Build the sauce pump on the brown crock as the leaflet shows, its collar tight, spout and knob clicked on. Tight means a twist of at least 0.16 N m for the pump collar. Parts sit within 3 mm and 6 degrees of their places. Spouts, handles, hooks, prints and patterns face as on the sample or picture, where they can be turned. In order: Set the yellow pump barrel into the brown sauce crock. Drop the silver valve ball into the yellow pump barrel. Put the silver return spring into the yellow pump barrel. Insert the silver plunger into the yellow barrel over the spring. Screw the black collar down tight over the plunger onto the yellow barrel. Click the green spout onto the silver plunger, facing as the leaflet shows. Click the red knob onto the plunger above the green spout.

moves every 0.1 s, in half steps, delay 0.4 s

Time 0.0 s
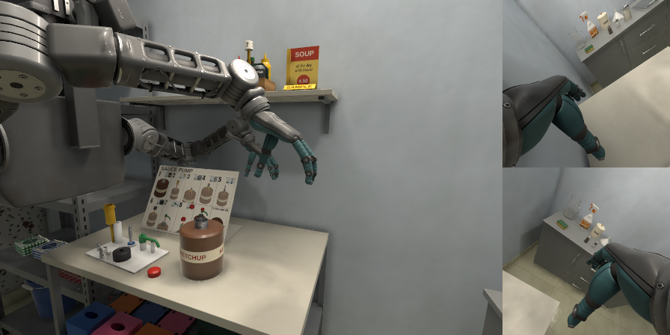C510 R518526386500600500592500461096t515488623i521606624m504606625r487607622e420477343 L510551498500600501408499539096t515512623i521394624m504394625r487393622e421538557

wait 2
Li501500500r500511501
Li502500500m501500500r500542494
Lm502500500r502564467
Lr503553448
Li501500500r503526454
Lr501503475
Lr500500491
Lr500499496
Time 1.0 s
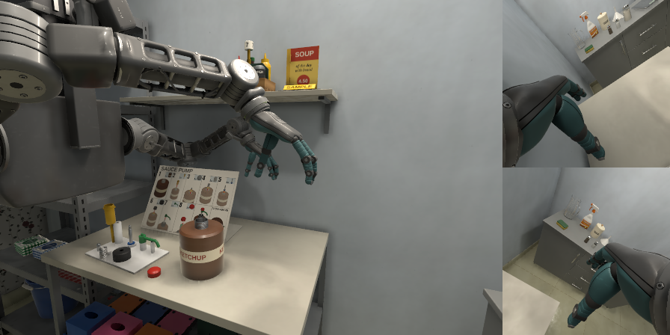C510 R518526386500600500592500461096t515488623i521606624m504606625r487607622e420477343 L510551498500600501408499539096t515512623i523395624m505394625r488435615e421538557

R500498500
R500492500e500492500 L500502500e497496501
R500484500e500484500 Le494492499
R500478500e500476500 Le492486498
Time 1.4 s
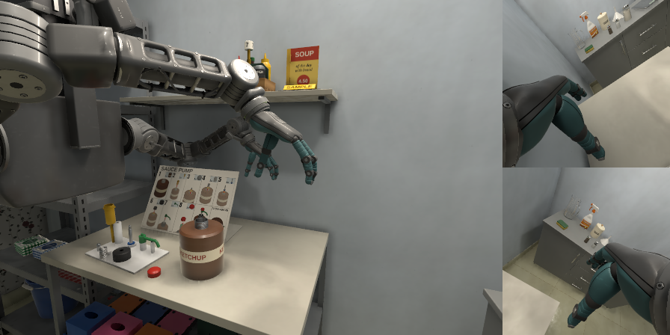C510 R518526386500600500592500461096t515488623i521606624m504606625r487607622e420477343 L510551498500600501408499539096t515512623i524395624m506394625r490460569e421538557

R500474500e500472500 Le489482499
R500468500e500466500 Le487478498
R500462500e500462500 Le486474497
R500458500e500458500 Le486472497
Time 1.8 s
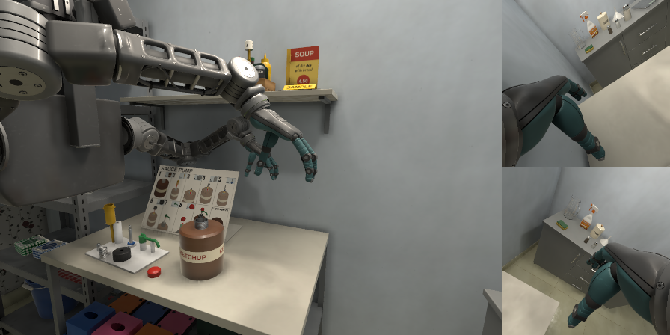C510 R518525386500600500592500462096t515488623i521606624m504606625r487607622e419475343 L510551498500600501408499539096t515512623i524395624m506394625r490460566e421538557

R500456500e500458500 Le486470497
R500456500e500456500 Le486470497
R500458500e500456500 L501500498e487468498
R500460500e500458500 Le487468498
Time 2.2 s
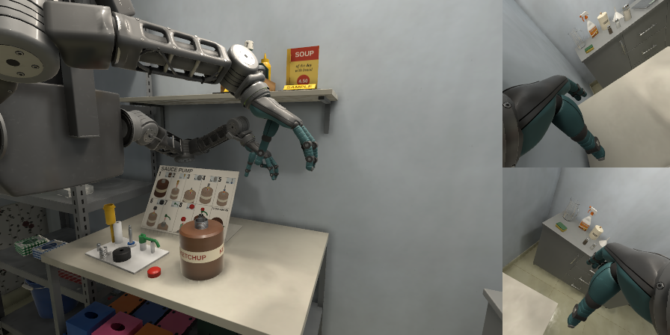C510 R518518386500600500592500462096t515488623i521606624m504606625r487607622e419469343 L510551498500600501408499539096t515512623i524395624m506394625r490460566e418533557

R500464500e500462500 Le489472499
R500468500e500468500 Le490476497
R500474500e500476500 Le494480499
R500480500e500482500 L500498500e496484500
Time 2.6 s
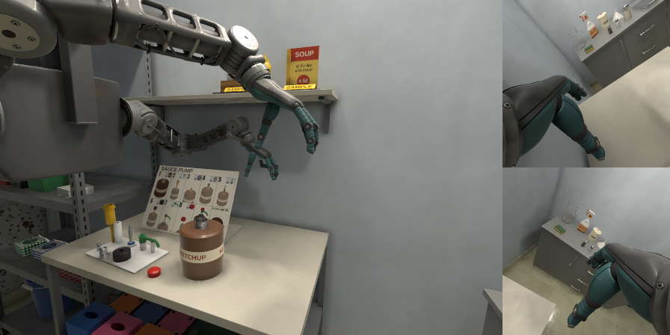C510 R518509386500600500592500461096t515488623i521606624m504606625r487607622e419460343 L510551498500600501408499539096t515512623i524395624m506394625r490460566e416527556

R500490500e500490500 Le498492499
hold
hold
hold
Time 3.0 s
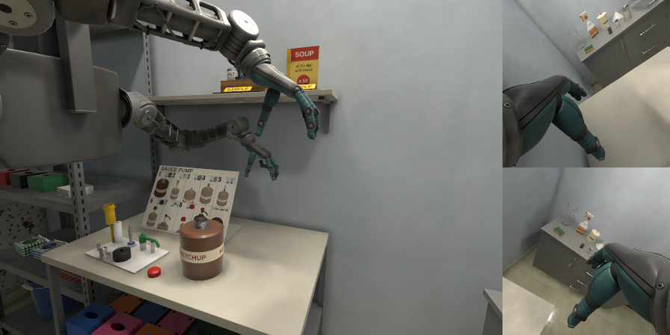C510 R518502386500600500592500462096t515488623i521606624m504606625r487607622e419453343 L509551498500600501408499539096t515512623i524395624m506394625r490460566e414522556

hold
R488500489 L495500493500502500500
R474502476 L489502483500506500500
R454504454 L478506469500512500500
R439506440 L470508458500516500500
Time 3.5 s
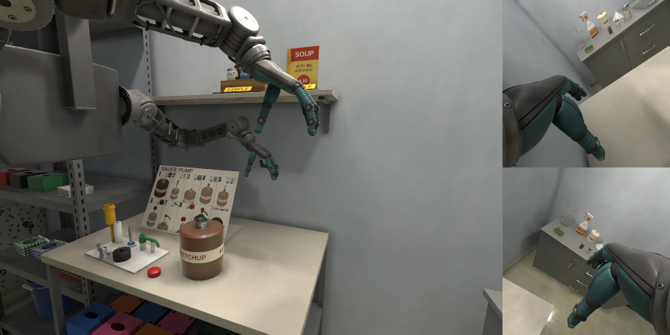C510 R518501386500600500592500461096t515488623i521606624m504606625r487607622e420452343 L509551498500600501408499539096t515512623i524395624m506394625r490460566e414521556

R422508424 L460508446500520500500
R410508416 L454510436500522500500
R406508412 L449514429500526500500
R406508412 L448514426500528500500e510488503
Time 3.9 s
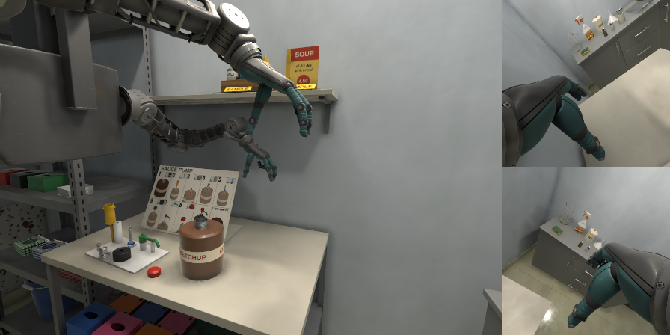C510 R511502380501600500592499461096t515488623i521606624m504606625r487607622e416451336 L507552493500600501410499544096t515512623i524395624m506394625r490460566e413521556

R407510410 L447512424499528502500e518482505
R407508410 L447512424499528502500e525480504
R409508411 L445512423498528499500e529480501
R408508412 L445514423498528499500
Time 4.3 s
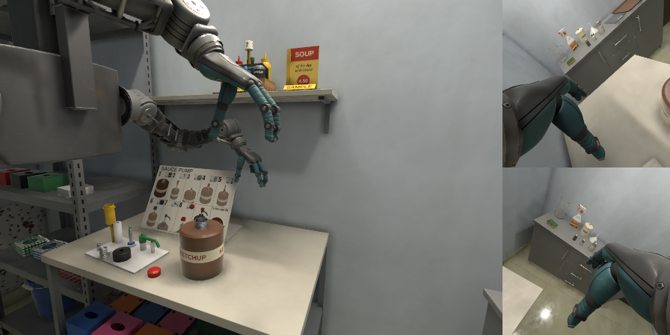C510 R494503363501600500592499462096t515488623i521606624m504606625r487607622e401449317 L497554480500600501418500558096t515512623i524395624m506394625r490460566e413521556

R408510412e386536446 L447512424500528500500
R406510412e381544455 L447512424500528500500
R408510412e380554463 L447512424500528500500e557484484
R406510412 L446514425499528502500e544528471
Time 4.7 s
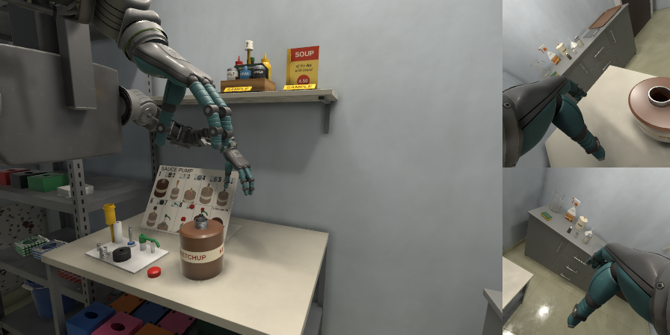C510 R477505347501600500592499462096t515488623i521606624m504606625r487607622e381452301 L488557467500600501430500571096t515512623i524395624m506394625r490460566e418518556

R407508410 L450512427499528502500
R407508410 L451512432499526502500
R408508412 L461510444498520499500
R408508412 L468508457498516499500
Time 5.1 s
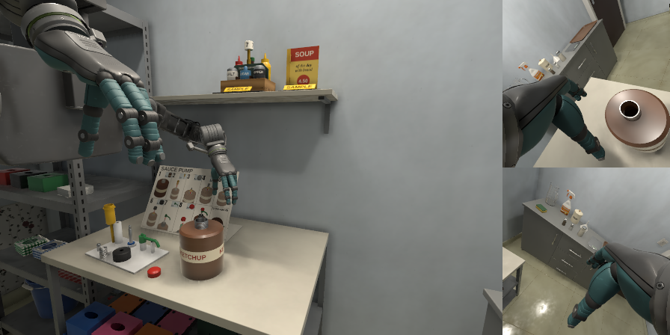C510 R456507327501600500592499462096t515488623i521606624m504606625r487607622e356461292 L476559450500600501447500585096t515512623i524395624m506394625r490460566e428512555

R408510412 L479506471500512500500
R410510413e415588535 L486504479
R418508422e434576536 L494502490500504500500
R432506436e452560532 L497500496
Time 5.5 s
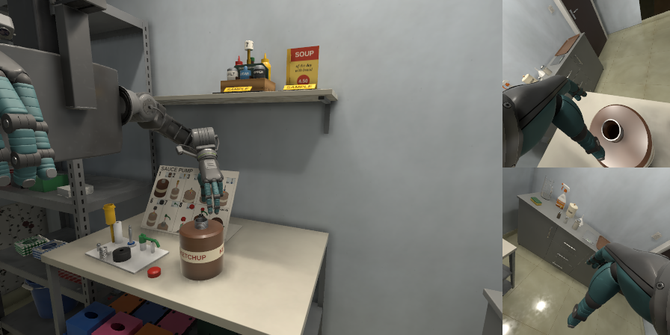C510 R437509309501600500592499462096t515488623i521606624m504606625r487607622e332478290 L467562437500600500461500592096t515512623i524395624m506394625r490460566e434524546

R452504453
R471504469
R486500484
hold
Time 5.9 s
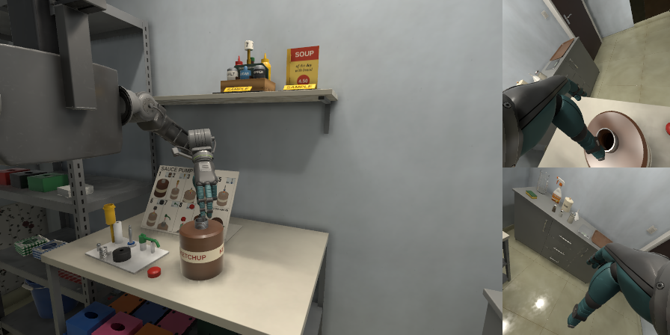C510 R421510295501600500592499461096t515488623i521606624m504606625r487607622e314496297 L464562433500600500465500594096t515512623i524395624m506394625r490460566e435529542

hold
hold
B500500502
B502500506
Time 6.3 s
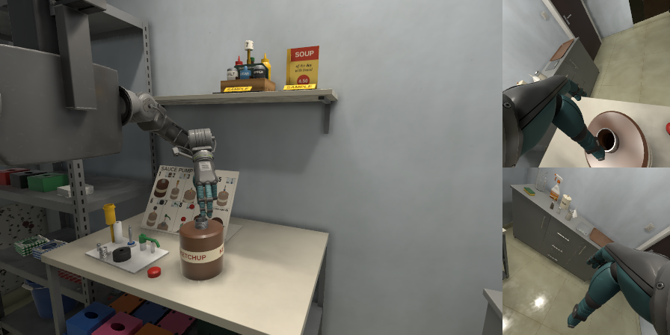C510 R414511287500600500592500461096t515488623i521606624m504606625r487607622e309501300 L464562433500600500466500594096t515512623i524395624m506394625r490460566e435529542

B504500513
B507500521
B510500529
B513499535
B515499542
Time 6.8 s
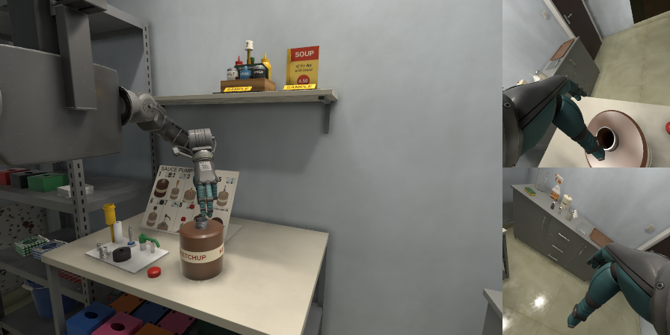C510 R416511288500600500593500462096t515488623i521606624m504606625r487607622e310501300 L464562434500600500465500594096t515512623i524395624m506394625r490460566e434529543

B517499549
B520498555
B523496561
L501500498 B525495566
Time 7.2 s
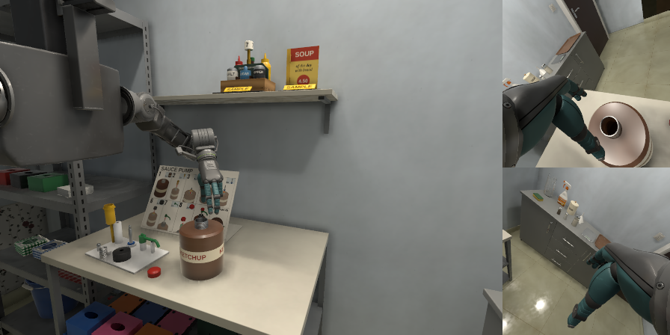C510 R431511291500600500595500470096t515488623i521606624m504606625r487607622e324501295 L468562441500600500457500590096t515512623i524395624m506394625r490460566e429529546

R500500500 B527494572
B530492576
B532489580
B533486583
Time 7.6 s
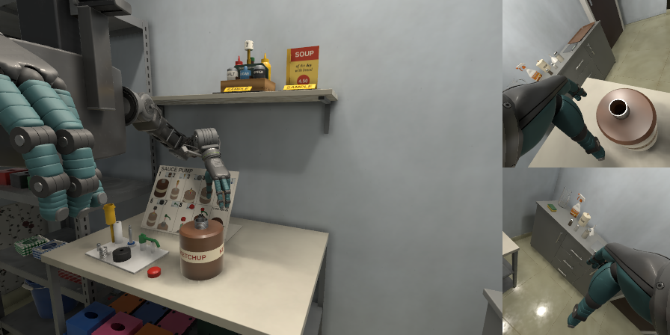C510 R460511299500600500599500486096t515488623i521606624m504606625r487607622e351501286 L472562453500600500443500582096t515512623i524395624m506394625r490460566e418529551

B534483586
B534481588
B534479590
B533476591
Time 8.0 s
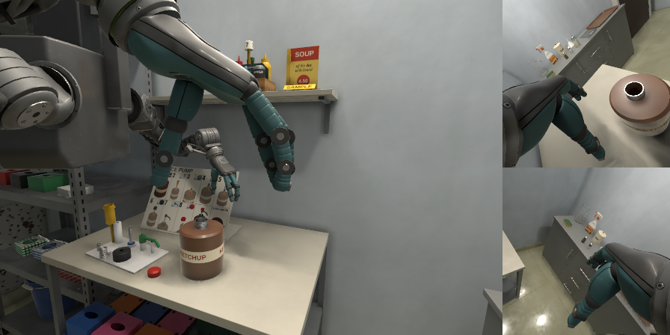C510 R497511315500600500600500507096t515488623i521606624m504606625r487607622e392501280 L476562468500600500427501568096t515512623i524395624m506394625r490460566e402529552

B532473591
B530472591
B528471590
B525469589
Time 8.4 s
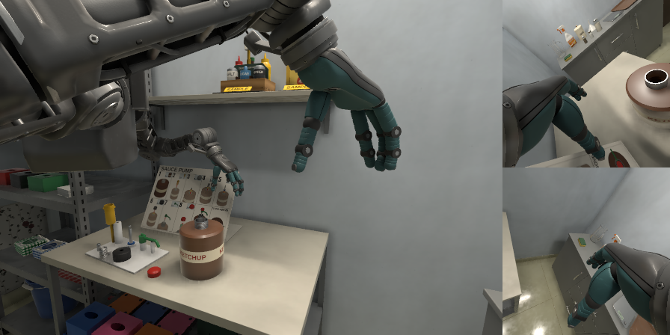C510 R534511339500600500595500532096t515488623i521606624m504606625r487607622e441501279 L476562482500600500412501548096t515512623i524395624m506394625r490460566e384529546

B522468587
B519469584
B517470580
B514471577
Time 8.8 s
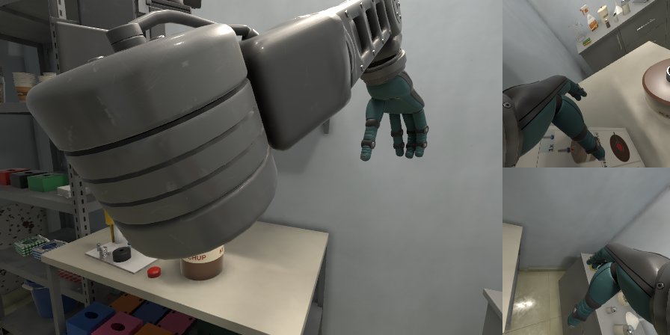C510 R564511368500600500584500555096t515488623i521606624m504606625r487607622e489501287 L472562491500600500403500524096t515512623i524395624m506394625r490460566e367529531

B511473573
B509475568
B507477562
B505479557
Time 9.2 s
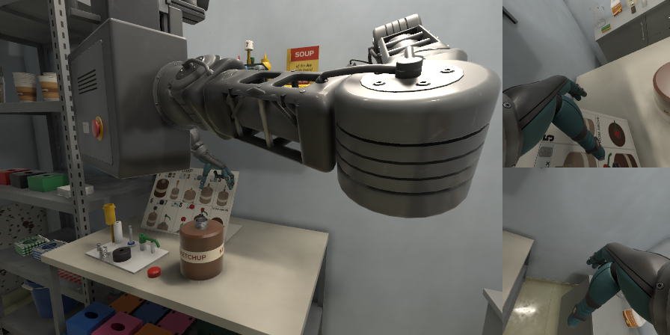C510 R583511397500600500569500573096t515488623i521606624m504606625r487607622e530501301 L464562495500600500400500501096t515512623i524395624m506394625r490460566e353529509

B503482551
B502485544
B501487537
B501490530
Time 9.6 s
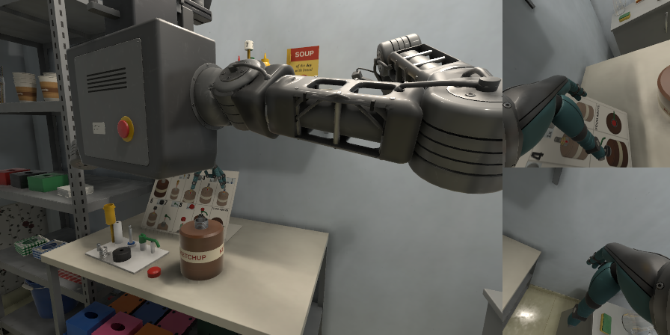C510 R591511421500600500554500584096t515488623i521606624m504606625r487607622e558501318 L456562496500600500402500483096t515512623i524395624m506394625r490460566e344529488

B501492523
B500495516
B500497508
hold
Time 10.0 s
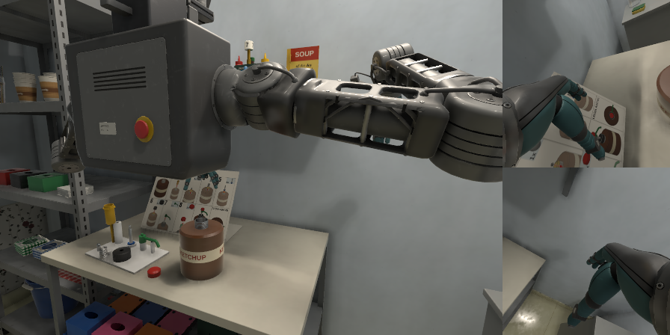C510 R592511436500600500544500590096t515488623i521606624m504606625r487607622e573501331 L450562494500600500404500471096t515512623i524395624m506394625r490460566e339529472

hold
hold
hold
hold
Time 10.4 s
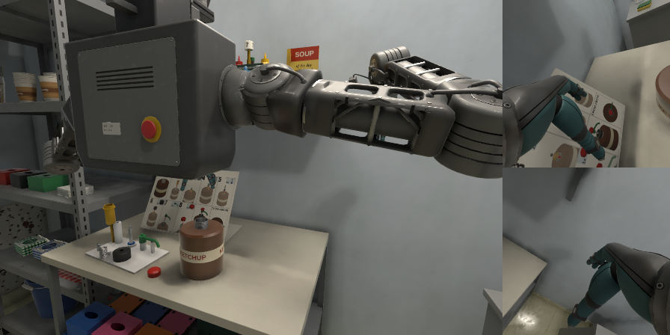C510 R592511441500600500540500592096t515488623i521606624m504606625r487607622e578501337 L447562493500600500406500467096t515512623i524395624m506394625r490460566e338529466

hold
hold
R500496500
R500490500e500490500 Le499494497
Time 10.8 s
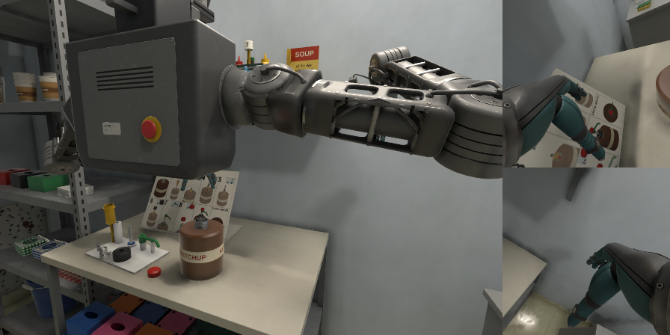C510 R593511441500600500540500592096t515488623i521606624m504606625r487607622e578501337 L448562493500600500406500467096t515512623i524395624m506394625r490460566e338529466

R500486500e500484500 L500502500e498488495
R500482500e498480499 Le499484493
R500480500e500480500 Le500482491
R500474500e500474500 Le500480491
R500472500e500470500 Le500478491
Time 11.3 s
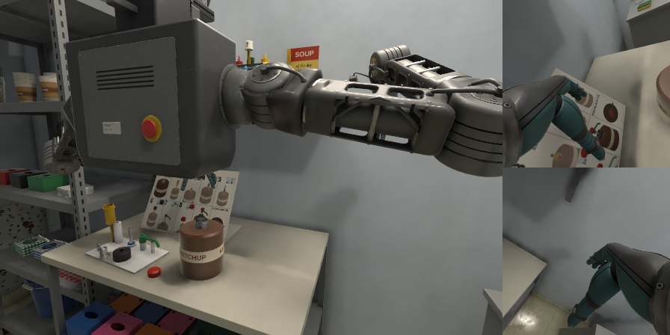C510 R593510441500600500540500592096t515488623i521606624m504606625r487607622e578501337 L448562493500600500406500467096t515512623i524395624m506394625r490460566e338529466

R500468500e500466500 Le500476491
R500464500e500464500 Le501472489
R500460500e500460500 Le502470487
R500458500e500458500 L502500501e502468487
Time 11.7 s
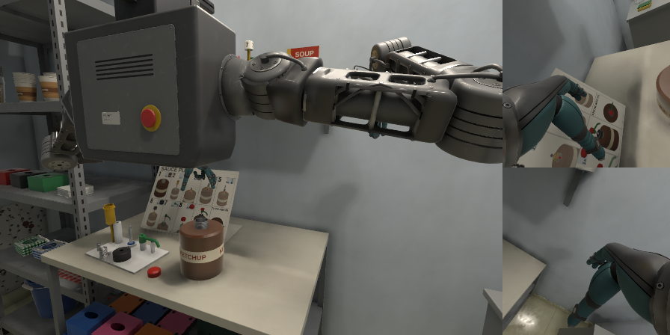C510 R593505441500600500540500592096t515488623i521606624m504606625r487607622e578496337 L448562493500600500406500467096t515512623i524395624m506394625r490460566e338525464

R500458500e500456500 Le502468487
R500456500e500456500 Le505468487
R500454500e500454500 Le505468487
R500452500e502454501 Le505468487
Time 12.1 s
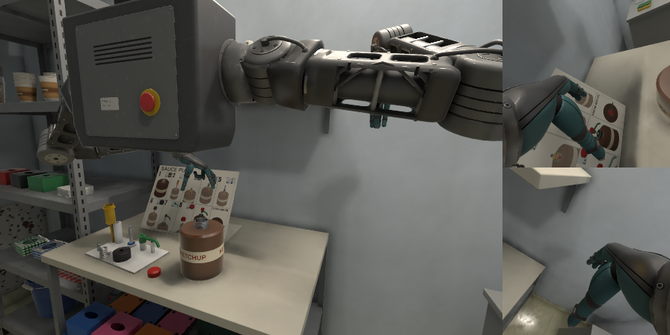C510 R593499441500600500540500592096t515488623i521606624m504606625r487607622e578489337 L448562493500600500406500467096t515512623i524395624m506394625r490460566e338520462

R500452500e502454501 Le504468488
R500450500e502454501 Le505470489
R500450500e502454501 Le505470489
R500454500e502456501 L501500503e507470490
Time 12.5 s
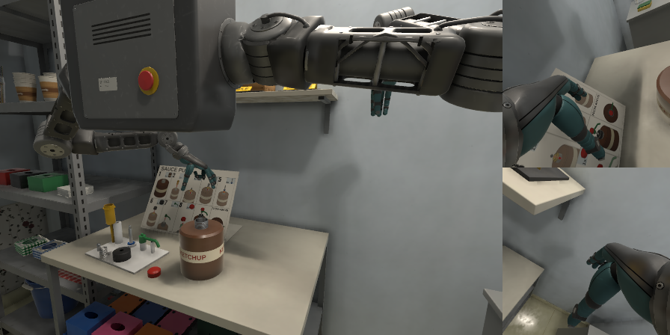C510 R592490441500600500540500592096t515488623i521606624m504606625r487607622e578480337 L448562493500600500406500467096t515512623i524395624m506394625r490460566e339514460

R500454500e500456500 Le507470490
R500458500e500458500 Le507470490
R500458500e500458500 Le507470490
R500460500e500458500 Le507470490
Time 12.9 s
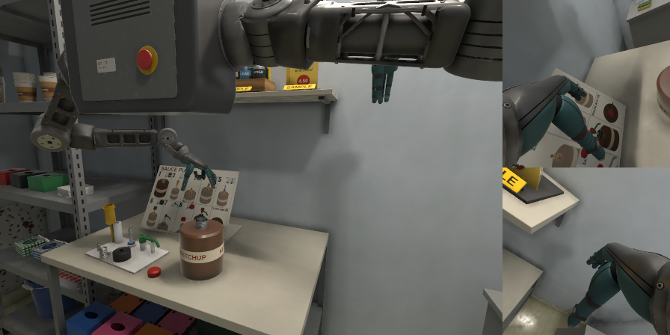C510 R593479441500600500540500592096t515488623i521606624m504606625r487607622e579471337 L448562493500600500405500467096t515512623i524395624m506394625r490460566e340507457

R500460500e498458499 Le509470491
R500464500e499460497 Le509468491
R500468500e497462496 Le509470491
R500472500e499466497 L500498500e508474493
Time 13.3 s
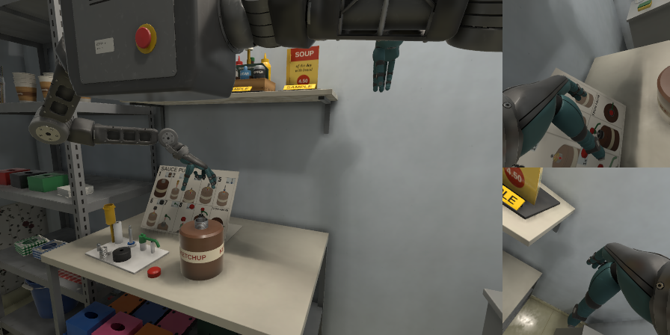C510 R593470441500600500540500592096t515488623i521606624m504606625r487607622e579462337 L448563493500600500405500467096t515512623i524395624m506394625r490460566e341501456

R500476500e500474500 Le506480496
R500478500e500480500 Le504486497
R500482500e500484500 Le504490497
R500486500e500486500
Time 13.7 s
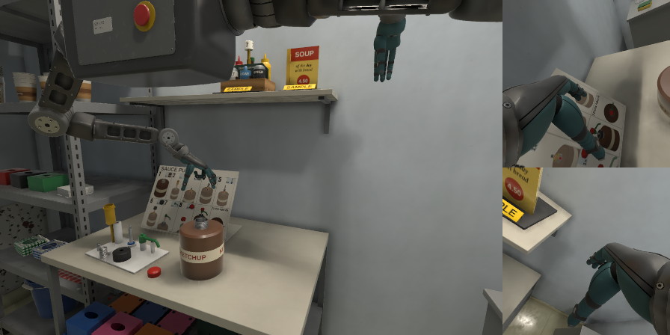C510 R593463441500600500540500592096t515488623i521606624m504606625r487607622e578454337 L448563493500600500405500467096t515512623i524395624m506394625r490460566e343495454

R500492500
R500496500
hold
hold
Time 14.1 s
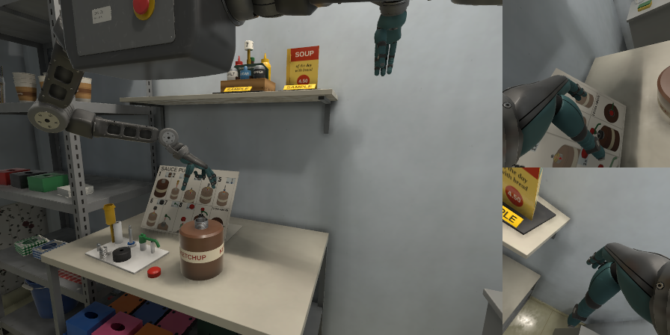C510 R593459441500600500540500592096t515488623i521606624m504606625r487607622e578449337 L448562493500600500405500467096t515512623i524395624m506394625r490460566e344492453

L486490497500504500500t500495501i500507501m500506500
L467482494500512500500t500488501i500515501m500512500
L434482489500528500500t500488501i500514501m500512500
L409490480500542500500t500487500i500511500m500512500
L390496478500550500500t500488500i500509500m500512500
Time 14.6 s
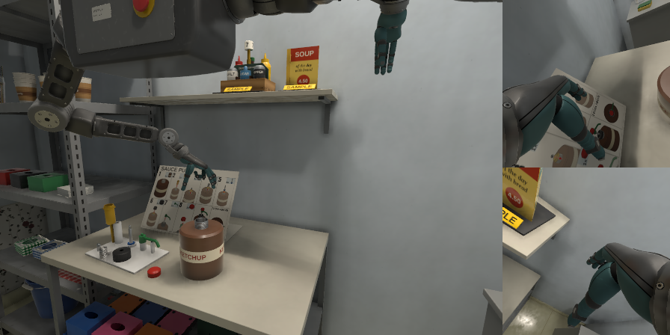C510 R593458441500600500540500592096t515488623i521606624m504606625r487607622e578448337 L448562493500600500405500467096t515512623i524395624m506394625r490460566e345491453

L383500478500552500500t500494500i500504500m500510500
L382504480499552502500t500494500i500504500m500505500
L383508478497554501500t500495500i500501500
L382510476498556499500t500497500i500502500m500501500
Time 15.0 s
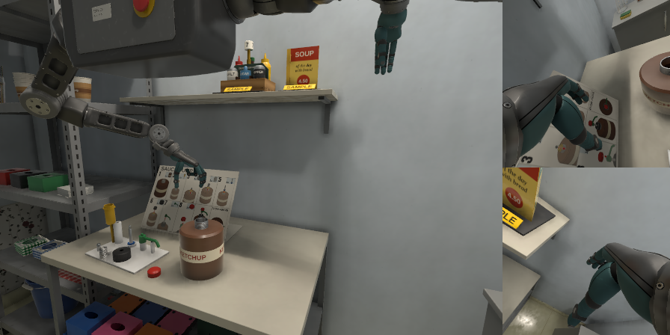C510 R593458441500600500540500592096t515488623i521606624m504606625r487607622e578448337 L436560491500600500401500484075t515499624i524410626m506407625r490460566e335478458

L375512477498558499500t500491500i500504500m500506500r500500499
L369516476500560500500t500501500i500501500m500501500r500501500
L369520476500562500500
L376524475500560500500t500504500r500500501
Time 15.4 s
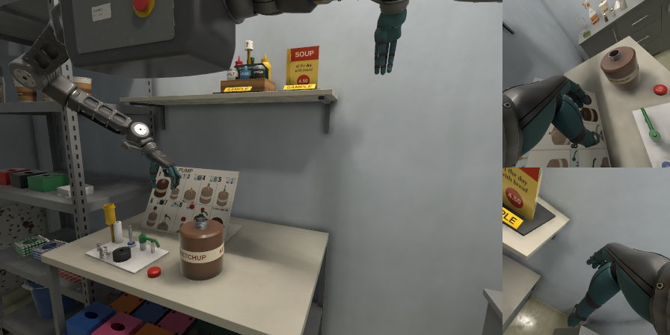C510 R592458441500600500540500592096t515488623i521606624m504606625r487607622e578448337 L416560487499600501401499516061t515491624i524416626m506416625r490460566e327457463

L390526478500554500500
L414526483500542500500
L445526490500526500500
L471520494500514500500
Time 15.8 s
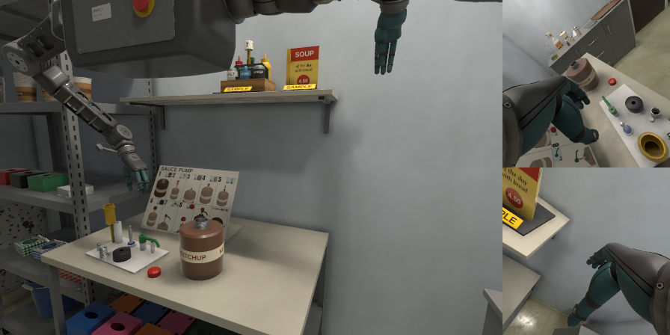C510 R593458441500600500540500592096t515488623i521606624m504606625r487607622e578448337 L387563482500600500418500558055t515488624i524418626m506418625r490460566e324447464

L490512497
hold
L500500500
hold
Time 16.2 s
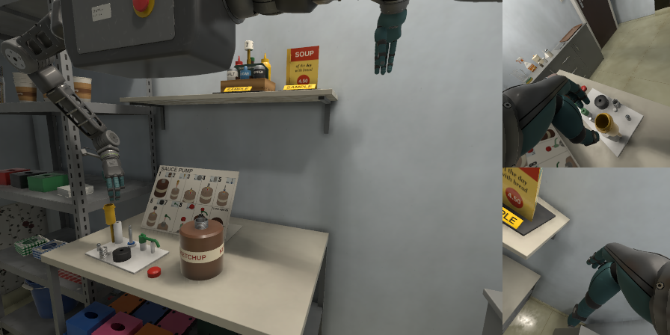C510 R592458441500600500540500592096t515488623i521606624m504606625r487607622e578448337 L369568479501600500439501579057t515489624i524417626m506417625r490460567e324447463

Lt500495500i500504500m500505500
L500504500i500505500
L498510499t500495500m500505500
L497518496501500503500t500496500i500505500m500505500
L496522494t500496500i500505500m500505500
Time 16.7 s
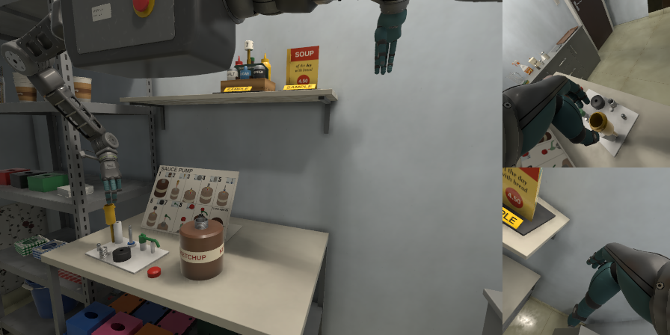C510 R593458441500600500540500592096t515488623i521606624m504606625r487607622e578448337 L367569478501600500441501581057t515489624i524417626m506417625r490460567e324448463

L498526495t500496500i500505500m501505500
L499526497t500496500i500506500m501505500
L500526500t500496500i500506500m500505500
L500524500t500496500i500506500m500505500
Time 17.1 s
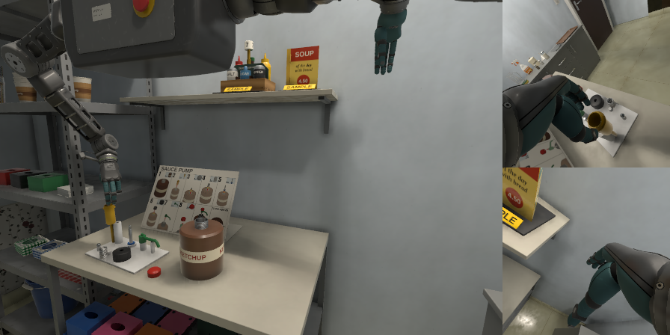C510 R592458441500600500540500592096t515488623i521606624m504606625r487607622e578448337 L367571478500600500441500581046t515484624i524422626m506423625r490460567e324450462

L500522500500498500500t500501500i500501500m500505500
L500520500t500492499i499505499m500503499r500500499
Lt501483497i499507498m500505498r500500497
Lt502476494i499512497m499509496
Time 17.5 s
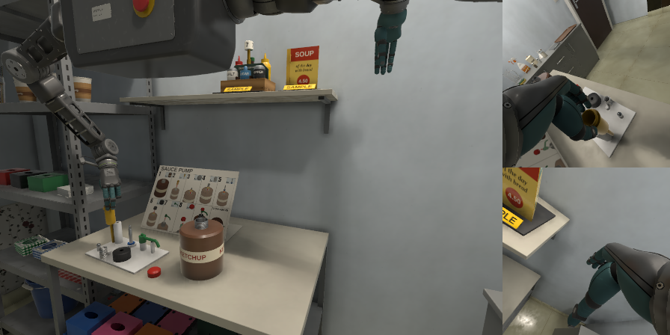C510 R592458441500600500540500592096t515488623i521606624m504606625r487607622e578448337 L366576477499600500441500581036t515480624i524429626m507429625r490460567e325455461

Lt502480495i499512497m499510497r500500497
L500500500t501482495i499513497m499511496r500500497
Lr500500497
L500492500r500500497
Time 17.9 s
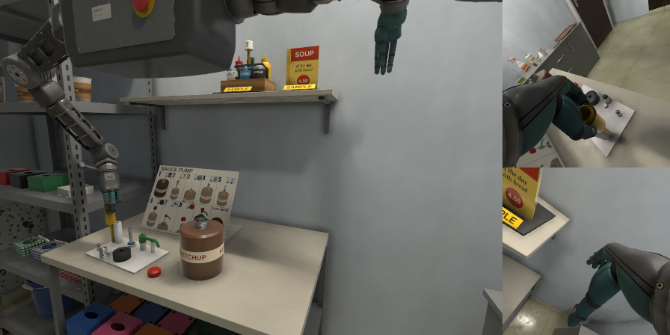C510 R593458441500600500540500592096t515488623i521606624m504606625r487607622e578448337 L366580477499600500440500580029t515476624i523432625m506433625r490460565e326458460

L500474500t502481495m500509497r500500497
L500448500
L498418499r500499497
L507398495
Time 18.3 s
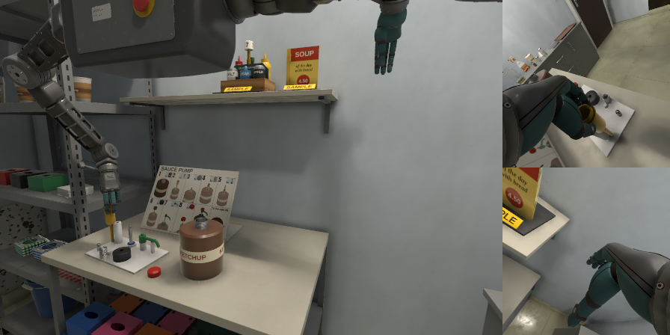C510 R593458441500600500540500592096t515488623i521606624m504606625r487607622e578448337 L366580477499600500440500580025t515475624i524434625m505435625r490460562e326458460

L528390490
L559404476r500499499
L592430461
L614452453
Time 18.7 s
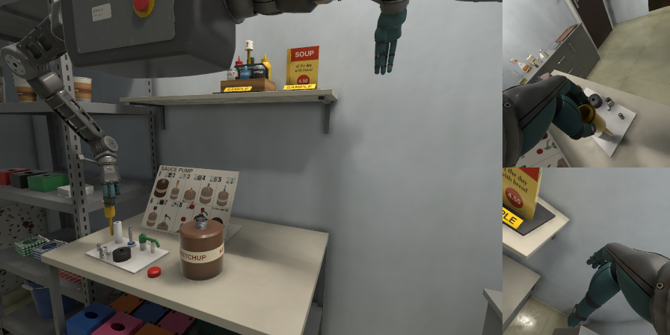C510 R593458441500600500540500592096t515488623i521606624m504606625r487607622e578448337 L367573477499600500440499580025t515475624i524434625m506435625r490460559e324448463

L625464449r499499499
L625468449
L625472449499500502500
L627472450
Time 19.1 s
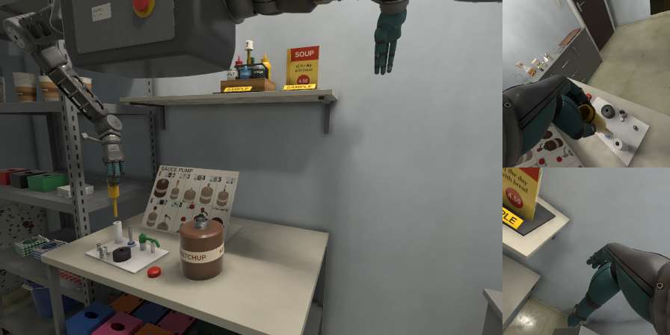C510 R592458441500600500540500592096t515488623i521606624m504606625r487607622e578448337 L377552473499600501440499580025t515475624i524434625m506435625r490458556e325430467

L628474451500500500500
L627476450
L625478449
L627480450
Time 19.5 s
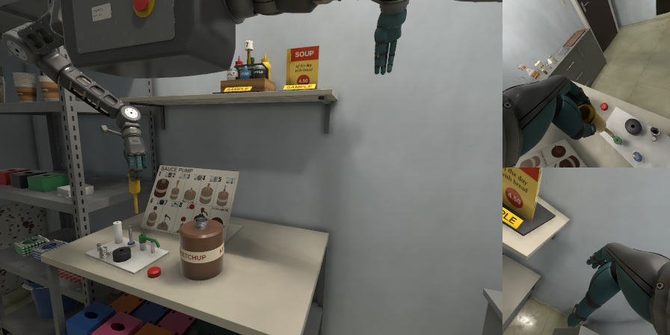C510 R592458441500600500540500592096t515488623i521606624m504606625r487607622e578448337 L399545464499600500441499580025t515475624i524434625m506435625r489457556e324441465

L627480448
L622482450
L609486457
L587492466
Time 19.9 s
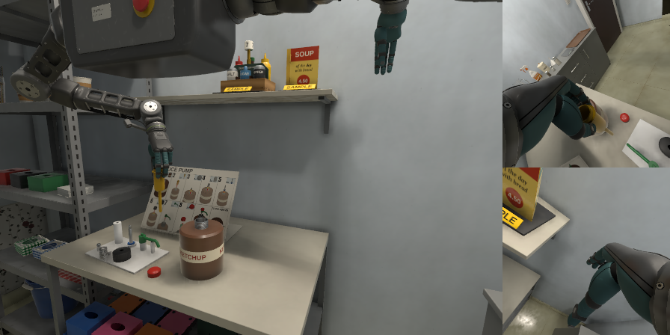C510 R592458441500600500540500592096t515488623i521606624m504606625r487607622e578448337 L427540452499600500441499580025t515475624i524434625m506435625r489457556e331471460

L560496475498502499500
L532500485
L514500494
Li497512497
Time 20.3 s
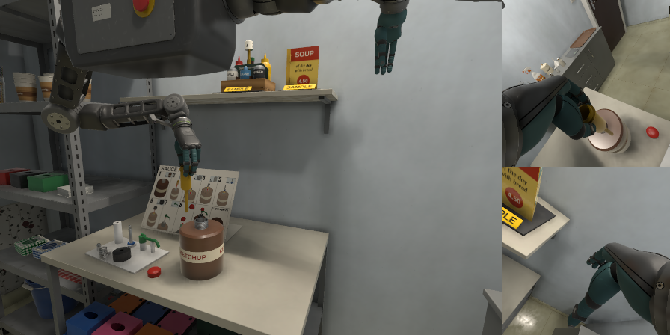C510 R593458441500600500540500592096t515488623i521606624m504606625r487607622e578448337 L452537443498600500440499580025t515475624i524434625m506435625r489457556e353495459

L500500500
hold
hold
L498510504499500497500e494500490
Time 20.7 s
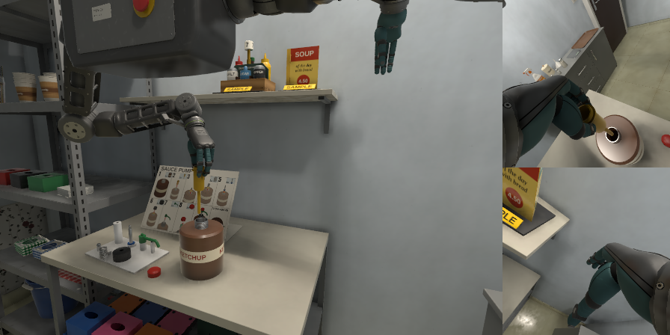C510 R593458441500600500540500592096t515488623i521606624m504606625r487607622e578448337 L460536439499600499441500581025t515475624i524434625m506435625r489457556e362501459

L497524505497500496500
L495540504495500493500
L495548504495500493500
L496556503
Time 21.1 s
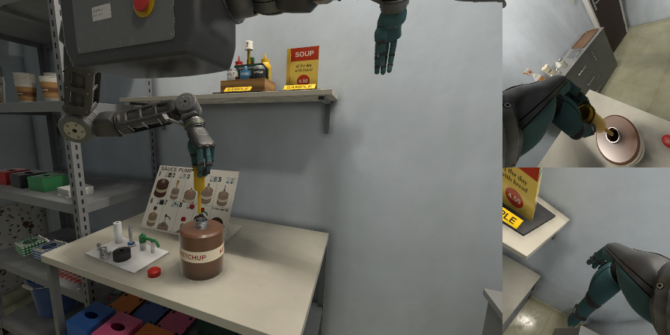C510 R593458441500600500540500592096t515488623i521606624m504606625r487607622e578448337 L461536439499600499441500581026t515475624i523434626m506435625r489457556e362501459

L501558503
L502558501
L500554500
L500546500
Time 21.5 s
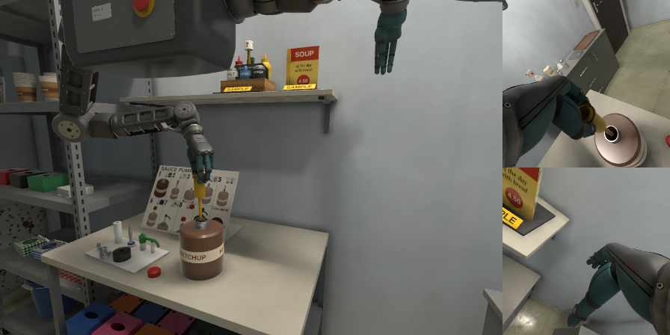C510 R592458441500600500540500592096t515488623i521606624m504606625r487607622e578448337 L460543440503600496441505581026t515475624i523434626m505435625r489457556e359500456

L499536502
L499520502
L500508500
hold
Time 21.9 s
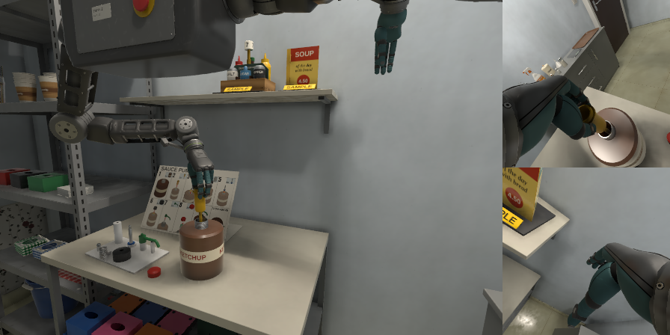C510 R593458441500600500540500592096t515488623i521606624m504606625r487607622e578448337 L460555440503600496441505581026t515475624i523434626m505435625r489457556e359501454

hold
hold
L500500500499500497500
L503504499498500495500
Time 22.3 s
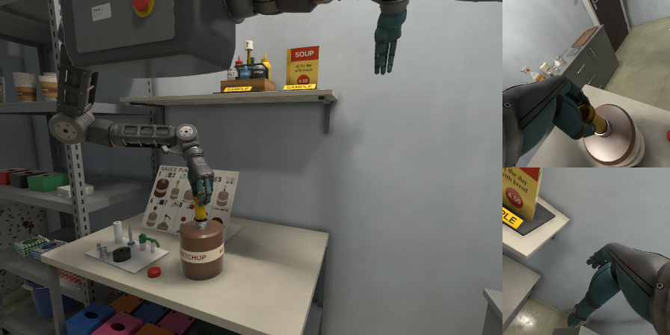C510 R592458441500600500540500592096t515488623i521606624m504606625r487607622e578448337 L460560440503600496441505581026t515475624i523434626m505435625r489457556e360501454

L503506499497500492500
L503508499
L500510500
L501512498
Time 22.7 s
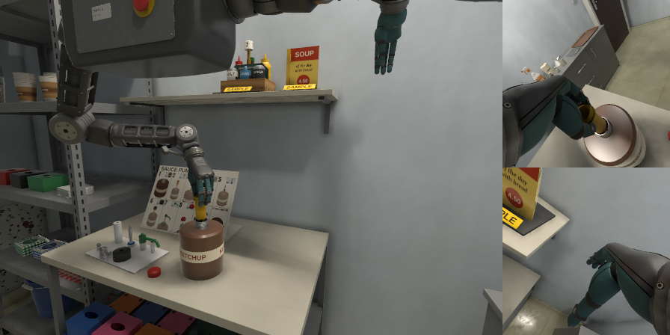C510 R593458441500600500540500592096t515488623i521606624m504606625r487607622e578448337 L460560440504600496441506581026t515475624i523434626m505435625r489457556e360501454

L501512498t501481495i499512496m501508497
L500512500
L500510500
L500510500
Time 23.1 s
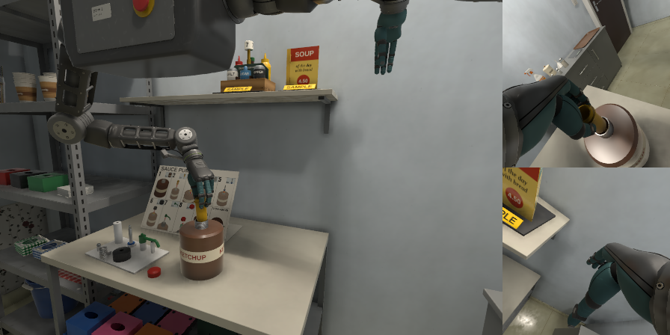C510 R593458441500600500540500592096t515488623i521606624m504606625r487607622e578448337 L461562440507600495441509581026t515475624i523434626m505435625r489457556e359501453

L500510500
L500512500
L500512500
L500510500
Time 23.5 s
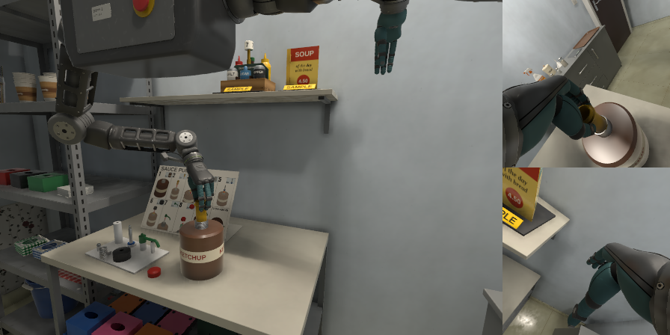C510 R593458441500600500540500592096t515488623i521606624m504606625r487607622e578448337 L461564440507600495441508581025t515475624i524435625m507435625r489457556e359502453

L500510500
L500510500
L500512500
L500510500t503480494
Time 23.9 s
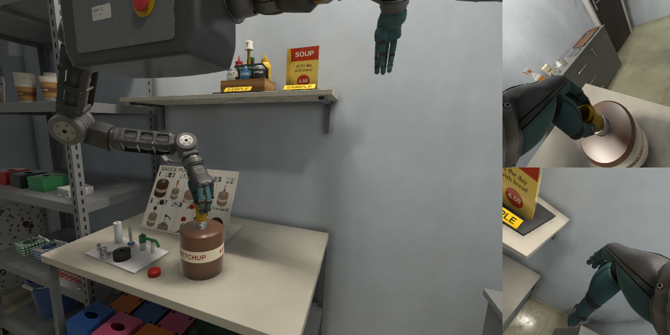C510 R593458441500600500540500592096t515488623i521606624m504606625r487607622e578448337 L460566440507600495441508581025t515475624i524435625m507435625r489457556e360502452

L500510500
L500510500
L500512500
L500512500
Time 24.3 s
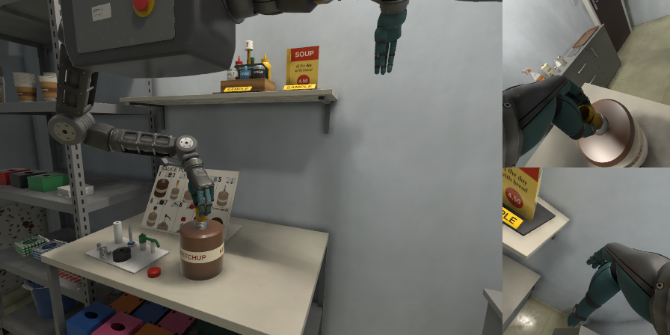C510 R593458441500600500540500592096t515488623i521606624m504606625r487607622e578448337 L460569440507600495441508581025t515475624i524435625m507435625r489457556e360502452

L500508500
hold
hold
Lt501484496i498510497m500506498
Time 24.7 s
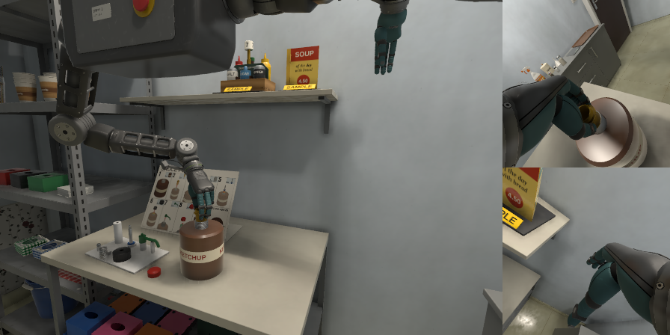C510 R593458441500600500540500592096t515488623i521606624m504606625r487607622e578448337 L460571440507600495441508581025t516475624i524434625m507435625r489457556e361503452

L500498500t500494499i499504499m500502499
Lt500501500i500499500m500499500
L500498500t500503500i500497500m500497500
L500498500t500504500i500495500m500495500
Lt500513500i500485500m500484500r500502504
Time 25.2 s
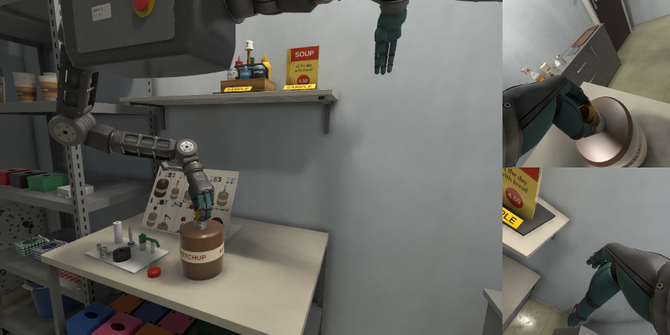C510 R593458441500600500540500592096t515488623i521606624m504606625r487607622e578448337 L460572440507600495441509581026t516475624i524434625m507435625r489457556e361503451

Lm500486500r501503506
Lt500508500i500491500m500491500r501502508
Lt500501500
Lr500500504
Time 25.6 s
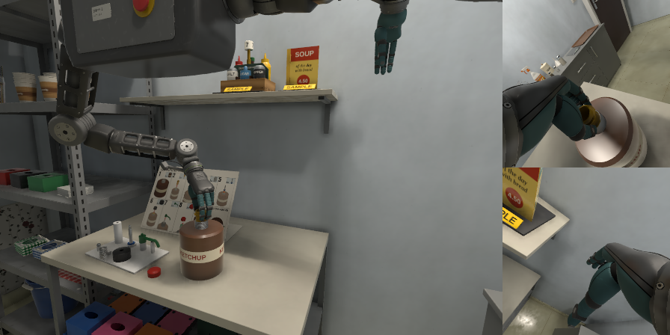C510 R593458441500600500540500592096t515488623i521606624m504606625r487607622e578448337 L460571440507600495441508581034t515479624i524430625m507430625r489457556e361503451

hold
Lm499500500r500500502
L499496502t500492500i500507500m499507500
L492484503t500496500i500502500m500501500
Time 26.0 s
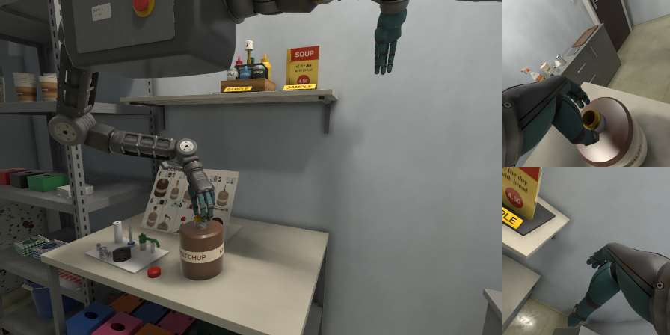C510 R593458441500600500540500592096t515488623i521606624m504606625r487607622e578448337 L460571440507600495441508581055t515489624i524418626m507419625r490460564e361503451

L478472507t500487499i499506499m500506499r500500498
L444476512499496502500t500496500i500506500m500505500r499500500e449470499
L410490522501494503500t500497500i500505500m500505500r500500501
L383508526501492503500t500498500i500504500m500504500r500500501
L375520530501490503500t500499500i500501500m500501500
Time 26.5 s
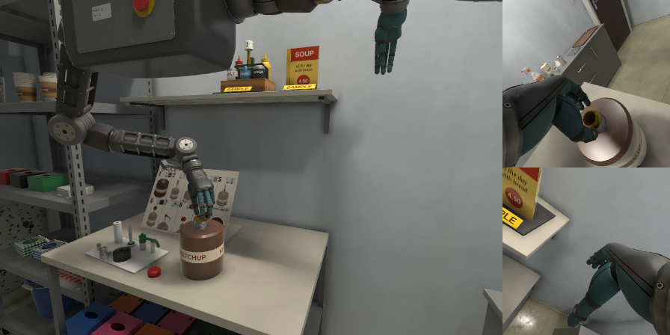C510 R593458441500600500540500592096t515488623i521606624m504606625r487607622e578448337 L460570440507600495441508581046t515483624i524422626m506423625r490460566e360502452

L370530530500490504500t501488498i499506499m500506499r500500498
L370534530501490503500t500501500i500501500m500500501r500501500
L370536530501490503500t500491498i500505499m500505499r500500499
L371540528503490504500t499504501i501499500m500500501r500500501
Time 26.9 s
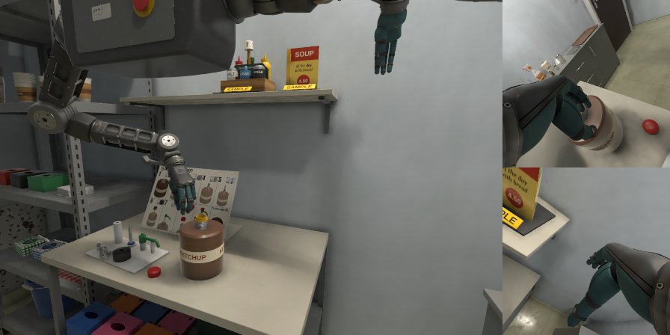C510 R593458441500600500540500592096t515488623i521606624m504606625r487607622e578448337 L441568445506600496438507578035t515478624i524428625m506428625r490460566e347493452

L373544529503490504500
L375546530503490504500i500498501
L375548528501490503500
L375552528501490503500
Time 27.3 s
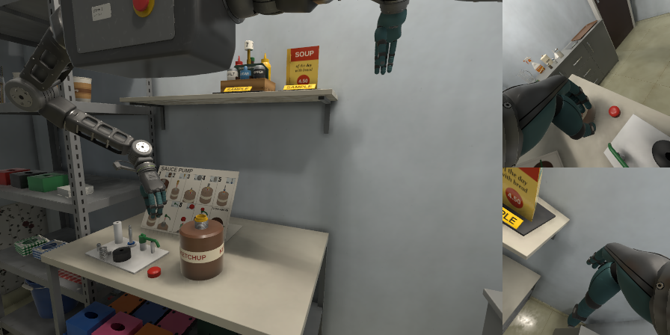C510 R592458441500600500540500592096t515488623i521606624m504606625r487607622e578448337 L415574451504600497432505573025t515472623i524432625m506431625r490460565e332476453

L378556528503490504500
L383560526503490504500
L401560523503492504500
L418556519501494503500
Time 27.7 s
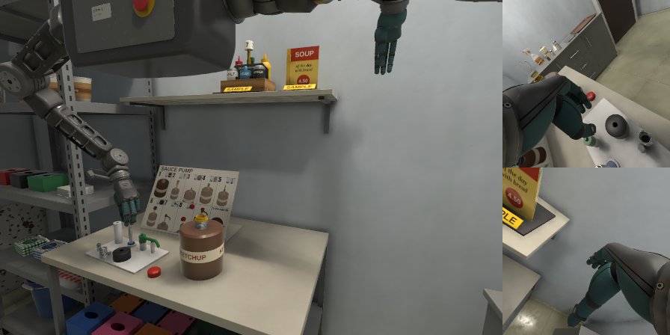C510 R593458441500600500540500592096t515488623i521606624m504606625r487607622e578448337 L389584457502600498427503568030t515475624i524430626m506430626r490460566e326466453

L449546512
L474534507502498501500
L492520503
hold
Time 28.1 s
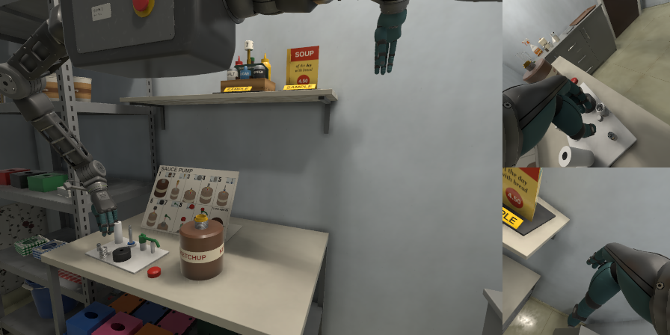C510 R592458441500600500540500592096t515488623i521606624m504606625r487607622e578448337 L367596462500600500423501564030t515476624i524430626m506430626r490460566e326468449

hold
Lt500499500i500502500m500502500
L500504500t500495500i500506500m500506500
L500510500
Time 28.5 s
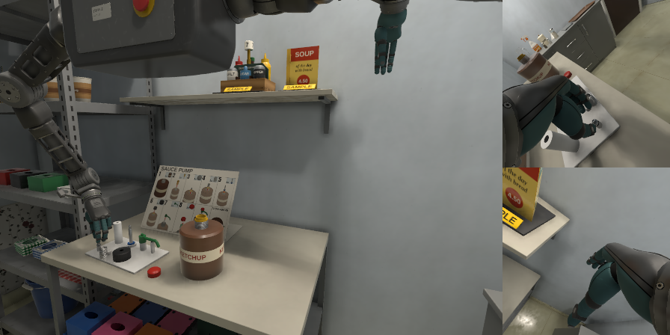C510 R593458441500600500540500592096t515488623i521606624m504606625r487607622e578448337 L361602463500600500422500562030t515476624i524430626m506430626r490460566e328474447

L502518501t500495500i500506500m500506500
L502522501t500496500i500506500m500506500
L504522502t500496500i500506500m500506500
L502522501t500496500i500506499m500506499
L500518500t500496500i500506499m500506499
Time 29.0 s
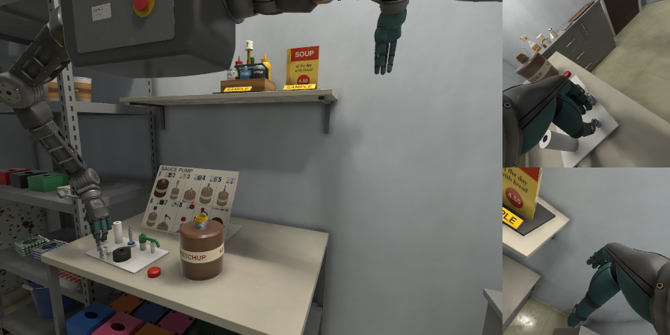C510 R592458441500600500540500592096t515488623i521606624m504606625r487607622e578448337 L361602463500600500422500563022t515472624i524435626m506435626r490460566e329475446

L500514500t500501500i500506500m500506500
L501510498
Lt500498500i499500500m500499500
Lt501491498i499500499m500500499r500500499
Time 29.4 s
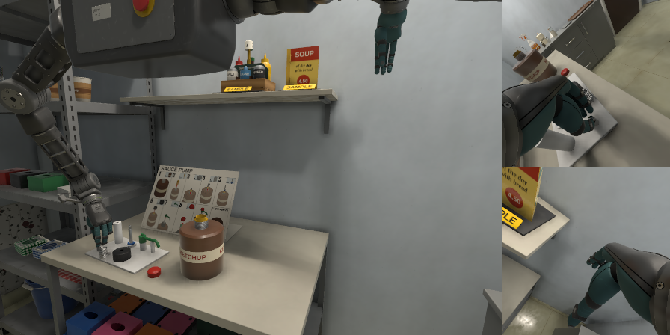C510 R593458441500600500540500592096t515488623i521606624m504606625r487607622e578448337 L362607463500600500422500563011t515468624i524441626m506442626r490460566e331479446

Lt502486496i499502498m500501498r500500497
Lt502486496i499505498m500505498
L503492499t501490497r500500497
L508478497t501492498m499504498r500500497
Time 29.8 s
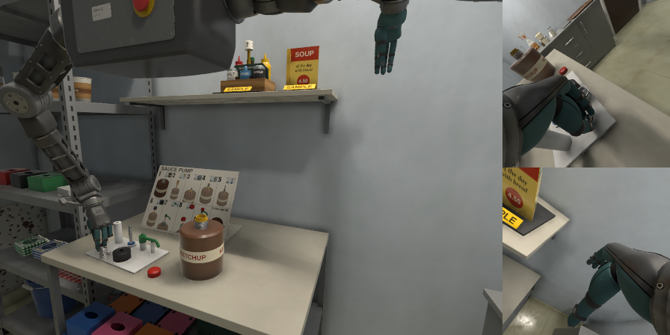C510 R593458441500600500540500592096t515488623i521606624m504606625r487607622e578448337 L362609463500600500422500563008t514470625i524446626m506447626r490460566e333481445

L523462494i499504499m499502499
L547450488t500501501i500499501m500499501r500500497
L573444484r500499498
L594440478t499501502i501502501m501501502r500500506
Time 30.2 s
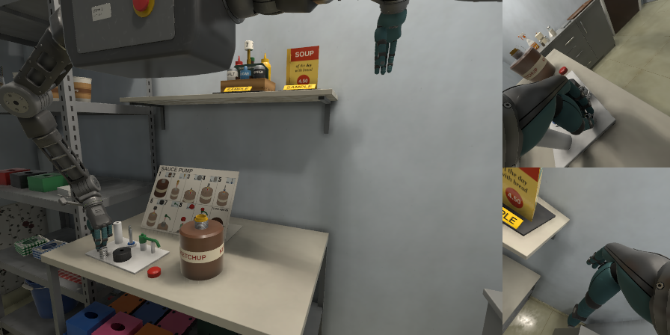C510 R593458441500600500540500592096t515488623i521606624m504606625r487607622e578448337 L362608463500600500422500563002t515463623i523445625m507448624r490460563e333481445

L606440473t499499501
L610442473t500498501m500501500
L613446472498500499500t500499500m500502499
L613448472t501495498i499503499m499504498r500500499
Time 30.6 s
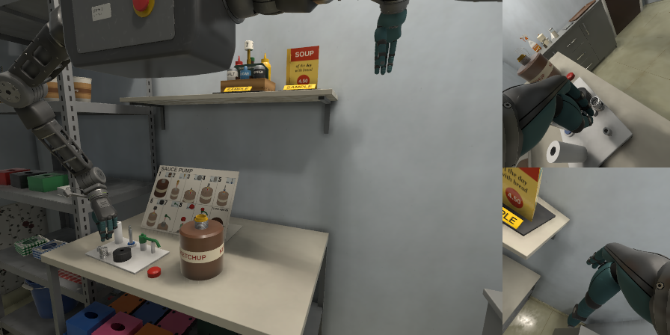C510 R592458441500600500540500592096t515488623i521606624m504606625r487607622e578448337 L368601462500600500422499563000t516460623i523447625m506449624r490460560e328473447

L615450473r500500497
L615450473t500494498i499504499
L615452473m500503499r500500497
L616454471r500500497
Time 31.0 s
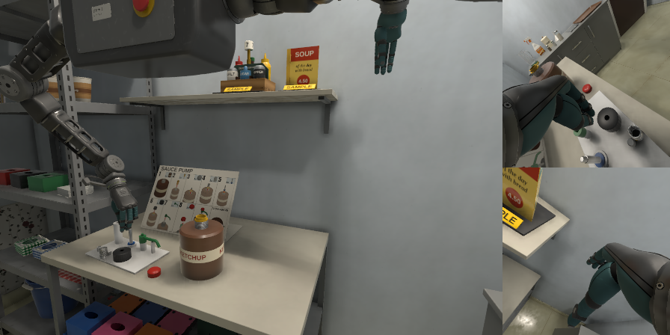C510 R592458441500600500540500592096t515488623i521606624m504606625r487607622e578448337 L392588456500600500422500563000t515460625i524449626m507449626r490460566e327469450

L616456471i499502499m500502499
L617458472r500499498
L617462472r500499498
L619464473t501496499m500501499
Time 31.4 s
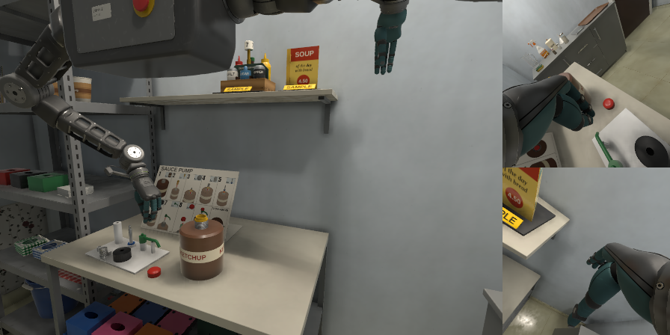C510 R593458441500600500540500592096t515488623i521606624m504606625r487607622e578448337 L415578450500600500422500563000t515459624i524450626m506451625r490460563e330476451

L610472473
L598482476
L572496483r500500501
L541510490
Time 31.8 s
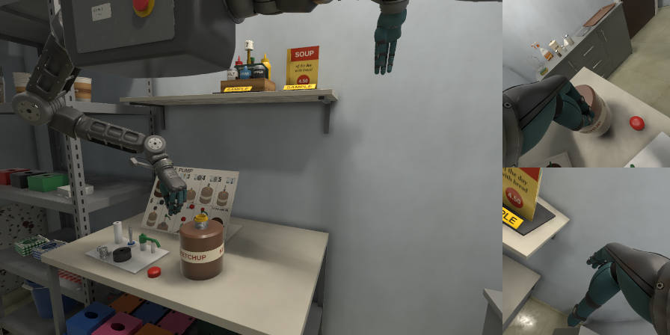C510 R592458441500600500540500592096t515488623i521606624m504606625r487607622e578448337 L439570445500600500422500563000t514460624i523452625m506451625r490459560e341489449

L515516497
L504510497t501494498
Lm500502499
L500500500t501493498i500501500r500500499
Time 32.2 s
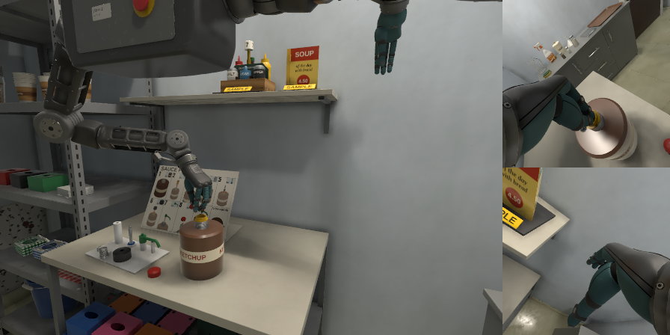C510 R593458441500600500540500592096t515488623i521606624m504606625r487607622e578448337 L459566440500600499422500562000t514460624i523452625m506451625r490459559e355501447

L500500500t501492498r500499498
Lt501494498i500500499
Lt501496499i500500499m500501499
Li500501499r500500501
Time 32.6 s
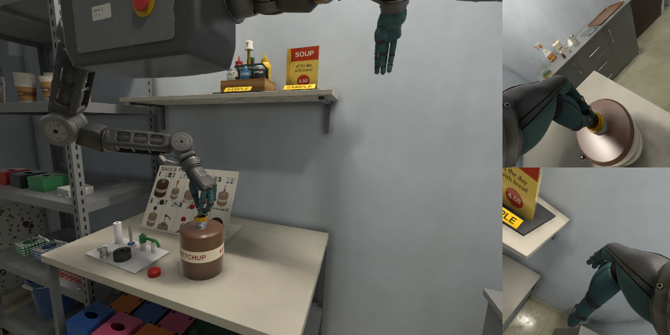C510 R593458441500600500540500592096t515488623i521606624m504606625r487607622e578448337 L461568440500600500422500562000t514460624i523452625m506451625r490459560e358503446

hold
Lr500501502
hold
hold
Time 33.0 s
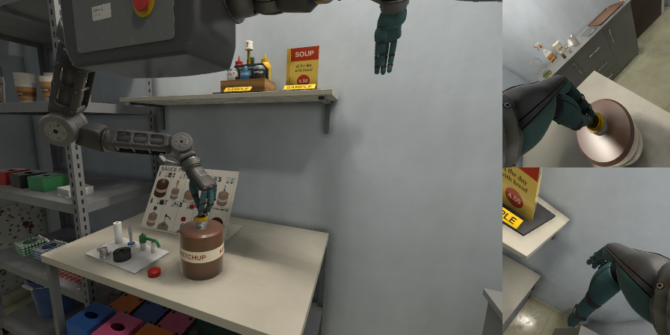C510 R593458441500600500540500592096t515488623i521606624m504606625r487607622e578448337 L461568439500600499422500562000t515459624i523450625m507450625r490458558e358503446

hold
hold
hold
L502486505
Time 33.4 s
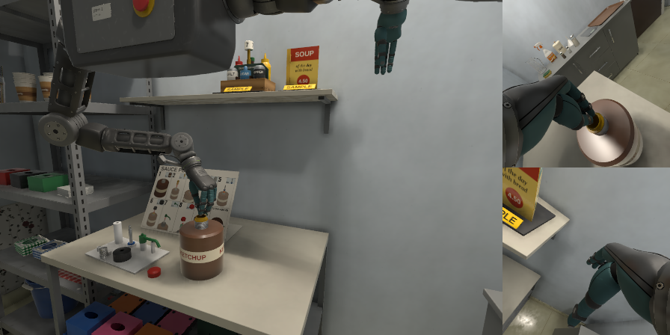C510 R593458441500600500540500592096t515488623i521606624m504606625r487607622e578448337 L461568439500600499422500562000t515459624i524450625m507450625r490459560e358503446

L504474513500498500500t500502500i500497501m500496500r500500501
L514482543500492500500t500511500i501487501m501487500r500501504
L525506574500486500500t500518500i501483501m501482500r500501505
L533536598500482500500i500483499m499484500
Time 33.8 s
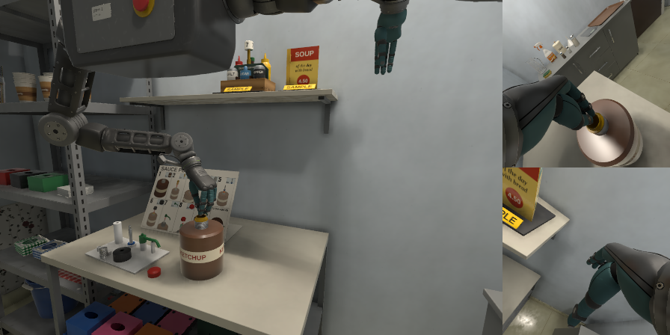C510 R593458441500600500540500592096t515488623i521606624m504606625r487607622e578448337 L461568439500600499422500562000t515459624i524450625m507450625r490459560e358503446

L535558603500480500500r500500502
L532578595500478500500t500504500
L530590587502476501500
L524604571502478501500
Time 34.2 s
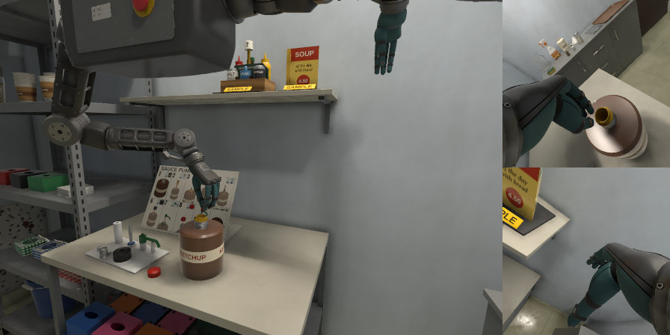C510 R592458441500600500540500592096t515488623i521606624m504606625r487607622e578448337 L464565447500600499419500559013t515467624i525440626m507439625r490460564e360503449

L520610557501478498500
L514604539501480498500
L507592522503484499500
L503568511502488501500
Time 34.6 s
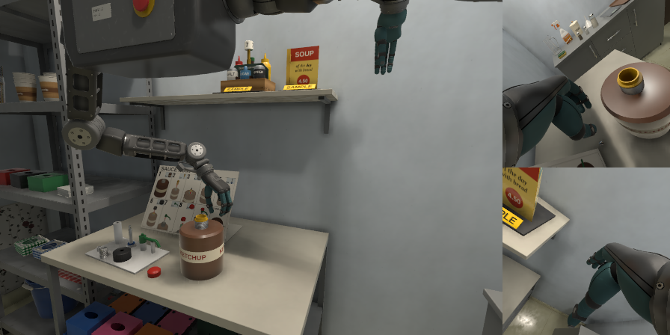C510 R593458441500600500540500592096t515488623i521606624m504606625r487607622e578448337 L469577465500600499412500548032t515477624i524430625m506430625r490460566e370506453

L500544504
L501520503
hold
hold
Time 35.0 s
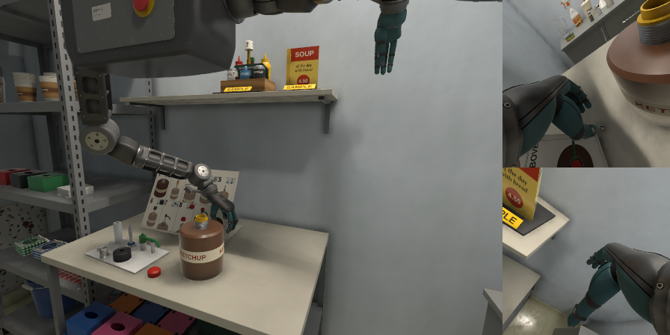C510 R593458441500600500540500592096t515488623i521606624m504606625r487607622e578448337 L473601475500600499406500533033t515477624i524429625m506430625r490460566e382510452

hold
hold
L498504499t500495500i500504500m500504500
L499508497
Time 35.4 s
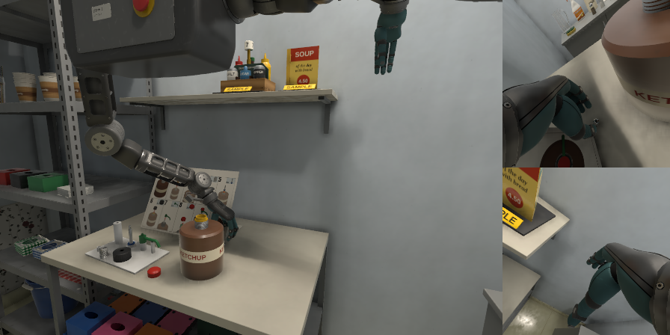C510 R593458441500600500540500592096t515488623i521606624m504606625r487607622e578448337 L473607476500600500405500531033t515477624i524429625m506430625r490460566e385510452

L499512497t500495500m500504500
L499516497501500498500t500496500i500504500m500504500
L498518499t500497500m500504500
L498520499t500497500i500504500m500504500
L500518500t500497500i500504500m500504500
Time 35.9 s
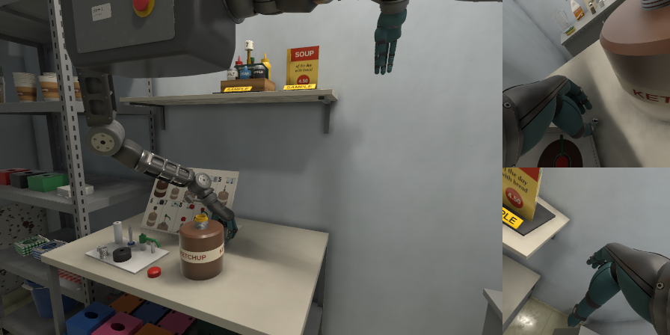C510 R593458441500600500540500592096t515488623i521606624m504606625r487607622e578448337 L473607476499600500405500531027t515474624i524432625m506432625r490460566e385511452

L500516500t500496500i500504500m500504500
L500514500t500496500i500504500m500504500
L500512500t500496500i500504500m500504500
Lt500496500i500504500m500504500
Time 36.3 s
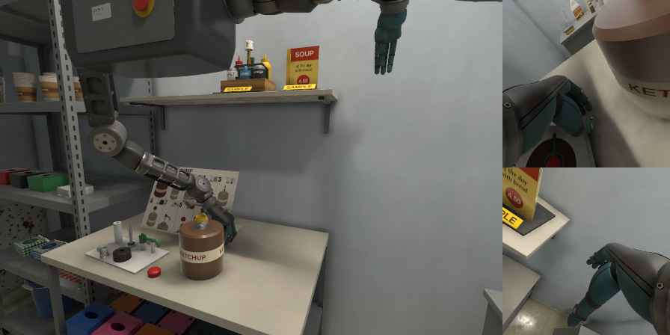C510 R593458441500600500540500592096t515488623i521606624m504606625r487607622e578448337 L473611475500600500405500531018t515470624i524437625m506438625r490460566e387511451

L500502500t499498500i500504500m500504500
Lt499501500i500504500m500499500
Li500504500
Li499505500
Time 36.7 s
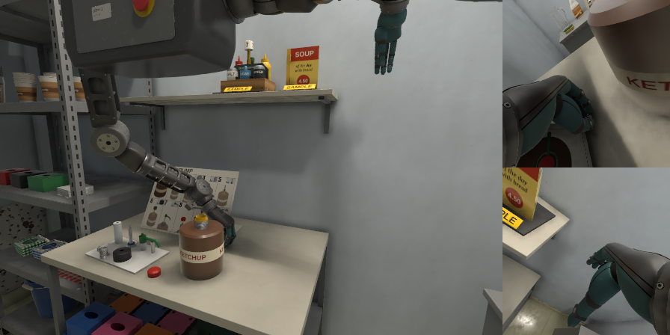C510 R593458441500600500540500592096t515488623i521606624m504606625r487607622e578448337 L473614475500600500405500531009t516466624i524441625m506442625r490460566e390511451

Lt500497499i499500500m500501500
Lt501492498i499501499m500504499r500500499
Lt501493498m500503499r500500497
Lt501493499i499503499m500503499
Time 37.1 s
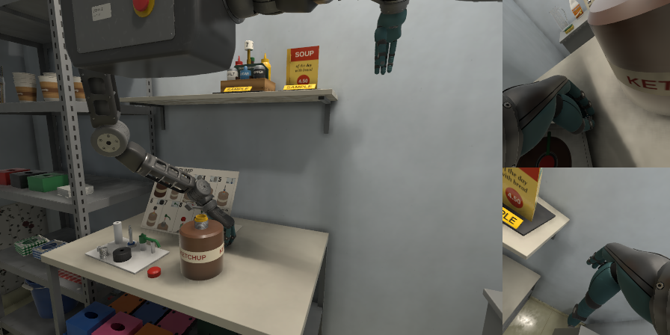C510 R593458441500600500540500592096t515488623i521606624m504606625r487607622e578448337 L473614475500600500405500531008t515467625i524446625m506442625r490460566e390511451

Lt500493498m500504498r500500497
Li499504499r500500497
L500498500
L500484500t500494498i500503498r500500497
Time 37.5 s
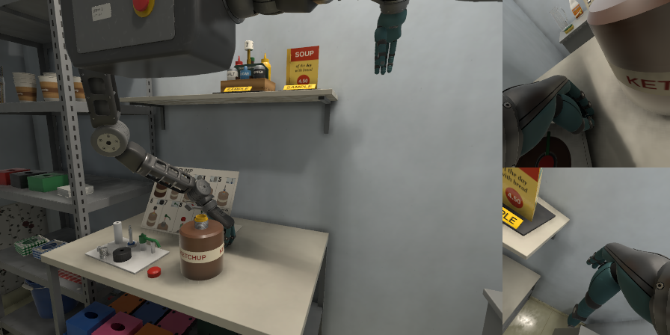C510 R593458441500600500540500592096t515488623i521606624m504606625r487607622e578448337 L473614475500600500405500531006t515465624i524446625m506442625r490460564e390511451

L499464497i500502499
L496434491t500495498r500499498
L494408486500502500500t500495499i499501500m500503499
L490386472500504500500r500499500e428488488
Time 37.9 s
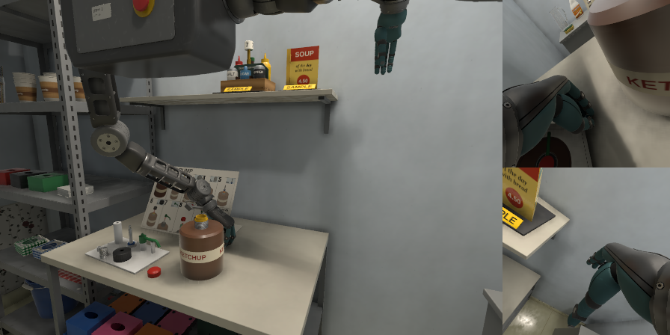C510 R593458441500600500540500592096t515488623i521606624m504606625r487607622e578448337 L473614475500600500405500531005t515465624i523446625m506442625r490460561e390511451

L486378457500506500500r500499500
L478382437500506500500t500493498i500502499m500505498
L473388426499506502500i500503499r500499499
L469400410
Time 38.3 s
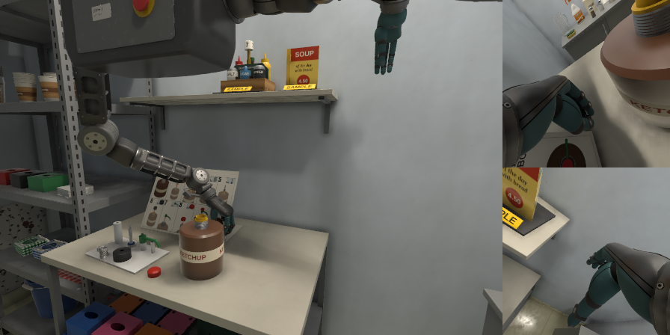C510 R592458441500600500540500592096t515488623i521606624m504606625r487607622e578448337 L472599473500600500405500532006t515465624i523446625m506442625r490459558e381510451

L468414400498504499500t500493498
L466440400498506499500
L469466408e459484457
L479496435
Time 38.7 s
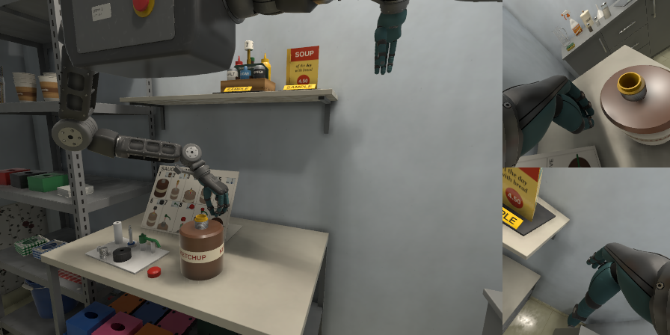C510 R592458441500600500540500592096t515488623i521606624m504606625r487607622e578448337 L468578463500600501406500535005t515465624i524447625m506442625r490458558e366506447

L490518466t500495499i499501500m500504498
L497520492500502500500r500500501
Lr500501501
hold
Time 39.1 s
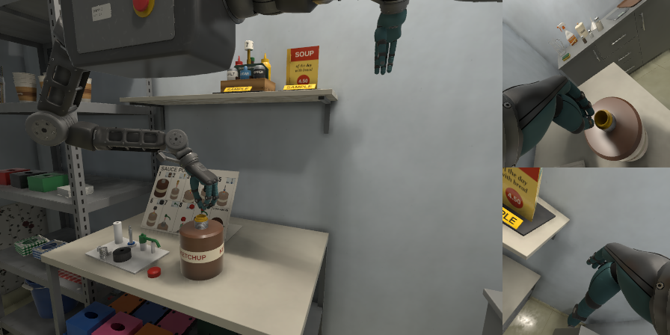C510 R592458441500600500540500592096t515488623i521606624m504606625r487607622e578448337 L461564442500600500407500538005t515464624i524447625m506442625r490458558e354502439

hold
L498504504i500500499r500500501
L496508503t500495499
L494508504
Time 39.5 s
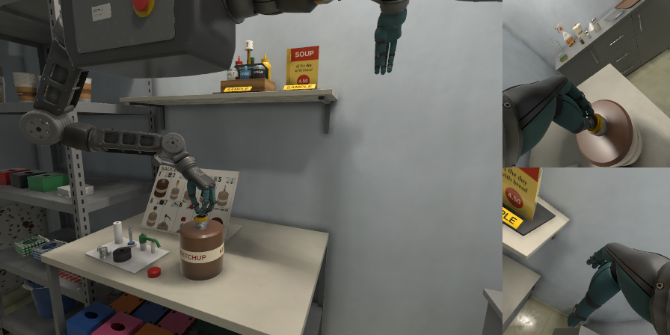C510 R593458441500600500540500592096t515488623i521606624m504606625r487607622e578448337 L461567439500600500408500539006t515465625i523446625m507442625r490458559e353502437

L493508501t500496499i500501500r500500501
Lm500503499
Lr500501502
Lt500497499i500500501
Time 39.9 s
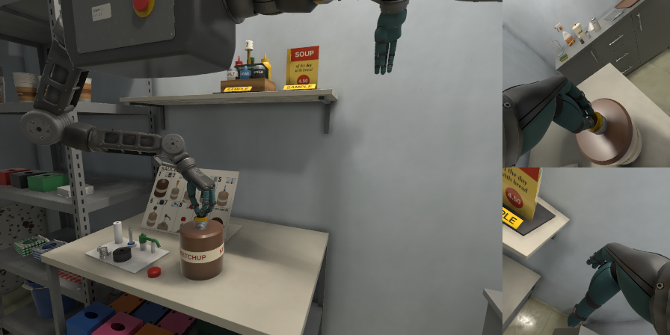C510 R593458441500600500540500592096t515488623i521606624m504606625r487607622e578448337 L460568440500600500408500539006t515465625i523446625m507442625r490458559e353502437

Li500501500
Li500499500r500500501
Lt500498500i500500499m500501500
Lt500499500m500499500r500500499
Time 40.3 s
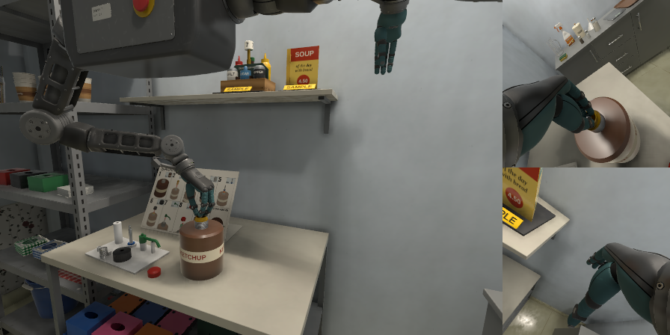C510 R593458441500600500540500592096t515488623i521606624m504606625r487607622e578448337 L459569440500600500408500539006t515465625i524446625m507442625r490459560e353501437

L500498500t500502500i500498500m500498500r500500499
L500496500t500504500i500496501m500496500
Lt500510499i500487500m500490499r500500501
Lt500510499i500486500r500500503
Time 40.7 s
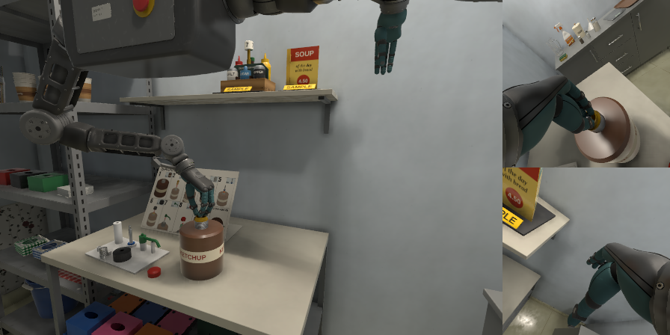C510 R593458441500600500540500592096t515488623i521606624m504606625r487607622e578448337 L459569440500600500408500539007t515466625i524446625m507442626r490459562e353501437

Lt500507500m500493500r500501504
Lt500502500i500495500
Lr500500502
Lr500500501
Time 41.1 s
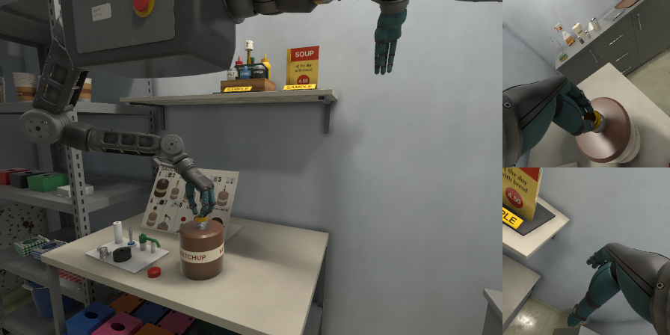C510 R593458441500600500540500592096t515488623i521606624m504606625r487607622e578448337 L459569440500600500408500539015t515470625i524441626m507437626r490459561e352501437

hold
L497492501t500506500i500494500m500494500
L490476502
L466474505500504500500
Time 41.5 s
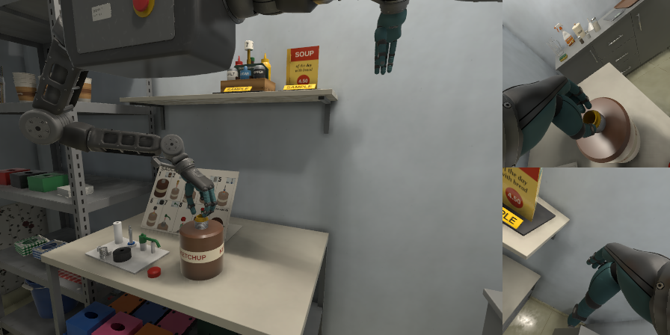C510 R593458441500600500540500592096t515488623i521606624m504606625r487607622e578448337 L459569440500600500408500539030t515476624i524431625m507431625r490460565e352501437

L430488509500510500500
L396510514500514500500
L376526518500516500500
L369538519499518502500e431412539
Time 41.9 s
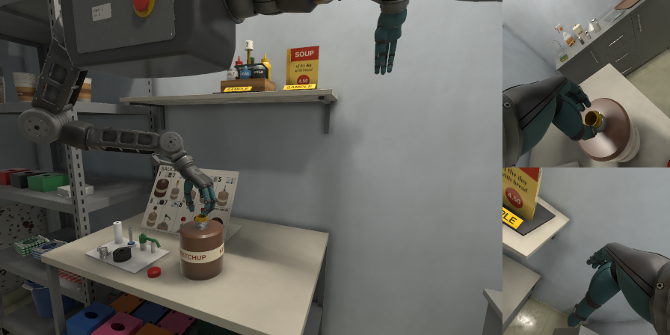C510 R593458441500600500540500592096t515488623i521606624m504606625r487607622e578448337 L458566440500600500408500539040t515480624i524425625m507426626r490460566e351501437

L369544519499520502500e444416534
L370550517500520500500
L372552518500520500500
L374556519500518500500
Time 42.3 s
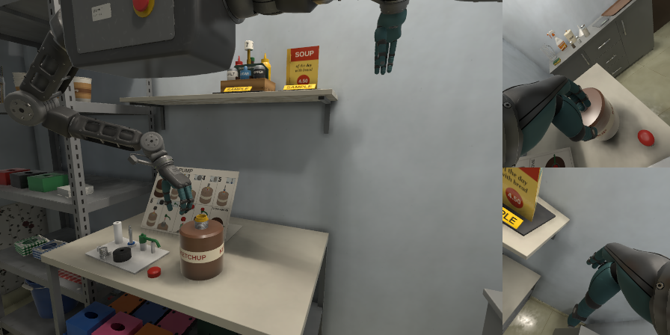C510 R592458441500600500540500592096t515488623i521606624m504606625r487607622e578448337 L437568443500600500412500548042t515481624i524425625m507425626r490460566e338488444

L376556518500518500500
L376560515500520500500
L377562516500520500500
L388562517500520500500
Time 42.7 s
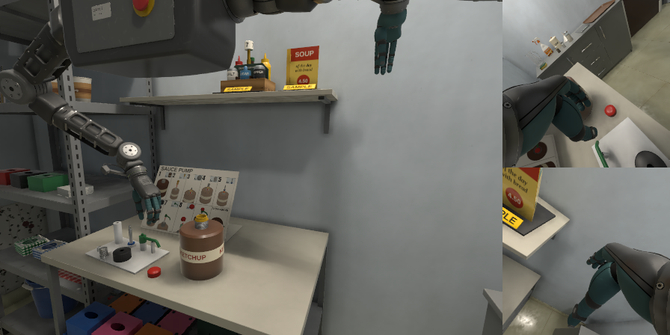C510 R592458441500600500540500592096t515488623i521606624m504606625r487607622e578448336 L411578446500600500420500559042t515481624i524425625m507425626r490460566e328472451

L402558513500518500500
L427550510502512501500
L454540506502508501500
L479526502
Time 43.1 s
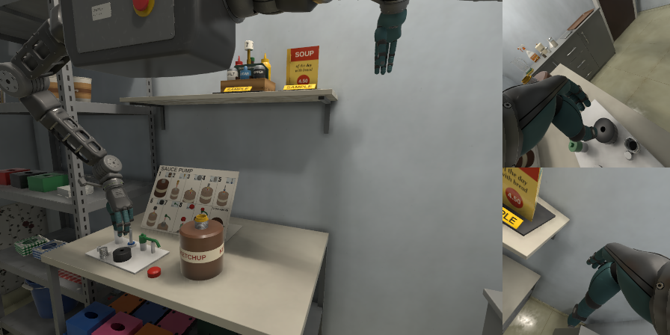C510 R593458441500600500540500592096t515488623i521606624m504606625r487607622e578448336 L389588450500600500427500568042t515481624i524425625m507425626r490460566e326467452

L492512503
hold
hold
hold
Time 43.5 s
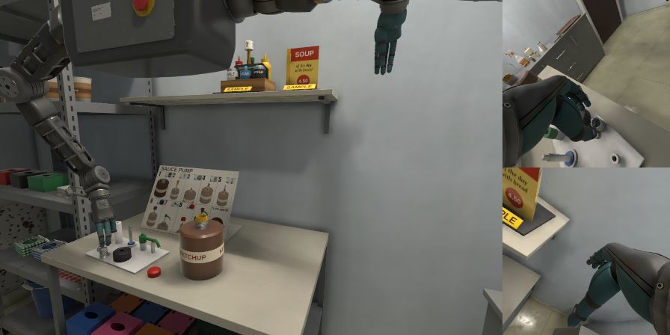C510 R592458441500600500540500592096t515488623i521606624m504606625r487607622e578448336 L373599451500600500434500575042t515481624i524425625m507425626r490460566e327471449

L502506501t500493500i500504500m499505500
L504510502
L504516500i500504500m500506500
L503520499497500501500t500495500i500504500m500505500
L504522497t500496500i500504500m500505500
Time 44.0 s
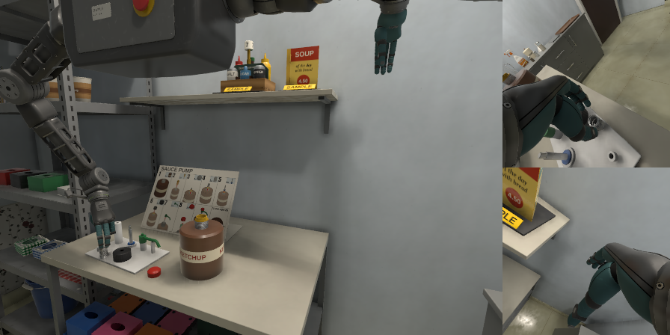C510 R593458441500600500540500592096t515488623i521606624m504606625r487607622e578448336 L372600452500600500434500575042t515481624i524425625m507425626r490460566e328472449

L503522499t500496500i500504500m500506500
L500518500t500496500i500504500m500506500
L500514500t500496500i500504500m500506500
L500508500t500496500i500504500m500506500
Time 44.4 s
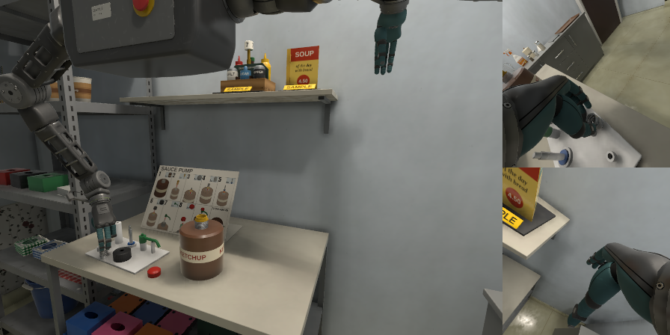C510 R592458441500600500540500592096t515488623i521606624m504606625r487607622e578448336 L372603452500600500434500575029t515474624i524429625m506431626r490460566e330475448

Lt500499499i499500500m500501499
Lt501494498i499502499m500501498r500500499
Lt501490497i499504499m500502498r500500497
Lt501488497i500505499m500504499
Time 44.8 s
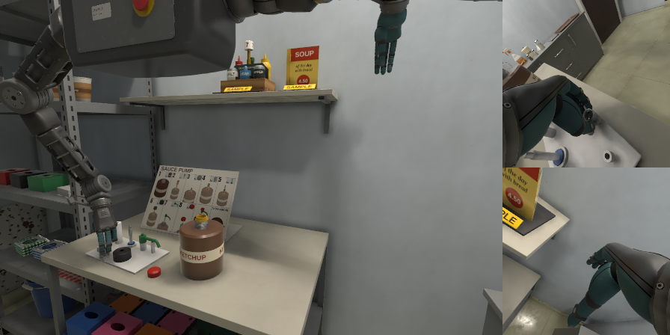C510 R593458441500600500540500592096t515488623i521606624m504606625r487607622e578448336 L373607452500600499434500575019t515470625i524434625m506439626r490460566e332479447

L500492500i500506499m500504499r500500497
L500476500m500505498r500500497
L513454497i499507498
L534434495r500500497
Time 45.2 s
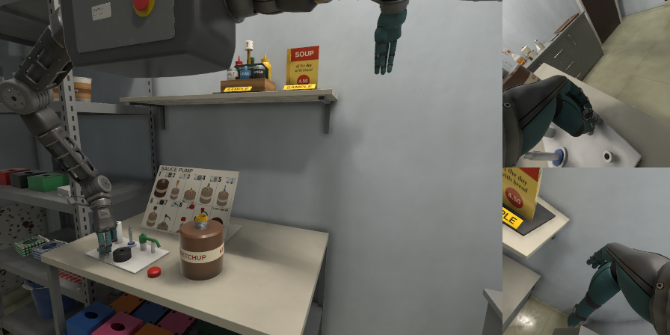C510 R593458441500600500540500592096t515488623i521606624m504606625r487607622e578448336 L373607452500600499434500575017t515469624i523434625m506439625r490460565e332479447

L564424490
L588422486r500499497
L605426484
L611432485
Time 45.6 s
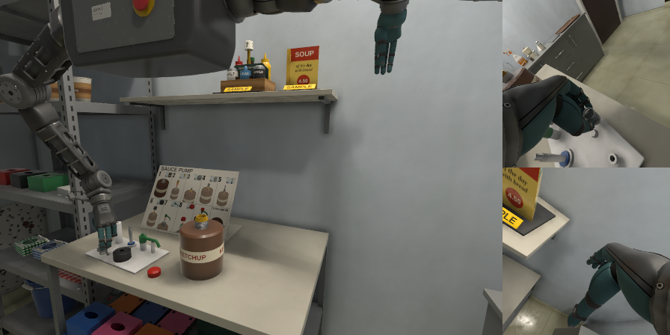C510 R592458441500600500540500592096t515488623i521606624m504606625r487607622e578448336 L373602451499600499434500575016t515468624i524434626m506440625r490460561e330475448

L614436484500500500500m500504499r500499499
L616440483
L618442484501500498500
L619444482r500499499
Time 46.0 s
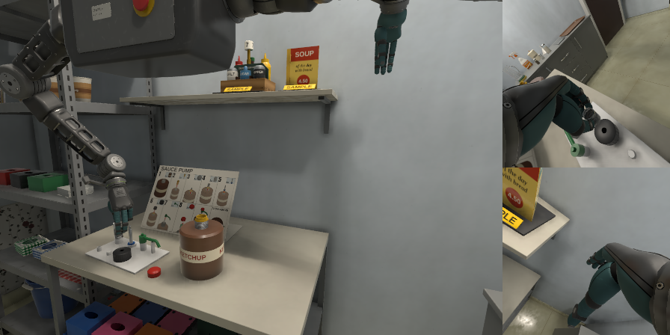C510 R593458441500600500540500592096t515488623i521606624m504606625r487607622e578448336 L392586449500600500434500575016t515468624i524434625m506440625r490459557e327468452

L619448482
L621450483
L623454484
L624458482
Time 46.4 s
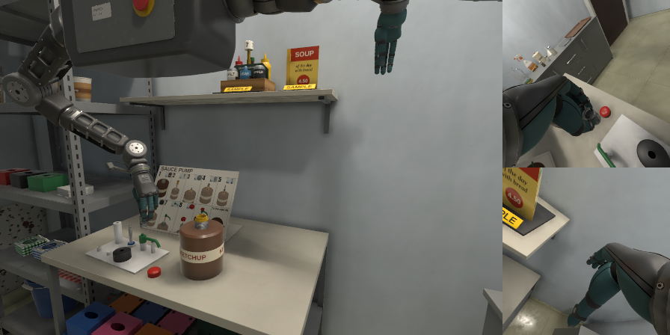C510 R593458441500600500540500592096t515488623i521606624m504606625r487607622e578448336 L413575446500600500434500575016t515468624i524434625m507440625r490458557e330473453

L616466483
L604478486
L577494490
L547512492
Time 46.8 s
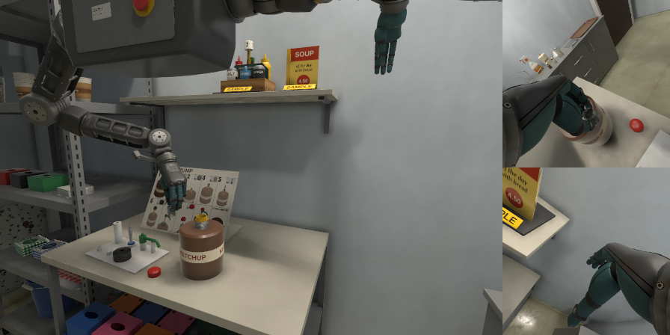C510 R592458441500600500540500592096t515488623i521606624m504606625r487607622e578448337 L440564442500600500434500575016t515468624i524434625m507440625r490457556e341487452

L520516497
L505510498
hold
hold
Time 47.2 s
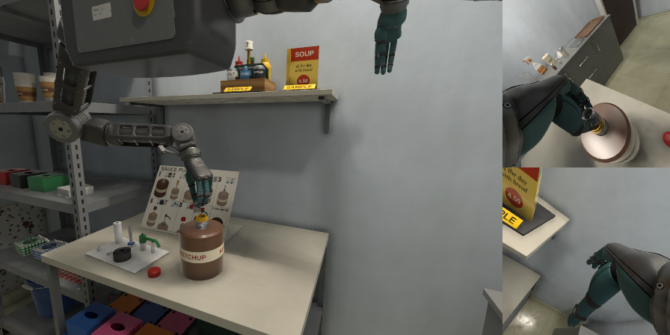C510 R593458441500600500540500592096t515488623i521606624m504606625r487607622e578448337 L459561439500600500434500575016t515468624i524434625m507440625r490457556e357500452

hold
L500502504
L499504511499500502500
L500506513
L502506510
L501510503
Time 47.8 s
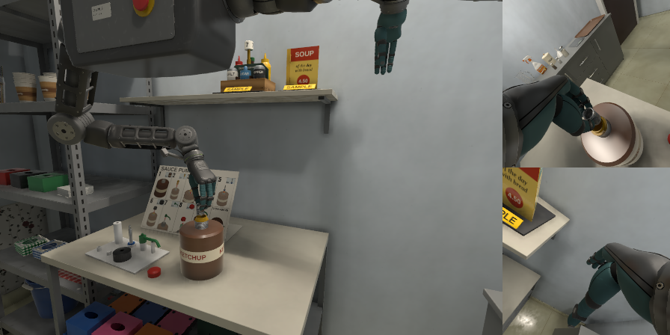C510 R593458441500600500540500592096t515488623i521606624m504606625r487607622e578448336 L461563439500600500434500575016t515468624i524434625m507440625r490457556e360502452

L500512500
L500512500
L500510500
L500510500
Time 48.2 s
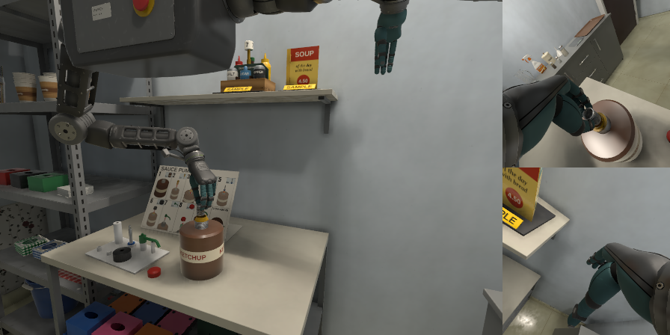C510 R593458441500600500540500592096t515488623i521606624m504606625r487607622e578448336 L461564441499600499434500575016t515468624i524434625m507440625r490457556e360502453

L500512500
L500512500
L500510500
L500510500
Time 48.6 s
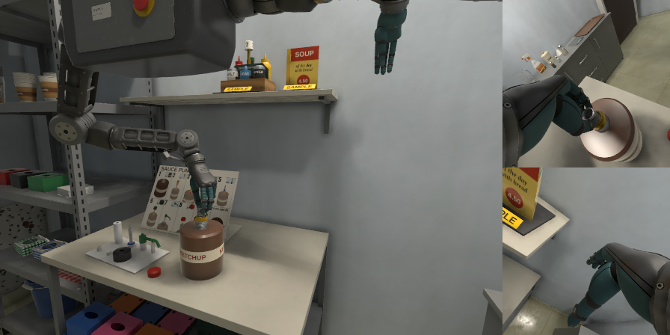C510 R593458441500600500540500592096t515488623i521606624m504606625r487607622e578448336 L461566441500600499434500575016t515468624i524434625m507440625r490457556e361502452

hold
L500504500
hold
Lt502490498i499508498m499503499
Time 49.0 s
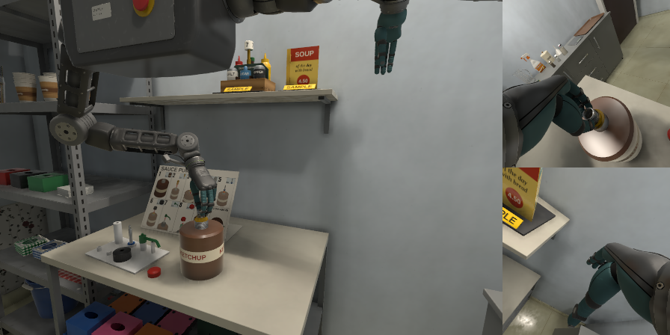C510 R593458441500600500540500592096t515488623i521606624m504606625r487607622e578448336 L461568441499600499434500575016t515468624i524434625m507440625r490457556e361503452

hold
L500500500499500502500t501495499i499504499m500502500
L500498500t500499500i499500500m501500500
Lt500502499i500498500m501498500
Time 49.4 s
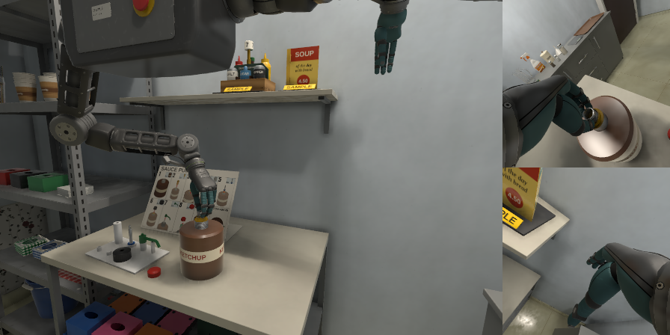C510 R593458441500600500540500592096t515488623i521606624m504606625r487607622e578448336 L461569441500600499434500575015t515468624i524434625m507440625r490457556e361503452

L500498500t500504500i500496500m500495500
L500498500t500509500i500491500m500488500r500501502
Lt500511500i500490500m500486500r500501505
Lt500508500i500495500m500490500r500501505
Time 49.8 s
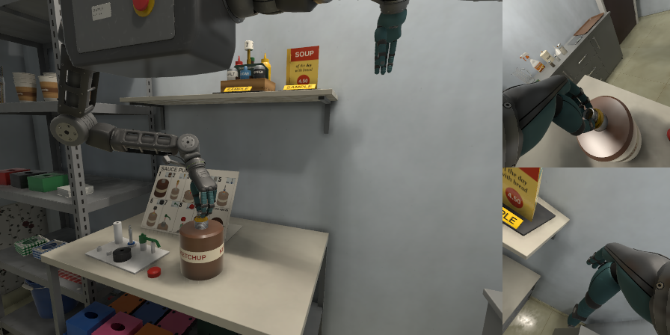C510 R593458441500600500540500592096t515488623i521606624m504606625r487607622e578448336 L461569441499600499434500575016t515469625i524434625m506440625r490457556e362503452

Lm500496500r500501506
Li500502500r500501505
L499498502t500496500i500505500m500505500r500501505
L497486501i500505500
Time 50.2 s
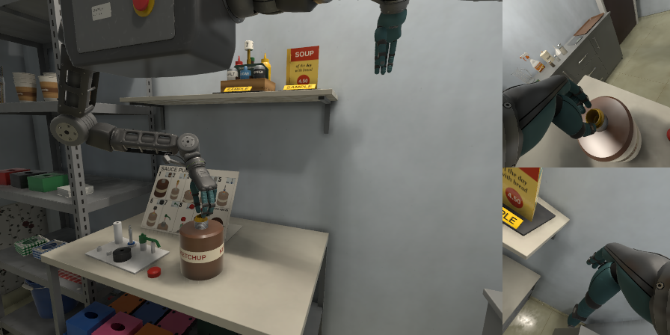C510 R593458441500600500540500592096t515488623i521606624m504606625r487607622e578448336 L461569441499600499434500575029t515475625i524428626m507432625r490458557e362503452

L491474504t500493499i499503499m500503499r500500501e489496499
L466476514500498500500t500498500i500502500m500502500
L434490527500494500500t501492498i499505499m500504499r500500499
L406508539500492500500t501485496i499509499m499508498r500500497
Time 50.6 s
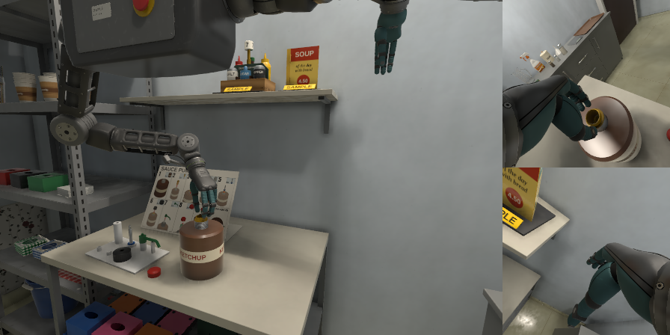C510 R593458441500600500540500592096t515488623i521606624m504606625r487607622e578448336 L461569441499600499434500575039t515480624i524426625m507426625r490460565e362503452

L392520548501490498500t500502500i500500501m500499500r500500501
L387528550500488500500t499507502i501497501m500497501r500500501
L387532550500488500500
L388534548500488500500
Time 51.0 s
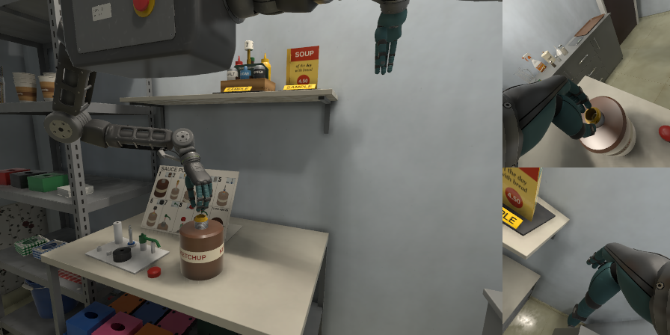C510 R593458441500600500540500592096t515488623i521606624m504606625r487607622e578448337 L454565444499600499432500574028t515474624i524431625m507431625r490460566e355499453

L388536548501488498500
L388538548500488500500
L390542547500490500500
L393544546500490500500
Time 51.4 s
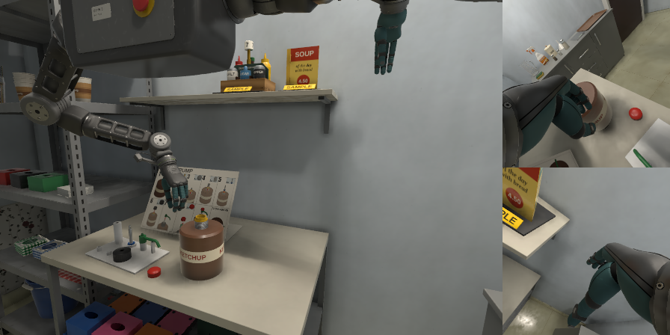C510 R592458441500600500540500592096t515488623i521606624m504606625r487607622e578448337 L432569454499600499427500568029t515475624i524431626m506431625r490460566e339485454

L394546545501488498500
L406546539500490500500
L423542532500492500500
L451536522
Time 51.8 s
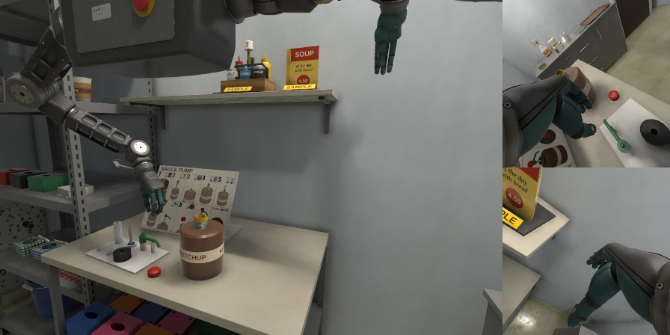C510 R593458441500600500540500592096t515488623i521606624m504606625r487607622e578448337 L410577463500600499422500562030t515476625i524431626m506431625r490460566e330472455

L471528512502496501500
L490516506
L496506503
hold
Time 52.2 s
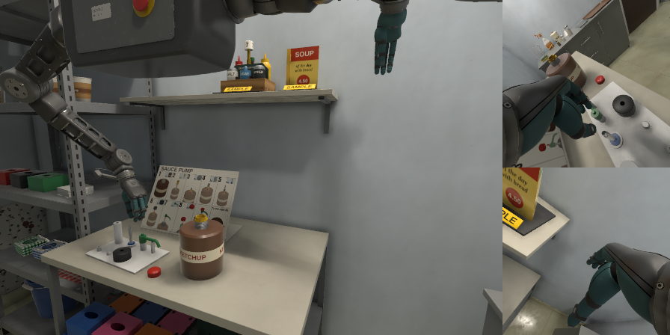C510 R593458441500600500540500592096t515488623i521606624m504606625r487607622e578448337 L391586472500600499418501557030t515476625i524431626m506431625r490460566e328470454

hold
L501506498t500493500i500506500m500504500
L501512498m500505500
L503520499t500493500i500506500m500505500
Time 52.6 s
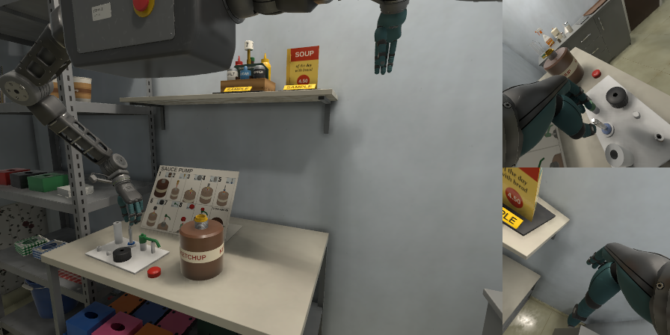C510 R593458441500600500540500592096t515488623i521606624m504606625r487607622e578448337 L387590473500600500417500555030t515476625i524431626m506431625r490460566e329472452

L503526499t500495500i500506500m500505500
L500530500t500495500i500506500m500505500
L501532498t500495500i500506500m500505500
L500530500t500495500i500507500m500505500
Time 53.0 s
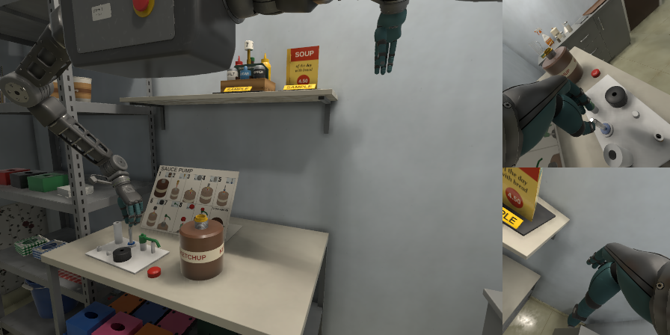C510 R592458441500600500540500592096t515488623i521606624m504606625r487607622e578448337 L387591473500600500417500555022t515471625i524435626m506434625r490460566e329473452

L500530500t500495500i500506500m500505500
L500524500i499506500m500505500
L500518500t500497499i499503499m500501500
L500510500t501492497i498504498m500502499r500500499
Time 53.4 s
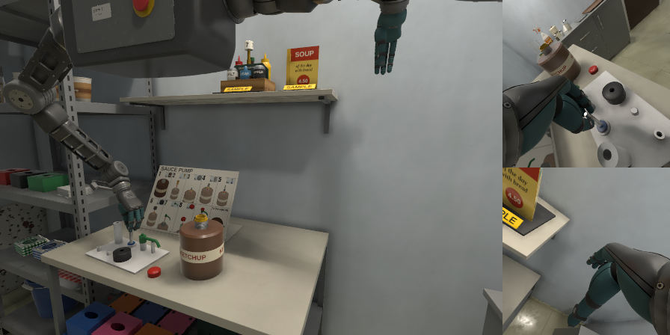C510 R592458441500600500540500592096t515488623i521606624m504606625r487607622e578448337 L387597473500600500417500555008t515465625i524442626m506440625r490460566e332478451

L500506500t502487496i498506497m500503498r500500497
Lt503484495i499504498m500504498
Li500502498r500500497
Lt503486495i500502498r500500497
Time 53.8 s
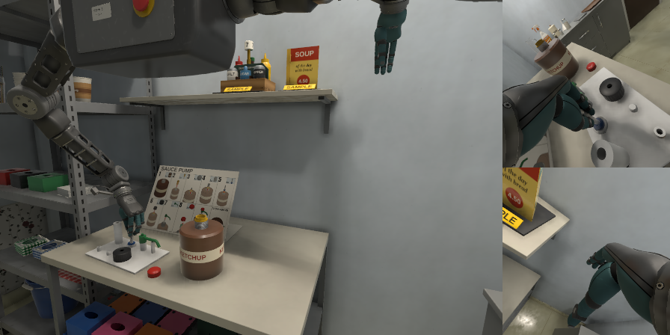C510 R592458441500600500540500592096t515488623i521606624m504606625r487607622e578448337 L387601473500600500417500555004t514464625i524447626m506443626r490460566e335482450

L503494499i499502498
L503478499i499502498r500500497
L509456496
L521432490t504487496i499502498m499506497r500499497
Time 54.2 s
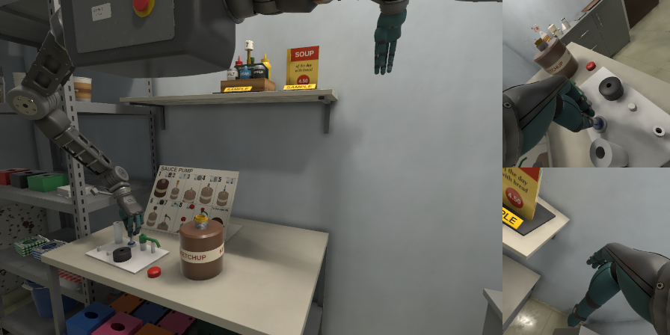C510 R592458441500600500540500592096t515488623i521606624m504606625r487607622e578448337 L387602473500600500417500555002t514463625i524449626m507444625r490460563e335482450

L542420479498502499500
L565414470
L583418461i499502498m500505497r500499498
L592424457
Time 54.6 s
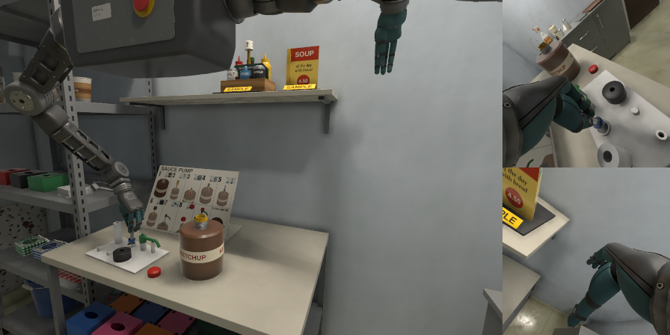C510 R593458441500600500540500592096t515488623i521606624m504606625r487607622e578448337 L388596472500600500417500555002t514463624i524449626m507443626r490459559e333479450

L597430455
L600434454
L602440453
L604444454t504489497i500501499m500505498r500499500
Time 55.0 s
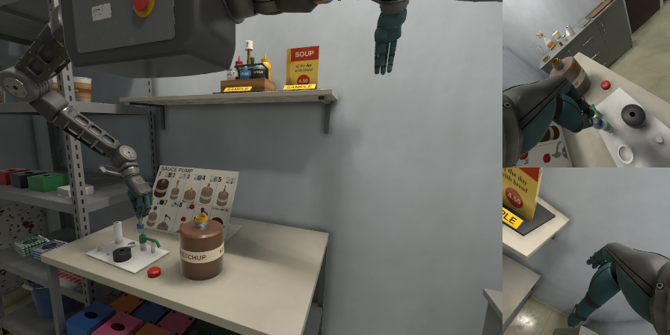C510 R592458441500600500540500592096t515488623i521606624m504606625r487607622e578448337 L402579466500600500417500556002t514463624i523449626m506443625r490458557e328469454

L606448451t504491498i500500499m500504499
L606450451t504490497i500500499
L608456452t503490497i500500499m500504498
L608460452i500500499
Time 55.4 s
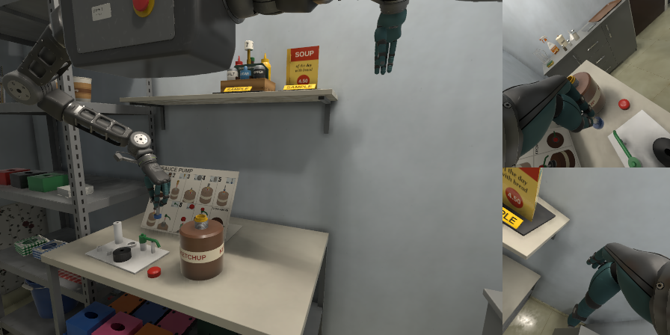C510 R592458441500600500540500592096t515488623i521606624m504606625r487607622e578448337 L422567457500600500417500556002t514463624i523449626m506443625r490458556e329471455

L602470453
L591482459
L566498471
L538512483
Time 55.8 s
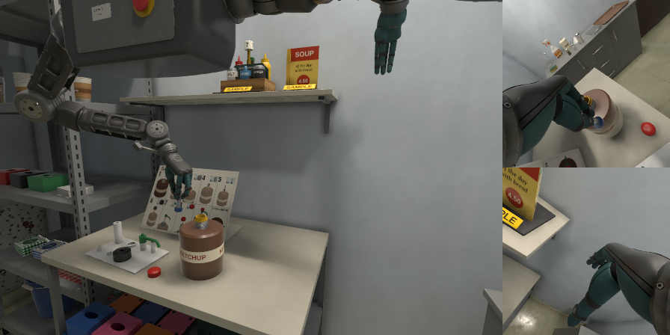C510 R592458441500600500540500592096t515488623i521606624m504606625r487607622e578448337 L443557447500600500417501556002t515463625i524449626m506442625r490457556e338485452

L514516494
L504510497
hold
hold
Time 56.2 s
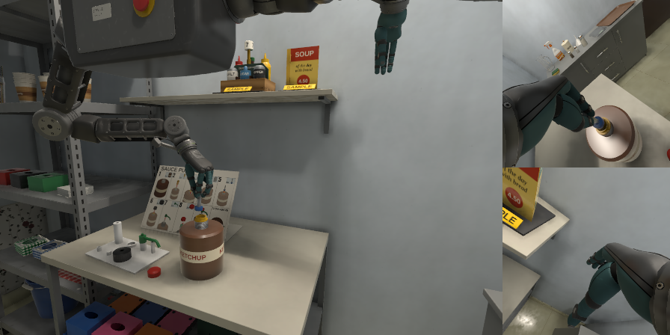C510 R593458441500600500540500592096t515488623i521606624m504606625r487607622e578448337 L460554440500600499417501556002t515463625i524449626m506442625r490457556e352499448

hold
Lt501491497i500500499
L496502500504500497500
L491504500508500488500
L489506499510500485500e469484482
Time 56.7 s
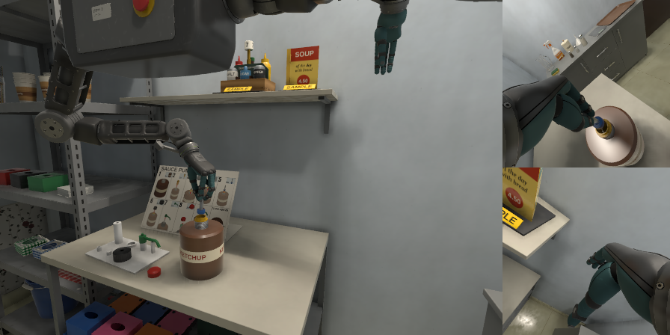C510 R593458441500600500540500592096t515488623i521606624m504606625r487607622e578448337 L461556439500600499417501556002t515463625i524449626m506442625r490457556e354500448

L494508499507500490500
L498510499
L502510501
L500510500
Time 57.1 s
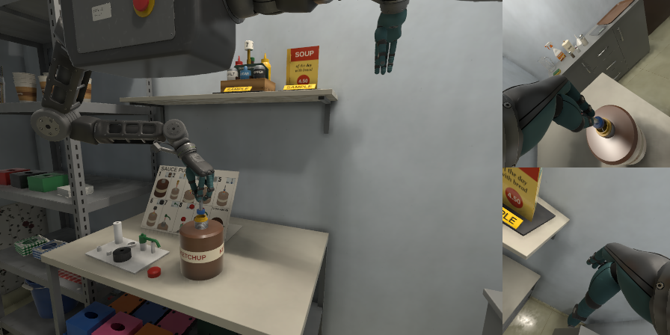C510 R593458441500600500540500592096t515488623i521606624m504606625r487607622e578448337 L460557439503600502417502556002t515462624i524449626m506442625r490457556e352499447

L500510500
L500510500
L500510500t500491497i500499499m499505497
L500510500
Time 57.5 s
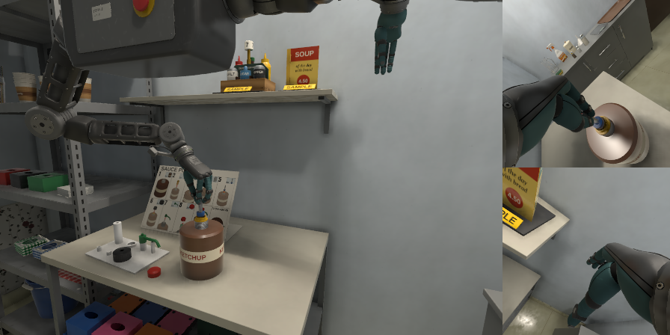C510 R592458441500600500540500592096t515488623i521606624m504606625r487607622e578448337 L459559439508600505417504556002t515462624i524449626m506442625r490457556e350498445

L500512500
L500514500t501490497i500499499m500506497
L500514500i500499499m500507497
L500514500t502489496i500500499
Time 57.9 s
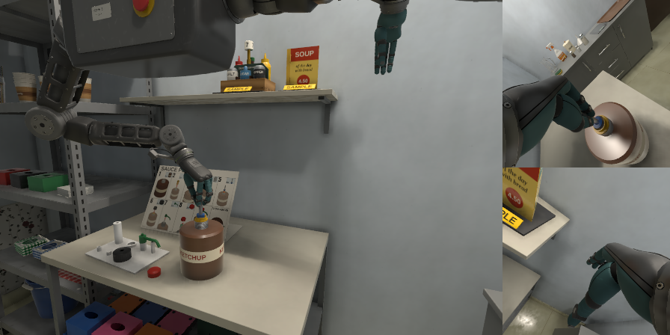C510 R593458441500600500540500592096t515488623i521606624m504606625r487607622e578448337 L460561439508600505417504556001t515462624i524449626m506442625r490457556e350498445

L498514499i500499499
L498514499i500499499
L498514499i500498499m500508497
L498514499
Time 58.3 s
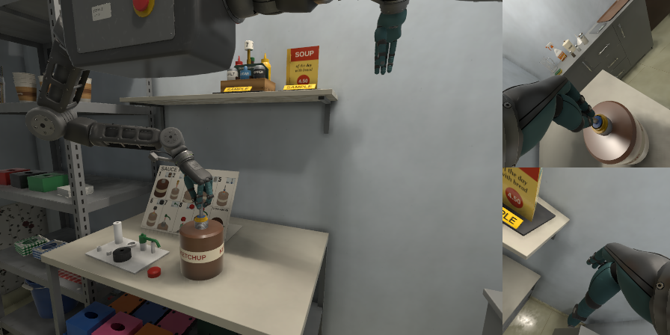C510 R593458441500600500540500592096t515488623i521606624m504606625r487607622e578448337 L460563440508600505417504556001t514462624i524450625m506442625r490457556e351499445

hold
Lt501491497i500501499m500507497
hold
hold
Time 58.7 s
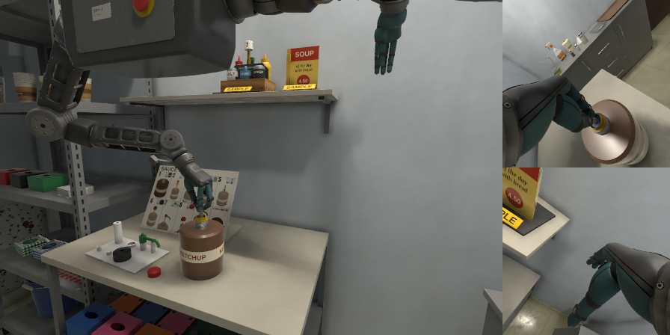C510 R593458441500600500540500592096t515488623i521606624m504606625r487607622e578448337 L460565439508600505417504556000t515461624i524449626m506442625r490457556e351499444

Lt500494498i499501500m500505498
L498502499t500499500i499500500m500501500
L498500499t500502500i500498500m500499500
Lt500504500i500496500m500497500
Lt500507500i501490500m500494500r500500501
Lt500516501i500481500m500484500r500502505
Li500481500m500485500r500501505
Li499489500m500493499r500501505
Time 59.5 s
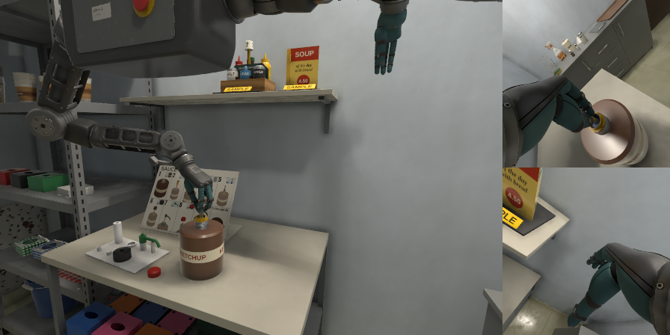C510 R593458441500600500540500592096t515488623i521606624m504606625r487607622e578448337 L460565439508600505417504556003t515462624i524448625m506440625r490457556e351499444

Lt500504500m500501500r500501505
hold
Lr500501503e498492526
Lr500501502e498484553
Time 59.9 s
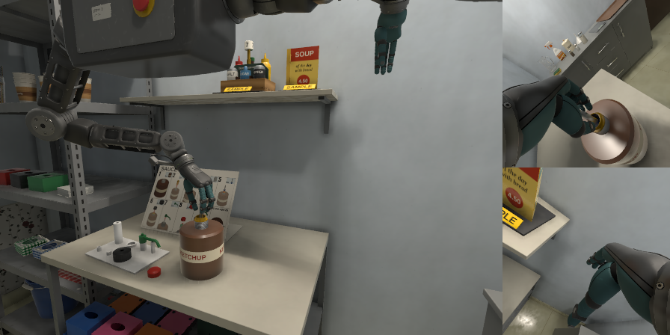C510 R593458441500600500540500592096t515488623i521606624m504606625r487607622e578448337 L459565439508600505417504556025t515472624i524434625m506430626r490458559e351499444

Le500478565
Lr500500501e501476564
Le505476561
Le508476560
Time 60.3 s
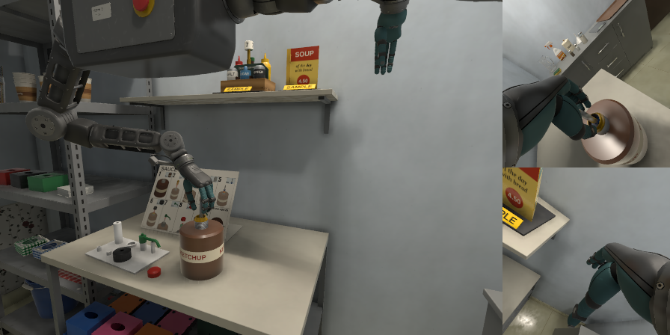C510 R593458441500600500540500592096t515488623i521606624m504606625r487607622e578448337 L459565439508600505417504556036t515478625i524427625m506427625r490459565e351498446

Le509476556
Le512476556
Le514476552
L498500499e515476550
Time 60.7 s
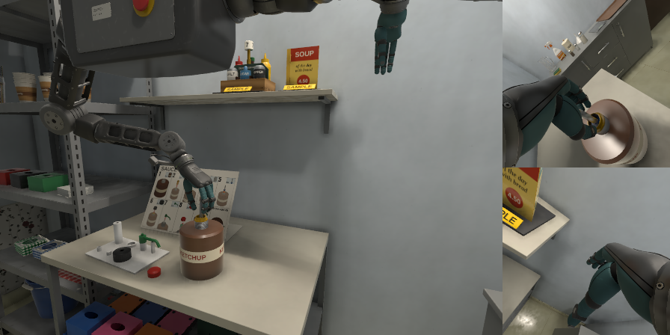C510 R593458441500600500540500592096t515488623i521606624m504606625r487607622e578448337 L459565439508600505417503556036t515478625i523427625m506427626r490460566e352494459

L498498499t500504500i500497501m501497500e517474547
L498486499t500516500i500485501m501485500e510478534
L498470499t500519500i500481500m500481500e497482519
L492448498498494499500
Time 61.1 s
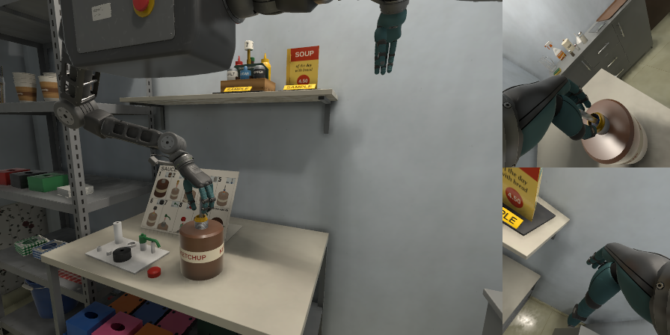C510 R592458441500600500540500592096t515488623i521606624m504606625r487607622e578448337 L460565439508600505417504556036t515478625i523427625m506427626r490460566e354489470

L487430500498484499500
L471438512497466501500
L454462524496448500500
L442494531494438499500
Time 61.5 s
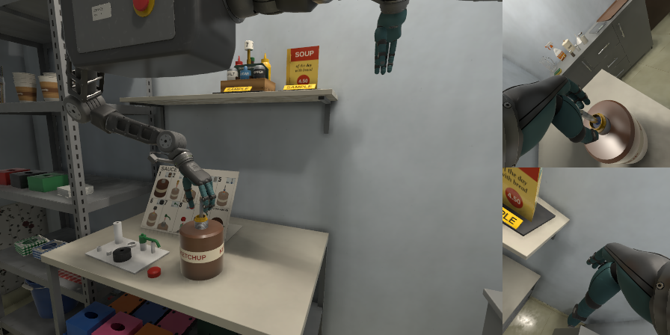C510 R593458441500600500540500592096t515488623i521606624m504606625r487607622e578448337 L459562439508600505417504556060t515491625i524415626m507415626r490460566e356485476

L437514531494436499500
L439528527494436499500
L438534525495434497500
L439540523496434498500
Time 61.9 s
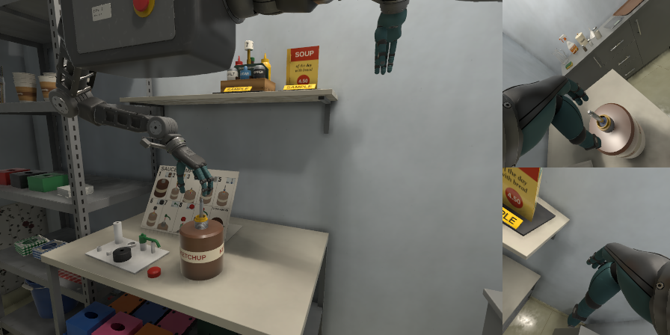C510 R593458441500600500540500592096t515488623i521606624m504606625r487607622e578448337 L454551442507600505407505537075t515498624i524408625m506408626r490460566e345480472

L441542519496434500500
L442544517496434500500
L443546516497434501500e484502443
L443548516497434501500
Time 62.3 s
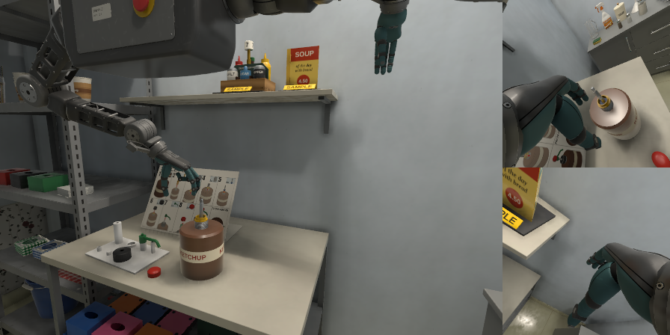C510 R593458441500600500540500592096t515488623i521606624m504606625r487607622e578448337 L441555447506600503400506493075t515498624i524408625m506408626r490460566e332473459

L444546512497434501500
L442548508497436501500
L443548507497436501500
L444548508497434501500
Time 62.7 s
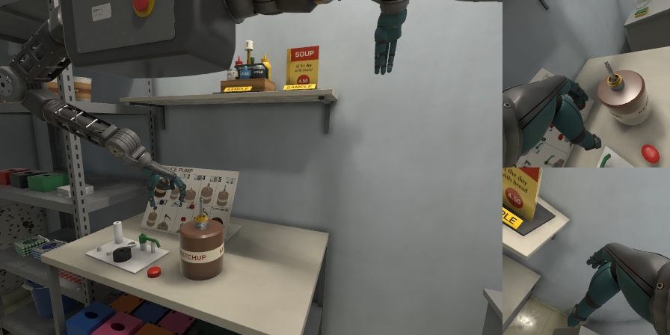C510 R592458441500600500540500592096t515488623i521606624m504606625r487607622e578448337 L429564451504600502414505450075t515498624i524408625m506408626r490460566e327472446

L446548504497434501500
L445550501497436501500
L444552500497436501500e522528448
L440556499499440502500e522526457
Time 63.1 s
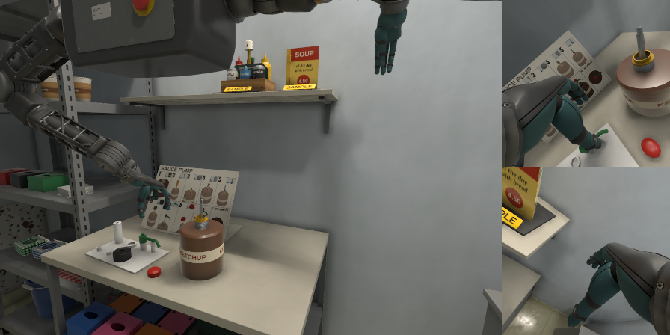C510 R592458441500600500540500592096t515488623i521606624m504606625r487607622e578448336 L417573453503600502444503417075t515498624i524408625m506408626r490460566e327475435

L437562497499450502500e521524464
L434566493499468502500
L437566492
L452554493
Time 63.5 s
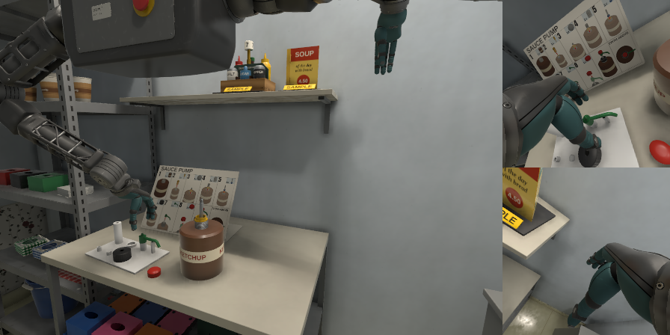C510 R593458441500600500540500592096t515488623i521606624m504606625r487607622e578448336 L406584453502600501487501401075t515498624i524408625m506408626r490460566e330480423

L471540496
L488522496
hold
L500500500
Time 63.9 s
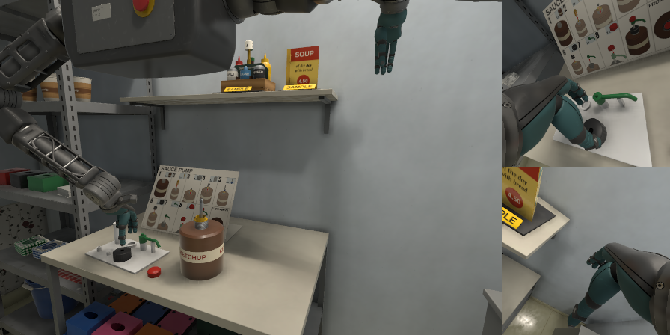C510 R593458441500600500540500592096t515488623i521606624m504606625r487607622e578448337 L393596452501600500511500401075t515498624i524408625m506408626r490460566e333483418

hold
hold
L500506500t500495500i500506500m500505500
L500512500
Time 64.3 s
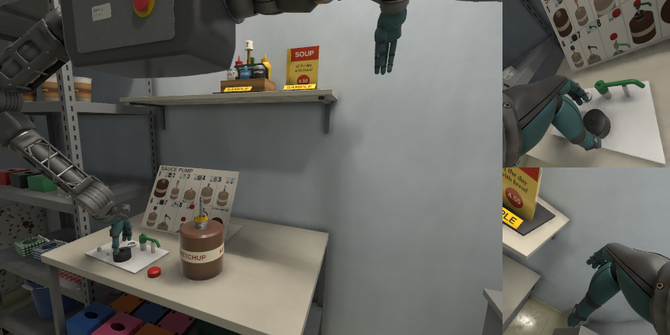C510 R593458441500600500540500592096t515488623i521606624m504606625r487607622e578448337 L389602451500600500511500401075t515498624i524408625m506408626r490460566e334484417

L501518498499500502500i500506500m500505500
L501522498t500496500i500506500m500505500
L498524499t500496500i500506500m500505500
L500524500t500496500i500506500m500505500
L500520500t500496500i500505500m500505500
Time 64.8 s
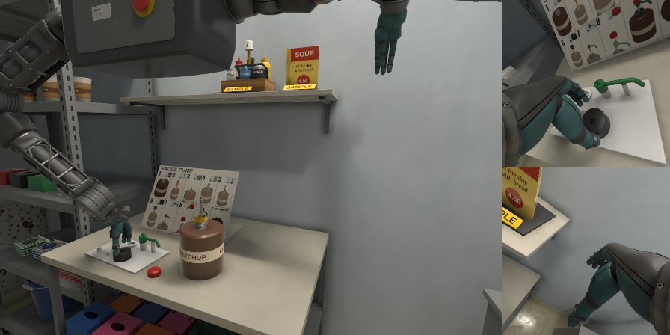C510 R593458441500600500540500592096t515488623i521606624m504606625r487607622e578448337 L389603451500600500511500401066t515494624i523413625m506412626r490460566e335485417

L500516500t500496500i500505500m500505500
L500510500t500496500i500505500m500505500
L500504500t500501500i500500501m500505500
Lt501500500m500501500
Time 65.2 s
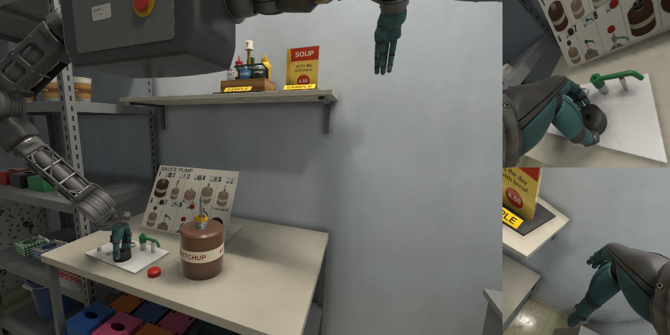C510 R592458441500600500540500592096t515488623i521606624m504606625r487607622e578448337 L389608451500600500511500401056t515490624i523420625m506418626r490460566e337488416

Lt501494500i500502500m500502499r500500499
Lt501487499i500506499m500504499r500500497
L503492499t501484498i499508498m500507498
L505476498500498500500t500485498r500500497
L517454497500494500500t500484498i499509499m500509498r500500497e482482504
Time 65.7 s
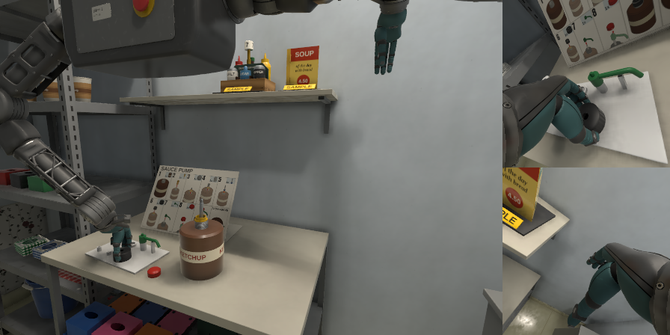C510 R593458441500600500540500592096t515488623i521606624m504606625r487607622e578448337 L389610451500600500511500401052t515490625i524422626m506423626r490460566e339489416

L534434495500490500500r500500497
L557418493500486500500r500500497
L574408486498482499500i499508499r500500497
L586406486500480500500
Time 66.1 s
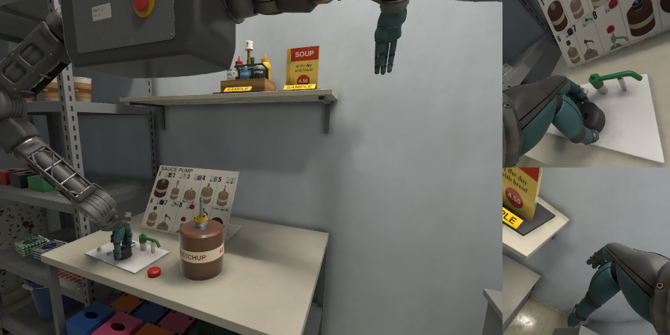C510 R593458441500600500540500592096t515488623i521606624m504606625r487607622e578448337 L389607451500600500512500401049t515487624i524423625m506423625r490460563e338488416

L590406487500480500500r500499497
L592408486500478500500e544530457
L595408486500478500500e555536458
L597412487500480500500r500499499
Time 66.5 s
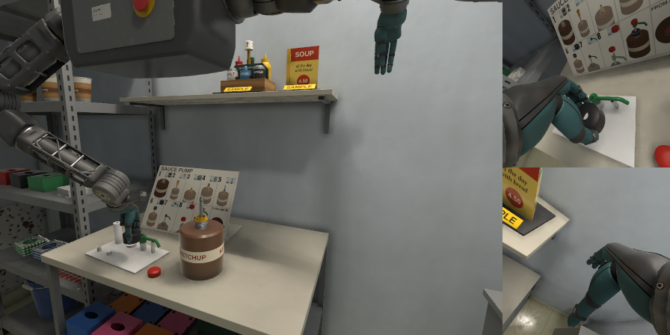C510 R593458441500600500540500592096t515488623i521606624m504606625r487607622e578448337 L401590449500600499522499403049t515487624i524423626m506423625r490460559e336486413

L599414486501480498500
L599418486501480498500
L602420485500480500500
L607428483500480500500e622540468
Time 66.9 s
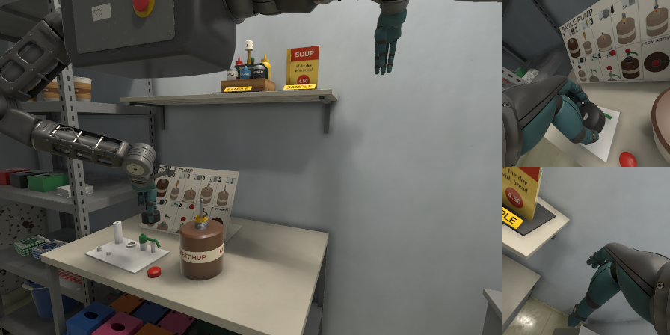C510 R592458441500600500540500592096t515488623i521606624m504606625r487607622e578448337 L420571446500600500537500407049t515487624i524423626m506423625r490459557e344491404

L612436483500480500500e631536477
L599466486500482500500e617526486
L575512489498486499500
L543544495
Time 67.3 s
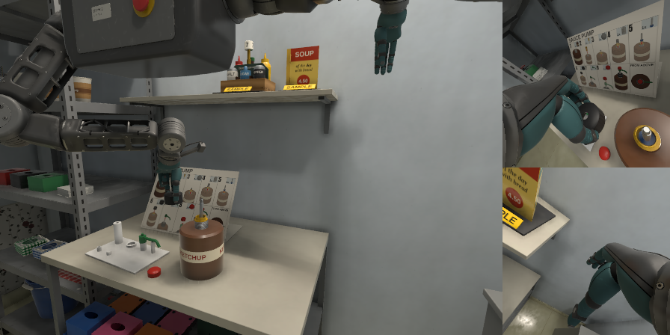C510 R592458441500600500540500592096t515488623i521606624m504606625r487607622e578448337 L438557444500600500548500412049t515487624i524423626m506423625r490458556e363499395

L517546497
L503530499
L498514499
hold
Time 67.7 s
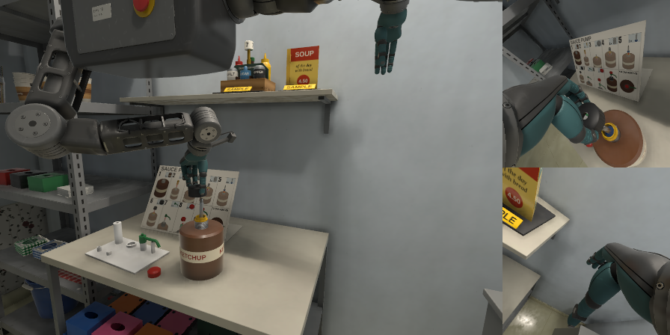C510 R593458441500600500540500592096t515488623i521606624m504606625r487607622e578448337 L459551440500600499559499419049t515487624i524423626m506423625r490458556e386505391

hold
L500500500
L504502500
L507506499502498501500
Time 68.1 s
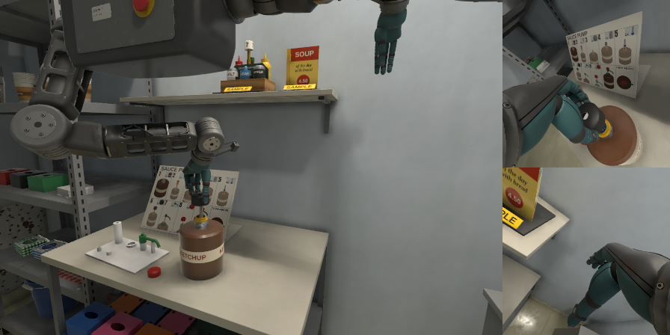C510 R593458441500600500540500592096t515488623i521606624m504606625r487607622e578448337 L460557440500600499559499419049t515487624i524423626m506423625r490458556e388505392

L510506498
L508508497499500502500e506506514
L505506498e502508519
L502504501
L501502498500500500500
hold
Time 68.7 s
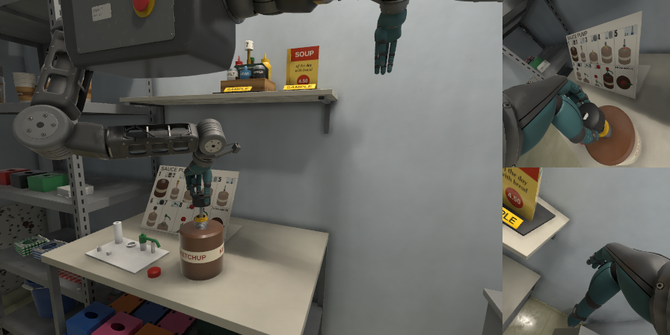C510 R593458441500600500540500592096t515488623i521606624m504606625r487607622e578448337 L461558440500600500560500420049t515487624i524423626m506423625r490458556e390506392

hold
hold
L496500498
L495500497
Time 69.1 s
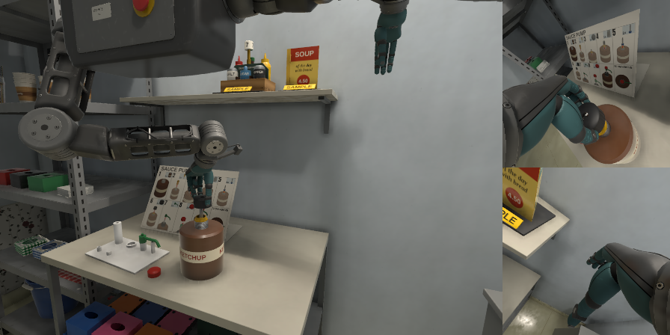C510 R592458441500600500540500592096t515488623i521606624m504606625r487607622e578448337 L462559440499600499559500420049t515487624i524423626m506423625r490458556e390507394

L495504497
L498508499
L500512500
L500512500
L500512500
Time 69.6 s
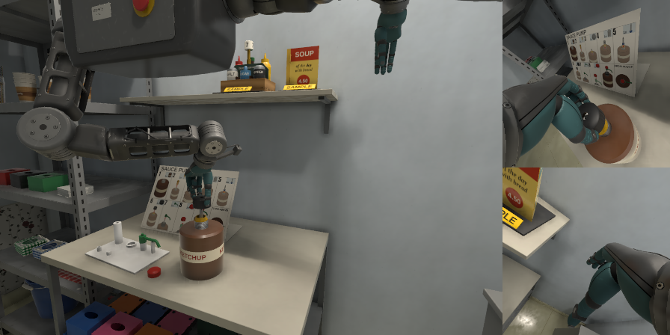C510 R592458441500600500540500592096t515488623i521606624m504606625r487607622e578448337 L461559439499600499559500420049t515487624i524423626m506423625r490458556e389506394

L500510500
L499510502
L499512502
L499512502
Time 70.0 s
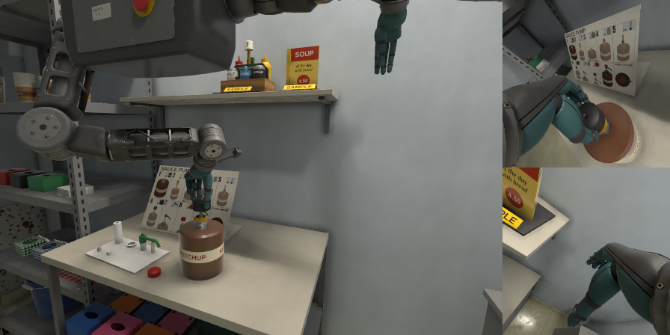C510 R593458441500600500540500592096t515488623i521606624m504606625r487607622e578448337 L461561439499600499559500420049t515487624i524423626m506423625r490458556e389506394

L498512499
L497510501
L497512501
L499512502
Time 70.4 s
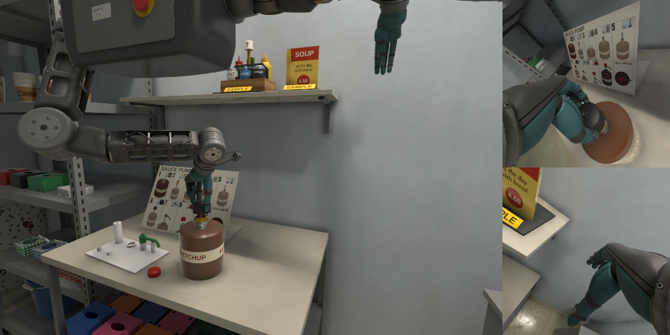C510 R593458441500600500540500592096t515488623i521606624m504606625r487607622e578448337 L461563439499600499559500420049t515487624i524423626m506423625r490458556e389507394

L499512502
L497510501
L497510501
L497512501
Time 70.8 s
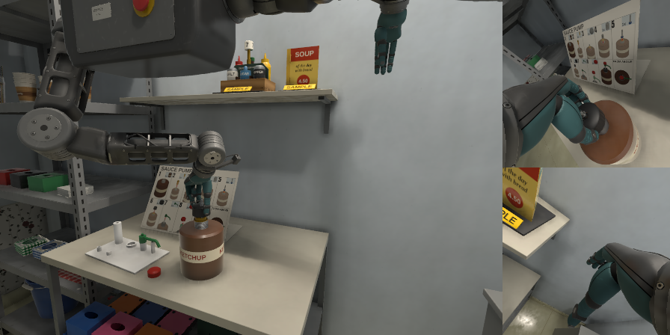C510 R593458441500600500540500592096t515488623i521606624m504606625r487607622e578448337 L460566440499600499559500420049t515487624i524423626m506423625r490458556e389507394

L499512502
L500512500
L500512500
L500512500
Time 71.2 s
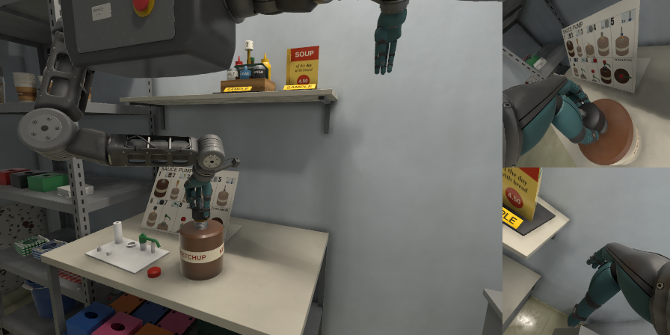C510 R593458441500600500540500592096t515488623i521606624m504606625r487607622e578448337 L460568440499600499559500420049t515487624i524423626m506423625r490458556e389507395

L499510502
L500506500
L500500500
hold
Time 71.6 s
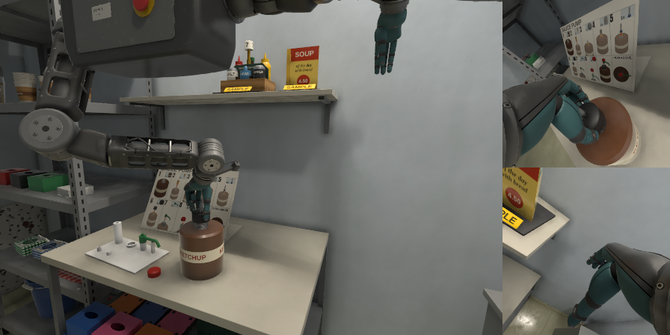C510 R593458441500600500540500592096t515488623i521606624m504606625r487607622e578448337 L460571440499600499559500420049t515487624i524423626m506423625r490458556e389507395

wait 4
Lt502485498m501507499r500499500
L500500500502508501500t502486499i499507499m501506499
L500500500502520501500t501488499i499506499
L500500500500544500500m500506499
L502500501500566500500t500489499m500505499
L502500501500584500500i499506499
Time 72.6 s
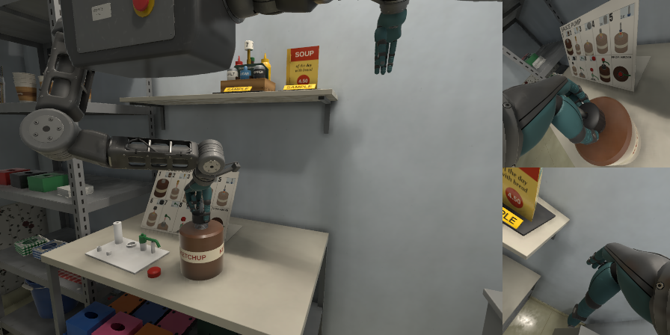C510 R593458441500600500540500592096t515488623i521606624m504606625r487607622e578448337 L460571440499600499559500419049t515487624i524424626m506423625r490457556e389507395

L502502501500592500500i499505499
L502500501500596500500
L503500499500598500500
L503500499500598500500t500490499
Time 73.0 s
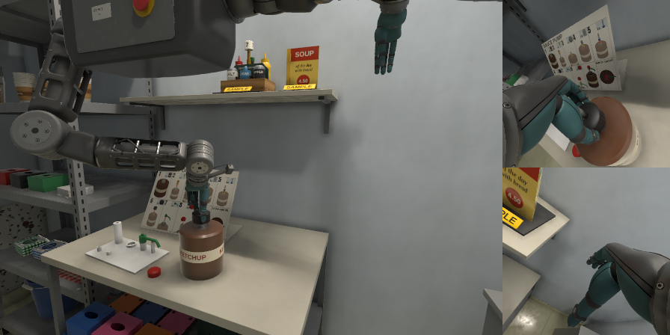C510 R592458441500600500540500592096t515488623i521606624m504606625r487607622e578448337 L460571440499600500529500404049t516488624i524423625m506423625r490457556e381508399

L501500498500598500500
L501500498499598502500
L502500496499598502500
L502500496497598501500
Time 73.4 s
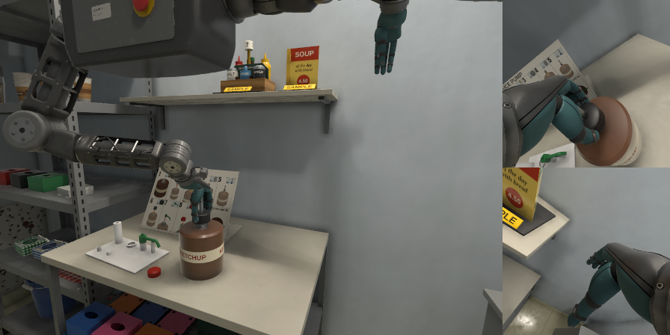C510 R592458441500600500540500592096t515488623i521606624m504606625r487607622e578448337 L460571440499600500463500407050t515488624i523423625m506423625r490457556e364506414

L502502496497596501500
L502502496499596502500
L500502496499598502500
L500502496497598501500
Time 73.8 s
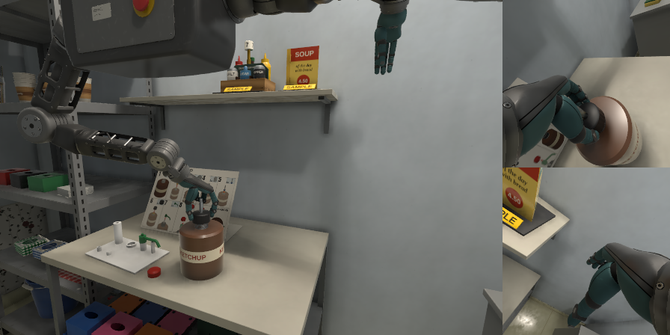C510 R592458441500600500540500592096t515488623i521606624m504606625r487607622e578448337 L461571440498600501412499452050t515488624i523423625m506423625r490457556e353502436

L498502495497598501500
L498502495499598502500
L497502496499598502500
L497502496498598504500i500504500
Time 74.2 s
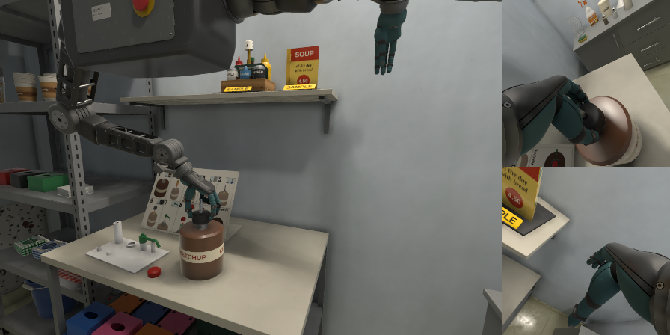C510 R592458441500600500540500592096t515488623i521606624m504606625r487607622e578448337 L461571440499600502402498517050t515488624i523424625m506423625r490457556e354494462

L497502496498598504500
L497502496499600502500
L497502496499600502500
L497502496499598502500
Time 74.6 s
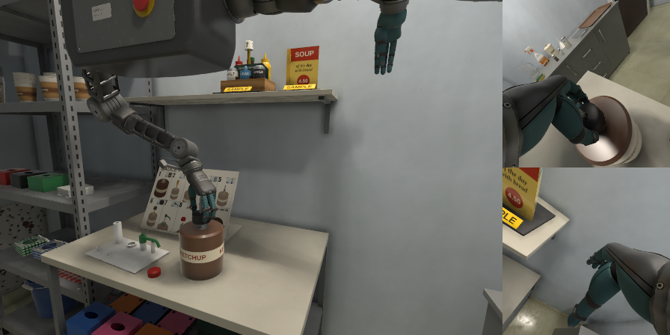C510 R593458441500600500540500592096t515488623i521606624m504606625r487607622e578448337 L461571439500600502434499575050t515488624i523424625m506424625r490457556e370485486

L496502498499598502500
L496502498499594502500
L499502497499566502500
hold
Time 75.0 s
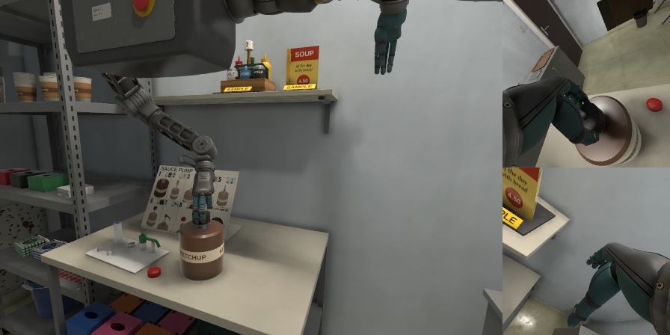C510 R593458441500600500540500592096t515488623i521606624m504606625r487607622e578448337 L461571439501600501496499600050t515489624i524424625m506424625r490457556e389480495

hold
hold
L499500497501496503500t499491500i500503500m500503500
L501500498501492503500t500497500i500501500m500501500
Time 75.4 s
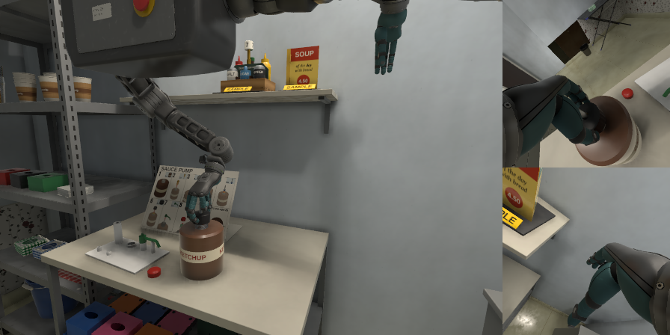C510 R593458441500600500540500592096t515488623i521606624m504606625r487607622e578448337 L461571439501600500546500589050t516489624i524424625m506424625r490457556e406479495

L501500498501480503500t500501500i500499500m500499500
L501500498500464500500t501503500i500497500m500497500
L501500498500432500500t501505500i500495500m500495500e436502503
L501500498501404498500t501511500i500486500m500487500r500502504
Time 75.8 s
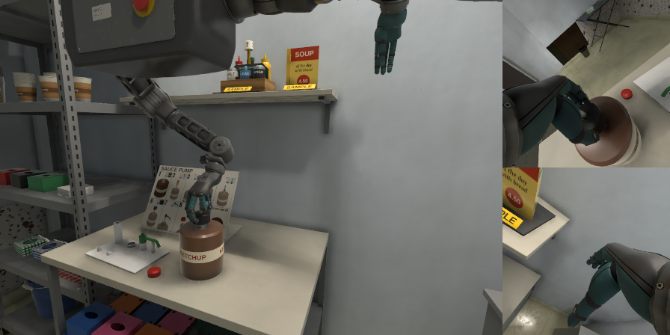C510 R593458441500600500540500592096t515488623i521606624m504606625r487607622e578448337 L461571439500600500547500588050t515489624i524424626m506424625r490457556e407480495

L500500500501388498500t500510500i500488500r500501505
L503500499499386497500t499503500i500492500r500501505
L504498502499390497500t499498500r500501506
L504498502499394497500
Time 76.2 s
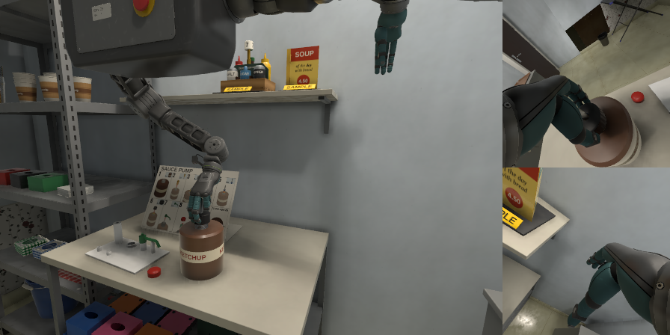C510 R593458441500600500540500592096t515488623i521606624m504606625r487607622e578448337 L461571439499600500515500599058t516493624i524420626m506420625r490457556e400480495

L503498499499398497500t500498500r500501504
L501500498499402497500
L502500501501404498500t500499500
L501500503501404498500
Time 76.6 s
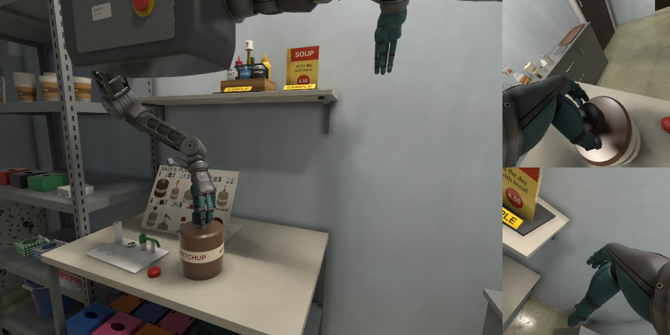C510 R593458441500600500540500592096t515488623i521606624m504606625r487607622e578448336 L461571439499600500449499586074t515499625i524410626m506410625r490459562e379481492

L501500503503402499500
L500500504503400499500
L500498504503396499500
L500500504503392499500e502538346
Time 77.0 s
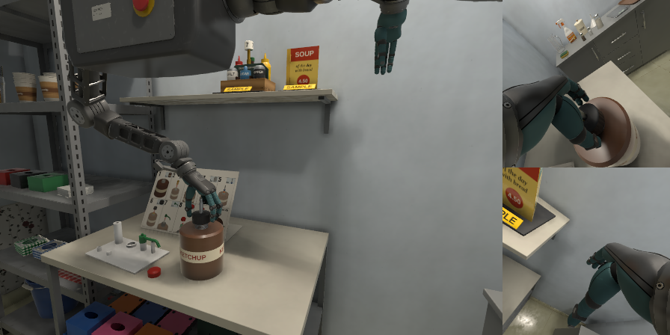C510 R592458441500600500540500592096t515488623i521606624m504606625r487607622e578448336 L461571439499600499406500535073t515497625i524409626m506410625r490460566e360489475

L498500504503386499500
L498500504503384499500e550532350
L497500501502384501500
L498500504502384501500
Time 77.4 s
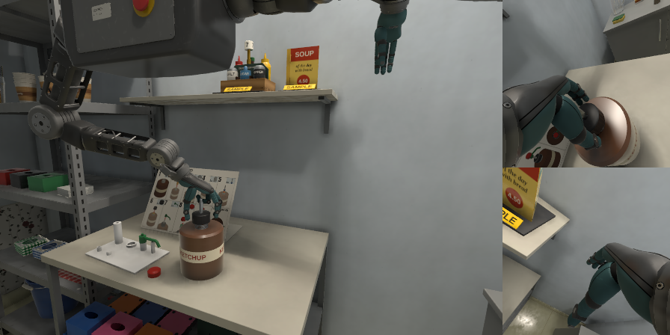C510 R593458441500600500540500592096t515488623i521606624m504606625r487607622e578448336 L461571440499600499405499468072t515497625i524409626m506410625r490460566e351499446

L499498502502384501500e602512384
L497500501502384501500
L497500501502386501500
L499500497500420500500
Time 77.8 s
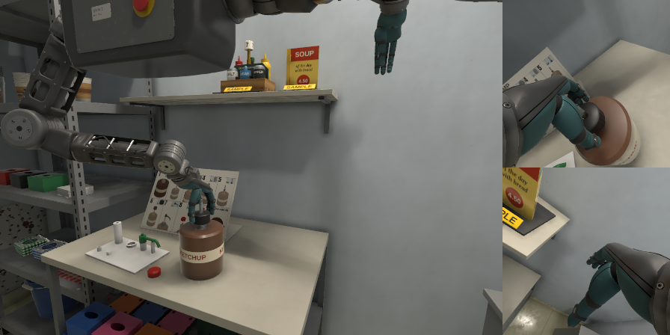C510 R592458441500600500540500592096t515488623i521606624m504606625r487607622e578448337 L460571440500600499455499411072t515497625i524409626m506410625r490460566e359505417

L499498497499462502500
hold
hold
hold
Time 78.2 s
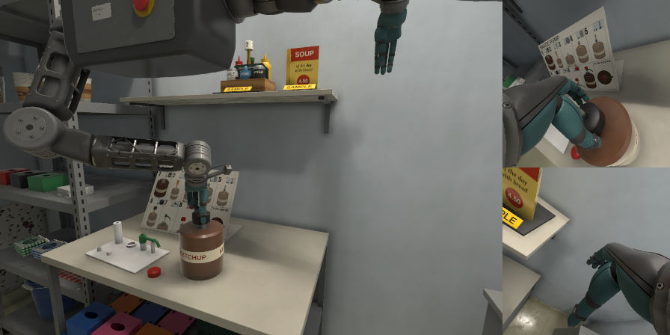C510 R593458441500600500540500592096t515488623i521606624m504606625r487607622e578448337 L460571440501600500540500408072t515497625i524409626m506410625r490460566e380506396

L500500500502502501500t500491500i500508500m500510500
L502502501503504499500t500489500i500511500m500512500
L502502501501510498500t500489500i500510500m500512500
L499500502500520500500t500497500i500504500m500505500
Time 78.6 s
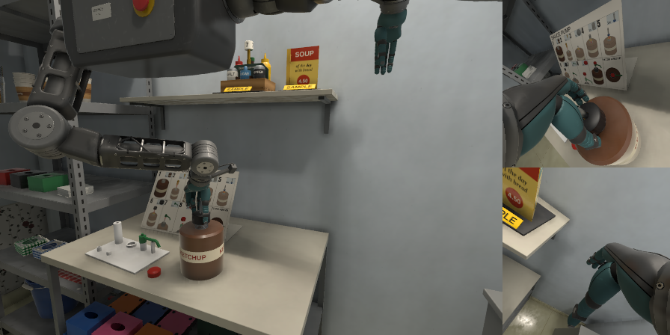C510 R593458441500600500540500592096t515488623i521606624m504606625r487607622e578448337 L460571440500600500547500412072t515497625i524409626m506410625r490460566e386505393

L499500502500538500500t500502500m500501500
L501500503500566500500t500497500i499501500m500501500r500500499
L502500501502586501500t500491499i499504499m500503499r500500497
L500500500501594503500t500491499m500504499
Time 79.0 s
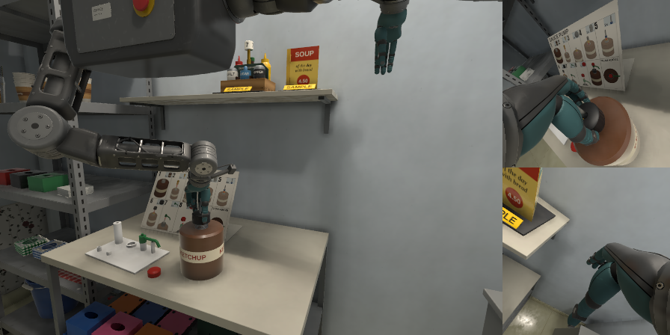C510 R593458441500600500540500592096t515488623i521606624m504606625r487607622e578448337 L460571440500600501544500410053t515488625i524419626m506420625r490460566e385506393

L500500500501596503500t499490499i500504499m500505499r500500497
L501500503500596500500i500504500m500506499r500500497
L502500501500596500500
L502500501500596500500r500500497
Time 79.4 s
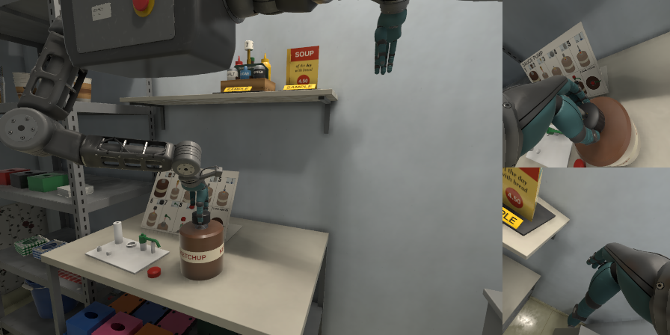C510 R593458441500600500540500592096t515488623i521606624m504606625r487607622e578448337 L460572440500600501497501400051t516488625i523422625m506422625r490460564e373506401

L502500501500596500500r500500497
L502500501500596500500
L502500501499596502500r500499497
L501500498499596502500
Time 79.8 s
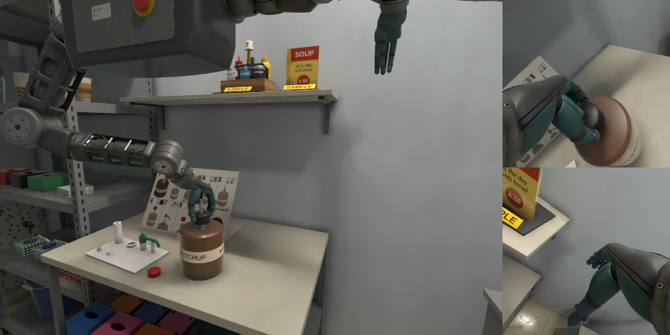C510 R592458441500600500540500592096t515488623i521606624m504606625r487607622e578448337 L461572440499600501443500418050t516488624i524423625m506422625r490460561e357504418

L501500498499596502500
L501500498500596500500r500499499
L501500498500596500500
L501500498499596502500
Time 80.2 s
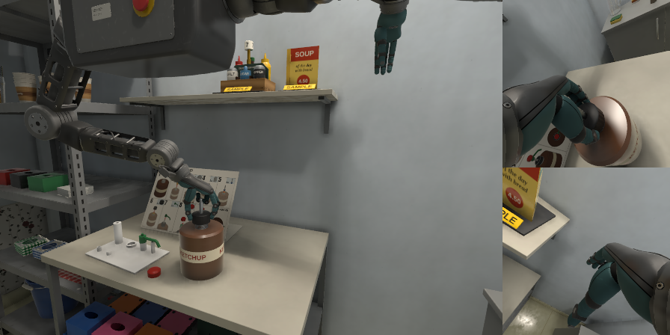C510 R592458441500600500540500592096t515488623i521606624m504606625r487607622e578448337 L461572440499600501402500479050t516488624i523423625m506423625r490459557e351499444

L500500500501596503500
L500500500501598503500
L500500500499598502500
L500500500499598502500
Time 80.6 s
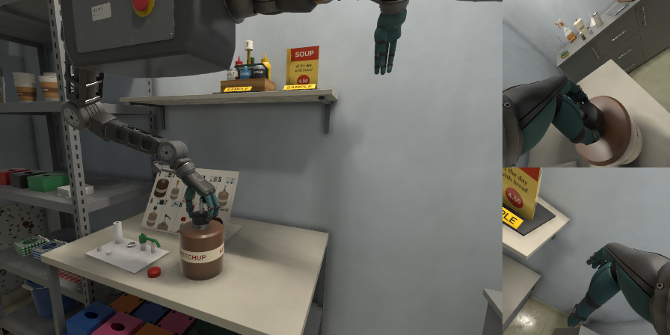C510 R592458441500600500540500592096t515488623i521606624m504606625r487607622e578448337 L461572439501600502410500543050t516488624i523423625m506423625r490458556e358491471

L501500498499596502500
L501500498499596502500
L501500498499598502500
L501500498502598501500
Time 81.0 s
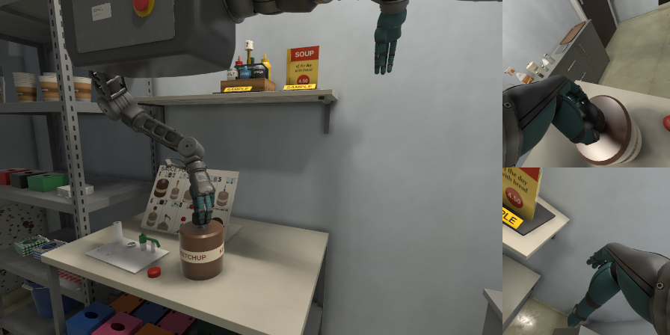C510 R593458441500600500540500592096t515488623i521606624m504606625r487607622e578448337 L461572439502600502455499590050t516488624i523423625m506423625r490458556e376483490

L501500498502584501500
L503500499501550503500
hold
hold
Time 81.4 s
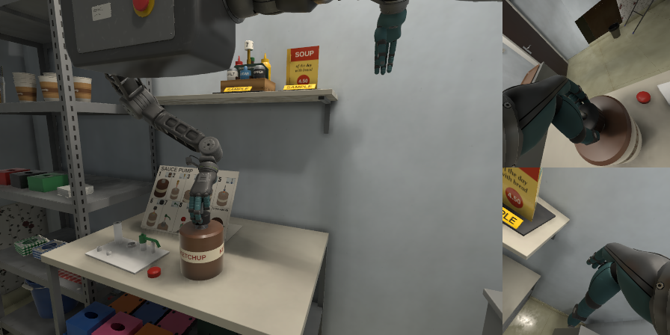C510 R592458441500600500540500592096t515488623i521606624m504606625r487607622e578448337 L460572439503600500520499598050t516488624i523423625m506423625r490458556e394481494

L504498497502498501500t499492500i500502500m500503500r500499500
L505498496501492503500t499497500i500501500m500501500
L505498496501480503500t500501500i500499500m500499500r500501500
L504500497499464502500t500503500i500497500m500497500r500501500
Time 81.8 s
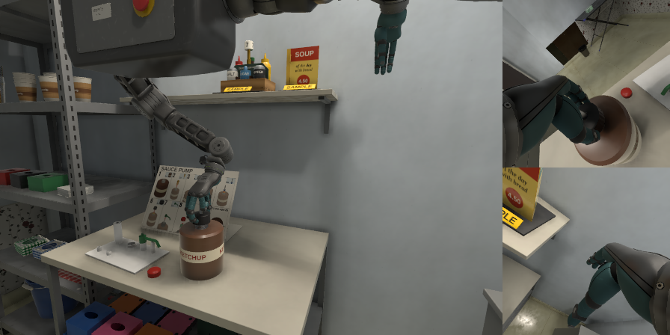C510 R592458441500600500540500592096t515488623i521606624m504606625r487607622e578448337 L460572439502600499548499588050t517488624i524423625m506423625r490458556e405481494

L501500498500432500500t500504500i500495500m500495500e436502503
L500500500500404500500t499510500i500488500m500488500r500501504
L500500500500390500500t499508500r500501505
L502500501499386497500t499503500r500501505
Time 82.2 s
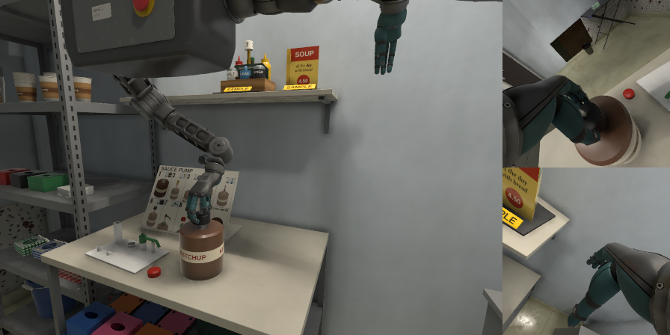C510 R593458441500600500540500592096t515488623i521606624m504606625r487607622e578448337 L461572439501600500540500592053t517490625i524422625m506422625r490458556e404481494

L502500501499390497500r500501506
L500498500499394497500
L503498499499398497500t499499500r500500504
L501500498499402497500
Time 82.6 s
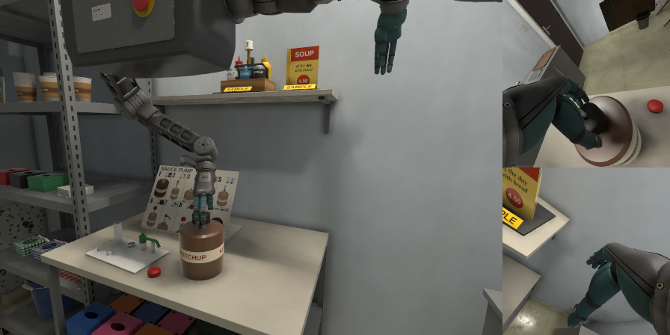C510 R592458441500600500540500592096t515488623i521606624m504606625r487607622e578448337 L461572439500600500486499599070t516498625i524412626m506412625r490459559e389482493

L500502500499404497500
L501500503501406498500
L500500504501406498500
L500500504501402498500
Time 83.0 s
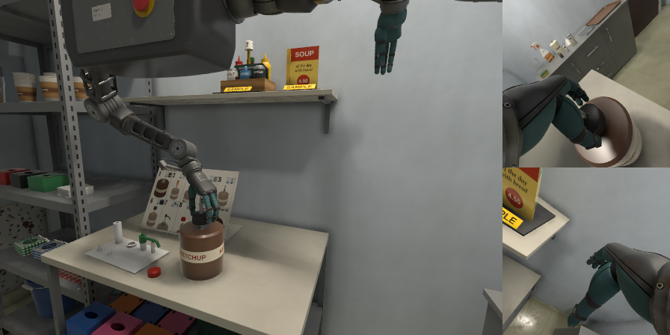C510 R593458441500600500540500592096t515488623i521606624m504606625r487607622e578448337 L461571439500600500418500557072t515497625i524410625m506410625r490460565e368485484

L498502504500398500500
L499502502500392500500e503536335
L498500504502388501500
L498500504502384501500e551526339
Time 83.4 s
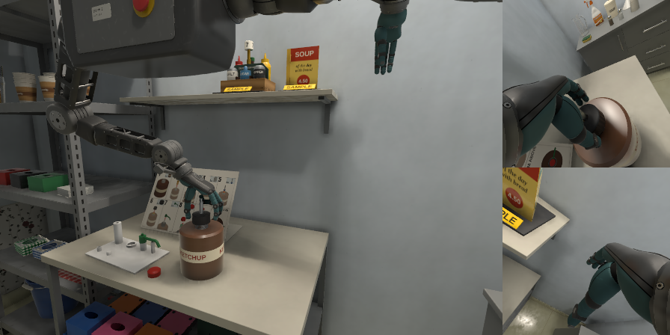C510 R593458441500600500540500592096t515488623i521606624m504606625r487607622e578448337 L461571439500600499400500504072t515497625i524410625m506410625r490460566e354495460

L496500503502384501500
L498500504502384501500
L498500499500384500500e604508380
L498500499500384500500
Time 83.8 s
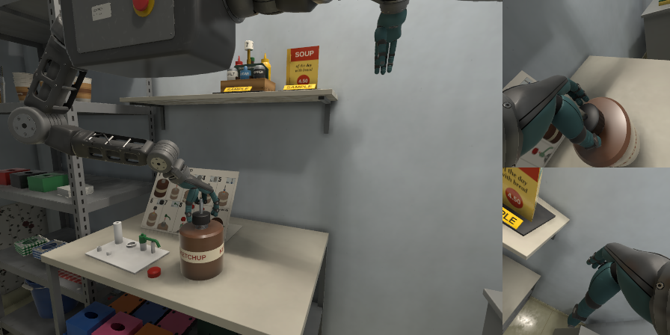C510 R593458441500600500540500592096t515488623i521606624m504606625r487607622e578448337 L461572440501600499422500437072t515497625i524410625m506410625r490460566e353502429

L496500500499386502500e616506436
L497500496499416502500e584508476
L500500500501458503500
hold
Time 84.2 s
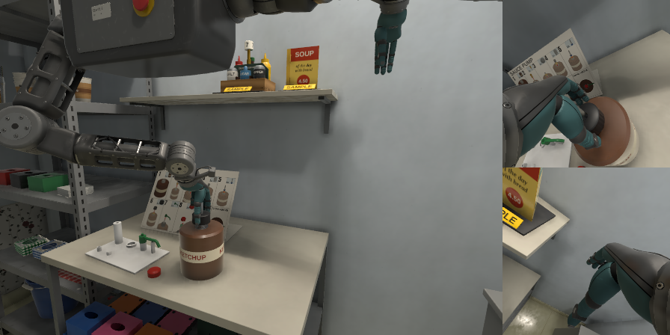C510 R592458441500600500540500592096t515488623i521606624m504606625r487607622e578448336 L461572440502600499491499400072t515497625i524410625m506410625r490460566e369505401

hold
hold
Lt500494500i500508500m500508500
L499500502499504502500t500490500i500512500m500512500
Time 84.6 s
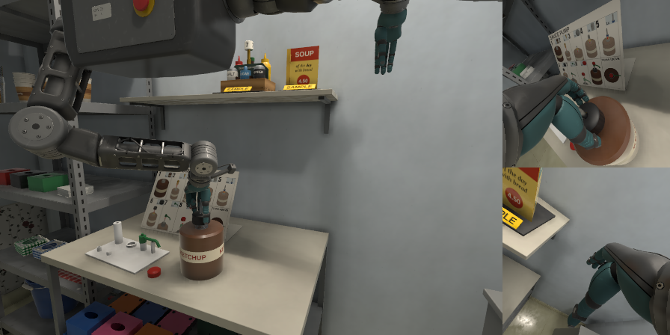C510 R593458441500600500540500592096t515488623i521606624m504606625r487607622e578448337 L460572440501600500546499411072t515497625i524410625m506410625r490460566e385506394

L499500502499510502500t500490500i500512500m500512500
L499498502502520501500t500491500i500505500m500505500
L500498500502536501500t500501500i499500500m500500499
L499500502500562500500t500497499i500501499m500502499r500500499
L501500503500584500500t499494499i500503499m500504499r500500497
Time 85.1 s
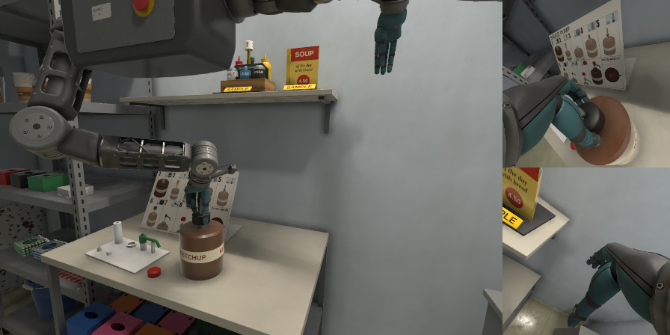C510 R593458441500600500540500592096t515488623i521606624m504606625r487607622e578448337 L460572440500600500546500411061t515492625i524417626m506416625r490460566e385506394

L499500502500594500500m500503500
L500500500500596500500t499491499i500505500m500505500r500500497
L500500500500596500500r500500497
L500500500500596500500
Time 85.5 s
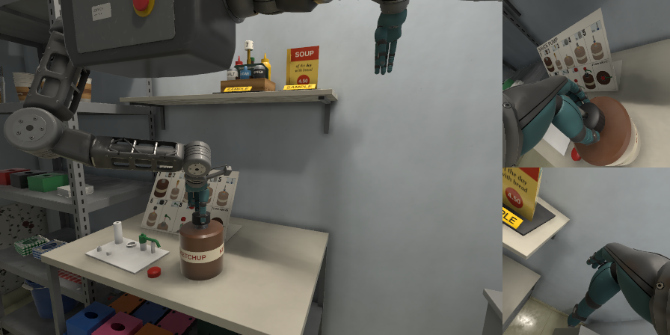C510 R593458441500600500540500592096t515488623i521606624m504606625r487607622e578448337 L460572440500600500522500403053t516489625i523421625m506421625r490460566e378506398

L500500500500596500500m500505499r500500497
L500500500500596500500r500500497
L501500498500596500500
L501500498499596502500r500499498
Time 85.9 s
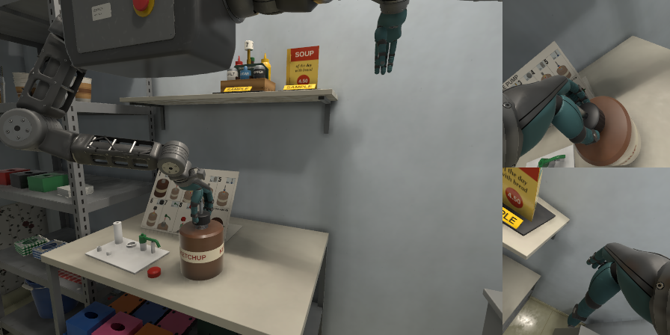C510 R593458441500600500540500592096t515488623i521606624m504606625r487607622e578448337 L460572440500600500458500409050t516488624i524423625m506423625r490459562e361505414

L501500498499596502500
L501500498499596502500
L501500498499596502500t500491500r500499499
L500500500499598502500
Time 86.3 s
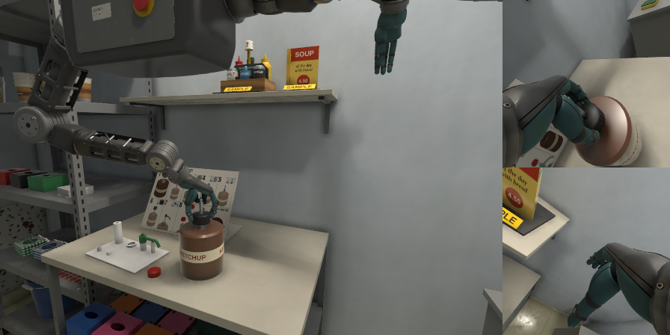C510 R593458441500600500540500592096t515488623i521606624m504606625r487607622e578448337 L461572440500600501415500447050t516488624i524423625m506423625r490459559e351500437

L498500499499598502500
L498500499499596502500t500490499r499499499
L498502499499596502500
L498502499499596502500
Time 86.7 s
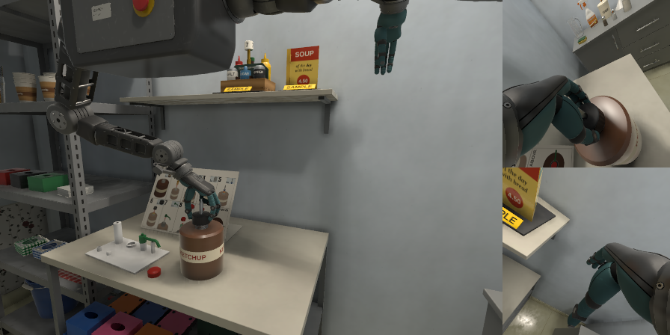C510 R592458441500600500540500592096t515488623i521606624m504606625r487607622e578448337 L461572439500600502400499510050t516488624i524423625m506423625r490458557e355494464

L498500499499596502500
L498500499499596502500
L500500500499598502500
L500500500500598500500
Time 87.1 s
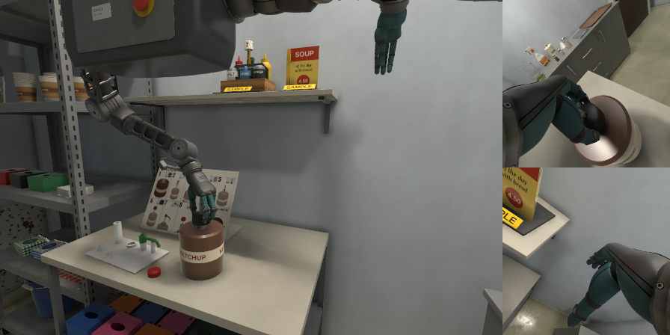C510 R592458441500600500540500592096t515488623i521606624m504606625r487607622e578448337 L461572439501600502434499575050t516488625i524424625m506423625r490457556e371484487

L500500500500596500500
L500500500502584501500
L501500498502552501500
hold
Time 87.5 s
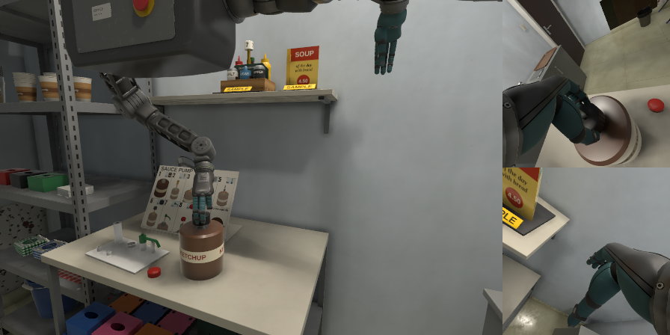C510 R593458441500600500540500592096t515488623i521606624m504606625r487607622e578448337 L461572439502600501494500600050t516488624i524424625m506423625r489457556e390481494

hold
hold
L501500498501496503500t499494500i499502500m500503500
L503502499502492505500t500499500i500501500m500501500
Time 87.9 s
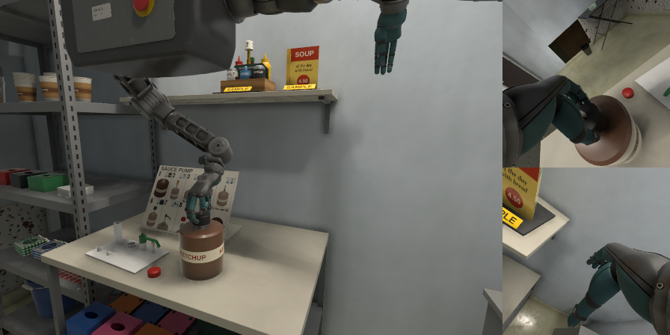C510 R593458441500600500540500592096t515488623i521606624m504606625r487607622e578448337 L461572439502600499547500588050t517489624i524423625m506423625r489457556e405481494

L503502499501480503500t500502500i500498500m500498500
L503500499500464500500t500503500i500496500m500496500
L500500500501432498500t500506500i500491500m500491500r500501501e435500505
L500500500500404500500t499509500i500488500m500488500r500501505
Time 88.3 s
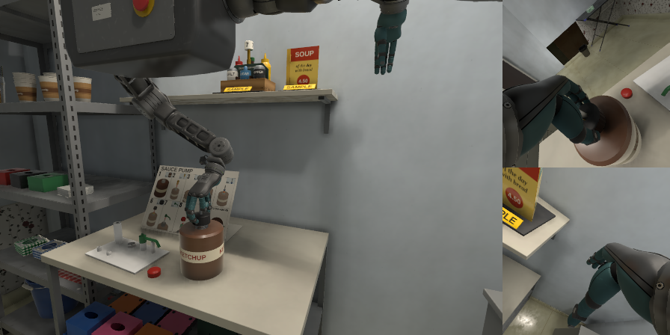C510 R592458441500600500540500592096t515488623i521606624m504606625r487607622e578448337 L461572439501600500547500588051t517489625i524423625m506423625r489457556e406481494

L500500500500390500500t499505500
L500500500498386499500r501501505
L502500501499390497500t499499500r501501505
L500500500499394497500r500501505
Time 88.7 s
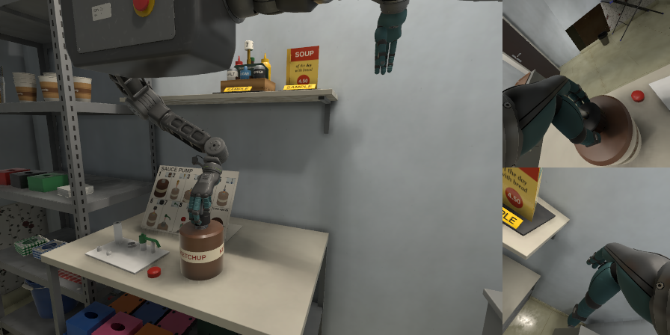C510 R593458441500600500540500592096t515488623i521606624m504606625r487607622e578448336 L461572439500600500515500599061t517493625i524417625m507417625r489457556e399481494

L503500499501398498500r500501504
L503500499501402498500
L502500501501404498500
L499500502501406498500
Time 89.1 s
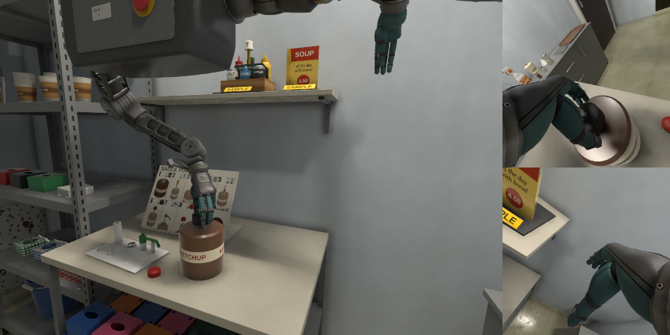C510 R592458441500600500540500592096t515488623i521606624m504606625r487607622e578448337 L461572439499600500442500581072t516497625i524410625m507410625r490459563e378482491

L499500502501406498500
L500500504501404498500
L500500504503398499500
L498500504503392499500
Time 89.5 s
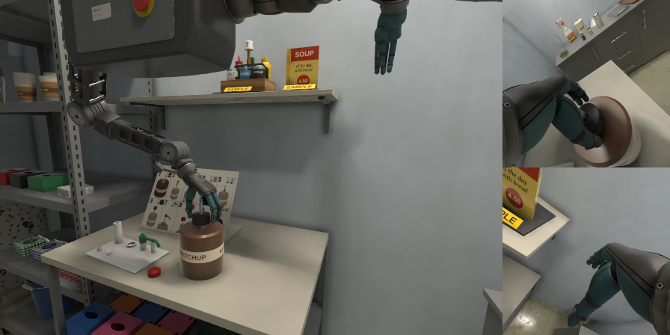C510 R593458441500600500540500592096t515488623i521606624m504606625r487607622e578448337 L461572439499600499404500527072t515497625i524410625m507410625r490460566e360490474

L497500501503388499500e525532333
L496500503502386501500
L498500504502384501500e573522353
L497500501502384501500
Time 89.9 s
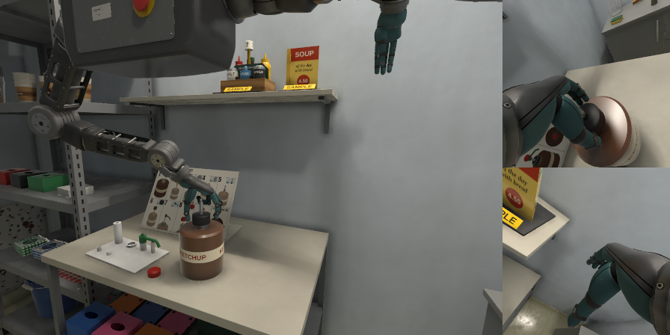C510 R592458441500600500540500592096t515488623i521606624m504606625r487607622e578448337 L461572440500600499408499461072t515497625i524410625m507410625r490460566e351499446

L497500501502384501500e605510383
L498500499502384501500
L498500499500384500500
L499500497499416502500
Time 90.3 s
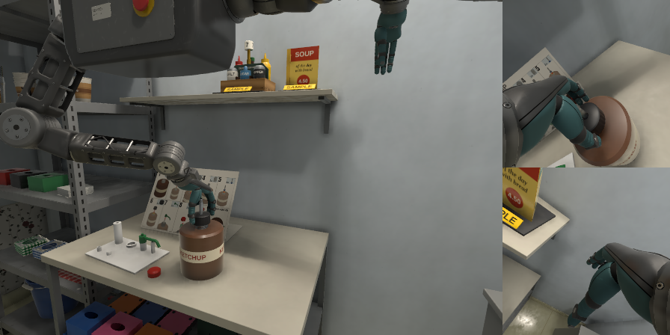C510 R592458441500600500540500592096t515488623i521606624m504606625r487607622e578448337 L460572440500600499462499408072t515497625i524410625m507410625r490460566e359504415

L499498497501458503500
hold
hold
hold
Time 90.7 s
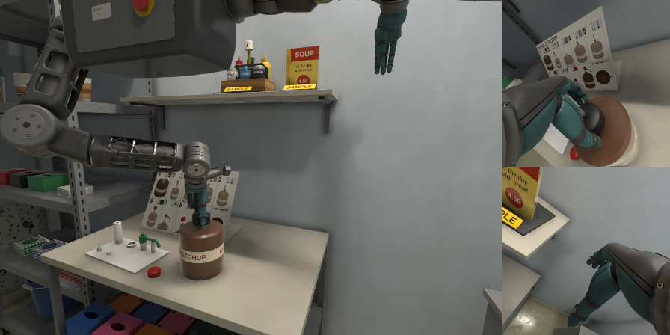C510 R593458441500600500540500592096t515488623i521606624m504606625r487607622e578448337 L460572440501600500530499405072t515497625i524410625m507410625r490460566e381505394

L502500501500502500500t500493500i500509500m500508500
L502502501498504499500t500489500i500512500m500512500
L501502503498510499500t500489500i500512500m500512500
L499502502500520500500t500491500i500505500m500505500
L500500500500536500500t500501500i499500500m499500500
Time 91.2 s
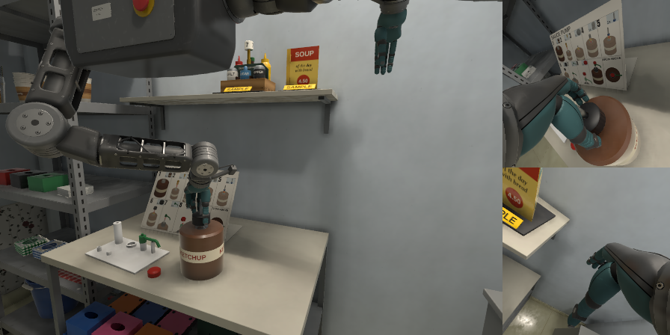C510 R593458441500600500540500592096t515488623i521606624m504606625r487607622e578448337 L460572440500600500547500412072t515497625i524410625m507410625r490460566e387504390

L499500502500562500500t499496500i499501500m500501500r500500499
L499500502502584501500t499494499i499503500m500503499r500500497
L499500502502594501500
L502500501502596501500t499491499i500505500m500505499r500500497
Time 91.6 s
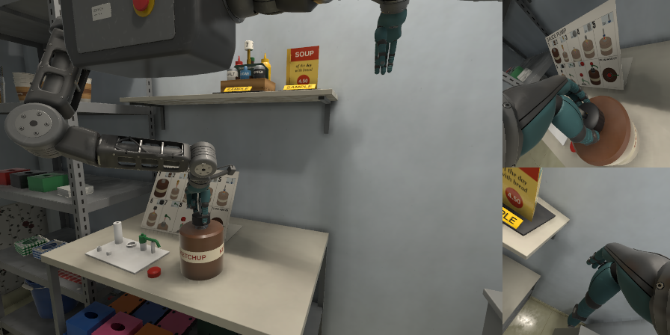C510 R593458441500600500540500592096t515488623i521606624m504606625r487607622e578448337 L460572440500600500543499410052t516488625i524422625m506421625r490460566e385505391

L502500501500596500500t499491499r500500497
L502500501500596500500
L502500501500596500500r500500497
L502500501500598500500i500504499r500499497
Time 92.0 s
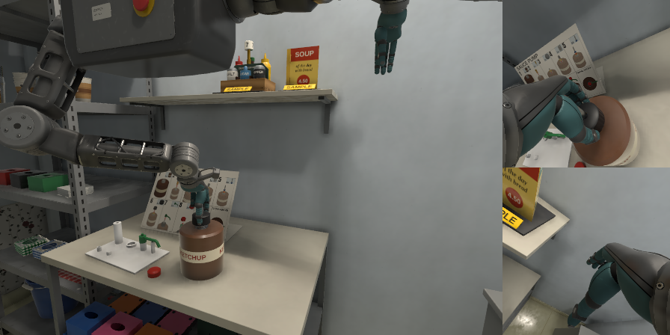C510 R593458441500600500540500592096t515488623i521606624m504606625r487607622e578448337 L460573440500600500491500400051t516488625i523422625m506421625r490460564e370505401

L502500501500598500500
L500500500500596500500r500499497
L500500500500596500500
L502500501500596500500
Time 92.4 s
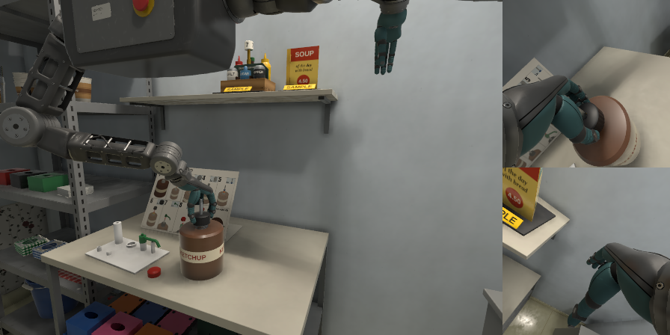C510 R592458441500600500540500592096t515488623i521606624m504606625r487607622e578448337 L461573440499600500438500422050t516488624i523423626m506422625r490460561e355503421

L502500501500596500500r500499499
L500500500500596500500
L500500500500596500500
L502500501499596502500
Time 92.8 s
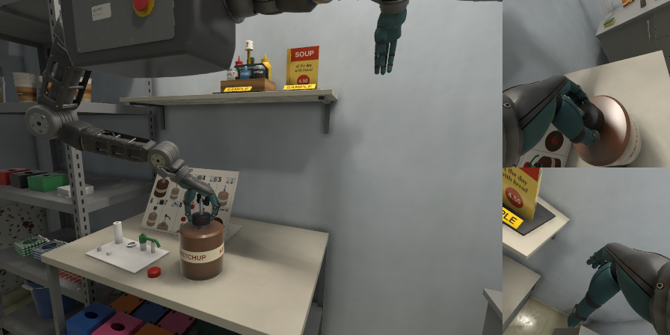C510 R592458441500600500540500592096t515488623i521606624m504606625r487607622e578448337 L461573439499600501401500485050t516488624i524423625m506423625r490458557e351498448

L502500501499598502500
L502500501499598502500
L500500500500598500500
L501500498500596500500
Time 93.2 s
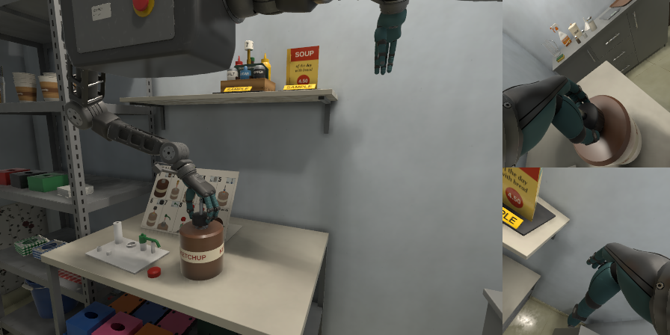C510 R592458441500600500540500592096t515488623i521606624m504606625r487607622e578448337 L461573439501600502413500549050t516488624i524423625m506423625r490458556e361490475

L501500498500596500500
L503500499500598500500
L503500499502598501500
L503500499501586503500
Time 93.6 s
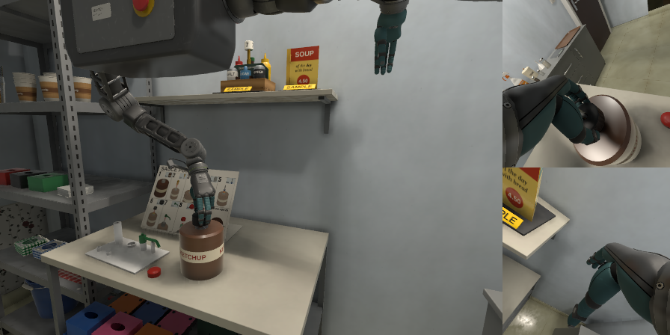C510 R592458441500600500540500592096t515488623i521606624m504606625r487607622e578448337 L461573439501600501454500589050t517488624i524423625m506423625r490457556e380483491

L503498499501554503500
hold
L501500498500504500500
hold
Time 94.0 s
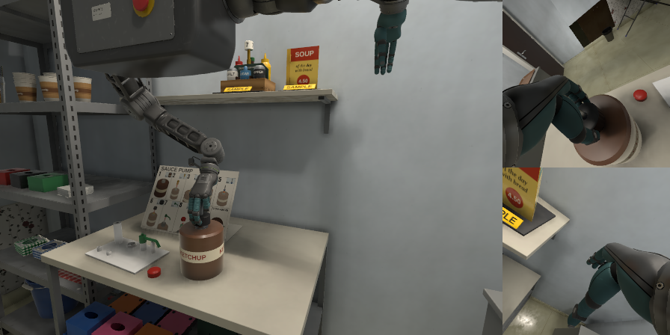C510 R592458441500600500540500592096t515488623i521606624m504606625r487607622e578448337 L460573439503600500527499596050t517488624i524423625m506423625r490457556e398482494

Lm500503500r500499500
L504498497502498501500t499496500i500502500m500501500
L505498496503496504500t500501500i500499500m500499500r500501500
L505498496501484503500t500503500i500497500m500497500r500501500
L504498497499470502500t500504500i500495500m500495500
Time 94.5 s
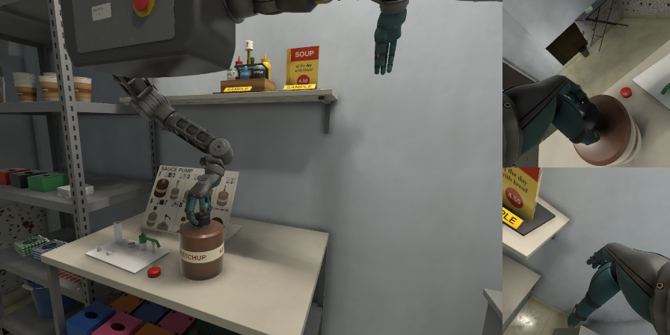C510 R592458441500600500540500592096t515488623i521606624m504606625r487607622e578448337 L460573439502600499548500588050t517488624i524423625m506423625r490457556e405482493

L500498500500440500500t499510500i500488500m500488500r500501503e444500505
L500500500500410500500t498509500r500501505
L499500502500390500500t498504500r500502508
L500500500498382499500r500501506
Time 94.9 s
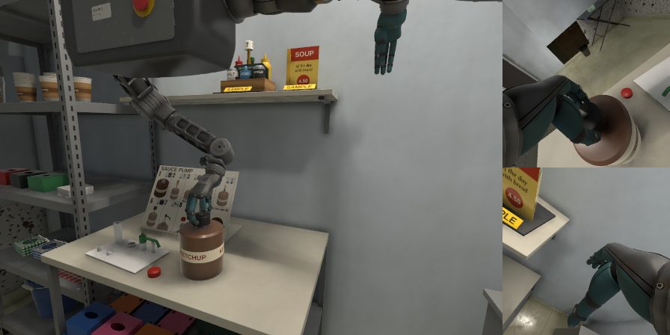C510 R593458441500600500540500592096t515488623i521606624m504606625r487607622e578448337 L461573439501600500544500590053t518490624i524422625m506422625r490458556e405482493

L502500501499386497500t499498500r500501505
L500500500499392497500
L502500501499398497500
L503500499499400497500
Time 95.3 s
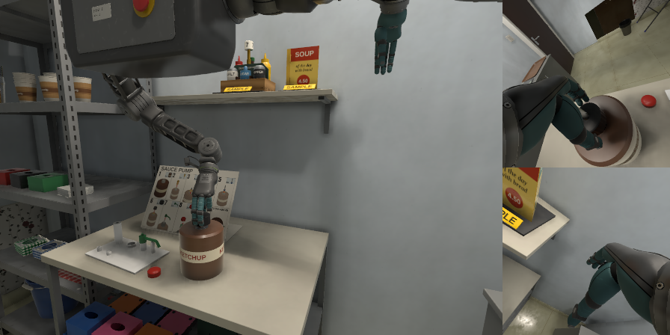C510 R592458441500600500540500592096t515488623i521606624m504606625r487607622e578448337 L461572439499600500491500600074t516499625i524411625m506410625r490459561e389483493

L501500498501404498500
L500500500501406498500
L501500503501406498500
L500502504501404498500
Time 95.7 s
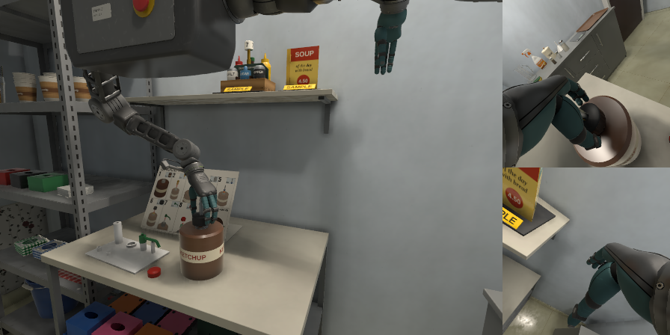C510 R593458441500600500540500592096t515488623i521606624m504606625r487607622e578448337 L461572439500600500425500566072t515497624i524410625m506410625r490460566e369486484

L499502502502400501500
L498502504502394501500
L498500504502386501500e526530327
L496500503502382501500
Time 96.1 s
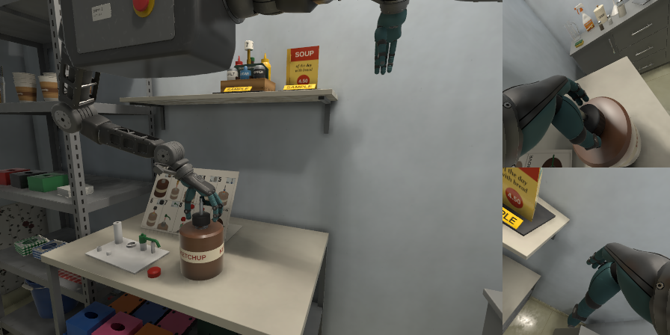C510 R592458441500600500540500592096t515488623i521606624m504606625r487607622e578448337 L461572439500600499400500506072t515497624i524410625m506410625r490460566e354495460

L496500503502380501500e574518342
L497502501502380501500
L497500501502380501500e611506379
L498500499500380500500e619504408
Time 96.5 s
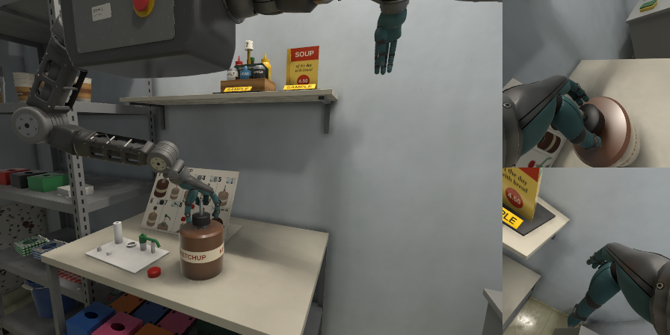C510 R592458441500600500540500592096t515488623i521606624m504606625r487607622e578448337 L461573440500600499421499439072t515497624i524410625m506410625r490460566e353502428

L496500498499380502500e620506445
L499500497499390502500e609508471
L501498498501430503500
hold
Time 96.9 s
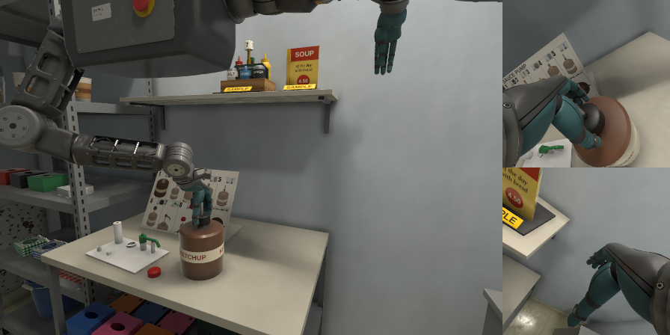C510 R592458441500600500540500592096t515488623i521606624m504606625r487607622e578448337 L461573440501600499491499400072t515497624i524410625m506410625r490460566e370505400

L496500498499496502500
hold
Lt500499500i500502500m500501500
Lt500488500i500513500m500512500
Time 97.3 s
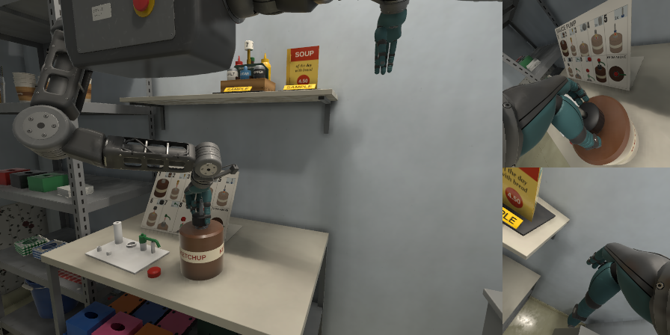C510 R593458441500600500540500592096t515488623i521606624m504606625r487607622e578448337 L461573440501600500557500418072t515497624i524410625m506410625r490460566e389506392

L500502500499504502500
L499502502499514502500t500489500i500506500m500511500
L499500502500526500500t500497500i500504500
L499500502500548500500t500497500m500501500
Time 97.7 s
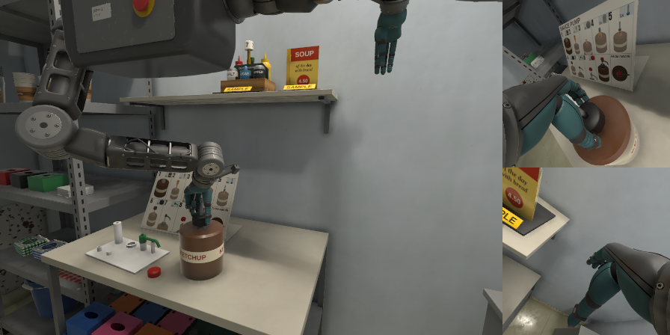C510 R593458441500600500540500592096t515488623i521606624m504606625r487607622e578448337 L460573440501600500559500419072t515497624i524410625m506410625r490460566e390506392

L499502502500572500500t500488499i499507500m500504499r500499498
L502504501500590500500t500480497i499509499m500507498r500500497
L502504501500596500500m500507498
L502504501502598501500t500478496i499512498m500510498r500500497
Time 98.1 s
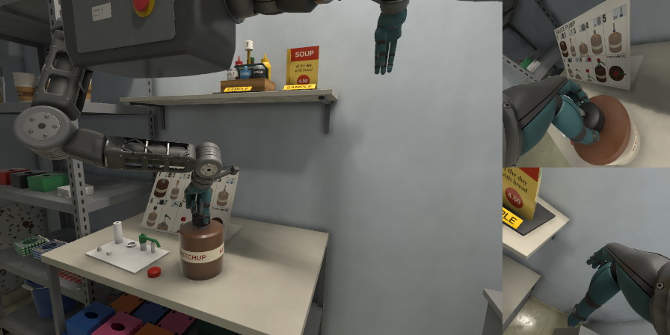C510 R593458441500600500540500592096t515488623i521606624m504606625r487607622e578448337 L460573440500600500551500414052t515488625i524421625m506421625r490460566e388506393

L502504501500598500500r500500497
L502502501500598500500m500510498
L502502501500598500500r500500497
L503504499501598498500
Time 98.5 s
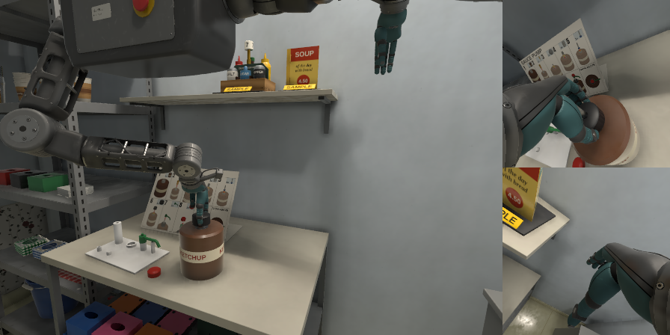C510 R592458441500600500540500592096t515488623i521606624m504606625r487607622e578448337 L460573440500600499506499400049t515487625i524422625m506422625r490460564e371506403

L503504499498598499500
L501502498498598499500t502479497r500499498
L501504498500598500500
L501504498500598500500
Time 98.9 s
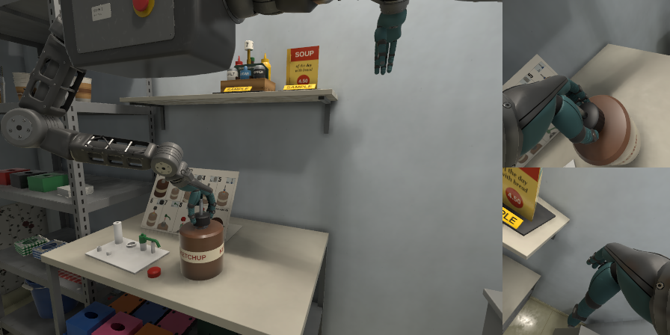C510 R592458441500600500540500592096t515488623i521606624m504606625r487607622e578448337 L461573440499600500435499424049t515487624i524423625m506423625r490460560e356504422

L501502498497598501500i499510499r500499499
L501504498497598501500
L501504498497598501500
L502504496499596502500r500499499
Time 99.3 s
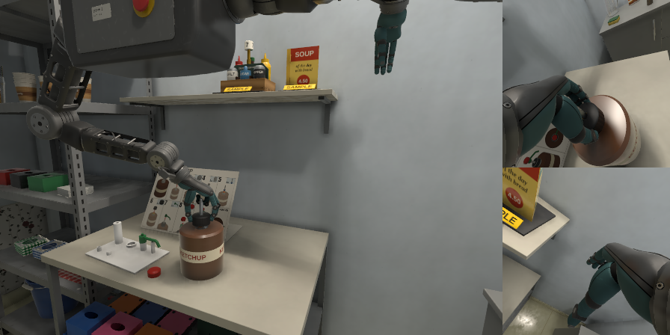C510 R592458441500600500540500592096t515488623i521606624m504606625r487607622e578448337 L461573440500600501402500481049t514487624i524424625m506423625r490459557e351498449

L501502498499584502500
L499502497499568502500
L499504497499558502500t500480497i498509498m500507498
L499504497499554502500
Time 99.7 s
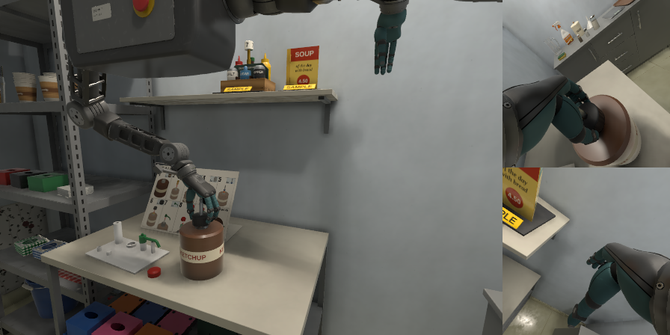C510 R592458441500600500540500592096t515488623i521606624m504606625r487607622e578448337 L461573439500600500412500547049t515487624i524424625m506423625r490458557e362489477

L499502497499554502500
L499502497499554502500t500478497m500508499
L501504498499554502500t501477496m500508498
L501504498500552500500
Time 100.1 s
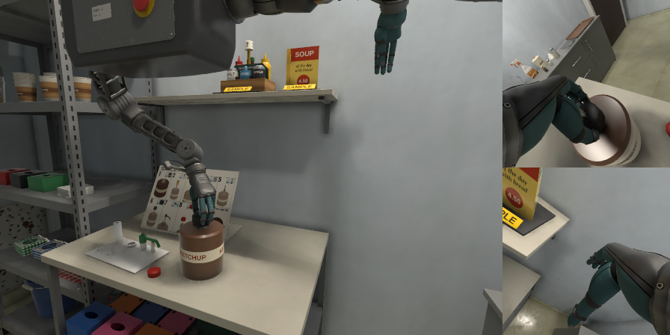C510 R593458441500600500540500592096t515488623i521606624m504606625r487607622e578448337 L461573439500600500445500583049t516487624i524424625m506424625r490457556e377482491

L501502498500552500500t500478497i499510499
L499502497499554502500
L500502496501554503500
L501504498502554501500
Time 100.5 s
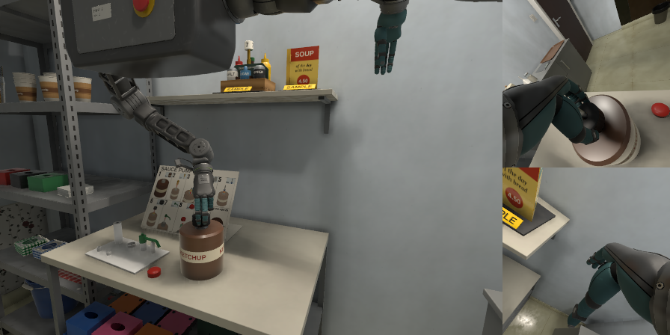C510 R592458441500600500540500592096t515488623i521606624m504606625r487607622e578448337 L461573439500600500479500598049t515487624i524424625m506423625r490457556e388481494

L501504498500554500500
L501502498500552500500
L501502498502536501500
hold
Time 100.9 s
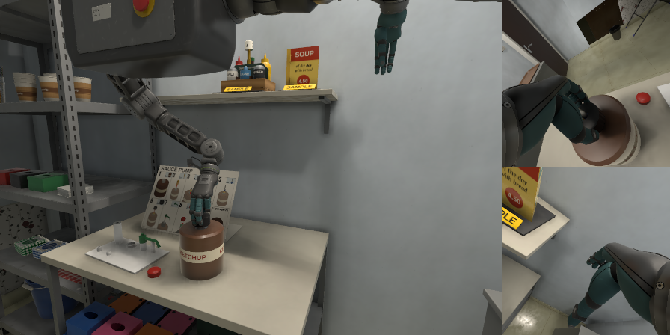C510 R593458441500600500540500592096t515488623i521606624m504606625r487607622e578448337 L461573439500600500515500599049t515487624i524424625m506424625r490457556e398481495

L499502497499504502500t497478496
hold
hold
L499500497502500501500t497487498i500506499m501505499
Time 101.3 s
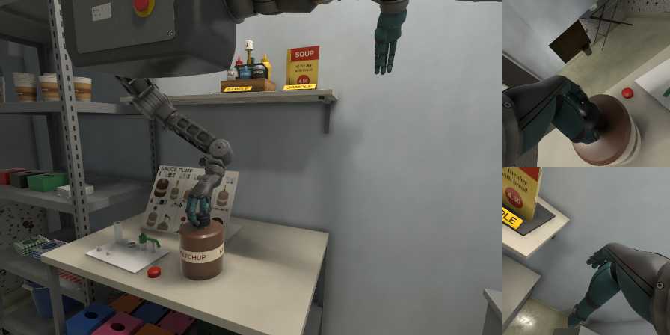C510 R593458441500600500540500592096t515488623i521606624m504606625r487607622e578448337 L461573439500600500546500589049t517487625i524423625m506424625r490457556e407481494

L500498496t500498500i500501500m500501500
L500498496502498501500t500502500i500498500m500498500
L499498497500496500500t500503500i500496500m500496500
Lt499506500i500490500m500491500r500501502
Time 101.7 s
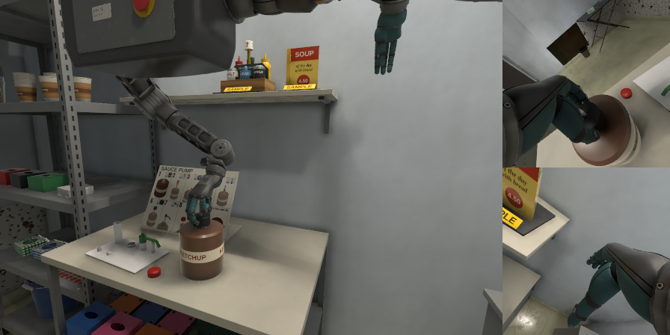C510 R593458441500600500540500592096t515488623i521606624m504606625r487607622e578448337 L461573439500600499547501588049t517487625i523423625m505424625r490457556e407481494

L500500500500496500500t498510500i500488500m500488501r500501505
L502500501501494498500r500501505
L500500500501490498500t498503500m501494500r500501505
L500500500500480500500t499498500r500501505
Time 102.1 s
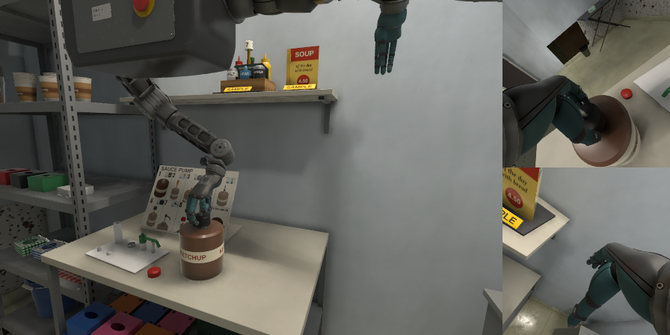C510 R593458441500600500540500592096t515488623i521606624m504606625r487607622e578448337 L461573439499600500546500589053t518490625i523422625m505423625r490457556e407481494

L500500500500464500500r500501505
L502500501500434500500e437500504
L500502500500408500500
L500502500499392497500
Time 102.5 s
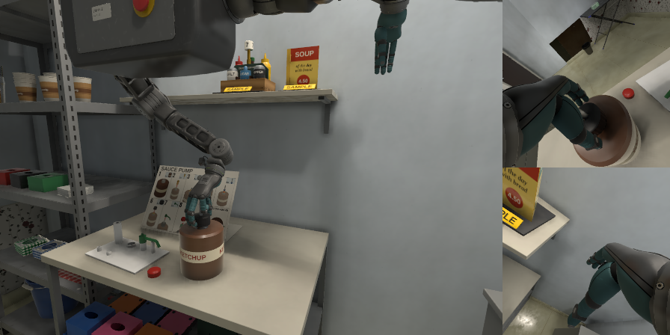C510 R593458441500600500540500592096t515488623i521606624m504606625r487607622e578448337 L461573439500600500542500591074t516500625i524410625m506410626r490459561e405481494

L500500500499390497500
L500498500499394497500
L503500499499398497500
L503500499499402497500
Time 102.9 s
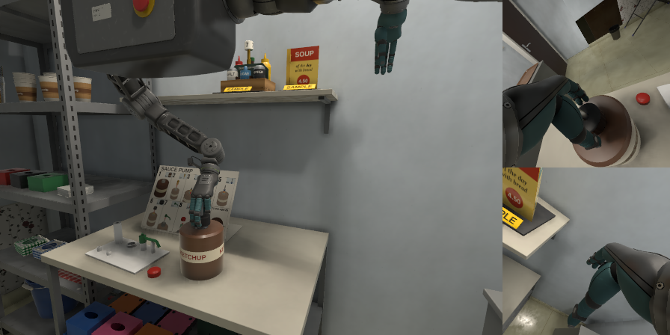C510 R593458441500600500540500592096t515488623i521606624m504606625r487607622e578448337 L461573439499600501502499600072t515497625i524410625m506409625r490460566e394481494

L503500499499404497500
L501500503501422498500
L499500502503456499500
L501500503503486499500
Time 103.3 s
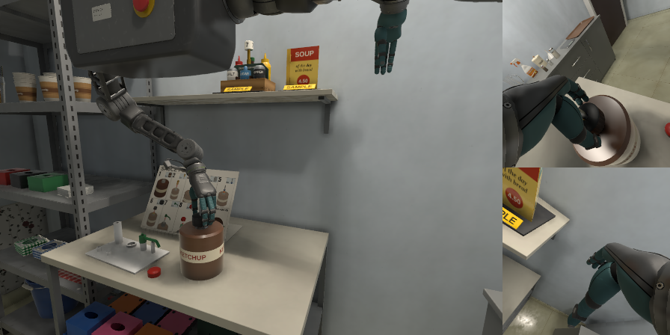C510 R593458441500600500540500592096t515488623i521606624m504606625r487607622e578448337 L461573439499600500441499580072t515497625i523410625m506409625r490460566e373484488

hold
hold
hold
hold
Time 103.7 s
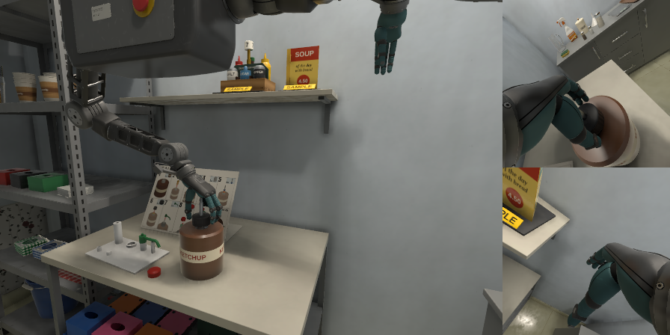C510 R592458441500600500540500592096t515488623i521606624m504606625r487607622e578448337 L461573439500600500405500532072t515497625i523410625m506409625r490460566e359491473

L499500502500502500500t500491500i500510500m500511500
L499500502500504500500t500489500i500512500m500512500
L500500504500512500500t500490500i500511500m500512500
L500500500500522500500t500492500m500505500
L502500501500536500500t500499500i500501500m500501500
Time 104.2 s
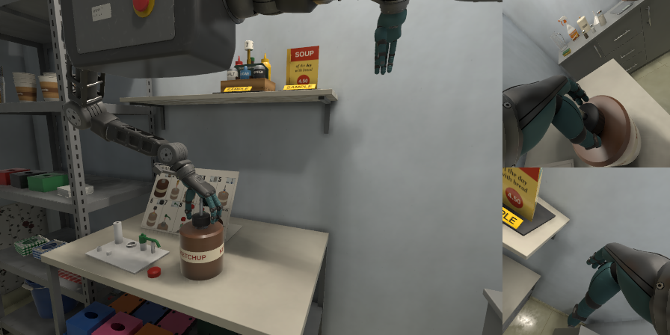C510 R593458441500600500540500592096t515488623i521606624m504606625r487607622e578448337 L461573439500600500405500532072t515497625i523410625m506409625r490460566e359491472

L501502498499548502500t500488498i500505499m500505498r500500498
L502506501499556502500t500476496i499511498m500510497r500500497
L500510500500560500500t500470493i499514497m500513496
L500510500500560500500t497471494i499513498r500500497
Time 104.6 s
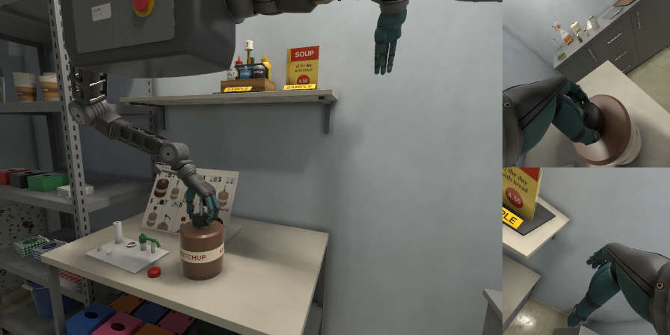C510 R592458441500600500540500592096t515488623i521606624m504606625r487607622e578448337 L461573440500600500408500539052t516488625i524421626m506421625r490460566e360489475

L499510497499562502500t495468492i499516497m500515497r500500497
L501500498500492500500t492469492
Lt489469492i500517497r500500497
Lt488468492i499516497m500513497
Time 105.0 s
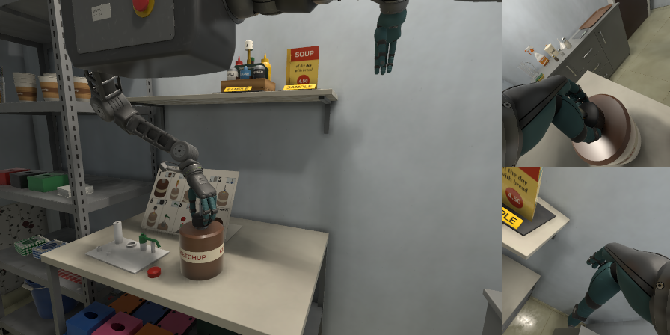C510 R592458441500600500540500592096t515488623i521606624m504606625r487607622e578448337 L461574440500600500428500569048t520486624i523423625m506423624r490459563e372484487

L502502501500500500500t496468493m500515496r500499497
hold
L502502501t497475495i499511498m500511497e495506493
L502500501t499492499i500504499m500504499r500501501
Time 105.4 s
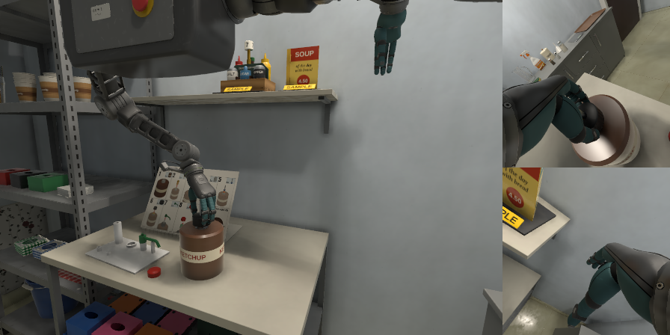C510 R592458441500600500540500592096t515488623i521606624m504606625r487607622e578448337 L461574439500600500432500573047t517486624i524424625m506423625r490459560e374482490

Lt501501500i500499500m500499500
Lt501503500i500497500m500497500
L500498500t500505500i500495500m500495500
Lt499513499i500483500m500484500r500500504
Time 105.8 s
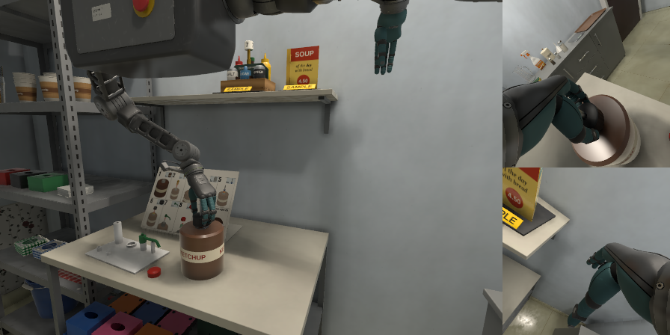C510 R592458441500600500540500592096t515488623i521606624m504606625r487607622e578448337 L461573439500600500432500573048t516487624i524424625m506423625r490459557e374482489

Lt498511499i500486500m500487500r500500505
Lt499506500r500500505
Li500498500r500500504
hold
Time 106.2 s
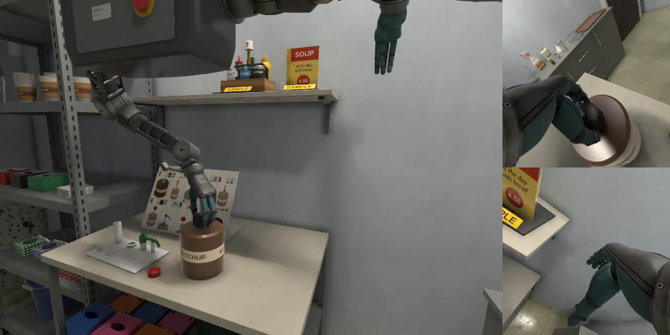C510 R593458441500600500540500592096t515488623i521606624m504606625r487607622e578448337 L461573440500600501432500573056t517491624i524420625m506419625r490460559e373483489

L500492500t500487500i500514500m500512500r500500502
L500476500i500513500
L500450500t499488500i500512500m500512500
L498422499t499490500i500505500
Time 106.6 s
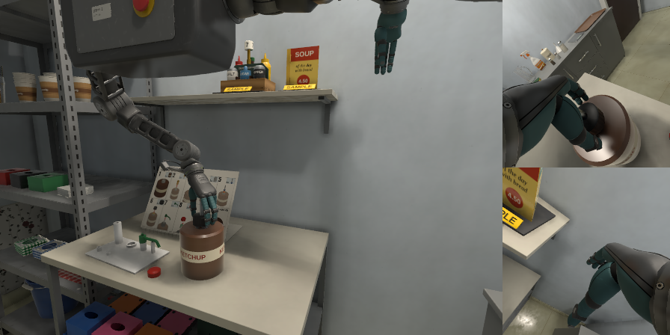C510 R593458441500600500540500592096t515488623i521606624m504606625r487607622e578448337 L461573440500600500432500573077t516500624i524407625m506407625r490460565e373483489

L493404505500486500500t500502500i500505500m500505500
L481398520500464500500t500502500i500501500m501500500
L461412536498444499500t501494499i500504499m500504499r500500499
L441432553498436499500t500495500i500501500m500503500r499500500
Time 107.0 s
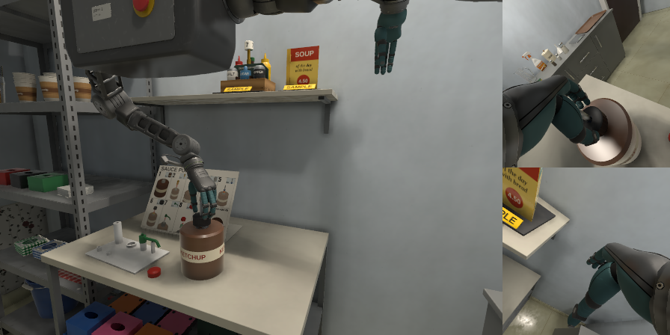C510 R593458441500600500540500592096t515488623i521606624m504606625r487607622e578448337 L461566439500600500432500573052t515487624i524421625m506420625r490460566e372481490

L424462565498434499500t500495500m500503500r500500501
L413488565500436500500t500492499i499505500m500504500r500500499
L406512560500436500500t499500500i500499500m500500501r501500500
L406528553500434500500t500501500i500499500m500499500
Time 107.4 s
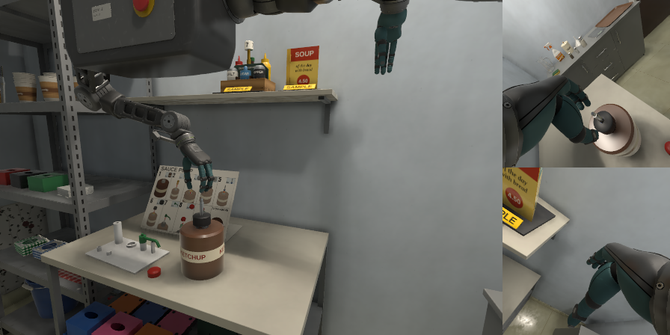C510 R593458441500600500540500592096t515488623i521606624m504606625r487607622e578448337 L456548445501600500415500552045t515484624i524425625m506423625r490460566e358474488

L405542546500434500500i500498500r500500501
L408552536500438500500
L414562528500438500500
L419568522500438500500
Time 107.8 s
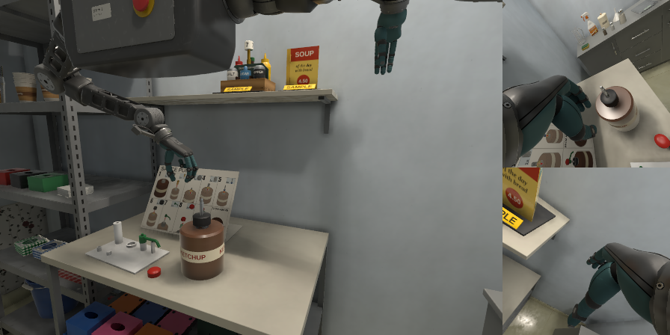C510 R592458441500600500540500592096t515488623i521606624m504606625r487607622e578448337 L438546457500600500400500510037t515479624i523426625m506426625r490460565e336461476

L426574518501438498500
L431582512501436498500
L438592507501436498500e509552482
L447600502500436500500e516568481
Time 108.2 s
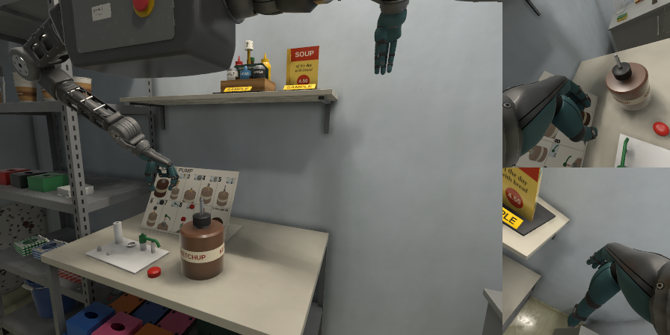C510 R592458441500600500540500592096t515488623i521606624m504606625r487607622e578448337 L420557464500600500406500467041t515481624i523425625m506425625r490460566e327452466

L460598504500438500500
L473590500500444500500
L485574499500456500500
L494554499500474500500
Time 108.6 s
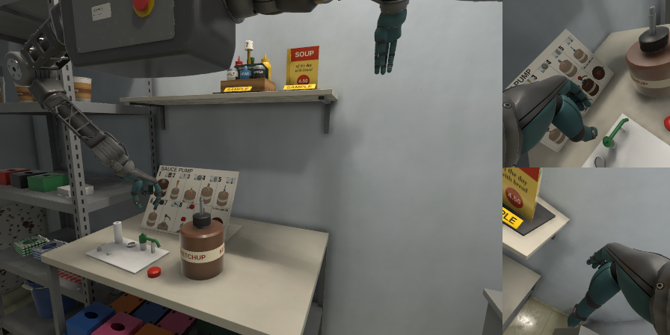C510 R593458441500600500540500592096t515488623i521606624m504606625r487607622e578448337 L406574466500600500429500430041t515482624i523425625m506425625r490460566e326458461

L497534501500488500500
L499516502
hold
hold
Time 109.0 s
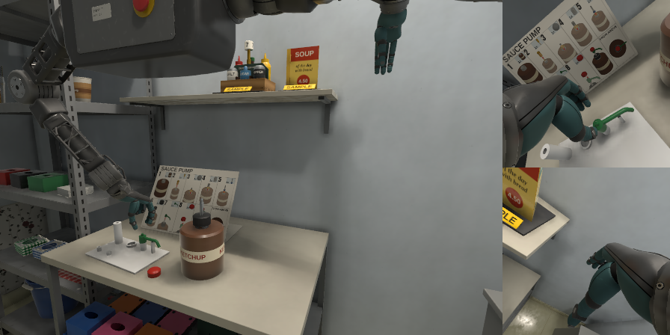C510 R593458441500600500540500592096t515488623i521606624m504606625r487607622e578448337 L401591466500600500457500410041t515482624i523425625m506425625r490460566e331473456

L500506500t500496500i500502500m500503500
L500512500t500495500i500504500m500504500
L502520501t500495500m500504500
L502524501499500502500t500496500i500504500m500504500
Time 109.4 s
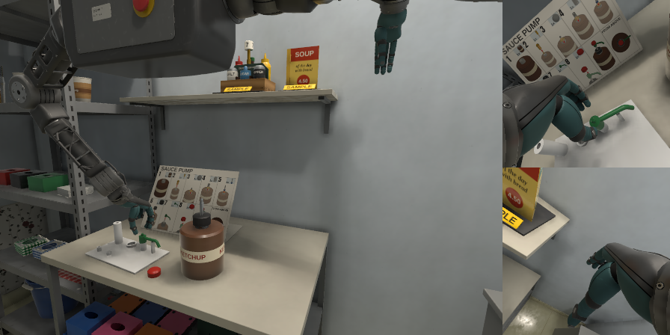C510 R593458441500600500540500592096t515488623i521606624m504606625r487607622e578448337 L400594466500600500460500408041t515482624i523425625m506425625r490460566e333477454

L502526501t500496500i500504500m500504500
L502526501m500504500
L500522500t500497500i500504500m500504500
L500518500t500497500i500504500m500504500
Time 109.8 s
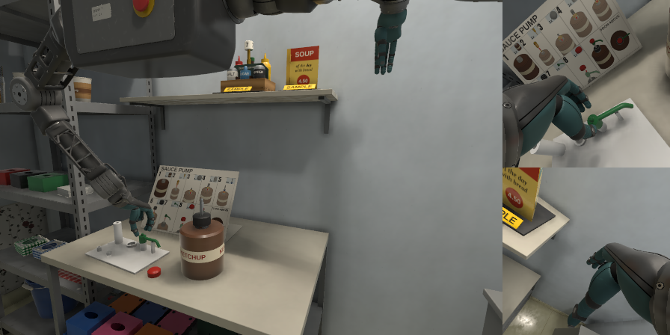C510 R593458441500600500540500592096t515488623i521606624m504606625r487607622e578448337 L401597466500600500460500408033t515477624i523429625m506429625r490460566e333478454

Lt500496500i500504500m500504500
Lt500499500i500504500m500504500
Lt500501500i500504500m500504500
Li500504500m500499500
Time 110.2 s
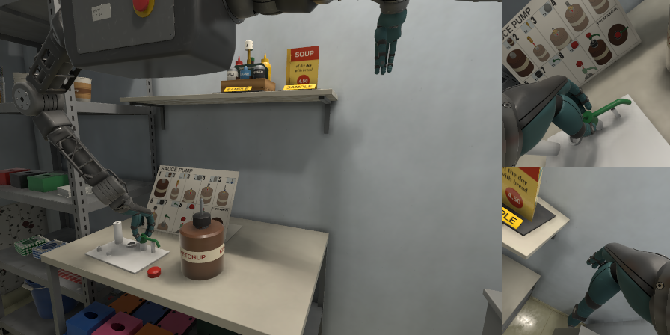C510 R593458441500600500540500592096t515488623i521606624m504606625r487607622e578448337 L401602466500600499460499408025t515474624i523433625m506434625r490460566e336482453

Li500504500m500499500
L500492500t500494499i500501500m500502499
L500476500t501486497i499504499m500507498r500500497
L512454499i499504498e487476516
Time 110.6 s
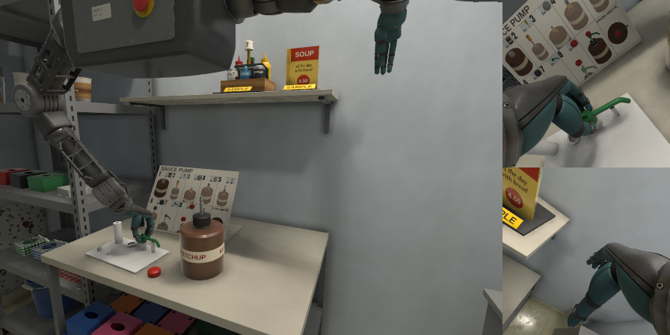C510 R593458441500600500540500592096t515488623i521606624m504606625r487607622e578448337 L401603466500600500460499408021t515474624i523438625m506437625r490460566e336483453

L531434500t501487497i499506498m500506498r500500497
L559420499t501486496i499507497m500507497r500500497
L580412494500498500500t501483495i499508497m499508497r500500497
L591410488r500500497
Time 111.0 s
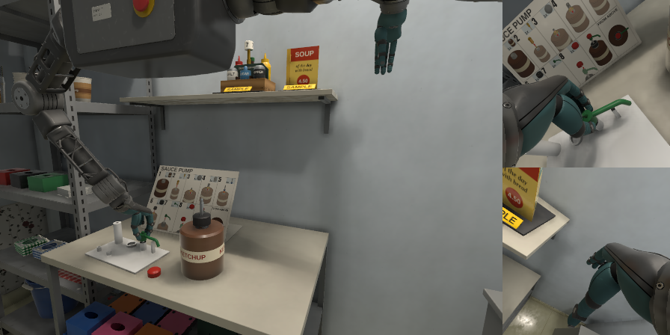C510 R593458441500600500540500592096t515488623i521606624m504606625r487607622e578448337 L401600466499600500460499408018t515471624i524438626m506438625r490460565e335481453

L597412482501498498500r500500497
L594414474500498500500m500508497e528532503
L596416466500498500500r500499497e537544499
L596418461500498500500e547556492
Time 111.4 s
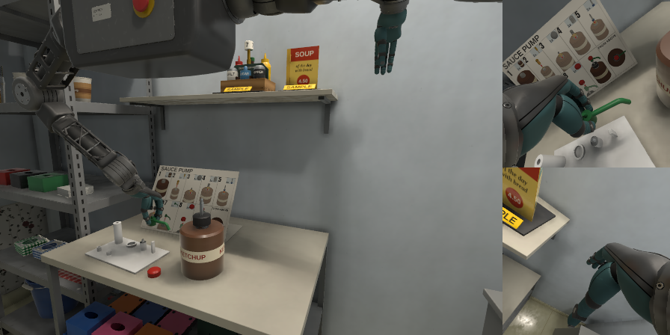C510 R592458441500600500540500592096t515488623i521606624m504606625r487607622e578448337 L413583465500600500461500408017t515471624i524439625m506438625r490460561e334478456

L593424453e557566482
L593428446500498500500r500499499e567572474
L592432439e581574465
L586446434501496498500e585570460
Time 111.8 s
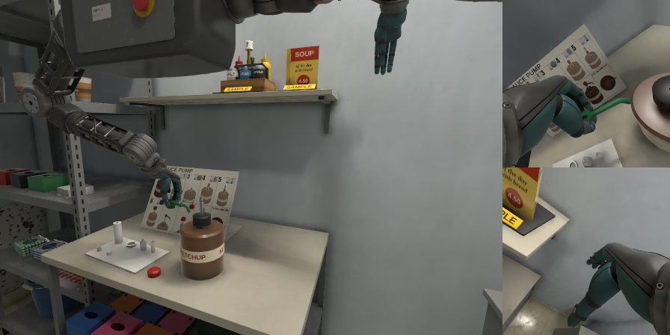C510 R593458441500600500540500592096t515488623i521606624m504606625r487607622e578448337 L430568461500600500462500408017t515471624i524439625m506438625r490459558e339483456

L574466434r500499499
L553492449
L529514470
L508520488
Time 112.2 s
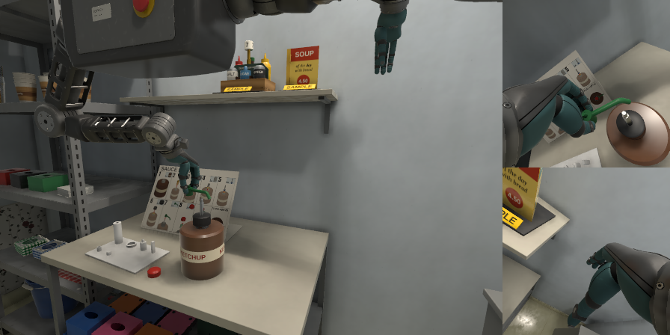C510 R593458441500600500540500592096t515488623i521606624m504606625r487607622e578448337 L451552449500600500463500407017t515471624i524439625m506438625r490458556e352497451

L499512497
hold
hold
hold
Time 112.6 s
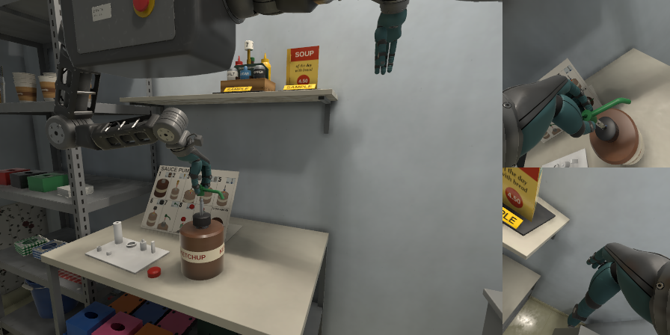C510 R593458441500600500540500592096t515488623i521606624m504606625r487607622e578448337 L461550440500600500464500407017t515471624i524439625m506438625r490457556e364506444

L502504501500498500500
L504508502501494503500
L504510500501492503500
L504510500
L502512501
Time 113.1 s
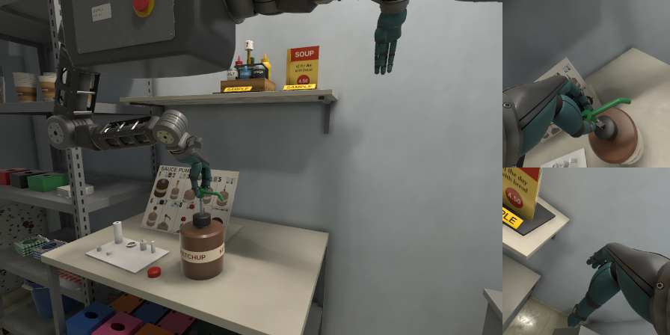C510 R593458441500600500540500592096t515488623i521606624m504606625r487607622e578448337 L461552440500600500464500407017t515471624i524439625m506438625r490457556e364506444

L499514502t502481494i498509497m500510496
L498514499t502479493i498510497
L498500499t502476492i498511497m500512495
hold
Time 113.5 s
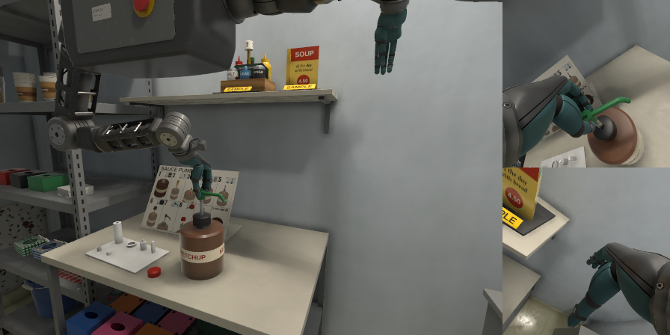C510 R593458441500600500540500592096t515488623i521606624m504606625r487607622e578448337 L461553440499600501468500405017t515471624i524439625m506438625r490457556e366507442

Li498511496
hold
hold
hold
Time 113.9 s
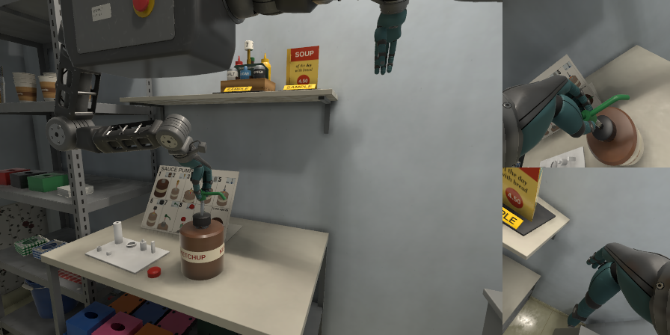C510 R592458441500600500540500592096t515488623i521606624m504606625r487607622e578448337 L461554440499600501468500405017t515471624i523439625m506438625r490457556e366507442

L499498502
hold
L500496500t502479493i499509497m499510496
L500494500t502484495i499507498m499508497
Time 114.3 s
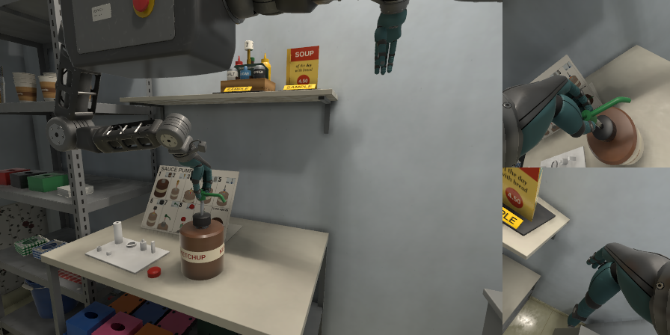C510 R593458441500600500540500592096t515488623i521606624m504606625r487607622e578448337 L461554440499600501468500405017t515471624i523440625m507439625r490457556e366508442

L501496498500498500500
L500498500
Li498508497m500509496
hold
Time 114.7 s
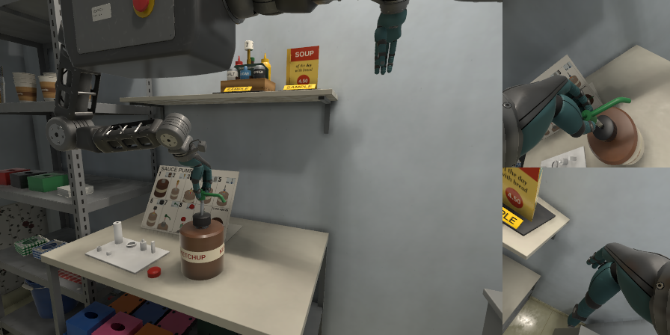C510 R593458441500600500540500592096t515488623i521606624m504606625r487607622e578448337 L461554440499600501468500405017t515471624i523440625m507438625r490457556e366508442

hold
L500500500501502503500
L500502500504506506500
L503504499505508507500
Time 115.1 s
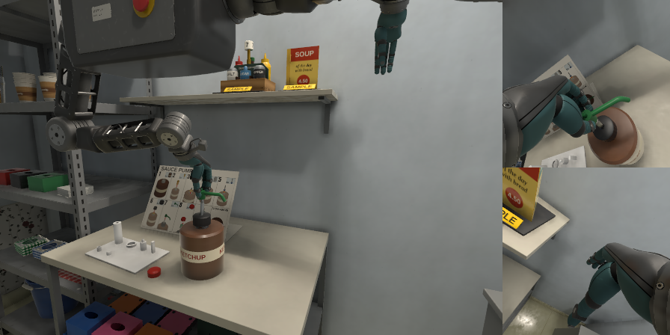C510 R593458441500600500540500592096t515488623i521606624m504606625r487607622e578448337 L461553440499600501469500405017t516471624i524439625m506438625r490457556e366508442

L503508499
L500510500
L498512499
L498514499t501481494i499509497m499509496
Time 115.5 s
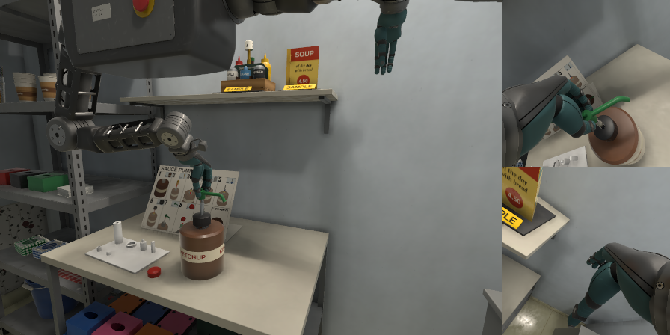C510 R592458441500600500540500592096t515488623i521606624m504606625r487607622e578448337 L461553440498600501468500405017t516471624i523439625m507439625r490457556e366508442

L500498500t501477492i498510496m499511495
hold
hold
hold
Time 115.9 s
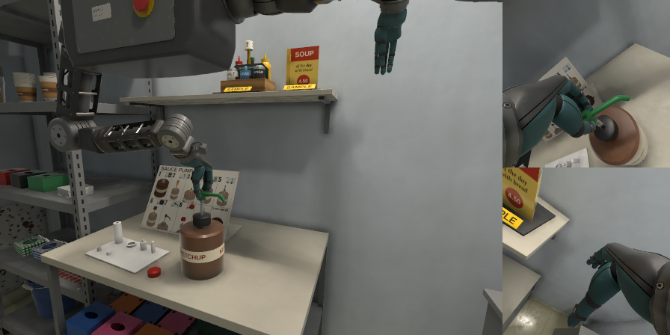C510 R592458441500600500540500592096t515488623i521606624m504606625r487607622e578448337 L461554440496600503465502406017t516471624i523440625m506439625r490457556e367508442

hold
hold
L498502499t501484495i499507498m500508497
L498504499
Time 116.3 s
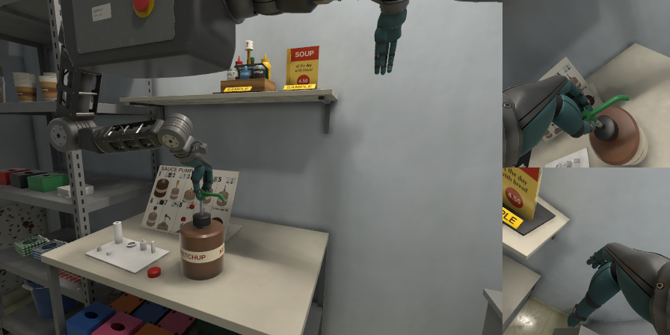C510 R593458441500600500540500592096t515488623i521606624m504606625r487607622e578448337 L461554440495600503465501406016t516471624i523439625m506439624r490457556e367508442

L500506500
L500508500t500484495
L500508500
L500508500
L500508500
L500508500
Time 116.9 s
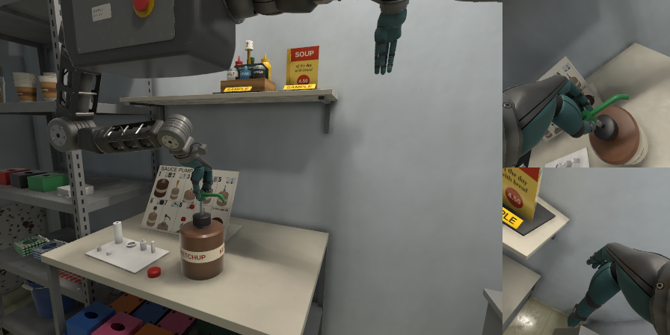C510 R593458441500600500540500592096t515488623i521606624m504606625r487607622e578448337 L461554440495600503465501406017t516471624i523439625m506438625r490457556e367508442

L499508502
L499506502
L500508500t500482495i499510497m500510496
Lt501480493i499511496m500511495
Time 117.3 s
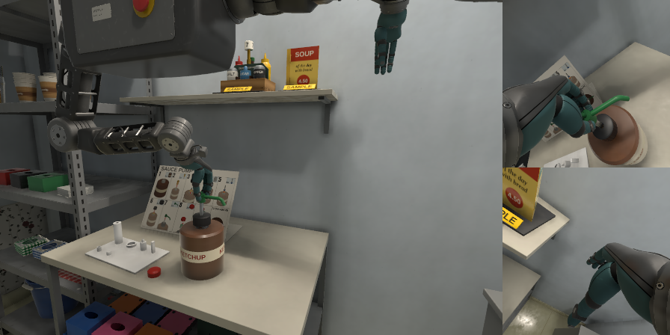C510 R593458441500600500540500592096t515488623i521606624m504606625r487607622e578448337 L461556440495600503465501406017t516470624i523439625m506438625r490457556e367508442

L498506499t501477492i498512495m500512494
L497504501i498511496m500512495
L500502500
L502502501
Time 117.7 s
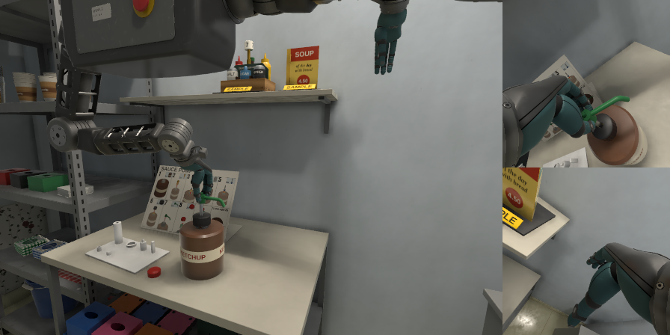C510 R593458441500600500540500592096t515488623i521606624m504606625r487607622e578448337 L461557440495600503465501406017t516470624i523439625m506438625r490457556e367508442

L500500500
L498500499
hold
L500498500t501483495i498508497m499510496
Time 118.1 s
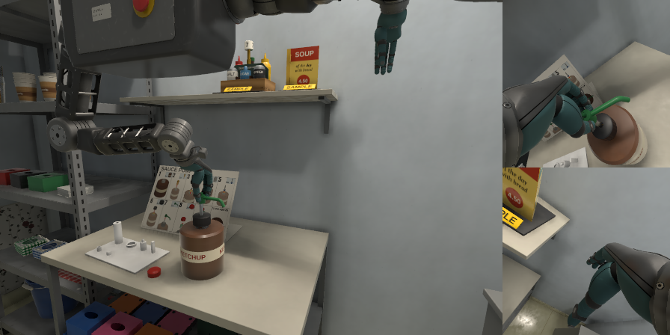C510 R592458441500600500540500592096t515488623i521606624m504606625r487607622e578448337 L461557440495600503465501406016t515470624i524440625m506438625r490457556e367508442

L499500502t500485495m499509496
L499502502
L499506502
L499508502
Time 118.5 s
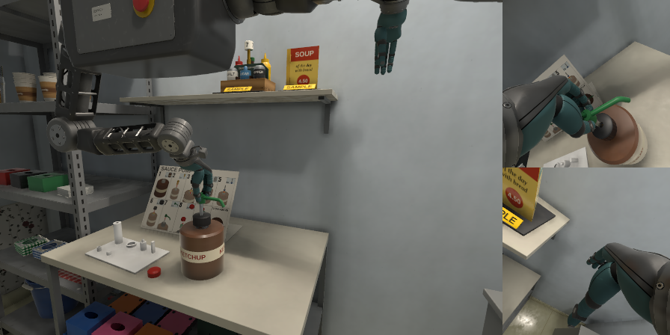C510 R593458441500600500540500592096t515488623i521606624m504606625r487607622e578448337 L461557440495600503465501406016t515470624i524440625m507438625r490457556e367508442

Lt501483495
L498508499t501480494i498509497m500510496
Lt502478493i498510497m500511496
Lt502477492i498511496
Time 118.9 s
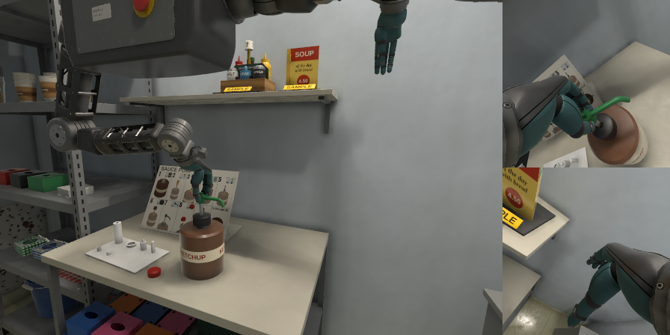C510 R593458441500600500540500592096t515488623i521606624m504606625r487607622e578448337 L461557440495600503465501406017t515471624i524440625m506439624r490457556e367508442

Lm500511495
hold
L500506500
L500506500499500502500
L500508500
L498508499
L498508499499500502500
L497506501
L498502504
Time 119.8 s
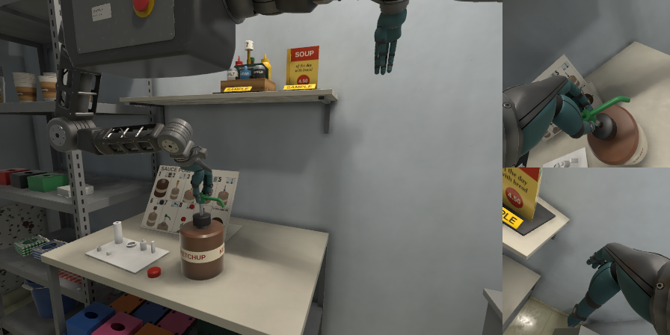C510 R592458441500600500540500592096t515488623i521606624m504606625r487607622e578448337 L461557440495600503465501406016t515470623i523440625m506439624r490457556e367508442

L497504501500500500500
L499502502
L501500503
L503502504
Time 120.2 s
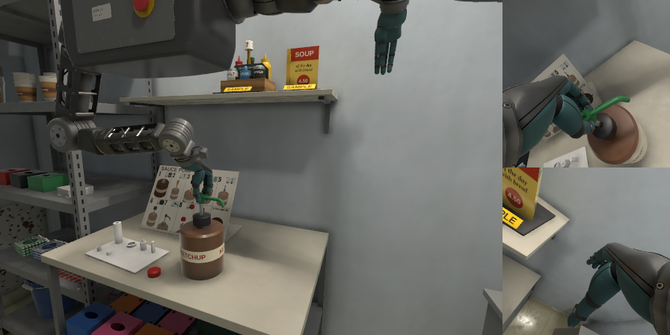C510 R593458441500600500540500592096t515488623i521606624m504606625r487607622e578448337 L461557440494600502465500406016t515470624i523440625m506439624r490457556e367508441

L504500502
L503500499
L501502498
L501504498t501483495i499508497m500509497
L500506500
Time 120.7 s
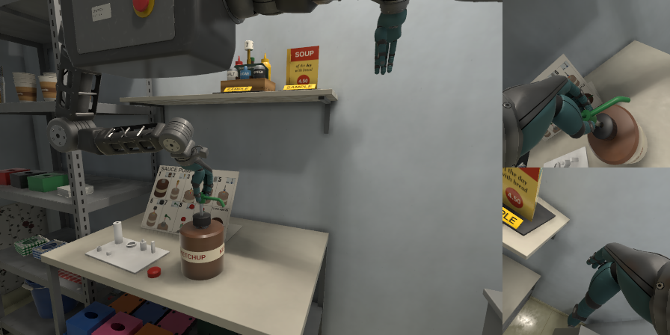C510 R593458441500600500540500592096t515488623i521606624m504606625r487607622e578448337 L461557441494600502465500406016t515471624i523440625m506439624r490457556e367508442

L500506500t502481494i498509496m500510496
L501506498t502478493i498510496m499511495
L499504497t502477492i498511496m499512495
L498502495
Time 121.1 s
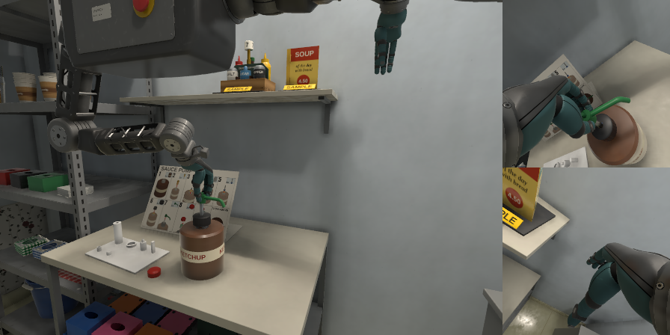C510 R592458441500600500540500592096t515488623i521606624m504606625r487607622e578448337 L462557440494600502465500406016t515471624i524440625m506439624r490457556e367508441

hold
L497502496
L496500498
L497502496
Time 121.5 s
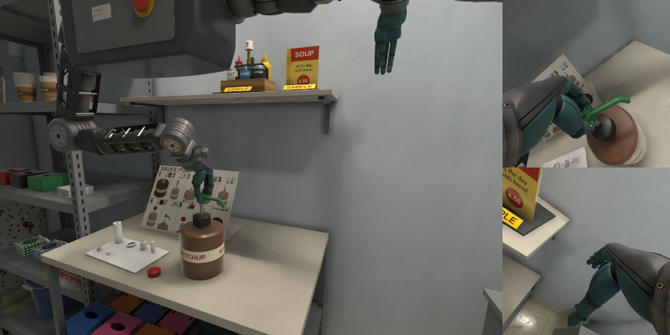C510 R592458441500600500540500592096t515488623i521606624m504606625r487607622e578448337 L462557440494600502465500406016t515471624i524440624m506439624r490457556e368508441

L499504497t502479493i498510496m500511495
L501506498t502484495i498508497m500509496
L500506500t502481494i498509497m500510496
Lt502478493i498510496m500511496
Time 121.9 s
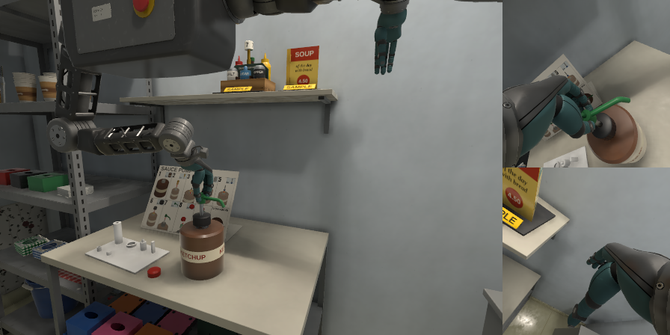C510 R593458441500600500540500592096t515488623i521606624m504606625r487607622e578448337 L461557440494600502465500406016t515470624i524440625m506439624r490457556e367508441

Lt503477493i498511496
L496502498
L496502500
L496502500
L496500500
L497502501
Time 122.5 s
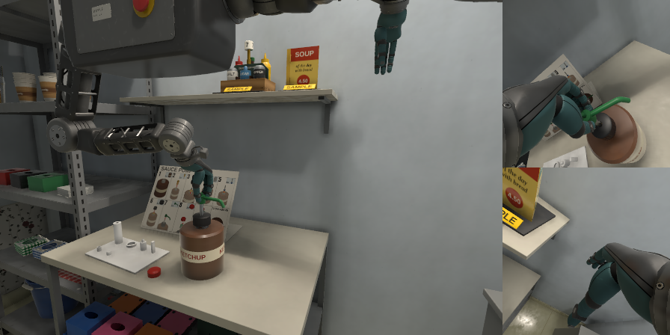C510 R592458441500600500540500592096t515488623i521606624m504606625r487607622e578448337 L461557440494600502465500406016t515471624i524440624m507439624r490457556e367508441

L498500504t502479493i498511496
Lt501484495i498509497m499509496
L498502504i498508497
L501504503t501485496
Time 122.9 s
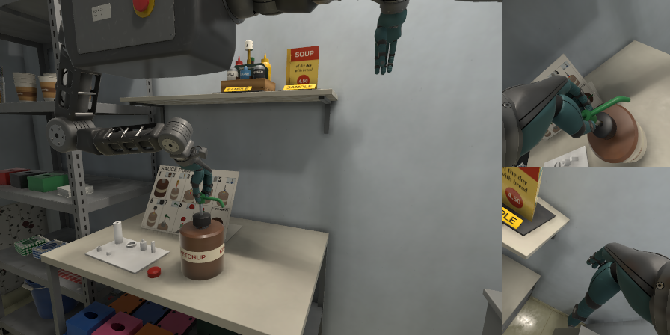C510 R593458441500600500540500592096t515488623i521606624m504606625r487607622e578448337 L461557440494600502465500406016t516470624i524440625m507438625r490457556e367508441

Lt501483495
L499506502t501480494i498510497m500510496
Lt502478492i498511496
L497504501t502477492m500511495
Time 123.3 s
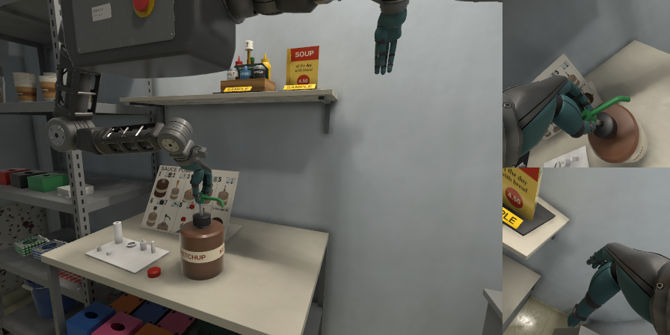C510 R593458441500600500540500592096t515488623i521606624m504606625r487607622e578448337 L461557440494600502465500406017t516471624i524440625m506439624r490457556e366508441

L499502502
L498502504
L500500504
L503500504
L503502504
L500504504
hold
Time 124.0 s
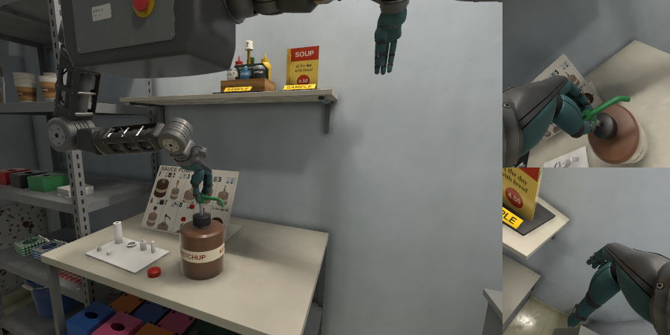C510 R593458441500600500540500592096t515488623i521606624m504606625r487607622e578448337 L461557441494600502465500406016t516471624i523440625m507439624r490457556e366508441

L499506502
hold
L501502503
hold
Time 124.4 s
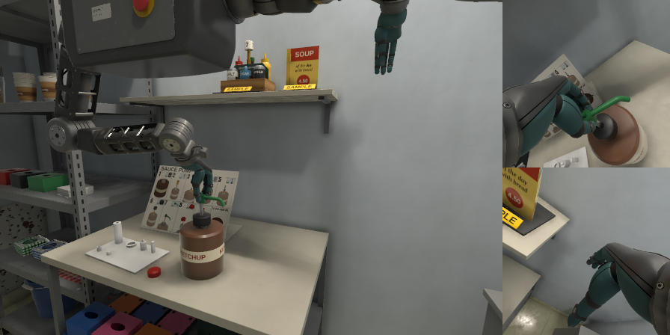C510 R593458441500600500540500592096t515488623i521606624m504606625r487607622e578448337 L461557441494600502465500406016t516471624i523440625m507439624r490457556e367508441

hold
L500504500
L500506500
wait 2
L504504500
hold
L502502501
L503500499
L503502499
L503500499
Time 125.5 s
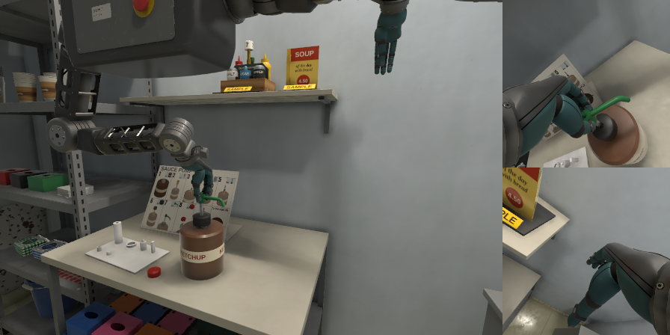C510 R592458441500600500540500592096t515488623i521606624m504606625r487607622e578448337 L461557441494600502465500406016t516471624i523440625m507439624r490457556e367508441

L502498496
L502502496
L501504498t501482495i499508497m499509497
L500506500t501484495i499507497m499508497
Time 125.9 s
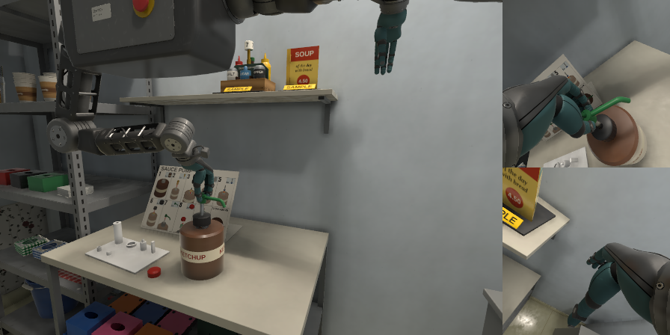C510 R592458441500600500540500592096t515488623i521606624m504606625r487607622e578448337 L462557441494600502465500406016t516471624i523440625m507439624r490457556e368509441

L498506499t501482495i498509497m499509497
L497506501t502479493m499510496
L498504499t502477492i498511496m500512495
L497502496
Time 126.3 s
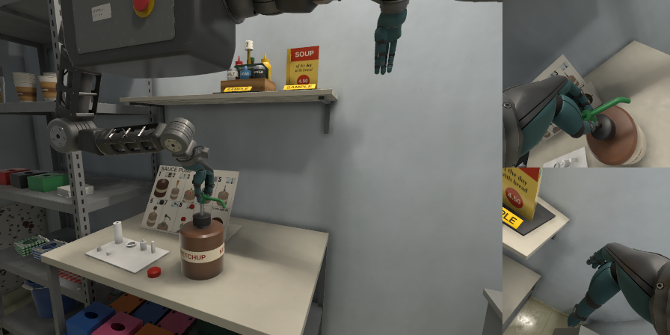C510 R593458441500600500540500592096t515488623i521606624m504606625r487607622e578448337 L462557440494600502465500406016t516471624i523440625m507439624r490457556e368509440

hold
L500502496
L498500495
L497502496
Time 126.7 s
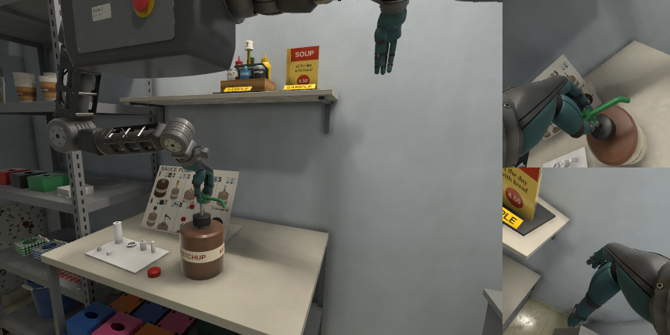C510 R592458441500600500540500592096t515488623i521606624m504606625r487607622e578448337 L462557440494600502465500406016t515470624i523440625m506438624r490457556e368509440

L499504497t502479493i498510496m499511496
L500506500t502483495i498508497m499509497
Lt502481494i498509497m499510496
L500506500t503478493i498510497m500511496
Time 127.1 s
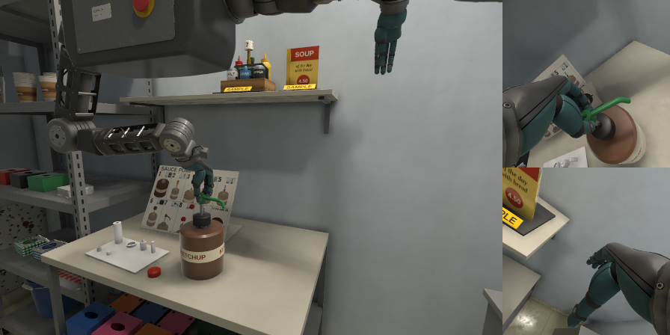C510 R593458441500600500540500592096t515488623i521606624m504606625r487607622e578448337 L462557439494600502465500406016t515471624i524440625m507438624r490457556e368509440

L498504499t503477492i498511496m500512495
L496502498
L495502497
hold
L496500500
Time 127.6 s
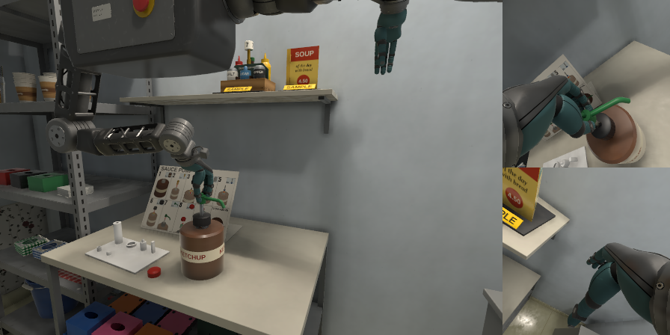C510 R592458441500600500540500592096t515488623i521606624m504606625r487607622e578448337 L462557440495600502465500406016t515471624i523440625m506438624r490457556e367509440

L496502498
L498504499t502479493i498510496m499511496
L501506498t501483495i499508497m499509497
L500506500t502481494i498509497m499510496
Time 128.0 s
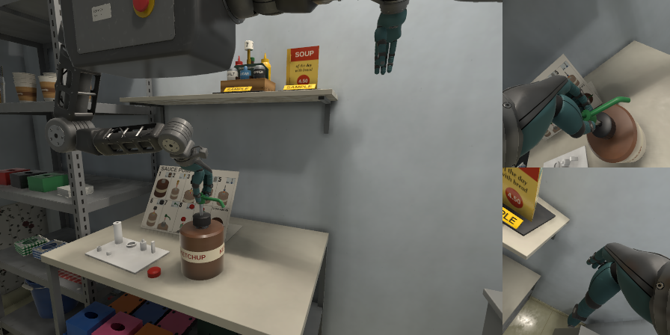C510 R593458441500600500540500592096t515488623i521606624m504606625r487607622e578448337 L461557439495600502465500406016t515471624i523440625m506439624r490457556e367508440

Lt502478493i498510497m500511496
Lt503477492i498511496m500511495
L496502498
L496502500
L497502501
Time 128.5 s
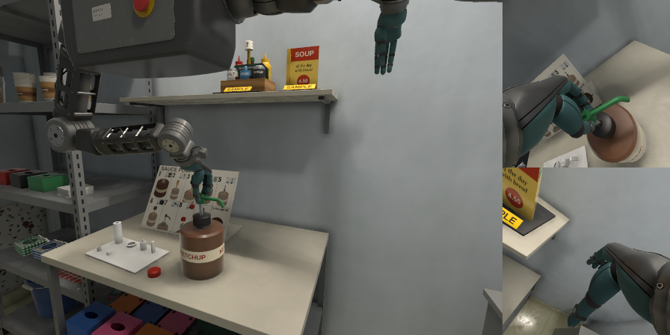C510 R593458441500600500540500592096t515488623i521606624m504606625r487607622e578448337 L461557439495600502465500406016t515471624i524440625m505439624r490457556e367508440

L496500503
L496502503
L497504501
L500506500
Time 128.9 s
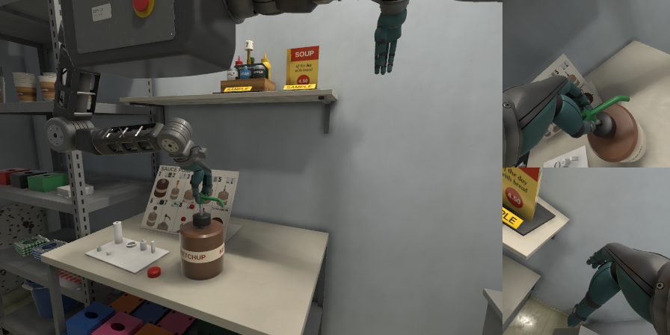C510 R593458441500600500540500592096t515488623i521606624m504606625r487607622e578448337 L461557440495600502465500406016t516470624i524440625m506439624r490457556e366508440

L499506502
L498506499
L496506498t501477492m500511496
hold
hold
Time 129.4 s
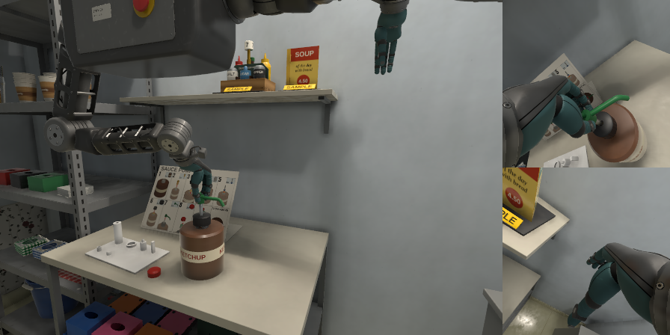C510 R593458441500600500540500592096t515488623i521606624m504606625r487607622e578448337 L460557440495600502465500406016t516470624i524440625m506439624r490457556e366508440

L498506499
hold
L498508499
hold
L498510499
hold
L498508499
L498506499
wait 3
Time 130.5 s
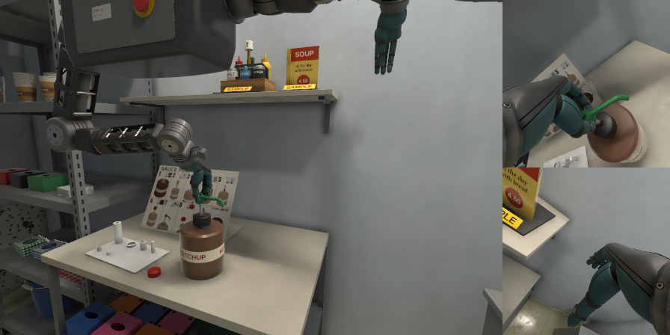C510 R593458441500600500540500592096t515488623i521606624m504606625r487607622e578448337 L460557440495600502465500406016t516470624i524440625m506439624r490457556e366508440

hold
L496504498
L496502503
Lt500478493
L498502504
L497500505
hold
L498500508
L499498506
L500502504
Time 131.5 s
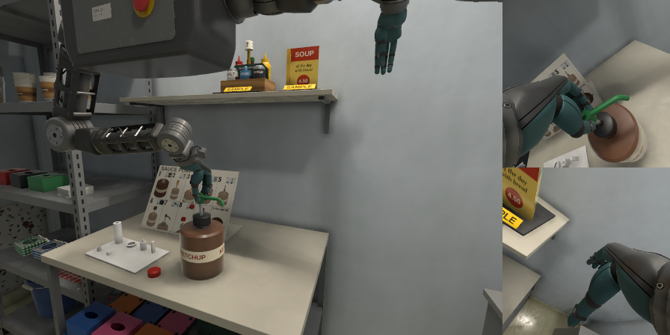C510 R593458441500600500540500592096t515488623i521606624m504606625r487607622e578448337 L460557440495600502465500406016t516470624i524440625m506439624r490457556e366508440

L501504503
L501506503
L499506502
L499506502
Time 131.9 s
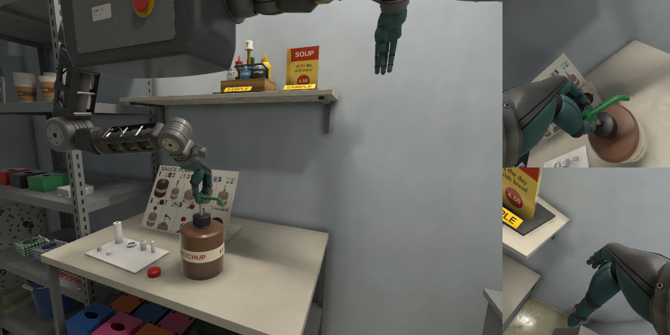C510 R593458441500600500540500592096t515488623i521606624m504606625r487607622e578448337 L460557440494600502465500406016t516471624i524440625m506439625r490457556e366508440

L500504504
L501502507
hold
L501500507
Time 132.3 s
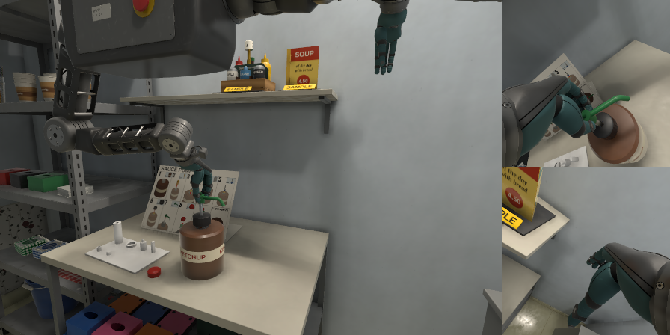C510 R593458441500600500540500592096t515488623i521606624m504606625r487607622e578448337 L461557440494600502465500406016t516471624i524440625m506439625r490457556e366508440

L503500508
hold
L504498509
L502500505t500476492
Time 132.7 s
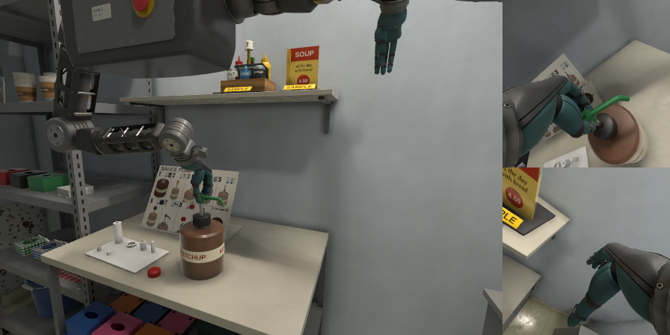C510 R593458441500600500540500592096t515488623i521606624m504606625r487607622e578448337 L461557441494600502465500406016t516471624i524440625m506439625r490457556e366508440

L501502503
L499504502
L501506503
hold
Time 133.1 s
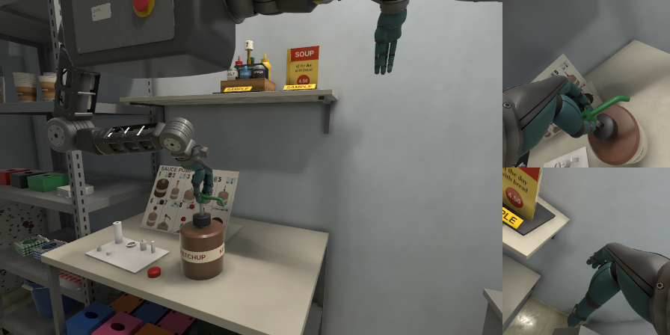C510 R592458441500600500540500592096t515488623i521606624m504606625r487607622e578448337 L461557441494600501465499406016t515471624i524440625m506439625r490457556e367508440

L500506504
L502504505
L504502505
hold
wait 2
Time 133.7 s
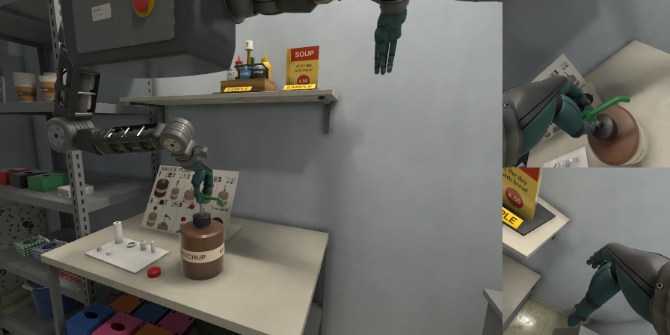C510 R593458441500600500540500592096t515488623i521606624m504606625r487607622e578448337 L461557441494600502465500406016t515471624i524441625m506439625r490457556e367508440

L502502501t503471489i498513495m499514494
L499504497t505458478i497520491m499521489r500500501
L499510497t506455475i496522489m499522487
L500518500t506454475i494523489m500525486
L499524502i493520490r500500499
L499528502
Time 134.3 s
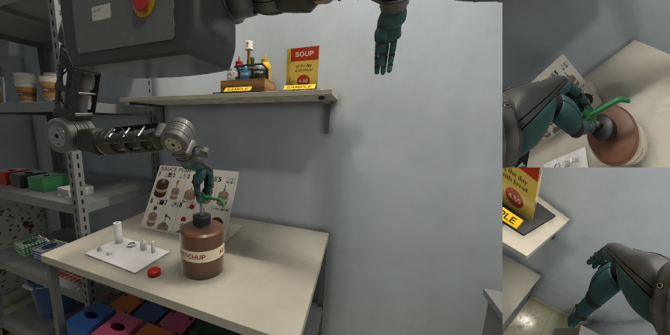C510 R592458441500600500540500592096t515488623i521606624m504606625r487607622e578448337 L462557441494600502465500406016t515471624i524441625m506439625r490457556e367508440

L496526503t508455474i495518491m500524487
hold
L492520503
hold
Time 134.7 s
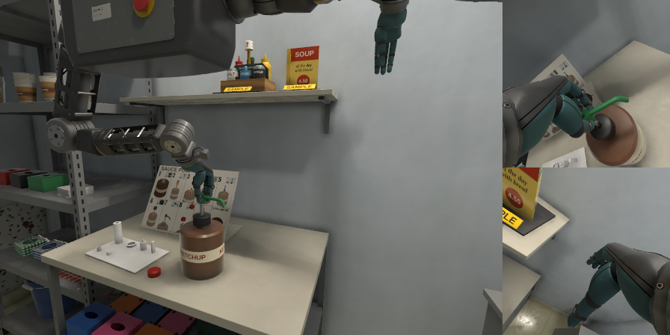C510 R592458441500600500540500592096t515488623i521606624m504606625r487607622e578448337 L462558440495600502465500406012t514469623i526444623m505438625r490457557e367508439

Li503518492m499522489
Lt498474484i502515493m499520490
hold
Li500517492m500521489
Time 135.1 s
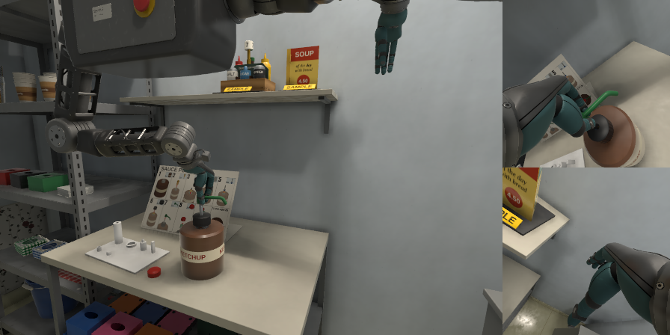C510 R593458441500600500540500592096t515488623i521606624m504606625r487607622e578448337 L463560440495600502465501406004t521463622i517446622m506441624r490457555e367509439

Lt495474484i498519490m500521489
L494506495497500501500t493477487i498518491m500518491
L496504494497506501500t491483492i498515493m500514494
L498502495497512501500t489487495i498513494m500512495
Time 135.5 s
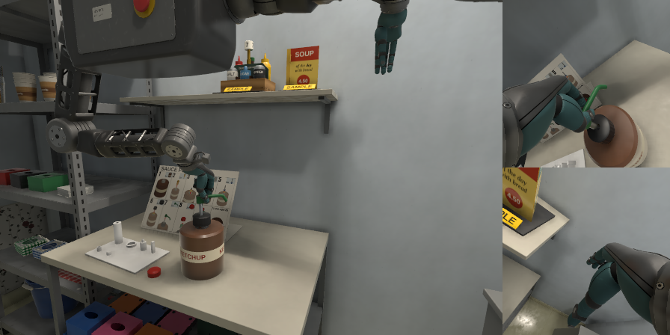C510 R593458441500600500540500592096t515488623i521606624m504606625r487607622e578448337 L463560441495600503465501406000t526452618i521449622m505445622r490457555e367509439

L498500495497522501500t488491497i499512495m500510496
L499498493497530501500t488493497i500511495
L499496493498538499500t487494498i501510496m500508497
L501494494498544499500t486495498m500507497e478478547
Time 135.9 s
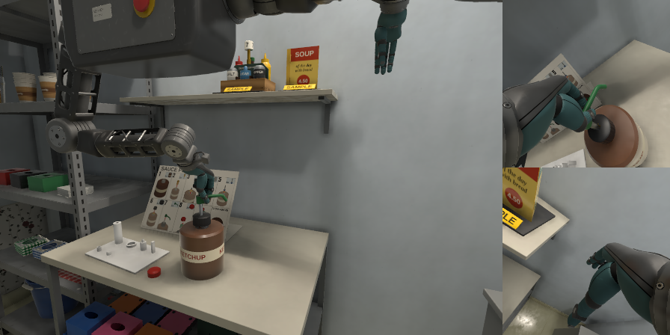C510 R593458441500600500540500592096t515488623i521606624m504606625r487607622e578448337 L462560441495600503464501407000t527453619i521448623m505446623r490457555e367509440

L500496496498546499500i500509495
L500496496500544500500t486494498i500509496m499506498
L496498494498540499500t486493498m499507498
L496498495498534499500m499506498
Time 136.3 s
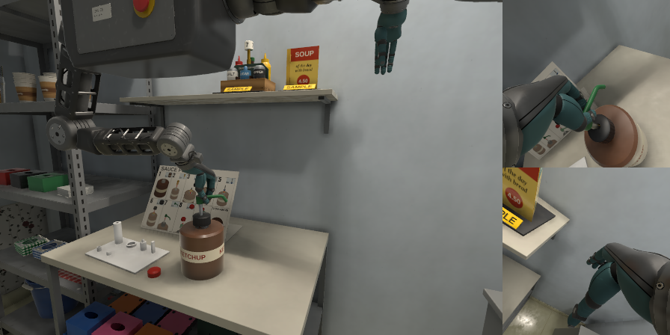C510 R593458441500600500540500592096t515488623i521606624m504606625r487607622e578448337 L463560441495600504447500415000t526455620i520448624m506446623r490457555e364507444

L496498498498526499500i499511495m500507497
L496500498500518500500t485493497
hold
Lm499506498
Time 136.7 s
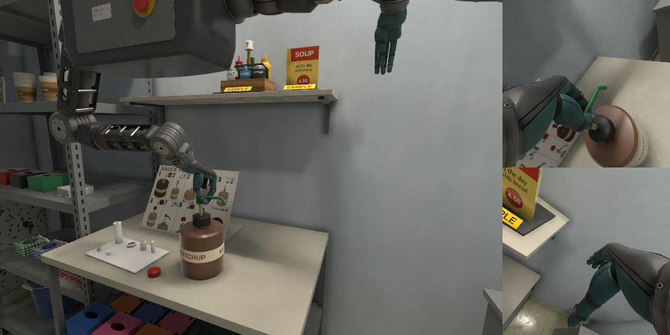C510 R593458441500600500540500592096t515488623i521606624m504606625r487607622e578448337 L463559440496600506425501434000t526456621i522448624m506446624r490457555e361502453

hold
L497500501
Lt492494498
L497498501t494497499i499505498m500503499
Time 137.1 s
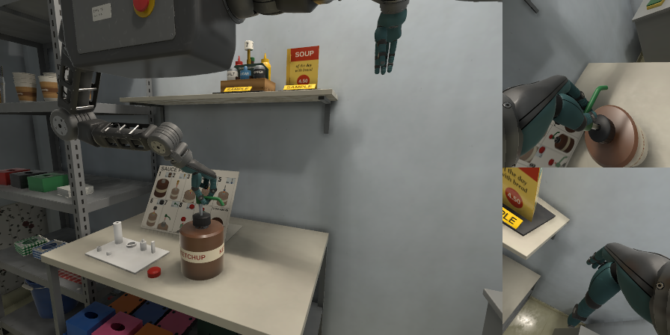C510 R593458441500600500540500592096t515488623i521606624m504606625r487607622e578448337 L463559440497600506417501445000t526457621i523448624m507446624r490457555e359500456

Lt500501500i500499500m500499500
Lt499503500i500497500m500497500
L498496499t499505500i500495500m500496500
Lt494517502i501485501m500485500r500501503
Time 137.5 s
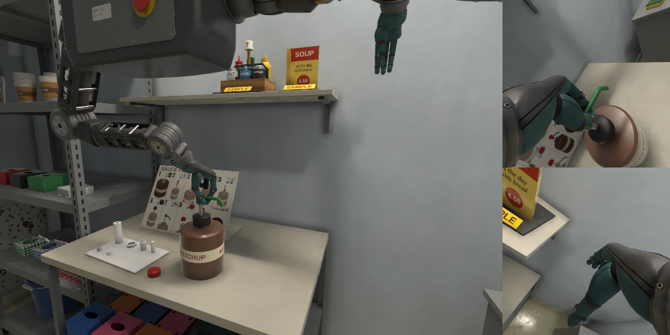C510 R593458441500600500540500592096t515488623i521606624m504606625r487607622e578448337 L463559440497600506417501445000t526457621i523448624m506446624r490457555e359500456

Lt490527502i501481501m500479500r500503506
Lt487529502i501483501m500484501r500502508
Lt490518501r500502506
Lt497502500m500499500r500500505
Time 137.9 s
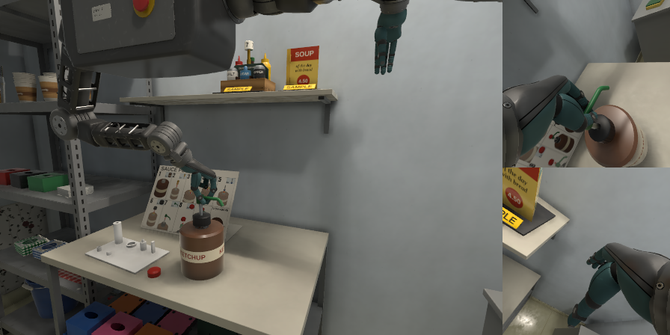C510 R593458441500600500540500592096t515488623i521606624m504606625r487607622e578448337 L463559440497600506417501445000t527459621i523445624m506442625r490457555e359500456

Lt500495500
Lt501497500i500497500m500498500
L500488500t501504500i500492500m500493500
L500470500
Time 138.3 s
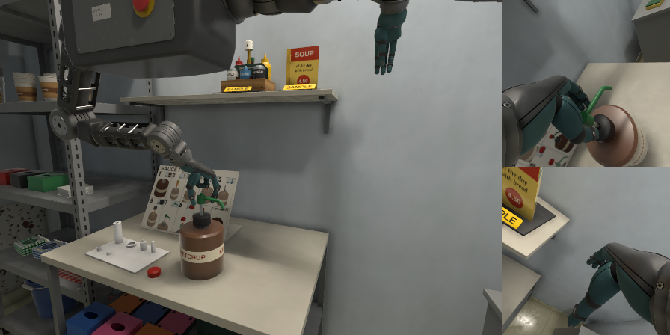C510 R592458441500600500540500592096t515488623i521606624m504606625r487607622e578448337 L463559440497600506417500445048t515488624i524426625m506424625r490460563e359500456

L495450513e494488520
L487436534498498499500
L454456546498494499500
L416492540496492498500
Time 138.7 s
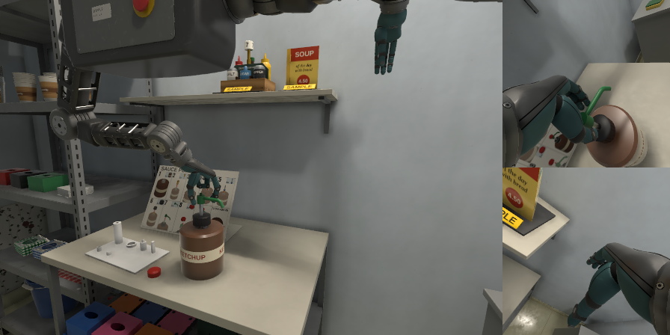C510 R593458441500600500540500592096t515488623i521606624m504606625r487607622e578448337 L463558440497600506417501445048t515485624i524422625m506422625r490460566e359500456

L394536513496490500500
L395564485498490499500
L411588459498488499500
L421600448498490499500e472486468
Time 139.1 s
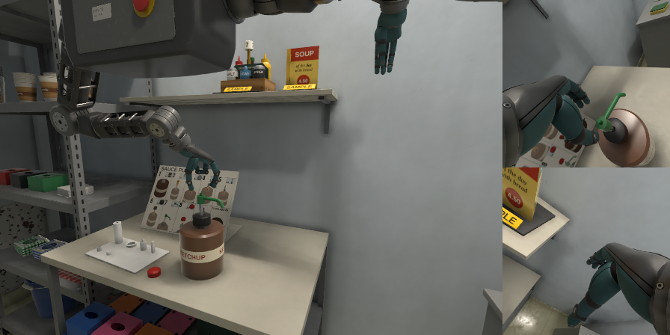C510 R593458441500600500540500592096t515488623i521606624m504606625r487607622e578448337 L460548445498600505418501443057t515489624i524417625m506417625r490460566e354495461

L436608449497490496500e490506470
L447614455497490496500e503520468
L457620460496490498500e516534463
L467624468498490499500e527542464
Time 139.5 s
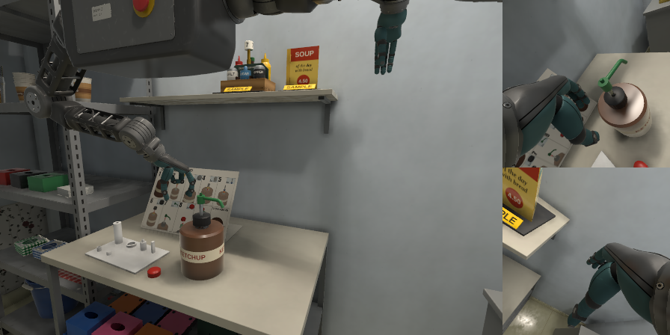C510 R593458441500600500540500592096t515488623i521606624m504606625r487607622e578448337 L441556445498600503421500439057t515489624i524417625m506417625r490460566e339483457

L479618476498490499500
L488606485498492499500
L494580495498494499500
L496556498
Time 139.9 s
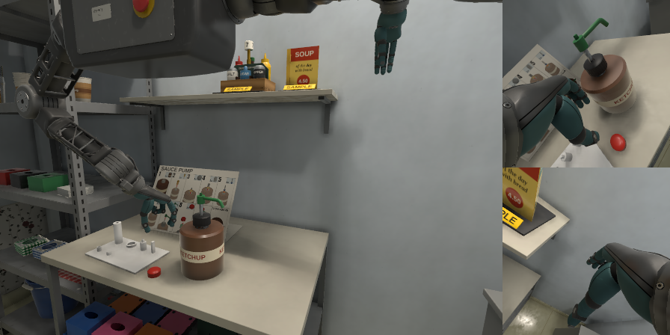C510 R592458441500600500540500592096t515488623i521606624m504606625r487607622e578448337 L428581434499600501426500432057t515489624i524417625m506417625r490460566e338486451

L500528500
L500510500
hold
L499500502
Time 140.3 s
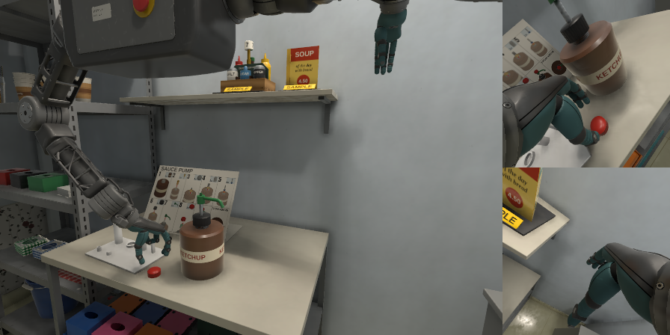C510 R593458441500600500540500592096t515488623i521606624m504606625r487607622e578448337 L424603430500600500430500428057t515489624i524417625m506417625r490460566e345495444

hold
L502502501t500494500i500505500m500505500
L499506502500498500500
L499512502i500505500m500505500
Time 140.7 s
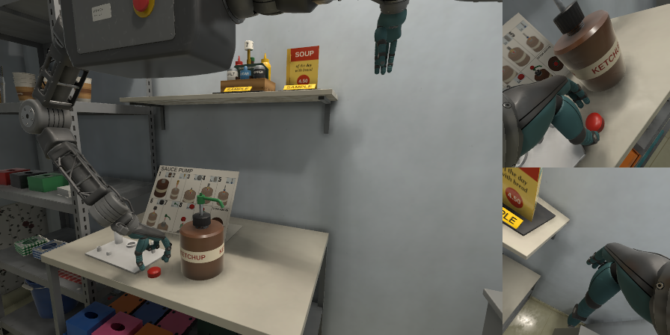C510 R593458441500600500540500592096t515488623i521606624m504606625r487607622e578448337 L424606430500600500430500428057t515489624i524417625m506417625r490460566e347496443

L498518504t500496500i500505500m500505500
L501522503t499497500i500505500m500505500
L501524503t499497500i500505500m500505500
L500522500t500497500i500505500m500505500
L500520500t500497500i500505500m500505500e514508503
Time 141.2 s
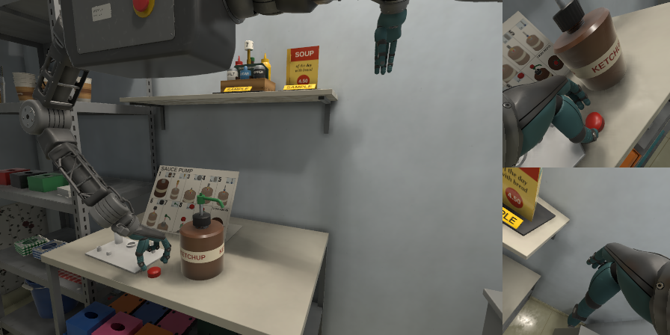C510 R593458441500600500540500592096t515488623i521606624m504606625r487607622e578448337 L424608431500600500431500428048t516484624i524422625m506422625r490460566e347497443

L500514500t500497500i500505500m500505500
L502508501t500501500i500499500m500505500
L498504499499500502500t501495499i500502499m500502499
Lt501486498i499506499m500505498r500500497
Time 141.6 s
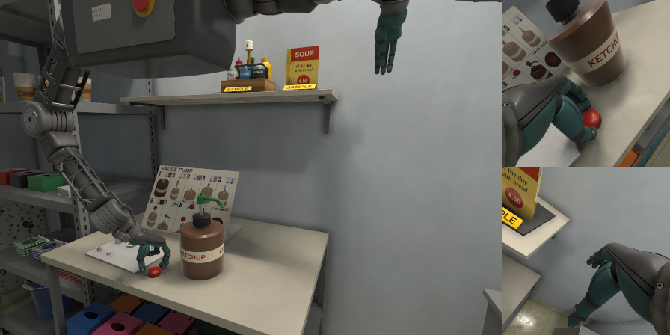C510 R593458441500600500540500592096t515488623i521606624m504606625r487607622e578448337 L424612431500600500431500428038t515481624i524427625m506427625r490460566e350499442

Lt502477495i499511498m500508497
Lm500509497r500500497
L498492499t502478494i499512497m499511496r500500497
L498476499500498500500
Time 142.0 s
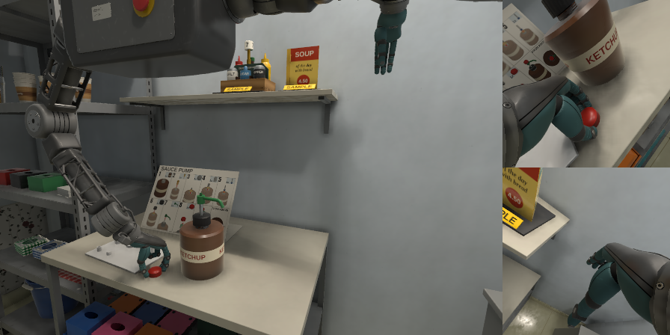C510 R593458441500600500540500592096t515488623i521606624m504606625r487607622e578448337 L424614431500600500431500427035t515481624i524429625m506431625r490460566e351500442

L502448501500494500500i498512497r500500497
L506424501500488500500m500511497r500499497
L514404503500482500500
L524390506500478500500t501478495r500499497e472476506
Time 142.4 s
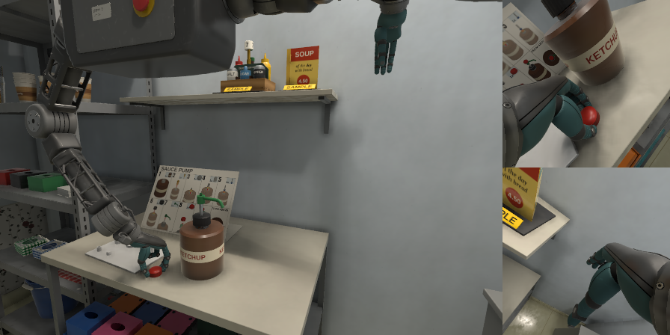C510 R592458441500600500540500592096t515488623i521606624m504606625r487607622e578448337 L424614431500600500431500427032t515478624i524431625m507431625r490460563e351499442

L534384508500478500500e481482506
L543382513502478501500e490492502
L549386514500478500500t501477494r500499499e501502494
L556390513500476500500e513516488
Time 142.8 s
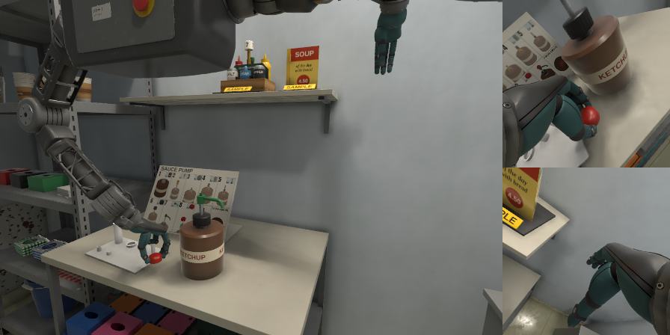C510 R592458441500600500540500592096t515488623i521606624m504606625r487607622e578448337 L425600431500600500437499422031t515478624i524431625m506431625r490459558e345495443

L562394516500476500500e528528485
L566396516500478500500
L573400519500478500500
L577408521502478501500
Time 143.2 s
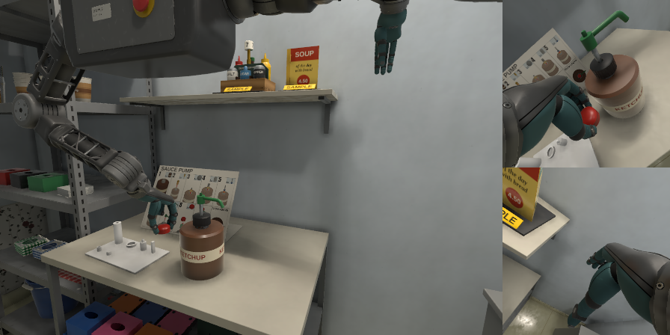C510 R592458441500600500540500592096t515488623i521606624m504606625r487607622e578448337 L432579433499600500448500415031t515478624i524431625m506432625r490458557e342492443

L577430521502480501500
L573458519500482500500e586546481
L551492515500488500500
L528514507
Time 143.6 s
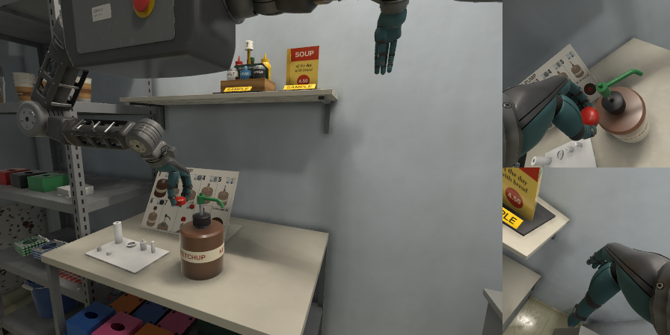C510 R592458441500600500540500592096t515488623i521606624m504606625r487607622e578448337 L447555437500600499464499407031t514478624i524431625m506432625r490458556e350499439

L504520502
L500510500501500498500
hold
hold
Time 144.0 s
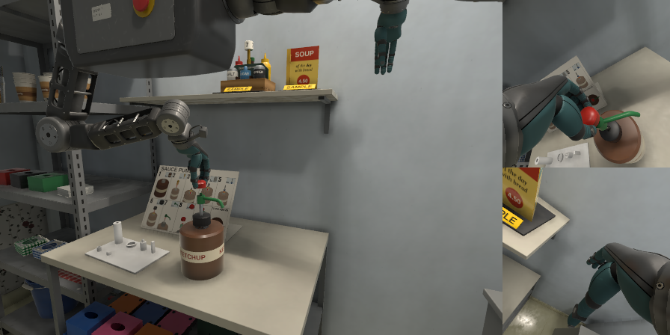C510 R593458441501600500540500592096t515488623i521606624m504606625r487607622e578448337 L461545441500600499476499403031t514478624i524431625m506432625r490458556e366508435

L500502500
L498504499501500503500
L497508496502500505500
L496508495502500505500
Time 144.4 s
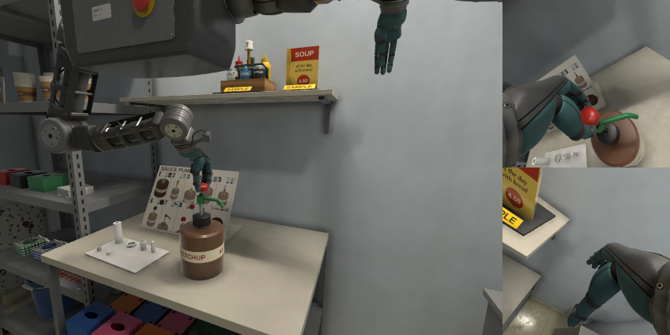C510 R592458441500600500540500592096t515488623i521606624m504606625r487607622e578448337 L461548441500600500477500403031t514478624i524431625m506432625r490458556e366509435

L496510495503500504500
L496510498
L498512499
L500510500
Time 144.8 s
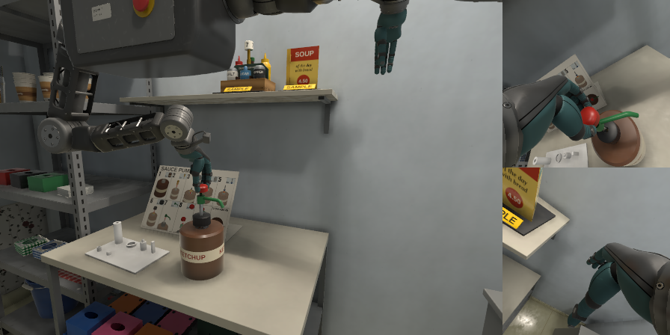C510 R592458441500600500540500592096t515488623i521606624m504606625r487607622e578448337 L461549441499600500477500403031t514478624i524431625m506432625r490458556e367509434

L500512500
L500510500
L500510500
hold
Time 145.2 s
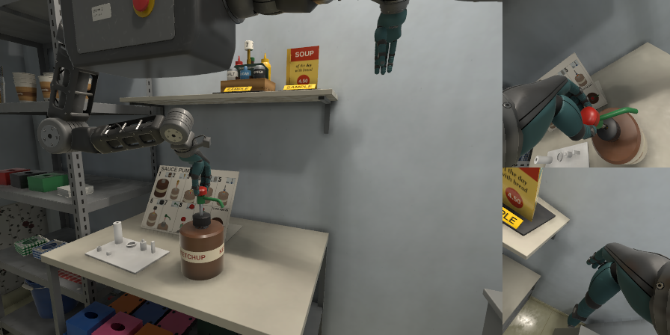C510 R593458441500600500540500592096t515488623i521606624m504606625r487607622e578448337 L460551440497600501477501403031t514478624i524431625m506432625r490458556e367509434

L500500500
hold
Lt503478494r500499500
hold
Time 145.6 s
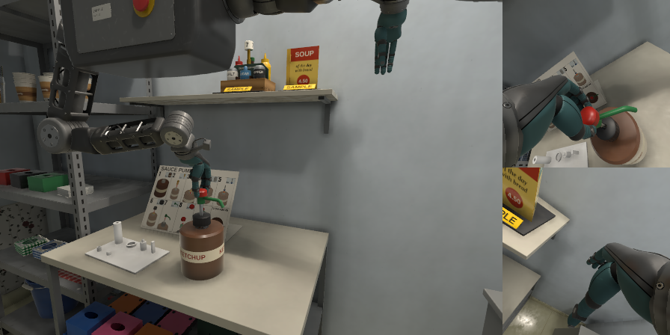C510 R593458441500600500540500592096t515488623i521606624m504606625r487607622e578448337 L461552440497600501477501403031t514478624i524432625m506432625r490458556e367509434

hold
hold
L498502499t503472491i498514496m500513495
L498504499t505458482i497522493m499520491
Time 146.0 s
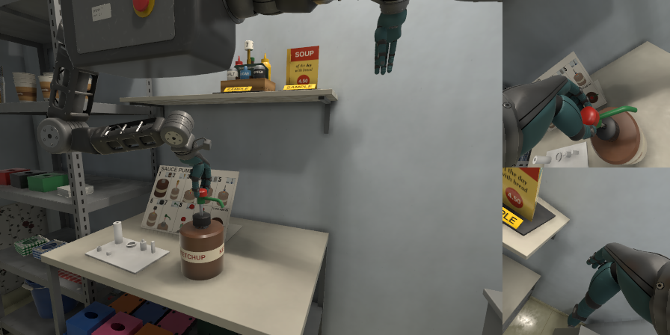C510 R593458441500600500540500592096t515488623i521606624m504606625r487607622e578448337 L461552440497600501477501403031t514478624i524432625m506432625r490457556e367509434

L500510500t506453477i497525491m499523489
L500516500t506452476i497527490m499525488
L498522499m500525489
L496528500
L496528498
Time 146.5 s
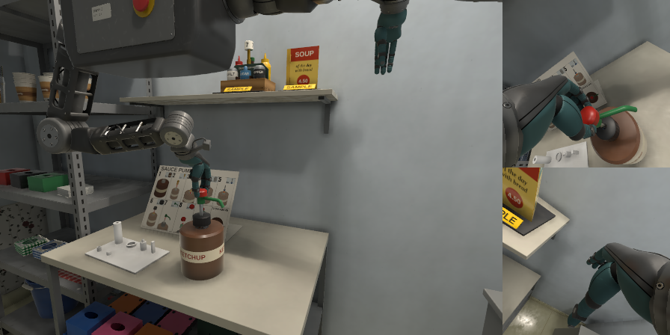C510 R593458441500600500540500592096t515488623i521606624m504606625r487607622e578448337 L460552440497600501477501403029t515476624i523432625m506432625r490457556e366509434

hold
Li494523491m493523490
hold
hold
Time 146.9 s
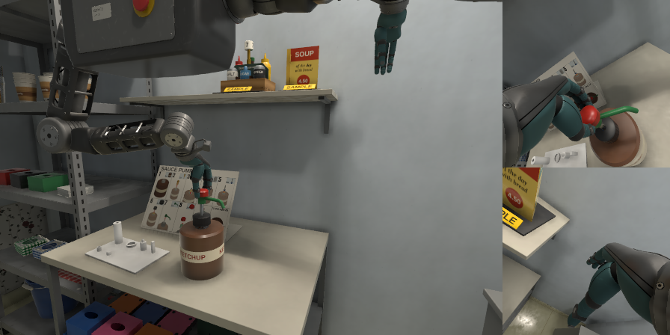C510 R592458441500600500540500592096t515488623i521606624m504606625r487607622e578448337 L461553441498600502477501403028t512477624i527434625m512433624r490457556e366509434

L495526497
L495528497
L495530497
L495530497
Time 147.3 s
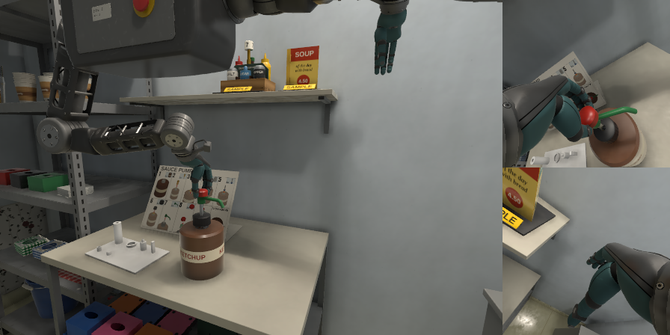C510 R593458441500600500540500592096t515488623i521606624m504606625r487607622e578448337 L461553441498600502477501403027t507476623i527435624m509433624r490457556e367509433

hold
hold
L496520495t513459483i494518494m497520492
L496514495t512466489i494514496m497516495r500500499
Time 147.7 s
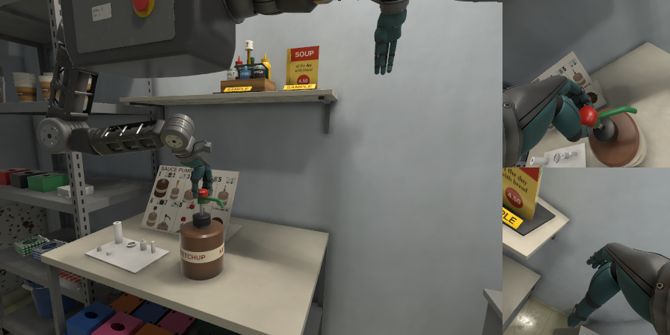C510 R593458441500600500540500592096t515488623i521606624m504606625r487607622e578448337 L461554441498600502477501403026t506475623i527436624m508433624r490457556e367509433

L496508495t512472492i495512497m498514496
L496504495t512475493i497511497m500512496
Lt510477494i498510497m500511497
Lt507478494m500509497
Lt504479495i498510498m500509498
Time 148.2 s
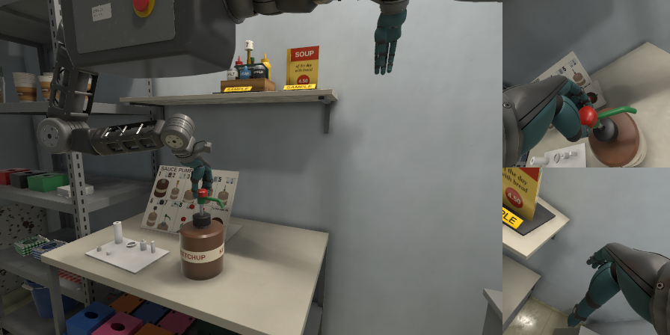C510 R593458441500600500540500592096t515488623i521606624m504606625r487607622e578448337 L461554441498600502477501403026t505475623i526435624m506433624r490457556e367509433

Lt504481496i498509498m500508498r500500501
Lt503481496
L499504497499502502500t502485497i498507498m500506498
L499504497499510502500t502488498i499505499m500504499
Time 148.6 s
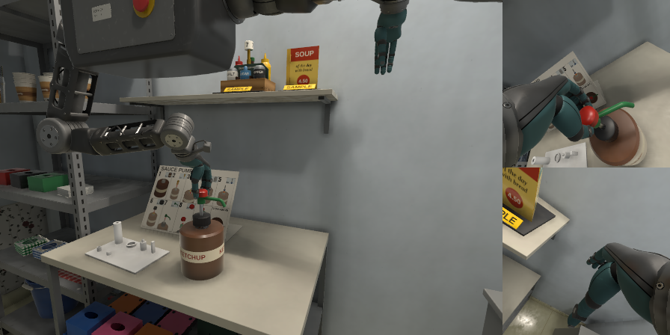C510 R593458441500600500540500592096t515488623i521606624m504606625r487607622e578448337 L461554440497600502477501403029t510477624i525433625m506433624r490457555e367509433

L498502499499514502500t501490498i499504499
L498502499499516502500t502492499i499503500m500503500
L499502497499512502500t503493499m500502500
Li499502500r500501501
Lt502494499
L501502498498500499500r500501502
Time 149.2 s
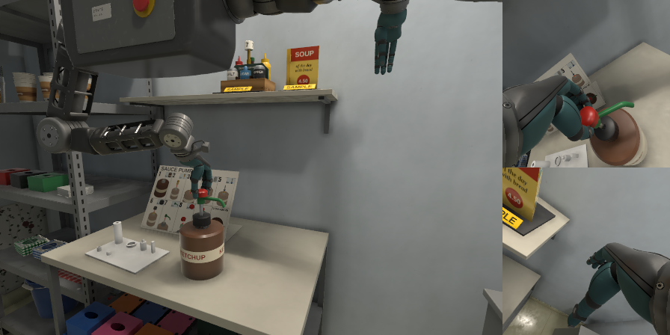C510 R593458441500600500540500592096t515488623i521606624m504606625r487607622e578448337 L461553441497600502472501404030t509478624i525433625m506433625r490457556e366508435

Lt502495499
Lt501496500m500501500
L500500500t500498500i500501500r500500499
Lt500501500i500499500m500499500
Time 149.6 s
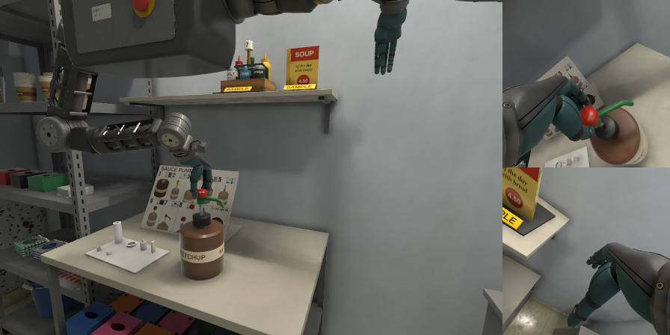C510 R593458441500600500540500592096t515488623i521606624m504606625r487607622e578448337 L461553440496600502467501406031t511478624i524432626m506432625r490457557e365508436

Lt500503500i500496500m500497500
Lt500505500i500495500m500494500
Lt502513500i500485500m500484500r500501504
Lt503509500i500487500m500487500r500501505
Lt503506500i499491500r500501505
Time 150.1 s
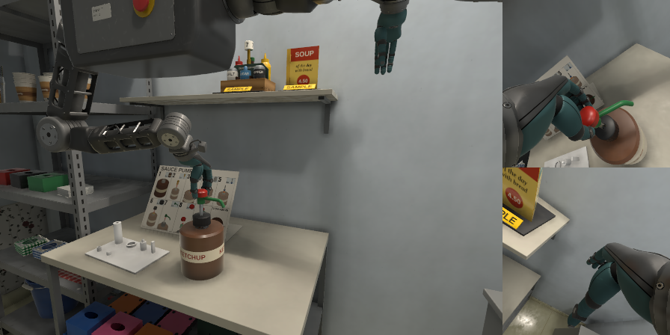C510 R593458441500600500540500592096t515488623i521606624m504606625r487607622e578448337 L461553440496600502467501406032t511479624i524432626m506432625r490458557e365508436

Lt502501500r500501505
L500492500t502507500i500493500m500493500r500501504
L500476500t501510500i500489500m500489500
L489456499r500500502e495496506
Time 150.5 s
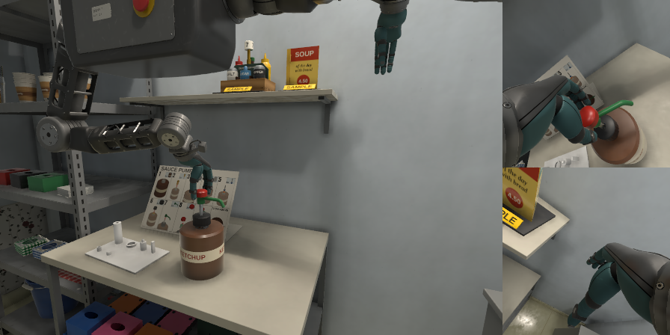C510 R593458441500600500540500592096t515488623i521606624m504606625r487607622e578448337 L461553440496600502467500406055t512489624i524419626m506419626r490459560e365508436

L467440499499500497500e471486512
L440434499e445470515
L420440499497500496500e422456516
L428458499e427454515
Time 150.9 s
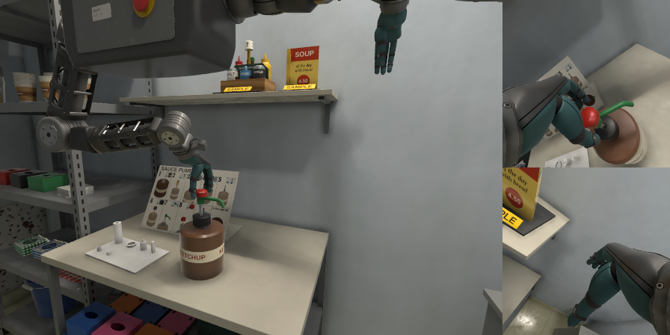C510 R593458441500600500540500592096t515488623i521606624m504606625r487607622e578448337 L461552440496600502467500406065t515493624i524413626m506413625r490460565e365508436

L458482499
hold
L501502498
hold
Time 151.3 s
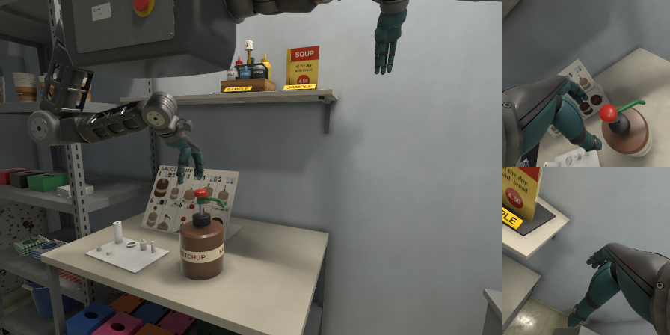C510 R593458441500600500540500592096t515488623i521606624m504606625r487607622e578448337 L451539440499600501467500406080t515500624i524406626m506406625r490460566e355503439

hold
hold
hold
hold
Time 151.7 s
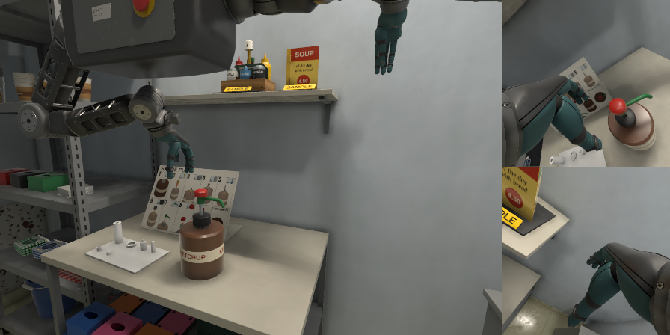C510 R593458441500600500540500592096t515488623i521606624m504606625r487607622e578448337 L445537440499600500467500406080t515500624i524406626m506406625r490460566e349499440

hold
hold
hold
hold
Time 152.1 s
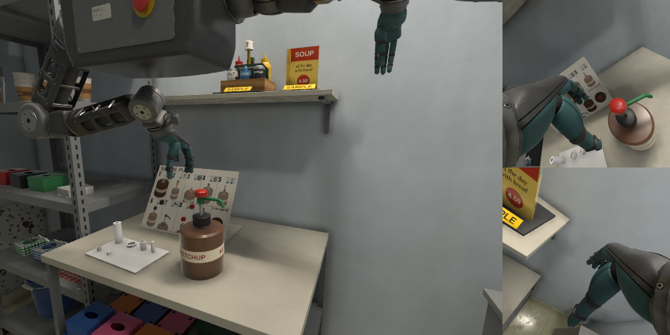C510 R593458441500600500540500592096t515488623i521606624m504606625r487607622e578448337 L445537440499600500467500406080t515500624i524406626m506406625r490460566e349499439

hold
hold
hold
hold
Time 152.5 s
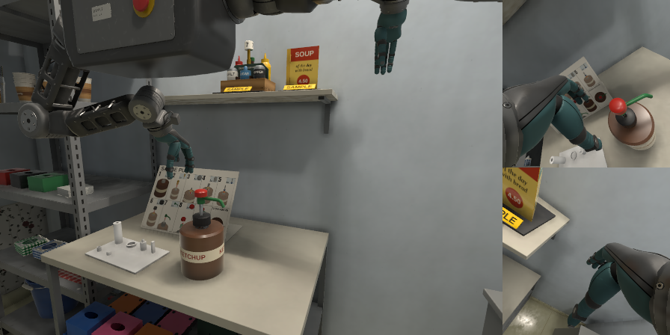C510 R593458441500600500540500592096t515488623i521606624m504606625r487607622e578448337 L445537440499600500467500406080t515500624i524406626m506406625r490460566e349499440

done
